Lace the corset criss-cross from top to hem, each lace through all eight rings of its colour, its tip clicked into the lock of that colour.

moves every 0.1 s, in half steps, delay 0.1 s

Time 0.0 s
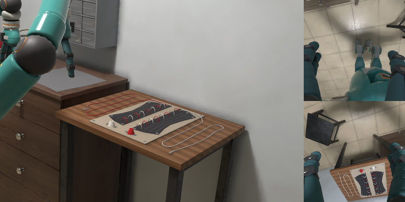C519 R437580556500600501435500576126t500425646i512574647m488574647e439557490 L380606629500600501564501423126t500575645i512426647m488426647e316571661

hold
R500496500 L500496500e505504504
R498484499e494482498 L498484499e513508510
R498468499e494470498 L498468499e521502513
R498456499501500498500e499464502 L498456499e522492509
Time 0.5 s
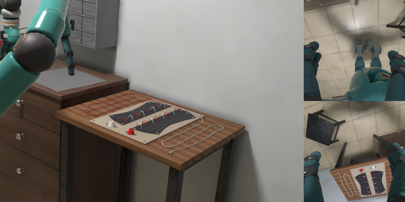C519 R437576556500600501435500576126t500425646i512574647m488574647e438554490 L380602629500600501564500423126t500575645i512426647m488426647e319571662

R498448499e502464505 L500446500503500499500e524484505
R499446497e500462504 L500446500e521478502
R498448495503500499500e496458498 L500450500e515474500
R494448493e490456492 L500454500e511472500
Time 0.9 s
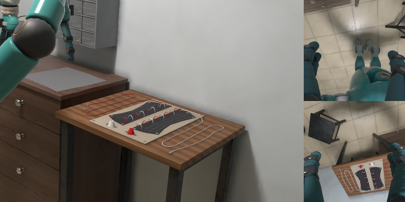C519 R437565555501600502435500576126t500425646i512574647m488574647e437545491 L380591629501600502564501423126t500575645i512426647m488426647e323567663

R489442491504500495500e485452489 L500456500e505468498
R487440490504500495500e484450487 L500458500e500464496
R486440488504500495500e483450484 L500460500e498460495
R485438485505500493500e481448483 L500460500e496460494
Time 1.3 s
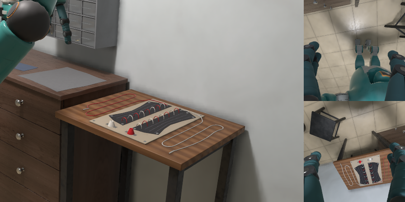C519 R434552553504600505435499576126t500425646i512574647m488574647e434535488 L380581629501600501564501423126t500575645i512426647m488426647e323559662

R483434484505500493500e480448481 L500462500e496460494
R482442486505500493500e482448480 L500470500e493462495
R489464491e488460482 L502484501e493472497
R497488497 L504500502499500502500
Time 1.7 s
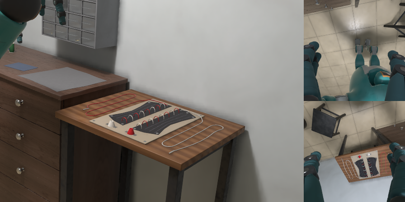C519 R431540550509599508435500576126t500425646i512574647m488574647e430524484 L380575629500600501564501423126t500575645i512426647m488426647e322551661

hold
hold
hold
hold
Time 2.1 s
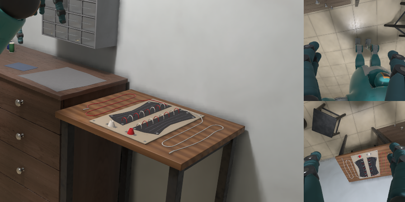C519 R431541550509599508435500576126t500425646i512574647m488574647e430524484 L380576629500600501564501423126t500575645i512426647m488426647e322552662

B502500500
B509499500
B521497500
B533495501
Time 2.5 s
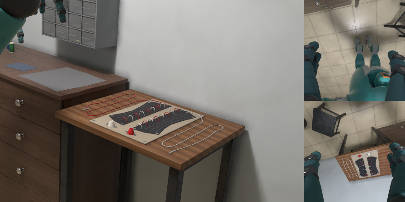C519 R433540552509599508435500576126t500425646i512574647m488574647e434524486 L382575630500600501564501423126t500575645i512426647m488426647e326552664

B545493501
B554492501
B560491501
B563491501
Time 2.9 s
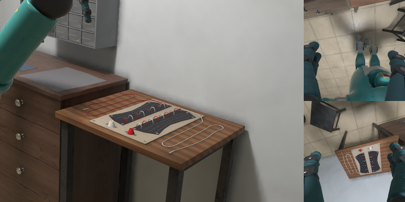C519 R453540564509599508435500576126t500425646i512574647m488574647e453524498 L402576643500600501564501424126t500575645i512426647m488426647e344552675

B564491501
B563491501
B559491501
B552492501
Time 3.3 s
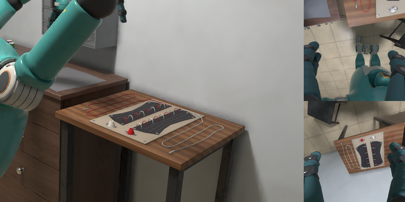C519 R476541579509599508434500576126t500425646i512574647m488574647e476524513 L425576658500600501565501424126t500575645i512426647m488426647e367552690

L496498498 B544494501
B533495501
B522497501
hold
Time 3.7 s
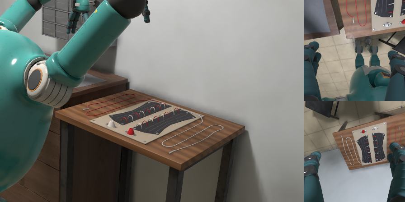C519 R490541588508599508434500575126t500425646i512574647m488574647e489524522 L438576666499600501565501424126t500575645i512426647m488426647e379552698

hold
hold
hold
hold
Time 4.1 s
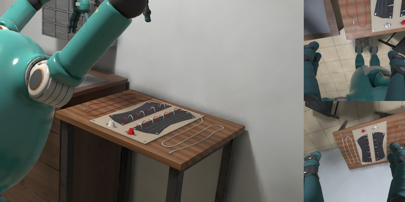C519 R489540588509599508434500575126t500425646i512574647m488574647e489524522 L437575666500600501565501424126t500575645i512426647m488426647e379552698

hold
hold
hold
E504507
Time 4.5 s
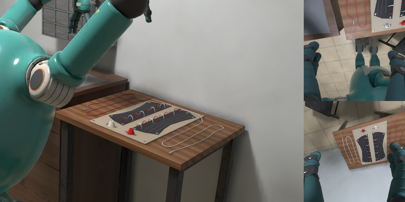C519 R489540588509599508434500575126t500425646i512574647m488574647e489524522 L437576666500600501565501424126t500575645i512426647m488426647e379552698

E517527
E533552
E543568
E539562
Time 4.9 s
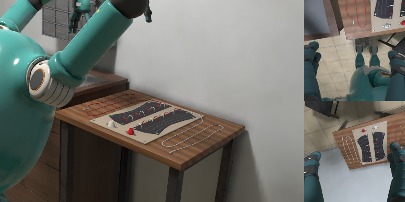C519 R489540588509599508434500575126t500425646i512574647m488574647e489524522 L438576666500600501565501424126t500575645i512426647m488426647e379552698

hold
hold
hold
hold
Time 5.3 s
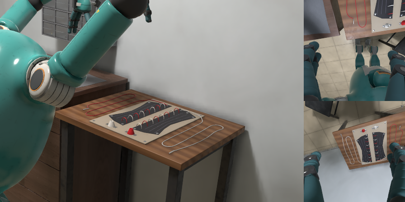C519 R489540588509599508434500575126t500425646i512574647m488574647e489524522 L438576666500600501565501424126t500575645i512426647m488426647e379552698

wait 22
R501500498
R505498496501498498500
R509494489503496499500
R513492485504492498500
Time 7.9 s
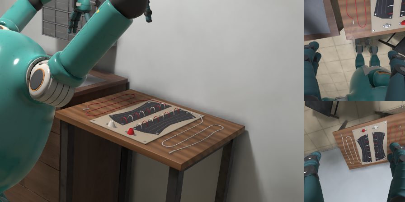C519 R490540587509599508433500575126t500425646i512574647m488574647e489524521 L438576666500600501565501424126t500575645i512426647m488426647e379552698

R518492481505490496500e497502476
R520490477507490497500e496502471
R523488472507488497500e498504467
R528488468508484496500e500508464
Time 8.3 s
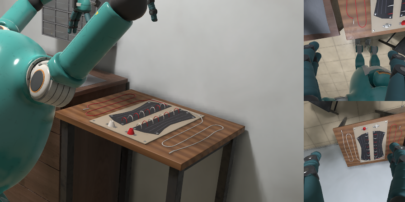C519 R494538582510598514427498569126t500425646i512574647m488574647e489525515 L437575666500600501565501424126t500575645i512426647m488426647e379552698

R532488464509482494500e501512460
R535488459511480495500e501516455
R537490455511478495500e502518453
R540492452510476492500e504522452
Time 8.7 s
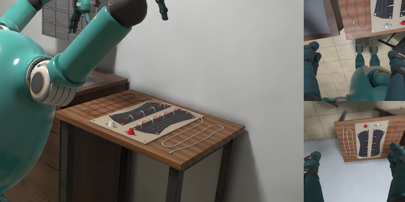C519 R501536575511597522419496559126t500425646i512574647m488574647e489528505 L438576666500600501565501424126t500575645i512426647m488426647e379552698

R541496450511472491500e506528451
R543500450513470492500e509534451
R545506448513466492500e511540452
R546510449514464490500e512544453
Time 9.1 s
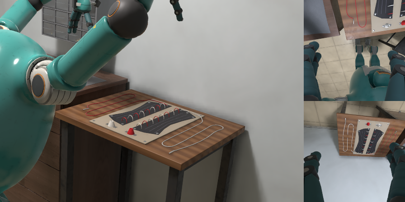C519 R510535565511594533408497540126t500425646i512574647m488574647e491536495 L438575666500600501565501424126t500575645i512426647m488426647e379552698

R548518453513462487500e515550457
R548524457514458486500e518554462 L500500500
R548530465514454486500e524560468
R548536472516452484500e527562475
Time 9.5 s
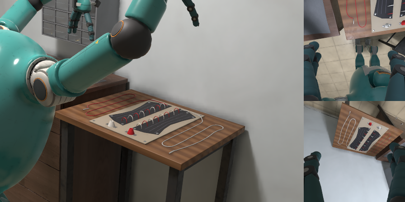C519 R520539556507588546401503510126t500425646i512574647m488574647e495547487 L437576666500600501565501424126t500575645i512426647m488426647e379552698

R547542484517450482500
R547548495518446481500
R550556507516446480500e537566503
R555566522514450483500e540564515
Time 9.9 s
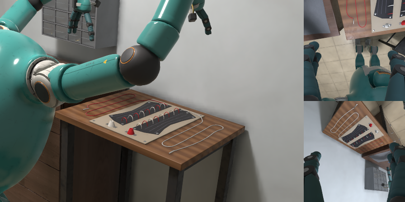C519 R531550554497581559407519469126t500425646i512574647m488574647e502562484 L437576666500600501565501424126t500575645i512426647m488426647e379552698

R556572535512456486500e539556524
R559578542508462488500e533548527
R555582547505466489500e530540530
R548582551502468489500e532536538
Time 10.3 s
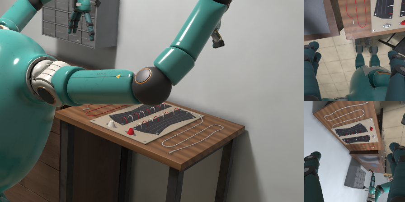C519 R542564561487577562420529447126t500425646i512574647m488574647e510572490 L438576666500600501565501424126t500575645i512426647m488426647e379552698

R541584557502466489500e531532543
R535586562502466487500e530528542
R527582567501464484500e526520544
R521586569498462484500e526520551
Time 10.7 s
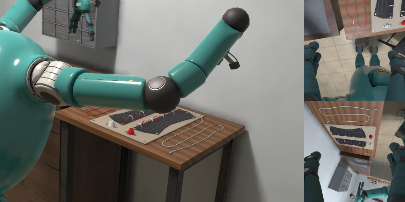C519 R550581574478578559439536429126t500425646i512574647m488574647e517578500 L438575666500600501565501424126t500575645i512426647m488426647e379552698

R514582572498460484500e524518554
R508578570498460482500e523514556
R503576567496460481500e520510557
R499568567496460481500e517498557
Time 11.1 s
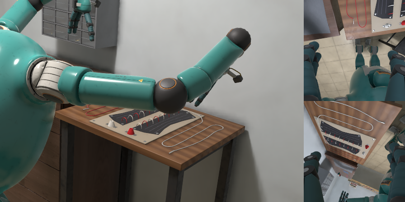C519 R552599590471582550467541415126t500425646i512574647m488574647e521582512 L438576666500600501565501424126t500575645i512426647m488426647e379552698

R496566563495458479500e514496558
R494562559495458479500e511496556
R495556554493458478500e508492556
R495550547493460478500e506488552
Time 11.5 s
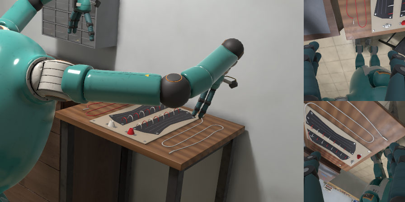C519 R551613603470588537502539408126t500425646i512574647m488574647e524580525 L438576666500600501565501424126t500575645i512426647m488426647e379552698

R495544543493460478500e503488550
R496542538493460478500e503486550
R498534535493462478500e500484546
R501530527492466480500e499486540
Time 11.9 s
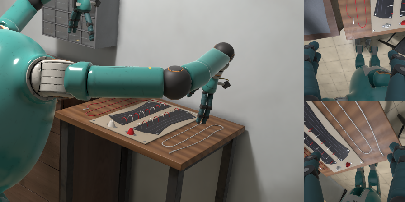C519 R551623611476594524535531412126t500425646i512574647m488574647e524578536 L438576666500600501565501424126t500575645i512426647m488426647e379552698

R503522524491468482500e497478541
R504522519491468482500e496478538
R505514518491470482500e495482533
R507512514491474484500e494484530
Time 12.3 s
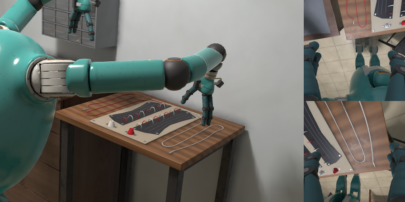C519 R552628616487598511561517423126t500425646i512574647m488574647e524574544 L438576666500600501565501424126t500575645i512426647m488426647e379551698

R508510513490476486500e493484529
R509504508492478487500e495486525
R507506507493480488500e494488516
R508502506495484489500e496486514
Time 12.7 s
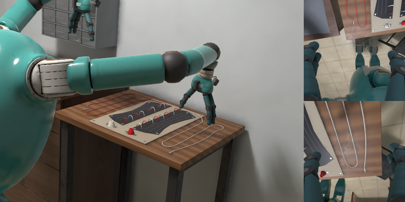C519 R554629618495600504574506433126t500425646i512574647m488574647e522571549 L438576666500600501565501424126t500575645i512426647m488426647e379552698

R507502504496488492500
R505498503496490495500
R503502502495492497500
hold
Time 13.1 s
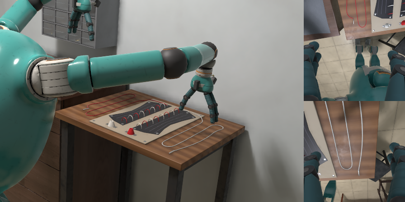C519 R555630619499600500580501439126t500425646i512574647m488574647e522569552 L438576666500600501565501424126t500575645i512426647m488426647e379552698

hold
hold
Rt500508500i500492500m500492500 L504506501t500492500i500509500m500509500
R500502500t500512500i500488500m500488500 L506512502500502500500t500488500i500512500m500512500e497500501
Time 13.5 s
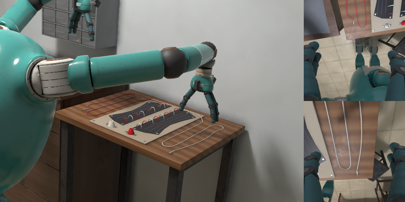C519 R555630619500600500580500440126t500427646i512572647m488572647e522570552 L438576666500600501565501424126t500573646i512428647m488428647e379552698

R500504500t500511500i500489500m500489500 L508516503497504501500t500489500i500511500m500511500e491494499
R500504500t500509499i500490499m500490499 L509516504497504501500t500491499i500511499m500511499e493496500
R500504500t500507500i500489500m500489500 L509518504497504501500t500493500i500511500m500511500e497500501
R500506500t500506500i500489500m500489500 L511522505t500494500i500511500m500511500e497500501
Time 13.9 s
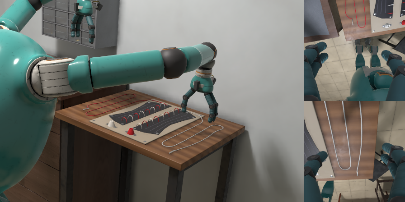C519 R555630619500600500580500440099t500441646i512557647m488557647e522570552 L440580667499600499563500422099t500560646i512444647m488444647e379551698

R500506500t500506500i500488500m500488500 L511526505500504500500t500494500i500512500m500512500e494496498
R500504500501500498500t500507500i500489497m500489497 L512526503498506499500t500493500i500512496m500512496e492492497
R500506500t500507499i500489492m500489492 L511528505497506501500t500492500i500512492m500512492e494494498
R500504500t500508500i500487486m500487486 L513528506497506501500t500492500i500513485m500513485
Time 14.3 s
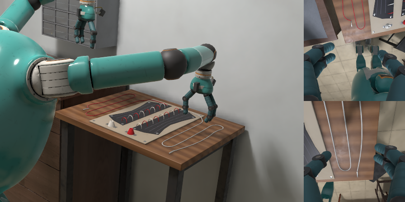C519 R555632619500600500580500440073t500449645i512540642m488540642e522570552 L442586668499600498559499419072t500551646i512461641m488461641e377550698

R500508500t500509497i500488487m500488487 L512532508497506501500t500491497i500511487m500511487
R500508500t500509494i500489491m500489491 L512534508497506501500t500491494i500510492m500510492
R500506500t500509490i500490496m500490496 L510534507498506499500t500491490i500510497m500510497
R500506500t500512487i500490499m500490499 L511536505498506499500t500488486i500512499m500512499
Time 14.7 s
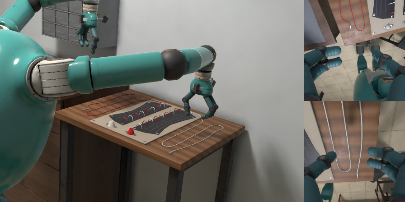C519 R555633619500600500580500440050t500460640i512527631m488527631e522571552 L445592669498600497556498417050t500540640i512473631m488473631e378553699

R500506500t500511490i500488500m500488500 L512536508499506502500t500489490i500512500m500512500
R500508500t500509494i500490500m500490500 L512538508499508502500t500491494i500507500m500507500
R500508500t500506498i500495500m500495500 L510540507498508499500t500494498i500505500m500505500
R500508500t500505500i500496500m500496500 L507540507498508499500t500495500i500503500m500503500
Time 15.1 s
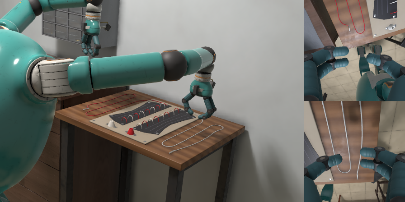C519 R555635619500600500580500440027t500472630i512516631m488516631e522572552 L447601671498600495551497414028t500528630i512483631m488483631e379557700

R500506500t500505500i500498500m500498500 L506540509497508501500t500494500
R500508500t500508500 L507542507497508501500t500493500
R500508500 L507542507498508499500t500493500i500501500m500501500e499516504
R500508500t500506500 L504542508498508499500t500494500e501512503
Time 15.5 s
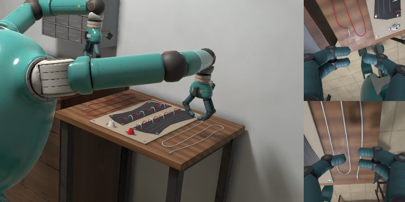C519 R555636619500600500580500440018t500480630i512514631m488514631e522572552 L448610672497600494546496411018t500521630i512486631m488486631e380562701

R500506500t500505500 L504540508498510499500t500495500
R500506500t500503498i500497499m500497499 L504540508498510499500t500497498i500503499m500503499
R500510500t500503500i500499500m500499500 L503544507499508502500t500498500i500501500m500501500
R500508500i500501500m500501500 L500542507499508502500t500499500i500499500m500499500
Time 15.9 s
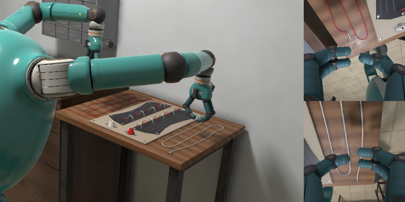C519 R555638619500600500580500440011t500484629i512513630m488513630e522573552 L449620674496600493539495408012t500516629i512487630m488487630e380565702

R500506500i500501500m500501500 L500540507498508499500i500499500m500499500
R500506500 L498538506498508499500
R500506500 L498538506498508499500
R500506500 L498538503498508499500
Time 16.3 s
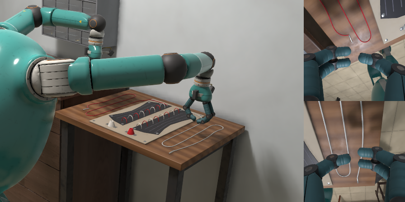C519 R555639619500600500580500440011t500485630i512514630m488514630e522574552 L449627675496600492534493406012t500515630i512486630m488486630e379570703

R500506500 L497534505500508500500
R500506500 L497534505500508500500
R500506500 L497532505500508500500
R500506500 L495532504498508499500
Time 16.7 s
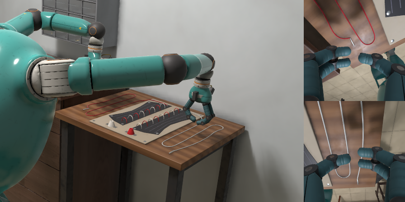C519 R555640619500600500580500440011t500485630i512514630m488514630e522574552 L448634676496600492529493404012t500515630i512486630m488486630e379573704

R498506499 L496528502498508499500
R498506499 L495526504499506502500
R501504498 L496524502500506500500
L496522502498506499500
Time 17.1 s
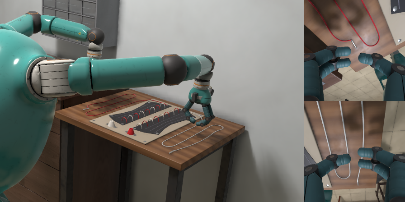C519 R555642619500600500580500440011t500485630i512514630m488514630e523575552 L447640677495599491524492403012t500515630i512486630m488486630e378576704

R500502500 L496518502
R500502500 L496514502500502500500
R500502500 L497510501
L500504500500502500500
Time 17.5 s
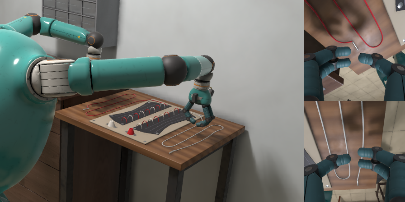C519 R555642619500600500580500440011t500485630i512514630m488514630e523575552 L446643677495599491522492403012t500515630i512486630m488486630e377577704

hold
hold
L502510501505498496500t500503500i500496500m500496500
L503522499512496493500
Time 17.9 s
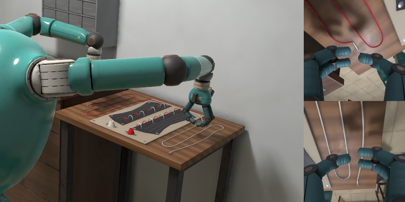C519 R555642619500600500580500440011t500485630i512514630m488514630e523575552 L447644677497600492521493403013t500516630i512486630m488486630e377578704

L506540499521496487500
L507552500524496482500
L503546499521498483500
L501532498515498488500
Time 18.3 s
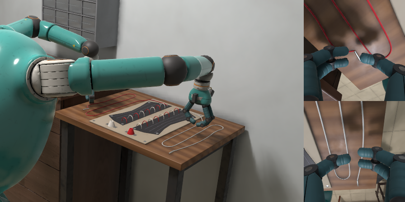C519 R555642619500600500580500440011t500485630i512514630m488514630e523575552 L448654677507600507524505403019t500518630i512482630m488482630e377581705

R500500500
L500504500
hold
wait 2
L500504500
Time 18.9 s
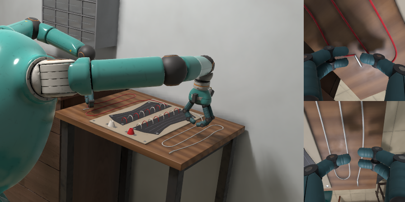C519 R555642619500600500580500440011t500485630i512514630m488514630e523575552 L448655677509599510524507403019t500518630i512482630m488482630e377582705

L500508500
L500508500
hold
L500502500
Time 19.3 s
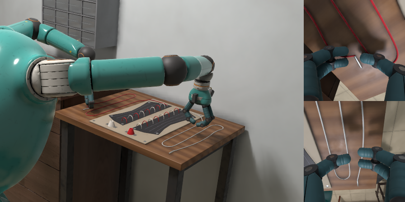C519 R555642619500600500580500440011t500485630i512514630m488514630e523575552 L448657677509599510524507403019t500518630i512482630m488482630e377583705

L500502500
L500504500
hold
L500502500
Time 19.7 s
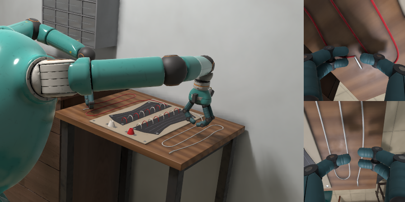C519 R555642619500600500580500440011t500485630i512514630m488514630e523575552 L448657677509599510524507403019t500518630i512482630m488482630e377583705

L500502500
hold
L500502500
hold
L500502500
hold
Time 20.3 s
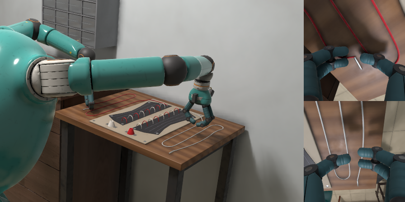C519 R555642619500600500580500440011t500485630i512514630m488514630e523575552 L448658677509599510524507403019t500518630i512482630m488482630e377583705

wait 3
L502502501
hold
L500502500
L500502500
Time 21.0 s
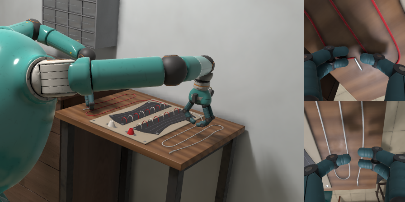C519 R555642619500600500580500440011t500485630i512514630m488514630e523575552 L448658677509599510524507403019t500518630i512482630m488482630e377584705

hold
L500502500
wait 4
L500502500
hold
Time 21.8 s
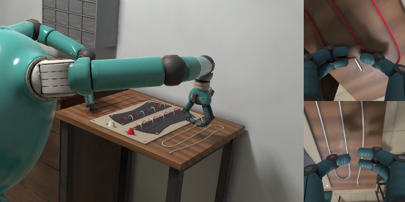C519 R555642619500600500580500440011t500485630i512514630m488514630e523575552 L448658677509599510524507403019t500518630i512482630m488482630e377584705

L500502500
L500502500
hold
L502502501
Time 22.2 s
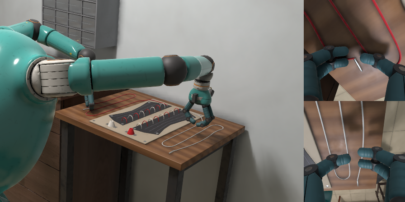C519 R555642619500600500580500440011t500485630i512514630m488514630e523575552 L448659677509599510524507403019t500518630i512482630m488482630e377584705

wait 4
L499502502
Lt500501500
hold
L500502500
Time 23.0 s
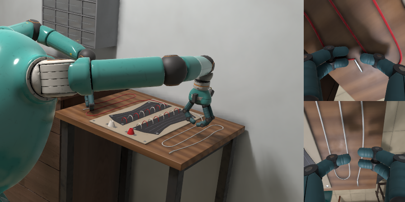C519 R555642619500600500580500440011t500485630i512514630m488514630e523575552 L448659677509599510524507403019t500519629i512482630m488483630e377584705

hold
Lm500500501
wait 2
L495500497t500499500
L492498494501500498500t500497499i500502499m500502499
L493498496t500495498i500504498m500504498
L497500498
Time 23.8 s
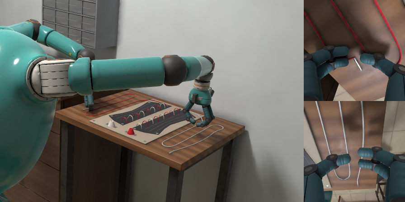C519 R555642619500600500580500440011t500485630i512514630m488514630e523575552 L447659677510599510525508403017t500517629i512483630m488484630e376584705

L500504500t500497499i500503499m500503499
L500506500t500500502i500501502m500501502
Lt500498502i500503502m500503502
L501502498t500498502
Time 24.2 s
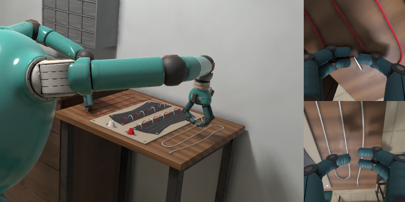C519 R555642619500600500580500440011t500485630i512514630m488514630e523575552 L447660677510599510525508403011t500514628i512486630m488487630e376584705

Lt500496501i500505501m500504501
Lt500496500i500505500m500505500
Lt500496500i500505500
Lt500496500i500506500m500505501
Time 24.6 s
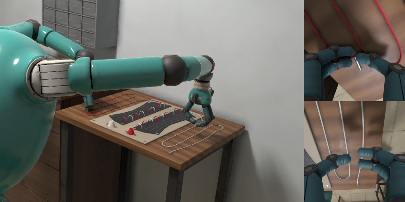C519 R555642619500600500580500440011t500485630i512514630m488514630e523575552 L447659677510599510525508403002t500510630i512491631m488491630e376584705

Lt500496500i500505500m500504501
Lt500501500i500505500m500499501
Lt500499499i500501499m500501500
Lt500497498i500502498m500503499
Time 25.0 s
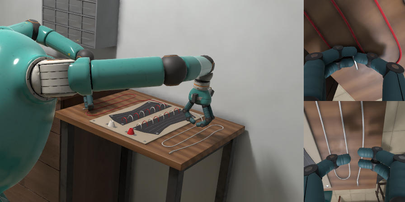C519 R555642619500600500580500440011t500485630i512514630m488514630e523575552 L447659677510599510524508403000t500508630i512497631m488492630e376584705

Lt500495497i500503498m500504499
Lt500494497i500504498m500505498
Li500503498
hold
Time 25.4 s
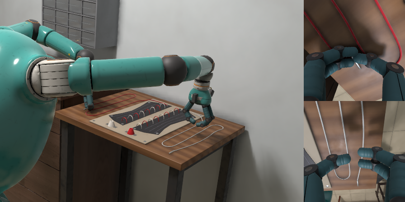C519 R555642619500600500580500440011t500485630i512514630m488514630e523575552 L447659677510599510525508403000t500506629i512498630m488493630e376584705

hold
L500500500
L500492500499500502500
L504476505495500504500
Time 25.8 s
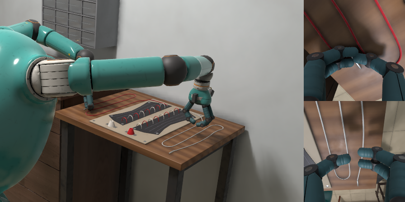C519 R555642619500600500580500440011t500485630i512514630m488514630e523575552 L447659677510599510524508403000t500506629i512498630m488493630e377584705

L512458511491500506500
L529438517489502512500
L547428520488506514500
L549444516492508512500
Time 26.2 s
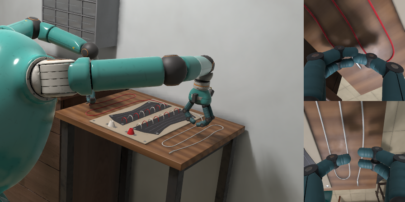C519 R555642619500600500580500440011t500485630i512514630m488514630e523575552 L453647680502600503522502403000t500506629i512498630m488493630e381580704

L537468510497508508500
L518486505499504504500
L506494502
hold
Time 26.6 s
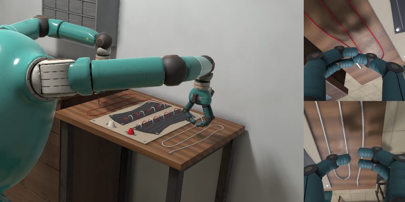C519 R555642619500600500580500440011t500485630i512514630m488514630e523575552 L458643681498600501519501402000t500506629i512498630m488493630e387578703

hold
hold
B506499500
B519498500
B534496501
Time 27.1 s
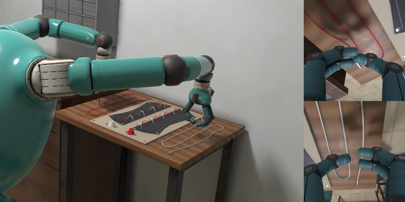C519 R556641619501600501580500440011t500485630i512514630m488514630e525575553 L458642682499600501519502402000t500506629i512498630m488493630e389578704

B547494501
B553493501
B551494500
B541495500
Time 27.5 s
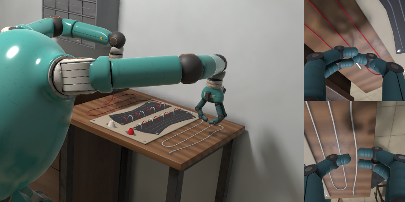C519 R573642632500600500580500440011t500485630i512514630m488514630e543575565 L476643693498600501519502402000t500506629i512498630m488493630e407578716

B527497500
hold
hold
hold
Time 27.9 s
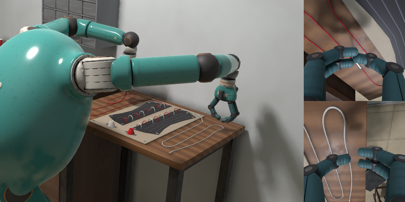C519 R582643637500600500580500440011t500485630i512514630m488514630e549575569 L484643699498600501519501402000t500506629i512498630m488493630e413578720

hold
hold
hold
hold
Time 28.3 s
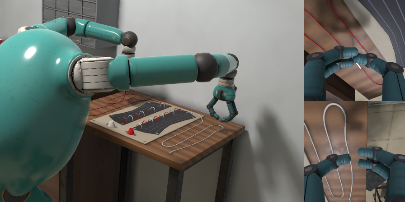C519 R581642637500600500580500440011t500485630i512514630m488514630e548575569 L483643699498600501519502402000t500506629i512498630m488493630e412578720

L502500501
L518502512505502496500
L540504527512506493500
L571504545521510487500
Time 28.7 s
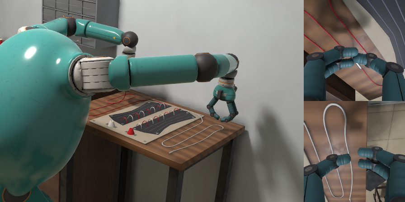C519 R581642637500600500580500440011t500485630i512514630m488514630e548575569 L486643701500600504518504402000t500506629i512498630m488493630e415579719

L597506561528514483500
L616506554530516481500
L623508535530514481500
L628508497526512484500t500497498i500502499m500503498
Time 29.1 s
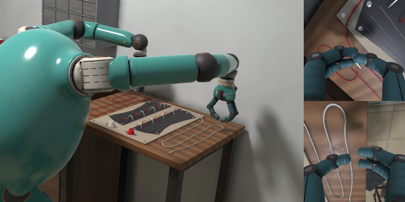C519 R581642637500600500580500440011t500485630i512514630m488514630e548575569 L507644712513597521510520403000t500506629i512498630m488493630e429581714

L628508464523510487500t500498499i500501500m500503499
L627508441519508489500
L620510434516504491500
L605512431510500492500
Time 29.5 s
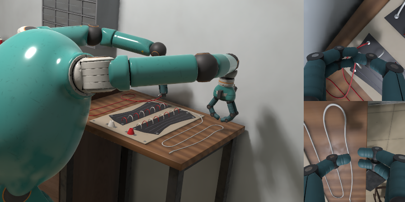C519 R581642637500600500580500440011t500485630i512514630m488514630e548575569 L534646704522591535506534406000t500506629i512498630m488493631e451585698

L584514433506498494500
L556510449
L534506467502500497500
L516502487
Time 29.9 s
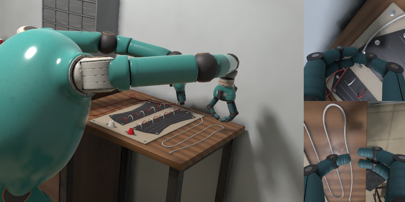C519 R581642637500600500580500440011t500485630i512514630m488514630e548575569 L549648692524589538508538408000t500506629i512498630m488493631e462587683

L505502496
L501500498
hold
hold
hold
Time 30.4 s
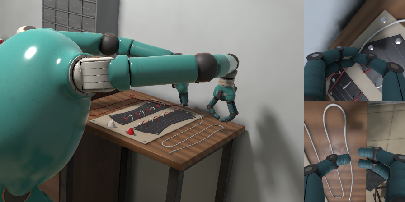C519 R581642637500600500580500440011t500485630i512514630m488514630e548575569 L551649691525589539508538408000t500506629i512498630m488493631e463587682

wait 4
L495512497
L491522496
L492522497
L497516498
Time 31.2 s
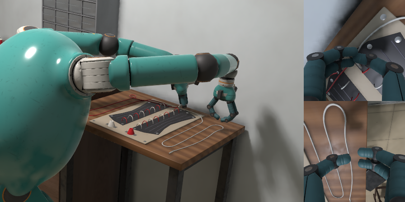C519 R581642637500600500580500440011t500485630i512514630m488514630e548575569 L550651690525589539508538408000t500506629i512498630m488493631e462589683

L496514492498502503500
L492512487496504507500
L490510483494506508500
L492508483493510507500
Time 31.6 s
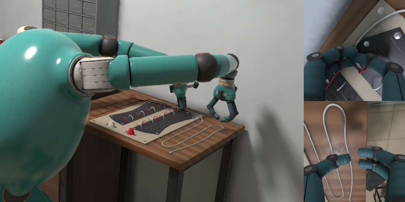C519 R581642637500600500580500440011t500485630i512514630m488514630e548575569 L548654688523590537505536407000t500506629i512498630m488493631e462590683

L495506482490512508500
L497506486488514507500
L498504492492510504500
L498502496
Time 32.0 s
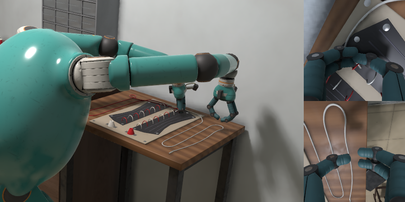C519 R581642637500600500580500440011t500485630i512514630m488514630e548575569 L547656685521594528495530405000t500506629i512498630m488493631e462591683

hold
Lm500502499
L500500500t500499500i500501500m500501500
Lt500501500i500499500m500499500
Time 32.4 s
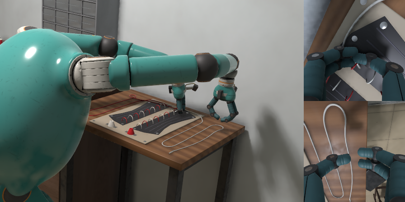C519 R581642637500600500580500440011t500485630i512514630m488514630e548575569 L547656685521594528494529405000t500506629i512497630m488493631e462591684

Lt500502500i500498500m500498500
Lt500504500i500496500m500496500
Lt500505500i500495500m500495500
Lt500507500i500491500m500495500
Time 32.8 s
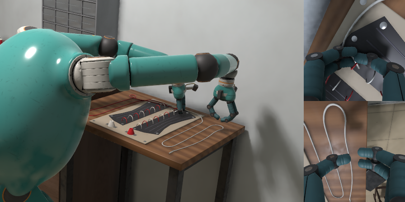C519 R581642637500600500580500440011t500485630i512514630m488514630e548575569 L547656685521594528494529405000t500509630i512495630m488491631e462591684

Li500492500
hold
hold
hold
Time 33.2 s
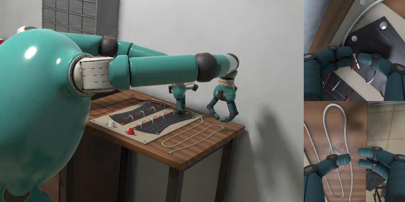C519 R581642637500600500580500440011t500485630i512514630m488514630e548575569 L547656685521594528494529405012t500515629i512486631m488487631e462591684

hold
L502496501
L499476504497498501500
R499500502 L493456507492492504500
R491500510 L467448524481476511500
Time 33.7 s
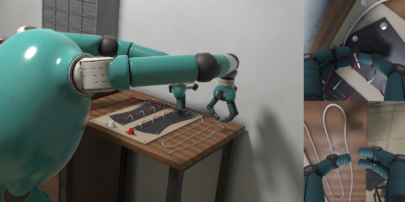C519 R581642637500600500580500440011t500485630i512514630m488514630e548575569 L547653685520594527496528404012t500515629i512486631m488486631e462588684

R479502524 L438454535470462516500
R461502546 L415472544475456512500
R446504565 L400488544483456508500
R438504574 L394498542488458504500
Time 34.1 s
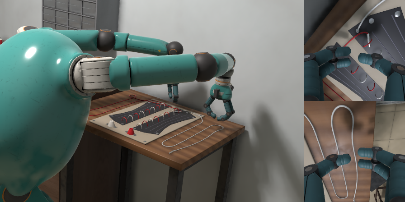C519 R575642644500600500580500440011t500485630i512514630m488514630e547576576 L532645692507599514520512403012t500515629i512486631m488486631e452585697

R437504576 L395498540490458500500
R437504578 L395500540492458502500
R435504579 L395500540492460502500
R435506579 L395502540492460502500
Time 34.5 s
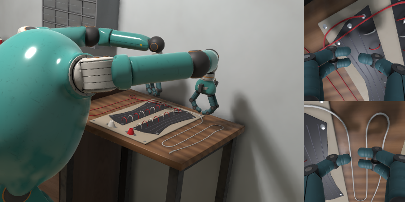C519 R561643660500600500580500440011t500485630i512514630m488514630e541577590 L510644701503600508549506413012t500515629i512486631m488486631e432585713

R434506576 L397500542492460502500
R435512572 L400500541491460503500
R440516563 L408500537492464502500
R454518544 L432500526494474501500
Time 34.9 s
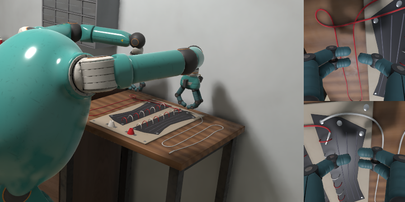C519 R545646677500600500580500440011t500485630i512514630m488514630e532580604 L486644711501600502575501433012t500515629i512486631m488486631e411584721

R470514526 L456500516496484502500
R486510510 L480500508497492501500
hold
L500500500
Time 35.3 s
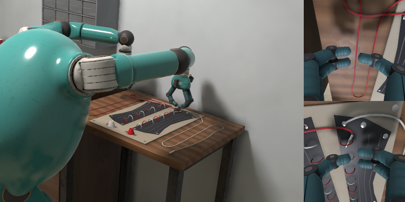C519 R541648681500600500580500440011t500485630i512514630m488514630e530581607 L480644713501600500580500440012t500515629i512486631m488486631e404584722

hold
R501500503t500496499i500504500m500504500
R496506509502498501500t500494499i500507500m500507500
R490510515i500506500m500506500
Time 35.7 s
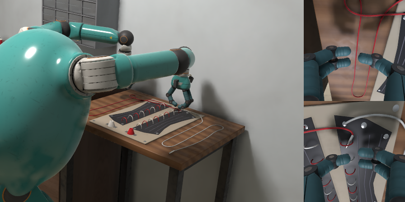C519 R541648681500600501580500440017t500482629i512517630m488517630e529582608 L480644713500600500580500439012t500515629i512486631m488486631e404584722

R492512512500498500500
R497512505
R500520500
R501524498
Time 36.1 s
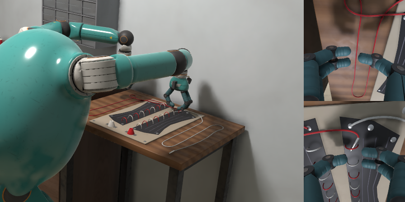C519 R540652683500600501581500441024t500479629i512520630m488520630e527584609 L480644713500600500580500439012t500515629i512486631m488486631e405584722

R500524500
R500520500t500503500i500496500m500496500
R504512498t500505499i500497499m500497499
R505504496t500504500i500497500m500497500
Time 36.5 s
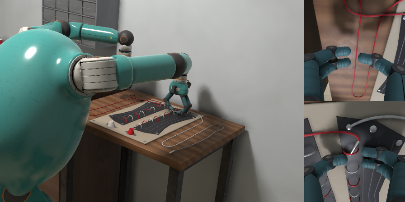C519 R540656683500600500581500441019t500482629i512518630m488518630e527586609 L480644713500600500580500439012t500515629i512486631m488486631e405584722

R509500494t500502499i500498499m500498499
R507500493t500506497i500495498m500495498
R507500493t500511494i500491496m500491496
R506500492t500512493i500490495m500490495
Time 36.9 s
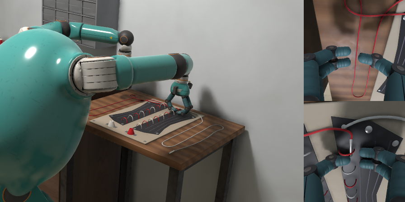C519 R542656682500600501581500441008t500488626i512513628m488513628e528586608 L480644713500600500580500439012t500515629i512486631m488486631e405584722

R504500491t500508497i500493497m500493497
R504500491t500492506i500504504m500504504
hold
Ri500506504m500506504
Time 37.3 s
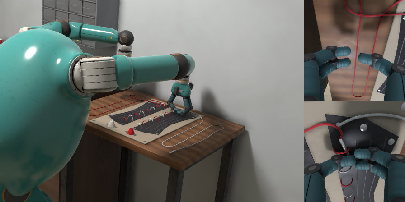C519 R542656680500600501581500441005t500489627i512511629m488511629e530586606 L480644713500600500580500439012t500515629i512486631m488486631e405584722

hold
Rt500496503
hold
Rt500496503
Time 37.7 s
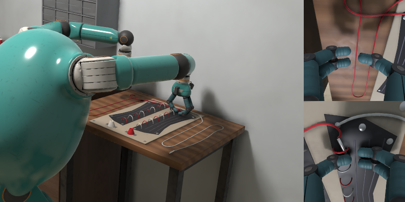C519 R543655680500600501581500441010t500486628i512514630m488514630e530586606 L480644713500600500580500439012t500515629i512486631m488486631e405584722

R497498501t500493502i500503500m500503500
R497488501t500493502
R499476504t500494502
R505468513t500499500
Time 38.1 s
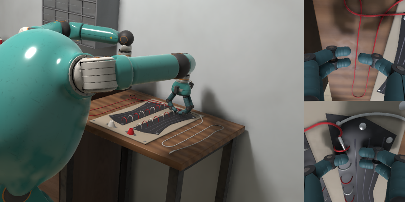C519 R542653680500600501581500441019t500480630i512516630m488516630e530584606 L480645713500600500580500439012t500515629i512486631m488486631e405584722

R508474524t500502499
R513488535t500503499
R515502539
R510510531
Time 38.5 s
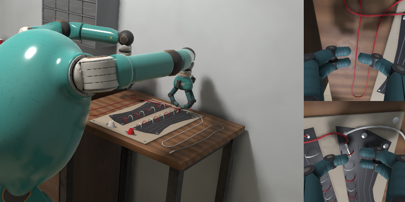C519 R545650688499600501581501441017t500482630i512516630m488516630e520586616 L480644713500600500580500439012t500515629i512486631m488486631e405584722

R505512518e426522549
R504506505499500497500e461510522 Le503492499
Re487502505
hold
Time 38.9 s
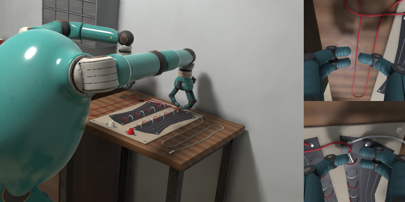C519 R545651689500600500581500441017t500482630i512516630m488516630e510589623 L480644713501600500580500439012t500515629i512486631m488486631e405583722

hold
R506500506504500493500
R506502506509500487500t500501500e573456453 Le503500499
R504500505511500483500
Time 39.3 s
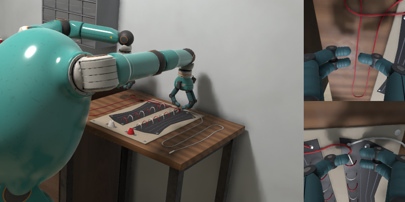C519 R546651690505600503581498441017t500482630i512516630m488516630e513586620 L480643713501600501579499439012t500515629i512486631m488486631e405582721

R503506499511500483500
R506484506514500483500
R499518502507500490500
R501524503503500495500
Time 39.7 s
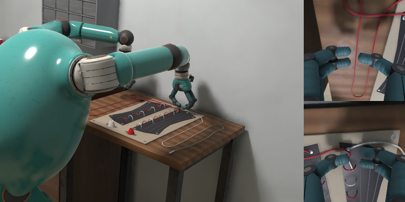C519 R547653690516598510580493441016t500483630i512516630m488516630e524579613 L479644713501600500580500439012t500515629i512486631m488486631e405583722

R500520500
R500510500
R499504494
R494502491
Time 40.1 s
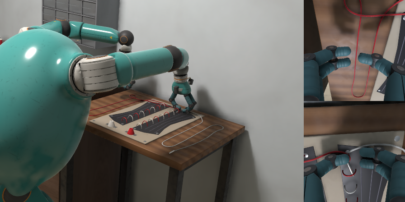C519 R547656690516598511580493441016t500483629i512516630m488516630e524581612 L480644713500600500579500439012t500515629i512486631m488486631e405583722

R496500488
R498500489
R497500493
R498498499t500497500i500503500m500503500
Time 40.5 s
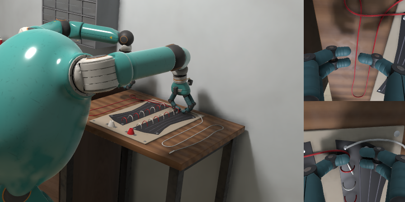C519 R546656688516598511580493441016t500483630i512516630m488516630e526579610 L480644713500600500579500439012t500515629i512486631m488486631e405583722

R502488501
R503478499t500497500i500502500m500502500
R498470496498500503500
R491470492494500508500
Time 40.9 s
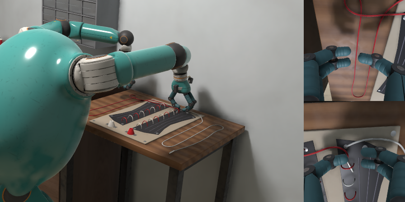C519 R546652688515598510580494441022t500480630i512519630m488519630e527577610 L480644713500600500579500439012t500515629i512486631m488486631e405583722

R481480485493500514500
R474496478489500519500
R476504479488500518500
R480504487491500513500
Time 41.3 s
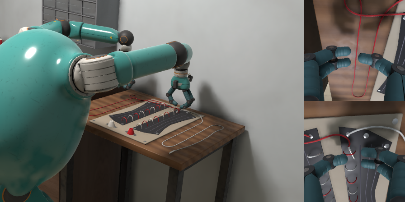C519 R542649684504600503581499441022t500480630i512519630m488519630e527577610 L480644713500600500579500439012t500515629i512486631m488486631e405583722

R487500494496500507500
hold
hold
hold
R502518497499500502500t500503500i500499500m500499500
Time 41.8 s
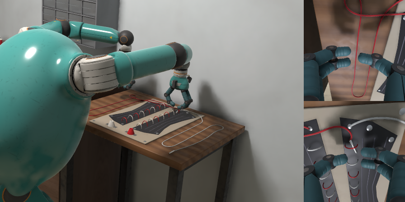C519 R540649683501600501581500441022t500480630i512519630m488519630e527577610 L480644713500600500579500439012t500515629i512486631m488486631e405583722

R504532493t500507497i500496498m500496498
R503534495t500503499i500499500m500499500
R503522499t500505497i500496498m500496498
R504512498t500499501i500500501m500500501
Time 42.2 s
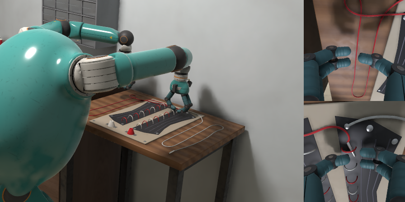C519 R541655682500600501581500441015t500484628i512517630m488517630e527581610 L480644713500600500579500439012t500515629i512486631m488486631e405583722

R506504494t500503499i500496499m500496499
R506500492t500499501i500500501m500500501
R506500492t500504499i500496499m500496499
R506500492t500508496i500493497m500493497
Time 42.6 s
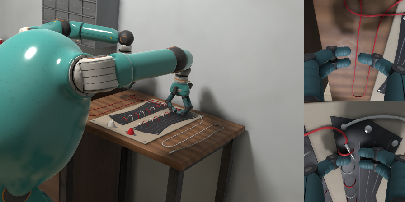C519 R542656681500600501581500441012t500486628i512515630m488515630e528581609 L480644713500600500579500439012t500515629i512486631m488486631e405583722

R504500491t500498502i500501501m500501501
Rt500496503i500502502m500502502
hold
hold
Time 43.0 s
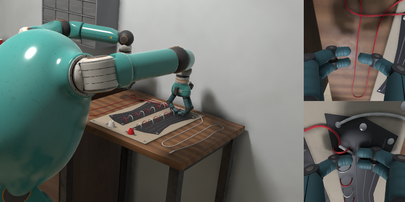C519 R542655680500600501581500441010t500487628i512514630m488514630e529580607 L480644713500600500579500439012t500515629i512486631m488486631e405583722

R500504500t500497502
Rt500496503
hold
Rt500496503
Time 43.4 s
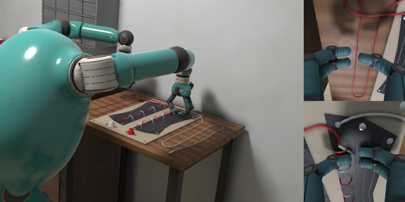C519 R543655679500600501581500441011t500486628i512514631m488514631e529580607 L480644713500600500580500439012t500515629i512486631m488486631e405583722

R496506502494496501500t500496503
R491510506487490498500
R490512508485490497500t500503501i500495500m500495500
R494506506t500505500
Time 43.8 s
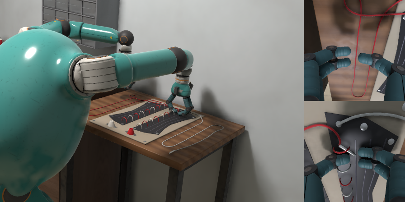C519 R542656680501600496583497445012t500485629i512514631m488514631e525582612 L480644713500600500579500439012t500515629i512486631m488486631e405583722

Ri500495500m500495500
R501506498498500499500t500503501i500495501m500495500
Rt500503501i500495501m500495500
Rt500503501
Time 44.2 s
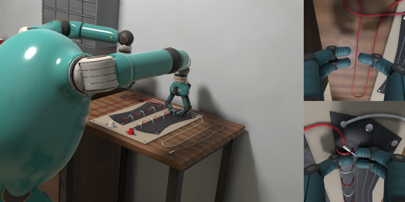C519 R541656681502600493584495446001t500490629i512508630m488508631e523583613 L480644713500600500579500439012t500515629i512486631m488486631e405583722

Rt500503500i500497500
Rt500500499i500499499m500499499
Rt500501498i500498498m500498498
Rt500503498i500496498m500497498
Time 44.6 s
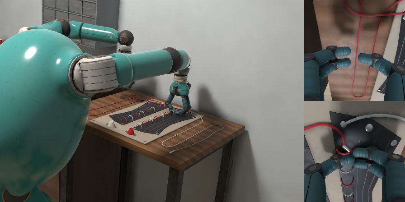C519 R541656681502600493584495445000t500492629i512506630m488505630e523583613 L480644713500600500579500439012t500515629i512486631m488486631e405583722

Rt500503498
hold
Rt500503499
hold
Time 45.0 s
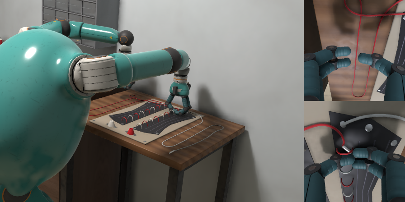C519 R541656680502600493584495445000t500492628i512506630m488503629e523583613 L480644713500600500579500439012t500515629i512486631m488486631e405583722

hold
R498502492500504500500
R497500483500508500500
R500498483500514500500
R502498487499516502500
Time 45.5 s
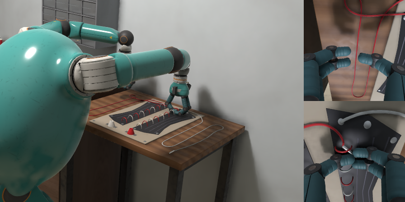C519 R541656678502600493581494442000t500492629i512506630m488503629e526581610 L480644713500600500580500439012t500515629i512486631m488486631e405583722

R504498491499512502500
R509498490t500502499i500497499
R518496483500494500500
R525496478503486499500
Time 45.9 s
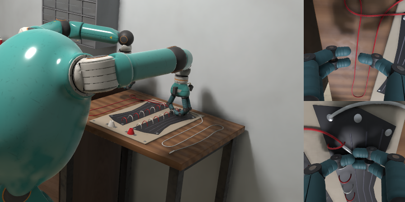C519 R542656676501600493577495437000t500492629i512505630m488503629e529580608 L480644713500600500580500439012t500515629i512486631m488486631e405583722

R520500470509486501500
R513502463512488503500
R504504469509492504500
R501504484t500502499i500498499
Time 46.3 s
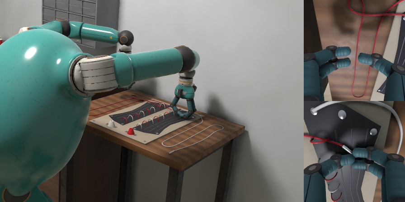C519 R546656670500600499583499444000t500492629i512505630m488503629e536577598 L480644713500600500579500439012t500515629i512486631m488486631e405583722

R498504496500500500500t500501500i500499500
Rt500499500i500501500m500501500
R500502500t500498500i500502500m500502500
Rt500496500i500504500m500504500
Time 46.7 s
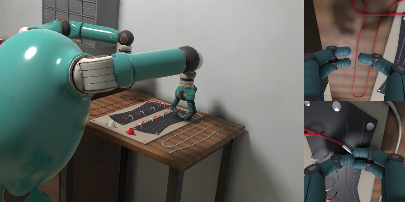C519 R546656669500600500583500445000t500491629i512506630m488503629e537577597 L480644713500600500580500439012t500515629i512486631m488486631e405583722

Rt500495500i500505500m500505500
Rt500492501i500509501m500508501
Rt500493501i500509501m500507502
Rt500494500i500508500m500506501
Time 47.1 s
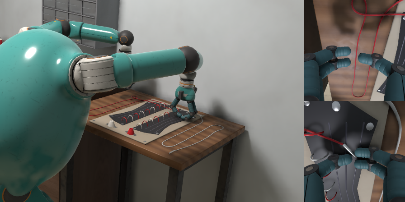C519 R546656669500600500583500445010t500484629i512513630m488511630e537577597 L480644713500600500579500439012t500515629i512486631m488486631e405583722

Rt500496501
Ri500503500
R500500500i500499501
R500496500500498500500t500502500i500501500
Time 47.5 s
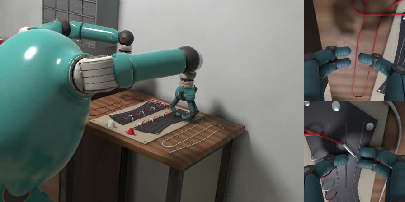C519 R546656669500600500583500445017t500481629i512517630m488514630e537577597 L480644713500600500579500439012t500515629i512486631m488486631e405583722

R499486504503484499500t500505499i500498499m500498499
R500476507504466498500t500507498i500497499m500496499
R498478511507442497500t500506498i500497499
R497488515508422496500t500499501i500501501m500501501e502494497
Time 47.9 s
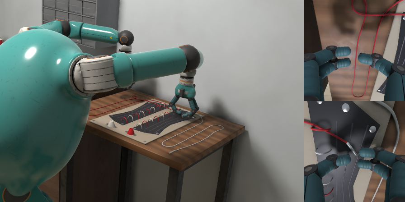C519 R546653670501600503594500466009t500487628i512515630m488511629e537575596 L480644713500600500579500439012t500515629i512486631m488486631e405583722

R499496516508412496500i500499501m500503501e502500497
R499498519508412496500e502506497
R500500517509412497500
R499500516509414497500
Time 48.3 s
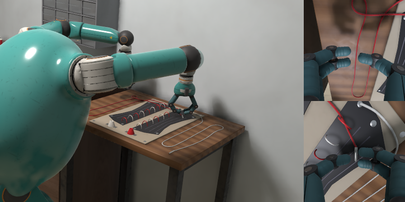C519 R545652674500600510595497530012t500485629i512514630m488514630e538577596 L480645713500600500580500439012t500515629i512486631m488486631e405583722

R498500513508430496500
R498500511505450496500
R499500504503472499500
hold
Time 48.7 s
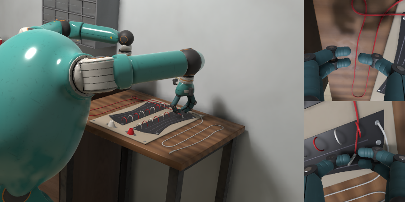C519 R545652676498599513576493564012t500485629i512514630m488514630e538579595 L480644713500600500580500439012t500515629i512486631m488486631e405583722

hold
hold
R502514501500510500500
R503524502501518498500
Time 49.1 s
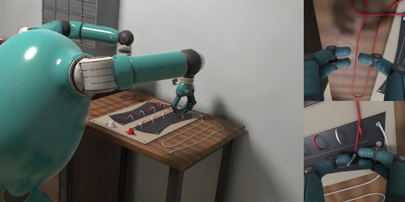C519 R545653676498599514578493562012t500485629i512514630m488514630e538579595 L480644713500600500580500439012t500515629i512486631m488486631e405583722

R502524501
R502514501500504500500t500505500i500496500m500496500
Ri500495500m500495500
Rt500505500i500495500
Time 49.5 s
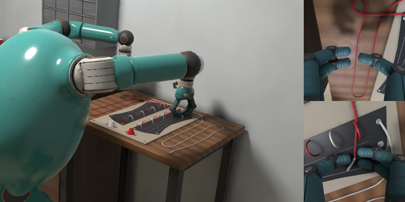C519 R546656676499599514581492558006t500488629i512511631m488511630e538581596 L480644713500600500579500439012t500515629i512486631m488486631e405583722

R500504500t500504500i500495500m500495500
Ri500495500m500496500
Rt500503501i500495500m500496501
Rt500503501i500495500m500496501
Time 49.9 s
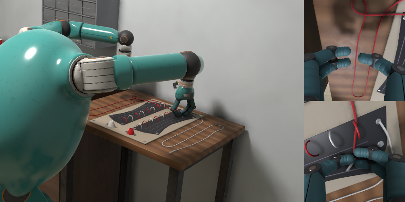C519 R546656676499599514581492558000t500492629i512506631m488507630e538581596 L480644713500600500579500439012t500515629i512486631m488486631e405583722

Rt500498500i500495500m500501501
Rt500501499i500499500m500499500
Rt500503498i500498499m500497499
Rt500506497i500498497m500496498
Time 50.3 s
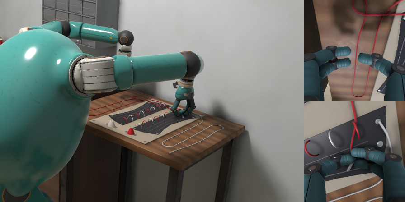C519 R546656677499599514581492558000t500492629i512502630m488507630e538581596 L480644713500600500579500439012t500515629i512486631m488486631e405583722

Rt500506497i500497498m500495498
hold
Rm500496498
Rt500502499i500501500m500497499
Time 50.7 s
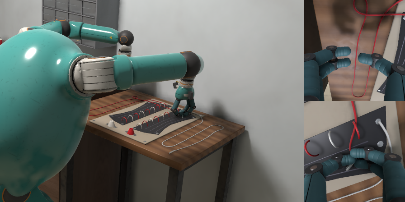C519 R546656676499599514581492558000t500494629i512501629m488506630e538581596 L480644713500600500579500439012t500515629i512486631m488486631e405583722

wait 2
R500500500
R500492500500502500500
R500482500499506497500
R498470503500510493500i500499500
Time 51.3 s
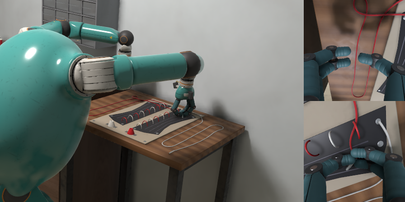C519 R546655676500599514582492557000t500494629i512502629m488506630e538580596 L480645713500600500580500439012t500515629i512486631m488486631e405583722

R480466515505520489500
R460466531511528488500
R446476543517528485500e480462523
R439488551522526486500
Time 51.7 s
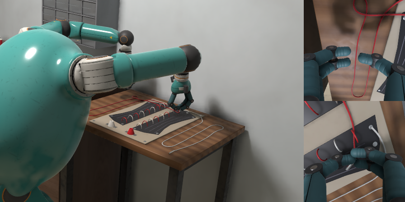C519 R540648681510598518589483543000t500494629i512502630m488506630e536572598 L480644713500600500580500439012t500515629i512486631m488486631e405583722

R438496552523524484500
R443504553523522484500
R451506554519516486500
R462510549514510490500
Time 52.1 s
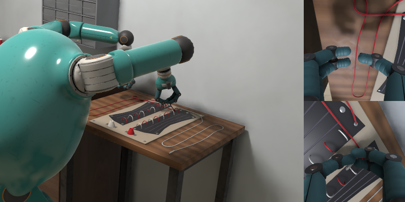C519 R527648694526591532591466522000t500494629i512502630m488506630e529570607 L480644713500600500579500439012t500515629i512486631m488486631e405583722

R474508535509506494500
R485506522
R494504508503500499500
R499502502
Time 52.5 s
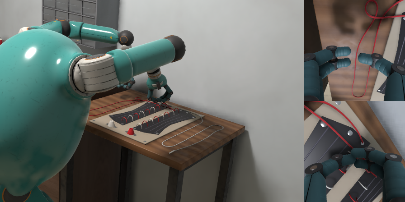C519 R523649699530589534591463518000t500494629i512502630m488506630e525572611 L480644713500600500579500439012t500515629i512486631m488486631e405583722

hold
hold
R499506497
R499512494498500499500
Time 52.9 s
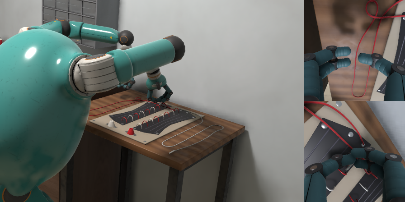C519 R523650699530589535591462518000t500494629i512502630m488506630e525572611 L480644713500600500579500439012t500515629i512486631m488486631e405583722

R495514489496498499500
R489512488494496501500
R487512487492494504500
R486508488491490506500
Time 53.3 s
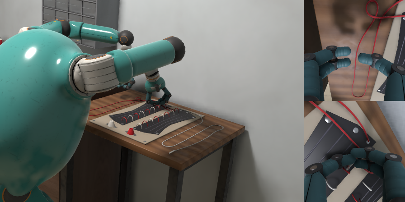C519 R521653696528590532591464522000t500494629i512502630m488506630e525573611 L480644713500600500580500439012t500515629i512486631m488486631e405583722

R487506491490488508500
R488508492489486509500
R492506494
hold
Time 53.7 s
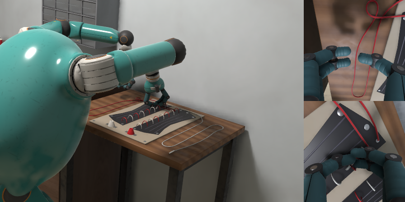C519 R519654694521594528590470532000t500494629i512502630m488506630e526574610 L480644713500600500580500439012t500515629i512486631m488486631e405583722

R500500500500498500500
hold
Rt500500499i500502500m500499499
Rt500495500i500508501m500504500
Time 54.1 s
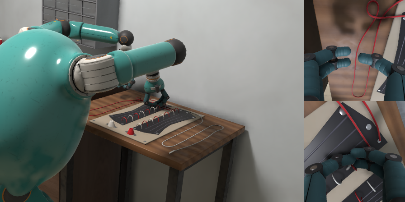C519 R519654695520594528590470533000t500493629i512502630m488506630e526574610 L480644713500600500580500439012t500515629i512486631m488486631e405583722

Rt500492501i500511501m500507500
Rt500492501i500510501m500508500
Rt500493500m500505500
Rt500497500
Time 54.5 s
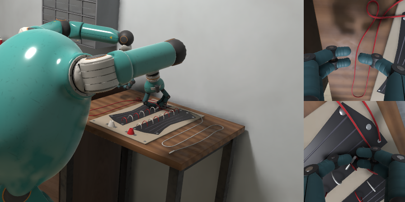C519 R519654694521594528590470533011t500485629i512513631m488513630e526574610 L480644713500600500579500439012t500515629i512486631m488486631e405583722

Ri500501500
Rt500501500
hold
R500494500
R503476499496504502500
R511456498493508507500 L503500499
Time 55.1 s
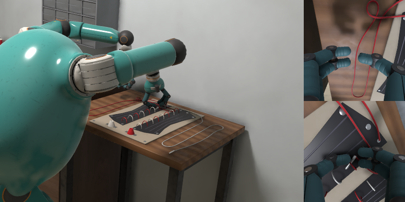C519 R519652694520594527590471532012t500485629i512514631m488514630e526573610 L480644713500600500579500439012t500515629i512486631m488486631e405583722

R533450476484524516500 L512500493
R554456449477540523500 L524502482
R565472428481546521500 L546506468
R568488418490544515500e544482443 L566508455
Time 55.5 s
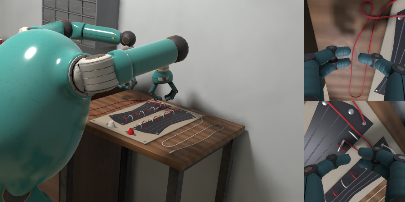C519 R529643685512599511598487511012t500485629i512514631m488514630e530570605 L485645710501600500580500439012t500515629i512486631m488486631e410584721

R569498412493542510500e546480432 L576508448
R568498411496540507500 L580508446
R568498411497540508500 L582508447
R568500411497540508500 L580510446
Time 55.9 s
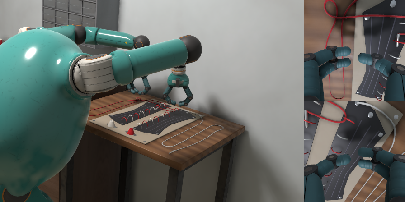C519 R543643666508600506598493482012t500485629i512514631m488514630e540567590 L502647698500600500580500439012t500515629i512486631m488486631e428587714

R569500412497542508500 L576514448
R568500411496540507500 L569520452
R565500414496538507500 L551520464
R561500421497536508500e515494438 L530516477
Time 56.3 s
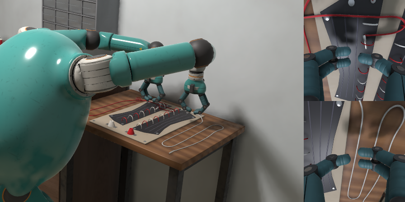C519 R558643647503600502588498453012t500485629i512514631m488514630e546566574 L516651688500600500579500439012t500515629i512486631m488486631e443590705

R545500441498528506500 L514508490
R529500464498518503500
R514502483497508501500
hold
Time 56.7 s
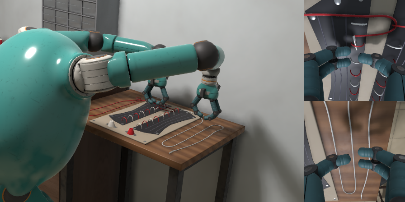C519 R565643638500600500581500441012t500485629i512514631m488514630e547566567 L518652687500600500579500439012t500515629i512486631m488486631e444590704

R500498500
hold
Lt500504500i500496500m500496500
hold
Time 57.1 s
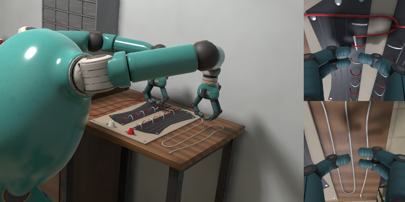C519 R565643638501600500581500441012t500485629i512514631m488514630e547566567 L518652687500600500579500439015t500517629i512485631m488485631e444590704

L499500502501498503500
L499504502
L502510501
L502520501
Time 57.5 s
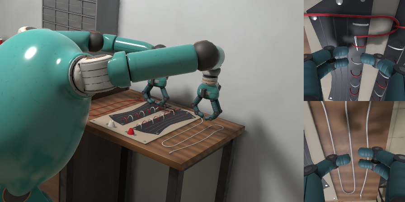C519 R565643638501600500581500441012t500485629i512514631m488514630e547566567 L518653687499600500580501440020t500519629i512482631m488483631e445590703

L500524500
L498524499
L500518500t500499500m500501500
L496510502t500497499i500502499m500502499
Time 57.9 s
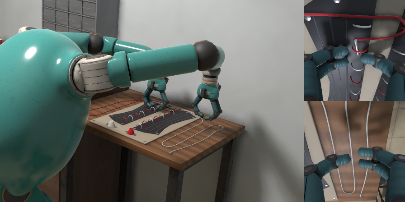C519 R565643638501600500581500441012t500485629i512514631m488514630e547566568 L517657687499600501580501440020t500519629i512482631m488483631e445593703

L491504506t500497500i500503500m500503500
L488502507t500498499i500501499m500502499
L488500504t500498500i500502500m500502500
L489500502t500499500i500501500
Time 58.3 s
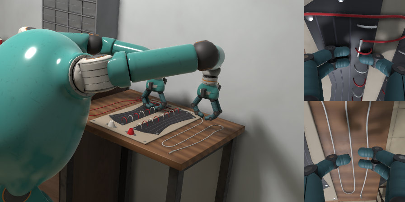C519 R565643638501600500581500441012t500485629i512514631m488514630e547566568 L515658688499600501580501440015t500516629i512484630m488485630e443593705

L490500500t500498499i500502499m500503499
Lt500499500i500501500m500501500
Lm500501500
Lt500500501m500499501
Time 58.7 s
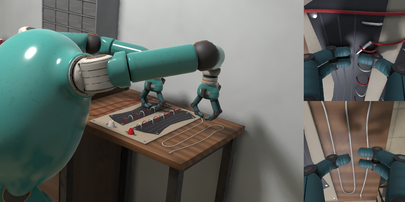C519 R565643638501600500581500441012t500485629i512514631m488514630e547566568 L514658688499600500580501440012t500515629i512486630m488487630e442593706

Li500500501
L503500499m500499500
L509502497498500506500
L513504495497502512500t500496500i500504500m500505500
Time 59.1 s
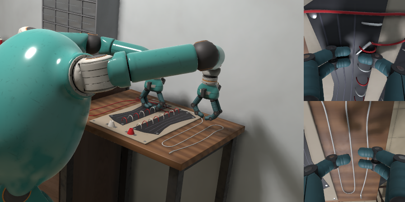C519 R565642638501600500581500441012t500485629i512514631m488514630e547566568 L515658688496600499580503440012t500515629i512486631m488486631e443593704

L511504495498502511500t500495500i500505500
Li500505500m500505500
Lt500497500i500505500m500505499
L498502499t500497500i500505500m500505499
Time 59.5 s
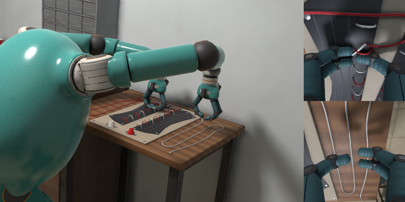C519 R565643638501600500581500441012t500485629i512514631m488514630e547566568 L516658687493600499579505439002t500510629i512491630m488491631e446593702

Lt500497500i500505500m500505500
L500502500t500497500
Lt500501500i500501500m500499500
Lt500499499i500502499m500500499
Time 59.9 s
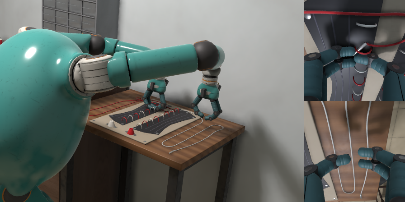C519 R565643638501600500581500441012t500485629i512514631m488514630e547566568 L516658687493600499579505439000t500508630i512493631m488496631e446593702

Lt500497497i500503498m500502498
Lt500496497
Li500504498m500503499
Lt500497499m500501500
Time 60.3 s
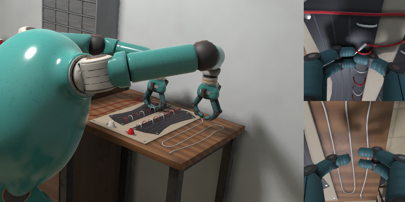C519 R565643638501600500581500441012t500485629i512514631m488514630e547566568 L516658687493600499579505439000t500507628i512494630m488497629e446593702

Lt500499499i500503499
hold
Lt500498499
hold
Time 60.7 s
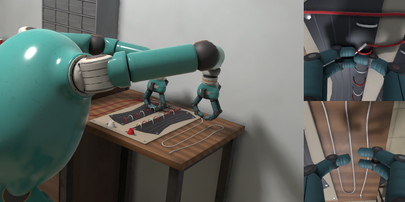C519 R565642638501600500581500441012t500485629i512514631m488514630e547566568 L516658687493600499579505439000t500508628i512494630m488497629e446593702

hold
L493498496500498500500
L487496491500496500500
L485496494500490500500
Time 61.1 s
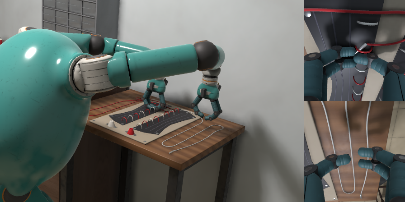C519 R565643638500600500581500441012t500485629i512514631m488514630e547566567 L514658687493600499581505441000t500508629i512494630m488497629e445593703

L485496494497488501500
L487496501500492500500
L487498508500498500500
L479498513500508500500
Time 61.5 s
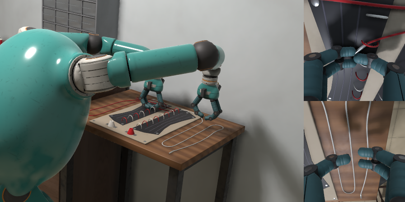C519 R565643638501600500581500441012t500485629i512514631m488514630e547566567 L512657687493600499583505445000t500508629i512494630m488497629e442593705

L470498516500514500500
L462500513502514494500
L457502503502512487500t500498499
L468504498
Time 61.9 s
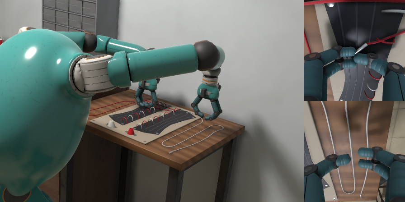C519 R565643638500600500581500441012t500485629i512514631m488514630e547566568 L503657689500600500578500437000t500508629i512494630m488497629e434593711

L484506499501502496500i500502499
Lt500499500i500501500
Lt500501500i500499500m500499500
L500500500t500502500i500498500m500498500
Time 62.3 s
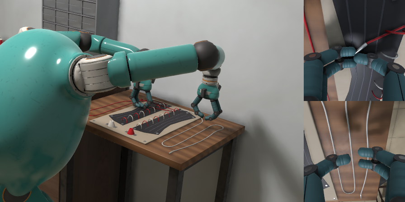C519 R565643638500600500581500441012t500485629i512514631m488514630e547566567 L502658689500600500577500437000t500508629i512494630m488497629e431593713

Lt500504500i500496500m500496500
Lt500505500i500495500m500495500
Lt500505500i500494500m500492501
Lm500493501
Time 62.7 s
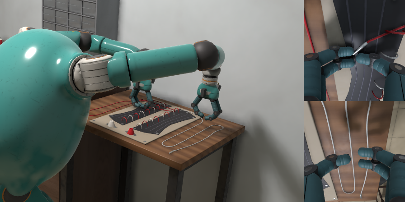C519 R565643638501600500581500441012t500485629i512514631m488514630e547566568 L502658689500600500577500437006t500513629i512489630m488492630e431593712

hold
hold
hold
Lm500499500
L500496500500502500500
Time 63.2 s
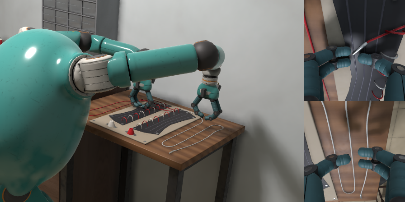C519 R565643638501600500581500441012t500485629i512514631m488514630e547566568 L502658689500600500577500437011t500515629i512486630m488486630e431593712

L503486499501516498500
L507476500504536498500
L512480501505560496500
L515488503506578494500
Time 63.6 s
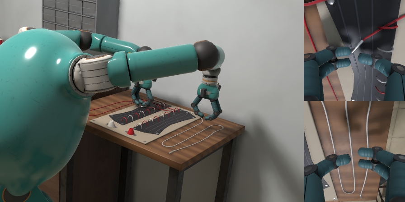C519 R565642638501600500581500441012t500485629i512514631m488514630e547566568 L504654689502600502559500419012t500515629i512486630m488486631e432591712

L517496504507586493500
L518498505508588491500
L517500504507588493500
L517498504507584493500
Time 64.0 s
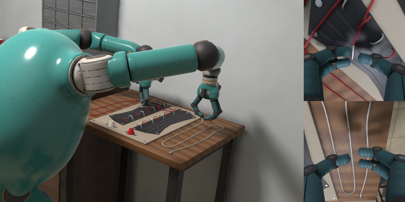C519 R565643638501600500581500441012t500485629i512514631m488514630e547566568 L508654690510599503491504400012t500515629i512486630m488486631e431590713

L514498505506570494500e499492502
L511500502505550496500e499492502
L506500502502528497500
hold
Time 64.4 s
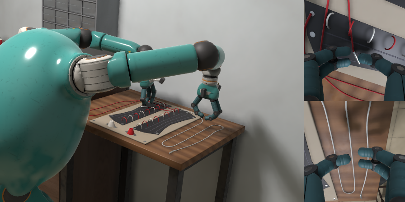C519 R565643638501600500581500441012t500485629i512514631m488514630e547566567 L510653690514599502461508408012t500515629i512486630m488486631e431589713

hold
hold
R500502500
R500504500 L498504499
R500504500e498492503 Le499494494
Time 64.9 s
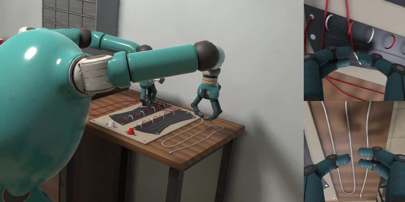C519 R565643638500600500581500441012t500485629i512514631m488514630e547566568 L510654690514599502461508408012t500515629i512486630m488486631e431589713

R500504500e494486506 L500504500e501486488
R500502500e492482509 L503500499500500500500e500478486
Re491486510 Le500482483
Re485482512 Le499476480
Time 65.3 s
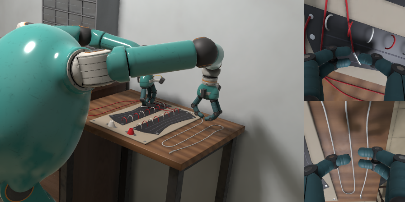C519 R565643638501600500581500441012t500485629i512514631m488514630e545563569 L510654690514599502461508408012t500515629i512486630m488486631e431585710

Re482480512 Le498472474
Re478486514 Le497476472
R498504499e477488513 Le499478470
R499502497e476492510 L500500500e497480472
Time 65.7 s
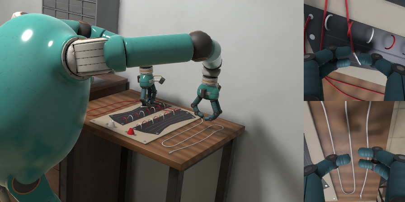C519 R565643638500600500581500441012t500485629i512514631m488514630e541559572 L510654690514599502461507408012t500515629i512486630m488486631e430579705

R499500497e479494510 Le498482474
R500498500e484496506 L499498502e498486482
R500498500e491498503 L500498500e498492489
hold
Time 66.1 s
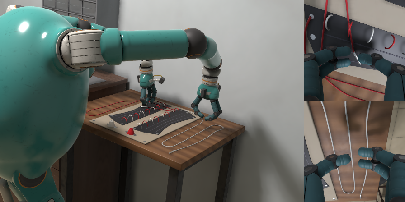C519 R565643638500600500581500441012t500485629i512514631m488514630e537558574 L510654690513599502461507408012t500515629i512486630m488486631e430577700

L502498501
hold
hold
hold
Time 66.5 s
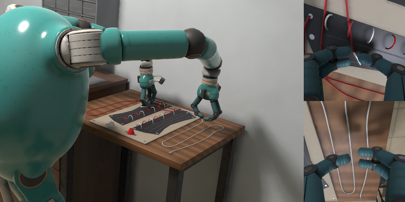C519 R565643638500600500581500441012t500485629i512514631m488514630e537558573 L510654690513599502461507408012t500515629i512486630m488486631e430577700

L503508499501502498500
L503520499501504498500
L501522498
L502512501t500496500i500504500m500504500
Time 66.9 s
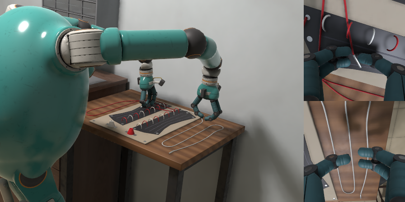C519 R565643638500600500581500441012t500485629i512514631m488514630e537558573 L510657690514599502459508409012t500515629i512486630m488486631e431579699

L502506501t500495500i500505500m500505500
L500502500m500505500
R500500500 Lt500496500i500505500m500505500
Li500505500m500505500
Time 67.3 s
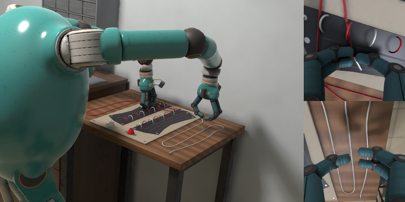C519 R565643638500600500581500441012t500485629i512514631m488514630e537558573 L511658690514599502459508409001t500510629i512491630m488491631e431579699

Lt500497500i500505500m500505500
Lt500496500i500505500m500505500
Lt500501500i500505500m500499500
Lt500499499i500500499m500502499
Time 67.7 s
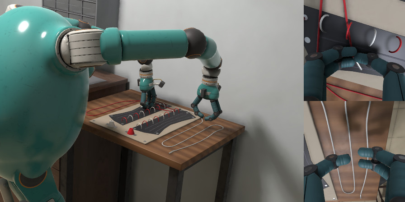C519 R565643638500600500581500441012t500485629i512514631m488514630e537558573 L511658690514599502459508409000t500508630i512497631m488494631e431579699

Lt500497498i500502499m500504498
Lt500496498
L500500500t500496498i500502499m500504498
Lt500496498
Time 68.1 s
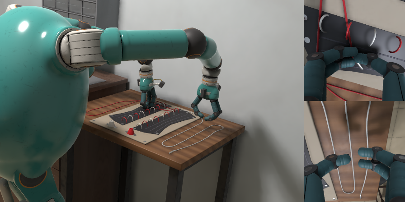C519 R565643638500600500581500441012t500485629i512514631m488514630e537558573 L511658690514599502459508409000t500507629i512498630m488494631e431579699

L500500500t500497498
L500496500
L499488502499498502500
L493474507498494506500
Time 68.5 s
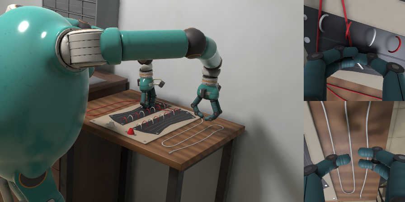C519 R565643638500600500581500441012t500485629i512514631m488514630e537558573 L510657690514599502460507409000t500507629i512498630m488494631e431579699

L484458513498490511500
L471428521500484510500
L461398529504482508500
L457376531510486500500
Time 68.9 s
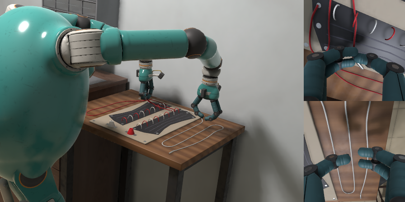C519 R565643638500600500581500441012t500485629i512514631m488514630e537558573 L504639696507600505470507405000t500507629i512498630m488494631e427570703

L457370529517490490500
L458368527520492485500
L460368526521494483500
L460368526521494483500
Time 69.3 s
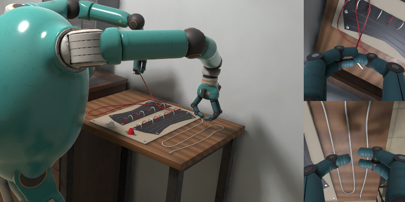C519 R565643638500600500581500441012t500485629i512514631m488514630e537558573 L495610702519596520477524406000t500507629i512498630m488494631e413553710

L459368528521494483500
L459368528521496483500
L459368528522496481500
L460368526522494481500
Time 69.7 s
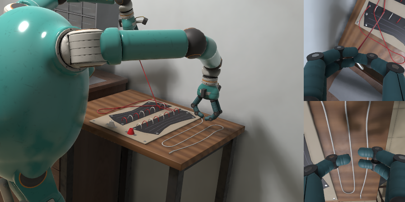C519 R565643638500600500581500441012t500485629i512514631m488514630e537558573 L488585708529589534484540410000t500507629i512498630m488494631e399540711

L460368526521494480500e443448491
L462368527521496480500e443450488
L461370529522496481500
L462372527521494483500
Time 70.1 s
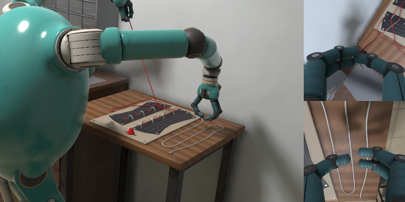C519 R565643638500600500581500441012t500485629i512514631m488514630e537558573 L479553715541576551496557418000t500507629i512498630m488494631e387530709

L459368528522494481500
L462370527522496481500
L463378526520496482500
L471404521517496485500
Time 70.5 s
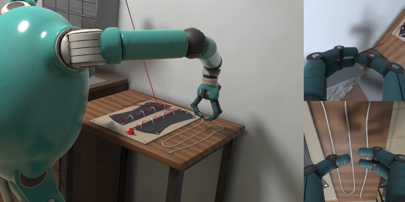C519 R565643638500600500581500441012t500485629i512514631m488514630e537558573 L472529720548563561506567426000t500507629i512498630m488494631e379524706

L481440514511496491500
L492492509501498498500
L498538503492500504500e492504502
L502586501485498512500
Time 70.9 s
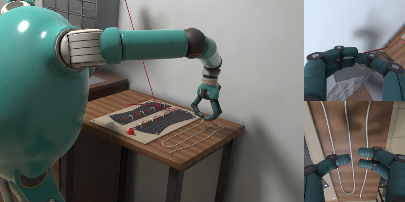C519 R565643638500600500581500441012t500485629i512514631m488514630e537558573 L469525722548561563509569428000t500507629i512498630m488494631e377524706

L503618499479498517500
L503636499473500518500
L502636501473500518500
L499636502473498518500
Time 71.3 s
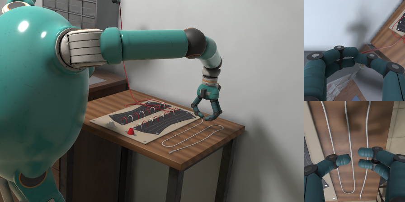C519 R565643638500600500581500441012t500485629i512514631m488514630e537558573 L469552722539576552501556417000t500507629i512498630m488494631e377531709

L502636501473498518500e508532513
L502636501473498518500e511532512
L503636499473498518500
L504638501475500519500
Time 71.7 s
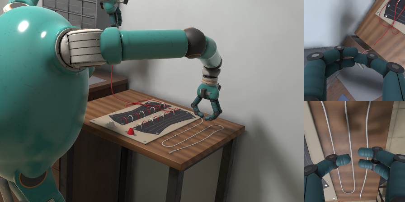C519 R565643638500600500581500441012t500485629i512514631m488514630e537558573 L469582722527589536496538408000t500507629i512498630m488494631e379539712

L508636498476500518500
L517634490477500516500
L528630480478500514500
L548618468483500510500e571550502
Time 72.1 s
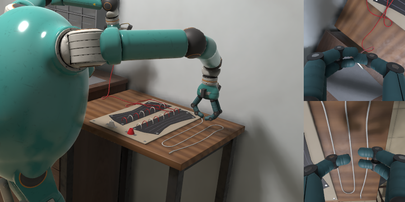C519 R565643638501600500581500441012t500485629i512514631m488514630e537558573 L473615718514597518493519402000t500507629i512498630m488494631e388550715

L565608454490500508500e585548495
L582586439e595546487
L593572430501500498500e601546479
L601560426503502495500e603542468
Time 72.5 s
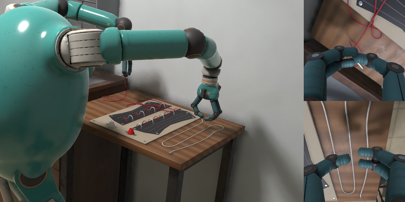C519 R565643638500600500581500441012t500485629i512514631m488514630e537558573 L489632707512598515492516402000t500507629i512498630m488494631e409561712

L601556426503502495500e602540456
L601556426505502496500
L604554425506500494500
L604550425511494491500
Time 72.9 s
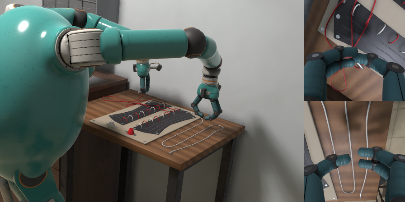C519 R565643638501600500581500441012t500485629i512514631m488514630e537558573 L511644691515597518492520402000t500507629i512498630m488494631e431569700

L607540427516490487500
L603524437522486481500
L593516452525482481500
L568510471517486485500
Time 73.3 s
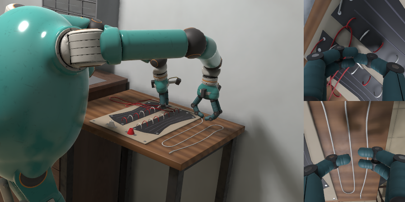C519 R565643638501600500581500441012t500485629i512514631m488514630e537558573 L532650677522591534504534406000t500507629i512498630m488494631e450576680

L543506486510494492500
L519502496505498496500
hold
hold
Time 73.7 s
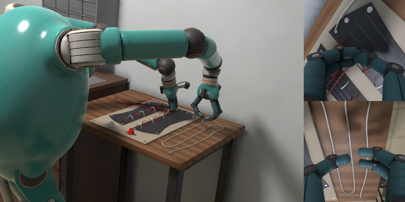C519 R565643638501600500581500441012t500485629i512514631m488514630e537558573 L538651675525589539508538408000t500507629i512498630m488494631e454577672

L501508503
L500514500
L496516492499502502500
L492512487497504505500
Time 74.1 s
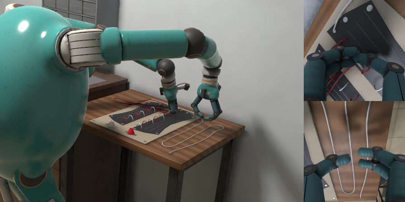C519 R565643638500600500581500441012t500485629i512514631m488514630e537558573 L538653675524589538508538408000t500507629i512498630m488494631e454578672

L491510484494508506500
L492508483491510506500
L494508484490512508500
L497508486488514507500
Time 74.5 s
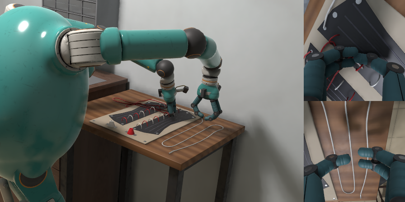C519 R565643638500600500581500441012t500485629i512514631m488514630e537558573 L536655671522592532499533405000t500507629i512498630m488495631e454579673

L500504490492510504500
hold
L499500497
Lt500498499m500503499
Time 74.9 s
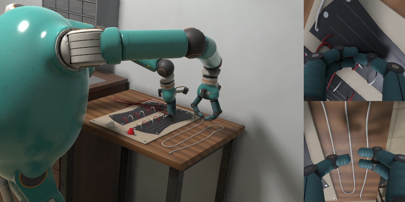C519 R565643638500600500581500441012t500485629i512514631m488514630e537558573 L536656670522594527495529405000t500507629i512498630m488495631e453579673

L500500500t500499500i500501500m500501500
Lt500501500i500499500m500499500
Lt500502500i500498500m500498500
Lt500504500i500496500m500496500
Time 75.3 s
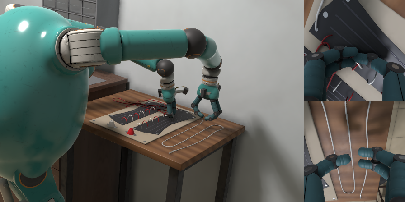C519 R565643638500600500581500441012t500485629i512514631m488514630e537558573 L536656670522594527495529405000t500508630i512497630m488494631e453580673

Lt500505500i500495500m500495500
Lt500506500i500491501m500493500
hold
Li500494501
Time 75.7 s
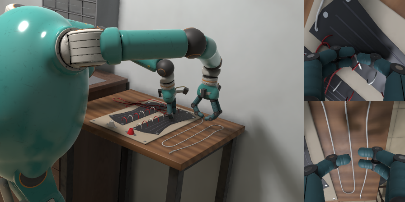C519 R565643638500600500581500441012t500485629i512514631m488514630e537558573 L536656670522594527495529405009t500514630i512489631m488487631e454580673

Li500497500
hold
hold
L500496500
L498476503496496502500
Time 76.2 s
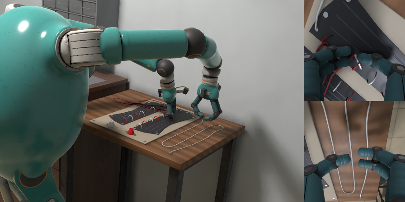C519 R565643638500600500581500441012t500485629i512514631m488514630e537558573 L536656670522594528495529405012t500515630i512486631m488486631e454579673

R499500502t500496500i500504500m500504500 L492456509492492504500
R489500509t500495500i500505500m500505500 L467448524481476511500
R475502519 L439456536470462516500
R455502537 L415472544472456513500
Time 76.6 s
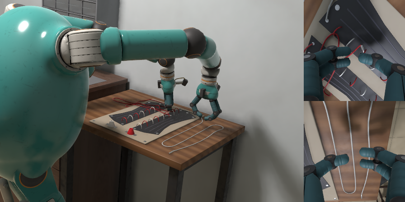C519 R563643640500600500581500441020t500481629i512518631m488518630e537558575 L529646674511598518509517402012t500515630i512486631m488486631e450574680

R438502552 L399488543483456508500
R426504559 L394498539489458502500
R424504562502500501500 L394500539492460502500
R423504564 L394502539491460503500
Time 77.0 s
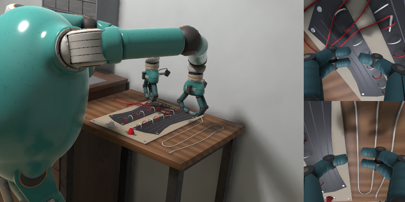C519 R548644651500600500581500441022t500480629i512519631m488519630e533558583 L507645683505599510539508408012t500515630i512486631m488486631e433573698

R424506562 L395500540491458503500
R426512559 L395502540492458502500
R433516553 L398502540492460502500
R447516539 L399502538492462502500
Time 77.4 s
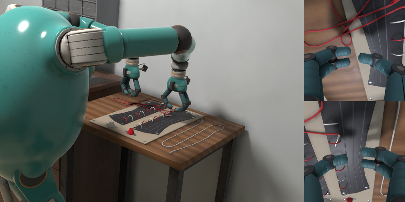C519 R532646664500600500581500441022t500480629i512519631m488519630e526560594 L484645692502600505565503424012t500515630i512486631m488486631e412572710

R468514522 L406500535492464502500
R486510510 L430500525494472501500
L457500517496482502500
L480500508497492501500
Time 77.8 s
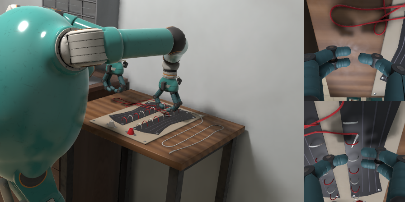C519 R528648667500600500581500441022t500480629i512519631m488519630e523562597 L469645697501600501579500439012t500515630i512486631m488486631e397571714

hold
hold
hold
R504506501
R508512503501498498500
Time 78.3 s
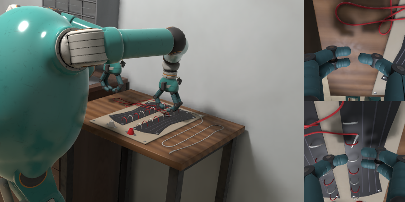C519 R528648667500600500581500441022t500480629i512519631m488519630e523562597 L468645698501600500580499440012t500515630i512486631m488486631e396570714

R505514503
R502514501
R500518500
R498524499e496510507
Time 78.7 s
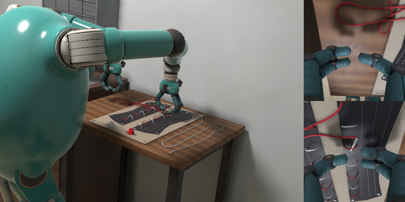C519 R529651667501600501581500442022t500480629i512519631m488519630e523565598 L468645698501600500580499440012t500515630i512486631m488486631e396570715

R498524499
R500520500t500501500
R503510499t500503499i500498499m500499499
R505504496t500503500i500497499m500497500
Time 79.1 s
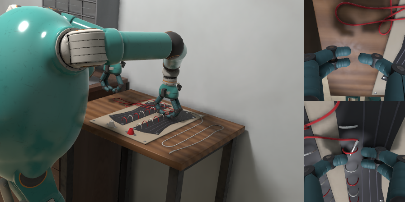C519 R529656667501600501581500441021t500480629i512519631m488519630e522567599 L468645698501600500580499440012t500515630i512486631m488486631e396571715

R506500494t500501500i500499499m500499500
R507500493t500502499i500498499m500498499
R507500493t500499500i500500501m500500501
R506500492t500501500i500499500m500499500
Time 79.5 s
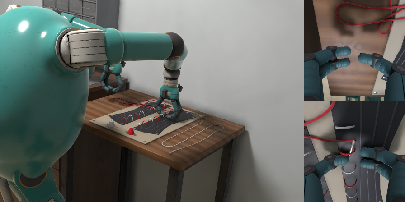C519 R530656666501600501581500441017t500483628i512517630m488517630e523567598 L468645698501600500580499440012t500515630i512486631m488486631e396571715

R504500491t500503499i500497499m500497499
R504502491t500502499i500498499m500498499
R503500495t500502499i500498499m500498499
R501500498t500502500i500498500m500498500
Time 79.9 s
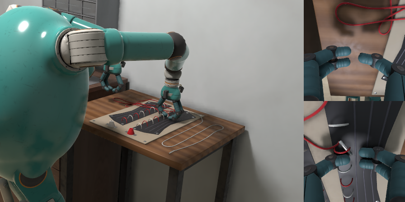C519 R531656664501600501581500441013t500485628i512515629m488515629e524566596 L468645698501600500580499440012t500515630i512486631m488486631e396571715

Rt500502500
Rt500503499i500497499m500497499
Ri500498500m500498500
Rt500498502i500501502m500501502
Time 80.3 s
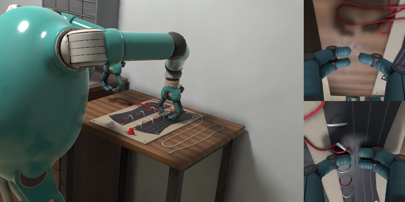C519 R531656664501600501581500441008t500487627i512512629m488512629e524566596 L468645698501600500580499440012t500515630i512486631m488486631e396571715

Ri500502502m500502502
hold
hold
R497502505493500500500
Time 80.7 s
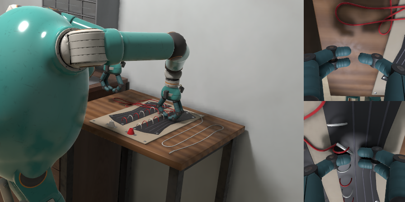C519 R531656664501600501581500441012t500485629i512514631m488514631e524566596 L468645698501600500580499440012t500515630i512486631m488486631e396571715

R492506509487500498500t500503500i500497500m500497500
R490506508488500497500t500506500i500495500m500495500
R495504504494498498500i500495500m500495500
R500504500t500503501i500495500m500495500
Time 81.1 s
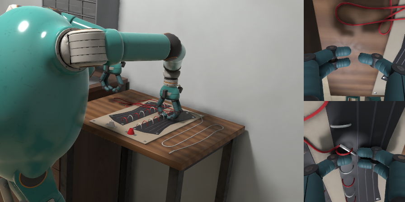C519 R530656666502600494581495442005t500489629i512511630m488511631e520568601 L468645698501600500580499440012t500515630i512486631m488486631e396571715

Rt500503501i500495500m500495500
Rm500495500
Rt500503500i500497500
Rt500500499i500499499m500499499
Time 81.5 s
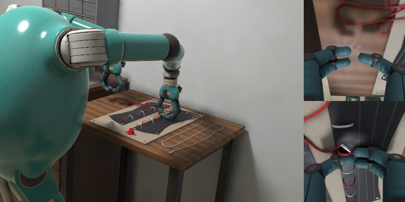C519 R530656666502600494582495442000t500492629i512507631m488505631e520569601 L468645698501600500580499440012t500515630i512486631m488486631e396571715

Rt500501498i500498498m500499498
Rt500503497i500496497m500498497
Ri500496498m500498498
Ri500496499
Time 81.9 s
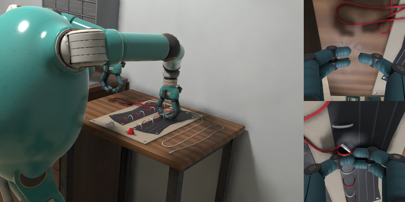C519 R530657666502600494582495442000t500492628i512507630m488504629e520569601 L468645698501600500580499440012t500515630i512486631m488486631e396571715

hold
Rm500499500
Rt500501500i500498500m500500501
hold
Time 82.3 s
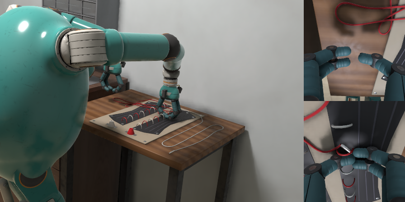C519 R530657666502600494582495442000t500492628i512506629m488503629e520569601 L468645698501600500580499440012t500515630i512486631m488486631e396571715

hold
R498500492500504500500
R497498483500506500500
R498496482500510500500
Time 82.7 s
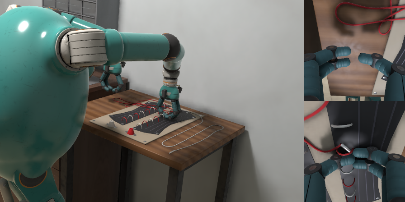C519 R529656664502600494580495440000t500492629i512506630m488504629e521567600 L468645698501600500580499440012t500515630i512486631m488486631e396571715

R502496487500512500500
R505498489500510500500t500502499i500497499
R511498488
R518498483500494500500m500499500
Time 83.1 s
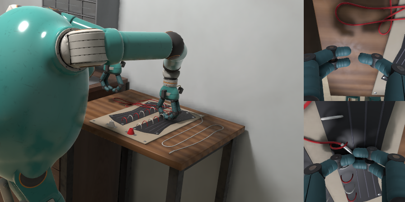C519 R530656662501600494576495435000t500492629i512506630m488504629e523566598 L468645698501600500580499440012t500515630i512486631m488486631e396571715

R525498478502484501500
R522500467506484502500
R514502458512488503500
R505504467511494502500t500503499
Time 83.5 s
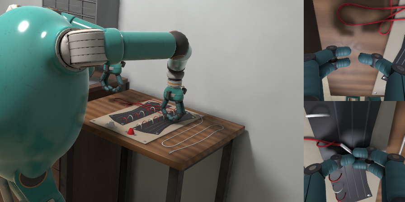C519 R535656656501600497582497442000t500492629i512506630m488503630e529563589 L468645698501600500580499440012t500515630i512486631m488486631e396571715

R501504484t500502499i500498499
R498504496t500501500i500499500
Rt500499500i500501500m500501500
Rt500497500i500502500m500502500
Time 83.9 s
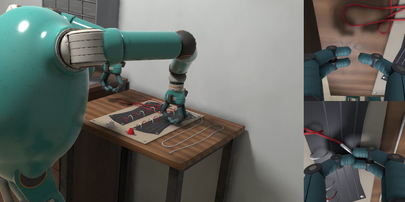C519 R535656653500600500583500444000t500492629i512506631m488503630e531562587 L468645698501600500580499440012t500515630i512486631m488486631e396571715

R501500498t500496500i500504500m500504500
Rt500495500i500505500m500505500
Rt500495500i500506500m500508501
Ri500505500m500507501
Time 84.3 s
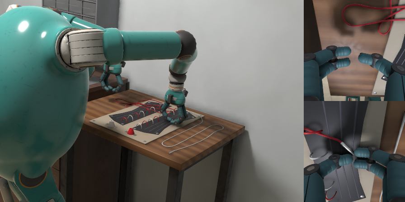C519 R535656653500600500583500444004t500488629i512510631m488507630e531562587 L468645698501600500580499440012t500515630i512486631m488486631e396571715

hold
Rm500503500
hold
hold
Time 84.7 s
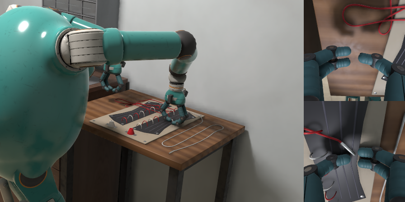C519 R535656653500600500583500444012t500485629i512514631m488514630e531562587 L468645698501600500580499440012t500515630i512486631m488486631e396571715

R499496502500496500500
R499484504503484499500
R500474507504466498500
R499480512505442496500
R496492517508422496500e501496498
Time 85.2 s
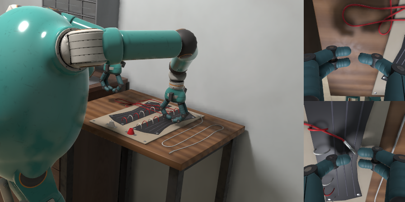C519 R535653654501600502591500459012t500485629i512514631m488514630e532561586 L468645698501600500580499440012t500515630i512486631m488486631e396570715

R498498518508414496500
R499496519508412496500
R499500519508412496500
R500500517509414494500
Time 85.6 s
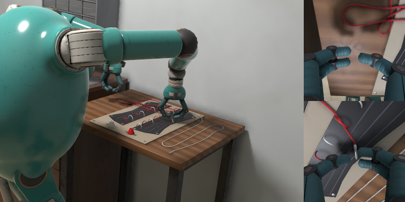C519 R534652658501600509598497521012t500485629i512514631m488514630e532562585 L468645698501600500580499440012t500515630i512486631m488486631e396571715

R500500514508430496500
R498500511506450499500
R498500506503472499500
hold
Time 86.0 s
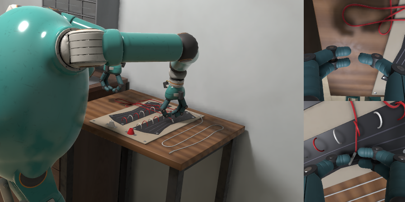C519 R534652661498599514578493562012t500485629i512514631m488514630e533564584 L468645698501600500580499440012t500515630i512486631m488486631e396571715

hold
hold
R501516498500504500500
R503528499500506500500
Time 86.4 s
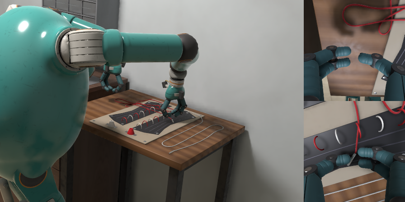C519 R534653661498599514577492563012t500485629i512514631m488514630e533565584 L468645698501600500580499440012t500515630i512486631m488486631e396570715

R502526501
R502514501t500505500i500496500m500496500
R500506500i500495500m500495500
Rt500505500i500495500
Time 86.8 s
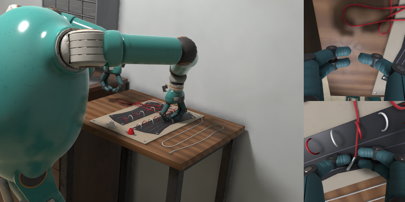C519 R534656661499599514579492561006t500488629i512511631m488511630e532567585 L468645698501600500580499440012t500515630i512486631m488486631e396570715

R500504500t500504501i500495500m500495501
Ri500495500m500496501
Rt500503501i500495500m500496501
Rt500504500i500495499m500495500
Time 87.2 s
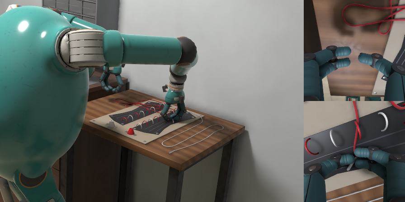C519 R534656661499599514579492561000t500492630i512506631m488507630e532567585 L468645698501600500580499440012t500515630i512486631m488486631e396571715

Rt500499500i500495500m500501500
Rt500501498i500499499m500498499
Rt500503497i500498498m500497498
Rt500506497i500497498m500495498
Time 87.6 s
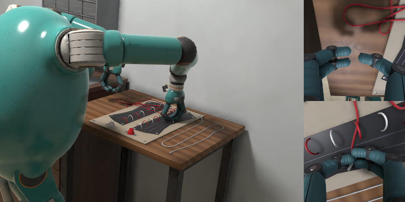C519 R535656661499599514579492561000t500492629i512503630m488507630e532567585 L468645698501600500580499440012t500515630i512486631m488486631e396571715

hold
hold
hold
Rt500502499i500499500m500497499
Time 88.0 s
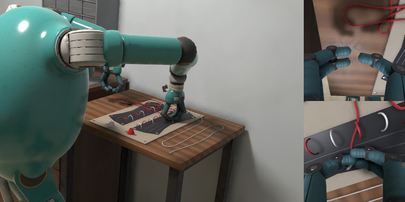C519 R535656661499599514578492561000t500494629i512502629m488507630e532567585 L468645698501600500580499440012t500515630i512486631m488486631e396571715

hold
hold
R498500499
R498492499500502500500
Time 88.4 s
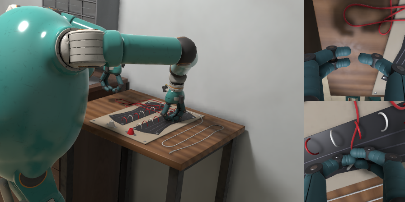C519 R534656661499599514578492561000t500494629i512502630m488507630e532567585 L468645698501600500580499440012t500515630i512486631m488486631e396571715

R498482499499508497500
R494470501500516493500i500499499
R477466513504526491500
R459468528511534488500e486452524
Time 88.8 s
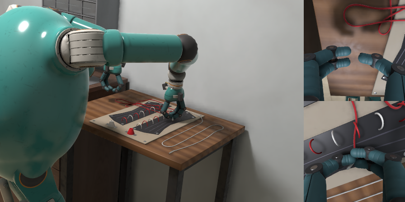C519 R532651662505599515585488552000t500494629i512502630m488507630e532562585 L468645698501600500580499440012t500515630i512486631m488486631e396570715

R446478541517534485500e478458533
R440488549522528486500e473472540
R440496553523524484500e467486545
R441504555523520484500e461498551
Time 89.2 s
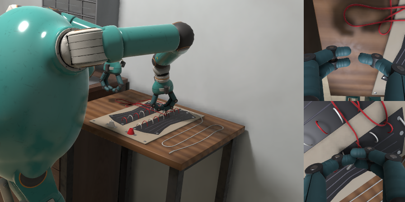C519 R522648670518595525591474533000t500494629i512502630m488507630e526555594 L468645698501600500580499440012t500515630i512486631m488486631e396571715

R451506554519516486500
R463510547514510490500
R475512534508506496500
R487506520505504496500
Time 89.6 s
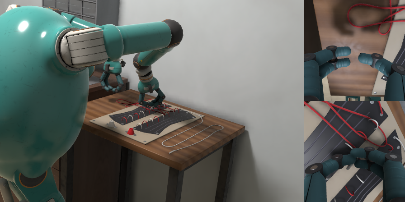C519 R513649681529589534591463520000t500494629i512502630m488507630e519558602 L468645698501600500580499440012t500515630i512486631m488486631e396571715

R493502510
hold
hold
hold
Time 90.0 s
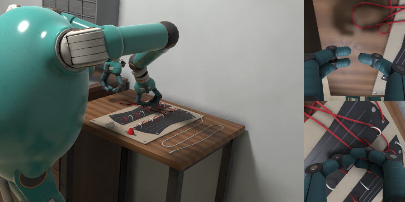C519 R512650683531589535591462518000t500494629i512502630m488507630e517559604 L468645698501600500580499440012t500515630i512486631m488486631e396570715

R503506499
R503512499499498502500
R498514496496496502500
R491512489493496503500
R486514485492494504500
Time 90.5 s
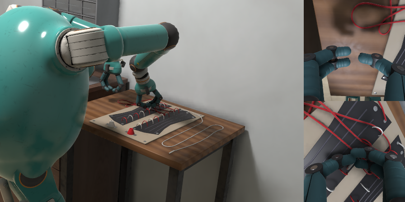C519 R511652682529589534591463520000t500494629i512502630m488507630e518560603 L468645698501600500580499440012t500515630i512486631m488486631e396571715

R487508487491490506500
R488506489490488508500
R488508492490486508500
R491506496494490506500
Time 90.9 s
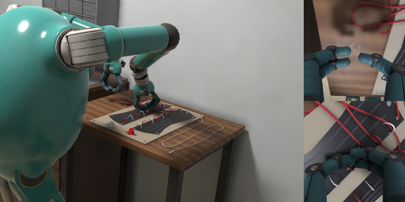C519 R508654680523593530590469529000t500494629i512502630m488507630e518561603 L468645698501600500580499440012t500515630i512486631m488486631e396571715

R497502498
hold
hold
Rt500499499i500502500m500499499
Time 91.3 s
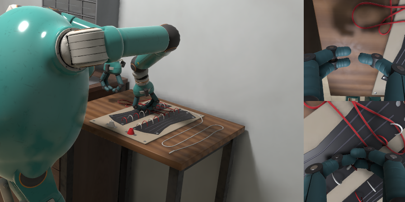C519 R508654679520594529590471533000t500494629i512502630m488507630e519561603 L468645698501600500580499440012t500515630i512486631m488486631e396571715

Rt500495500i500508501m500504500
Rt500492501i500511501m500507500
R500500500t500492501i500510501m500507501
Rt500493501
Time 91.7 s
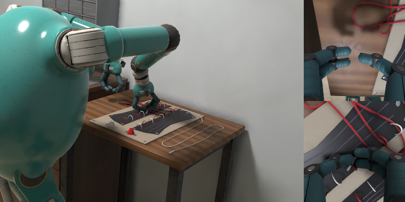C519 R508654679520594529590471533007t500487629i512511630m488512630e519561603 L468645698501600500580499440012t500515630i512486631m488486631e396571715

Rm500502500
Rt500499500
Rt500501500
hold
R500494500
R504476501496502502500
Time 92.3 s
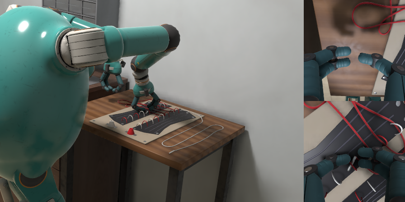C519 R508653679520594528590471533012t500485630i512514631m488514630e519561602 L468645698501600500580499440012t500515630i512486631m488486631e396571715

R512456496493508507500 L501500498t500503500i500496500m500497500
R533450476484524516500 L512500493t500505500i500495500m500495500
R554458449477540523500 L526502484
R565472428481546521500 L547506469
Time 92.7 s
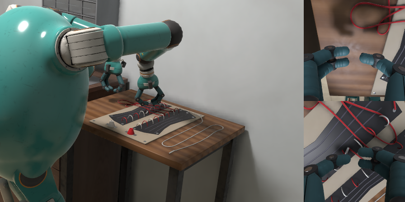C519 R514645674514598516597483520012t500485630i512514631m488514630e522556598 L471645696501600500580499440020t500519630i512482631m488482631e399571714

R569488416488544514500 L566508455
R570498410493542510500 L578508449
R570500410496540509500e543484430 L581506448
R569502412497540508500 L582508447
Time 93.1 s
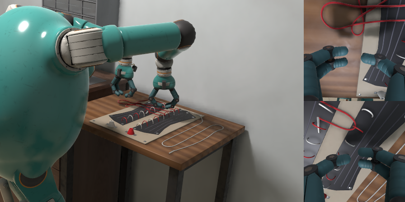C519 R529643655508599507599493489012t500485630i512514631m488514630e532553584 L486647686501600500580499440022t500520630i512481631m488481631e415575709

R567500412497540508500 L579510447
R568502411496540507500 L576514448
R569500412496540507500 L569518452
R565500414497540508500 L551520464
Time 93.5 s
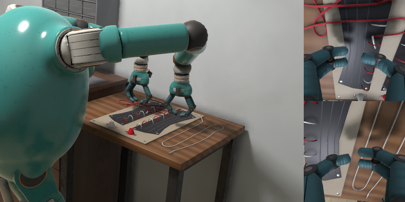C519 R543643637504600503592497460012t500485630i512514631m488514630e538552568 L502649675500600500580500440022t500520630i512481631m488481631e432578699

R561500421497538508500e514494437 L532516478
R545500441497528505500 L514508490
R530500462498516503500
R514500483499508502500
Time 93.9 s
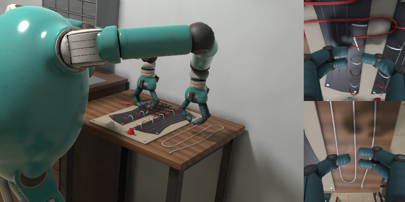C519 R553643623500600501581501442012t500485630i512514631m488514630e541551557 L506652672501600500580500440022t500520630i512481631m488481631e436580695

R503500495
L500500500
R500500500
L500502500t500501500i500498500m500499500
L501516498499500502500
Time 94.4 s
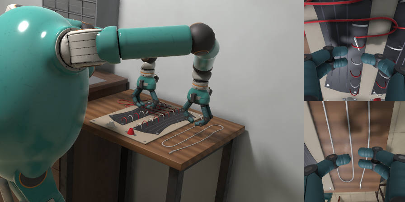C519 R554643623500600501581501441012t500485630i512514631m488514630e541551557 L506652672501600500580499440022t500520630i512481631m488481631e436580695

L502530497m500499499
L502530497
L502520501t500497500i500504500m500503500
L498510503t500497499i500502499m500502499
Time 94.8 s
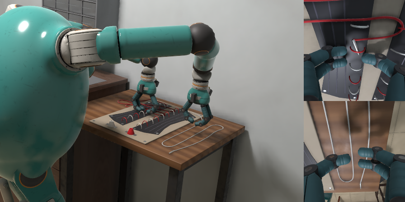C519 R554643623500600501581501441012t500485630i512514631m488514630e541551557 L507657672500600500580500440022t500520630i512481631m488481631e436583693

L492504504t500497500i500503500m500503500
L491502506t500499500m500501500
L492502504t500498499i500502499m500502499
L491500503t500501500i500501500m500501500
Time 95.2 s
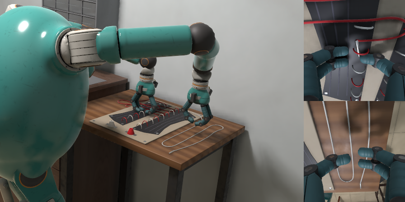C519 R554643623500600501581501441012t500485630i512514631m488514630e541551557 L505658672500600500580500440018t500518629i512483631m488483630e435583695

L489500502t500499499i500502499m500502499
L489500502t500497499i500503499m500503499
L490500500t500496498i500504499m500504499
Lt500496498
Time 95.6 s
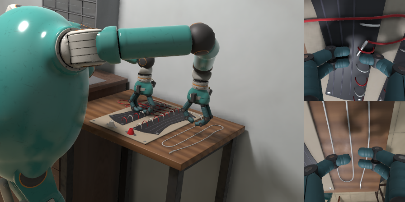C519 R554643623500600501581501441012t500485630i512514631m488514630e541551557 L503658673500600500580500440013t500515628i512486630m488486629e433583696

Lt500497499i500503499m500503499
Lt500497500
Lt500503503i500498502m500498502
Lt500503503i500498502m500498502
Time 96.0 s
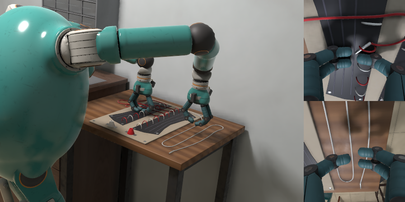C519 R554643623500600501581501441012t500485630i512514631m488514630e541551557 L503658673500600500580500440008t500513628i512488629m488488629e433583696

hold
L503502499501500503500
L508504498499500512500
L511504495500500514500t500494500i500505500m500505500
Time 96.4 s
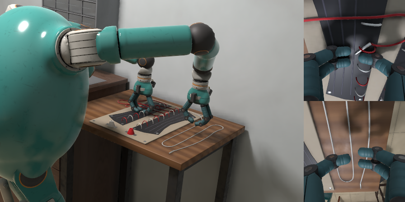C519 R554643623500600501581501441012t500485630i512514631m488514630e541551557 L503658673497600500580502440012t500515630i512486631m488486630e435583694

L508504496
Lt500495500i500505500m500505500
Lt500497500i500505500m500505500
Lt500497500i500505500m500505500
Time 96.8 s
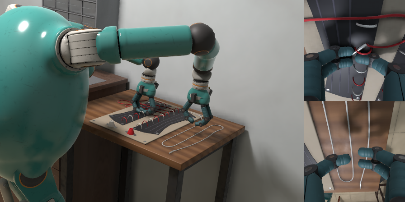C519 R554643623500600501581501441012t500485630i512514631m488514630e541551557 L504658672493600500580505440000t500509629i512492630m488492631e438583692

hold
Lt500501500i500500499m500500499
Lt500499499i500501499m500500499
Lt500497497i500502498m500502498
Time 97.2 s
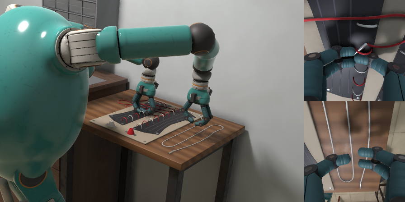C519 R554643623500600501581501441012t500485630i512514631m488514630e541551557 L504658672493600500580505440000t500508629i512494630m488494630e438583692

Lt500497498i500503499
Lt500497498m500503499
Lt500498500i500502500m500501500
Lt500499500
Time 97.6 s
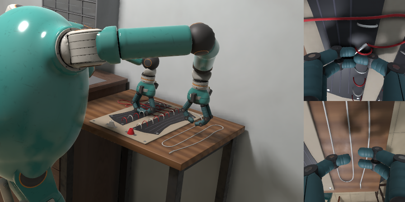C519 R554643623500600501581501441012t500485630i512514631m488514630e541551557 L504658672493600500580505440000t500508628i512494630m488496629e438583692

L500502500499500502500
Lt500498499
hold
hold
L492500497
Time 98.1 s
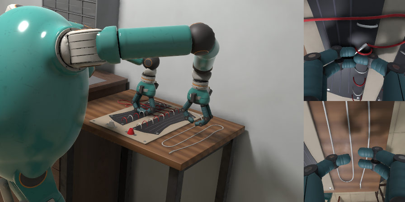C519 R554643623500600501581501441012t500485630i512514631m488514630e541551557 L504658672492600500580506440000t500508628i512494630m488496629e438583692

L484498492500496500500
L483496493500490500500
L487496498500488500500
L491496503
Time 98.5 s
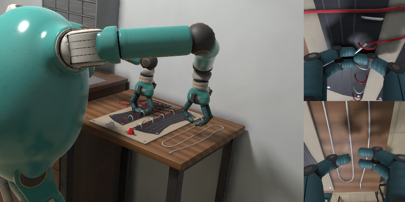C519 R554643623500600501581501441012t500485630i512514631m488514630e541551557 L501658671493600499583506444000t500508629i512494630m488496629e436583694

L488498507
L479498513500506500500
L470498516500514500500
L461500512500516493500
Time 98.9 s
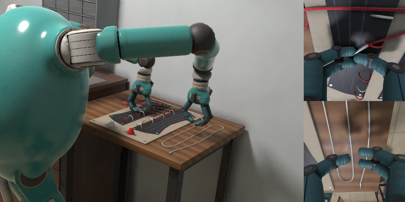C519 R554643623500600501581501441012t500485630i512514631m488514630e541551557 L498657673493600500582506443000t500508629i512494630m488496629e432582697

L457502503502512487500t500498499i500503499
L468504498501506488500
L485504497t500499499i500502499
L497504498t500499500i500501500
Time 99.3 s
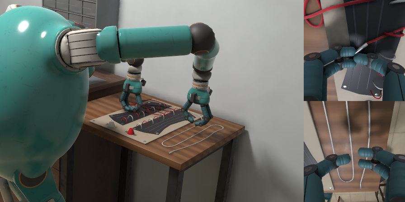C519 R554643623500600501581501441012t500485630i512514631m488514630e541551557 L491658674500600500577500437000t500508629i512494630m488496629e424582703

Lt500501500i500499500m500499500
Lt500502500i500497500m500498500
Lt500504500i500496500m500496500
Lt500505500i500495500m500495500
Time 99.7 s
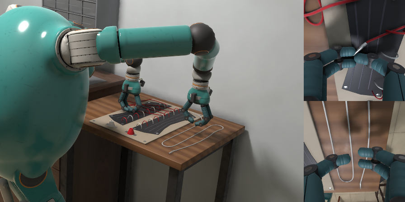C519 R554643623500600501581501441012t500485630i512514631m488514630e541551557 L491658674500600500577500437000t500510629i512492630m488495629e424582703

L500500500t500505500i500494500m500492501
hold
Lm500495501
hold
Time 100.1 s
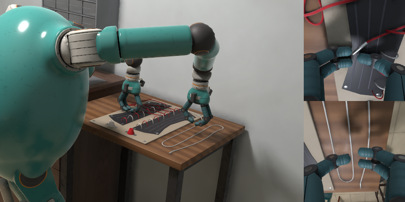C519 R554643623500600501581501441012t500485630i512514631m488514630e541551557 L491658674500600500577500437010t500514629i512487630m488488630e424582703

hold
hold
L500496500500502500500
L504486501503516499500
L507474500504536498500
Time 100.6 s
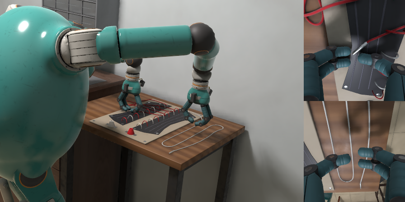C519 R554643623500600501581501441012t500485630i512514631m488514630e541551557 L491657674500600501575500433012t500515629i512486630m488486630e424581703

L512478501505560496500
L515490503506578494500
L518498502506586494500
L517500504507588493500
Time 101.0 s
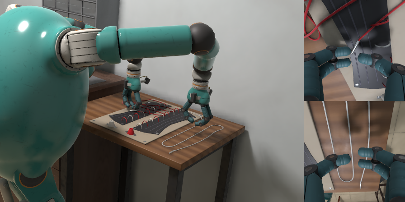C519 R554643623500600501581501441012t500485630i512514631m488514630e541551557 L494654674504600504539502408012t500515629i512486630m488486630e425578703

L517498504506588492500
L517498504507584493500
L515500503506570494500
L511500502503552495500
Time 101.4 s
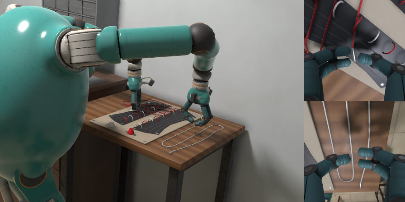C519 R554643623500600501581501441012t500485630i512514631m488514630e541551557 L498653675512599504478506403012t500515629i512486630m488486630e425576704

L504500501501528498500
L502500501
hold
hold
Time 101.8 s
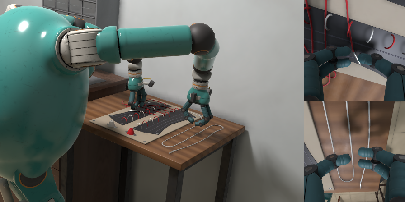C519 R554643623500600501581501441012t500485630i512514631m488514630e541551557 L499653675513599502461507408012t500515629i512486630m488486630e425576704

L500514500499502497500
L501528498499504497500
L501528498498502499500
L501516498t500495500i500504500m500504500
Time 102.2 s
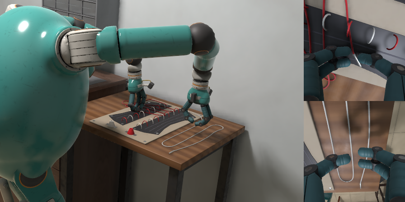C519 R554643623500600501581501441012t500485630i512514631m488514630e541551557 L499657675514599502459507409012t500515629i512486630m488486630e424579703

Li500505500m500505500
L498504499t500495500
Lt500496501i500505500m500504501
L500504500i500505500m500504501
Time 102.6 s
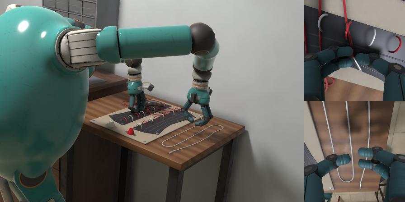C519 R554643623500600501581501441012t500485630i512514631m488514630e541551557 L499658675515599501459507409002t500509629i512490630m488491630e424579703

Lt500497501i500505500m500504501
Lt500501500i500505500m500499501
Li500505500
Lt500501500i500502500m500500501
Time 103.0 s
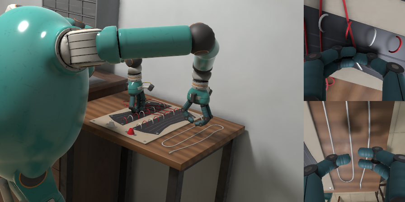C519 R554643623500600501581501441012t500485630i512514631m488514630e541551557 L499658675515599501459507409000t500508629i512496631m488493630e424579703

Lt500498499i500501499m500501500
L498504499t500496498i500502498m500503499
Lt500495497m500504499
Li500502498
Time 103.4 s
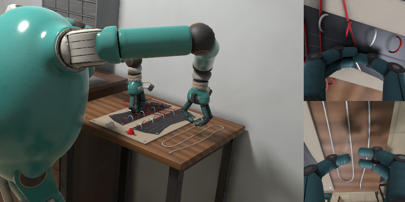C519 R554643623500600501581501441012t500485630i512514631m488514630e541551557 L499658675515599501459507409000t500507629i512497630m488493630e424579703

hold
hold
hold
L498500499
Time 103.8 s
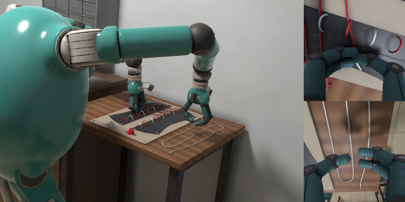C519 R554643623500600501581501441012t500485630i512514631m488514630e541551557 L499658675515599501459507409000t500507628i512498629m488493630e424579703

L497492501
L491478506498496506500
L485460512498488511500t500498499i500500501m500502499
L475432519499482512500
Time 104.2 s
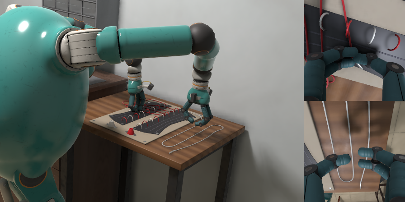C519 R554643623500600501581501441012t500485630i512514631m488514630e541551557 L498655676512599501461505408000t500507628i512498629m488494630e424576704

L465404527502480511500t500499500m500501500
L459384528508484503500
L460378526514488493500t500498499i500501499m500502499
L463378523518492488500
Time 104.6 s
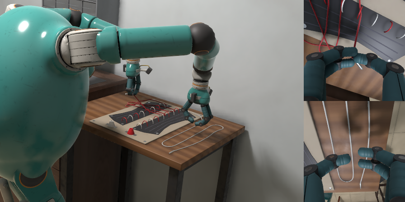C519 R554643623500600501581501441012t500485630i512514631m488514630e541551557 L490634681508599506473508404000t500507629i512497630m488493631e416562709

L464376524517492485500t500497498e449420514
L464374524517492485500
L463376526519492486500
L464376524520494485500
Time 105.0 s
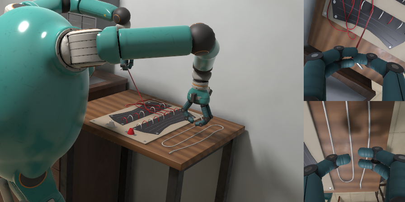C519 R554643623500600501581501441012t500485630i512514631m488514630e541551557 L482603688520595522482526405000t500507629i512497630m488493630e404546711

L464378524518494483500
L464376524518494483500
L466376525518492483500
L466378525517492485500e451450486
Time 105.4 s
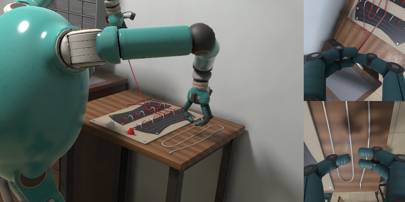C519 R554643623500600501581501441012t500485630i512514631m488514630e541551557 L475580693529589535489539409000t500507629i512497630m488493630e393535710

L467386524517494485500e454452483
L473408518515496488500
L482444512509496494500
L494494506501498498500
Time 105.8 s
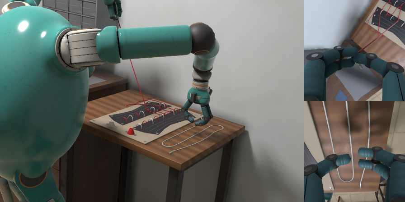C519 R554643623500600501581501441012t500485630i512514631m488514630e541551557 L469558698536581546498550413000t500507629i512497630m488493630e385527708

L501542503495498504500
L502590501488498511500
L503620502481498514500
L503636502478498514500
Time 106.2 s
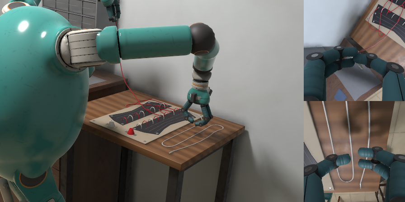C519 R554643623500600501581501441012t500485630i512514631m488514630e541551557 L469573698530587540496543410000t500507629i512497630m488493630e386533710

L503642499478498514500e510552517
L501640498478498514500e512552515
L503640499478498514500e517556514
L508640496478498514500
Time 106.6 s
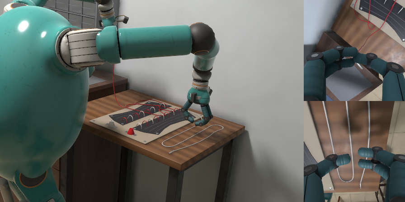C519 R554643623500600501581501441012t500485630i512514631m488514630e541551557 L469604698519595525494527404000t500507629i512497630m488493630e389545714

L519634489482500512500
L541624472487500508500
L561610457491500506500
L584588441497500501500
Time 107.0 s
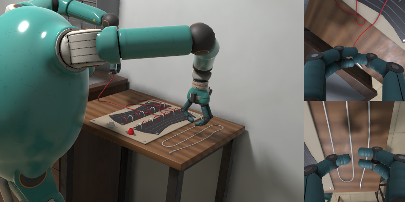C519 R554643623500600501581500441012t500485630i512514631m488514630e541551557 L475628693513598516493517402000t500507629i512497630m488493630e402560714

L599568429502502497500
L603558422504502493500e614542449
L606554422507502493500
L609544424512496489500
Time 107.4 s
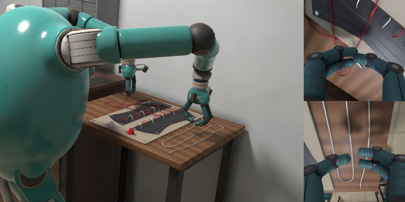C519 R554643623500600501581500441012t500485630i512514631m488514630e541551557 L496643678514598517492518402000t500507629i512497630m488493630e427570703

L610538427516490487500
L605524438521484483500
L596512451525482481500
L570508468520486485500
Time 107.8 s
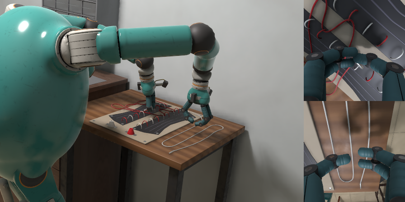C519 R554643623500600501581501441012t500485630i512514631m488514630e541551557 L518650663521593530502530405000t500507629i512497630m488493630e447576684

L544504484511492491500
L521502497
hold
hold
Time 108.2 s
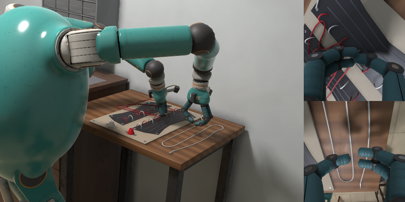C519 R554643623500600501581501441012t500485630i512514631m488514630e541551557 L527651660524589538509537408000t500507629i512497630m488493630e452578677

L500500500501500498500
L500500500
hold
hold
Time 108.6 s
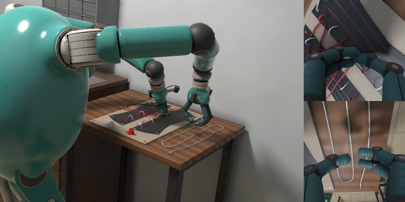C519 R554643623500600501581501441012t500485630i512514631m488514630e541551557 L527651660525589539510537408000t500507629i512497630m488493630e452578677

L500504500500502500500
L499510497501502503500
L496514492499504504500
L492512487497506505500
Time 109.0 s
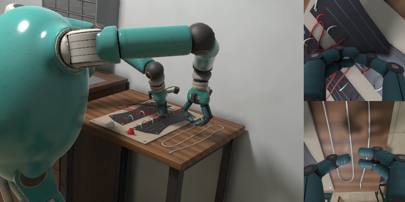C519 R554643623500600501581501441012t500485630i512514631m488514630e541551557 L526653659524589538507537408000t500507629i512497630m488493630e452578676

L490510483493508507500
L491508484492508509500
L496506485490512508500
L497506486488514507500
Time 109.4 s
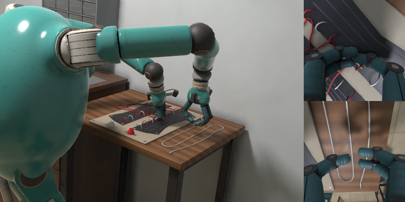C519 R554643623500600501581501441012t500485630i512514631m488514630e541551557 L525655656522593531499532405000t500507629i512497630m488493630e451579677

L498504492
L498502496497504501500
hold
Lt500498499m500502499
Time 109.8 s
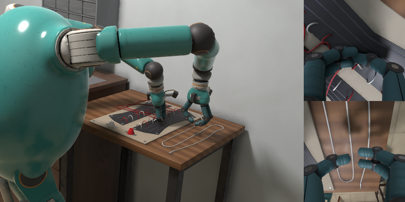C519 R554643623500600501581501441012t500485630i512514631m488514630e541551557 L524655655522594527494529404000t500506629i512497630m488493630e451580678

Lt500499500m500501500
Lt500501500i500499500m500499500
Lt500502500i500498500m500498500
Lt500504500i500496500m500496500
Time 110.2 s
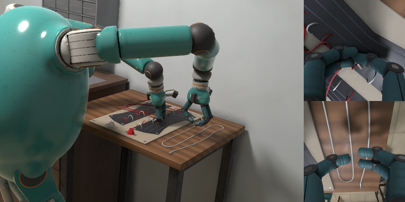C519 R554643623500600501581501441012t500485630i512514631m488514630e541551557 L524655655522594527494529404000t500507629i512496630m488493630e451580678

Lt500505500i500495500m500495500
Lt500508501i500491501m500495500
Lt500506500m500496500
Lt500503500
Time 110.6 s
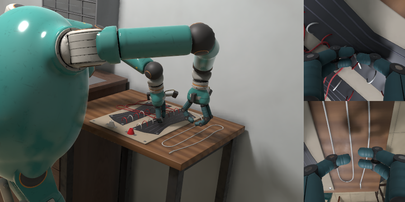C519 R554643623500600501581501441012t500485630i512514631m488514630e541551557 L524656655522594527494529404011t500515629i512488630m488487631e451580678

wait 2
Li500499500
L502496501
L499476504498496503500
R499500502t500496500i500504500m500504500 L493456510494492506500
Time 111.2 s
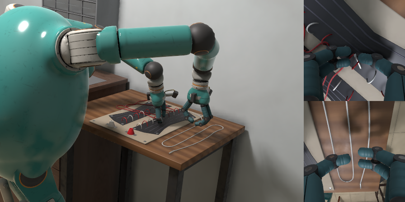C519 R554643623500600501581501441012t500485630i512514631m488514630e541551557 L524655655521594527494529404012t500515629i512486631m488486631e451579678

R489500509t500495500i500505500m500505500 L468448522481476511500
R477502520 L438456535470460516500
R457504539 L413472543472456513500
R440506553 L400488544483458508500
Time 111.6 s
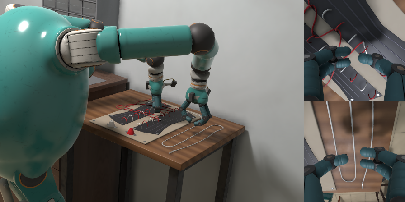C519 R551643626500600501580501441021t500480630i512518631m488518630e540551560 L515645660509598515513514402012t500515629i512486631m488486631e443575689

R428508560 L394498542491458503500
R424508562e484500564 L395500540492458502500
R426508563e480500566 L395500540492458502500
R426508563e475506565 L395502540491460503500
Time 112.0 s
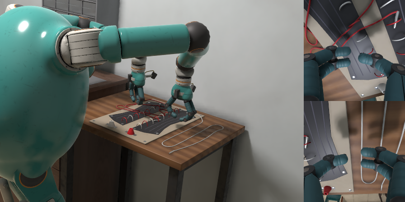C519 R533646640500600500581500441022t500480630i512519631m488519631e537552574 L490644670503600509546506411012t500515629i512486631m488486631e424575704

R428512560e473512561 L395500540492460502500
R434518555e472514559 L398500540492460502500
R451522537 L399502538492460502500
R470514523 L408500537492464502500
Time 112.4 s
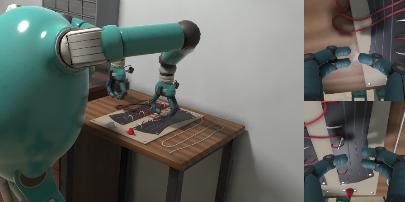C519 R520649650500600500581500441022t500480630i512519631m488519631e531555586 L470644678502600504567502426012t500515629i512486631m488486631e402574713

R488506511 L432500526494474501500
R496504502 L458500515496484502500
L480500508499492502500
hold
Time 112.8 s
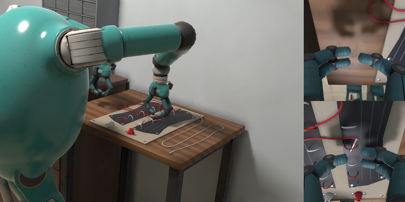C519 R518650652500600500581500441022t500480630i512519631m488519631e530556587 L457644683501600500579499439012t500515629i512486631m488486631e390572715

hold
hold
R497516501t500499500m500501500
R496530499
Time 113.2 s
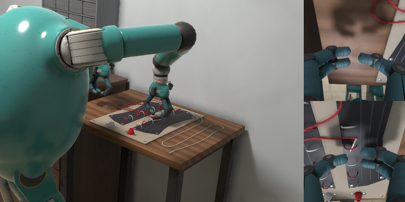C519 R518651652500600500581500441022t500480629i512519631m488519631e530556588 L457644683501600500580500439012t500515629i512486631m488486631e390572715

R497532498499498497500
R500522500t500501500
R501510498500500500500t500503499i500498499m500498499
R505504496t500504500i500497500m500497500
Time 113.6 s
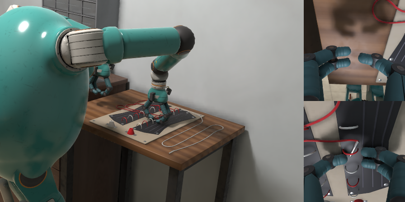C519 R517656652501600500581499441022t500480629i512519631m488519630e530559589 L457644683501600500579500439012t500515629i512486631m488486631e390572715

R508500496t500501500i500499500m500499500
R507500493t500502499i500497499m500498499
R506500492t500499500i500499500m500499500
R506500492t500501499i500498499m500498499
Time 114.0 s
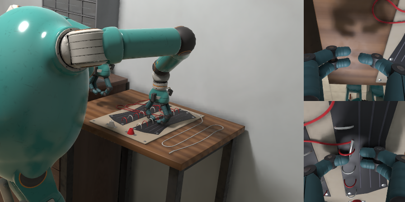C519 R519656651501600500581500441017t500483629i512516630m488517630e531559587 L457644683501600500579500439012t500515629i512486631m488486631e390572715

R507500490t500502501i500498501m500498501
R504500491t500501500i500499500m500500501
R502502494t500502499i500498499m500499499
Rm500499499
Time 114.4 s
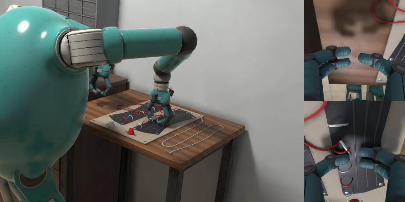C519 R520656649501600500581500441015t500483629i512515630m488516630e531559586 L457644683501600500579500439012t500515629i512486631m488486631e390572715

Rt500503499i500498499m500498499
Ri500498500m500498500
R500498500t500503500i500498500m500498500
Rt500499501i500501501m500500501
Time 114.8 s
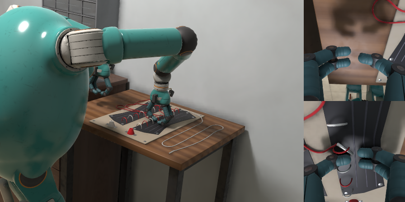C519 R520656649501600500581500441010t500486628i512512629m488514629e531559586 L457644683501600500579500439012t500515629i512486631m488486631e390572715

hold
hold
R497504505494498498500
R492506509485498497500t500504501i500496501m500496501
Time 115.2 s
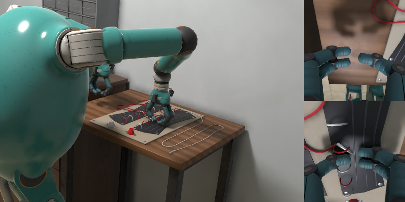C519 R520656649501600499581498441012t500485629i512514630m488514630e531559587 L457644683501600500579500439012t500515629i512486631m488486631e390572715

Rm500495500
R498502503t500504501i500495500m500495500
R500504500t500503501i500495500m500495500
Rt500503500i500495500m500495500
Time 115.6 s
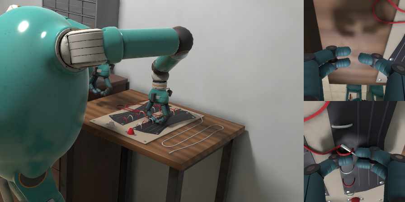C519 R519656650502600494581495442002t500490629i512509630m488509631e529560590 L457644683501600500579500439012t500515629i512486631m488486631e390572715

Rt500503500i500495500m500495500
Rt500503500
Rt500500499i500499499m500500499
Rt500502498i500498498m500499498 L500500500
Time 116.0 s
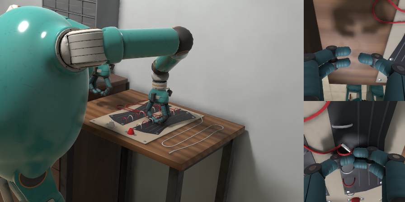C519 R519657650502600494581495442000t500491629i512506630m488505630e529560590 L457644683501600500579500439012t500515629i512486631m488486631e390572715

Rt500503497i500496498m500498498
hold
Rt500504498m500498499
hold
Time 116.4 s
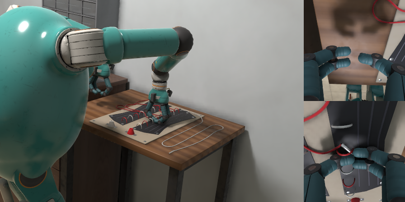C519 R519657650502600494581495442000t500492628i512506630m488503629e529560590 L457644683501600500579500439012t500515629i512486631m488486631e390572715

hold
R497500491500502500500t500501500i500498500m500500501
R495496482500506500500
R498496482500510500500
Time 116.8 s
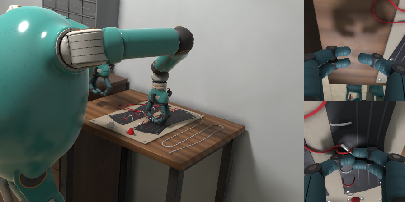C519 R518656648502600494580495440000t500492629i512506630m488503630e530559589 L457644683501600500579500439012t500515629i512486631m488486631e390572715

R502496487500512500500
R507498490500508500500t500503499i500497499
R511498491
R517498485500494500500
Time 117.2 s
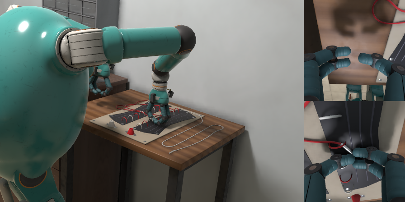C519 R519656646502600494577495436000t500493629i512505631m488503630e531558587 L457644683501600500579500439012t500515629i512486631m488486631e390572715

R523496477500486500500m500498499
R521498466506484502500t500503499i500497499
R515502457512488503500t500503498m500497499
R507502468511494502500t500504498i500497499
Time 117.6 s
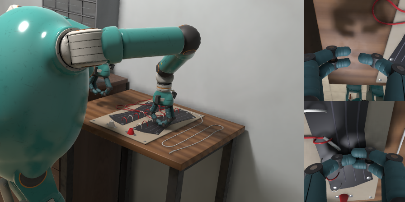C519 R524656639501600498582498443000t500494629i512503630m488503630e535557579 L457644683501600500579500439012t500515629i512486631m488486631e390572715

R501504484i500497498
Rt500500499i500500499m500501499
Rt500495500i500507500m500507500
R500502500t500491501i500511501m500511501
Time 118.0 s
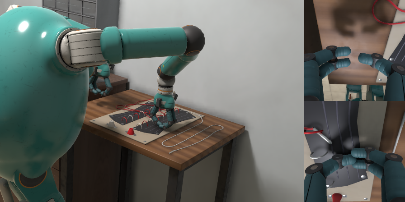C519 R524656637501600500583499444000t500493628i512504630m488504629e536556576 L457644683501600500579500439012t500515629i512486631m488486631e390572715

Rt500492501
hold
hold
hold
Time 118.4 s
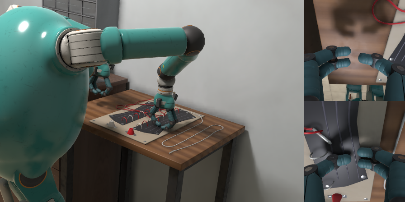C519 R524656637501600500583499444011t500485629i512514631m488514631e536556576 L457644683501600500579500439012t500515629i512486631m488486631e390572715

hold
R500498500
R500496500500496500500
R501486503503484499500
R500476507504466498500
R498478513505442496500e498484499
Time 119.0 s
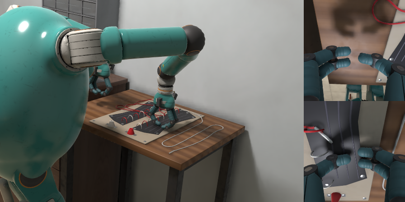C519 R524653638501600502589500455011t500485629i512514631m488514631e536555575 L457644683501600500579500439012t500515629i512486631m488486631e390572715

R498488518508422496500e497492501
R497496519508414496500e501500498
R498500518508412496500e503506495
R498502518508412496500e503510495
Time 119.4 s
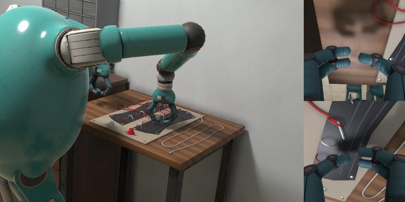C519 R523652641502600507600498505011t500485629i512514631m488514631e536555575 L457645683500600500579500439012t500515629i512486631m488486631e390572715

R501496520509414494500e503506492
R500498514508430496500e503508495
R499502509504448498500
R499500504503472499500
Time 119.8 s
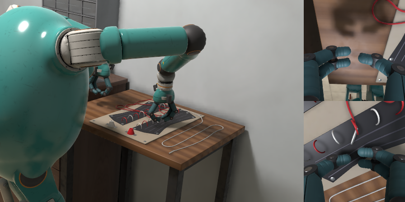C519 R523652645499599513581493558011t500485629i512514631m488514631e537556574 L457645683500600500579500439012t500515629i512486631m488486631e390572715

hold
R500500500
hold
R500500500498504499500
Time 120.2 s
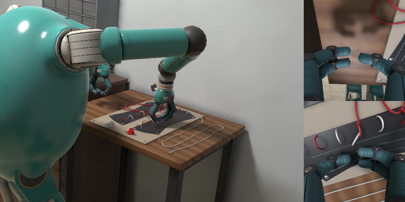C519 R523652645499599514577492564011t500485629i512514631m488514631e537556574 L457644683501600500579500439012t500515629i512486631m488486631e390572715

R498498503494522501500
R494494506492544502500
R493492507486566503500
R490492508483580503500
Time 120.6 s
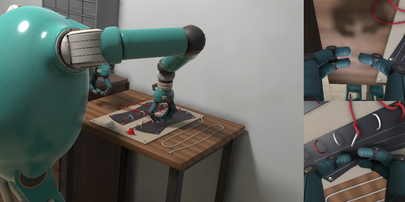C519 R522651646501600508592496539011t500485629i512514631m488514631e535555578 L457644683501600500579500439012t500515629i512486631m488486631e390572715

R492494509486586503500e480490537
R492498509487588501500
R491502506489588498500
R489506505492586497500
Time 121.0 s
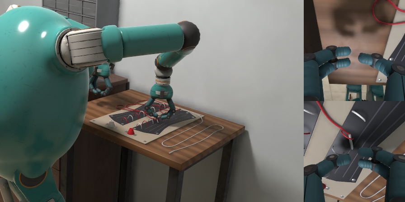C519 R520650647501600498599499484011t500485629i512514631m488514631e531555585 L457644683501600500579500439012t500515629i512486631m488486631e390572715

R494504506495570497500
R497504505495550497500
R498502503497528498500
hold
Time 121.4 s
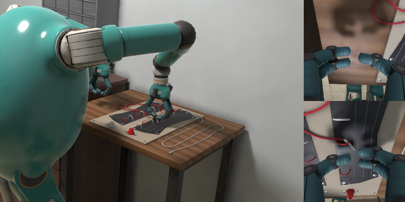C519 R519651648502600493581495442011t500485629i512514631m488514631e529555589 L457644683501600500579500439012t500515629i512486631m488486631e390572715

hold
hold
R499520497499498502500
R499538497
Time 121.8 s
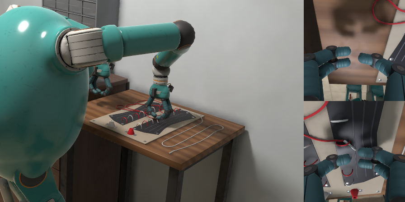C519 R519651648502600493580495440011t500485629i512514631m488514631e529556589 L457644683501600500579500439012t500515629i512486631m488486631e390572715

R499534497500498500500
R500518500t500505500i500495500m500496500
Rm500495500
Rt500505501i500495500m500495500
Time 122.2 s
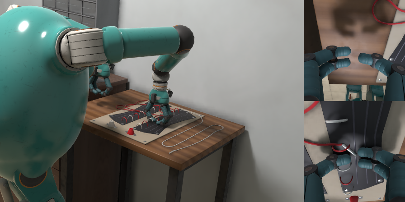C519 R519657648501600493581495441007t500488629i512512630m488512631e529559590 L457644683501600500579500439012t500515629i512486631m488486631e390572715

Rt500503501i500495501m500495500
Rt500503501i500496501m500495500
Rt500503501i500496501m500495500
Rt500499500i500499500m500499499
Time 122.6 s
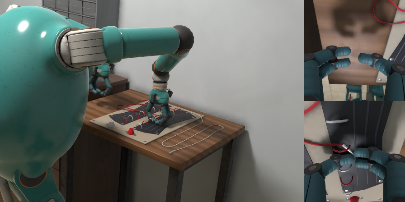C519 R519656648501600493581495441000t500492629i512507631m488506631e529559589 L457644683501600500579500439012t500515629i512486631m488486631e390572715

Rt500500499i500498499m500499499
Rt500502497i500497498m500499498
Rt500504497m500498498
Rt500504498i500496499m500497499
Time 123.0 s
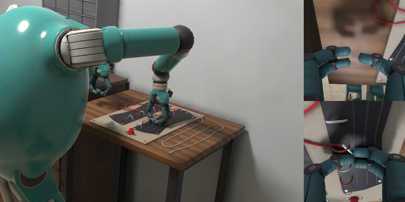C519 R519657648501600493581495441000t500492628i512507630m488505630e529559589 L457644683500600500579500439012t500515629i512486631m488486631e390572715

Rm500498499
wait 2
R501502496
R501500491499504502500
R502498487499510502500
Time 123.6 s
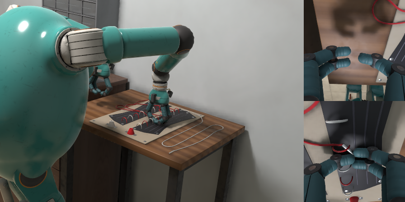C519 R519657648501600493581495441000t500492629i512507630m488503629e529559589 L457644683501600500579500439012t500515629i512486631m488486631e390572715

R503498488500512500500e504488493
R507498490
R511496488
R518496483500494500500
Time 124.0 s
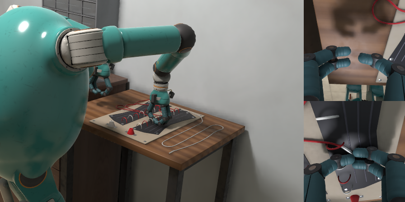C519 R520656645501600493577495436000t500492629i512506630m488503629e531557587 L457644683501600500579500439012t500515629i512486631m488486631e390572715

R523498477502486501500
R517500471506484502500
R507500468513488502500t500504498m500499500
R501502477512494501500
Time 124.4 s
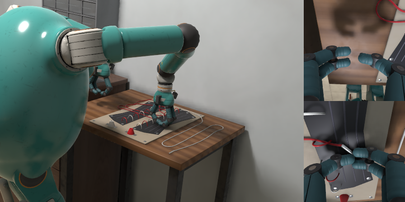C519 R524656639500600498582499443000t500492629i512506630m488503629e534555580 L457644683501600500579500439012t500515629i512486631m488486631e390572715

R500506486t500503498i500497499
R499506494t500501499i500499499
Rt500499500i500501500m500501500
Rt500497500i500502500m500503500
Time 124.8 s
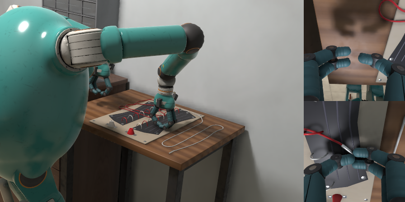C519 R524656638500600500583500444000t500492629i512506630m488503629e535555578 L457644683501600500579500439012t500515629i512486631m488486631e390572715

Rt500496500i500504500m500504500
Rt500495500i500505500m500506500
Rt500496500i500506500m500508501
Rt500497500m500507501
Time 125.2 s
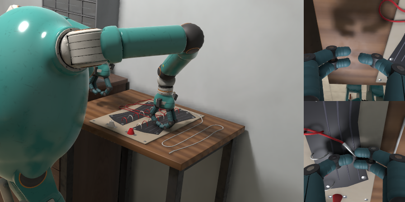C519 R524656638500600500583500444004t500487629i512510630m488508629e535555578 L457644683501600500579500439012t500515629i512486631m488486631e390572715

hold
hold
hold
hold
R500498500500496500500
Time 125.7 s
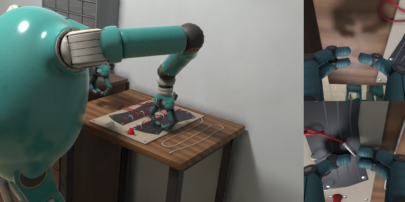C519 R524656638500600500583500444011t500485629i512514630m488513630e535555578 L457644683501600500579500439012t500515629i512486631m488486631e390572715

R501486503500484500500
R500474507503466499500
R498478511507442497500
R498490513508422496500
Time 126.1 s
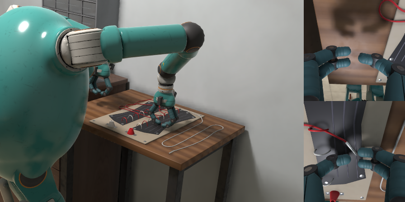C519 R523653639501600502592500460011t500485629i512514630m488513630e536553576 L457644683501600500579500439012t500515629i512486631m488486631e390572715

R499496516509414494500e499500497
R498498518509412494500e499500497
R498498518509412497500e503506495
R499504516508414496500
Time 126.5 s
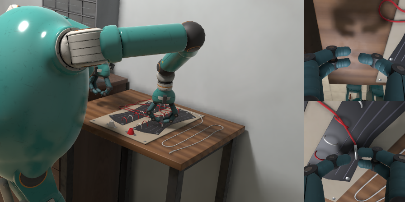C519 R523652642501600509598497522011t500485629i512514630m488513630e536554575 L457644683501600500579500439012t500515629i512486631m488486631e390572715

R500500514508430496500
R500496510505450496500
R499500504503472499500
hold
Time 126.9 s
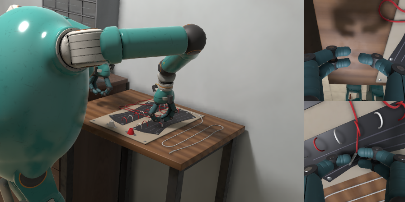C519 R523652645499599514578493563011t500485629i512514630m488513630e537556574 L457644683501600500579500439012t500515629i512486631m488486631e390572715

hold
hold
R504514501500508500500
R506526502501516498500
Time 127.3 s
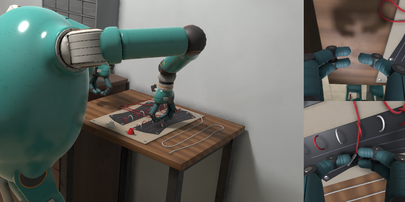C519 R523652645498599514577493564011t500485629i512514630m488513630e537556574 L457644683501600500579500439012t500515629i512486631m488486631e390572715

R504524501
R502514501500504500500t500505500i500496500m500496500
Rt500506500i500495500
Ri500495500m500496500
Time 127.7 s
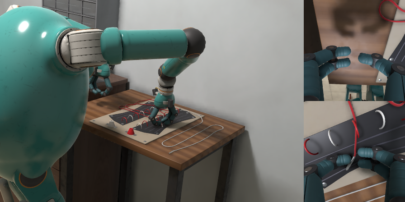C519 R524656646499599514581492558007t500488629i512512631m488512630e537558575 L457644683501600500579500439012t500515629i512486631m488486631e390572715

Rt500504501i500495500m500496501
R500502500i500495500m500496501
Rt500503500i500495500m500496500
Rt500499500i500495500m500500501
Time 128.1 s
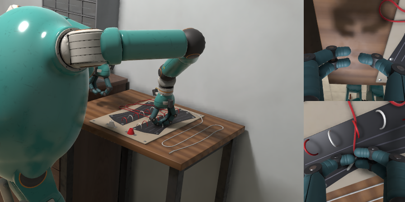C519 R524656646499599514581492558000t500492630i512506631m488508630e537558575 L457644683501600500579500439012t500515629i512486631m488486631e390572715

Ri500495500
Rt500501499i500500499m500499499
Rt500503498i500499498m500497499
Rt500505497i500498497m500496498
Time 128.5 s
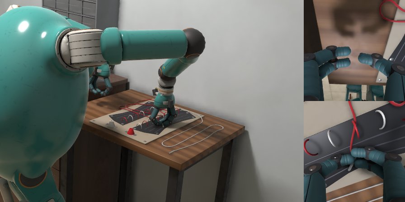C519 R524656646499599514581492558000t500492629i512503630m488507630e537558575 L457644683500600500579500439012t500515629i512486631m488486631e390572715

Rt500505497
Ri500498499
hold
hold
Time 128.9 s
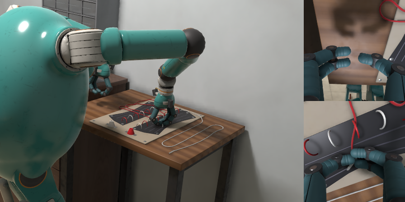C519 R524656646499599514581492558000t500493628i512502629m488507630e537558575 L457644683501600500579500439012t500515629i512486631m488486631e390572715

hold
R500498500
R498492499
R500480500499506497500
R496470502500512493500t500502499i500499500m500497499
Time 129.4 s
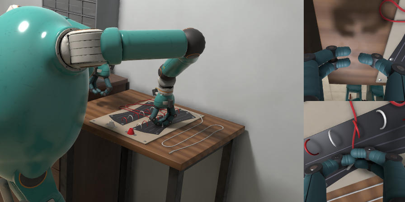C519 R524655645499599514581492558000t500494628i512502629m488507630e537557575 L457644683501600500579500439012t500515629i512486631m488486631e390572715

R477466516505522489500m500498499
R457470531511528488500e478464536
R444478544516530487500i500499500e472474549
R439488551520528485500
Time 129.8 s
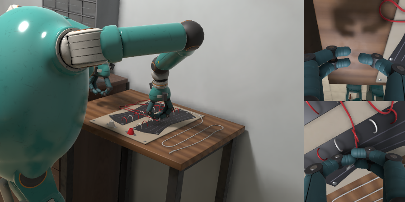C519 R518649650510598518589483543000t500494629i512503630m488507630e533550582 L457644683501600500579500439012t500515629i512486631m488486631e390572715

R438500552523524484500
R443502556523520484500
R451506554519516486500
R461510546514512490500
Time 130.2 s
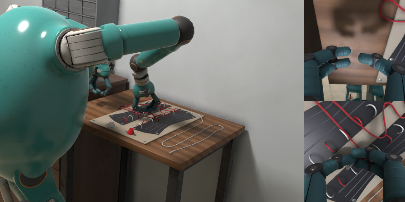C519 R506648661525592530591467524000t500494629i512503630m488507630e525553594 L457644683500600500579500439012t500515629i512486631m488486631e390572715

R473508533509506494500
R485506522507502497500
R493502510
hold
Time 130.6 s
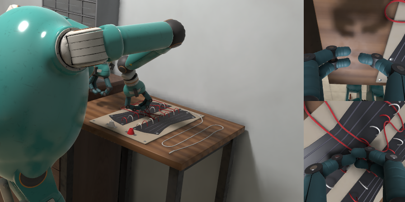C519 R501650668530589535591462518000t500494629i512503630m488507630e522557599 L457644683501600500579500439012t500515629i512486631m488486631e390572715

hold
hold
R501508498
R501514498498500499500
R496516492496498499500
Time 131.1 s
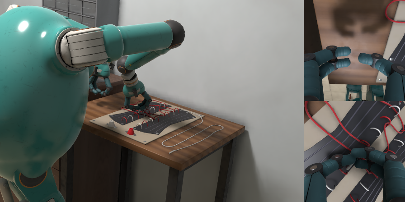C519 R501651668530589535591462518000t500494629i512503630m488507630e522558599 L457644683501600500579500439012t500515629i512486631m488486631e390572715

R489512488493496500500
R487514484491494503500
R486510488491490506500
R486508488489488509500
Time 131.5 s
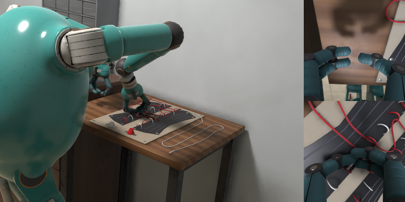C519 R498654665527591531590465525000t500494629i512503630m488507630e522558599 L457644683501600500579500439012t500515629i512486631m488486631e390572715

R487506491489486509500
R492504497
R497502498
hold
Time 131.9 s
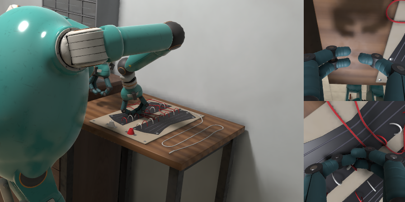C519 R497655664521594528590470532000t500494629i512503630m488507630e522558599 L457644683501600500579500439012t500515629i512486631m488486631e390572715

hold
R500500500t500499500i500502500m500500499
Rt500495500i500507500m500504500
Rt500492501i500511501m500506501
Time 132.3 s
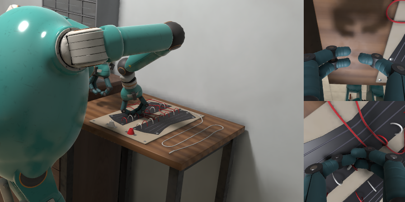C519 R496655664521594528590470532000t500493629i512504630m488507630e522558599 L457644683501600500579500439012t500515629i512486631m488486631e390572715

Rt500492501m500507501
Rt500494501m500504501
Rt500498500m500502500
hold
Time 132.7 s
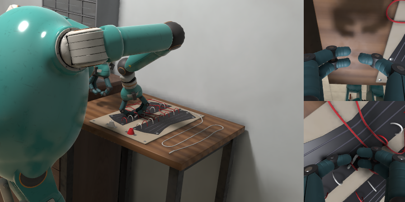C519 R496655664521594528590470532012t500485629i512514631m488514631e522558599 L457644683501600500579500439012t500515629i512486631m488486631e390572715

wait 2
R500496500
R504476501498502503500e501476498
R511456498493508507500 L501500498t500504500i500496500m500496500
R533450476483524515500 L510500492t500505500i500495500m500495500
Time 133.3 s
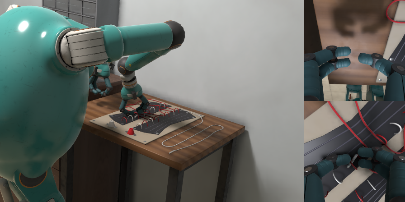C519 R497650664520595525591473530012t500485629i512514631m488514631e522554598 L457644683501600500579500439014t500516629i512485631m488485631e390572715

R552454451477538523500 L526502484
R565470428483544522500 L547506469
R569488416490544515500 L566506455
R569498412493542510500 L578506449
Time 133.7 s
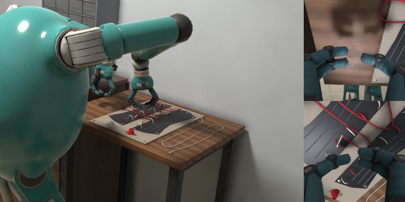C519 R510643650511599509599489504012t500485629i512514631m488514631e531549585 L466645676500600500579500439022t500520629i512481631m488481631e401576713

R569498412496542507500 L581508448
R568500411497540508500e531486415 L580508446
R569500409497540508500 L580510446
R569498412497540508500 L576514448
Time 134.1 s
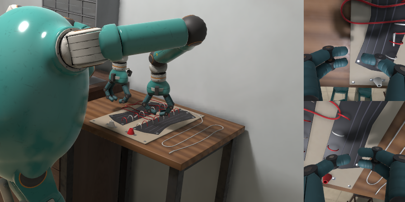C519 R524643631507600505596495474012t500485629i512514631m488514631e538547566 L483647665500600500579500439022t500520629i512481631m488481631e420580705

R568500411496540507500 L569520452
R568500413496540507500 L551520464
R561500421496536507500e504494426 L532516478
R546500439498528503500e500494447 L514508490
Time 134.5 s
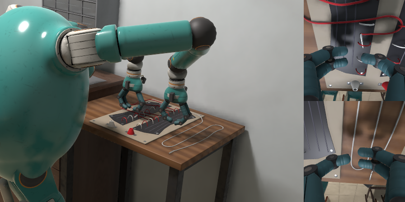C519 R537643614502600501586498450012t500485629i512514631m488514631e541546548 L494651657500600500579500439022t500520629i512481631m488481631e432583697

R529500464499518502500e499496466
R514500483e500500486
hold
R500498500500500500500
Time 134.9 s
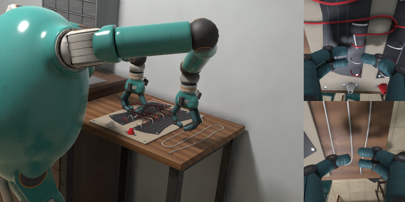C519 R542643607501600500580499440012t500485629i512514631m488514631e541546543 L495652656500600500579500439022t500520629i512481631m488481631e432583697

hold
R500500500 L500502500t500498500
L500516500499498502500t500499500i500501500m500501500
L500530500
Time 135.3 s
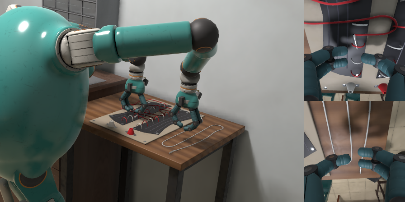C519 R542643607501600500580500440012t500485629i512514631m488514631e541546543 L495653657500600500580500440021t500519629i512481631m488481631e432584697

L499530502
L499522502t500498500i500503500m500503500
L495512504t500498499i500501499m500501499
L492504504t500497500i500503500m500503500
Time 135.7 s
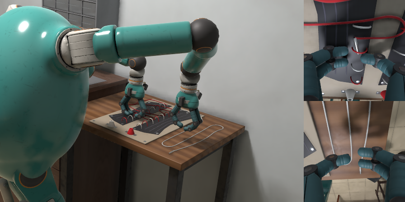C519 R542643607501600500580499440012t500485629i512514631m488514631e541546543 L495657657500600500580500440018t500518629i512483631m488483631e431587696

L489500505t500499500i500501500m500501500
L489500502t500498499i500502499m500502499
L489500502t500497499i500503499m500503499
L492500502t500498499
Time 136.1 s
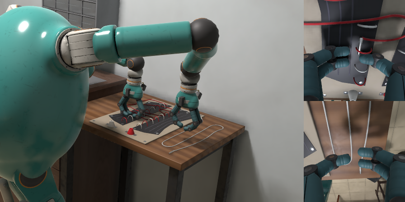C519 R542643607501600500580499440012t500485629i512514631m488514631e541546543 L493657658500600500580500440015t500516629i512485630m488485630e430586698

L494500501t500498499
Lt500502501i500499501m500499501
Lt500500501i500500501m500500501
Li500499501m500499501
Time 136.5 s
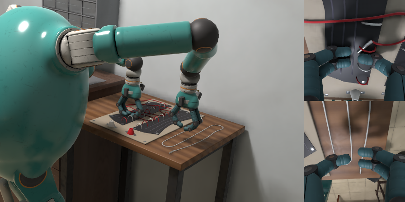C519 R542643607501600500580499440012t500485629i512514631m488514631e541546543 L492657658500600500580500440012t500515629i512486630m488486630e429587698

Lt500500501
L508504496498500506500
L514508493498500513500i500504500m500504500
L511506495499502512500i500505500m500505500
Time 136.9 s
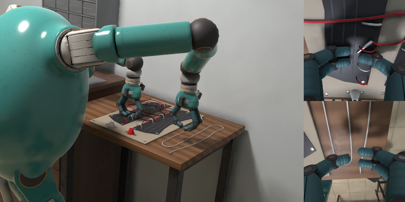C519 R542643607501600500580499440012t500485629i512514631m488514631e541546543 L493658657495600499580503440011t500515629i512487630m488487630e432587696

L504504498
Li500504501m500505500
Li500504501m500505500
Li500504501m500505500
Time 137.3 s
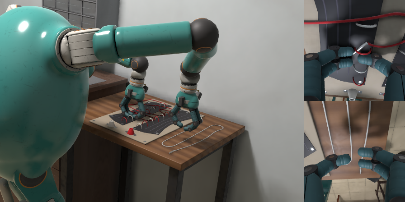C519 R542643607501600500580499440012t500485629i512514631m488514631e541546543 L493658657493600499579505439006t500514629i512492630m488492631e433587695

Lt500499500i500500501m500500499
Lt500497499i500501499m500501499
Lt500495498i500503498m500502498
hold
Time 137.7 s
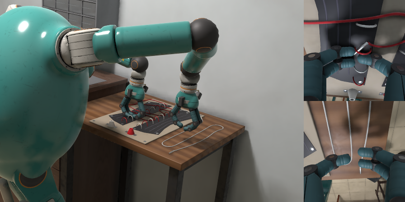C519 R542643607501600500580499440012t500485629i512514631m488514631e541546543 L493658657493600499579505439001t500512628i512493629m488495630e433587695

Lt500496499i500504499m500503499
hold
Lm500502500
Lt500498499i500505499
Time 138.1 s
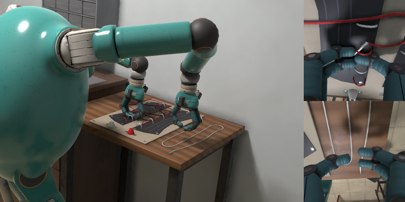C519 R542643607501600500580499440012t500485629i512514631m488514631e541546543 L493658657493600499579505440000t500509627i512494629m488497629e433587695

hold
Lm500501500
Lt500497499
L499502497
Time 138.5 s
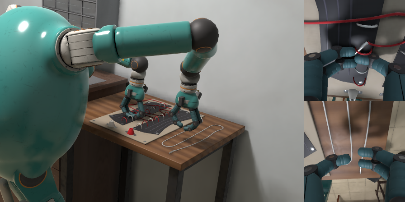C519 R542643607501600500580499440012t500485629i512514631m488514631e541546543 L493658657493600499580505440000t500509628i512494629m488498629e433587695

L493500496498498499500m500502499
L487498491498496499500
L486496493500492500500i500504499
L485496494499488502500t500498499i500503499m500500501
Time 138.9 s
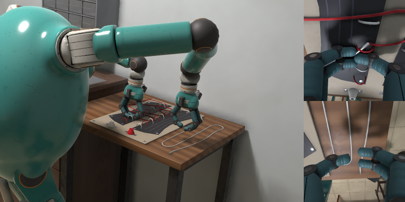C519 R543643607501600500580500440012t500485629i512514631m488514631e541546543 L492658657494600499581504442000t500509628i512495630m488499629e432587696

L482496495
L483496500
L479498513500508500500
L472500517501514498500i500502499
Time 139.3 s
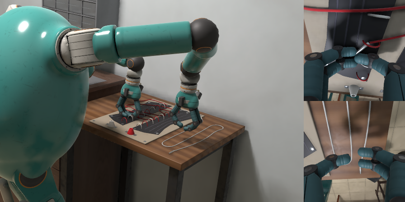C519 R542643607501600500580499440012t500485629i512514631m488514631e541546543 L488657656493600498583504445000t500509628i512496630m488499630e429587698

L458500512503514492500t500498499
L450500502503512488500m500500499
L462504496501508491500
L483506496t500499499
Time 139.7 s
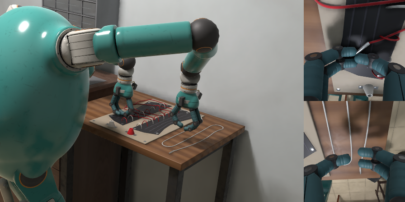C519 R542643607501600500580500440012t500485629i512514631m488514631e541546543 L480657658499600500578501437000t500509628i512495630m488498630e421586704

Li500501500m500500501
L500502500t500501500i500499500m500499501
Lt500502500i500498500m500498500
Lt500504500i500496500m500496500
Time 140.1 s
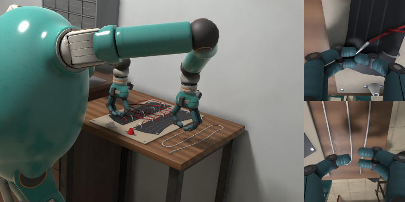C519 R543643607501600500580500440012t500485629i512514631m488514631e541546543 L479658658500600500577500437000t500510629i512495630m488498630e420586704

Lt500505500i500495500m500495500
Lt500505500i500493500m500490500
Lt500502501m500491501
hold
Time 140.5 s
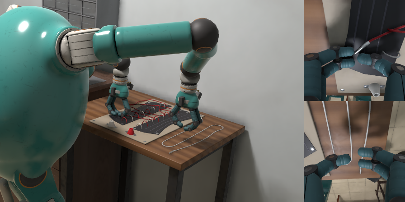C519 R543643607501600500580499440012t500485629i512514631m488514631e541546543 L479658658500600500577500437008t500515629i512489630m488491630e420586704

Li500498501
Lm500499500
hold
L501498498500502500500
L503486499501516498500
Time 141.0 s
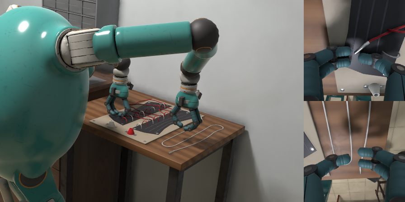C519 R542643607501600500580499440012t500485629i512514631m488514631e541546543 L479658658500600500577500437012t500515630i512487631m488486631e420586704

L507474500502534497500
L512478503506558494500
L517490504507578493500
L519496503507586493500
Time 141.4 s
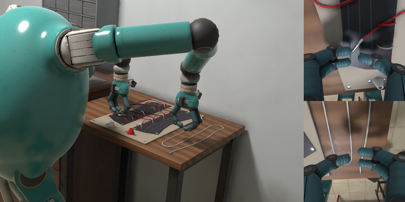C519 R542643607501600500580499440012t500485629i512514631m488514631e541546543 L482654659504600503546501411012t500515630i512487631m488486631e422582704

L519498503506588494500
L519500503507588493500
L518500505507586493500
L514498505506570494500
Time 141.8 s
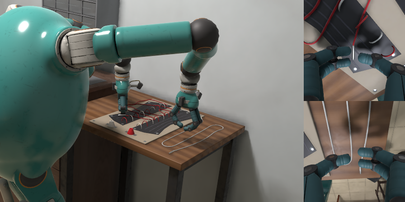C519 R542643607501600500580499440012t500485629i512514631m488514631e541546543 L485654659510599504492505400012t500515630i512487631m488486631e423578704

L511498502503550495500e501482503
L506500499501528498500
L503500499
hold
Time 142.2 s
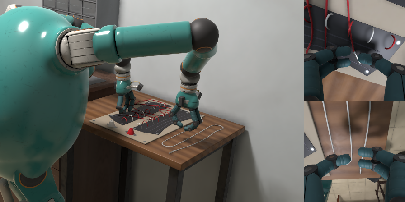C519 R542643607501600500580499440012t500485629i512514631m488514631e541546543 L487653660514599502461507408012t500515630i512487631m488486631e423576705

hold
L502516501499504497500
L503528499499508497500
L501526498498506499500
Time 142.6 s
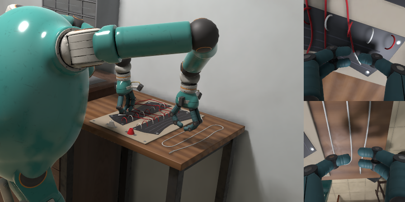C519 R542643607501600500580499440012t500485629i512514631m488514631e541546543 L488656660514599502459507409012t500515630i512487631m488486631e423578704

L503514499t500495500i500505500m500504500
L500508500m500505500
L500506500i500505499
Lt500497501i500506500m500504501
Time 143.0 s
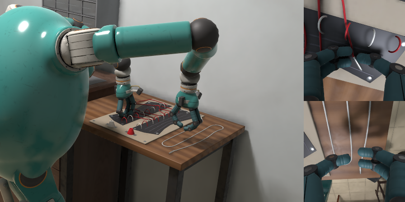C519 R542643607501600500580499440012t500485629i512514631m488514631e541546543 L488658659515599501457507410003t500510629i512491631m488490630e423579704

Lt500497501i500505500m500504501
Li500505500m500504501
Lt500497501i500505500m500504501
Lt500500499i500501499m500500501
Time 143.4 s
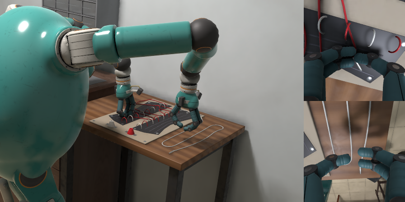C519 R542643607501600500580499440012t500485629i512514631m488514631e541546543 L488658659515599501457507410000t500508630i512496631m488493630e423579704

Lt500498498i500502498m500502499
Lt500496497i500503497m500504498
Lt500495497i500504498
hold
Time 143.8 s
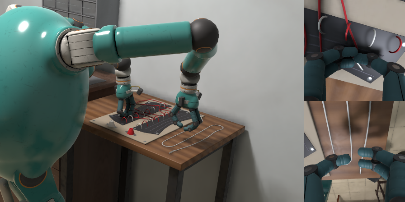C519 R542643607501600500580499440012t500485629i512514631m488514631e541546543 L488658660515599501457507410000t500507628i512498629m488493629e423579704

hold
Lt500497499i500501500
Lt500498500i500500501m500503500
hold
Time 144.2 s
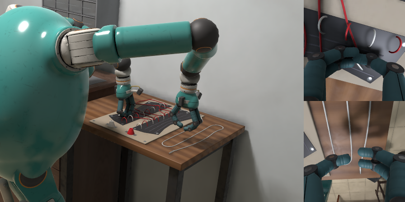C519 R542643607501600500580499440012t500485629i512514631m488514631e541546543 L488658660515599501457507410000t500506628i512499629m488493629e423579704

hold
L498500499
L497494501
L491478506498492506500
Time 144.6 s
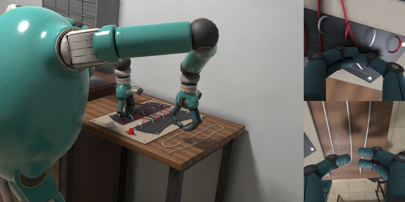C519 R542643607501600500580500440012t500485629i512514631m488514631e541546543 L488658659514599501457507410000t500507629i512499630m488494630e423579704

L484458513498486511500i500501499
L471424521498480513500
L461392529501476513500
L461372529507478504500
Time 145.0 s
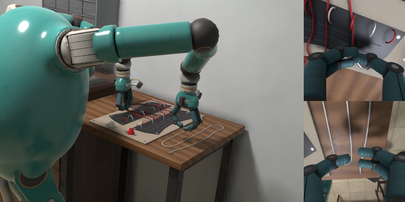C519 R543643607501600500580500440012t500485629i512514631m488514631e541546543 L483646663507600501468504405000t500507629i512499630m488494631e419569708

L462362527512482496500
L464360524514486490500
L465360523515488488500
L465362523515488488500e450412502
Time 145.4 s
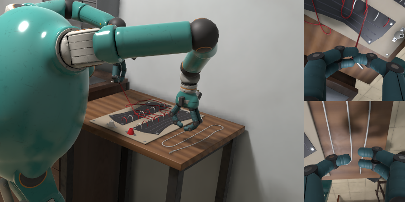C519 R543643607501600500580500440012t500485629i512514631m488514631e541546543 L474612670512599512482514403000t500507629i512499630m488494631e410551711

L467368524514488490500
L475398519510490492500
L483438510506494494500
L494492506501496498500
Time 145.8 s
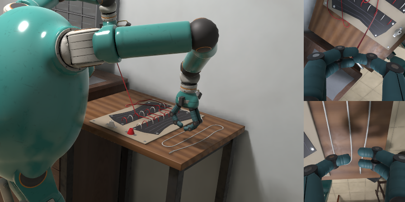C519 R542643607501600500580500440012t500485629i512514631m488514631e541546543 L469591674517596520489522403000t500507629i512499630m488494631e401538710

L501542503499498502500
L502594501494498506500
L502630501493498507500t500497498
L503646499491496506500t500498499e515576510
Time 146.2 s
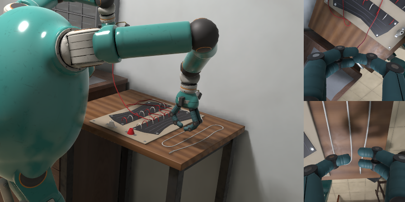C519 R542643607501600500580499440012t500485629i512514631m488514631e541546543 L469603674515597519491520402000t500507629i512499630m488494631e403548712

L509648494492496504500e521578505
L529636479494498501500t500497498e545580494
L553622461e572580479
L582592439502502497500
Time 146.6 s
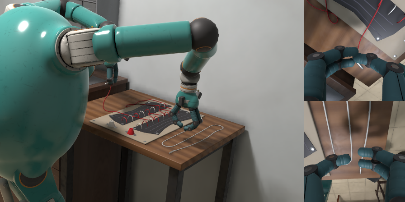C519 R542643607501600500580499440012t500485629i512514631m488514631e541546543 L473634671512598514492515401000t500507629i512499630m488494631e413565711

L604564425507502493500
L613548419512498489500
L617538420517492485500
L612524431525484481500
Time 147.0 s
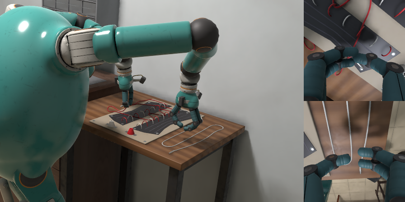C519 R543643607501600500580499440012t500485629i512514631m488514631e541546543 L498649653518596522495523403000t500507629i512499630m488494631e438575694

L600512445526480479500
L574506466518486483500
L547504484511492491500
L522502496
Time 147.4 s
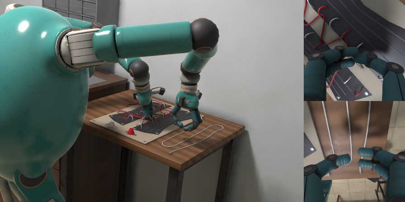C519 R543643607501600500580499440012t500485629i512514631m488514631e541546543 L513651645524590537508536407000t500507629i512499630m488494631e451578677

L508500498
L502500501501500498500t500498499
hold
hold
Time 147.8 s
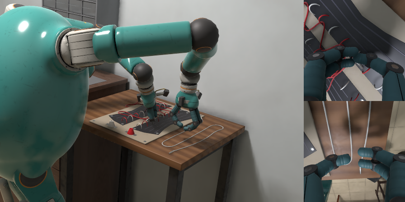C519 R542643607501600500580499440012t500485629i512514631m488514631e541546543 L515651645525589538509537408000t500507629i512499630m488494631e452578676

L500504500500502500500
L498510499
L494514491498504503500
L490512486496506507500
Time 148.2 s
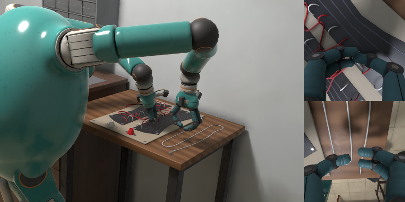C519 R542643607501600500580499440012t500485629i512514631m488514631e541546543 L515652645526589538508537408000t500507629i512499630m488494631e452579676

L490512483494506508500
L492508483493508507500
L495506482490512508500
L497506486488514507500
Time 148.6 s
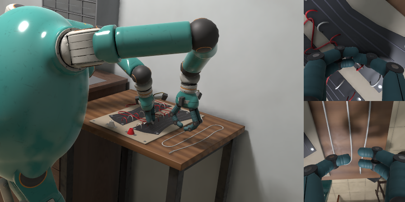C519 R542643607501600500580499440012t500485629i512514631m488514631e541546543 L513655641522592532501533406000t500507629i512499630m488494631e452580676

L498504492492510504500
hold
hold
hold
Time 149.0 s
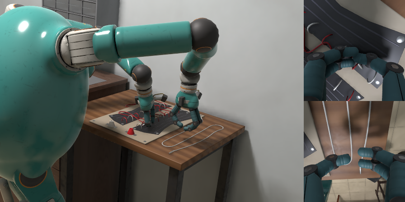C519 R542643607501600500580499440012t500485629i512514631m488514631e541546543 L513655639522594527494529404000t500507629i512499630m488494631e451580677

Lt500501499i500497500m500500499
Lt500505500i500492501m500496500
Lt500508501i500488501m500493500
Lt500508500m500493500
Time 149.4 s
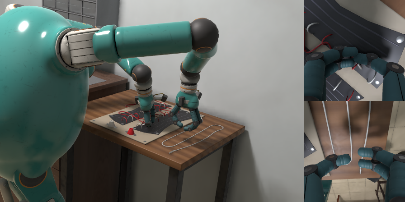C519 R542643607501600500580499440012t500485629i512514631m488514631e541546543 L513655639522594527494529404000t500509629i512494630m488492630e451580677

Lt500505500i500494500
Lt500502500
hold
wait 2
L499496502
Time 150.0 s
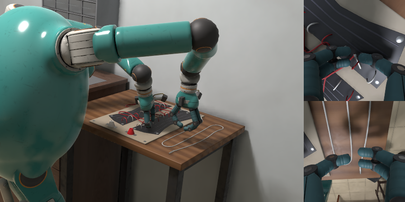C519 R542643607501600500580499440012t500485629i512514631m488514631e541546543 L513655639522594527494529404013t500516630i512486631m488486630e451580677

L497474505496496502500
R499500502t500496500i500504500m500504500 L491452513489488505500
R489500509t500495500i500505500m500505500 L464448536478472512500
R477504520 L432458558470456516500
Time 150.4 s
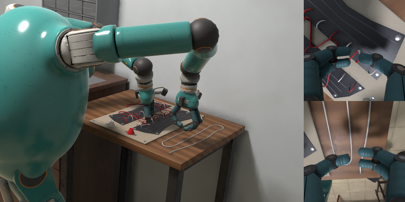C519 R542643608501600500580500440017t500482629i512516631m488517631e541546544 L509647643515597521503521402013t500516630i512486631m488486630e448577683

R457506539 L410476572475450512500
R440506553 L401490575484450506500
R430508561 L398498576488450504500
R426508563e492504576 L399500579489450502500
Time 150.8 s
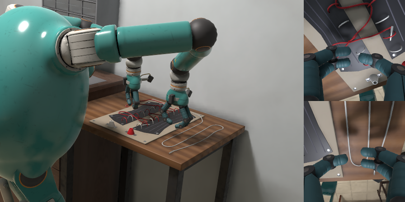C519 R528645619501600500580499440022t500480629i512519631m488519631e540547554 L486644660504600509543506410013t500516630i512486631m488486630e429577701

R425508565e487504580 L399502579489452502500
R426510563e483508578 L398502576492454502500
R428516560e480514576 L403500572492454502500
R433520553 L409502567492456502500
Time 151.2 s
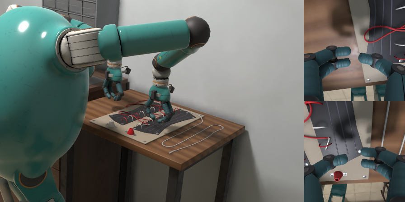C519 R514647631501600500580499440022t500480629i512519631m488519631e537549572 L467644675502600503568501427013t500516630i512486631m488486630e403576713

R451520540 L434500552492468502500
R470516523 L458500534494480501500
R487510508 L482500517499490502500
R496502502 L495500504
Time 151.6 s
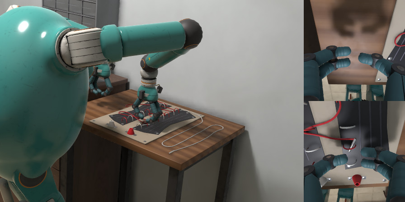C519 R507650637501600500580499440022t500480629i512519631m488519631e534552580 L457644683501600500580499440013t500516630i512486631m488486630e389573715

hold
hold
R498516499t500499500i500501500m500501500
R497530498501498503500
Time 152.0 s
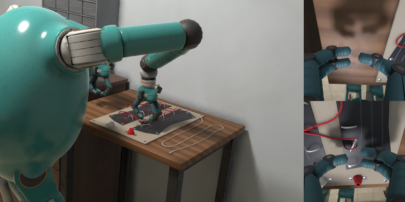C519 R506652637501600500580499440022t500480629i512519631m488519631e534553580 L457644683501600500580500440013t500516630i512486631m488486630e390573715

R498532499
R500522500t500501500i500499499m500500499
R501512498t500503499i500497499m500498499
R505504496t500504500i500496500m500497500
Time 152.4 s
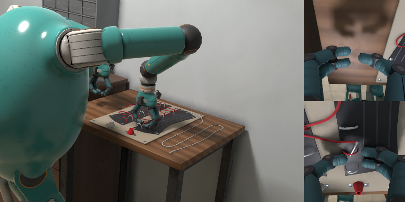C519 R506656637500600500581500441020t500481629i512518630m488519630e534557581 L457644683501600500580500439013t500516630i512486631m488486630e390573715

R509500494t500501500i500499500m500499500
R508500491t500502499i500498499m500498499
R506500492t500499500i500499500m500500501
R506500492t500501500i500498500m500498500
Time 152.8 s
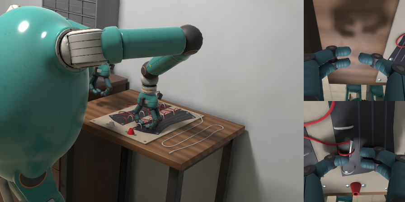C519 R508656635500600500581500441017t500483628i512516630m488517630e535556579 L457644683501600500580500439013t500516630i512486631m488486630e390573715

R506500492t500502501m500498501
R504500491t500501500m500499500
R504502493t500503499i500499499m500499499
R502502497t500503499i500497499m500498499
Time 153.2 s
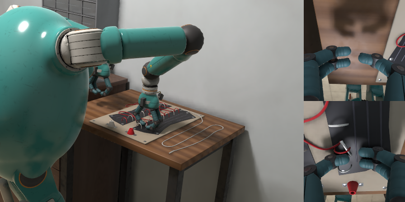C519 R509656633500600500581500441014t500484629i512515630m488515630e536556577 L457644683501600500580500439013t500516630i512486631m488486630e390573715

R500500500t500503499m500497499
Rt500503499i500497499
Rt500503498i500497499m500497499
Rt500499501i500502501m500501501
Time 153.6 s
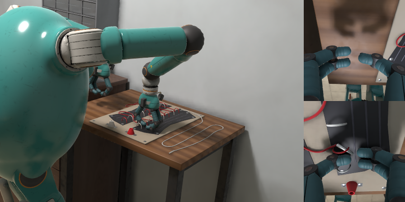C519 R509656633500600500581500441008t500487628i512512629m488513629e536556577 L457644683501600500580500439013t500516630i512486631m488486630e390573715

R498502503494496498500t500498502m500501501
R493504507486490495500
R492504509486490495500t500504501i500496501m500496501
hold
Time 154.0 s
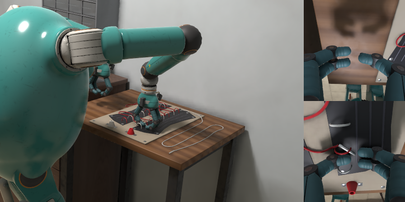C519 R508657634502600493584494446009t500487629i512513630m488513630e533557582 L457644683501600500580500439013t500516630i512486631m488486630e390573715

R499504502498498499500t500504501m500495500
R501504498t500503501i500495500m500495500
Rt500503501i500495501m500495500
Rt500503501m500495500
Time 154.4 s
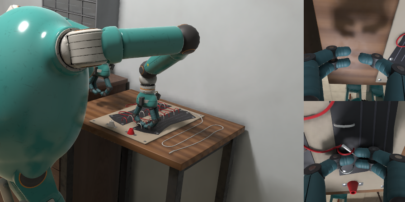C519 R507657635503600493584494446000t500492629i512507630m488507631e533557583 L457644683501600500580500439013t500516630i512486631m488486630e390573715

Rt500499500i500501500m500500499
Rt500500499i500499499m500499499
Rt500502497i500498498m500499498
Rt500501499m500499499
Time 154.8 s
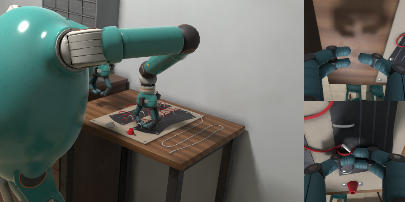C519 R508657635503600493584494446000t500492628i512507630m488505630e533557583 L457645683501600500580500439013t500516630i512486631m488486630e390574715

Rt500502499m500498499
hold
Rt500503499i500497499
hold
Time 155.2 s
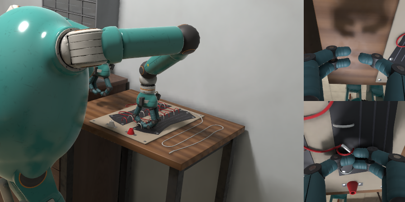C519 R508657635503600493584494446000t500493628i512507630m488504629e533557583 L457644683501600500580500439013t500516630i512486631m488486630e390573715

hold
R497500491499506502500t500501500i500498500
R495496482500510500500
R498496482500514500500
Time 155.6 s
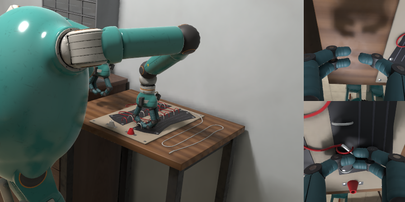C519 R507657633502600492582494443000t500492629i512506630m488504629e534556582 L457644683501600500580500439013t500516630i512486631m488486630e390573715

R503496488500516500500
R507498490500514500500e503492492
R509498490e504490491
R518498483500496500500e507492483
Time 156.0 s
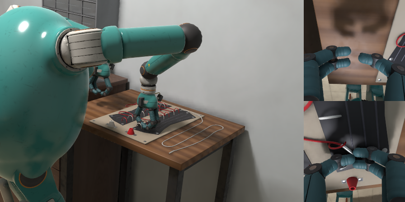C519 R509656630502600492577494437000t500492629i512506630m488504629e534555580 L457644683501600500580500439013t500516630i512486631m488486630e390573715

R524498475500486500500
R521498466506486502500
R512500460512488503500t500502499i500497499
R506502470511492502500
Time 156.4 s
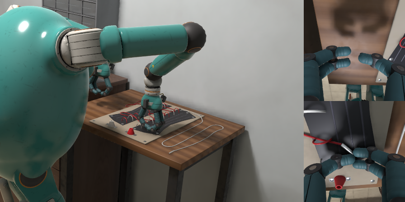C519 R512656624501600497582497443000t500492629i512506630m488504629e538553571 L457644683501600500580500439013t500516630i512486631m488486630e390573715

R501504484i500498499
Rt500501500i500499500
R500502500t500499500i500501500m500501500
Rt500498500i500503500m500502500
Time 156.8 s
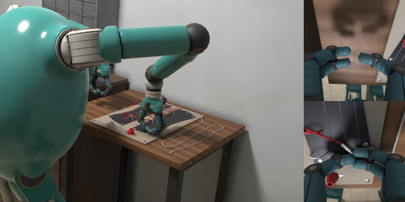C519 R512656622501600499583499444000t500492629i512507631m488504629e538553569 L457644683501600500580500439013t500516630i512486631m488486630e390573715

Rt500496500i500504500m500504500
Rt500495500i500505500m500505500
Rt500495500i500506500m500508501
hold
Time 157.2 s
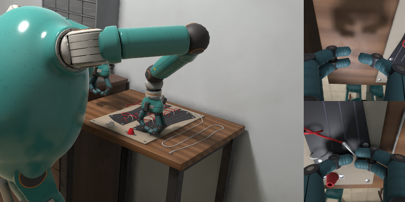C519 R512656622501600499583498444008t500486629i512512631m488510630e538553569 L457644683501600500580500439013t500516630i512486631m488486630e390573715

Rt500498500
hold
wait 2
R500498500502498501500
R498486503503484499500
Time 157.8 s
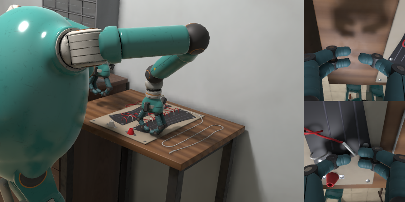C519 R512656622501600499583499445011t500485629i512514631m488513630e539553568 L457644683501600500580500439013t500516630i512486631m488486630e390573715

R497474508504466498500
R498478513505442496500
R499490516507422497500
R498498518507414497500e498492503
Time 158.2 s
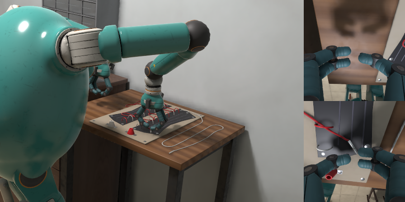C519 R512652624502600503596498474011t500485629i512514631m488513630e538551568 L457644683501600500580500439013t500516630i512486631m488486630e390573715

R499498519508412496500e498492503
R499498519509412497500e499494502
R498500518508414498500
R500500514507430497500
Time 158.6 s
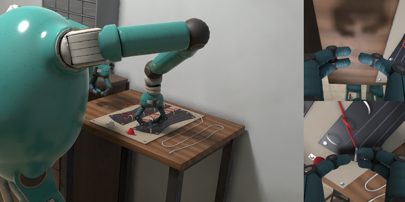C519 R512652628501600510593496537011t500485629i512514631m488513630e538550568 L457645683500600500580500439013t500516630i512486631m488486630e390574715

R500500510505450496500
R499500504504472498500
R499500502
hold
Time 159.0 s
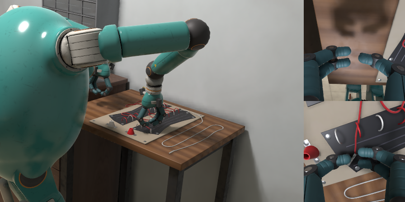C519 R511652630499599513576492564011t500485629i512514631m488513630e538550568 L457644683501600500580500439013t500516630i512486631m488486630e390573715

hold
R503516499500506500500
R506530499502512501500
R504528498
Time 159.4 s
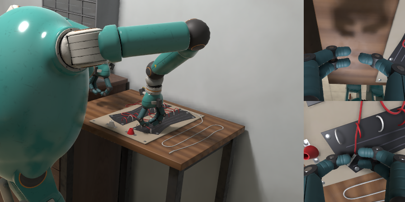C519 R512654630499599513578493562011t500485629i512514631m488513630e539552568 L457644683501600500580500439013t500516630i512486631m488486630e390573715

R502516501t500505500i500496500m500496500
Rt500506500i500495500
R500504500i500495500m500496501
Rt500503501i500495500m500496501
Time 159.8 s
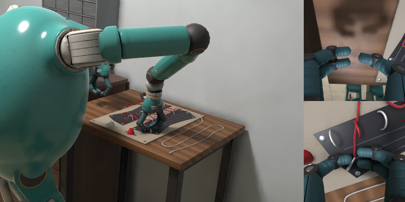C519 R512657630499599514580492560004t500490629i512511631m488510630e539553568 L457644683501600500580500439013t500516630i512486631m488486630e390573715

Rt500503501i500495500m500496501
Rt500503501i500495500m500496501
Rt500498501i500495500m500501501
Rt500498500i500495500
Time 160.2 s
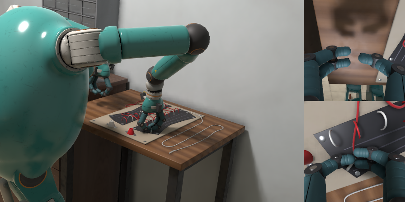C519 R512656630499599514580492560000t500493630i512505631m488507630e539553568 L457644683501600500580500439013t500516630i512486631m488486630e390574715

Rt500500499i500499499m500499500
Rt500503499i500499499m500498500
Ri500499499
Rt500504498m500497499
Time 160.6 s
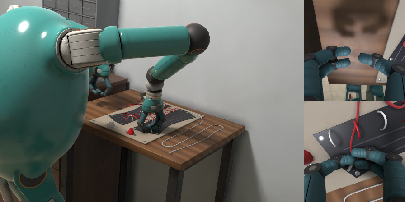C519 R512657630499599514580492560000t500493629i512503630m488507630e539553568 L457644683501600500580500439013t500516630i512486631m488486630e390574715

Ri500498498
Rt500504498m500496499
hold
hold
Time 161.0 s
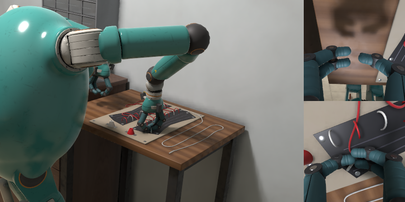C519 R512657630499599514580492560000t500493629i512502629m488507630e539553569 L457644683501600500580500439013t500516630i512486631m488486630e390573715

R498500499
R498494499500502500500
R498482499499508497500
R496470502499514494500t500502499i500499500m500497499
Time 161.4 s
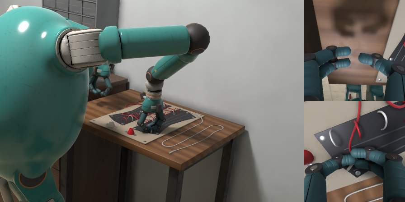C519 R512656630500599514581492559000t500494629i512502629m488507630e539552568 L457645683501600500580500439013t500516630i512486631m488486630e390574715

R479466517504522491500e486474524
R459468532511530488500
R445478542517532485500
R439492548520528485500
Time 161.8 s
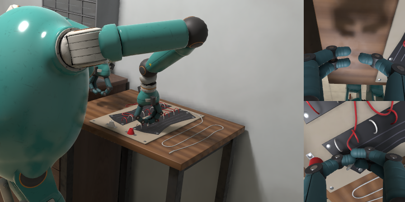C519 R507649635510598518589483543000t500494629i512502629m488507630e535549576 L457644683501600500580500439013t500516630i512486631m488486630e390573715

R440498553523524484500
R443502556523522484500
R450506553519516486500
R459510547514510490500e464526557
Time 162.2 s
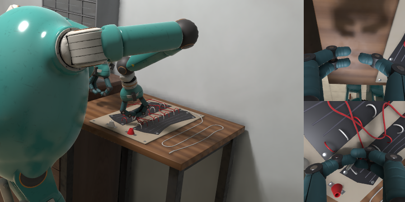C519 R494649646525592530591467524000t500494629i512502629m488507630e528556590 L457644683501600500580500439013t500516630i512486631m488486630e390573715

R475510534509506494500e473516540
R487506520505502496500
R494504508
hold
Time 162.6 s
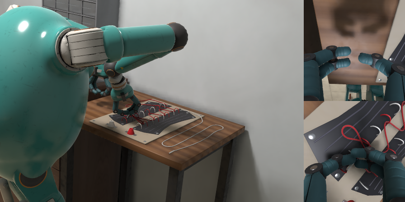C519 R489650652530589534591462518000t500494629i512502629m488507630e524559596 L457644683501600500580500439013t500516630i512486631m488486630e390573715

hold
hold
R501506498
R501510498
R496512492499498502500
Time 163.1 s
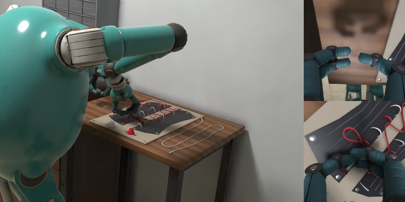C519 R490651652530589535591462519000t500494629i512502629m488507630e524559596 L457644683501600500580500439013t500516630i512486631m488486630e390573715

R489512488494496501500
R486514485491494503500
R486508488491492506500
R487506491490488508500
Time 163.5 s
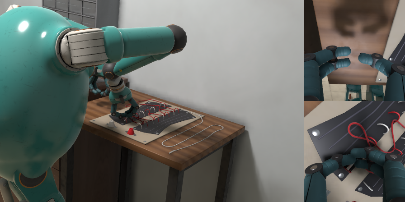C519 R487653650528591532591464523000t500494629i512502629m488507630e524560597 L457644683501600500580500439013t500516630i512486631m488486630e390573715

R488506492489486509500
R493504496493490507500
R497502498
hold
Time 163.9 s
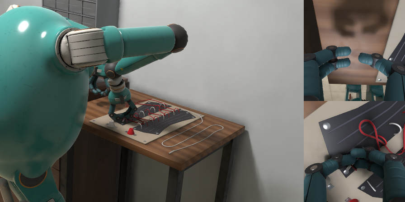C519 R485654649520594528590471532000t500494629i512502629m488507630e525559596 L457644683501600500580500439013t500516630i512486631m488486630e390573715

hold
Rt500500499i500502500m500500499
Rt500495500i500508501m500504500
Rt500492501i500511501m500507500
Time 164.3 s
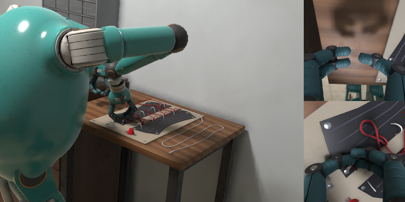C519 R485654649520594528590471532000t500493629i512503629m488507630e525559596 L457644683501600500580500439013t500516630i512486631m488486630e390573715

Rt500491501
hold
Rt500498500
hold
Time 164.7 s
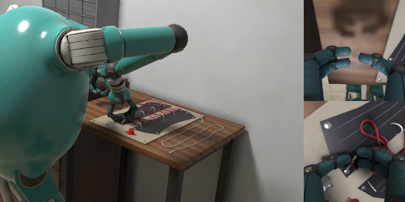C519 R485655648520594528590471532012t500485630i512513631m488514630e525559596 L457644683501600500580500439013t500516630i512486631m488486630e390573715

Ri500501500
hold
R502496501
R504474501498504503500
R515454496493508507500 L501500498t500503500i500496500m500496500
R547448481481516514500 L506500487t500505500i500495500m500495500
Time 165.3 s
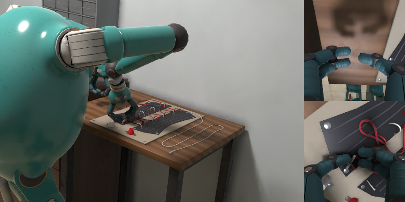C519 R486651648519594526591473531012t500485630i512514631m488514631e526555594 L457644683501600500580500439013t500516630i512486631m488486630e390573715

R580458464474524521500 L516502472t500504500
R602472456479520520500 L530506448
R610490451489510512500 L542508427
R614498449493506507500e534492417 L548508414
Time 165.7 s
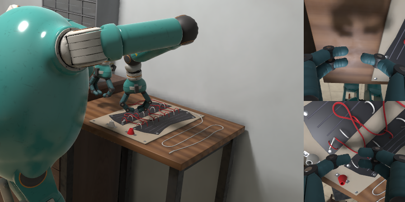C519 R503643641510599510597488521012t500485630i512514631m488514630e535550577 L461645675501600500580499439021t500520630i512482631m488481630e400577713

R616500450494504506500e525492423 L552506412
R616500450494504506500 L553508410
R616502450494504506500 L553510410
R616502450493504503500 L553514418
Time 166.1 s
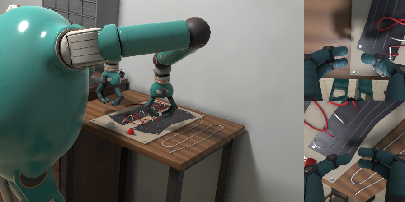C519 R527643630505600506598494518012t500485630i512514631m488514630e540549561 L472647655500600500580500439022t500520630i512481631m488481630e419583705

R615500452495502504500 L553518429
R608498455495502504500 L542520451
R600500456495502504500 L531516472
R576500467495502504500 L515510488
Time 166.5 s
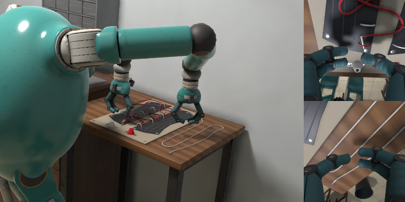C519 R551643620502600502599498516012t500485630i512514631m488514630e541552552 L482650642500600500580500440022t500520630i512481631m488481630e431587696

R549500478
R523500491
hold
hold
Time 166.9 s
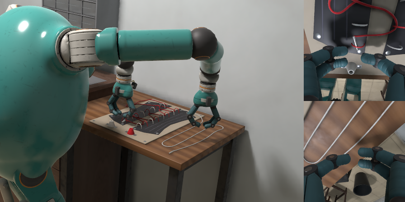C519 R560643616500600501599500515012t500485630i512514631m488514630e542553551 L484651641501600500580499440022t500520630i512481631m488481630e431587696

hold
hold
L502516501m500501500
L502530501
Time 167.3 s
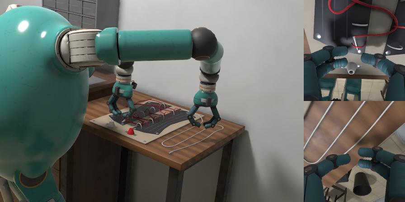C519 R560643616500600501599500515012t500485630i512514631m488514630e542553551 L484652641501600500580499440022t500520630i512481631m488481630e431588696

L500530500t500499500
L500520500500498500500
L499512502t500497499i500502499m500501499
L498506503t500497500i500503500m500503500
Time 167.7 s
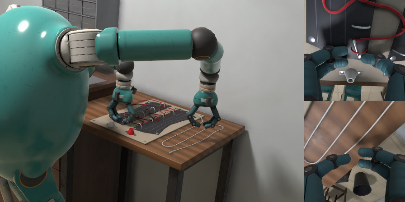C519 R560643617500600501599500515012t500485630i512514631m488514630e542553551 L484657641500600500580499440020t500519629i512482631m488482630e431590695

L495500504t500499499i500501499m500501499
L492500504t500498500i500503500m500502500
L491500503t500500499i500501500m500501500
L489500502t500498499i500502500m500502500
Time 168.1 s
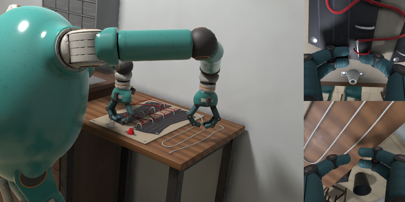C519 R560643617500600501599500515012t500485630i512514631m488514630e542553551 L482657642501600500580499440016t500517629i512484630m488484630e430590696

L489500502t500501500i500500501m500500501
L492500502t500498500i500502500m500501500
L494500501i500502499m500502499
Lt500497499m500502499
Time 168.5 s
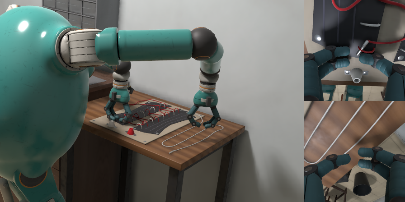C519 R560643617500600501599500515012t500485630i512514631m488514630e542553551 L480657643501600500580499440013t500516629i512486630m488485630e428590697

Lt500497499i500502499m500502499
hold
Lt500498499i500502499m500502499
Lt500502501i500499501m500499501
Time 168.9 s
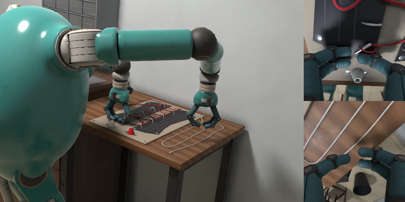C519 R560643617500600501599500515012t500485630i512514631m488514630e542553551 L480657643501600500580499440009t500513628i512487629m488487629e428590697

Lt500502502
hold
L503502499500508507500
L507504497500516514500t500499500i500500501
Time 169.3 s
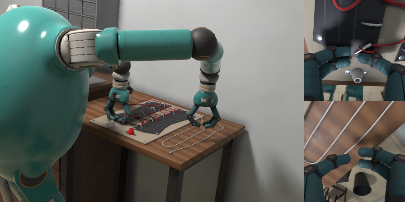C519 R560643617500600501599500515012t500485630i512514631m488514630e542553551 L480658643499600500579501438012t500515629i512486630m488486630e429590696

L508504496498516513500t500495500i500505500m500504500
L504504498i500505500
Lt500496500i500505500m500504500
R500500500 Lt500497500i500505500m500504500
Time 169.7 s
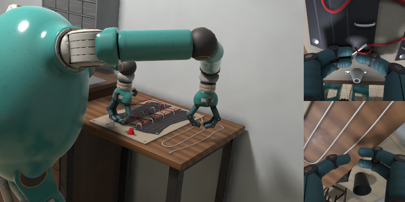C519 R560643616500600501599500515012t500485630i512514631m488514630e542553551 L481658642493600499574505433002t500510629i512491630m488490630e432590694

Lt500497501m500504501
Lt500497501i500504501m500504501
Lt500501500i500500501m500502500
Lt500500499i500501499m500500499
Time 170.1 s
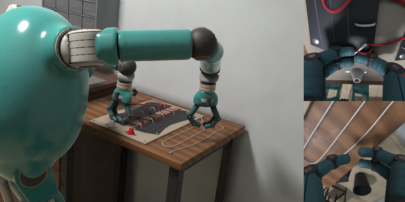C519 R560643616500600501599500515012t500485630i512514631m488514630e542553551 L481658642493600499574505433000t500508630i512493631m488493631e432590695

Lt500498498i500503498m500501498
Lt500496497i500503498m500502498
hold
Lt500496498i500504498m500502499
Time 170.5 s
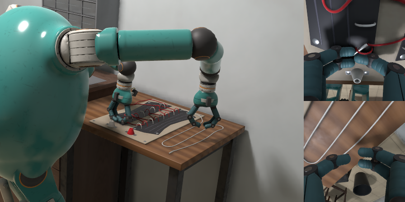C519 R560643616500600501599500515012t500485630i512514631m488514630e542553551 L481658642493600499574505433000t500508628i512493630m488495629e432590695

hold
Li500504499
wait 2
L492500494502494501500
L485496490502488501500
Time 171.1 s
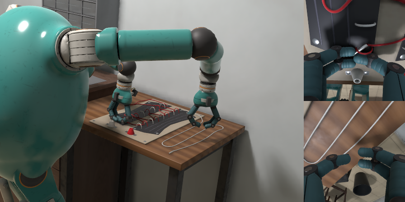C519 R560643616500600501599500515012t500485630i512514631m488514630e542553551 L481658642493600500574505433000t500507628i512494630m488496629e432590694

L484496492500484500500t500498499
L487496498500482500500i500503499m500500501
L488498504499484502500
L487498508t500498499
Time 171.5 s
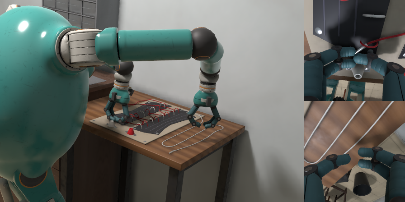C519 R560643616500600501599500515012t500485630i512514631m488514630e542553551 L478657641492600499582506444000t500507629i512494630m488495629e430591696

L479498513500504500500
L474494516500510500500
L482480512499504497500
L493462503502492494500
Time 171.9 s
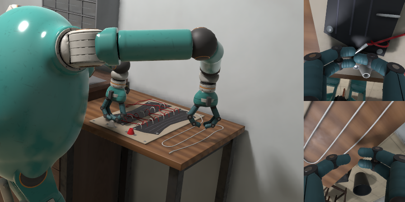C519 R560643616500600501599500515012t500485630i512514631m488514630e542553551 L474656644492600499581506441000t500508629i512494630m488495630e426589699

L506440492503476492500
L518432481503462492500
L539452461502446494500
L557478444501436498500
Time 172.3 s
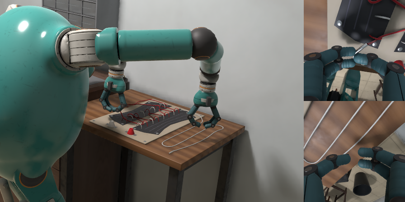C519 R560643617500600501599500515012t500485630i512514631m488514630e542553551 L478643640499600500594501465000t500508629i512494630m488495630e430585698

L566496438500432500500
L572498440501430498500
L577502451501434498500
L581504458500436500500
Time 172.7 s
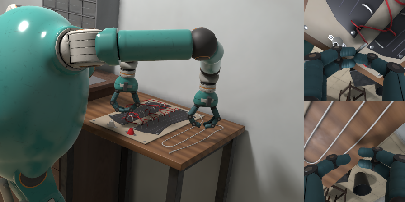C519 R560643616500600501599500515012t500485630i512514631m488514630e542553551 L490643628499600500600501508000t500507629i512494630m488495630e443587684

L583506462500438500500
L583510467501442498500
L571530473501454498500
L554550481501466498500
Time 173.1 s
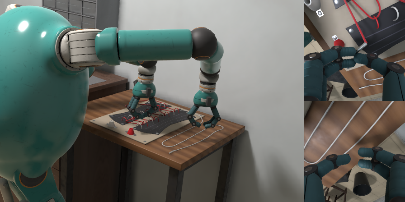C519 R560643616500600501599500515012t500485630i512514631m488514630e542553551 L508645621499600499587501550000t500507629i512494630m488495630e453588669

L531560490501482498500
L514556497
L504538501
L502518501
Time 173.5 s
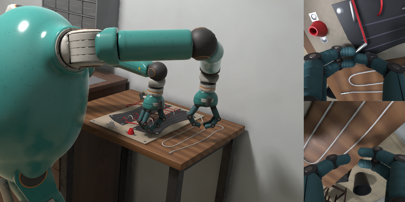C519 R560643616500600501599500515012t500485630i512514631m488514630e542553551 L514656619499600500580501560000t500507629i512494630m488495630e454592663

L500506500t500499500i500501500
Lt500501500i500499500m500499500
Lt500502500i500498500m500497500
Lt500504500i500496500m500496500
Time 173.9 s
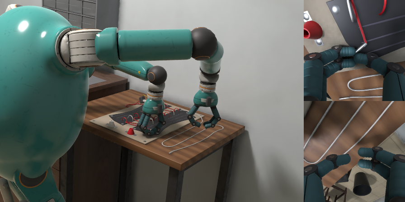C519 R560643616500600501599500515012t500485630i512514631m488514630e542553551 L514658619499600500580501559000t500508629i512493631m488495630e454593663

L500500500t500505500i500495500m500495500
Lt500505500i500494500m500493501
hold
Lt500502500
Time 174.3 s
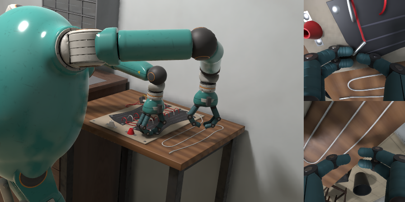C519 R560643616500600501599500515012t500485630i512514631m488514630e542553551 L514658619499600500580501559008t500513629i512488630m488489630e454593663

hold
hold
hold
L500494500
L500474500
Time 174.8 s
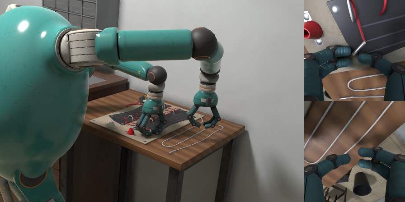C519 R560643616500600501599500515012t500485630i512514631m488514630e542553551 L514657619499600500580501559011t500515629i512486631m488486631e454592663

L498450503500502500500
L483432522500514500500
R499500502 L464426543500532500500
R488500504500498500500 L442446567499550502500
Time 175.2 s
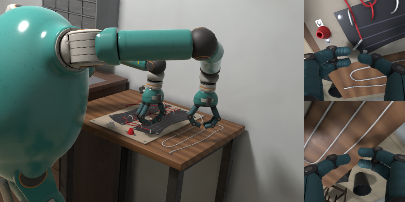C519 R560643616500600501599500515012t500485630i512514631m488514630e542553551 L510644623500600500587500550011t500515629i512486631m488486631e452586671

R474502506503496499500e499490502 L428470584499562502500
R453504512506490499500 L422486594499568502500
R433506517507484497500 L420488593499568502500
R419508520507482497500 L422490594499566502500
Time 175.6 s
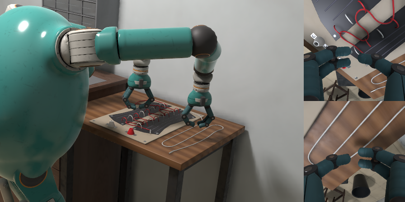C519 R551644619501600504597498522012t500485630i512514631m488514630e541551551 L494639642500600500600500504011t500515629i512486631m488486631e438583692

R416508521508482498500 L425494594500562500500
R415508522507482500500 L429502597500554500500
R416508521507480500500 L433506599499546502500
R418508522508480498500e498498525 L438512603499538502500
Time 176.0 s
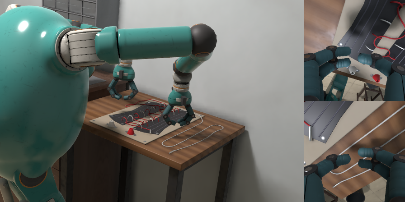C519 R533646623502600509593495535012t500485630i512514631m488514630e541551553 L479639663500600500593500464011t500515629i512486631m488486631e418580707

R418512522508482498500 L439516604500532500500
R422518519506486499500 L442518601500530500500
R431524516504490501500 L447514592500528500500
R450526510 L461512568500520500500
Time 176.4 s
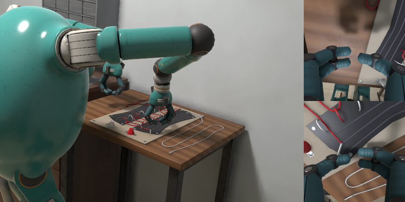C519 R515650628501599514589492545012t500485630i512514631m488514630e540553560 L465643687499600499582500443011t500515629i512486631m488486631e398577714

R471520504 L475508544500512500500
R487512501500500500500 L488504521502506501500
hold
hold
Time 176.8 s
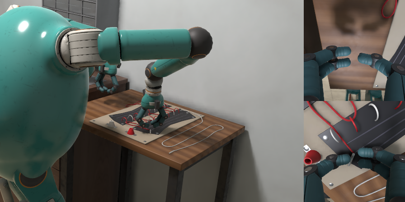C519 R512652628501599514589492545012t500485630i512514631m488514630e540555563 L463644691499600500580500439011t500515629i512486631m488486631e393576714

L502500501500500500500
hold
L500500500
R500502500500498500500
R497512501500488500500
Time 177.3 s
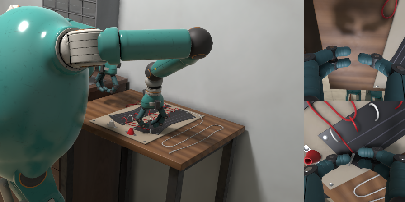C519 R512652628501599514589492545012t500485630i512514631m488514631e540555563 L463644691499600500580500439011t500515629i512486631m488486631e393576714

R496524502500478500500
R497522501500484500500
R500514500t500504500i500496500m500496500
R500508500t500505500i500495500m500495500
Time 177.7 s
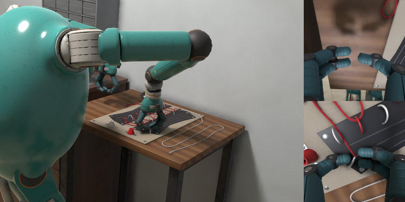C519 R512656628500599514584492554012t500485630i512514631m488514630e540558564 L463644691499600500580500439011t500515629i512486631m488486631e393576714

Ri500495500m500495500
Rt500503500i500495500m500495500
Rt500503501i500495500m500496501
Rt500503501i500495500m500496501
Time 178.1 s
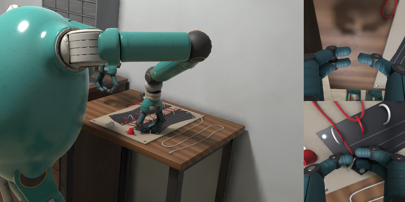C519 R512657628500599514583492555001t500490629i512508631m488508630e540558564 L463644691499600500580500439011t500515629i512486631m488486631e393576714

Rt500503501i500495500m500496501
Rt500498500i500495500m500501501
R500504500500500500500t500500499i500499500m500499500
Rt500503498i500499498m500498499
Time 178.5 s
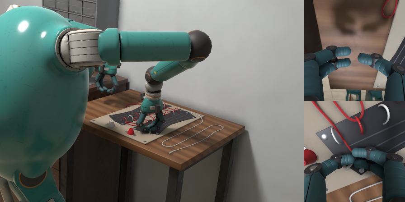C519 R512656628500599514583492555000t500491629i512503631m488506630e540558564 L463644691499600500580500439011t500515629i512486631m488486631e393576714

Rt500505498i500498498m500496499
Rt500506498i500497498
hold
Rm500496498
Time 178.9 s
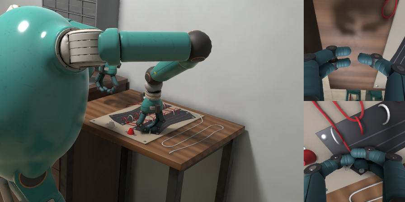C519 R512656628500599514583492555000t500493629i512502629m488506630e540558564 L463644691499600500580500439011t500515629i512486631m488486631e393576714

R500504500500500500500m500495498
hold
hold
R500498500
R498492499
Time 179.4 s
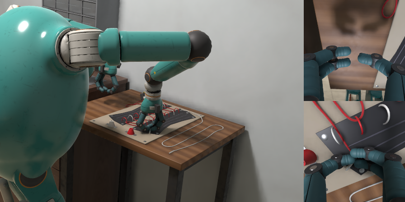C519 R512656628500599514583492555000t500493629i512501629m488507631e540558564 L463644691499600500580500439011t500515629i512486631m488486631e393576714

R498474496
R496458495502498501500t500503498m500496498e500466486
R493460493513492506500i500499500
R488472489524486511500t500502499m500497499
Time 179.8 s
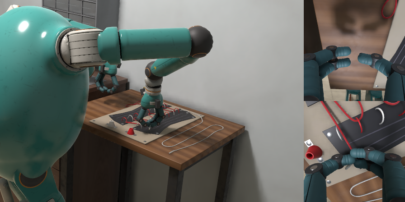C519 R511649627498598518582491557000t500493629i512502629m488506631e541553560 L463644691499600500580500439011t500515629i512486631m488486631e393576714

R485478487535484516500i500500501
R483476486543482519500i500500499
R481474485550480519500i500499499
R477476484553480519500t500503498
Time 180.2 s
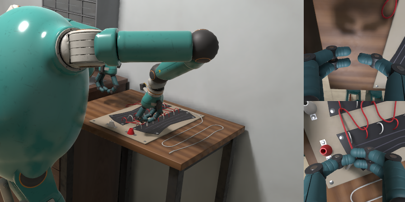C519 R507644625482587545576483563000t500493630i512502630m488506631e542555539 L463644691499600500580500439011t500515629i512486631m488486631e393576714

R474480485554480517500
R472486484555480515500
R473490487556480514500
R475494488557480509500e502498508
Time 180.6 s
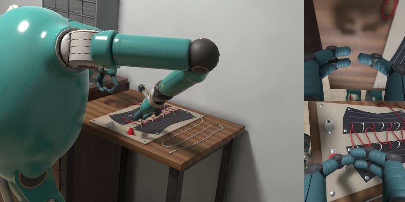C519 R500640622464561571569466564000t500493630i512502630m488506631e540555528 L463644690499600500580500439011t500515629i512486631m488486631e393576714

R473498489556480506500e503530502
R473504487552480506500
R476504489548482504500
R478510490544484503500t500502499
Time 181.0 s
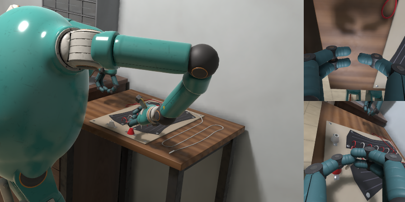C519 R495639620452529583562445556000t500493630i512502630m488506631e541564529 L463644691499600500580500439011t500515629i512486631m488486631e393576714

R481510492540486501500
R485508494532488500500
R491506496519492501500
hold
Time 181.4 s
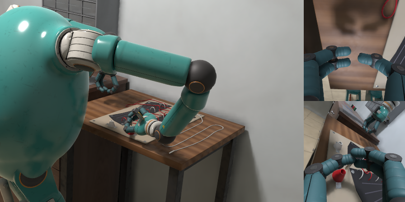C519 R492641619444510583558433547000t500493630i512502630m488506631e541574531 L463644691499600500580500439011t500515629i512486631m488486631e393576714

hold
hold
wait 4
R502506504502502504500
R504514505503504509500
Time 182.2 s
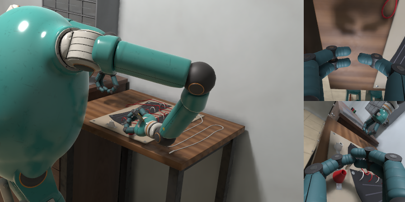C519 R492641619444509583558433547000t500493630i512502630m488506631e541575532 L463644691499600500580500439011t500515629i512486631m488486631e393576714

R502518504502504508500
R502518501
R500516500
R498514499
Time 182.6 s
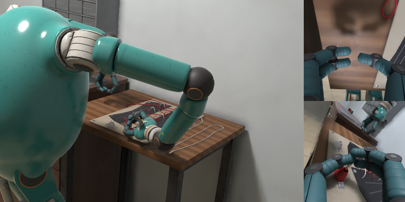C519 R492644620446506584562435545000t500493630i512502630m488506631e540579533 L463644691499600500580500439011t500515629i512486631m488486631e393576714

R500510500
R500504500m500498499
Rt500501500i500499500m500499500
Rt500499500i500501500m500501500
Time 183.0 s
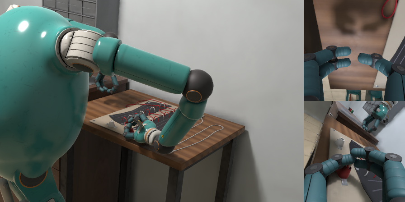C519 R493646619446506584562435544000t500493630i512502630m488506631e540580533 L463644691499600500580500439011t500515629i512486631m488486631e393576714

Rt500497500i500502500m500502500
Rt500496500i500504500m500504500
Rt500495500i500505500m500505500
Rt500489500i500513500m500512500
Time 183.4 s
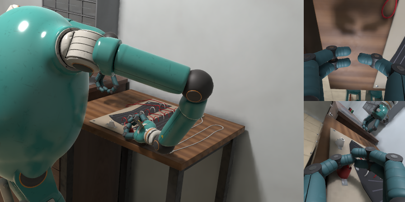C519 R492646620446506584562435545000t500490629i512505630m488508631e540580533 L463644691499600500580500439011t500515629i512486631m488486631e393576714

Rt500492500i500511501m500509500
Rt500495500m500505500
Ri500504501
hold
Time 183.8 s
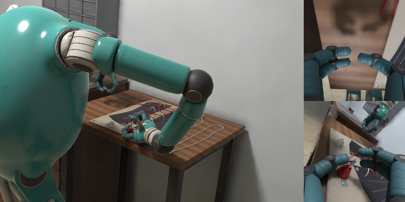C519 R492646620446506584562435545018t500482629i512516631m488517631e540580533 L463644691499600500580500439011t500515629i512486631m488486631e393576714

Ri500501500
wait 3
R501500498
R503500495
R507500490
R511498483
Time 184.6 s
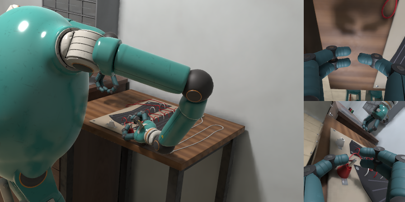C519 R493646619446506584562435545018t500482629i512517631m488517631e540580532 L463644691499600500580500439011t500515629i512486631m488486631e393576714

R516490477
R516482477497500501500t500497500i500503500m500503500e503472485
R511480488487506498500e502460482
R504480501475512498500i500503500
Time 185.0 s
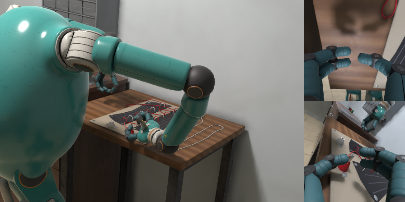C519 R496643615447510584562437546022t500480629i512519631m488519631e540574529 L463644691499600500580500439011t500515629i512486631m488486631e393576714

R502476508466516494500
R500478510458516491500
R501476513453512487500
R503478514451510484500
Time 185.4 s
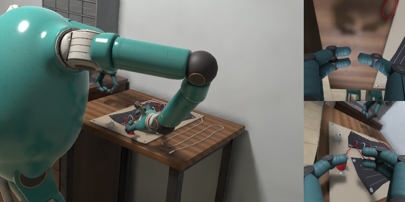C519 R496639617458537583564448556024t500479629i512520631m488520631e539561522 L463644691499600500580500439011t500515629i512486631m488486631e393576714

R502486511461504483500
R497494505472498488500
R499496504479498488500
R502496504479500488500
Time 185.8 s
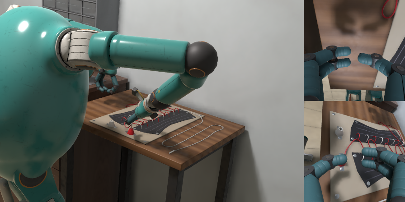C519 R496637618465562571559456568024t500479629i512520631m488520631e538560518 L463644691499600500580500439011t500515629i512486631m488486631e393576714

R504496505479502488500
R502494511472500484500
R499498516459498475500
R499500519450498471500
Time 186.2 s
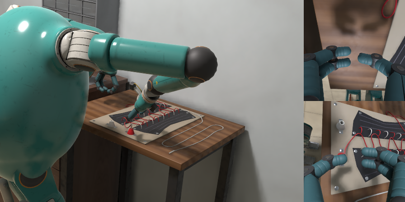C519 R496637619473578556554464576024t500479629i512520631m488520631e540561524 L463644691499600500580500439011t500515629i512486631m488486631e393576714

R501504520446498469500
R502508518447500471500
R500512514449504475500
R499514512453508480500
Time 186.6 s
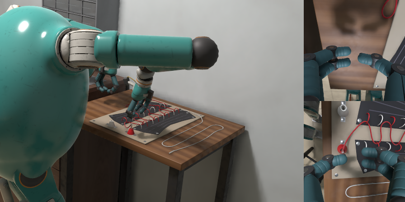C519 R497639622491597522549485586024t500479629i512520631m488520631e542558550 L463644691499600500580501439011t500515629i512486631m488486631e393576714

R500512510458510484500
R500510507469508489500
hold
hold
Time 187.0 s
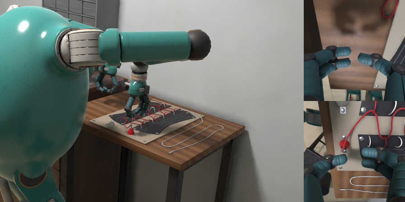C519 R497641623500600500553499585024t500479629i512520631m488520631e539558566 L463644691499600500580500439011t500515629i512486631m488486631e393576714

hold
hold
R499514497
R499526494499498502500
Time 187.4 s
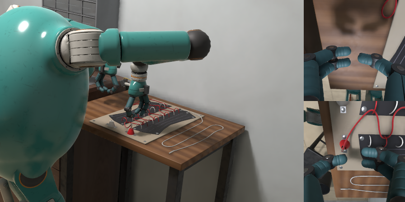C519 R497642623501600501553499585024t500479629i512520631m488520631e540558566 L463644691499600500580500439011t500515629i512486631m488486631e393576714

R499526494
R501518498
R500514500
R498514499
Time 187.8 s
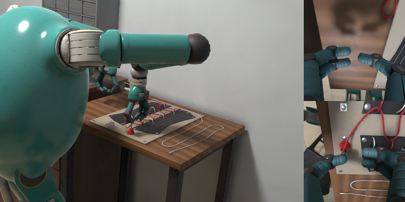C519 R497646622500600500552500585024t500479629i512520631m488520631e540561566 L463644691499600500580500439011t500515629i512486631m488486631e393576714

R498512499
R499514497
R499516497e501504503
R499518497t500498503e501504503
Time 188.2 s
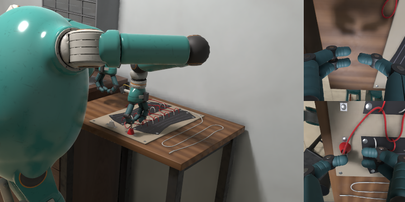C519 R497648622499600500552500585022t500481626i512520631m488520631e540562567 L463644690499600500580500439011t500515629i512486631m488486631e393576714

R499520497t500497505
R499522497
R501522498t500495507
Rt500494508
Rt500493509
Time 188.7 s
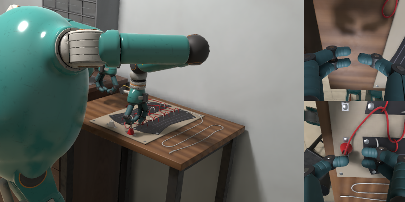C519 R497648622499600500552501586021t500482624i512520631m488520631e539562567 L463644690499600500580500439011t500515629i512486631m488486631e393576714

Rt500492510
R501518498t500497509i500496500m500496500
R501504498t500499506i500495500m500495500
R505486496501504498500t500500505i500495500m500495500
R523466480501518498500t500501503
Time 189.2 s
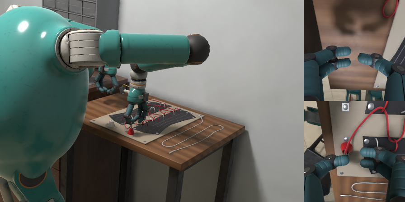C519 R497647621499600499553501585017t500482629i512516631m488516631e540561566 L463644691499600499580500439011t500515629i512486631m488486631e393576715

R545452458498534499500t500498501i500499500m500499500
R568470435497554501500t500501499i500498499m500498499
R584502419494568501500t500502500i500499500m500499500
R593520413492574502500t500502499i500499499m500499499e501490395
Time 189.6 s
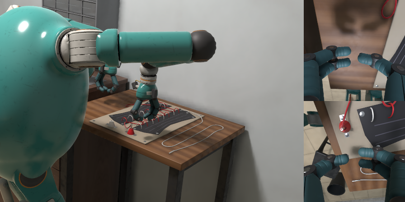C519 R510641609498600498580502560014t500483629i512514630m488514630e542556547 L463644691499600500580500439011t500515629i512486631m488486631e393576714

R593522416492574502500t500504499i500497499m500497499e494490405
R590520416493572500500t500501500i500500501m500500501e490492411
R583522421493566500500i500501501m500501501
R564514442496550499500i500501501
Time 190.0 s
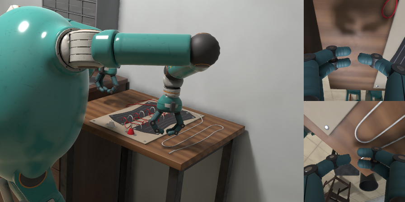C519 R530646592495600494599505511011t500485629i512513631m488513631e540554528 L463644691499600500580500439011t500515629i512486631m488486631e393576715

R540510462496532499500
R518506483498516499500
hold
R500500500
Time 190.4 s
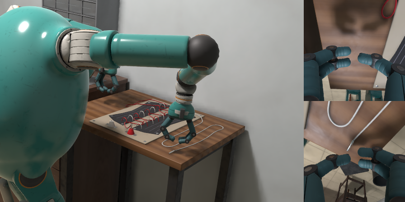C519 R535647587494600494600505495012t500485629i512514631m488514631e539554524 L463644691499600500580500439011t500515629i512486631m488486631e393576715

hold
R499502502t500497500i500504500m500503500
R498508506502500497500
R495516511510502492500t500497500
R493528514517502485500
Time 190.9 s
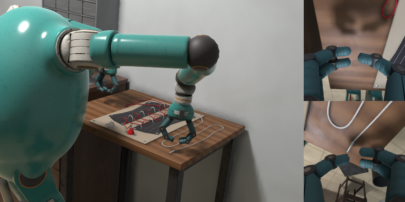C519 R535649588497600497600503495018t500482629i512517631m488517631e539555524 L463644691499600500580500439011t500515629i512486631m488486631e393576715

R492538516522502481500
R493536510520502485500
R498526503514500490500
R500512500508500496500
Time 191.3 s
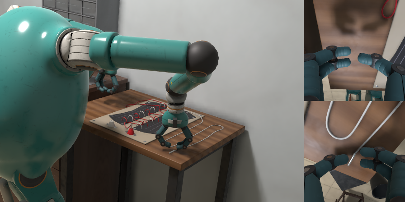C519 R534656590508599511600493494019t500481629i512518631m488517631e539558521 L463644691499600500580500439011t500515629i512486631m488486631e393576715

hold
R500500500
hold
R500502500
R500504500
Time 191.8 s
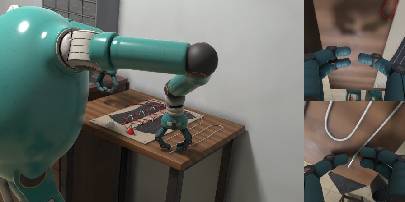C519 R534656591508599512600492494019t500481629i512518631m488517631e539559521 L463644691499600500580500439011t500515629i512486631m488486631e393576715

R500508500
hold
R500504500
R500502500
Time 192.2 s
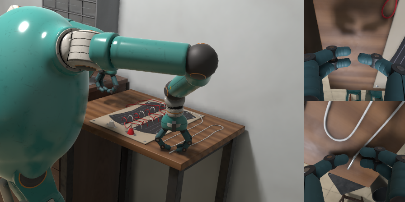C519 R534657591508599512600492494019t500481629i512518631m488517631e539559521 L463644691499600500580500439011t500515629i512486631m488486631e393576715

hold
R500502500
hold
R500502500
R500502500
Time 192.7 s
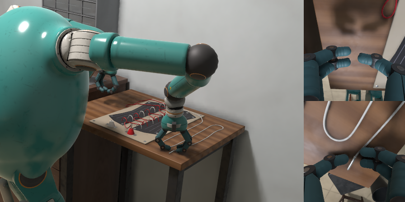C519 R534658591508599512600492494019t500481629i512518631m488517631e539560521 L463644691499600500580500439011t500515629i512486631m488486631e393576715

R500504500
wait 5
R500502500
hold
hold
hold
R500502500
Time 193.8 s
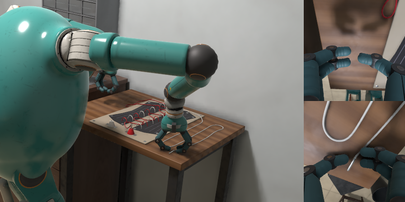C519 R534658591508599512600493494019t500482629i512518631m488518631e539560521 L463644691499600500580500439011t500515629i512486631m488486631e393576715

Rm500501500
Rt500500501
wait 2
R502500501500498500500t500501500i500499499m500499499
R501498503500494500500t500502499i500497499m500497499
Rt500504498i500496498m500496498
Rt500504498i500496499m500496499
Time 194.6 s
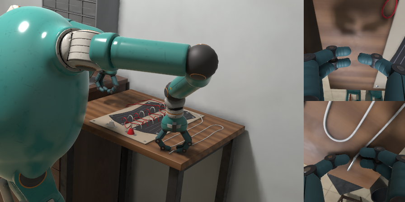C519 R534658591508599512600493496015t500484628i512516630m488516630e539560521 L463644691499600500580500439011t500515629i512486631m488486631e393576715

R500504500t500504499i500497499m500497499
R500506500t500502502i500497501m500497501
R500506500t500502502i500497501m500497501
Rt500502502i500497502m500497502
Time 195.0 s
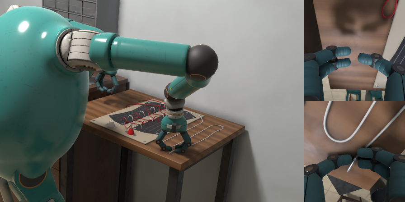C519 R534659591508599512600493496007t500488628i512512630m488512630e539560522 L463644691499600500580500439011t500515629i512486631m488486631e393576715

Rt500503501i500496501m500496501
Rt500503501i500495500m500496501
Rt500503501i500495500m500496501
Rt500503501i500495500m500496501
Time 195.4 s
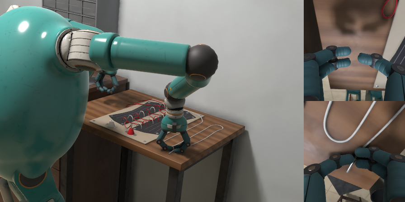C519 R534658591508599512600492496000t500492629i512507630m488507630e539560522 L463644691499600500580500439011t500515629i512486631m488486631e393576715

Rt500504500i500495500m500496500
Rt500499500i500495500m500501500
Ri500495500m500501500
Rt500501499i500499499m500498500
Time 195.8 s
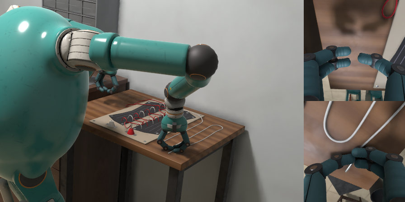C519 R534658591508599512600492496000t500492629i512503631m488507630e539560522 L463644691499600500580500439011t500515629i512486631m488486631e393576715

Rt500504498i500499498m500497499
Rt500506497i500498498m500496498
hold
hold
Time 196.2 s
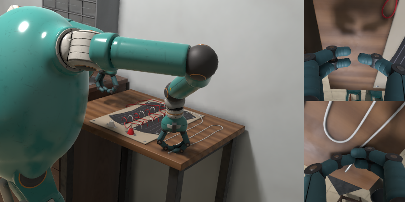C519 R534659591508599512600492496000t500493629i512502629m488507630e539560522 L463644691499600500580500439011t500515629i512486631m488486631e393576715

hold
R499500497
R500492500499500502500
R506472506495500504500
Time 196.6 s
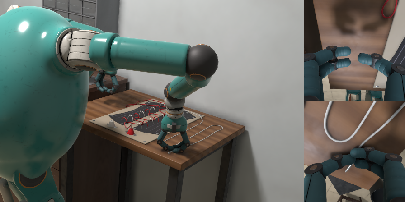C519 R534658591507599512600493496000t500494628i512502629m488507630e539560522 L463644691499600500580500439011t500515629i512486631m488486631e393576715

R514452519490500508500
R535446555491496506500m500495498
R557450591493492503500
R571462616497490498500t500503499m500496499
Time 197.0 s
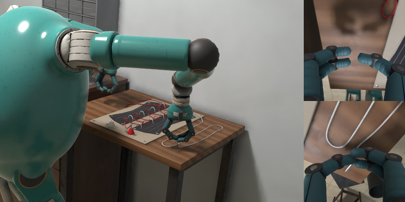C519 R541647602504600506600496500000t500494629i512502629m488507630e541557531 L463644691499600500580500439011t500515629i512486631m488486631e393576715

R574476623502490494500t500502499i500500501m500497499e511508602
R574484620506490492500e505510600
R569484612506490492500
R552488584504492493500
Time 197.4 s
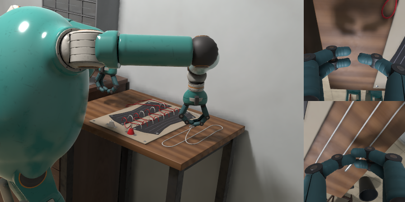C519 R557642630508599509599492508000t500494629i512503630m488507631e542559552 L463644691499600500580500439011t500515629i512486631m488486631e393576715

R535492552503496495500
R518498524
hold
R500500500501500498500
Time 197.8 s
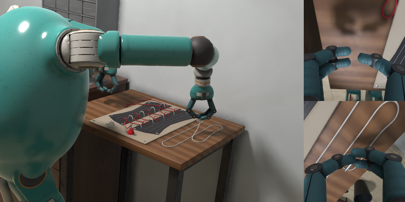C519 R560641635509599510599490509000t500494629i512503630m488507631e542561559 L463644691499600500580500439011t500515629i512486631m488486631e393576715

hold
R501498498 L500500500
R503496499 L500496500
R502496501e508502496 Le502506508
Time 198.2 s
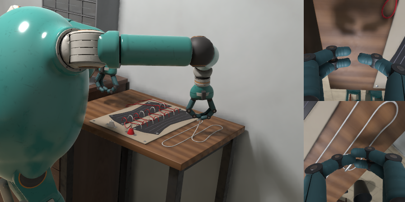C519 R561641635509599510599490509000t500494629i512503630m488507631e542561558 L463644691499600500580500439011t500515629i512486631m488486631e393576715

R500496500e517508492 Le503514514
R498500499500500500500e521516490 L501500498500500500500e505522518
Re519514489 L504490501e505520518
R502494501e518520491 Le505524518
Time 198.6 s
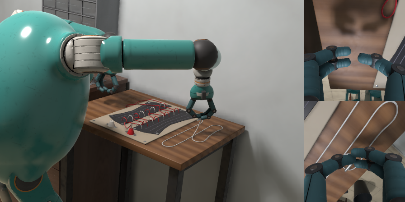C519 R561641635510599510599490509000t500494629i512503630m488507631e545563557 L463643691499600500580500440011t500515629i512486631m488486631e394580718

R500500500e517526492 L500500500e507528519
Re516526491 L500498500e506528516
R502498501e512526493 Le505528513
R502498501e509524497 L500500500e505524511
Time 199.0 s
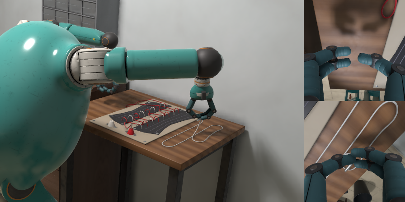C519 R561641634510599511599489509000t500494629i512503630m488507631e549569555 L463644691500600500580500440011t500515629i512486631m488486631e395586721

R500500500e507520497 Le506520509
R499502502e504514501 L500502500
Re503512499
hold
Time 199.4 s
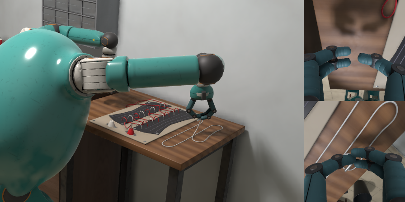C519 R561641635510599511599489509000t500494629i512503630m488507631e550573554 L463644691500600500580500440011t500515629i512486631m488486631e395589723

hold
hold
hold
hold
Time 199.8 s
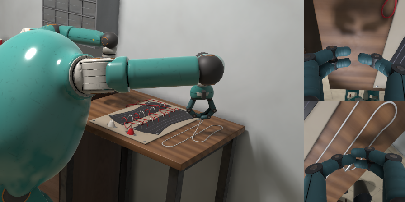C519 R561641635510599510599489509000t500494629i512503630m488507631e550573554 L463644691500600500580500440011t500515629i512486631m488486631e395589723

L516504498501512498500
L536506497502526494500
L564510498503546488500
L587514496506562485500
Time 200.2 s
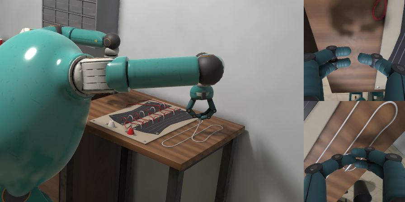C519 R560641635510599510599489509000t500494629i512503630m488507631e550573554 L473645690506600501562497422011t500515629i512486631m488486631e401591722

L603516495508574481500
L609516496509578480500
L610518497507578478500
L604522496506574480500
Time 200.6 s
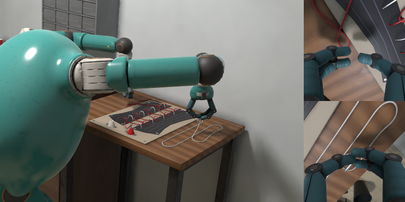C519 R561642635510599510599489509000t500494629i512503630m488507631e550573554 L494648689518598500517497402011t500515629i512486631m488486631e414596719

L577538497506556485500
L549552502505534489500
L534542521502516494500
L534518540
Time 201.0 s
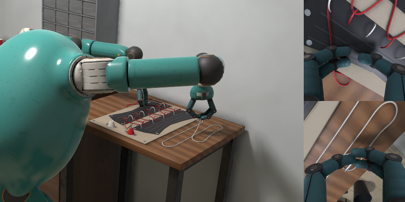C519 R560642635510599510599489509000t500494629i512503630m488507631e550573554 L507657690525597496488499401011t500515629i512486631m488486631e421602716

L541504554
L543500561
L531500569
L512496571501498498500m500499501
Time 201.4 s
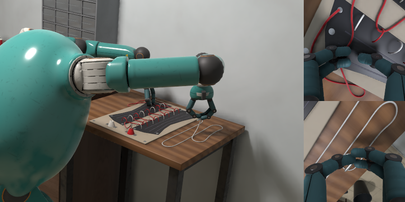C519 R561642634510599510599489509000t500494629i512503630m488507631e550573554 L515657703525597496487499401011t500515629i512486631m488487630e425601714

L490478554499488502500
L472462534498474506500
L452460525495452511500
L434472526493434517500
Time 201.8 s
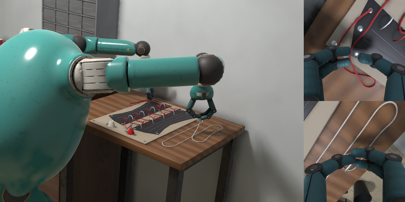C519 R561642635510599510599489509000t500494629i512503630m488507631e550573554 L509651712521598499507497400012t500515629i512486631m488486631e422597717

L426480527492424519500
R500500500 L427480526492422519500
L430480525492424519500
L436482524492430519500
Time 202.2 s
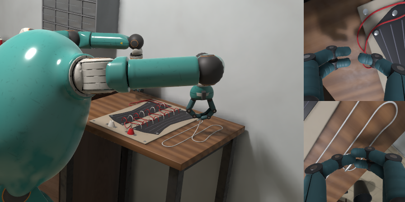C519 R561642635510599510599489509000t500494629i512503630m488507631e550573554 L493647718508600501560496420012t500515629i512486631m488486631e414593720

L449488519494448515500
L468492512496466509500
L485496504498484506500
hold
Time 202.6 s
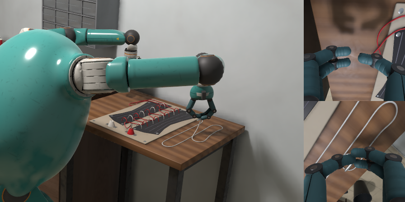C519 R560642635510599510599489509000t500494629i512503630m488507631e550573554 L485645721500600499580500440012t500515629i512486631m488486631e410591721

L500500500500500500500
hold
R501500503
R501500520501498498500
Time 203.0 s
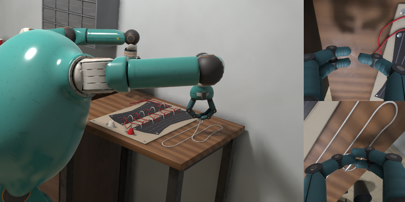C519 R561642635510599510599489509000t500494629i512503630m488507631e550573554 L485645721500600499580500440012t500515629i512486631m488486631e410591721

R503502546502496497500
R507504579506492492500
R509506608509490490500
R509506622511488488500
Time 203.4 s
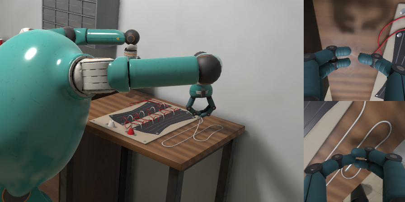C519 R562642654514598516598483514000t500494629i512503630m488507631e549576567 L485645721500600500580500440012t500515629i512486631m488486631e410591721

R504506623511488488500
R485506622512490486500
R464506618515490486500e464508589
R441506609515492486500
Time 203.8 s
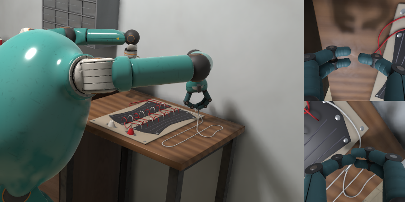C519 R559644676521595524595474519000t500494629i512503630m488507631e542579588 L485645721500600500580500440012t500515629i512486631m488486631e410591721

R426506599515494486500
R414512592511494488500
R411512585509496490500
R411516570509500494500
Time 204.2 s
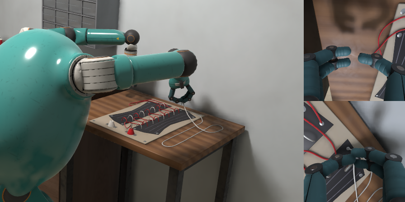C519 R541646697528590532591465521000t500494629i512503630m488507631e532581604 L485645721500600500580500440012t500515629i512486631m488486631e410591720

R420516554507502497500
R442514536504502498500
R467508521
R484504509
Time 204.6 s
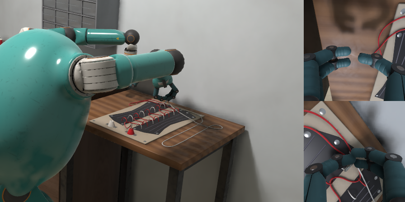C519 R529648705530589535591462518000t500494629i512503630m488507631e525583612 L485645721500600500580500440012t500515629i512486631m488486631e410591720

hold
hold
hold
R503506502
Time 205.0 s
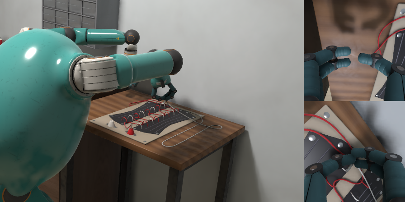C519 R528648705530589535591462518000t500493629i512503630m488507631e524584612 L485645721500600499580500440012t500515629i512486631m488486631e410591720

R507510504
R505512503
R502512501
R496512495498498499500
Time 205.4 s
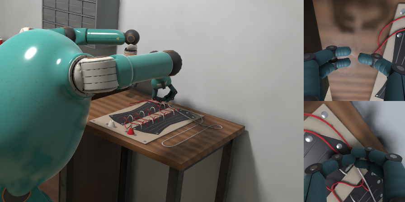C519 R529651706530589535591463518000t500493629i512503630m488507631e524585613 L485645721500600499580500440012t500515629i512486631m488486631e410591720

R489510488494494501500
R486508485492492504500
R486508488491490506500
R488508489490488508500
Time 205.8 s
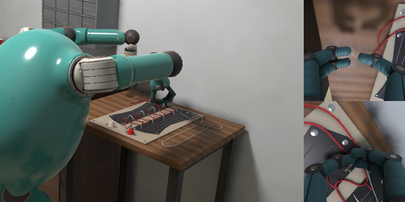C519 R526653703525592531590466527000t500493629i512503630m488507631e524586612 L485645721500600499580500440012t500515629i512486631m488486631e410591720

R488508492490486508500
R491504496494490506500
hold
hold
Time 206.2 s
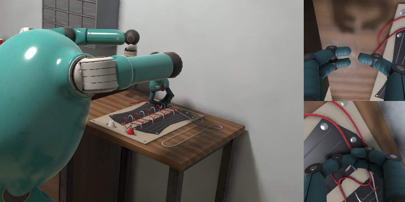C519 R524654702520593529590470533000t500493629i512503630m488507631e524586612 L485645721500600499580500440012t500515629i512486631m488486631e410591720

Ri500499499
Rt500500499i500502499m500499499
Rt500495500i500507500m500504500
Rt500492501i500511501m500507500
Rt500492501m500507500
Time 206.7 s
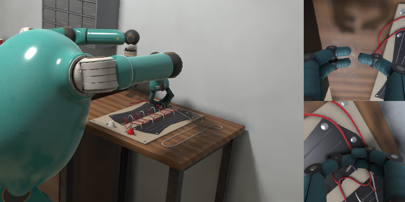C519 R524654702520594529590470533000t500491629i512506630m488508630e524586612 L485645721500600499580500440012t500515629i512486631m488486631e410591720

hold
Rt500498500
hold
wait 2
R503496499499502502500
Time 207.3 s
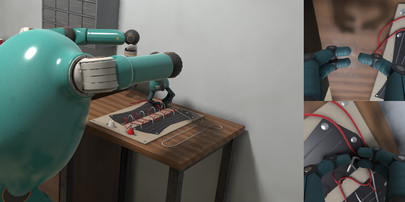C519 R524654702520594529590470533012t500485630i512514631m488514630e524586612 L485645721500600499580500440012t500515629i512486631m488486631e410591720

R504478501496504502500
R511458495494508506500 L503500499t500504500i500496500m500496500
R531450475484524516500 L512502493t500505500i500495500m500495500
R555454450477540523500 L524502482
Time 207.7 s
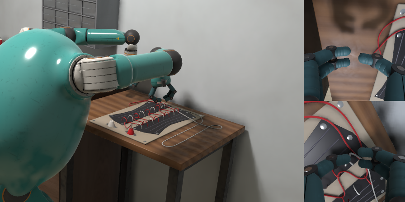C519 R528647700517596522594477526012t500485630i512514631m488514630e524583613 L486645720500600499580500440017t500518629i512484631m488484631e411591720

R564472430480544523500 L547504466
R568488418490542515500 L566504455
R569498412493542510500 L578506449
R570500410494542508500 L580506446
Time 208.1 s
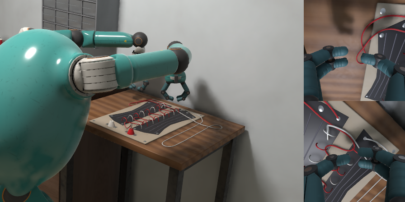C519 R542643683509599508600491497012t500485630i512514631m488514630e532581604 L499646712500600499580500440021t500520629i512481631m488481631e424593716

R568500411497540508500 L580508446
R567500412497540508500 L579508447
R569500412497540508500 L576512448
R569500412496540507500 L570518451
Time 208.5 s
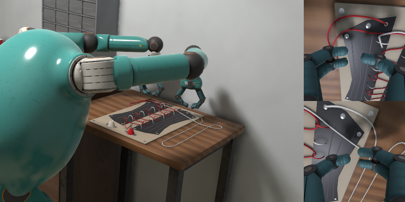C519 R556643665505600504594497467012t500485630i512514631m488514630e542580588 L516648700499600499580500440021t500520629i512481631m488481631e441594706

R565500414496540507500 L551518464
R561500421497536508500 L532516478
R545500441498526506500 L514510490
R530500462498518503500
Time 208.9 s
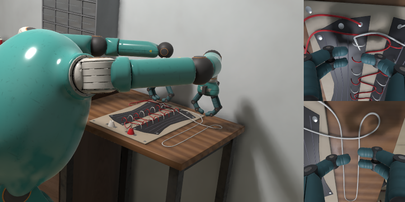C519 R569643648500600501583501444012t500485630i512514631m488514630e547580576 L524651694499600500580500440021t500520629i512481631m488481631e449594699

R514500483
hold
hold
hold
L500518500t500502501i500498500m500498500
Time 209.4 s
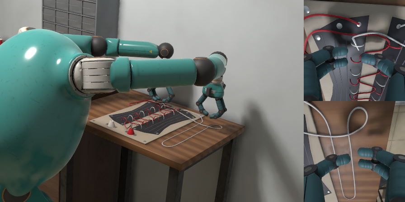C519 R571643646500600501581500441012t500485630i512514631m488514630e548580574 L523651694500600500580500440021t500520629i512481631m488481631e449594699

L501536498500498500500
L501536498t500502500
L502522501t500499500i500501500m500501500
L499512502
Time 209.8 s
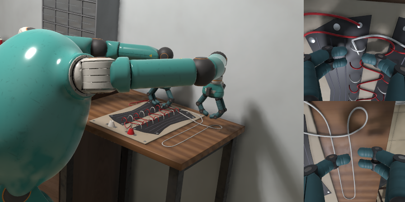C519 R571643646500600501581500441012t500485630i512514631m488514630e548580574 L524657694500600500580500440025t500521630i512480631m488480631e449598699

L496504502t500496500i500504500m500504500
L495500504t500498499i500501499m500502499
L495500504t500497500i500503500m500503500
L495500504t500500499i500501499m500501499
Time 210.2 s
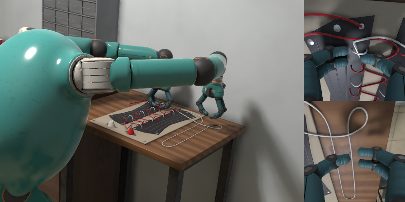C519 R571643646500600501581500441012t500485630i512514631m488514630e548580574 L523658695500600500580500440019t500518629i512482630m488483631e448598699

L492500504t500498499i500503499m500503499
L491500503t500501500i500500501m500501500
L489500502t500499500i500501500m500502500
L490498500t500498501i500502501
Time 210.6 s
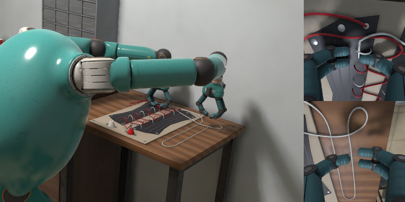C519 R571643646500600501581500441012t500485630i512514631m488514630e548580574 L521658695500600500580500440017t500518629i512484630m488484630e446598701

L492500502t500499500i500501500
L494500501t500498500i500502500
Lt500499499m500501500
Lt500497498i500503498m500503499
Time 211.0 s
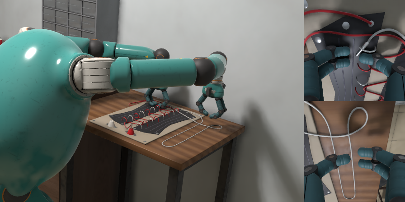C519 R571643646500600501581500441012t500485630i512514631m488514630e548580574 L520658696500600500580500440014t500516629i512485630m488486630e445598702

Lt500495497i500504498m500504498
Lt500500501i500500501m500500501
hold
hold
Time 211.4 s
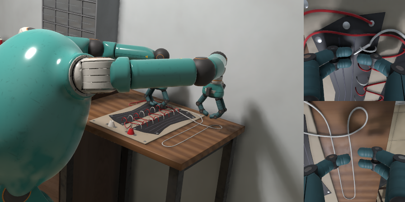C519 R571643646500600501581500441012t500485630i512514631m488514630e548580574 L520658696500600500580500440009t500513628i512488630m488488630e445598702

Li500499500
Lm500499500
L503502499501506506500
L507506497501514513500t500499500i500501500m500501500
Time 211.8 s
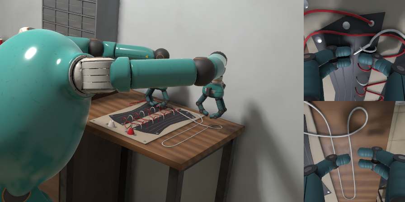C519 R571643646500600501581500441012t500485630i512514631m488514630e548580574 L520658696499600500580500440012t500515629i512486630m488486631e446598701

L508506496501514513500t500495500i500505500m500505500
L504504498
R500500500 L500504500501502503500i500505500m500505500
Lt500497501i500505501m500505500
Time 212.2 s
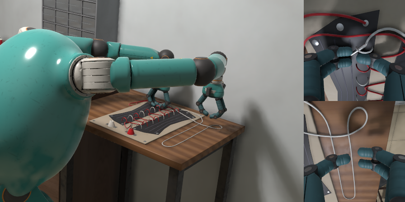C519 R571643646500600501581500441012t500485630i512514631m488514630e548580574 L521658695493600501575506434003t500510629i512491630m488491631e450597697

Lt500497501m500505500
Lt500497501i500504501
Lt500501500i500501500m500500499
Lt500499499i500502499m500501499
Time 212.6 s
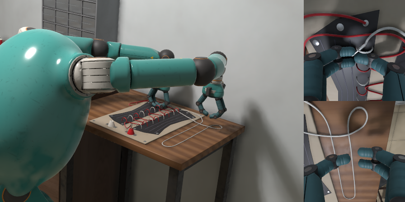C519 R571643646500600501581500441012t500485630i512514631m488514630e548580574 L521658695492600501575506434000t500508630i512494631m488495631e450597697

Lt500497497i500503497m500502498
Lm500503498
Lt500496497i500504498m500503498
Lt500496498m500502499
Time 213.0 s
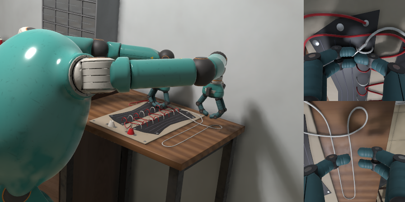C519 R571643646500600501581500441012t500485630i512514631m488514630e548580574 L521659695492600501575506434000t500508628i512494630m488497629e450597697

Lt500498500i500503500m500500501
hold
hold
hold
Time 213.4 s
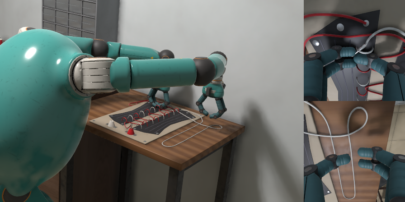C519 R571643646500600501581500441012t500485630i512514631m488514630e548580574 L521658695492600501575506434000t500508629i512494630m488497630e450597697

L491502496500494500500
L484498492500488500500
L485498494500484500500
L487498498500482500500
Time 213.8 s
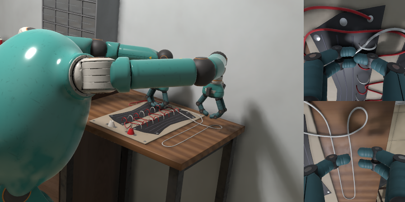C519 R571643646500600501581500441012t500485630i512514631m488514630e548580574 L518658694492600501579506439000t500508629i512494631m488497630e448598699

L488498504500486500500
L486496507500492500500
L479496513500504500500
L473498515498512499500
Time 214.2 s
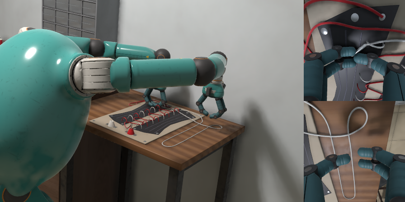C519 R571643646500600501581500441012t500485630i512514631m488514630e548580574 L515657696493600500582506444000t500508629i512494631m488497630e445598702

L466500508500514493500
L462502499501512488500m500501499
L473502497500508490500i500503499
L486504495i500502499m500501500
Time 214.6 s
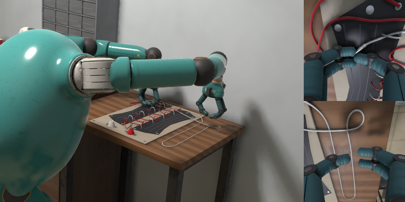C519 R571643646500600501581500441012t500485630i512514631m488514630e548580574 L509658697499600501578501437000t500508629i512494631m488497629e435599709

L497504498500500500500t500499499i500501499
Lt500501500i500499500m500499500
Lt500502500i500498500m500497500
Lt500504500i500496500m500496500
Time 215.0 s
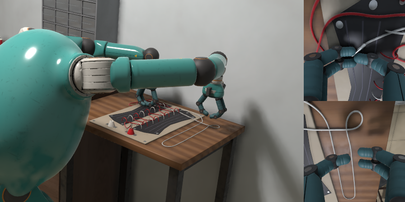C519 R571643646500600501581500441012t500485630i512514631m488514630e548580574 L508658696499600501578501437000t500509629i512493631m488495630e435599709

Lt500505500i500495500m500495500
Lt500505500i500494500m500492500
Li500495500m500493501
hold
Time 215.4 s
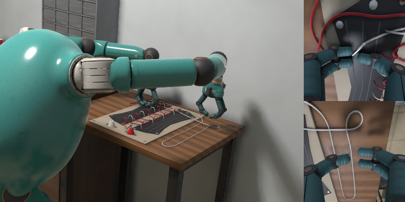C519 R571643646500600501581500441012t500485630i512514631m488514630e548580574 L508658696499600501578501437010t500514629i512487631m488488630e435599709

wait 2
Lm500499500
L500496500500502500500
L503486499501516498500
L507476500502534497500
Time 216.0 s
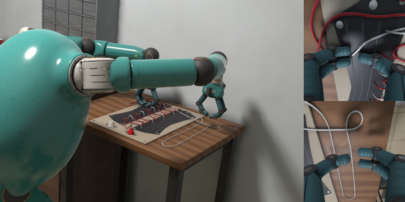C519 R571643646500600501581500441012t500485630i512514631m488514630e548580574 L508657696500600501575501433012t500515629i512486631m488486631e435598710

L511478502505558496500
L515488503506578494500
L517496504507588493500
L517500504507588493500
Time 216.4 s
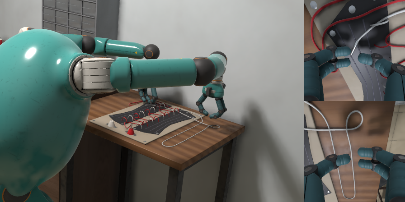C519 R571643646500600501581500441012t500485630i512514631m488514630e548580574 L511654697505600504532502405012t500515629i512486631m488486631e435596710

L517500504507588493500
L518498502507586493500
L513498502506570494500
L509500501503552495500
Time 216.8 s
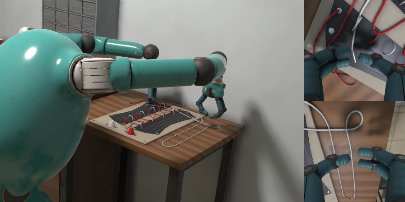C519 R571643646500600501581500441012t500485630i512514631m488514630e548580574 L515654697511599504478506403012t500515629i512486631m488486631e434595710

L503500502501528498500
L502500501
hold
L500500500500500500500
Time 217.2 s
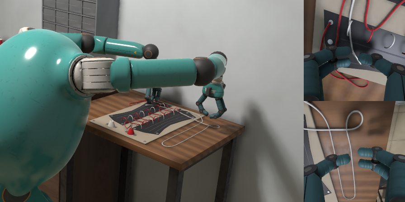C519 R571643646500600501581500441012t500485630i512514631m488514630e548580574 L516654698513599503461508408012t500515629i512486631m488486631e434595710

hold
L500502500
L501516503498494499500
L501528503498492499500
L501524503498494499500
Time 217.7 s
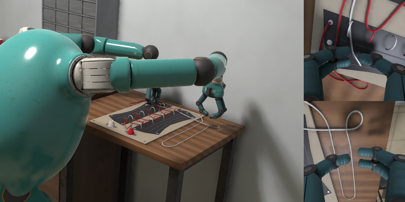C519 R571643646500600501581500441012t500485630i512514631m488514630e548580574 L516657698513599502464507407012t500515629i512486631m488486631e434596710

L500514500t500496500i500504500m500504500
L500508500t500495500i500505500m500505500
Li500505500
Lt500496501i500505500m500504501
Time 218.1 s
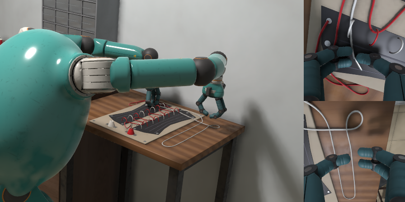C519 R571643646500600501581500441012t500485630i512514631m488514630e548580574 L516658698514599502465507407004t500511629i512490631m488490630e434597710

Li500505500m500504501
Lt500497501i500505500m500504501
Lt500496500i500505500m500504501
Lt500501500i500505500m500500501
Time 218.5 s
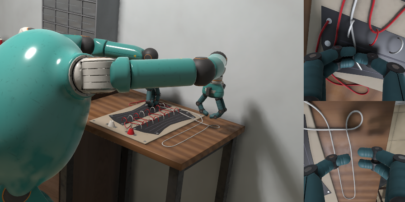C519 R571643646500600501581500441012t500485630i512514631m488514630e548580574 L516658698514599502465507407000t500508630i512495631m488493631e434597710

Lt500499499i500501500m500501500
Lt500497498i500502499m500503499
Lt500494497i500503497m500504498
Lt500494497m500505498
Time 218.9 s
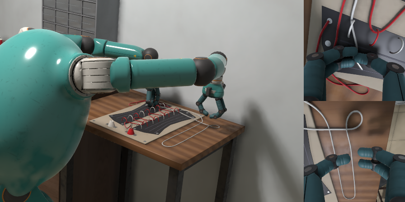C519 R571643646500600501581500441012t500485630i512514631m488514630e548580574 L516658698514599502465507407000t500507629i512498630m488493630e434597710

hold
Lt500496498m500505498
Lt500498499i500501500m500503499
hold
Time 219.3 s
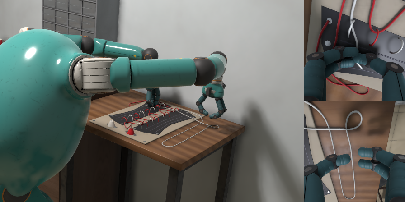C519 R571643646500600501581500441012t500485630i512514631m488514630e548580574 L516658698514599502465507407000t500506629i512498629m488493630e434597710

hold
L498500499
L498494499500498500500
L500482500503492502500
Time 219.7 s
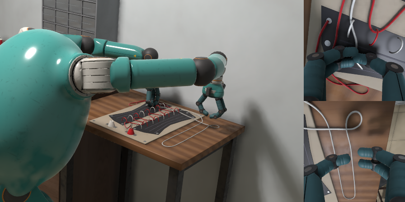C519 R571643646500600501581500441012t500485630i512514631m488514630e548580574 L516658698514599502465507406000t500506629i512498630m488493631e434597710

L504470498507486504500
L520466485510476500500
L542468470514468493500
L556478460519468489500
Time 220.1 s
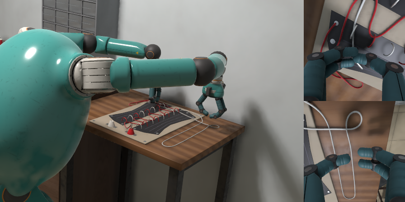C519 R571643646500600501581500441012t500485630i512514631m488514630e548580574 L520651695513598512481514403000t500506629i512498630m488493631e439593707

L564488456522472486500
L568498457522476481500
L570502460522480481500
L565508469519486486500
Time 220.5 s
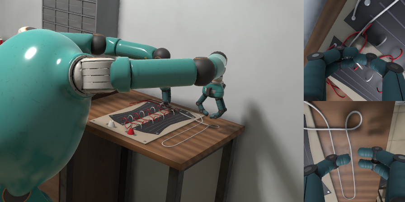C519 R571643646500600501581500441012t500485630i512514631m488514630e548580574 L534650687521593530502530405000t500506629i512498630m488493631e452592696

L556510478514490490500
L541510486509494494500
L524506492505498496500
L511502495
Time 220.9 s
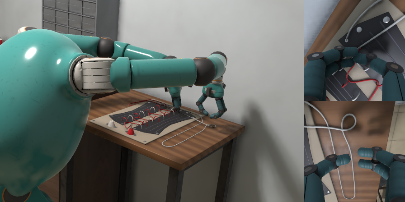C519 R571643646500600501581500441012t500485630i512514631m488514630e548580574 L544651683524589538509537408000t500506629i512498630m488493631e459593687

hold
L500500500
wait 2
L500506500501500498500
L499512497
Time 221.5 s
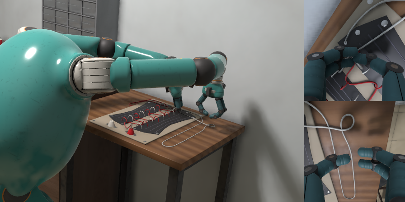C519 R571643646500600501581500441012t500485630i512514631m488514630e548580574 L544652683524589538509537408000t500506629i512498630m488493631e459593687

L496514492499502502500
L490512486496506507500
L490514483493508507500
L492510483491510506500
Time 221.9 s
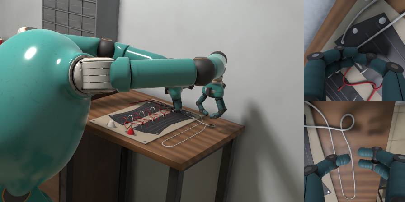C519 R571643646500600501581500441012t500485630i512514631m488514630e548580574 L542654681523590536505536407000t500506629i512498630m488493631e459594687

L494508484490512508500
L496506485490514508500
L500504490492510504500
L499502497
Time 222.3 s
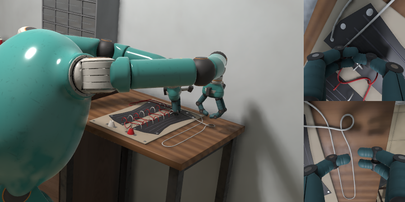C519 R571643646500600501581500441012t500485630i512514631m488514630e548580574 L541656678522594528495529405000t500506629i512498630m488493631e459595688

hold
Li500501499
Lt500500499i500498500m500501499
Lt500505500i500492501m500496500
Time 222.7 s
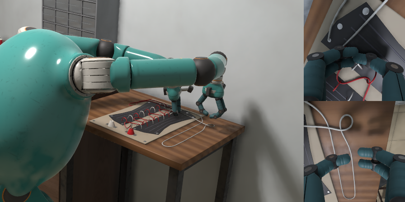C519 R571643646500600501581500441012t500485630i512514631m488514630e548580574 L541656678522594527495529404000t500506629i512498630m488493631e458595688

Lt500509501i500489501m500493500
Lt500509501m500493500
Lt500505500i500494500
hold
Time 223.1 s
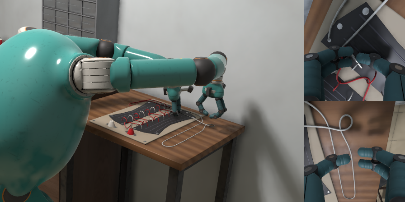C519 R571643646500600501581500441012t500485630i512514631m488514630e548580574 L541656678522594527495529404010t500515630i512488631m488487630e458595688

hold
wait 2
L500496500
L499476504496496502500
R499500502t500497500i500504500m500504500 L493456510492492504500
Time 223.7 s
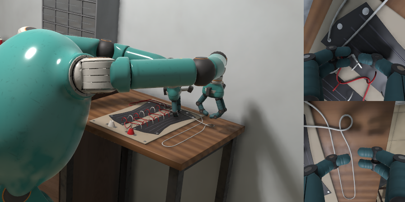C519 R571643646500600501581500441012t500485630i512514631m488514630e548580574 L541655677521594527495529404012t500515629i512486631m488486630e459594688

R490500508t500495500i500505500m500505500 L467448524481476511500
R477502520 L437454537472462517500
R457504539e491492528 L415472544474456514500
R440508553e486496542 L402490542484456506500
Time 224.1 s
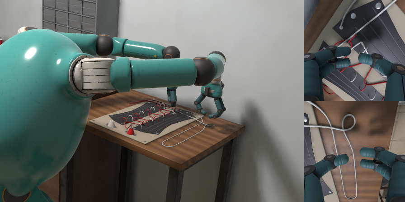C519 R567643649500600501581500441021t500480630i512518631m488518630e547579577 L532645683509598515513514402012t500515629i512486631m488486630e452591696

R429508558 L395498540489458502500
R425508561 L395498540491460503500
R427508562 L395502540491460503500
R426510563 L394502539492458502500
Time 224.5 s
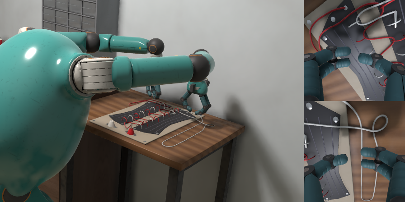C519 R552645661500600500581500441022t500480630i512519631m488519630e542580588 L510645692504600509542507410012t500515629i512486631m488486630e434593711

R428514560 L395502540492458502500
R435518553 L397500539492460502500
R453520538 L399500538492462502500
R470516523 L408500537492464502500
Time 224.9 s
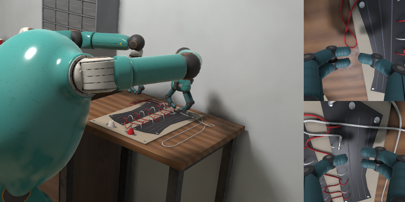C519 R537649674500600500581500441022t500480630i512519631m488519630e536583599 L485645701501600503570501429012t500515629i512486631m488486630e412593720

R486510510 L432500526493472503500
R496504502 L456500516496482502500
L480500508
hold
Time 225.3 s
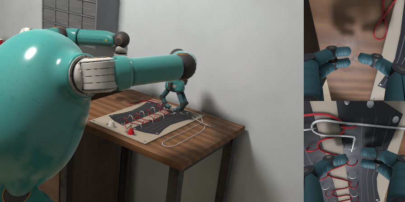C519 R535650675500600500581500441022t500480630i512519631m488519630e535584600 L474645705501600500580500440012t500515629i512486631m488486630e400592722

L500500500
hold
R500502500t500501500i500499500m500499500
R498514499
R498528496501502498500
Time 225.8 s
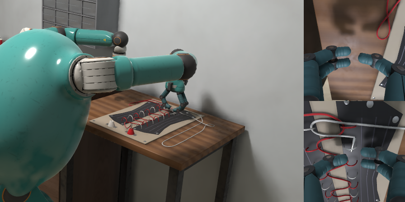C519 R535651675500600500581500441021t500480630i512518631m488518630e535584600 L474645705500600500580500440012t500515629i512486631m488486630e400592722

R498530496
R500520500t500503500i500498500m500497500
R504510498t500502499i500498499m500499500
R507504493t500503500i500497500m500497500
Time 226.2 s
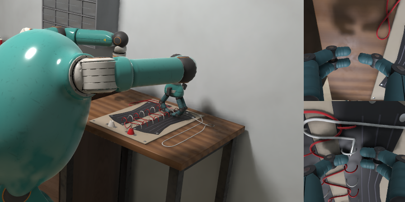C519 R535656675501600501581500441017t500482629i512517631m488517630e536586600 L474645706500600500580500440012t500515629i512486631m488486630e400592722

R507502490t500501499i500499499m500499499
R507500490t500502499i500497499m500498499
R506500492t500499500i500499500m500500501
R504500491t500501500i500498500m500499500
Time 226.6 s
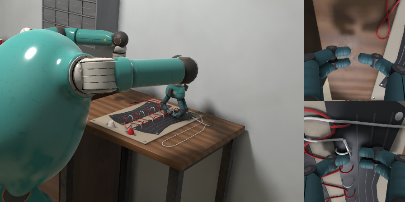C519 R536656673501600501580500441014t500484629i512514630m488515630e537586598 L474645705500600500580500440012t500515629i512486631m488486630e401592722

Rt500501501i500500501m500499501
Rt500501500i500499500m500499500
Rt500499500i500500501m500500501
Rt500501500m500499500
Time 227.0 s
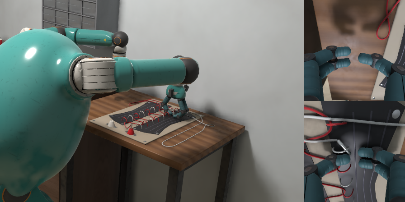C519 R537656672501600501580500441013t500484629i512514630m488515631e537586597 L474645705500600500580500440012t500515629i512486631m488486630e401592722

Rt500501500
hold
hold
hold
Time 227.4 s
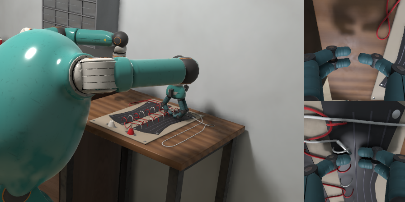C519 R537656672501600501580500441012t500485629i512514631m488514631e537586597 L474645705500600500580500440012t500515629i512486631m488486630e401592722

R496502507493500500500
R491504513486498500500t500504500i500495499m500496500
R491504510487498501500m500495500
Rt500504500i500495500m500495500
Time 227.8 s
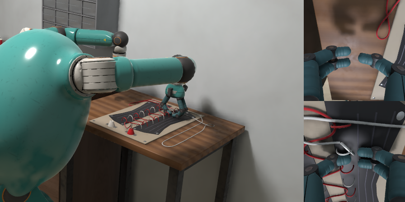C519 R535656674500600494581496441005t500489629i512510630m488510631e533587603 L474645706500600500580500440012t500515629i512486631m488486630e401592722

R501504498t500503501i500495501m500495500
Rt500503501i500496501m500495500
Rt500503501i500496501m500495500
Rt500504500i500501500m500497500
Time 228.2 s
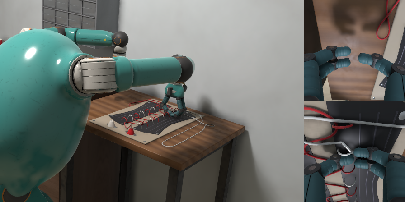C519 R535656673500600494581496441000t500492629i512507631m488506631e533587603 L474645705500600500580500440012t500515629i512486631m488486630e401592722

Rt500500499i500499499m500500499
Rt500501498i500497498m500499498
Rt500502497i500495497m500498497
Ri500495498m500498498
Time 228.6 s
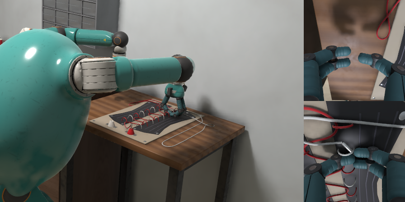C519 R535656673500600494581496441000t500492628i512507630m488504629e533587603 L474645705500600500580500440012t500515629i512486631m488486630e401592722

Rt500503498m500498499
hold
hold
R498500492500502500500
R495498482500506500500
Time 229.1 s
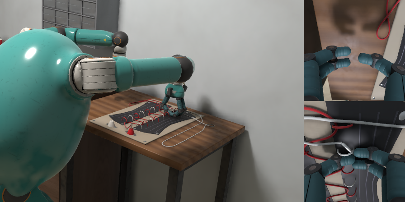C519 R535656673501600494581496441000t500492628i512507630m488503628e534587602 L474645705500600500580500440012t500515629i512486631m488486630e400592722

R498496482500510500500
R500496483499510502500i500496499
R501496481497506501500t500502500i500498500m500501501
R505496482500502500500
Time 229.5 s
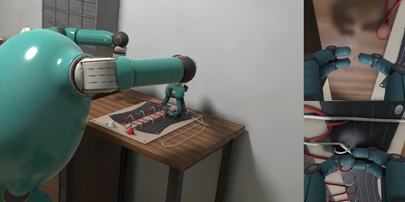C519 R535656670500600493577496436000t500492628i512506630m488502629e536586599 L474645706500600500580500440012t500515629i512486631m488486630e401592722

R518498483500494500500t500502499i500498499
R527500477502486501500t500501499i500498499
R525500464507484500500
R517498454514488500500
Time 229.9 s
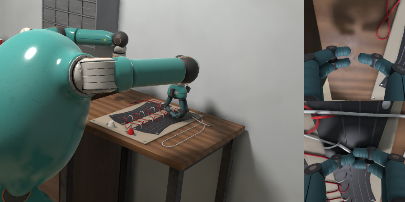C519 R540655665500600496581497442000t500492629i512506630m488503629e540585593 L474645706500600500580500440012t500515629i512486631m488486630e400592722

R507502464t500502499
R501504484504498501500
Rt500501500i500499500
R500502500t500499500i500501500m500501500
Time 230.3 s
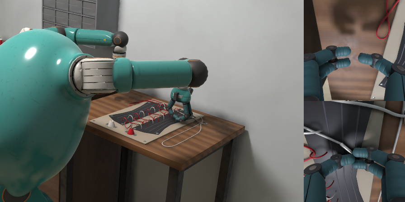C519 R540656660500600501583500444000t500492629i512506630m488503629e544585586 L474645705500600500580500440012t500515629i512486631m488486630e400592722

Rt500497500i500502500m500502500
Rt500496500i500504500m500504500
Rt500495500i500505500m500505500
Rt500495500i500506500m500509501
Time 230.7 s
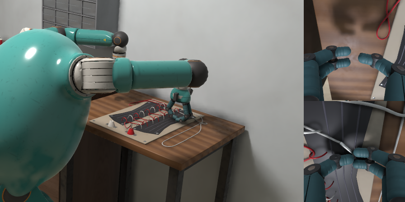C519 R541656660500600501583500444001t500489629i512508631m488505629e544585586 L474645705500600500580500440012t500515629i512486631m488486630e401592722

Ri500505500
hold
hold
hold
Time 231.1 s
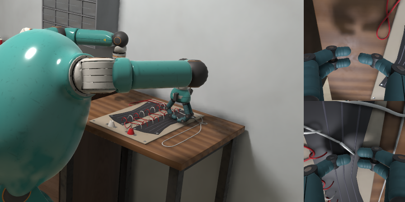C519 R541656660500600501583500444012t500485629i512514631m488513631e544585586 L474645705500600500580500440012t500515629i512486631m488486630e401592722

R500498500
R500496500500498500500
R501486503501484498500
R500476507504466498500
R498478513507442497500
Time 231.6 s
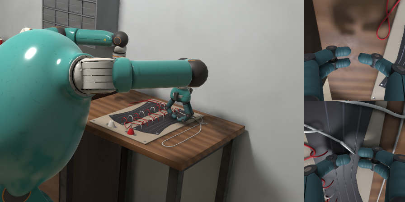C519 R541654661501600501587500451012t500485629i512514631m488514631e544584585 L474645705500600500580500440012t500515629i512486631m488486630e401592722

R498490518508422496500
R497498519508412496500
R497498519508412496500e500498500
R499498519509412494500
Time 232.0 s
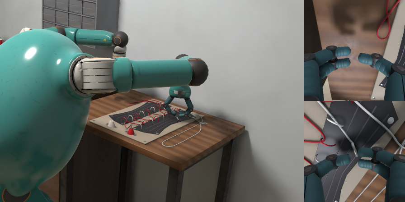C519 R540652665501600509599498513012t500485629i512514631m488514631e544584586 L474645705500600500580500440012t500515629i512486631m488486630e401592722

R500498517509414494500
R499500516507430497500
R498500511506450499500
R498500506503472499500
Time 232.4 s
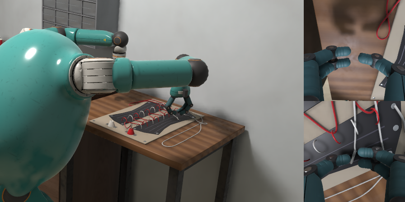C519 R540651668499599513582493557012t500485629i512514631m488514631e544585586 L474645705500600500580500440012t500515629i512486631m488486630e401592722

R502500501501490498500
hold
R500500500
L500502500
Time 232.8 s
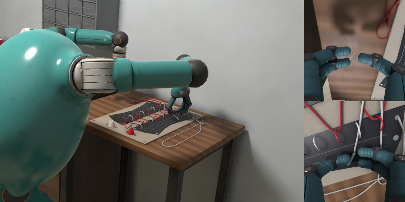C519 R540651668498599514577492564012t500485629i512514631m488514631e544585585 L474645705500600500580500440012t500515629i512486631m488486630e401592722

R500502500 L500504500
R500504500e494492501 Le498498496
R498504499e489486502 L500502500e497490493
R500502500e485482504 Le497480491
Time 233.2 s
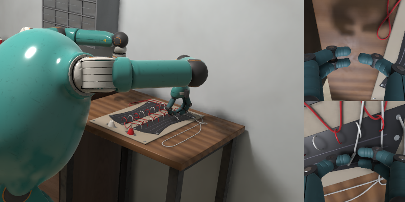C519 R540651669499599515577492564012t500485629i512514631m488514631e543583586 L474645706501600500580500440012t500515629i512486631m488486630e400591721

R498510496499500502500e482486505 L498508499e496478488
Re478480504 Le496474485
Re472478505 Le497470483
R498506499e468480508 L500504500e498472482
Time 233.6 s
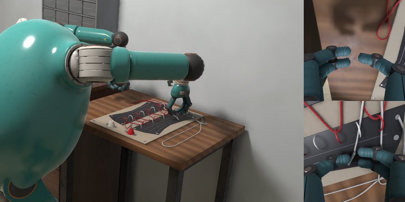C519 R540652669498599514577492564012t500485629i512514631m488514631e538579587 L474645705500600500580500440012t500515629i512486631m488486630e400585718

Re466482508 L500502500e497474479
R500502500e464486507 L500500500e497476479
R501500498e468490505 L500500500e498480482
R499498497e476492503 L500500500e497486486
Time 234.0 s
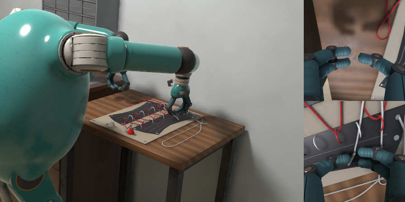C519 R540652669498599514577492564012t500485629i512514631m488514631e531575588 L474645705500600500580500440012t500515629i512486631m488486630e399580714

R500498500e486494503 L500498500e498490492
R500500500 L500498500
hold
hold
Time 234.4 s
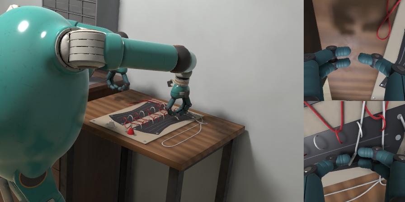C519 R539652668498599514577493564012t500485629i512514631m488514631e529575589 L474646705500600500580500440012t500515629i512486631m488486630e399579713

hold
hold
R501508503501496498500
R501518506503492499500
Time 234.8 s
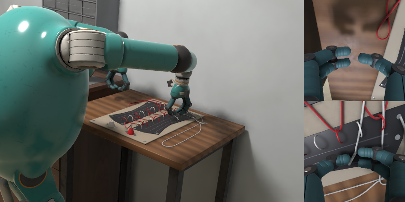C519 R540652669498599514576492564012t500485629i512514631m488514631e529575589 L474645705500600500580500440012t500515629i512486631m488486630e399579713

R499520504
R501512503t500505500i500496500m500496500
Ri500495500m500495500
R500502500t500505500i500495500m500495500
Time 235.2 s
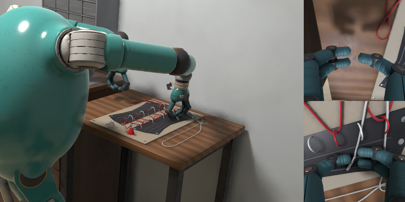C519 R540656669498599515574492566006t500488629i512511631m488511631e528577589 L474645705500600500580500440012t500515629i512486631m488486630e399579713

R500500500t500504500i500495500m500495500
Rt500503500i500495500m500495500
Rt500503500i500495500m500495500
Rt500504500i500495500m500495500
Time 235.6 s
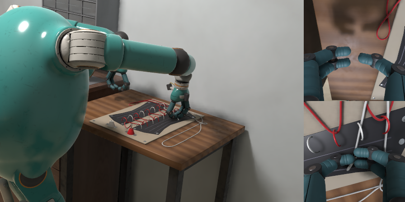C519 R540656669498599515574492566000t500491630i512506631m488506631e528577589 L474645705500600500580500440012t500515629i512486631m488486630e399579713

Rt500499500i500495500m500500499
Rt500501499i500499499m500498499
Rt500504497i500498498m500496498
Rt500506496i500497497m500494497
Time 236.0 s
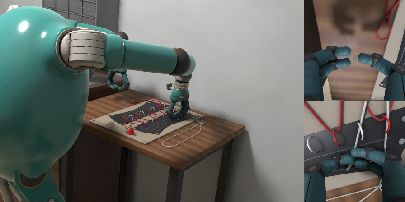C519 R540656669498599515574492566000t500492630i512503630m488506631e528577589 L474645705500600500580500440012t500515629i512486631m488486630e399579713

hold
Rt500505497
Rt500503499i500499500m500496499
Rm500497499
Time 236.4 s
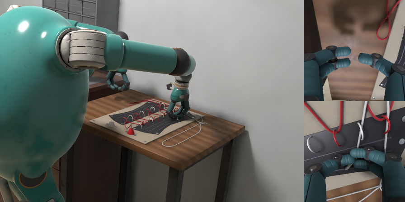C519 R540656669498599515574492566000t500493629i512502629m488505631e528577589 L474645705500600500580500440012t500515629i512486631m488486630e399579713

R500500500t500500499i500503500m500500499
R500502500t500500499i500501501m500499500
Rt500502499i500499500m500497499
R500502500t500504498i500497499m500496498
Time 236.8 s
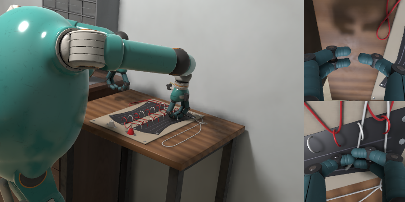C519 R540656669498599515575492566000t500492629i512503630m488505631e528578589 L474645705500600500580500440012t500515629i512486631m488486630e399579713

hold
hold
R500502500
hold
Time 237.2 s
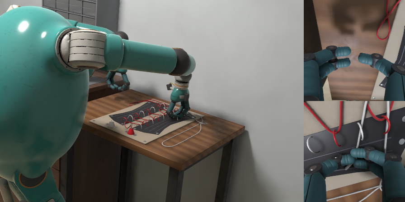C519 R540656669498599515575492566000t500493629i512502630m488505630e528578589 L474645705500600500580500440012t500515629i512486631m488486630e399579713

hold
hold
R500498500
R501490498498500499500
R509476494494506498500
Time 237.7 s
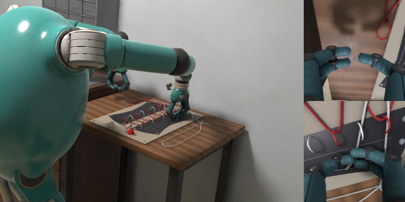C519 R540655669498599515574492566000t500493629i512502630m488505631e528577589 L474645705500600500580500440012t500515629i512486631m488486630e399579713

R518458488489512498500
R530426477489518498500
R538396468494520494500
R540376466505516489500
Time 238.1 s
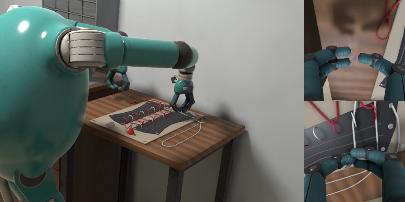C519 R546640664502600509582493557000t500493629i512502630m488505631e531568587 L474645706500600500580500440012t500515629i512486631m488486630e399579713

R540370466513512487500
R541368468521508487500
R540368469523506487500
R537368470524504485500
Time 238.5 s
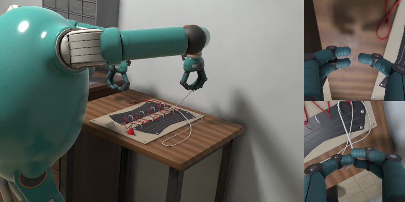C519 R554612657513597522584478550000t500493629i512502630m488505631e538552570 L474645705500600500580500440012t500515629i512486631m488486630e399579713

R537366470525504485500
R537366470525506485500
R540366469525506485500e496446435
R540368469525506485500
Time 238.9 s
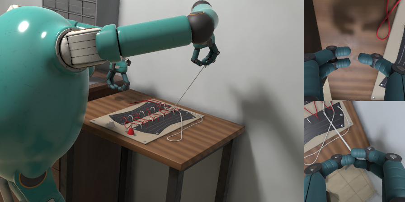C519 R563583651525589539582460541000t500493629i512502630m488505631e539540555 L474645705500600500580500440012t500515629i512486631m488486630e399579713

R537368470525504485500
R537372470525504485500
R540368469524506485500
R540368469525506485500
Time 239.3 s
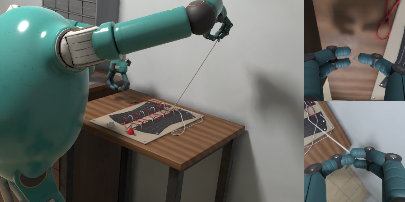C519 R571555645535577553578445529000t500493629i512502630m488505631e537533544 L474645705500600500580500440012t500515629i512486631m488486630e399578713

R539370471524506482500
R537372470524506482500
R536378471523504487500e486472481
R530404477519504489500
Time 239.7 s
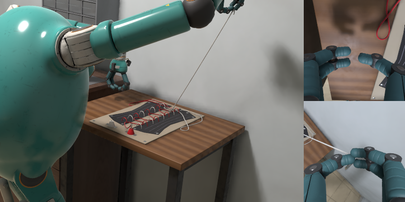C519 R579527639545562564572432515000t500493629i512502630m488505631e534527538 L474645705500600500580500440012t500515629i512486631m488486630e399578713

R519440486512502493500
R509492494501502498500
R503540499492502504500
R502588501485502512500
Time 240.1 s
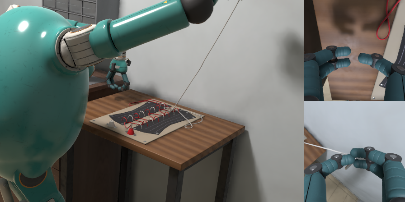C519 R582523637547560565571431512000t500493629i512502630m488505631e534526537 L474645705500600500580500440012t500515629i512486631m488486630e399578713

R501618503479500517500
R501634503477500520500
R498638503475500519500
R499638502475502519500e513528521
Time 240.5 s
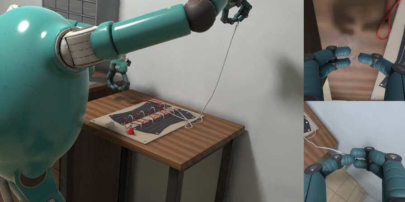C519 R582551637539575553580444522000t500493629i512502630m488505631e537533539 L474645705500600500580500440012t500515629i512486631m488486630e399578713

R499636502475502519500e513528528
R501636503474502521500e511534534
R501638503474500521500
R498636503475500519500
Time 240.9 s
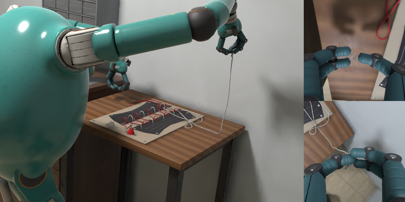C519 R582580638527589537587461530000t500493629i512502630m488505631e539540547 L474644706500600500580500440012t500515629i512486631m488486630e399578713

R494640506476502518500
R485634514479502517500
R473630523480500515500
R454620536485500512500
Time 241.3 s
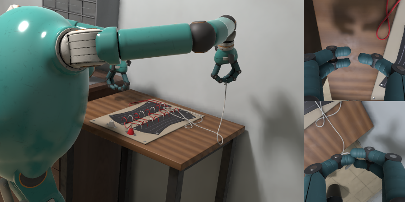C519 R577613641514597520591480535000t500493629i512502630m488505631e541552558 L474645705500600500580500440012t500515629i512486631m488486630e399579713

R436608548490500508500
R420588562
R406570572502498501500e486524553
R400560577504498498500
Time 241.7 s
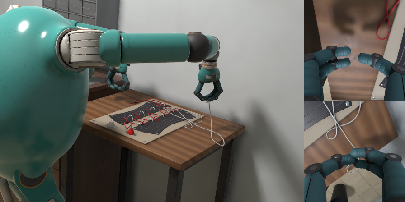C519 R562630652511598517592483536000t500493629i512502630m488505631e538560570 L474645705500600500580500440012t500515629i512486631m488486630e399578713

R398558576505498496500
R398558576507498497500
R399554574507500497500
R397548580512506493500
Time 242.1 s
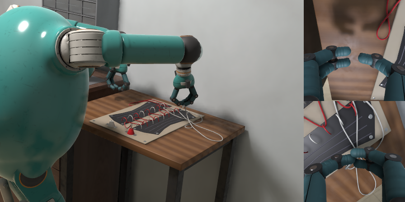C519 R540642669513597521591480536000t500493629i512502630m488505631e533566584 L474645705500600500580500440012t500515629i512486631m488486630e399578713

R399540581518510488500
R409526581521514483500
R427514576524518482500
R452508557518514488500
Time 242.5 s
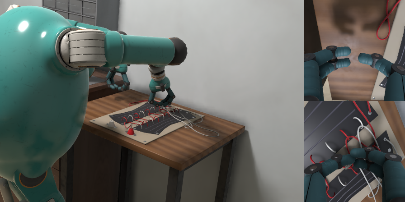C519 R520648687528590534591464521000t500493629i512502630m488505631e522571598 L474645705500600500580500440012t500515629i512486631m488486630e399578713

R474508535510508492500
R489504517
hold
hold
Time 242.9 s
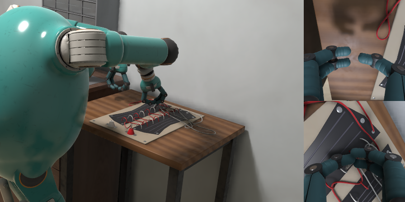C519 R517649691531588536590461518000t500493629i512502630m488505631e519572602 L474645705500600500580500440012t500515629i512486631m488486630e399578713

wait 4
R503508502501500503500
R503514502499500502500
R495516497496498502500
R490512491493494503500
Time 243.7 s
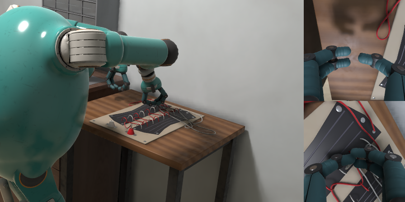C519 R518651691529589535591463519000t500493629i512502630m488505631e518574602 L474645705500600500580500440012t500515629i512486631m488486630e399578713

R487510487492492504500
R487508487491492506500
R487508491490488508500
R487508494490486508500
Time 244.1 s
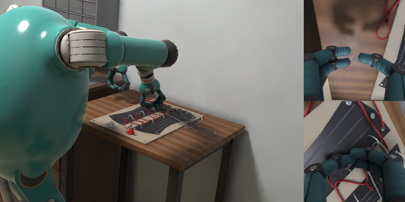C519 R515653688524592531591467526000t500493629i512502630m488505631e518574602 L474645705500600500580500440012t500515629i512486631m488486630e399578713

R492504494494490506500
hold
R498500499
Rt500502499m500497499
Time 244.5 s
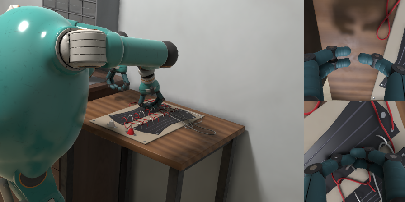C519 R513654687520594529590471533000t500493629i512502630m488505631e519575601 L474645705500600500580500440012t500515629i512486631m488486630e399578713

Rt500501500i500499500m500499500
R500500500t500499500i500501500m500501500
Rt500498500i500502500m500502500
Rt500496500i500504500m500504500
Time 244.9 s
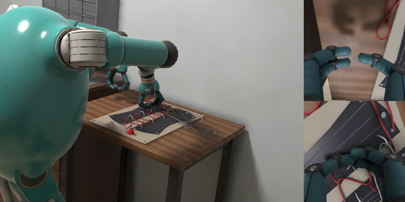C519 R513654687520594529590471533000t500492629i512503630m488506631e519575601 L474645705500600500580500440012t500515629i512486631m488486630e399578713

Rt500495500i500505500m500505500
Rt500491500i500510501m500507500
Rt500492501
Rt500496500
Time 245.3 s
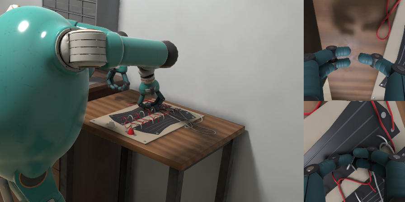C519 R513654687520594529590471533008t500485629i512509630m488512631e519575601 L474645705500600500580500440012t500515629i512486631m488486630e399578713

Rt500501500
hold
hold
R500496500
R504476501496502502500
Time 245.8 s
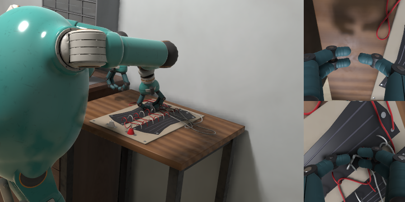C519 R513654687520594529590471533012t500485630i512513631m488514631e519575601 L474645705500600500580500440012t500515629i512486631m488486630e399578713

R512456496493508507500 L503500499t500504500i500496500m500496500
R533450476484524516500 L512500493t500505500i500495500m500495500
R554456449475540522500 L526502484
R565472428481544521500 L547502469
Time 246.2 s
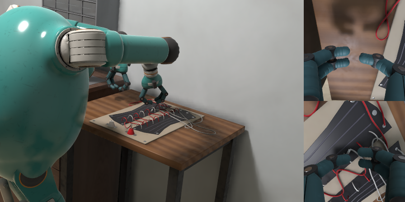C519 R520644682514598516597483519012t500485630i512514631m488514631e521570600 L476645704500600500580500440020t500519629i512482631m488482631e402579712

R568488418490544515500 L567502458
R569500412493542510500 L578504449
R569500412496542509500 L582502447500498500500
R568500411497540508500 L582504447
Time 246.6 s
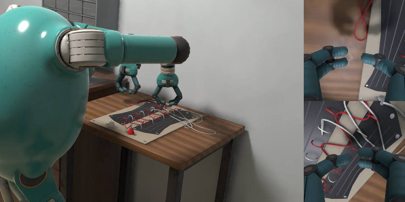C519 R532643666508599507599492493012t500485630i512514631m488514631e531568586 L490646695500600500580500440022t500520629i512481631m488481631e418581706

R568502411497540508500 L579506447
R568502411496540507500 L576510448
R569502412494540508500 L570516453
R567500415497540508500 L552518465
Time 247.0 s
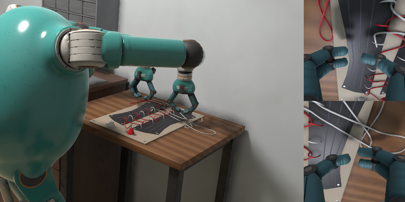C519 R549643645503600503592498460012t500485630i512514631m488514631e538567570 L508648683500600500580500440022t500520629i512481631m488481631e434582695

R561500421497536508500 L532514478
R545500441497526505500 L514508490
R529500461498518503500
R514500483
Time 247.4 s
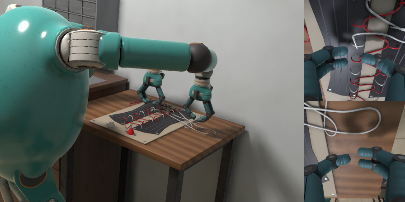C519 R558643632500600501582501443012t500485630i512514631m488514631e541567560 L513650680500600500580500440022t500520629i512481631m488481631e439583691

hold
hold
hold
L498508499m500501500
L495514497
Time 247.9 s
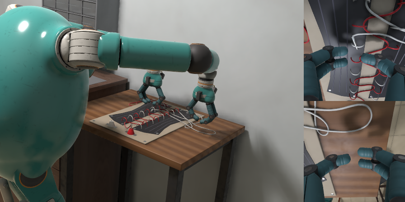C519 R560643631499600501581501441012t500485630i512514631m488514631e541567560 L512650680500600500580500440022t500520629i512481631m488481631e438583691

L497514498t500499500
L498512499
L500518500
L500524500
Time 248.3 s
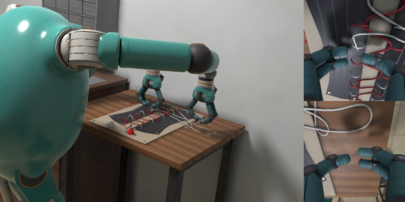C519 R560643631499600501581501441012t500485630i512514631m488514631e541566560 L512653679500600500580500440021t500519629i512481631m488482630e438585691

L501524498
L500520500
L499512502t500498499i500502499m500502499
L498504503t500497500i500503500m500503500
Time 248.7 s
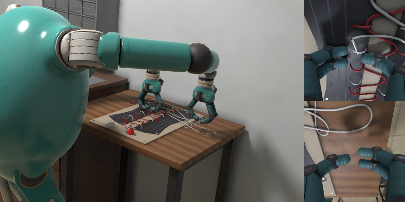C519 R560643631499600501581501441012t500485630i512514631m488514631e541567560 L512658679500600500580500440020t500519629i512481630m488482630e438587690

L495500504t500499500i500501500m500501500
L491500506t500498501i500503501m500502501
L489500505t500499500i500501500m500501500
L489500502t500497499i500503499m500503499
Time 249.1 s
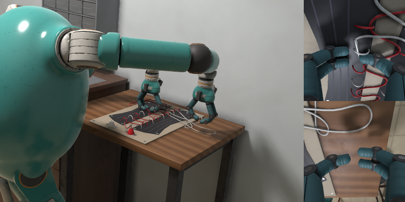C519 R560643631499600501581501441012t500485630i512514631m488514631e541567560 L510658680500600500580500440015t500517629i512484631m488484631e437587691

L490500500t500500499i500501500m500501500
L492500502t500499499i500502499m500502499
L494500501t500497499i500503499m500503499
Lt500499501i500501500m500500501
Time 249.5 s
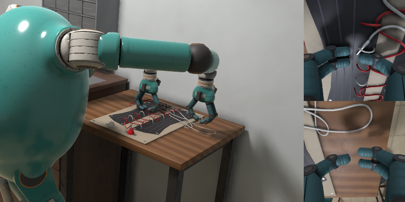C519 R560643631499600501581501441012t500485630i512514631m488514631e541567560 L509658681500600500580500440013t500516628i512486630m488486630e435587693

Lt500500501i500501500m500501500
Li500499501m500499501
hold
hold
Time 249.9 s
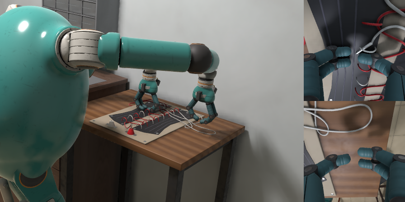C519 R560643631499600501581501441012t500485630i512514631m488514631e541567560 L508658681500600500580500440011t500515629i512487630m488487630e435587693

hold
hold
hold
L507502497500504507500
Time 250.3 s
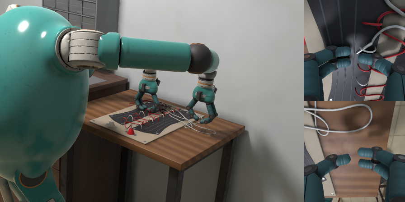C519 R560643631499600501581501441012t500485630i512514631m488514631e541567560 L508658680500600500580500440012t500515629i512486631m488486631e435587693

L511504495500506514500t500496500i500504500m500504500
L509504494499504512500t500495500i500505500m500505500
Li500505500m500505500
Lt500497501i500505500m500505500
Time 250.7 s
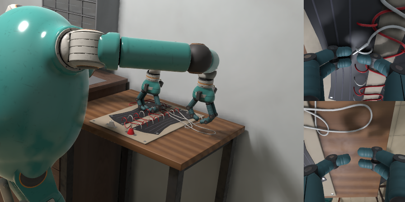C519 R560643631499600501581501441012t500485630i512514631m488514631e541566560 L510658679493600500578505438004t500511629i512490630m488490631e440587688

Lt500497501i500505501m500505500
Lt500497501
R500500500 Lt500497500i500503500
Lt500500499i500501499m500501499
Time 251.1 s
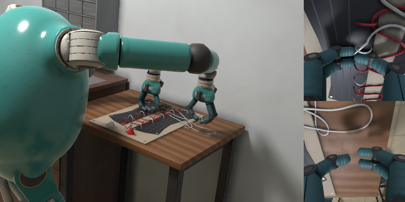C519 R560643631499600501581501441012t500485630i512514631m488514631e541567560 L510658679493600500578505438000t500508630i512493631m488495631e440587688

Lt500498498i500503498m500502499
Lt500497497i500504498m500503498
Li500503498
Lt500496498i500504498m500503498
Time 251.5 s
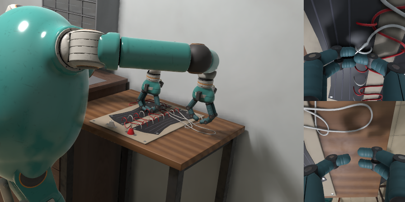C519 R559643631499600501581501441012t500485630i512514631m488514631e541567560 L510658679493600500578505438000t500508629i512494630m488497630e440587688

Lm500502499
Lt500498500i500503500m500501500
hold
hold
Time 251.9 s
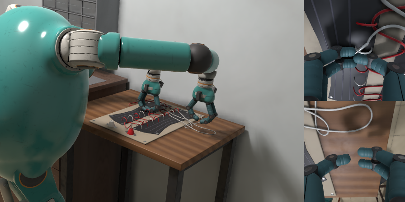C519 R559643631499600501581501441012t500485630i512514631m488514631e541566560 L510658680493600500578505438000t500507629i512494630m488497629e440587688

L492500497500498500500
L486498493500494500500
L485498494500490500500
L487498498500488500500
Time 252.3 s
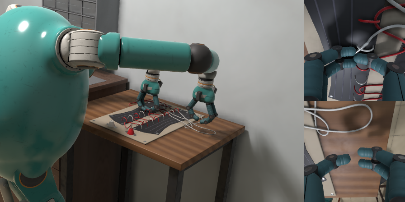C519 R560643631499600501581501441012t500485630i512514631m488514631e541567560 L508658679493600500580505440000t500508629i512494631m488497630e438587690

L488496504500490500500
L488496507
L481498511500506500500
L470498516500514500500
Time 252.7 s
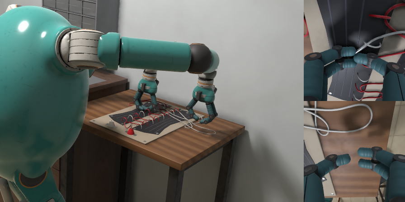C519 R560643631499600501581501441012t500485630i512514631m488514631e541566560 L504657680493600500582505443000t500508629i512494631m488497630e435587693

L461500512500516493500
L456502501501512488500t500497498i500503498
L466504496500506490500
L483504496t500498499i500502499
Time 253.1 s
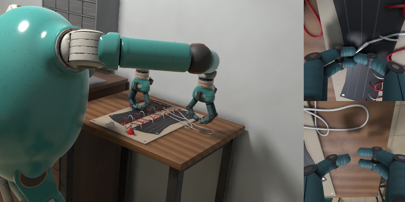C519 R559643631499600501581501441012t500485630i512514631m488514631e541566560 L497657681499600501578501437000t500508629i512494631m488497630e425587700

Lt500499500i500501500m500501500
L500502500t500501500i500499500m500499500
Lt500502500i500498500m500498500
Lt500504500i500496500m500496500
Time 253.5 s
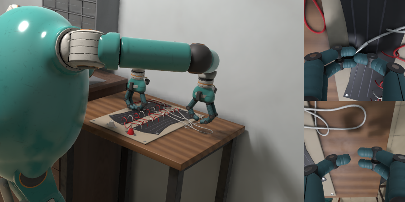C519 R560643631499600501581501441012t500485630i512514631m488514631e541566560 L496658681500600500577500437000t500509630i512494631m488497630e424588701

Lt500505500i500495500m500495500
Lt500506500i500493500m500491501
Lt500504500
hold
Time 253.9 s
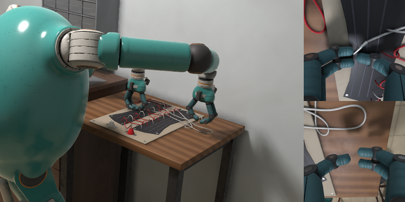C519 R560643631499600501581501441012t500485630i512514631m488514631e541566560 L496658681500600500577500437008t500514630i512488631m488490630e424588701

hold
hold
Lm500499500
L500498500501502498500
L503486499501516498500
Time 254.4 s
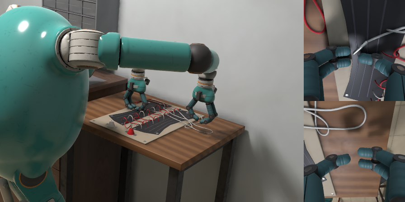C519 R560643631499600501581501441012t500485630i512514631m488514631e541566560 L496658681500600500577500436012t500515630i512486631m488486631e424588701

L506476502504536498500
L513478502505560496500
L517490504506578494500
L519496503507586493500
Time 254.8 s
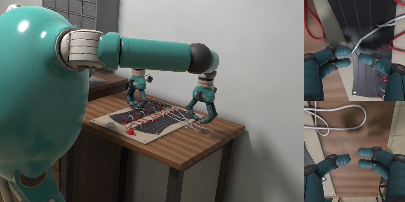C519 R560643631499600501581501441012t500485630i512514631m488514631e541566560 L498654681503600502553500415013t500515630i512486631m488486631e425584701

L519498503507588493500
L517498504507588493500
L517498504507584493500
L515498503506570494500
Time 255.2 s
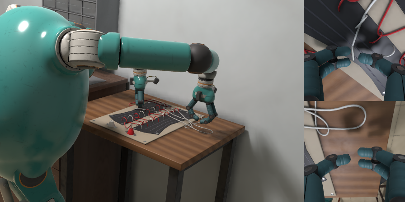C519 R560643631499600501581501441012t500485630i512514631m488514631e541566560 L502654682510599504491505401013t500515630i512486631m488486631e425582702

L511500502503550495500
L506500502502528497500
hold
hold
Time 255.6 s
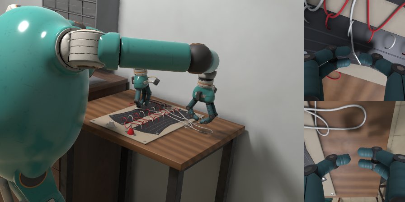C519 R560643631499600501581501441012t500485630i512514631m488514631e541567560 L504653683514599502460508408013t500515630i512486631m488486631e425581702

hold
L500514500498496499500
L500528500497494501500
L500526500
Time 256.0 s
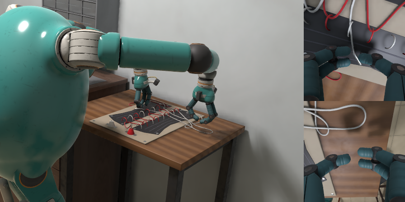C519 R560643631499600501581501441012t500485630i512514631m488514631e541567560 L504656683514599502463507408013t500515630i512486631m488486631e425583702

L502514501t500495500i500505500m500505500
hold
L500504500t500495500i500506500m500505500
Lt500496500i500506499m500505500
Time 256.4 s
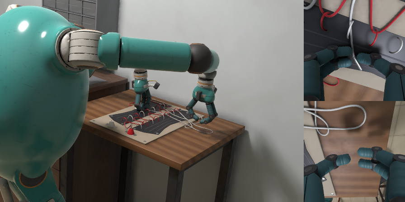C519 R560643631499600501581501441012t500485630i512514631m488514631e541566560 L505658683514599502463507407005t500511630i512490631m488490630e426584701

L498504499t500497500i500506499m500505500
Lt500497500i500505500
Lt500501500i500505500m500500501
Li500505500
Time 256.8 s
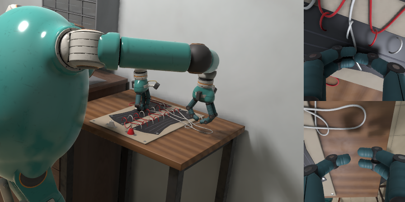C519 R560643631499600501581501441012t500485630i512514631m488514631e541567560 L505658683514599502463507407000t500508630i512496631m488494630e426584701

Lt500498499i500501499m500502500
Lt500496498i500501498m500503499
hold
Lt500496498
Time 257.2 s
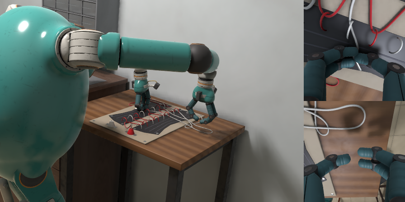C519 R559643631499600501581501441012t500485630i512514631m488514631e541567560 L505658683514599502463507407000t500508629i512498630m488494630e426584701

Li500501499m500504499
Lt500495497i500502499m500504498
hold
hold
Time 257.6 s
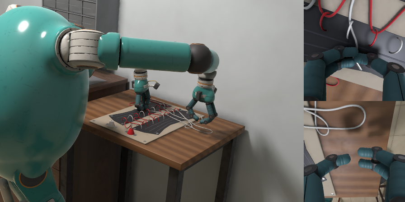C519 R559643631499600501581501441012t500485630i512514631m488514631e541567560 L505658683514599502463507407000t500507629i512498629m488494630e426584701

L500498500
L500492500
L500480500503492502500
L504470498506482502500
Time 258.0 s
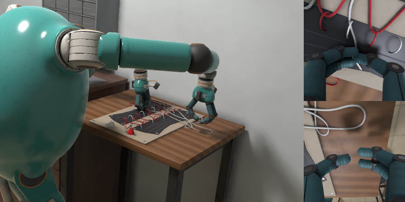C519 R560643631499600501581501441012t500485630i512514631m488514631e541567560 L504657683513599502464507407000t500507629i512498629m488493630e426583701

L520466485511472498500
L539470471516464494500
L556478460519466489500
L564490459520472485500
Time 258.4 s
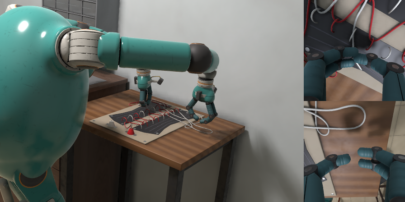C519 R559643631499600501581501441012t500485630i512514631m488514631e541566560 L510650679514598514485516403000t500507629i512498629m488493630e434580696

L568498459521476483500
L567502461522480481500
L563506468519484486500
L556510478514490490500
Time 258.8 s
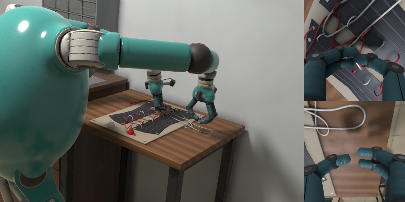C519 R560643631499600501581501441012t500485630i512514631m488514631e541566560 L526650670522592533505533406000t500507629i512498629m488493630e447581683

L542508485509494494500
L524506492505498496500
L511502498
hold
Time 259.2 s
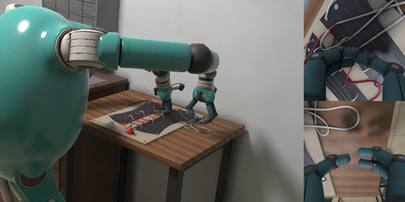C519 R560643631499600501581501441012t500485630i512514631m488514631e541566560 L532651668524589538509537408000t500507629i512498629m488493630e452581676

hold
L499508497501500498500
L499514494501502498500
L495514487499504502500
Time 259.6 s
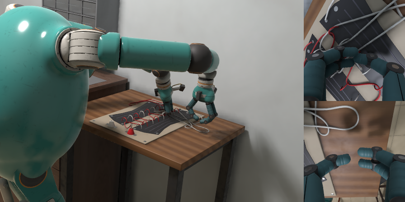C519 R560643631499600501581501441012t500485630i512514631m488514631e541566560 L532653667525589539508538408000t500507629i512498629m488493630e451582675

L491512484497506505500
L491514482494508508500
L492508483492508509500
L494506484490512508500
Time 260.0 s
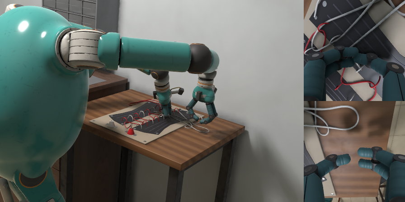C519 R560643631499600501581501441012t500485630i512514631m488514631e541567560 L531655664523591534502534406000t500507629i512498629m488493630e451583675

L496506488488514507500
L497506491
hold
Lt500498499i500501500m500503499
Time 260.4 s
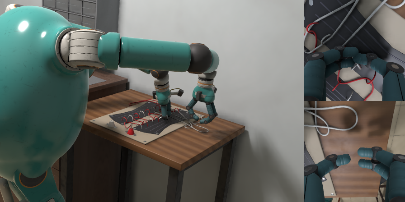C519 R560643631499600501581501441012t500485630i512514631m488514631e541566560 L530656662522594528495529405000t500507629i512498629m488494630e451584676

Li500501500
Lt500501499i500497500m500501499
Lt500505500i500492501m500496500
Lt500508501i500489501m500493500
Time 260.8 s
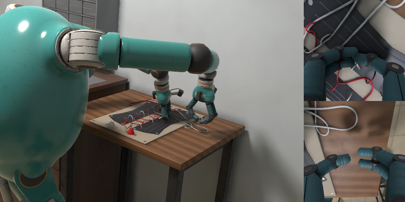C519 R560643631499600501581501441012t500485630i512514631m488514631e541566560 L530656662522594528495529405000t500509629i512494630m488492630e451584676

Lt500507501i500490501m500493501
hold
Lm500498500
L502500501i500499500
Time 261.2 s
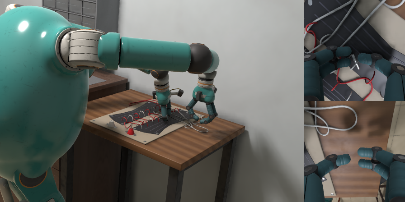C519 R560643631499600501581501441012t500485630i512514631m488514631e541566560 L530656662522594528495529405012t500515629i512486631m488486631e451584676

hold
hold
L499494502499500502500
L498476503496498502500
R499500502t500497500i500504500m500504500 L493456510492492504500
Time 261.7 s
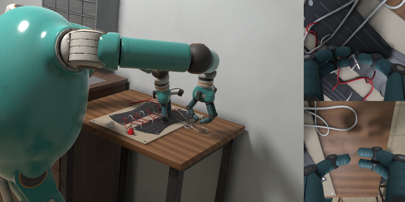C519 R560643631499600501581501441012t500485630i512514631m488514631e541567560 L530654662521594527496528404012t500515630i512486631m488486631e451582677

R490500508t500495500i500505500m500505500 L467450524481478511500e482484534
R478502519i500505500 L437456537470462516500
R455506537 L413472543472456513500
R438506552 L402488542483456508500
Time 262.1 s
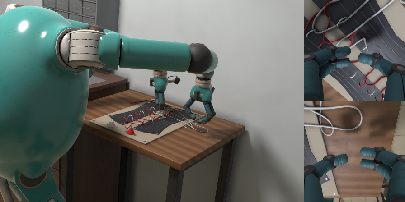C519 R555644635499600501581501441021t500480630i512519631m488519631e540567563 L518645668508599514517512402012t500515630i512486631m488486631e443580687

R428506560e486500553 L394498542491458503500
R427506562 L395500540492458502500
R426508563 L395502540492458502500
R427512562 L395502540491460503500
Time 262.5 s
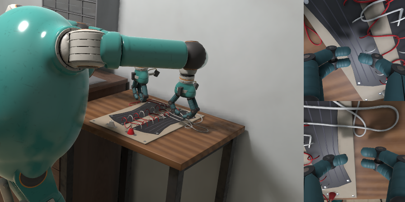C519 R539645648499600501581501441022t500480630i512519631m488519631e537568575 L496645677504600509546506412012t500515630i512486631m488486631e425582702

R429516558 L395502540492460502500
R434518552 L395500540492460502500
R450518539 L398500540492460502500
R470514523 L406500535492464502500
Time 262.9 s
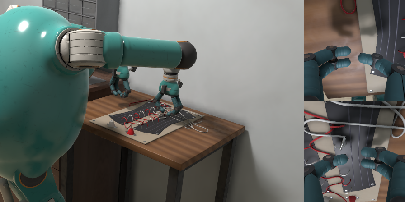C519 R525649658499600501581501441022t500480630i512519631m488519631e531571586 L473645686502600503570501429012t500515630i512486631m488486631e402582711

R486510510 L430502525493474503500
L457500517496482502500
L482500509
hold
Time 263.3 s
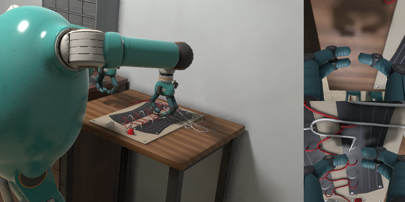C519 R524650660499600501581501441022t500480630i512519631m488519631e530572587 L462645690501600500580500440012t500515630i512486631m488486631e391580714

L500500500
hold
R500502500t500499500i500501500m500501500
R497514501
R494526501499502497500
R494528501
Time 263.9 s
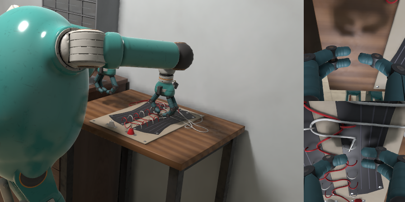C519 R523652660500600501581501441023t500479630i512520631m488520631e530573588 L462645690500600500580500440012t500515630i512486631m488486631e391580714

R499522502t500503500i500497500m500497500
R503512499t500503499i500498499m500498499
R505504496t500503500i500496500m500496500
R507500493t500501499i500499499m500498499
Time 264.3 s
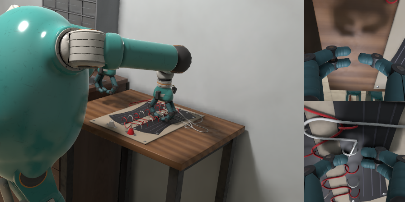C519 R523656660501600501580500440020t500481629i512518631m488518631e529575588 L462645690500600500580500440012t500515630i512486631m488486631e391580714

R507500493t500502499i500498499m500497499
R507500493t500499500i500499500m500499500
R506500492t500501500i500498500m500498500
R504500491t500502499i500497499m500497499
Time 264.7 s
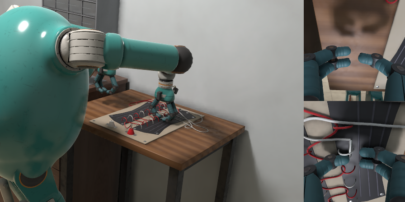C519 R525656658501600501580500440017t500482629i512516630m488515630e530575586 L462645690500600500580500440012t500515630i512486631m488486631e391580714

R504500491
Rt500503499i500497499
Rm500498500
R500500500t500500501i500501501m500501501
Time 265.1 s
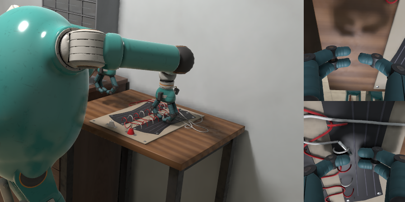C519 R525656657501600501580500440011t500485628i512513629m488513629e531575585 L463645690500600500580500440012t500515630i512486631m488486631e391580714

Rt500500501i500500501m500500501
R500500500497500501500t500500502i500501502m500501501
R495504504493498500500t500500501i500501501
R489508509486498500500i500496500m500496500
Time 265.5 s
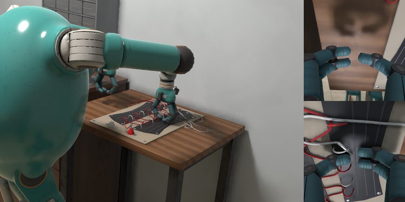C519 R525656657500600499580499441011t500485629i512514631m488513630e530575587 L462645690500600500580500440012t500515630i512486631m488486631e391580714

R492506509488498499500i500495500m500495500
R495506504m500495500
Ri500496501m500495500
Ri500496501m500495500
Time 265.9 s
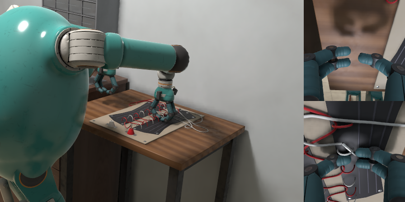C519 R524656658501600493581495442006t500486628i512509630m488509631e527575591 L462645690500600500580500440012t500515630i512486631m488486631e391580714

Ri500496501
Rt500501500i500499500m500499499
Rt500504499i500499499m500499498 L500500500
Rt500505498i500497498m500498498
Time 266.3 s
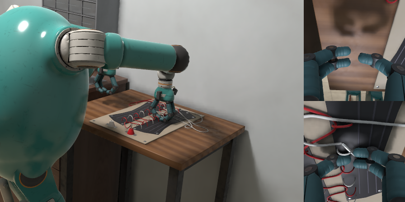C519 R524656658501600494581495442002t500486628i512507630m488505630e527575590 L462645690500600500580500440012t500515630i512486631m488486631e391580714

hold
Rt500503499m500497499
Ri500497500
Rt500502500
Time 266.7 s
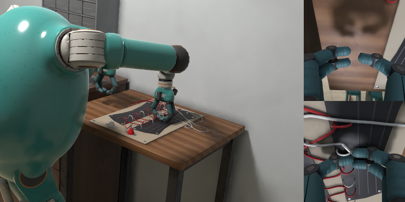C519 R524657658501600493581495442000t500490627i512506629m488503628e527575590 L462645690500600500580500440012t500515630i512486631m488486631e391580714

Rt500502499i500496499
Rt500503499i500496499m500499500
hold
hold
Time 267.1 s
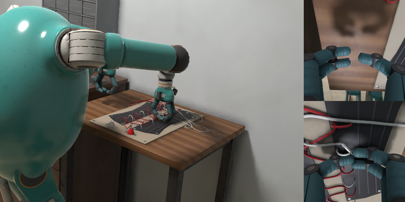C519 R524657658501600493581495442000t500491628i512506629m488502628e527575590 L462645690500600500580500440012t500515630i512486631m488486631e391580714

R496500492500502500500m500498500
R494498484500504500500i500495499
R498498482500508500500
R500498483499512502500t500504498
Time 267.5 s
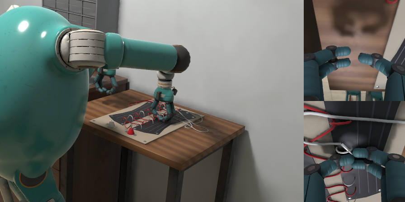C519 R524656657501600494580495440000t500491628i512505630m488500629e529575589 L462645690500600500580500440012t500515630i512486631m488486631e391580714

R501496481i500495499
R503496478t500504499
R515498478500492500500t500502499i500497499
R526498476500486500500t500502499
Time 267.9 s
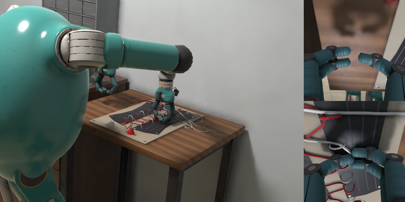C519 R525655653500600494577496437000t500491629i512504630m488501629e531574586 L462645690501600500580500440012t500515630i512486631m488486631e391580714

R525500464507486500500
R519500455513488502500t500503499m500499500
R506506463511492502500i500497498
R501504484t500502499i500498499
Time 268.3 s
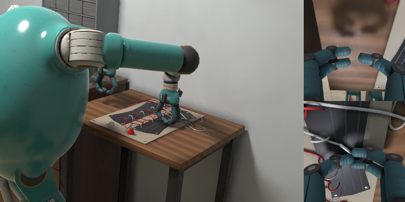C519 R529656646500600499583500444000t500491629i512504631m488501629e536573575 L462645690500600500580500440012t500515630i512486631m488486631e391580714

R499504497t500501500i500499500m500500499
Rt500499500i500501500m500501500
Rt500497500i500502500m500502500
Rt500496500i500504500m500504500
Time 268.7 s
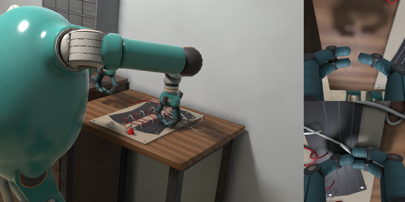C519 R529656645500600500583500444000t500490629i512505631m488501630e536573574 L462645690500600500580500440012t500515630i512486631m488486631e391580714

Rt500495500i500505500m500505500
Rt500495500i500508500m500511501
Rt500498500
hold
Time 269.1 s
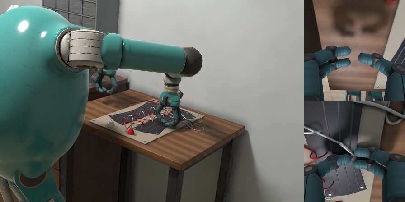C519 R529656645500600500583500444008t500485629i512511631m488509630e536573574 L462645690500600500580500440012t500515630i512486631m488486631e391580714

hold
hold
Rm500501500
R500496500500498500500
R501486503501484498500
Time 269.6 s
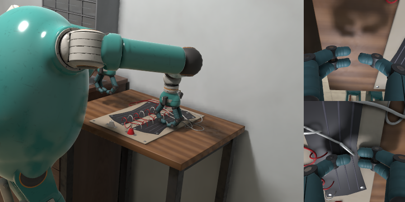C519 R529656645500600500583500444012t500485629i512514631m488514631e536573574 L462645690500600500580500440012t500515630i512486631m488486631e391580714

R500476507504464498500
R498478513507442497500
R498488518508424496500
R498496518508414496500
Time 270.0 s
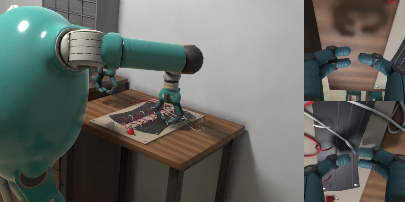C519 R529652647501600504596500474012t500485629i512514631m488514631e537571574 L462645690500600500580500440012t500515630i512486631m488486631e391580714

R498500518508412496500
R499500519509412494500e503496499
R499500519508414496500e502496501
R498498513507430497500
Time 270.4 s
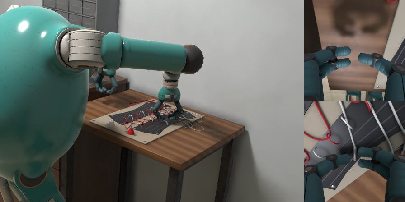C519 R529652651501599511593495537012t500485629i512514631m488514631e537571574 L462645690500600500580500440012t500515630i512486631m488486631e391581714

R499498512507448497500
R499500504504472498500
hold
R500500500
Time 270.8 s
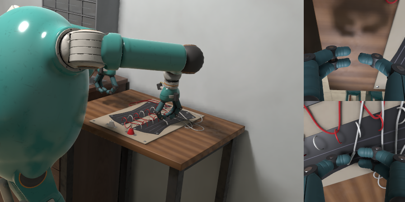C519 R528652653499599514576492564012t500485629i512514631m488514631e537571574 L462645690500600500580500440012t500515630i512486631m488486631e391580714

hold
R500504500499498502500
R498516503499492502500
R495528504502486501500
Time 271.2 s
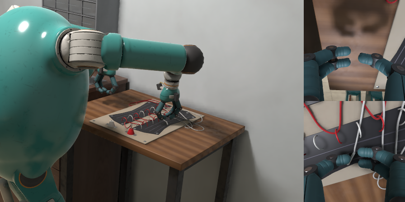C519 R528653654498599514575493566012t500485629i512514631m488514631e537572574 L462645690500600500580500440012t500515630i512486631m488486631e391580714

R496526502502490501500
R499516502500496500500t500504500i500496500m500496500
Rt500505500i500495500m500495500
R500506500i500495500
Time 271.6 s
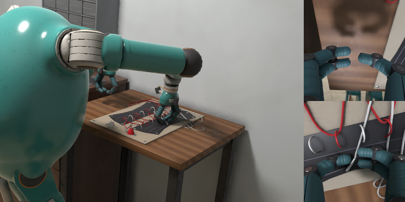C519 R528656654497599514572492569005t500489629i512510631m488510630e536574575 L462645690500600500580500440012t500515630i512486631m488486631e391580714

Rt500503501i500495500m500496501
Rt500503501i500495500m500496501
R499506497t500503501i500495500m500496501
Rt500504500i500495499m500496500
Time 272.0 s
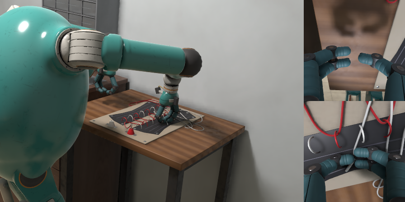C519 R528656654497599514572492569000t500492629i512506631m488507630e536574575 L462645690500600500580500440012t500515630i512486631m488486631e391580714

Rt500499500i500495500m500500501
Rt500501499i500499499m500499500
Rt500503498i500498498m500497499
Rt500505497i500497497m500496498
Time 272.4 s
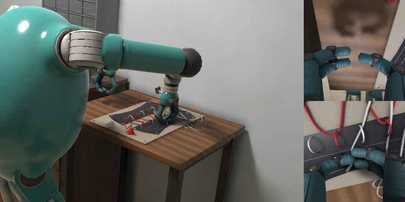C519 R528656654497599514572492569000t500492629i512503630m488507630e536574575 L462645690500600500580500440012t500515630i512486631m488486631e391581714

hold
hold
hold
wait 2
R499500497
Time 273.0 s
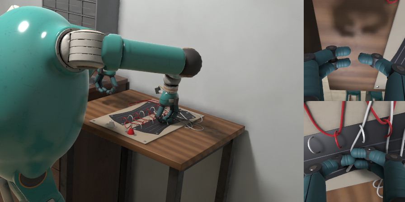C519 R528656654497599514572492569000t500493628i512502629m488507630e536574575 L462645690500600500580500440012t500515630i512486631m488486631e391580714

R501494496
R507480493496508499500
R518462488489516498500t500502499i500499500m500497499
R531432480488522497500
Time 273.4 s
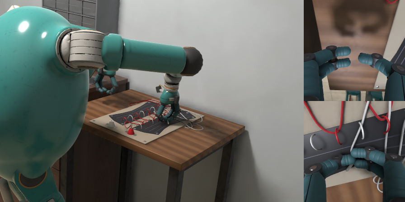C519 R529652653498599511575494566000t500493628i512503629m488506630e537571575 L462645690500600500580500440012t500515630i512486631m488486631e391580714

R539406471489526495500
R540384469500522493500
R537378470509516490500
R536374471516510487500
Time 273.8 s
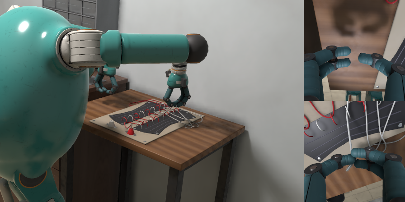C519 R539626646507599512585488552000t500493629i512502630m488506630e540557566 L462645690500600500580500440012t500515630i512486631m488486631e391580714

R535374473521508487500e505430428
R535376473521508487500
R537374474521506487500
R534380475521506487500
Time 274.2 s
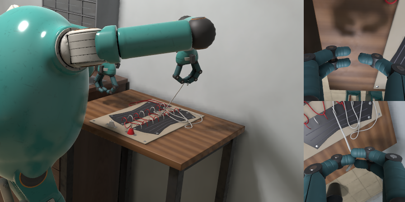C519 R547599640517595527585472545000t500493629i512502630m488506630e540544551 L462645690500600500580500440012t500515630i512486631m488486631e391580714

R534374475521506487500
R534374475521508487500
R534376475521508487500
R534378475521506487500e482460452
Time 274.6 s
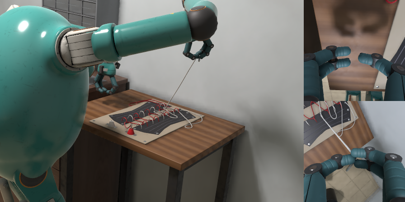C519 R553575635526588538584459536000t500493629i512502630m488506630e538536539 L462645690500600500580500440012t500515630i512486631m488486631e391580714

R534382475521506487500
R528408480517506490500
R518442488510504492500
R508494496501502498500
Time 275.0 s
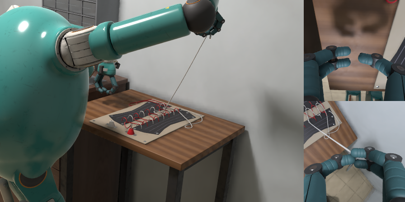C519 R559555631534581548582449527000t500493629i512502630m488506630e535530532 L462645690500600500580500440012t500515630i512486631m488486631e391580714

R503540499494502506500
R502590501488502511500
R501622503484502513500
R499640502480502515500
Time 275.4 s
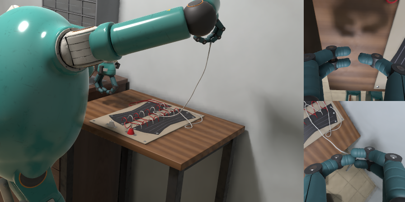C519 R559571631530586541585457529000t500493629i512502630m488506630e537535534 L462645690500600500580500440012t500515630i512486631m488486631e391580714

R499642502479500517500e516538530
R500640500479500517500
R497642501480502515500
R491642506480502515500
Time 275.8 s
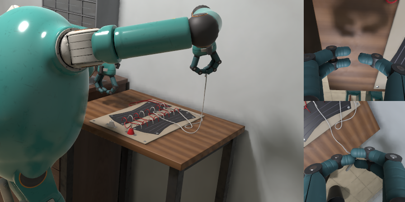C519 R559602631519595526590473534000t500493629i512502630m488506630e540545541 L462645690500600500580500440012t500515630i512486631m488486631e391580714

R484636513483502515500
R462624527488502511500
R438612545491500506500e500546568
R417588562497498501500e494536573
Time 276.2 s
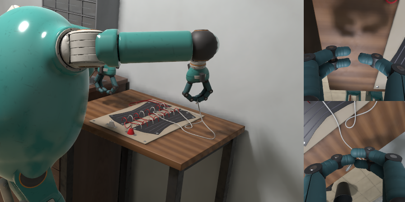C519 R551629637511598516592484536000t500493629i512502630m488506630e542556554 L463645690500600500580500440012t500515630i512486631m488486631e391580714

R403568572504498498500
R395558576507498497500
R394554578508500496500
R396546582513504492500
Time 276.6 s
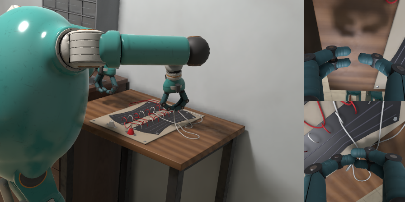C519 R529643653513597519591481536000t500493629i512502630m488506630e538565572 L462645690500600500580500440012t500515630i512486631m488486631e391580714

R397538585518510488500
R406526582523516484500
R424516577524518482500
R449510557519514486500
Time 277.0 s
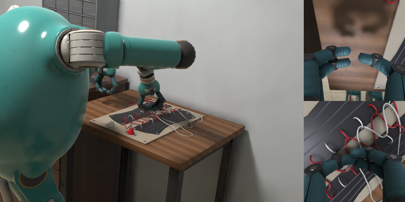C519 R510649671525592531591467523000t500493629i512502630m488506630e529572589 L462645690500600500580500440012t500515630i512486631m488486631e391580714

R472508534512508493500
R490504515505502496500
hold
hold
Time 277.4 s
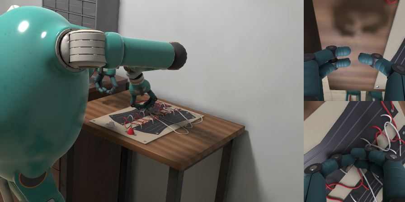C519 R506650675530589535591462518000t500493629i512502630m488506630e525574594 L462645690500600500580500440012t500515630i512486631m488486631e391580714

R500500500
hold
R501504503502504501500
R501510503500506500500
R498512496497502501500
R491512489493496503500
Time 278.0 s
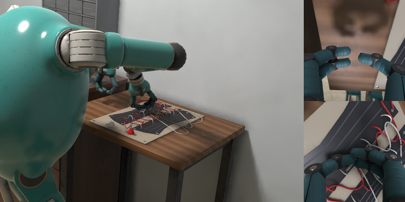C519 R506651676531589534591462516000t500493629i512502630m488506630e525575595 L462645690500600500580500440012t500515630i512486631m488486631e391580714

R487510487492492504500
R487508487491490506500
R488506489490486508500
R487506494490484508500
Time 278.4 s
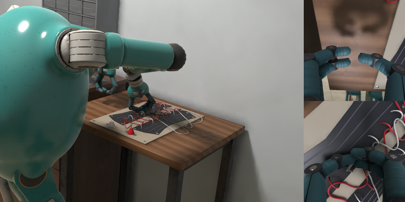C519 R504653673525592530591467524000t500493629i512502630m488506630e525575594 L462645690500600500580500440012t500515630i512486631m488486631e391580714

R492504497494490506500
R497502498
hold
hold
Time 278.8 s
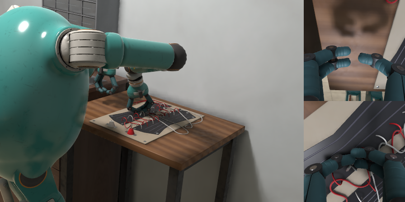C519 R502654672521594528590471531000t500493629i512502630m488506630e525575594 L462645690500600500580500440012t500515630i512486631m488486631e391580714

Rt500500499i500502500m500500499
Rt500495500i500508500m500504500
Rt500492501i500511501m500507500
Rt500492501m500507501
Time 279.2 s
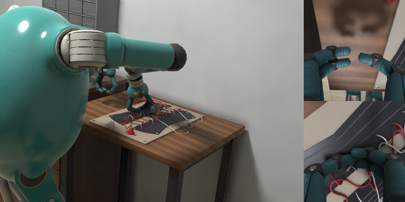C519 R502654672521594528590471531000t500491629i512506630m488508630e525575594 L462645690500600500580500440012t500515630i512486631m488486631e391580714

hold
Rt500498500
Ri500501500
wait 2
R502494501
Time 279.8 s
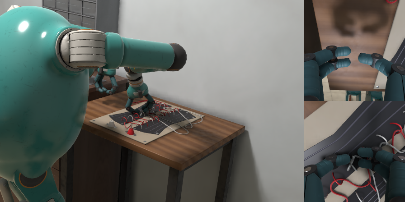C519 R502654672521594528590471531012t500484629i512514631m488514631e525575594 L462645690500600500580500440012t500515630i512486631m488486631e391580714

R504476501498502503500
R512456496493506507500 L503500499t500504500i500496500m500496500
R534450475483522515500 L512500493t500505500i500495500m500495500
R554456449477538523500 L524502482
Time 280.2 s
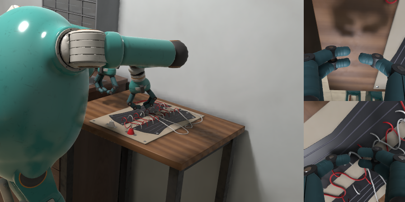C519 R507645668516597518595480523012t500484629i512514631m488514631e527570592 L464645689500600500580500440019t500519630i512482631m488483631e392581714

R565472428481544521500 L547506469
R568490418490542515500 L566508455
R568498413495542511500 L578508449
R568500411496540509500 L579506447
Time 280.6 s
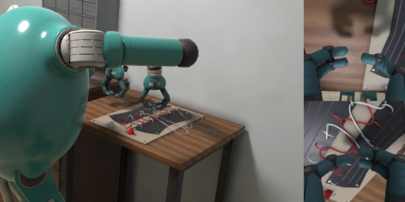C519 R519643653509599508600491496012t500484629i512514631m488514631e535568578 L476646681500600500580500440022t500520629i512481631m488481631e407584710

R568502411496540507500 L582506447
R568500411496540507500e524486417 L580510446
R569500412497540508500e520484417 L576516448
R569500412497540508500 L569518452
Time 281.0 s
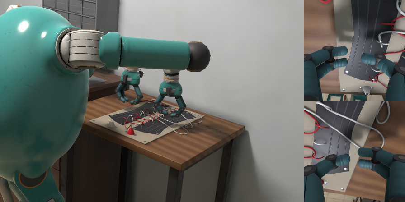C519 R534643634505600504594497467012t500484629i512514631m488514631e541565560 L493648669500600500580500440022t500520629i512481631m488481631e425587701

R565504411496540507500 L551520464
R561500421496536507500 L532514478
R545500441497528505500 L514508490
R529498464498518503500 L504502498
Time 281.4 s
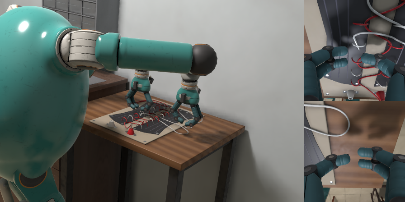C519 R546643617501600501583500444012t500484629i512514631m488514631e543564545 L501652664500600500580500440022t500520629i512481631m488481631e432589695

R513500485499508502500
hold
R500500500
hold
L500502500m500499500
L500516500
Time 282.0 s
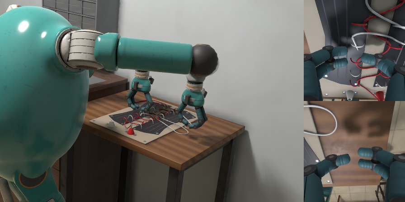C519 R548643615500600501581500441012t500484629i512514631m488514631e543564543 L501651664500600500580500440022t500520629i512481631m488481631e432589695

L502530501500498500500
L502530501
L500522500t500497500i500502500m500503500
L496512502t500498499i500502499m500502499
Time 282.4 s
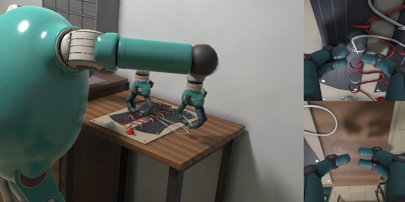C519 R548643615500600500581500441012t500484629i512514631m488514631e543564543 L501657664500600500580500440023t500520630i512481631m488480631e432591694

L495504504t500497500i500503500m500503500
L494500506t500499500i500501500m500501500
L492500504t500498499i500502499m500502499
L491500503t500501500i500501500m500501500
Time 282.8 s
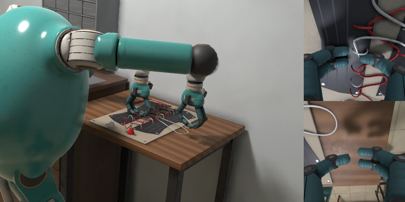C519 R548643615500600501581500441012t500484629i512514631m488514631e543564543 L500658665500600500580500440017t500518629i512483631m488483630e431592695

L489500502t500499499i500502499m500502499
L489500502t500498501i500502501m500502501
L491500503t500499500i500501500m500501500
L494500501t500498501i500501501m500501501
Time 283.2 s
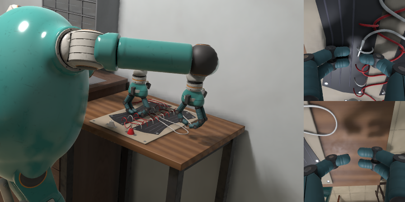C519 R548643615500600501581500441012t500484629i512514631m488514631e543564543 L498658665501600500580500440014t500516629i512485630m488485630e429592696

Lt500499500i500501500m500501500
Lt500501500i500501500m500500501
Lt500499500m500501500
hold
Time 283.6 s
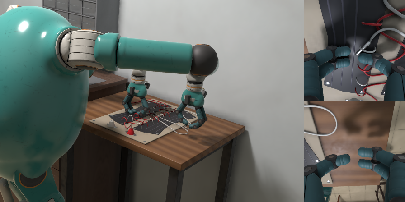C519 R548643615500600501581500441012t500484629i512514631m488514631e543564543 L497658665500600500580500440013t500516629i512486631m488485631e429592696

Lt500499500
hold
hold
L504502498498500506500
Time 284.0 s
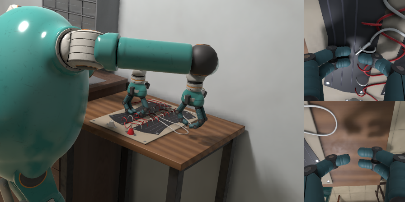C519 R548643615500600501581500441012t500484629i512514631m488514631e543564543 L497658665500600500580500440012t500515629i512486631m488486631e429592696

L509504494495502514500t500499500i500502500m500502500
L510504492497502512500t500495500i500505500m500505500
L505504496m500505500
Li500505501m500505500
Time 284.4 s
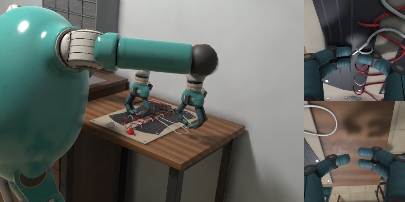C519 R548643615500600501581500441012t500484629i512514631m488514631e543564543 L499658664493600498580504440006t500512629i512489630m488489631e433591693

R500500500 Lt500497501i500505501m500505500
Lt500497501m500505500
Lt500497500i500504500
Lt500501500i500501500m500500499
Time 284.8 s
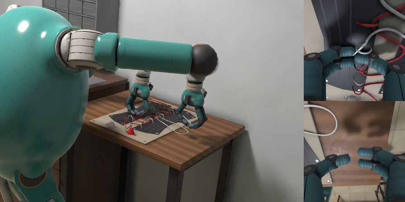C519 R548643615500600501581500441012t500484629i512514631m488514631e543564543 L499658664493600498580504440000t500508630i512493631m488494631e433591693

Lt500499499i500502499m500501499
Lt500497497i500503498m500502498
Lt500496497i500504498m500503498
hold
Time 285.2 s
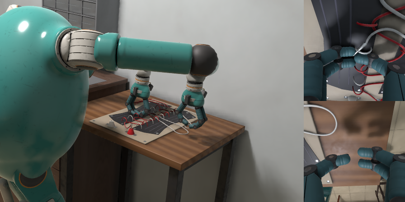C519 R548643615500600500581500441012t500484629i512514631m488514631e543564543 L499658664493600498580504440000t500508628i512494630m488496629e433591693

Lt500498499
Lt500499500i500502500m500500501
hold
hold
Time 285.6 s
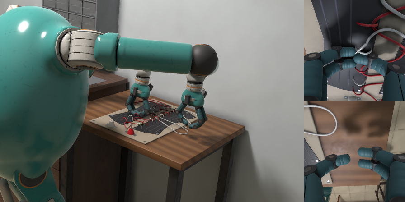C519 R548643615500600501581500441012t500484629i512514631m488514631e543564543 L498658664493600498580504440000t500508628i512494630m488497629e433591693

L493500496500498500500
L486498493500496500500
L485496494500492500500
L488496497500488500500t500498499i500503499m500501499
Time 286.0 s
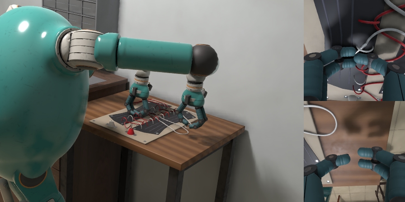C519 R548643615500600500581500441012t500484629i512514631m488514631e543564543 L497658663493600498581505441000t500508629i512494630m488496630e432592694

L489496502
L486498507
L479498513499506502500
L472500517500514500500
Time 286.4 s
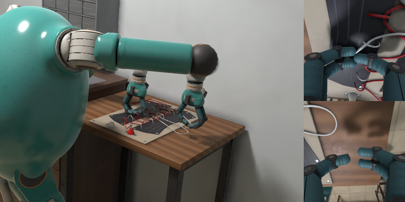C519 R548643615500600501581500441012t500484629i512514631m488514631e543564543 L494657664493600498583504445000t500508629i512495630m488497629e429591696

L462500510502516494500
L457502503502512487500
L468504498
L484504499501502496500t500498499i500502499
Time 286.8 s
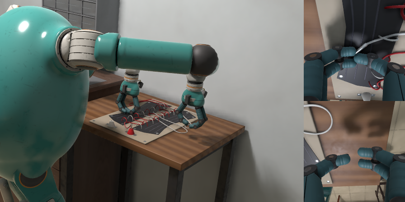C519 R548643615500600501581500441012t500484629i512514631m488514631e543564543 L486657666499600499578500437000t500508629i512495630m488497629e420592702

L497504498t500499500i500501500
Lt500501500i500499500m500499500
Lt500502500i500498500m500498500
Lt500504500i500496500m500496500
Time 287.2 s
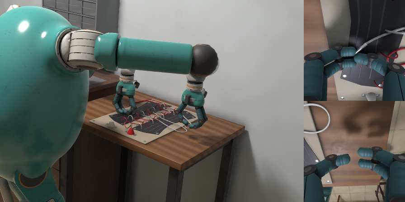C519 R548643615500600501581500441012t500484629i512514631m488514631e543564543 L485658666500600500578500437000t500509629i512494631m488496629e419592702

Lt500505500i500495500m500495500
L500500500t500505500i500493500m500492501
Lm500493501
hold
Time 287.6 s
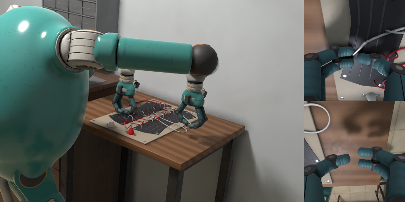C519 R548643615500600501581500441012t500484629i512514631m488514631e543564543 L485658666500600500578500437008t500514629i512488631m488490630e420592702

hold
hold
Lm500499500
L500496500500502500500
L502486501501516498500
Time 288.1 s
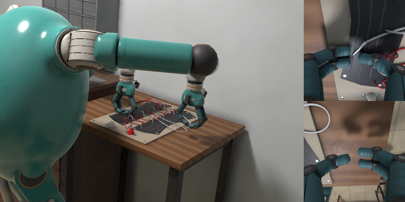C519 R548643615500600501581500441012t500484629i512514631m488514631e543564543 L485658666500600500577500437012t500515629i512486631m488486630e419592702

L506476502502536497500
L513480502505560496500
L517488504506576494500
L517496504507586493500
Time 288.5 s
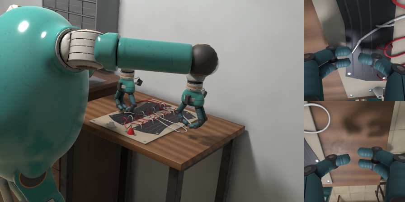C519 R548643615500600501581500441012t500484629i512514631m488514631e543564543 L488654666503600502546500411012t500515629i512486631m488486630e421588703

L517498504508588491500
L517500504507588493500
L518498502506586492500
L513500502504570493500
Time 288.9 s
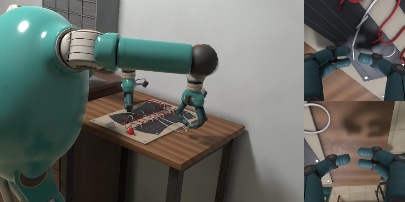C519 R548643615500600501581500441012t500484629i512514631m488514631e543564543 L491653667510599503491504400012t500515629i512486631m488486630e421584704

L509500501505550496500
L506500502504528498500
L502500501
hold
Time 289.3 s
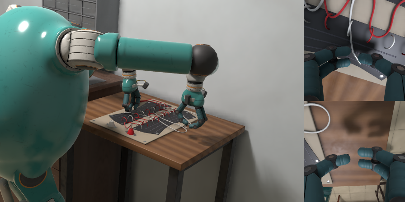C519 R548643615500600501581500441012t500484629i512514631m488514631e543564543 L493653667514599502461508408012t500515629i512486631m488486630e421583704

hold
L502514501498492499500
L502526504497484498500
L501524503
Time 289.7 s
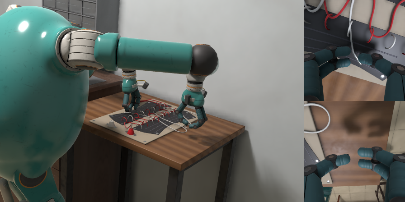C519 R548643615500600501581500441012t500484629i512514631m488514631e543564543 L493655667514599502464507407012t500515629i512486631m488486630e421585704

L500514500500496500500t500496500i500504500m500504500
L501508498t500495500i500505500m500505500
Li500505500
Lt500496501i500505500m500504501
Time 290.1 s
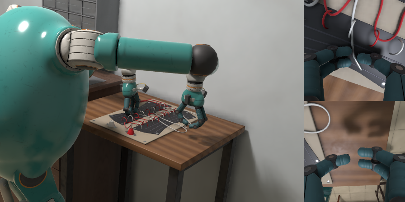C519 R548643615500600501581500441012t500484629i512514631m488514631e543564543 L493658668514599502468507406005t500511629i512489631m488490630e421586704

Li500505500m500504501
Lt500497501i500505500m500504501
Lt500496500i500505500m500504501
Lt500501500i500505500m500500501
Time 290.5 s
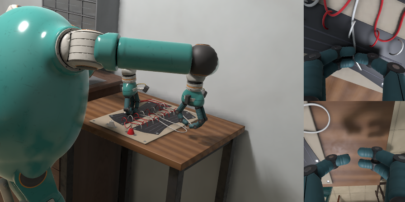C519 R548643615500600501581500441012t500484629i512514631m488514631e543564543 L493658668514599502468507406000t500508630i512495631m488493630e421586704

Lt500499499i500501499m500501500
Lt500497498i500502498m500503499
Lt500494497i500503498m500504498
Li500503498m500505498
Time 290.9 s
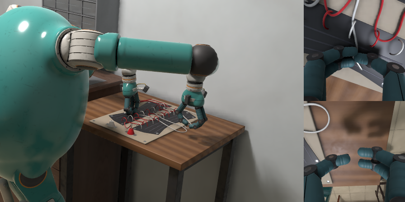C519 R548643615500600500581500441012t500484629i512514631m488514631e543564543 L493658668514599502468507406000t500507629i512498630m488493630e421586704

Lt500495497
hold
Lt500498499i500501500m500503499
hold
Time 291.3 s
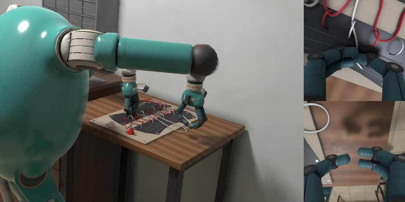C519 R548643615500600501581500441012t500484629i512514631m488514631e543564543 L493658668514599502468507406000t500506629i512499629m488493630e421586704

hold
L498498499
L498492499
L500480500502494501500
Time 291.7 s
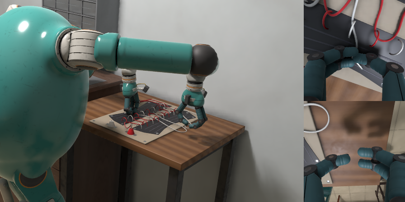C519 R548643615500600500581500441012t500484629i512514631m488514631e543564543 L493658668514599502467507406000t500506629i512498630m488494631e421585704

L504470498505488503500
L520468485512478501500
L540470469516470494500
L556478460519470489500
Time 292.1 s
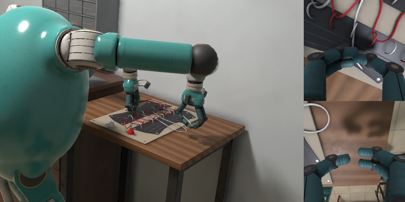C519 R548643615500600501581500441012t500484629i512514631m488514631e543564543 L496652666513599509479512403000t500506629i512498630m488494631e428582700

L564488459520472485500
L568496459521476483500
L567502461523480484500
L565506469519486486500
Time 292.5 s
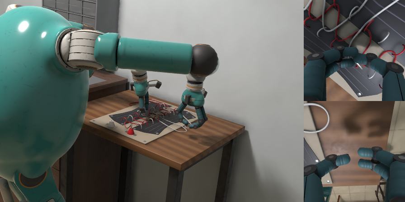C519 R548643615500600500581500441012t500484629i512514631m488514631e543564543 L510649657520594527500528404000t500506629i512498630m488494631e443583687

L556510478514490490500
L539510485509494494500
L524506490505498496500
L512502496502500497500
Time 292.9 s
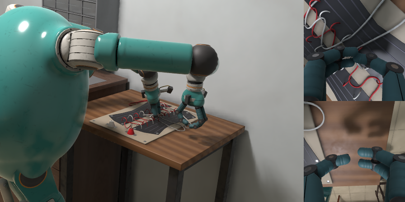C519 R548643615500600500581500441012t500484629i512514631m488514631e543564543 L520651653524590537509536407000t500506629i512498630m488494631e450584678

hold
hold
hold
L497508501
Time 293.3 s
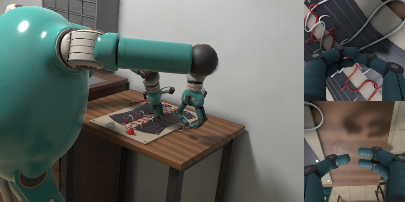C519 R548643615500600501581500441012t500484629i512514631m488514631e543564543 L521651653525589538509537407000t500506629i512498630m488494631e450584678

L497514498502502501500
L494516491501504503500
L491512484497506505500
L489512481493506507500
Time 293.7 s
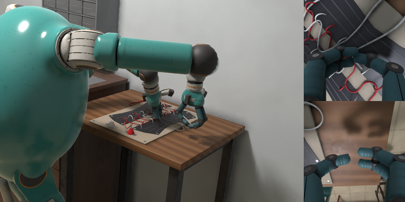C519 R548643615500600501581500441012t500484629i512514631m488514631e543564543 L520654651524590537506537407000t500506629i512498630m488494631e450585677

L492508483490508508500e494512501
L494508484490512508500
L496508488490514508500
L498504492492510504500
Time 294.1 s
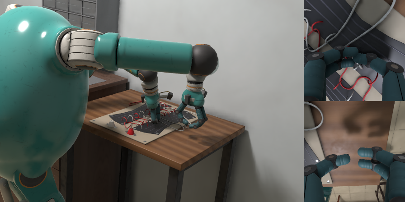C519 R548643615500600501581500441012t500484629i512514631m488514631e542564543 L519655647521593529497530405000t500506629i512498630m488494631e449587677

L499502497
hold
Li500501499
Lt500500499i500498500m500501499
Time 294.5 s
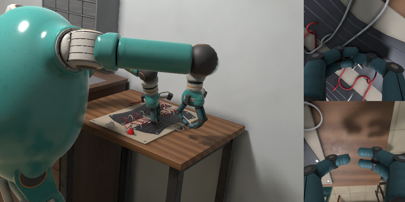C519 R548643615500600501581500441012t500484629i512514631m488514631e542564543 L519656647521594527495529404000t500506629i512498630m488494631e448587678

Lt500505500i500492501m500496500
Lt500508501i500489501m500493500
Lt500508501i500490500m500492500
Lt500506500i500494500m500495500
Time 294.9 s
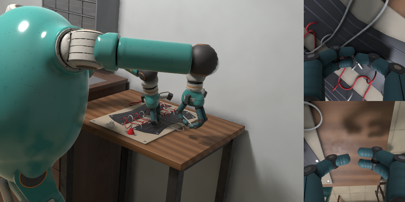C519 R548643615500600501581500441012t500484629i512514631m488514631e542564543 L518656647521594527495529404010t500514630i512488630m488487630e448587678

Lt500503500
Lt500501500
hold
Lt500499500
L499494502
L497474505496496502500
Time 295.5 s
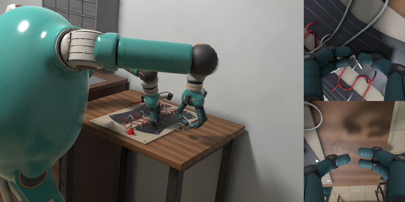C519 R548643615500600501581500441012t500484629i512514631m488514631e542564543 L518655647521594527495528404012t500515630i512486630m488486630e448587678

R499500502t500497500i500504500m500504500 L489452512490488508500
R489500509t500496500i500505500m500505500 L460448531479472513500
R477502520t500496500 L428456550471456514500
R455506537 L401476561473448511500
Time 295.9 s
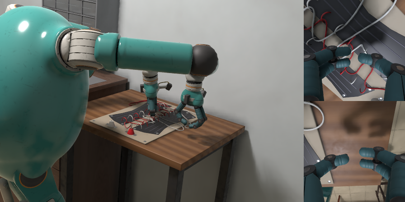C519 R545643618500600501581500441020t500481629i512518631m488518631e542564545 L507645655508599515517513402012t500515630i512486630m488486630e443583687

R439508551 L390490563482450505500
R429508558 L386500561488452504500
R427508562 L386500561489452502500e390518566
R426508563e489508570 L386502561489452502500
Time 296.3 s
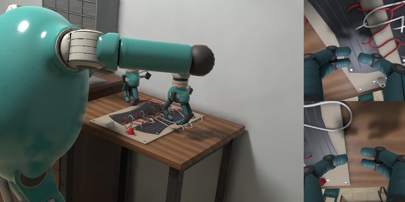C519 R532645629500600500581500441021t500480629i512519631m488519631e542567557 L486644666504600508547505412012t500515630i512486630m488486630e421586703

R426510563 L387502564491452503500
R428514560 L391500561491452503500
R434520552 L401502554492456502500
R451518537 L425502539494468501500
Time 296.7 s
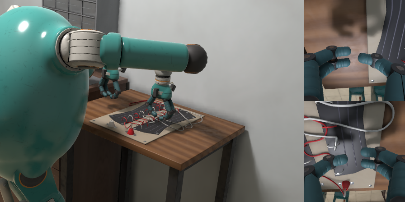C519 R516648641500600500581500441021t500480629i512519631m488519631e538570572 L463645679501600501574500433012t500515630i512486630m488486630e395586712

R470514523 L452500525496480502500
R488510511 L478500512
R496506502502500501500
R500500500 L500500500500500500500
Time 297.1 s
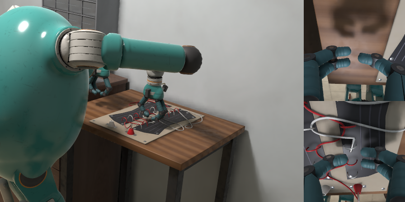C519 R512650644500600500581500441021t500480629i512519631m488519631e536572576 L456645682501600500580499440012t500515630i512486631m488486630e387584713

hold
hold
hold
R498516499
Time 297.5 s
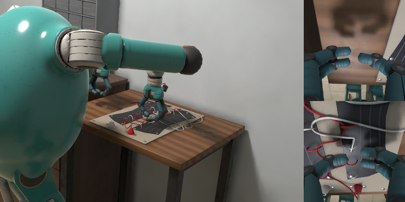C519 R512650645500600501581501441021t500480629i512519631m488519631e536572575 L456645682501600500580499440012t500515630i512486631m488486630e387584713

R497530498498500499500
R498532499
R500522500t500501500i500499500
R501512498t500503499i500498499m500498499
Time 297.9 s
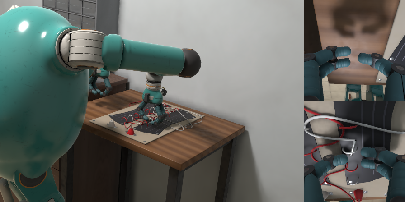C519 R512656644500600500581500441021t500480629i512518631m488519631e535575576 L456645682501600500580499440012t500515630i512486631m488486630e387584713

R502504497t500503501i500497500m500497500
R505500496t500502499i500499499m500498499
R506500494t500502500i500497500m500497500
R507500493t500500499i500499500m500499500
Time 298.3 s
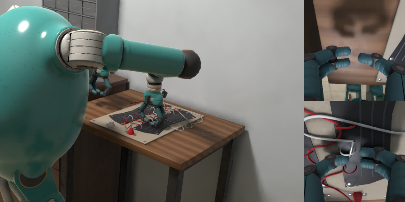C519 R513656643500600500581500441015t500483629i512516630m488516630e536575575 L456645682501600500580499440012t500515630i512486631m488486630e387584713

R507500490t500502499i500497499m500498499
R507500490t500504498i500496498m500497498
R504500491m500496498
Rt500499501i500500501m500500501
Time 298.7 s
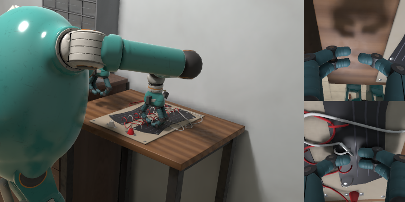C519 R514656642500600500581500441009t500486627i512512629m488513629e536575573 L456645682501600500580499440012t500515630i512486631m488486630e387584713

Rt500500501i500500501m500500501
Rt500498502i500502502m500501502
Ri500501501
R499500502498498499500
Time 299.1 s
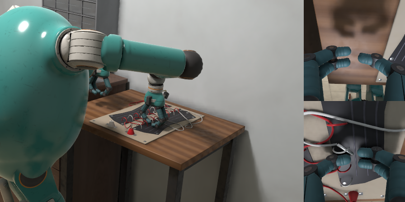C519 R514656641500600500581500441012t500485629i512513631m488514631e537575573 L456645682501600500580499440012t500515630i512486631m488486630e387584713

R497504505492496497500
R493506510488494497500t500504500i500496500m500496500
R494506508489496498500t500505500i500495500m500495500
Rt500504501m500495500
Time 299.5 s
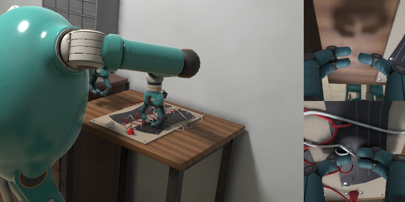C519 R513657643502600494582495444006t500488628i512511630m488511631e534575578 L456645682501600500580499440012t500515630i512486631m488486630e387584713

Rt500503501i500496501m500495500
Ri500496501m500495500
Rt500503501i500496501m500495500
Rt500503501
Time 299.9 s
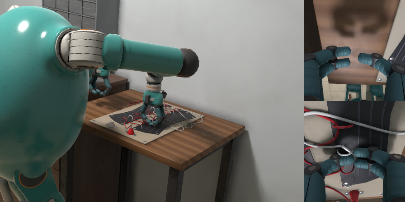C519 R513656643502600494582494444000t500491629i512507630m488506631e534575579 L456645682501600500580499440012t500515630i512486631m488486630e387584713

Rt500499500i500499500m500499499
Rt500500499i500498499m500499499
Rt500502498i500497498m500498498
Rt500503498m500497498
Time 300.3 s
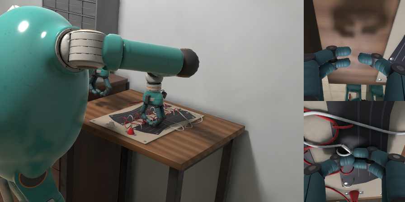C519 R513657643502600494582494444000t500492628i512506630m488503630e534575579 L456645682501600500580499440012t500515630i512486631m488486630e387584713

Rt500504498i500496498
Ri500496499
Rt500503499i500497499
Rt500501500i500498500m500500501
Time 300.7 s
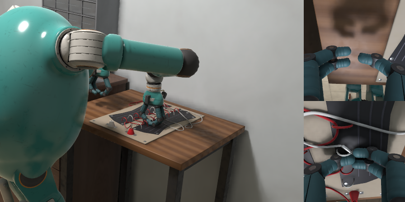C519 R513657643502600493582494444000t500492628i512506629m488502629e534575579 L456645682501600500580499440012t500515630i512486631m488486630e387584713

hold
hold
R497502491500502500500
R495498482500506500500
R498498482500512500500
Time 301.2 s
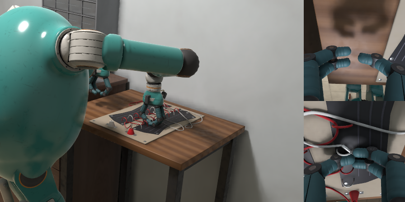C519 R513657642503600494582494443000t500492628i512506630m488503630e535575577 L456645682501600500580499440012t500515630i512486631m488486630e387584713

R502498487500514500500
R505498489500510500500
R509498490
R518498483499494502500
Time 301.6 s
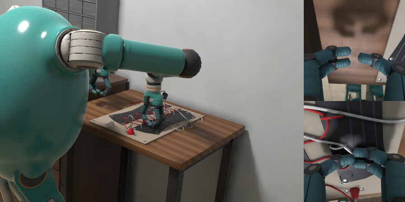C519 R513656639502600493577494436000t500492629i512506630m488503630e536575575 L456645682501600500580499440012t500515630i512486631m488486630e387584713

R523498477502486501500
R521498466506486502500
R514498458512488503500t500503499i500497499m500499499
R505502467511492502500
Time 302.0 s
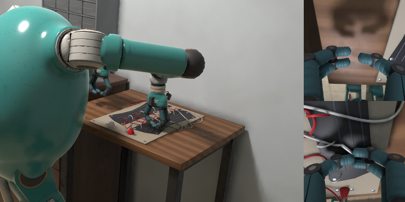C519 R518656633501600496582497443000t500492629i512506630m488503630e539573565 L456645683501600500580499440012t500515630i512486631m488486630e387584713

R502504482t500502499i500498499
R501506496t500500499i500499499
Rt500499500i500501500m500501501
Rt500497500i500502500m500503501
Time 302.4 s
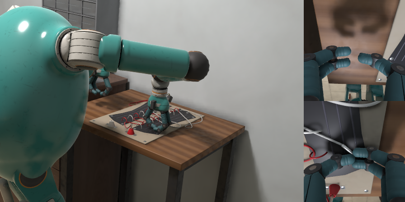C519 R518656630501600500583499445000t500492629i512506630m488503630e540573562 L456645682501600500580499440012t500515630i512486631m488486630e387584713

Rt500496500i500504500m500504500
Rt500495500i500505500m500505500
Rt500496500i500506500m500509500
Ri500505500
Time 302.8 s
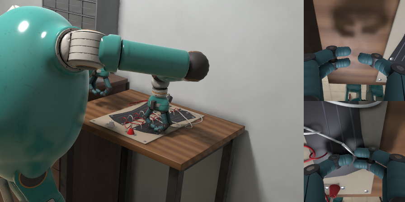C519 R518656630501600500583499445006t500487629i512511630m488508630e540573562 L456645682501600500580499440012t500515630i512486631m488486630e387584713

Rt500498500
hold
hold
hold
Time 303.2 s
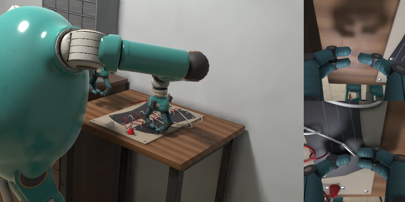C519 R518656630501600500583499445012t500485629i512514630m488514630e540573562 L456645682501600500580499440012t500515630i512486631m488486630e387584713

R500496500500498500500
R499484504501484498500
R499476509504466498500
R498480513507442497500e502478501
R497490515507422497500
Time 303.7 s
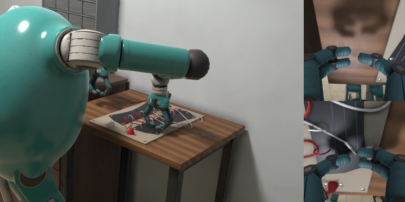C519 R518653632502600503594499467012t500485629i512514630m488514630e540570563 L456645682501600500580499440012t500515630i512486631m488486630e387584713

R498496518508414496500
R498500518508412496500
R498500518508412496500
R499498516508414496500
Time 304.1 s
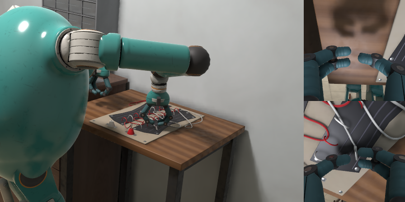C519 R517652635502600509597497522012t500485629i512514630m488514630e540569563 L456645682501600500580499440012t500515630i512486631m488486630e387584713

R500498514507430497500
R499500512507448497500
R498500506504472498500
R500500500
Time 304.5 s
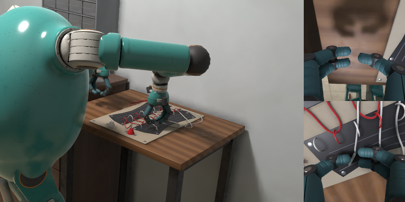C519 R517652638499599514577492563012t500485629i512514630m488514630e540569563 L456645682501600500580499440012t500515630i512486631m488486630e387584713

hold
hold
R501516498499504502500
R501528498501508503500
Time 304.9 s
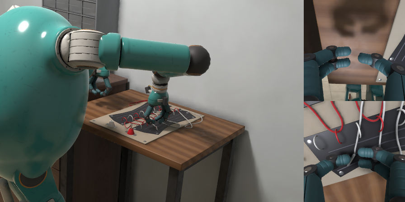C519 R517652638499599514576492564012t500485629i512514630m488514630e540569563 L456645682501600500580499440012t500515630i512486631m488486630e387584713

R501528498
R500516500t500505500i500496500m500496500
Ri500495500m500495500
R498504499
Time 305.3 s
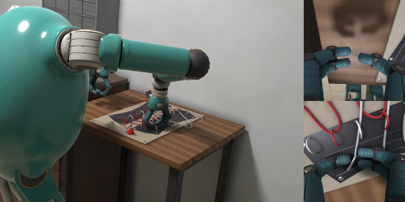C519 R517656638498599515579492561006t500488629i512511631m488511630e540572563 L456645682501600500580499440012t500515630i512486631m488486630e387584713

Rt500503501i500495500m500496501
Rt500503501i500495500m500496501
Rt500503501i500495500m500496501
Rt500504500i500495500m500496501
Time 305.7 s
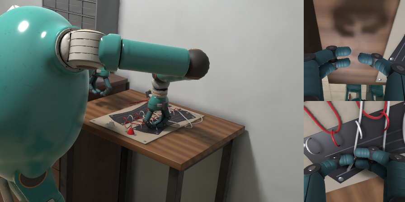C519 R517656638498599515579492561000t500491629i512507631m488507630e540572563 L456645682501600500580499440012t500515630i512486631m488486630e387584713

Rt500499500i500495500m500501500
Rt500500499i500499500m500499500
Rt500503498i500499499m500497499
Rt500505498i500498498m500496499
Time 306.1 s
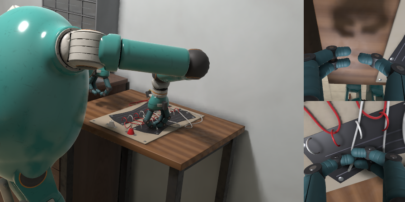C519 R517656638498599514579492561000t500492629i512503631m488507630e540572563 L456645682501600500580499440012t500515630i512486631m488486630e387584713

Rt500506497i500497498m500495498
hold
hold
Rm500495498
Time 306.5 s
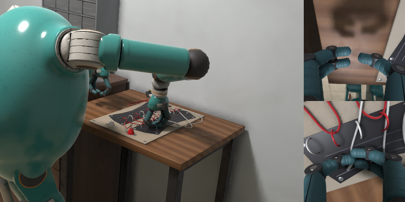C519 R517656638498599515579492561000t500493629i512502629m488507630e540572563 L456645682501600500580499440012t500515630i512486631m488486630e387584713

hold
hold
R499500497
R501492498
R509478494493504500500
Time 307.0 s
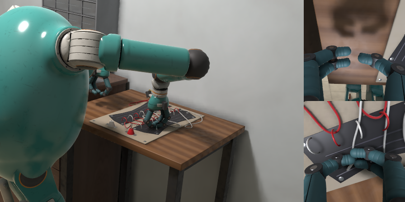C519 R517656638498599514579493561000t500494629i512502629m488506630e540571562 L456645682501600500580499440012t500515630i512486631m488486630e387584713

R517458490488508499500t500502499i500499500m500497499
R528424480487512498500e504444493
R538392473489516495500e505426479
R539370471498516492500e505418457
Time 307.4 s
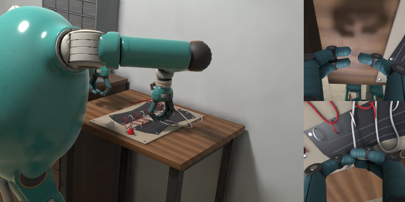C519 R523641633501600506583496555000t500493629i512502630m488506631e541561560 L456645683501600500580499440012t500515630i512486631m488486630e387584713

R535362473508514491500e501422441
R532362474513514492500e496428435
R533360476516512491500
R532362478517512490500
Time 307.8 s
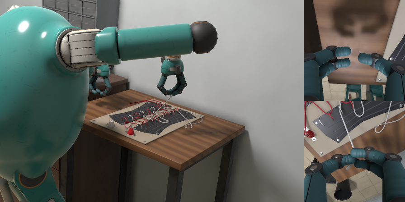C519 R531611628509599515588485545000t500493629i512502630m488506631e540545546 L457644682501600500580499440012t500515630i512486631m488486630e387584713

R532370478514512490500
R524396482510510492500
R515436488508506496500
R508492496
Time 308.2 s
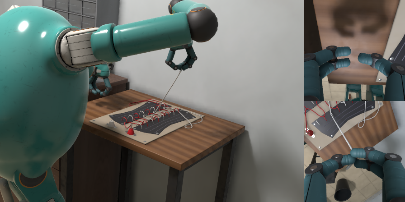C519 R536589624516596522590477538000t500493629i512502630m488506631e538537537 L456645682501600500580499440012t500515630i512486631m488486630e387584713

R504542498497502501500e503510502
R502596501492502504500e510528514
R501630503493504507500e515548520
R499648502493504507500e516562526
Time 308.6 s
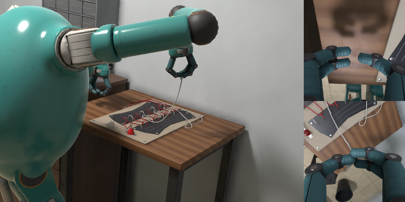C519 R536606624513597519591480537000t500493629i512502630m488506631e540543539 L456645682501600500580499440012t500515630i512486631m488486630e387584713

R493648503494502506500e515566532
R472636520496502502500e511564548
R445624538499500502500
R418592561504498498500
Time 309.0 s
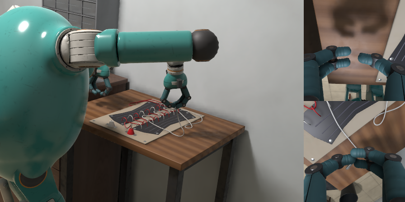C519 R530635628511598515592484536000t500493629i512502630m488506631e542557550 L456645682501600500580499440012t500515630i512486631m488486630e387584713

R398566576508498496500
R387548585514502490500
R387538588521508487500
R401526585526516484500
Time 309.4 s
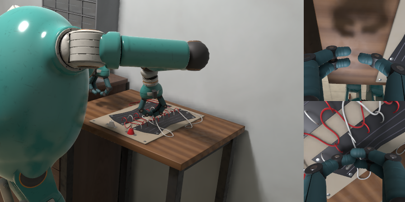C519 R508647646517596524591475533000t500493629i512502630m488506631e538569572 L456645682501600500580499440012t500515630i512486631m488486630e387584713

R422516580527520482500
R447510561519514486500
R470508538510508492500e473512544
R489504517505504496500
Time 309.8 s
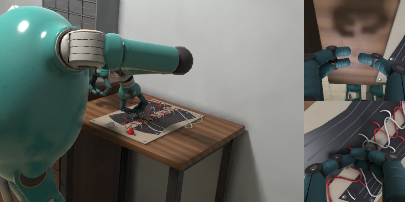C519 R495650659529589534591463519000t500493629i512502630m488506631e529576588 L456645682501600500580499440012t500515630i512486631m488486630e387584713

hold
hold
R502504501
R501510503500498500500
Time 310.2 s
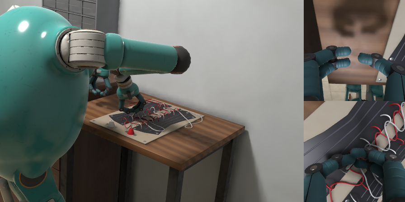C519 R495650660530589535591462518000t500493629i512502630m488506631e528576589 L456645682501600500580499440012t500515630i512486631m488486630e387584713

R495512497497496501500
R491512489494494501500
R487512487492492504500
R486508488491490506500
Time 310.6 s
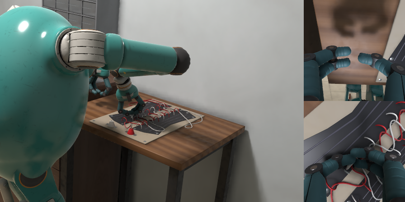C519 R493653658528590533590464523000t500493629i512502630m488506631e528577589 L456645682501600500580499440012t500515630i512486631m488486630e387584713

R488506489490488508500
R488506492489486509500
R492504494
hold
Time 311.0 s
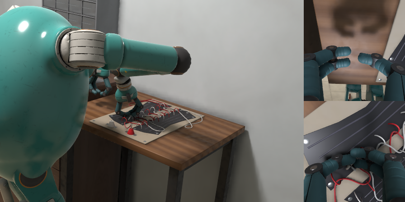C519 R491654656520594529590471533000t500493629i512502630m488506631e529576588 L456645682501600500580499440012t500515630i512486631m488486630e387584713

hold
hold
Rt500501500i500499500m500499500
Rt500499500i500501500m500501500
R499500502t500498500i500502500m500502500
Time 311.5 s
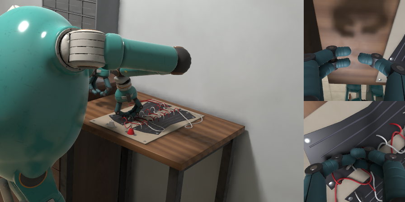C519 R491654656520594529590471532000t500493629i512502630m488506631e529576588 L456645682501600500580499440012t500515630i512486631m488486630e387584713

Rt500496500i500504500m500504500
Rt500495500i500505500m500505500
Rt500494500i500510500m500506500
hold
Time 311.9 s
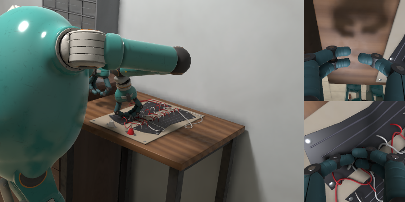C519 R491654657520594529590471532002t500489629i512506630m488510631e529576589 L456645682501600500580499440012t500515630i512486631m488486630e387584713

Rt500497500
Ri500503501
hold
hold
R503496499
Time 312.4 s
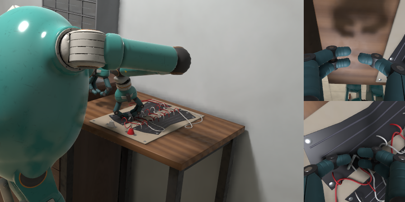C519 R491654657520594529590471532011t500485629i512514631m488514631e529576589 L456645682501600500580499440012t500515630i512486631m488486630e387584713

R506478499496502502500
R511458495493508507500 L503500499t500504500i500496500m500496500
R530450477484524516500 L509500490t500505500i500495500m500495500
R554456452477538523500 L520502477
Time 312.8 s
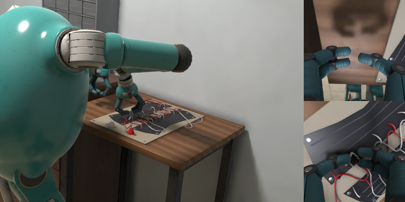C519 R492648655518595524592475529012t500485629i512514631m488514631e531571586 L457645682501600500580499440015t500517630i512485631m488484630e388585713

R567470429481544521500 L540506459
R569488416488544514500 L556508442
R569498412493542510500 L563508432
R569500412496540509500 L565506428
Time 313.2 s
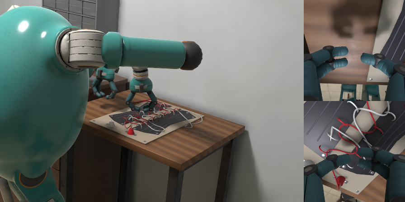C519 R506643640510599509600490500012t500485629i512514631m488514631e539568569 L466646672500600500580499440022t500520629i512482631m488481631e403589709

R569500412497540508500 L568508428
R568500411496540507500 L567510429
R568502411496542507500 L566514434
R569500412497540508500e502478405 L562518440
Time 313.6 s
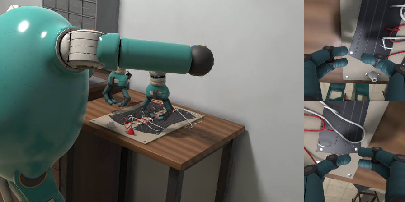C519 R523643619505600504594496467012t500485629i512514631m488514631e542566547 L482648655500600500580500440022t500520630i512481631m488481631e421593700

R567500415497538508500 L546518456
R561500421497536505500 L528516476
R546500439497528505500 L514510490
R530500462498518503500
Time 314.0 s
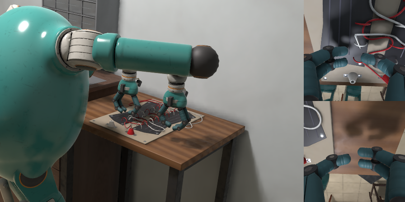C519 R534643603501600501584500446012t500485629i512514631m488514631e541562530 L489651649500600500580500440022t500520630i512481631m488481631e429595694

R514500483
hold
R500500500500500500500
hold
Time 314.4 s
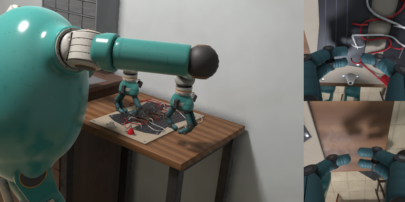C519 R537643600500600501581501441012t500485629i512514631m488514631e541561528 L489651649501600500580499440022t500520630i512481631m488481631e429595694

L500502500
L502516501
L502528501
L500528500
L500522500t500499500
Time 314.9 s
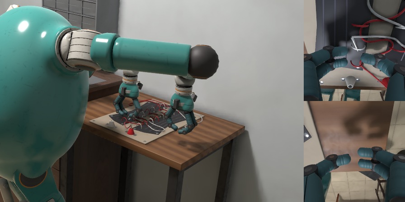C519 R537643600500600501581500441012t500485629i512514631m488514631e541561528 L489655649501600500580499440022t500520630i512481631m488481631e428597694

L499512502502500501500t500497499i500502499m500502499
L495504504t500497500i500503500m500503500
L494500506500500500500t500499500i500501500m500501500
L491500506t500497499i500502499m500502499
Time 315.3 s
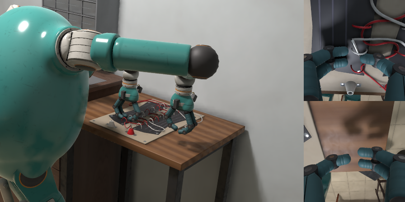C519 R537643600500600501581500441012t500485629i512514631m488514631e541561528 L489657649500600500580500440017t500517629i512483630m488483630e428598694

L491500503t500501500i500501500m500500501
L491500503t500499499i500502499m500502499
L491500503t500499501i500502501m500502501
L490500500t500499500i500501500m500501500
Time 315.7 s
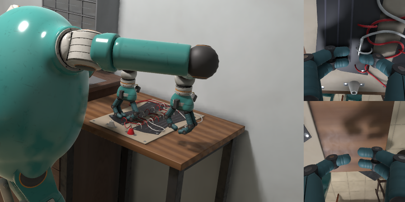C519 R537643600500600501581500441012t500485629i512514631m488514631e541561528 L487657650500600500580500440015t500516629i512485630m488484630e426598695

Lt500497499i500502499m500502499
Lt500495497i500504498m500504498
Lt500499500i500500501m500501500
Lt500499500i500501500m500501500
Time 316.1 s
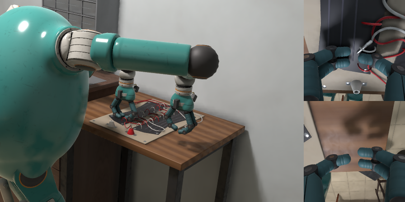C519 R537643600500600501581500441012t500485629i512514631m488514631e541561528 L486657650500600500580500440009t500513627i512487629m488487629e425598695

L500498500t500507502i500494501m500494501
L500484500t500510502i500491501m500492501
L503470502
L516468508t500505500
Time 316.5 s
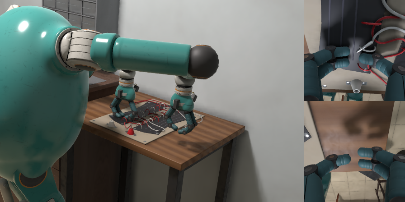C519 R537643600500600501581500441012t500485629i512514631m488514631e541561528 L486655650500600500580500440022t500520630i512481630m488481630e426596696

L530478516m500498500
L539494521
L539510521499500502500
L525524512
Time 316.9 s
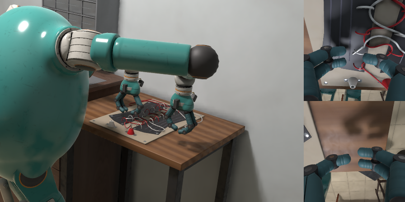C519 R537643600500600501581500441012t500485629i512514631m488514631e541561528 L493653654499600500580500440028t500523629i512478631m488478631e430594694

L509532504
L500526500
L497512501
L490502500
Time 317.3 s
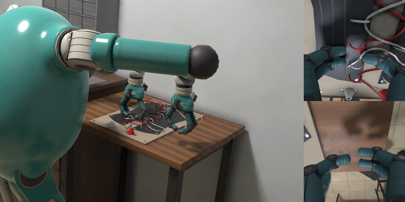C519 R537643600500600501581500441012t500485629i512514631m488514631e541561528 L494657655499600499580500440028t500523629i512478631m488478631e430596693

L483500500
L486500500
L494498501t500494500i500504500m500504500
L500486500i500505500m500505500
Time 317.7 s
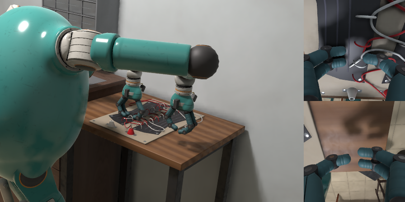C519 R537643600500600501581500441012t500485629i512514631m488514631e541561528 L492657655500600500580500440028t500523629i512478631m488478631e428596695

L501472498i500505500m500505500
L491470489t500497500i500505500m500505500
L479476481t500498500
L475486480t500498500
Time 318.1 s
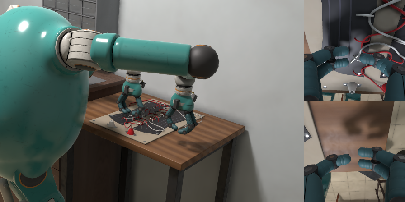C519 R537643600500600501581500441012t500485629i512514631m488514631e541561528 L491652653500600500580500440016t500517629i512484631m488484631e428594696

L478494483t500500499i500502499
L486500488t500499500i500501500
Li500502499m500501499
Li500500501m500501500
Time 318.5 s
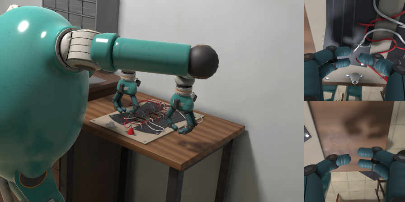C519 R537643600500600501581500441012t500485629i512514631m488514631e541561528 L487651650500600500580500440013t500516629i512486630m488486631e427594696

Li500499500
L500504500i500499500
L502524494497502508500
L502542489495502514500m500499500
L501538491
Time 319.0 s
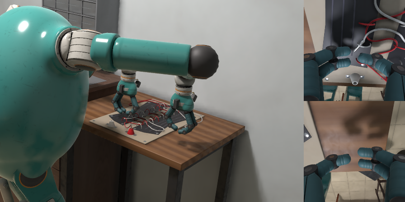C519 R537643600500600501581500441012t500485629i512514631m488514631e541561528 L487654649496600498579502439012t500516629i512486630m488487630e429596694

L499520497t500496500i500504500m500504500
L499508502500500500500t500495500i500505500m500505500
hold
Lt500497501i500504501m500505500
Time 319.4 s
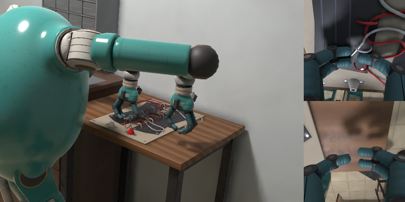C519 R537643600500600501581500441012t500485629i512514631m488514631e541561528 L487658649493600498579504439005t500512629i512489630m488490631e429597693

L500504500t500497501i500504501m500505500
Lt500497501i500504501m500505500
Lt500497501i500504501
Lt500501500i500500501m500500499
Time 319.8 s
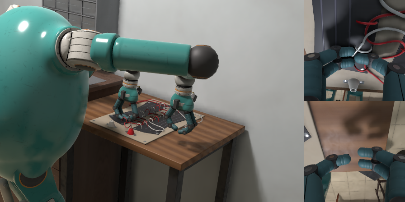C519 R537643600500600501581500441012t500485629i512514631m488514631e541561528 L487658649493600498579504439000t500508629i512493630m488495631e429597693

Lt500499499i500501499m500501499
Lt500497497i500503498m500502498
Lm500503498
hold
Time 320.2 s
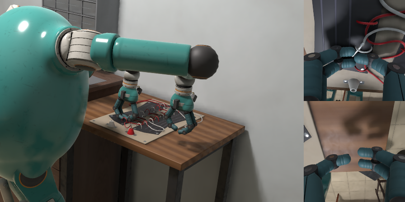C519 R537643600500600501581500441012t500485629i512514631m488514631e541561528 L487658649493600498579504439000t500508629i512493630m488496629e429597693

Lt500496498i500504499
hold
hold
L494502498500498500500
L488498497500494500500
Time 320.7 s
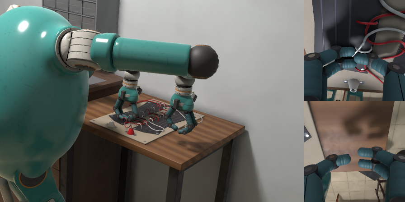C519 R537643600500600501581500441012t500485629i512514631m488514631e541561528 L487658649493600498580504440000t500507628i512494630m488497629e429597693

L485498497500490500500
L483498496499490502500
L487496501500492500500t500499500m500500501
L487496505500498500500i500502499
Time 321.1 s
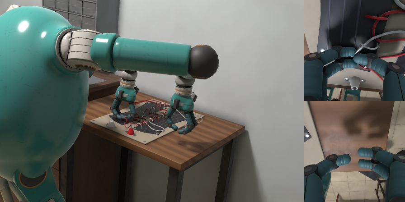C519 R537643600500600501581500441012t500485629i512514631m488514631e541561528 L484658648493600497583504445000t500507628i512494630m488497629e427598694

L479498513500508500500
L472498517500514500500t500498499
L463498511502514494500m500501500
L459500504503512488500
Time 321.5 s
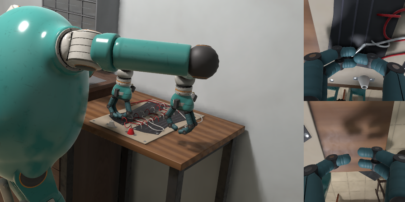C519 R537643600500600501581501441012t500485629i512514631m488514631e541561528 L478657651495600498579503439000t500507629i512494630m488497630e422597698

L469504499504506491500i500503499
L485506497502502497500i500502499
Lt500499500i500501500
L500502500t500501500i500499500m500499500
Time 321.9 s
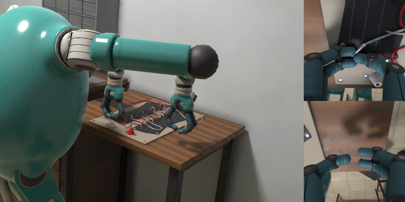C519 R537643600500600501581500441012t500485629i512514631m488514631e541561528 L474658651500600500577500437000t500507629i512494630m488497630e418598700

L500500500t500502500i500497500m500497500
Lt500504500i500496500m500496500
Lt500505500i500495500m500495500
Lt500505500i500494500m500492500
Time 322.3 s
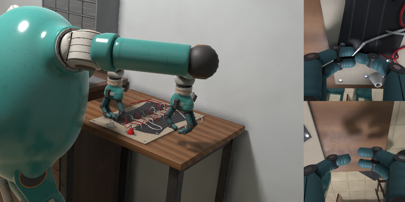C519 R537643600500600501581500441012t500485629i512514631m488514631e541561528 L474658651499600500577501437002t500511629i512491630m488494630e418598700

Lm500493501
Lt500502500
Lm500497501
hold
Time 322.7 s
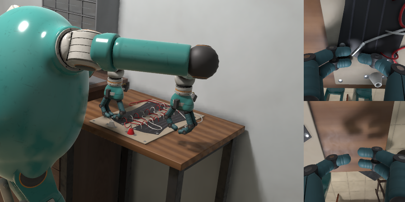C519 R537643600500600501581500441012t500485629i512514631m488514631e541561528 L474658651499600500577501437011t500515629i512486630m488487631e418598700

hold
L500498500500504500500
L503486499501516498500
L507476500502534497500
L512480503503558495500
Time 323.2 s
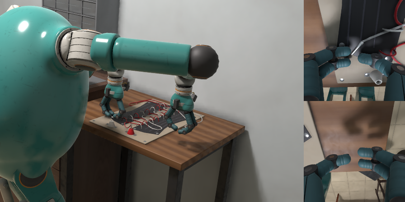C519 R537643600500600501581500441012t500485629i512514631m488514631e541561528 L475655651501600501569500427011t500515629i512486630m488486631e419596701

L515490503506578494500
L515496503507586493500
L517498504506588492500
L517498504506588492500
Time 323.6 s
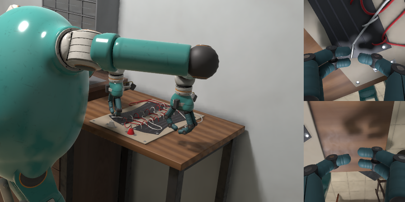C519 R537643600500600501581500441012t500485629i512514631m488514631e541561528 L478654652507600503515502401011t500515629i512486630m488486631e420590702

L515498503507586493500
L513498502506570494500
L511500502502550497500
L506500502501526498500
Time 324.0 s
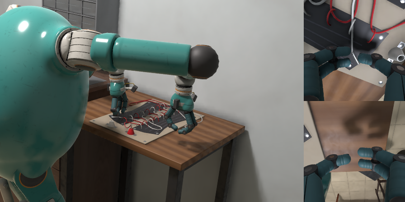C519 R537643600500600501581500441012t500485629i512514631m488514631e541561528 L481653652513599502464507407011t500515629i512486630m488486631e421585703

hold
L500500500500502500500
hold
L500500500
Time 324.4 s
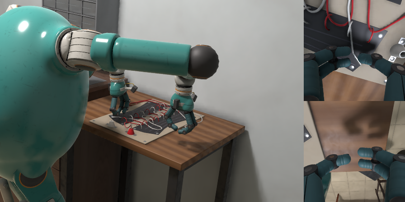C519 R537643600500600501581500441012t500485629i512514631m488514631e541561528 L482653652513599502460507408011t500515629i512486630m488486631e421585704

L500502500500498500500
L499514502499492497500
L499526502499486497500
L499524502
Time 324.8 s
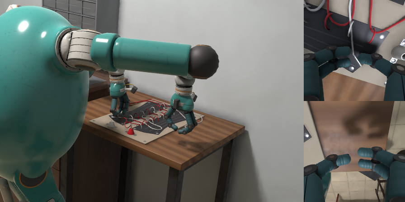C519 R537643600500600501581500441012t500485629i512514631m488514631e541561528 L482656652514599502466507406011t500515629i512486630m488486631e420587703

L500514500500496500500t500496500i500504500m500504500
L500508500t500495500i500505500m500505500
Lt500495500i500505500m500505500
Lt500496500i500505500m500504500
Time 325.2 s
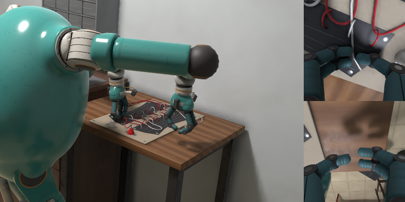C519 R537643600500600501581500441012t500485629i512514631m488514631e541561528 L482658653514599503467507406003t500510629i512490631m488490630e420588703

Li500505500m500504501
Lt500497501i500505500m500504501
Lt500499501i500505500m500501501
Lt500502500i500505500m500499501
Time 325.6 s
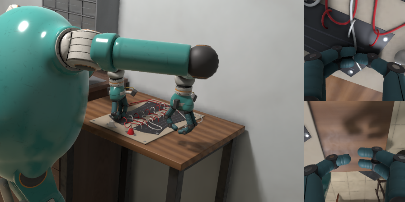C519 R537643600500600501581500441012t500485629i512514631m488514631e541561528 L482658652514599503467507406000t500508630i512496631m488493630e420588703

Lt500499499i500500499m500501500
Lt500497498i500501498m500503499
Lt500495498i500502498m500504499
Lt500495497
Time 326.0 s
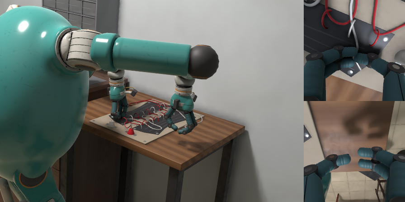C519 R537643600500600501581500441012t500485629i512514631m488514631e541561528 L482658653514599503467507406000t500507629i512497629m488493630e420588703

hold
hold
hold
hold
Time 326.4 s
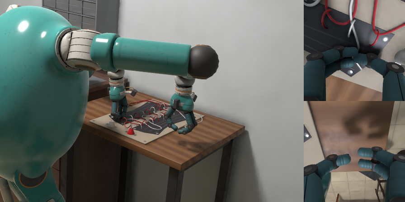C519 R537643600500600501581500441012t500485629i512514631m488514631e541561528 L482658653514599503467507406000t500507628i512498629m488493630e420588703

L500498500t500498499i500501500m500503499
L500492500500498500500
L500480500503494502500
L502470497506488502500
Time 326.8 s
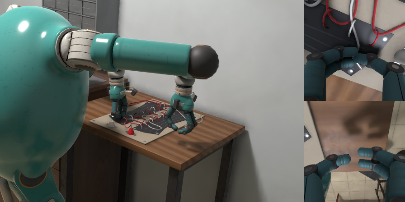C519 R537643600500600501581500441012t500485629i512514631m488514631e541561528 L482656653513599504469508405000t500507629i512498630m488494630e421587703

L518466483511478498500
L540470469516472494500
L557478459519470489500
L565488457520472485500
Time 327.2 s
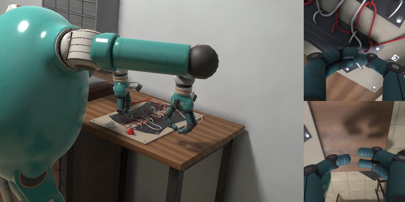C519 R537643600500600501581500441012t500485629i512514631m488514631e541561528 L491649646517597519491521403000t500507629i512498630m488494630e433586696

L568496459521476483500
L570502460522480481500
L565508469519486486500
L556510478514490490500e539512442
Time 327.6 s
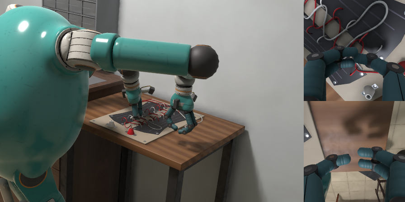C519 R537643600500600501581500441012t500485629i512514631m488514631e541561528 L504650639523591534505534406000t500507629i512498630m488494630e447586681

L541510486509494494500
L523506491505498496500
L512502496502500497500
hold
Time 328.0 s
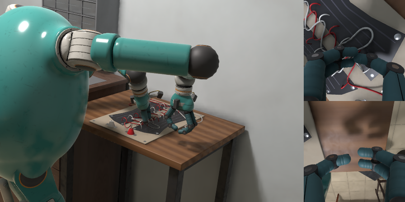C519 R537643600500600501581500441012t500485629i512514631m488514631e541561528 L510651638525589539509538408000t500507629i512498630m488494630e451588674

hold
hold
L498506499500498500500
L497512498
L493514493498500503500
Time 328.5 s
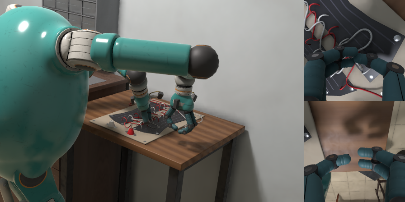C519 R537643600500600501581500441012t500485629i512514631m488514631e541561528 L510652637525589539510538408000t500507629i512498630m488494630e450588674

L490512486494504506500
L488512482493508507500
L492508483493510507500
L496506485490514508500
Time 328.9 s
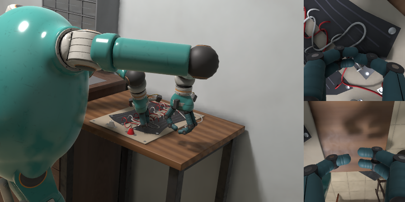C519 R537643600500600501581500441012t500485629i512514631m488514631e541561528 L508654634522591534504534406000t500507629i512498630m488493630e450590674

L497508486488516507500
L497504491492510504500
hold
hold
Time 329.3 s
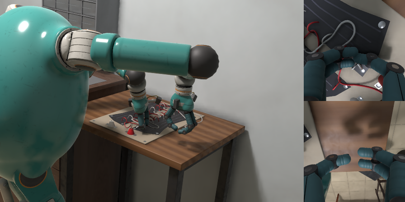C519 R537643600500600501581500441012t500485629i512514631m488514631e541561528 L507655632521594527496529404000t500507629i512498630m488493630e449590675

hold
L500500500t500500499i500498500m500500499
Lt500505500i500492501m500496500
Lt500508501i500489501m500493500
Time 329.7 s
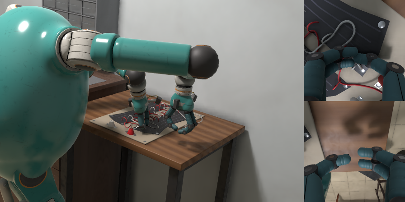C519 R537643600500600501581500441012t500485629i512514631m488514631e541561528 L507655632521594527496529404000t500508628i512496630m488493630e449590675

Lt500508501m500493501
hold
Lt500502500
hold
Li500499500
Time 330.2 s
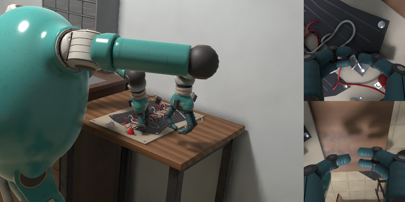C519 R537643600500600501581500441012t500485629i512514631m488514631e541561528 L507655632521594527496529404012t500515629i512486631m488486631e449590675

hold
L500496500
L498474503496498502500
R499500502t500496500i500504500m500504500 L491454513489492505500
R489500509t500495500i500505500m500505500 L470448540479484513500
R477502520 L444458566473478518500
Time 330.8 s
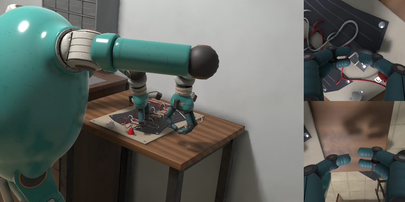C519 R537643600500600501581501441015t500483629i512515631m488515631e541562529 L505649634518596523499524403013t500515629i512486631m488486631e447587681

R455504537 L427474586477482516500
R438506552 L423490593484490509500e408504585
R428508560i500501500 L422498594491496506500e401504578
R427508562e502518579 L421500596492496504500
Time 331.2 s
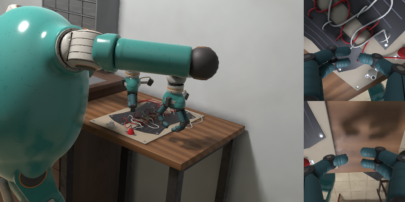C519 R527644609500600501581500441021t500480629i512518631m488519631e542566540 L490644652507599510508509401013t500515629i512486631m488486631e428587699

R424510562e500518582 L422500594492496504500
R426510563 L422502594494496506500
R428518557 L423504595494496506500
R435518553 L425498594493496503500
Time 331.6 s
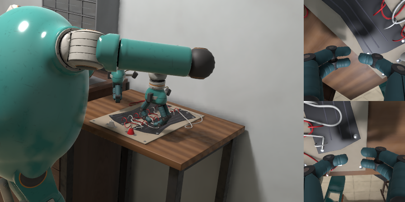C519 R510647622500600500581500441022t500480629i512519631m488519631e541570558 L473645672504600505511505401013t500515629i512486631m488486631e405584711

R450518539 L426500592493496503500
R468514522 L430500586495496504500
R486508510 L449500565495498504500
L469500539
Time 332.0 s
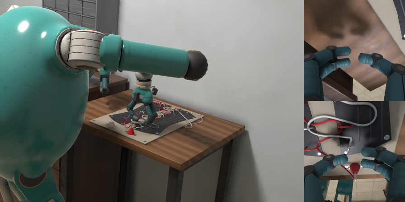C519 R501650629500600500581500441022t500480629i512519631m488519631e539574566 L458644691501600501514500401013t500515629i512486631m488486631e385578715

L485502519
hold
L500500500
hold
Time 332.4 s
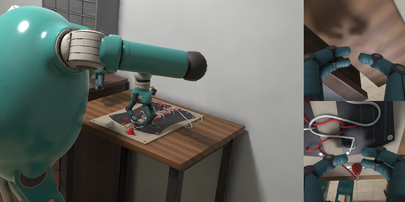C519 R501650629500600500581500441022t500480629i512519631m488519631e539574566 L455645695501600499513499401013t500515629i512486631m488486631e382577715

R500504500
R500516500
R497530501
R497530501
R498522499
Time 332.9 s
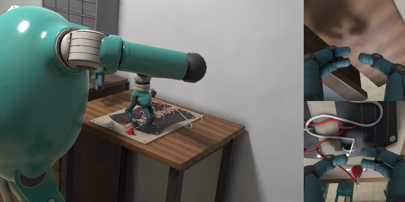C519 R501655629500600500581500441022t500480629i512519631m488519631e538577567 L455645695501600499513499401013t500515629i512486631m488486631e382577715

R502510497498500499500t500503499i500498499m500498499
R505504496t500503500i500496500m500497500
R508500496t500502499i500498499m500498499
R507500493t500502500i500497500m500497500
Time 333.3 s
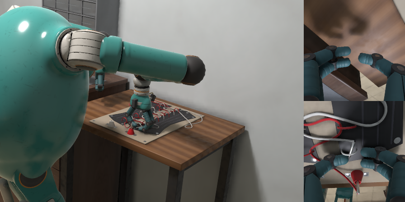C519 R502656628500600500581499441017t500483629i512517630m488517630e538578566 L455645695501600500513499401013t500515629i512486631m488486631e382577715

R506500492t500501500i500499500m500499500
R506500492t500502499i500498499m500498499
R506500492t500499500i500500501m500499500
R504500491t500501499i500498499m500498499
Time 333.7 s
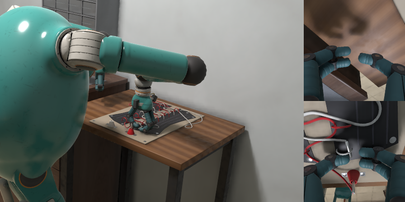C519 R503656627500600500581499441014t500484628i512515630m488515630e539577564 L455645695501600499513499401013t500515629i512486631m488486631e382577715

Rt500503499i500497499m500497499
Rt500502501i500499500m500499501
Rt500501500i500499500m500500501
Rt500499501i500501501m500501501
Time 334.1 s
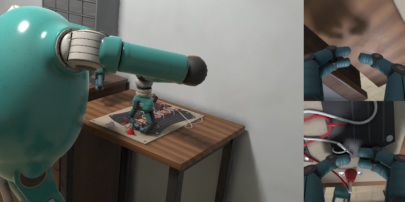C519 R503656626500600500581499441011t500485629i512514630m488514630e539577564 L455645695501600499513499401013t500515629i512486631m488486631e382577715

hold
R499502502497500501500t500500501
R496504507491502499500
R493506510487502498500t500505500i500495500m500495500
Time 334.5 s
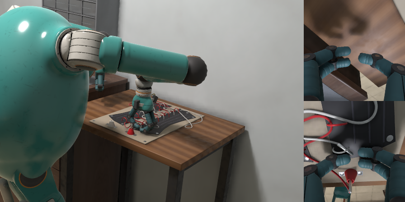C519 R503657626501600497581498441012t500485629i512514630m488514630e539578566 L455645695501600500513499401013t500515629i512486631m488486631e382577715

R493504507491500499500
R498504503t500504501m500495500
R500504500t500503501i500496501m500495500
Ri500496501m500495500
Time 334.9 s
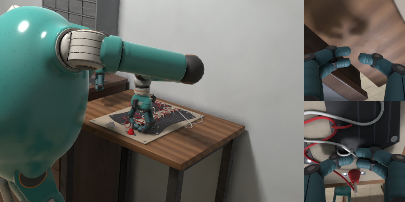C519 R502657627501600493581495441002t500490629i512509630m488509631e538578569 L455645695501600500513499401013t500515629i512486631m488486631e382577715

Rt500503501i500496501
Rt500503501i500496501m500497500
Rt500500499i500500499m500500499
Rt500501498i500498498m500499498
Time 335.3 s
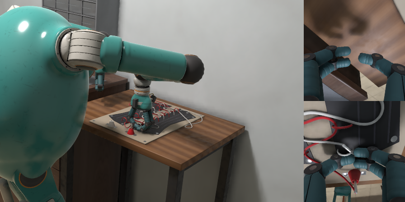C519 R502656627501600493581495441000t500493630i512507631m488505631e538578569 L455645695501600499513499401013t500515629i512486631m488486631e382577715

Rt500503497i500497498m500497498
Rt500503498
hold
Rt500503499
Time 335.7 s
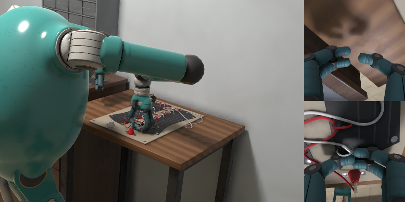C519 R502657627501600493581495441000t500493628i512507629m488503629e538578569 L455645695501600499513499401013t500515629i512486631m488486631e382577715

Rt500501500i500498500m500500501
hold
hold
R498500489500502500500
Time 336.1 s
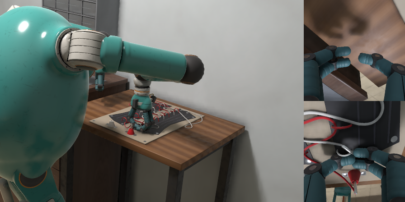C519 R502657627501600493581495441000t500493628i512507630m488503630e538578569 L455645695501600500513499401013t500515629i512486631m488486631e382577715

R495498482500504500500
R498498482500510500500
R502496487500512500500t500502499i500498499m500499499
R507496490
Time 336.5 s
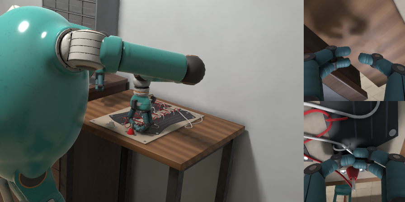C519 R501656624501600493578495437000t500492629i512506630m488503630e539578566 L455645695501600500513499401013t500515629i512486631m488486631e382577715

R511498491
R517498485499494502500
R522494479500488500500
R516480484503494499500
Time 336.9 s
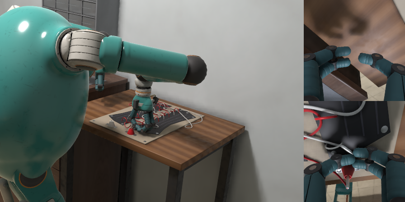C519 R504656621501600493578495438000t500492629i512506630m488503630e540576562 L455645695501600500513499401013t500515629i512486631m488486631e382577715

R503462495504508501500e507470483
R491440506507524500500
R478432514509538501500
R454454525507554500500
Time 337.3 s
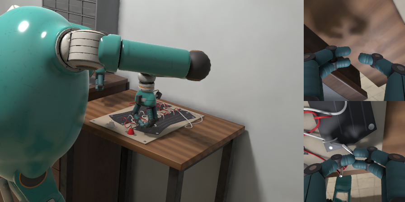C519 R504646621501600497572498430000t500492629i512506630m488503630e541570560 L455644695501600500513499401013t500515629i512486631m488486631e382577715

R432478536503566499500
R421494548500570500500
R425498553500570500500
R431502559500566500500
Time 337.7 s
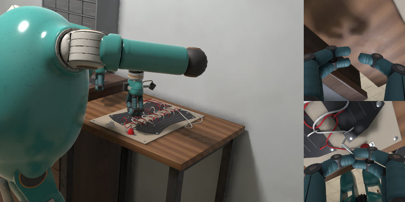C519 R490641629500600499532499405000t500492629i512506630m488503630e536573574 L455645695501600499513499401013t500515629i512486631m488486631e382577715

R436504566500564500500e458516583
R441506569500562500500
R446510570501558498500
R455530559501548498500
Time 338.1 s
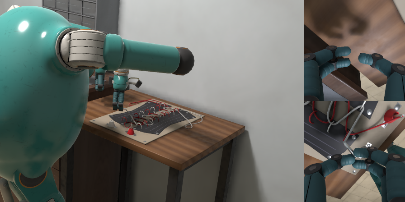C519 R477642643500600499486499401000t500493629i512506630m488503630e527577591 L455645695501600500513499401013t500515629i512486631m488486631e382577715

R467552545500534500500
R480562525502518501500
R492554512
R499536504
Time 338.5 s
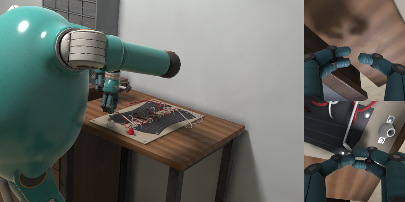C519 R470653651500600499465499406000t500493629i512506630m488503630e520585597 L455645695501600500513499401013t500515629i512486631m488486631e382577715

R502518501500500500500
R500508500t500501500i500499500
Rt500499500i500501500m500501500
Rt500498500i500502500m500502500
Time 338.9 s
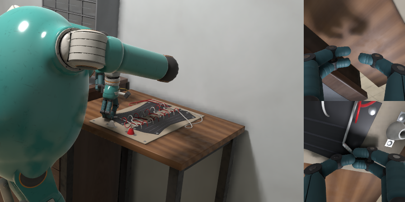C519 R470657652500600499465499406000t500492629i512506630m488503630e520586597 L455645695501600500513499401013t500515629i512486631m488486631e382577715

Rt500496500i500504500m500504500
Rt500495500i500505500m500505500
Rt500494500i500506500m500509500
Rm500507501
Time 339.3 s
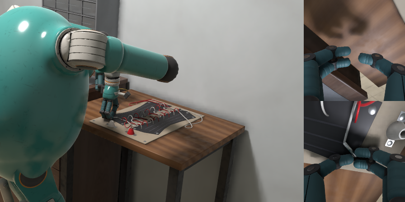C519 R470657652500600499465499406004t500488629i512510630m488507630e520586596 L455645695501600500513499401013t500515629i512486631m488486631e382577715

Rt500497501m500505501
Rt500499501
hold
Rm500501500
R500494500
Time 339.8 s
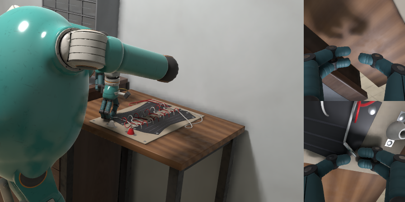C519 R470656652500600500465499406012t500485629i512514630m488513630e520586596 L455645695501600500513499401013t500515629i512486631m488486631e382577715

R500474500
R506450499500498500500
R526432491500484500500
R551428479500468500500 L501500498
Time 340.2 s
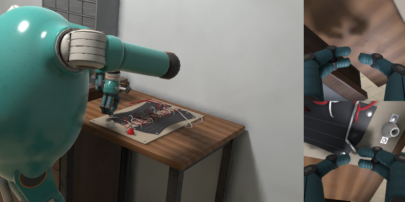C519 R472647651500600500470500405012t500485630i512514630m488514630e523581595 L455645695501600499513499401013t500515629i512486631m488486631e382577715

R582446464500450500500 L507502490500502500500
R603470454500438500500 L513502477501504498500
R610484451499432502500 L525504456503510495500
R611488450499430502500 L534506439504516493500
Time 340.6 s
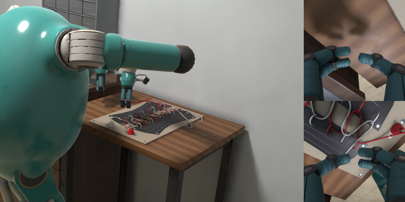C519 R495638641500600500518500402012t500485630i512514630m488514630e534572580 L459645688503600501508501400013t500515629i512486631m488486631e386579714

R611492450500432500500 L540508430504518493500
R612494452500438500500 L542508427504518493500
R615500459498446499500 L543508425504518493500
R617508463498454499500 L543508425504518493500
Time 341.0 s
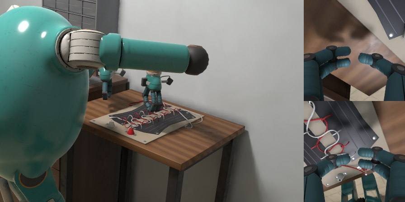C519 R517638633500600500554500416012t500485630i512514630m488514630e540568562 L467647674508600503496504400013t500515629i512486631m488486631e398584712

R616514467500460500500 L543510425503518495500
R615516469500466500500 L542510427502518494500
R612518470500470500500 L539516432502516494500
R604516474500472500500 L534524439503510495500
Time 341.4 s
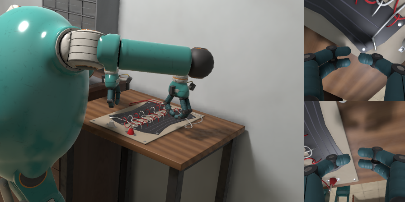C519 R541641626499600500573500432012t500485630i512514630m488514630e542569552 L476649659512599504484506402013t500515629i512486631m488486631e412590706

R578512481501478498500 L524526454502506497500
R549508488499486497500 L513520473
R523504494 L505512489
hold
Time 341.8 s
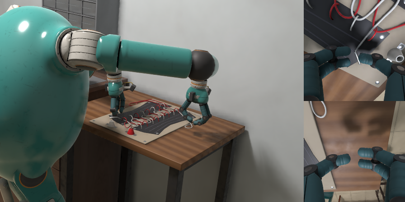C519 R554643623500600499581500441012t500485630i512514630m488514630e542569551 L480653652514599505481507402013t500515629i512486631m488486631e418593702

R500500500500500500500
hold
hold
L501512498499516502500
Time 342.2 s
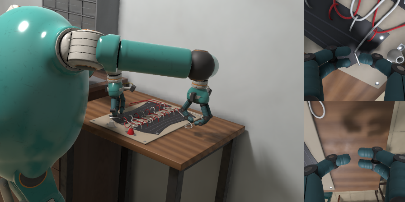C519 R554643623500600499581500441012t500485630i512514630m488514630e542569551 L480653652514599505481507402013t500515629i512486631m488486631e418593702

L502524497499530502500
L501522498500524500500
L501514498t500496500i500505500m500504500
Lt500495500m500505500
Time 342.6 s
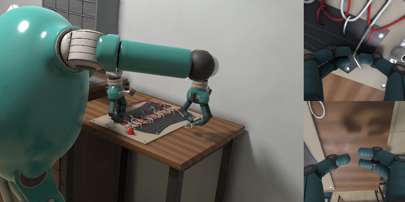C519 R554643623500600499581500441012t500485630i512514630m488514630e542569551 L480658651514599503467507406009t500514629i512488631m488487631e418594702

Lt500495500i500505500m500505500
Lt500496500i500505500m500505500
Lt500497500i500505500m500505500
Lt500497500i500505499m500505500
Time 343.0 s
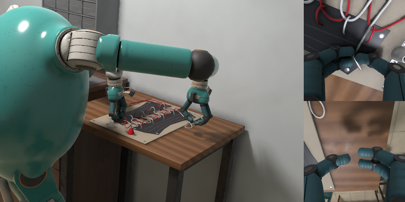C519 R554643623500600499581500441012t500485630i512514630m488514630e542569551 L480658651514599503467507406000t500509629i512494631m488493630e418594702

L500502500t500496500
Lt500500499i500501499m500500499
Lt500498498i500501499m500502499
Lt500495497i500504498m500505498
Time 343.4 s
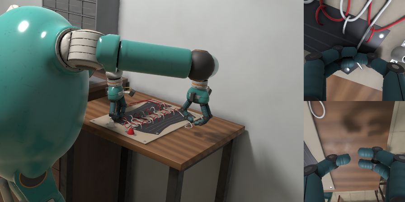C519 R554643623500600499581500441012t500485630i512514630m488514630e542569551 L480658651514599503467507406000t500508629i512496630m488494630e418594702

hold
hold
Lt500498499i500501500m500504499
hold
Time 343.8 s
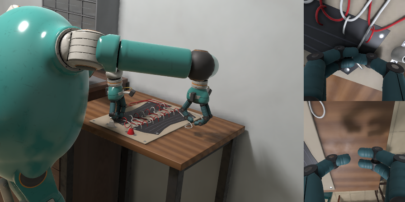C519 R554643623500600499581500441012t500485630i512514630m488514630e542569551 L480658651514599503467507406000t500507629i512498629m488494630e418594702

hold
L500498500
L498490499
L497472498
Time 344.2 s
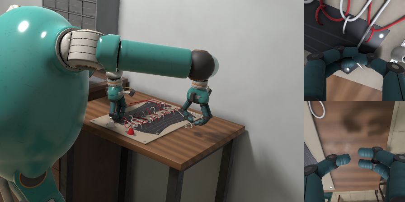C519 R554643623500600499581500441012t500485630i512514630m488514630e542569551 L480657651514599502467507406000t500507629i512498629m488494631e418594702

L496458495499504497500
L497460491495516489500
L495470487488532478500
L492476483484542470500
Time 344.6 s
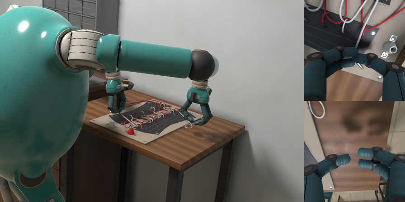C519 R554643623500600499581500441012t500485630i512514630m488514630e542569551 L479649649522597497457507410000t500507629i512498629m488494631e414590705

L493474481481548463500
L493476478480550458500
L494476477478550454500
L494480474478546451500
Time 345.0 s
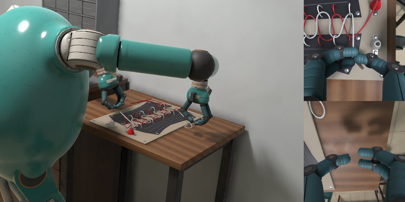C519 R554643623500600499581500441012t500485630i512514630m488514630e542569551 L478644644544585471430513430000t500507629i512498629m488494631e396590711

L494484474477542448500
L493488471478538444500
L495492472479532445500e447498500
L498496482485522458500e473494501
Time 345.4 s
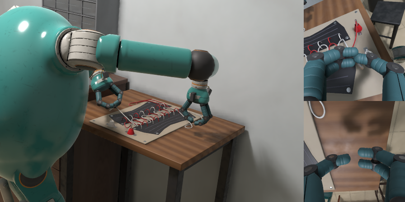C519 R554643623500600499581500441012t500485630i512514630m488514630e542569551 L477640637560558445421532448000t500507629i512498629m488494631e381591711

L500498490490512472500e491494503
L500502490493506478500e501492503
L499500487493506481500e514478507
L501500491495504482500e537454513
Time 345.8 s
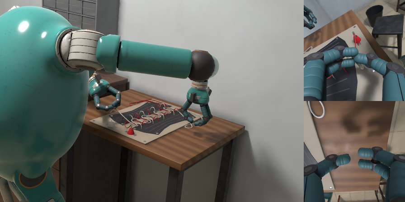C519 R554642623500600499581500441012t500485630i512514630m488514630e542569551 L477640634566541437425544451000t500507629i512498629m488494631e381589712

L503506495495504482500e565434515
L501504491493506471500e565450508
L498508484491508460500e546498497
L493510478492510458500e523536491
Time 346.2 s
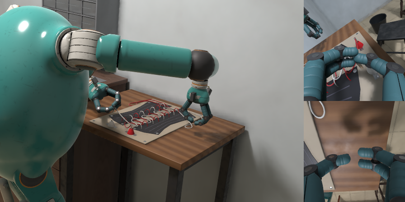C519 R554643623500600499581500441012t500485630i512514630m488514630e542569551 L477641632570525433433556452000t500507629i512498629m488494631e392581713

L493510481494506462500e511548488
L498506489496502473500
hold
hold
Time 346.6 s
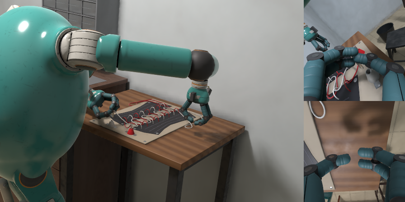C519 R554643623500600499581500441012t500485630i512514630m488514630e542569551 L476642629571509430443567452000t500507629i512498629m488494631e394588712

L500500500
hold
L500502500498500499500
L497510501497502498500
L494518498492502497500
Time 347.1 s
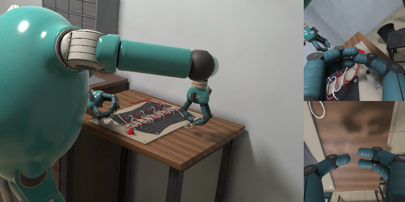C519 R554643623500600499581500441012t500485630i512514630m488514630e542569551 L476642630571508430444567451000t500507629i512498629m488494631e394589711

L494520498494502498500
L497520498
L500516500
L500514500
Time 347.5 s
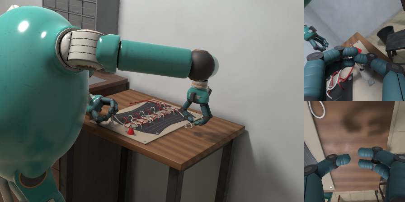C519 R554643623500600499581500441012t500485630i512514630m488514630e542569551 L475646629570506429444566450000t500507629i512498629m488494631e395592710

L500510500
hold
Lt500500499i500497500m500500499
Lt500506500i500491501m500494500
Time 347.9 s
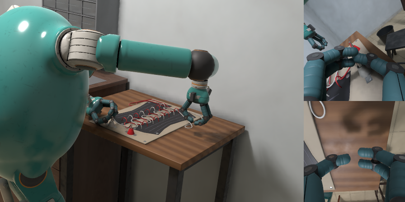C519 R554643623500600499581500441012t500485630i512514630m488514630e542569551 L475648629570506429444566450000t500507629i512497629m488494630e396592710

Lt500511502i500487501m500490500
Lt500511502i500488501m500489501
Lt500506500
hold
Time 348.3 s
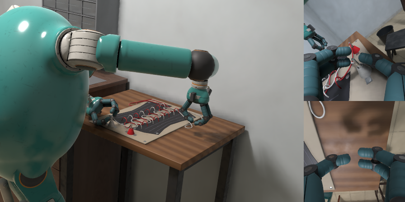C519 R554643623500600499581500441012t500485630i512514630m488514630e542569551 L475648629570506429444566450017t500518630i512484631m488483631e396592710

Lm500499500
Li500499500
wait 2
L499500502
L497500505
L492498509
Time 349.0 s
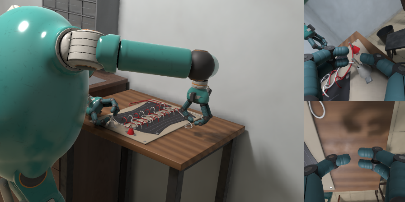C519 R554643623500600499581500441012t500485630i512514630m488514630e542569551 L475648630570506429444566450018t500518629i512483631m488483631e395592710

L487498513
L480492518
L481484521t500503500i500497500m500497500
L490480515501500513500
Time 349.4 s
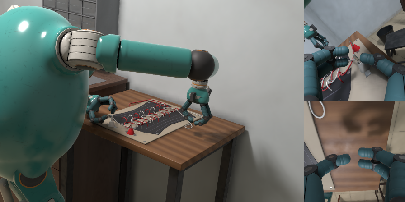C519 R554643623500600499581500441012t500485630i512514630m488514630e542569551 L471646633570506429444566450019t500518629i512483631m488482631e392589712

L501480506504500529500
L506478502508498542500
L507478500512498547500
L507480500514496543500
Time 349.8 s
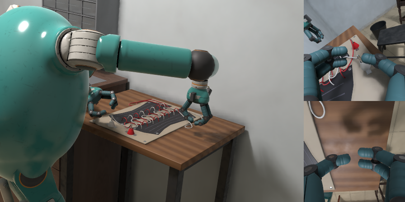C519 R554643623500600499581500441012t500485630i512514630m488514630e542569551 L472642634566529431428551452024t500521629i512480631m488480631e392576714

L509484501514496536500
L506488499514498536500
L505488496518498538500
L506490499523494545500
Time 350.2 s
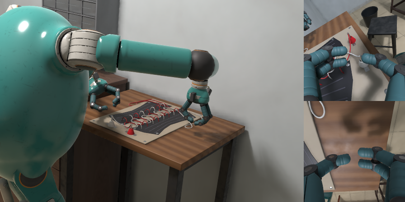C519 R554643623500600499581500441012t500485630i512514630m488514630e542569551 L473639634556553437417535455024t500521629i512480631m488480631e388576715

L511492502532488548500
L513494502536484551500
L516500501537480552500
L513504502539474550500
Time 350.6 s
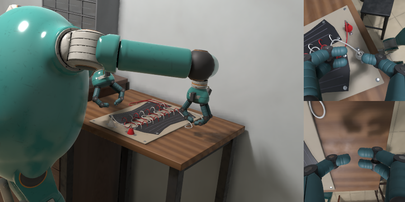C519 R554643623500600499581500441012t500485630i512514630m488514630e542569551 L476639635537583459414515452024t500521629i512480631m488480631e404573713

L512508501540470549500
L512512501536468546500
L512514501532468541500
L510514500527468535500
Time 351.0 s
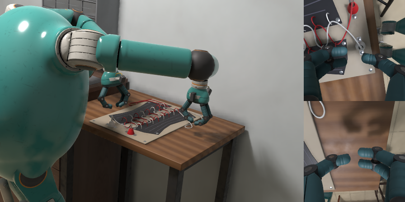C519 R554643623500600499581500441012t500485630i512514630m488514630e542569551 L478641636512599489424502435024t500521629i512480631m488480631e428568702

L506512499520474528500
L503506499512486515500
hold
hold
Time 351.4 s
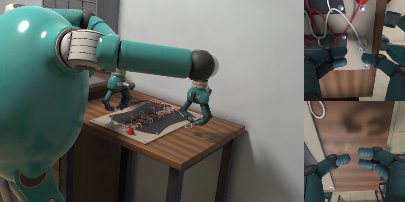C519 R554643623500600499581500441012t500485630i512514630m488514630e542569551 L478643636500600500433500426024t500521629i512480631m488480631e437567696

hold
L503512502
L505522503
L503522502
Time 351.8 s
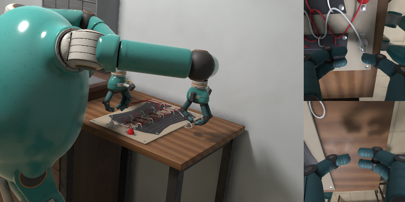C519 R554643623500600499581500441012t500485630i512514630m488514630e542569551 L479645636500600500433500426024t500521629i512480631m488480631e437568696

L500518500
L501514498
L499512497
L498512499
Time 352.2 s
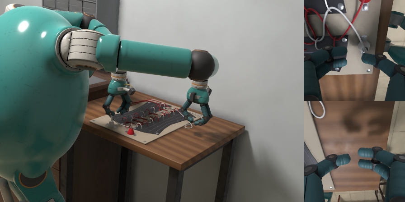C519 R554643623500600499581500441012t500485630i512514630m488514630e542569551 L479648636500600500432500426024t500520629i512480631m488480631e437570696

L497514501500498500500
L497516501t500502502
L496520499
R502500501 L498520499t500503505
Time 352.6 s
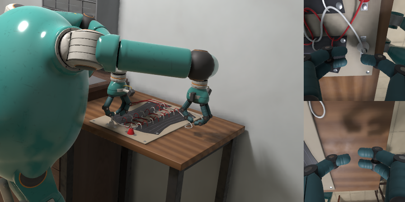C519 R553643623500600499581500441012t500485630i512514630m488514630e542569551 L478649635500600499433499426021t500518625i512480631m488480631e436571696

L499522502t500504506
Lt500505507
L501520503t500506508
Lt500507509
Lt500508510
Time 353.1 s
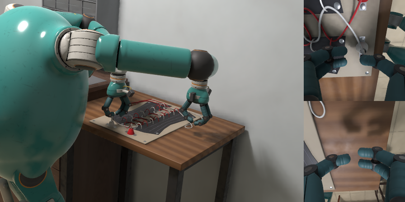C519 R553643623500600499581500441012t500485630i512514630m488514630e542570551 L478650635500600498433499426021t500517624i512480631m488480631e436572696

R502496501t500496499i500504500m500504500 L501518503t500513511i500497500m500497500
R499486497t500491500i500509500m500509500 L501504503t500515512
R497470493 L498486503t500516512
R492444487 L493456507503494499500t500515510
R485422483 L486428517501486498500t500512506
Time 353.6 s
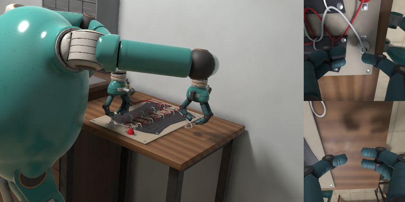C519 R553637622500600499581500441029t500476630i512522630m488522630e543566548 L478645636500600499434499425036t500530636i512477631m488477631e436569697

R481412478e500448471 L473422547501464498500t500500498
R482418480e498450474 L460440574500444500500t500492494
R487440484 L451456590500434500500t500491494
R492460490 L450460592501432503500t500494496
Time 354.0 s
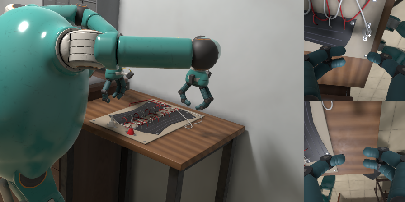C519 R549621618501600500581499441030t500475630i512523630m488523630e542557543 L472632648501600499459500409034t500528633i512477631m488477631e421560707

R496484495 L450462592501432503500t500497498e399464538
L452464593499432502500e395462530
R500500500 L454464590500434500500
L457468582500438500500
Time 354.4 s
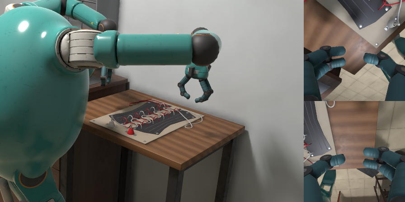C519 R549618617500600499581499441030t500475630i512523630m488523630e542555542 L461624668501600499509499400030t500524630i512477631m488477631e399552714

L467476562500454500500
L479486539499470502500
L490494518501486503500
hold
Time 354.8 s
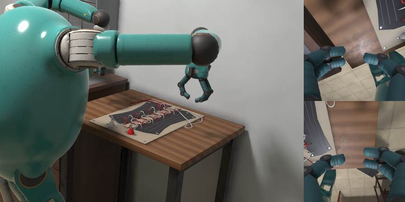C519 R549617617500600499581499441030t500475630i512523630m488523630e542555542 L455619680501600499539499408030t500524630i512477631m488477631e388550714

hold
L500500500
hold
hold
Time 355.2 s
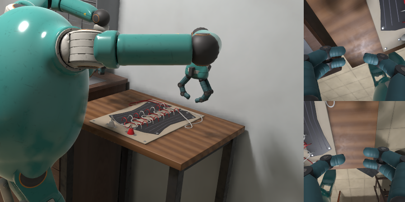C519 R549618617500600499581499441030t500475630i512523630m488523630e542555542 L455619680500600500539500408030t500524630i512477631m488477631e388549714

hold
hold
hold
hold
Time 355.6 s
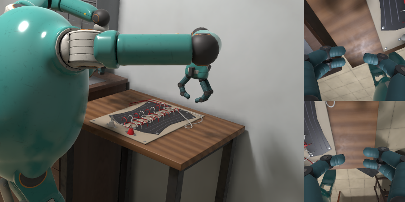C519 R549618617500600499581499441030t500475630i512523630m488523630e542555542 L455619680500600500539500408030t500524630i512477631m488477631e388549714

hold
hold
hold
hold
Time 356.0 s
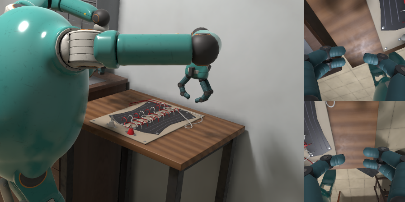C519 R549618617500600499581499441030t500475630i512523630m488523630e542555542 L455619680500600500539500408030t500524630i512477631m488477631e388549714

done
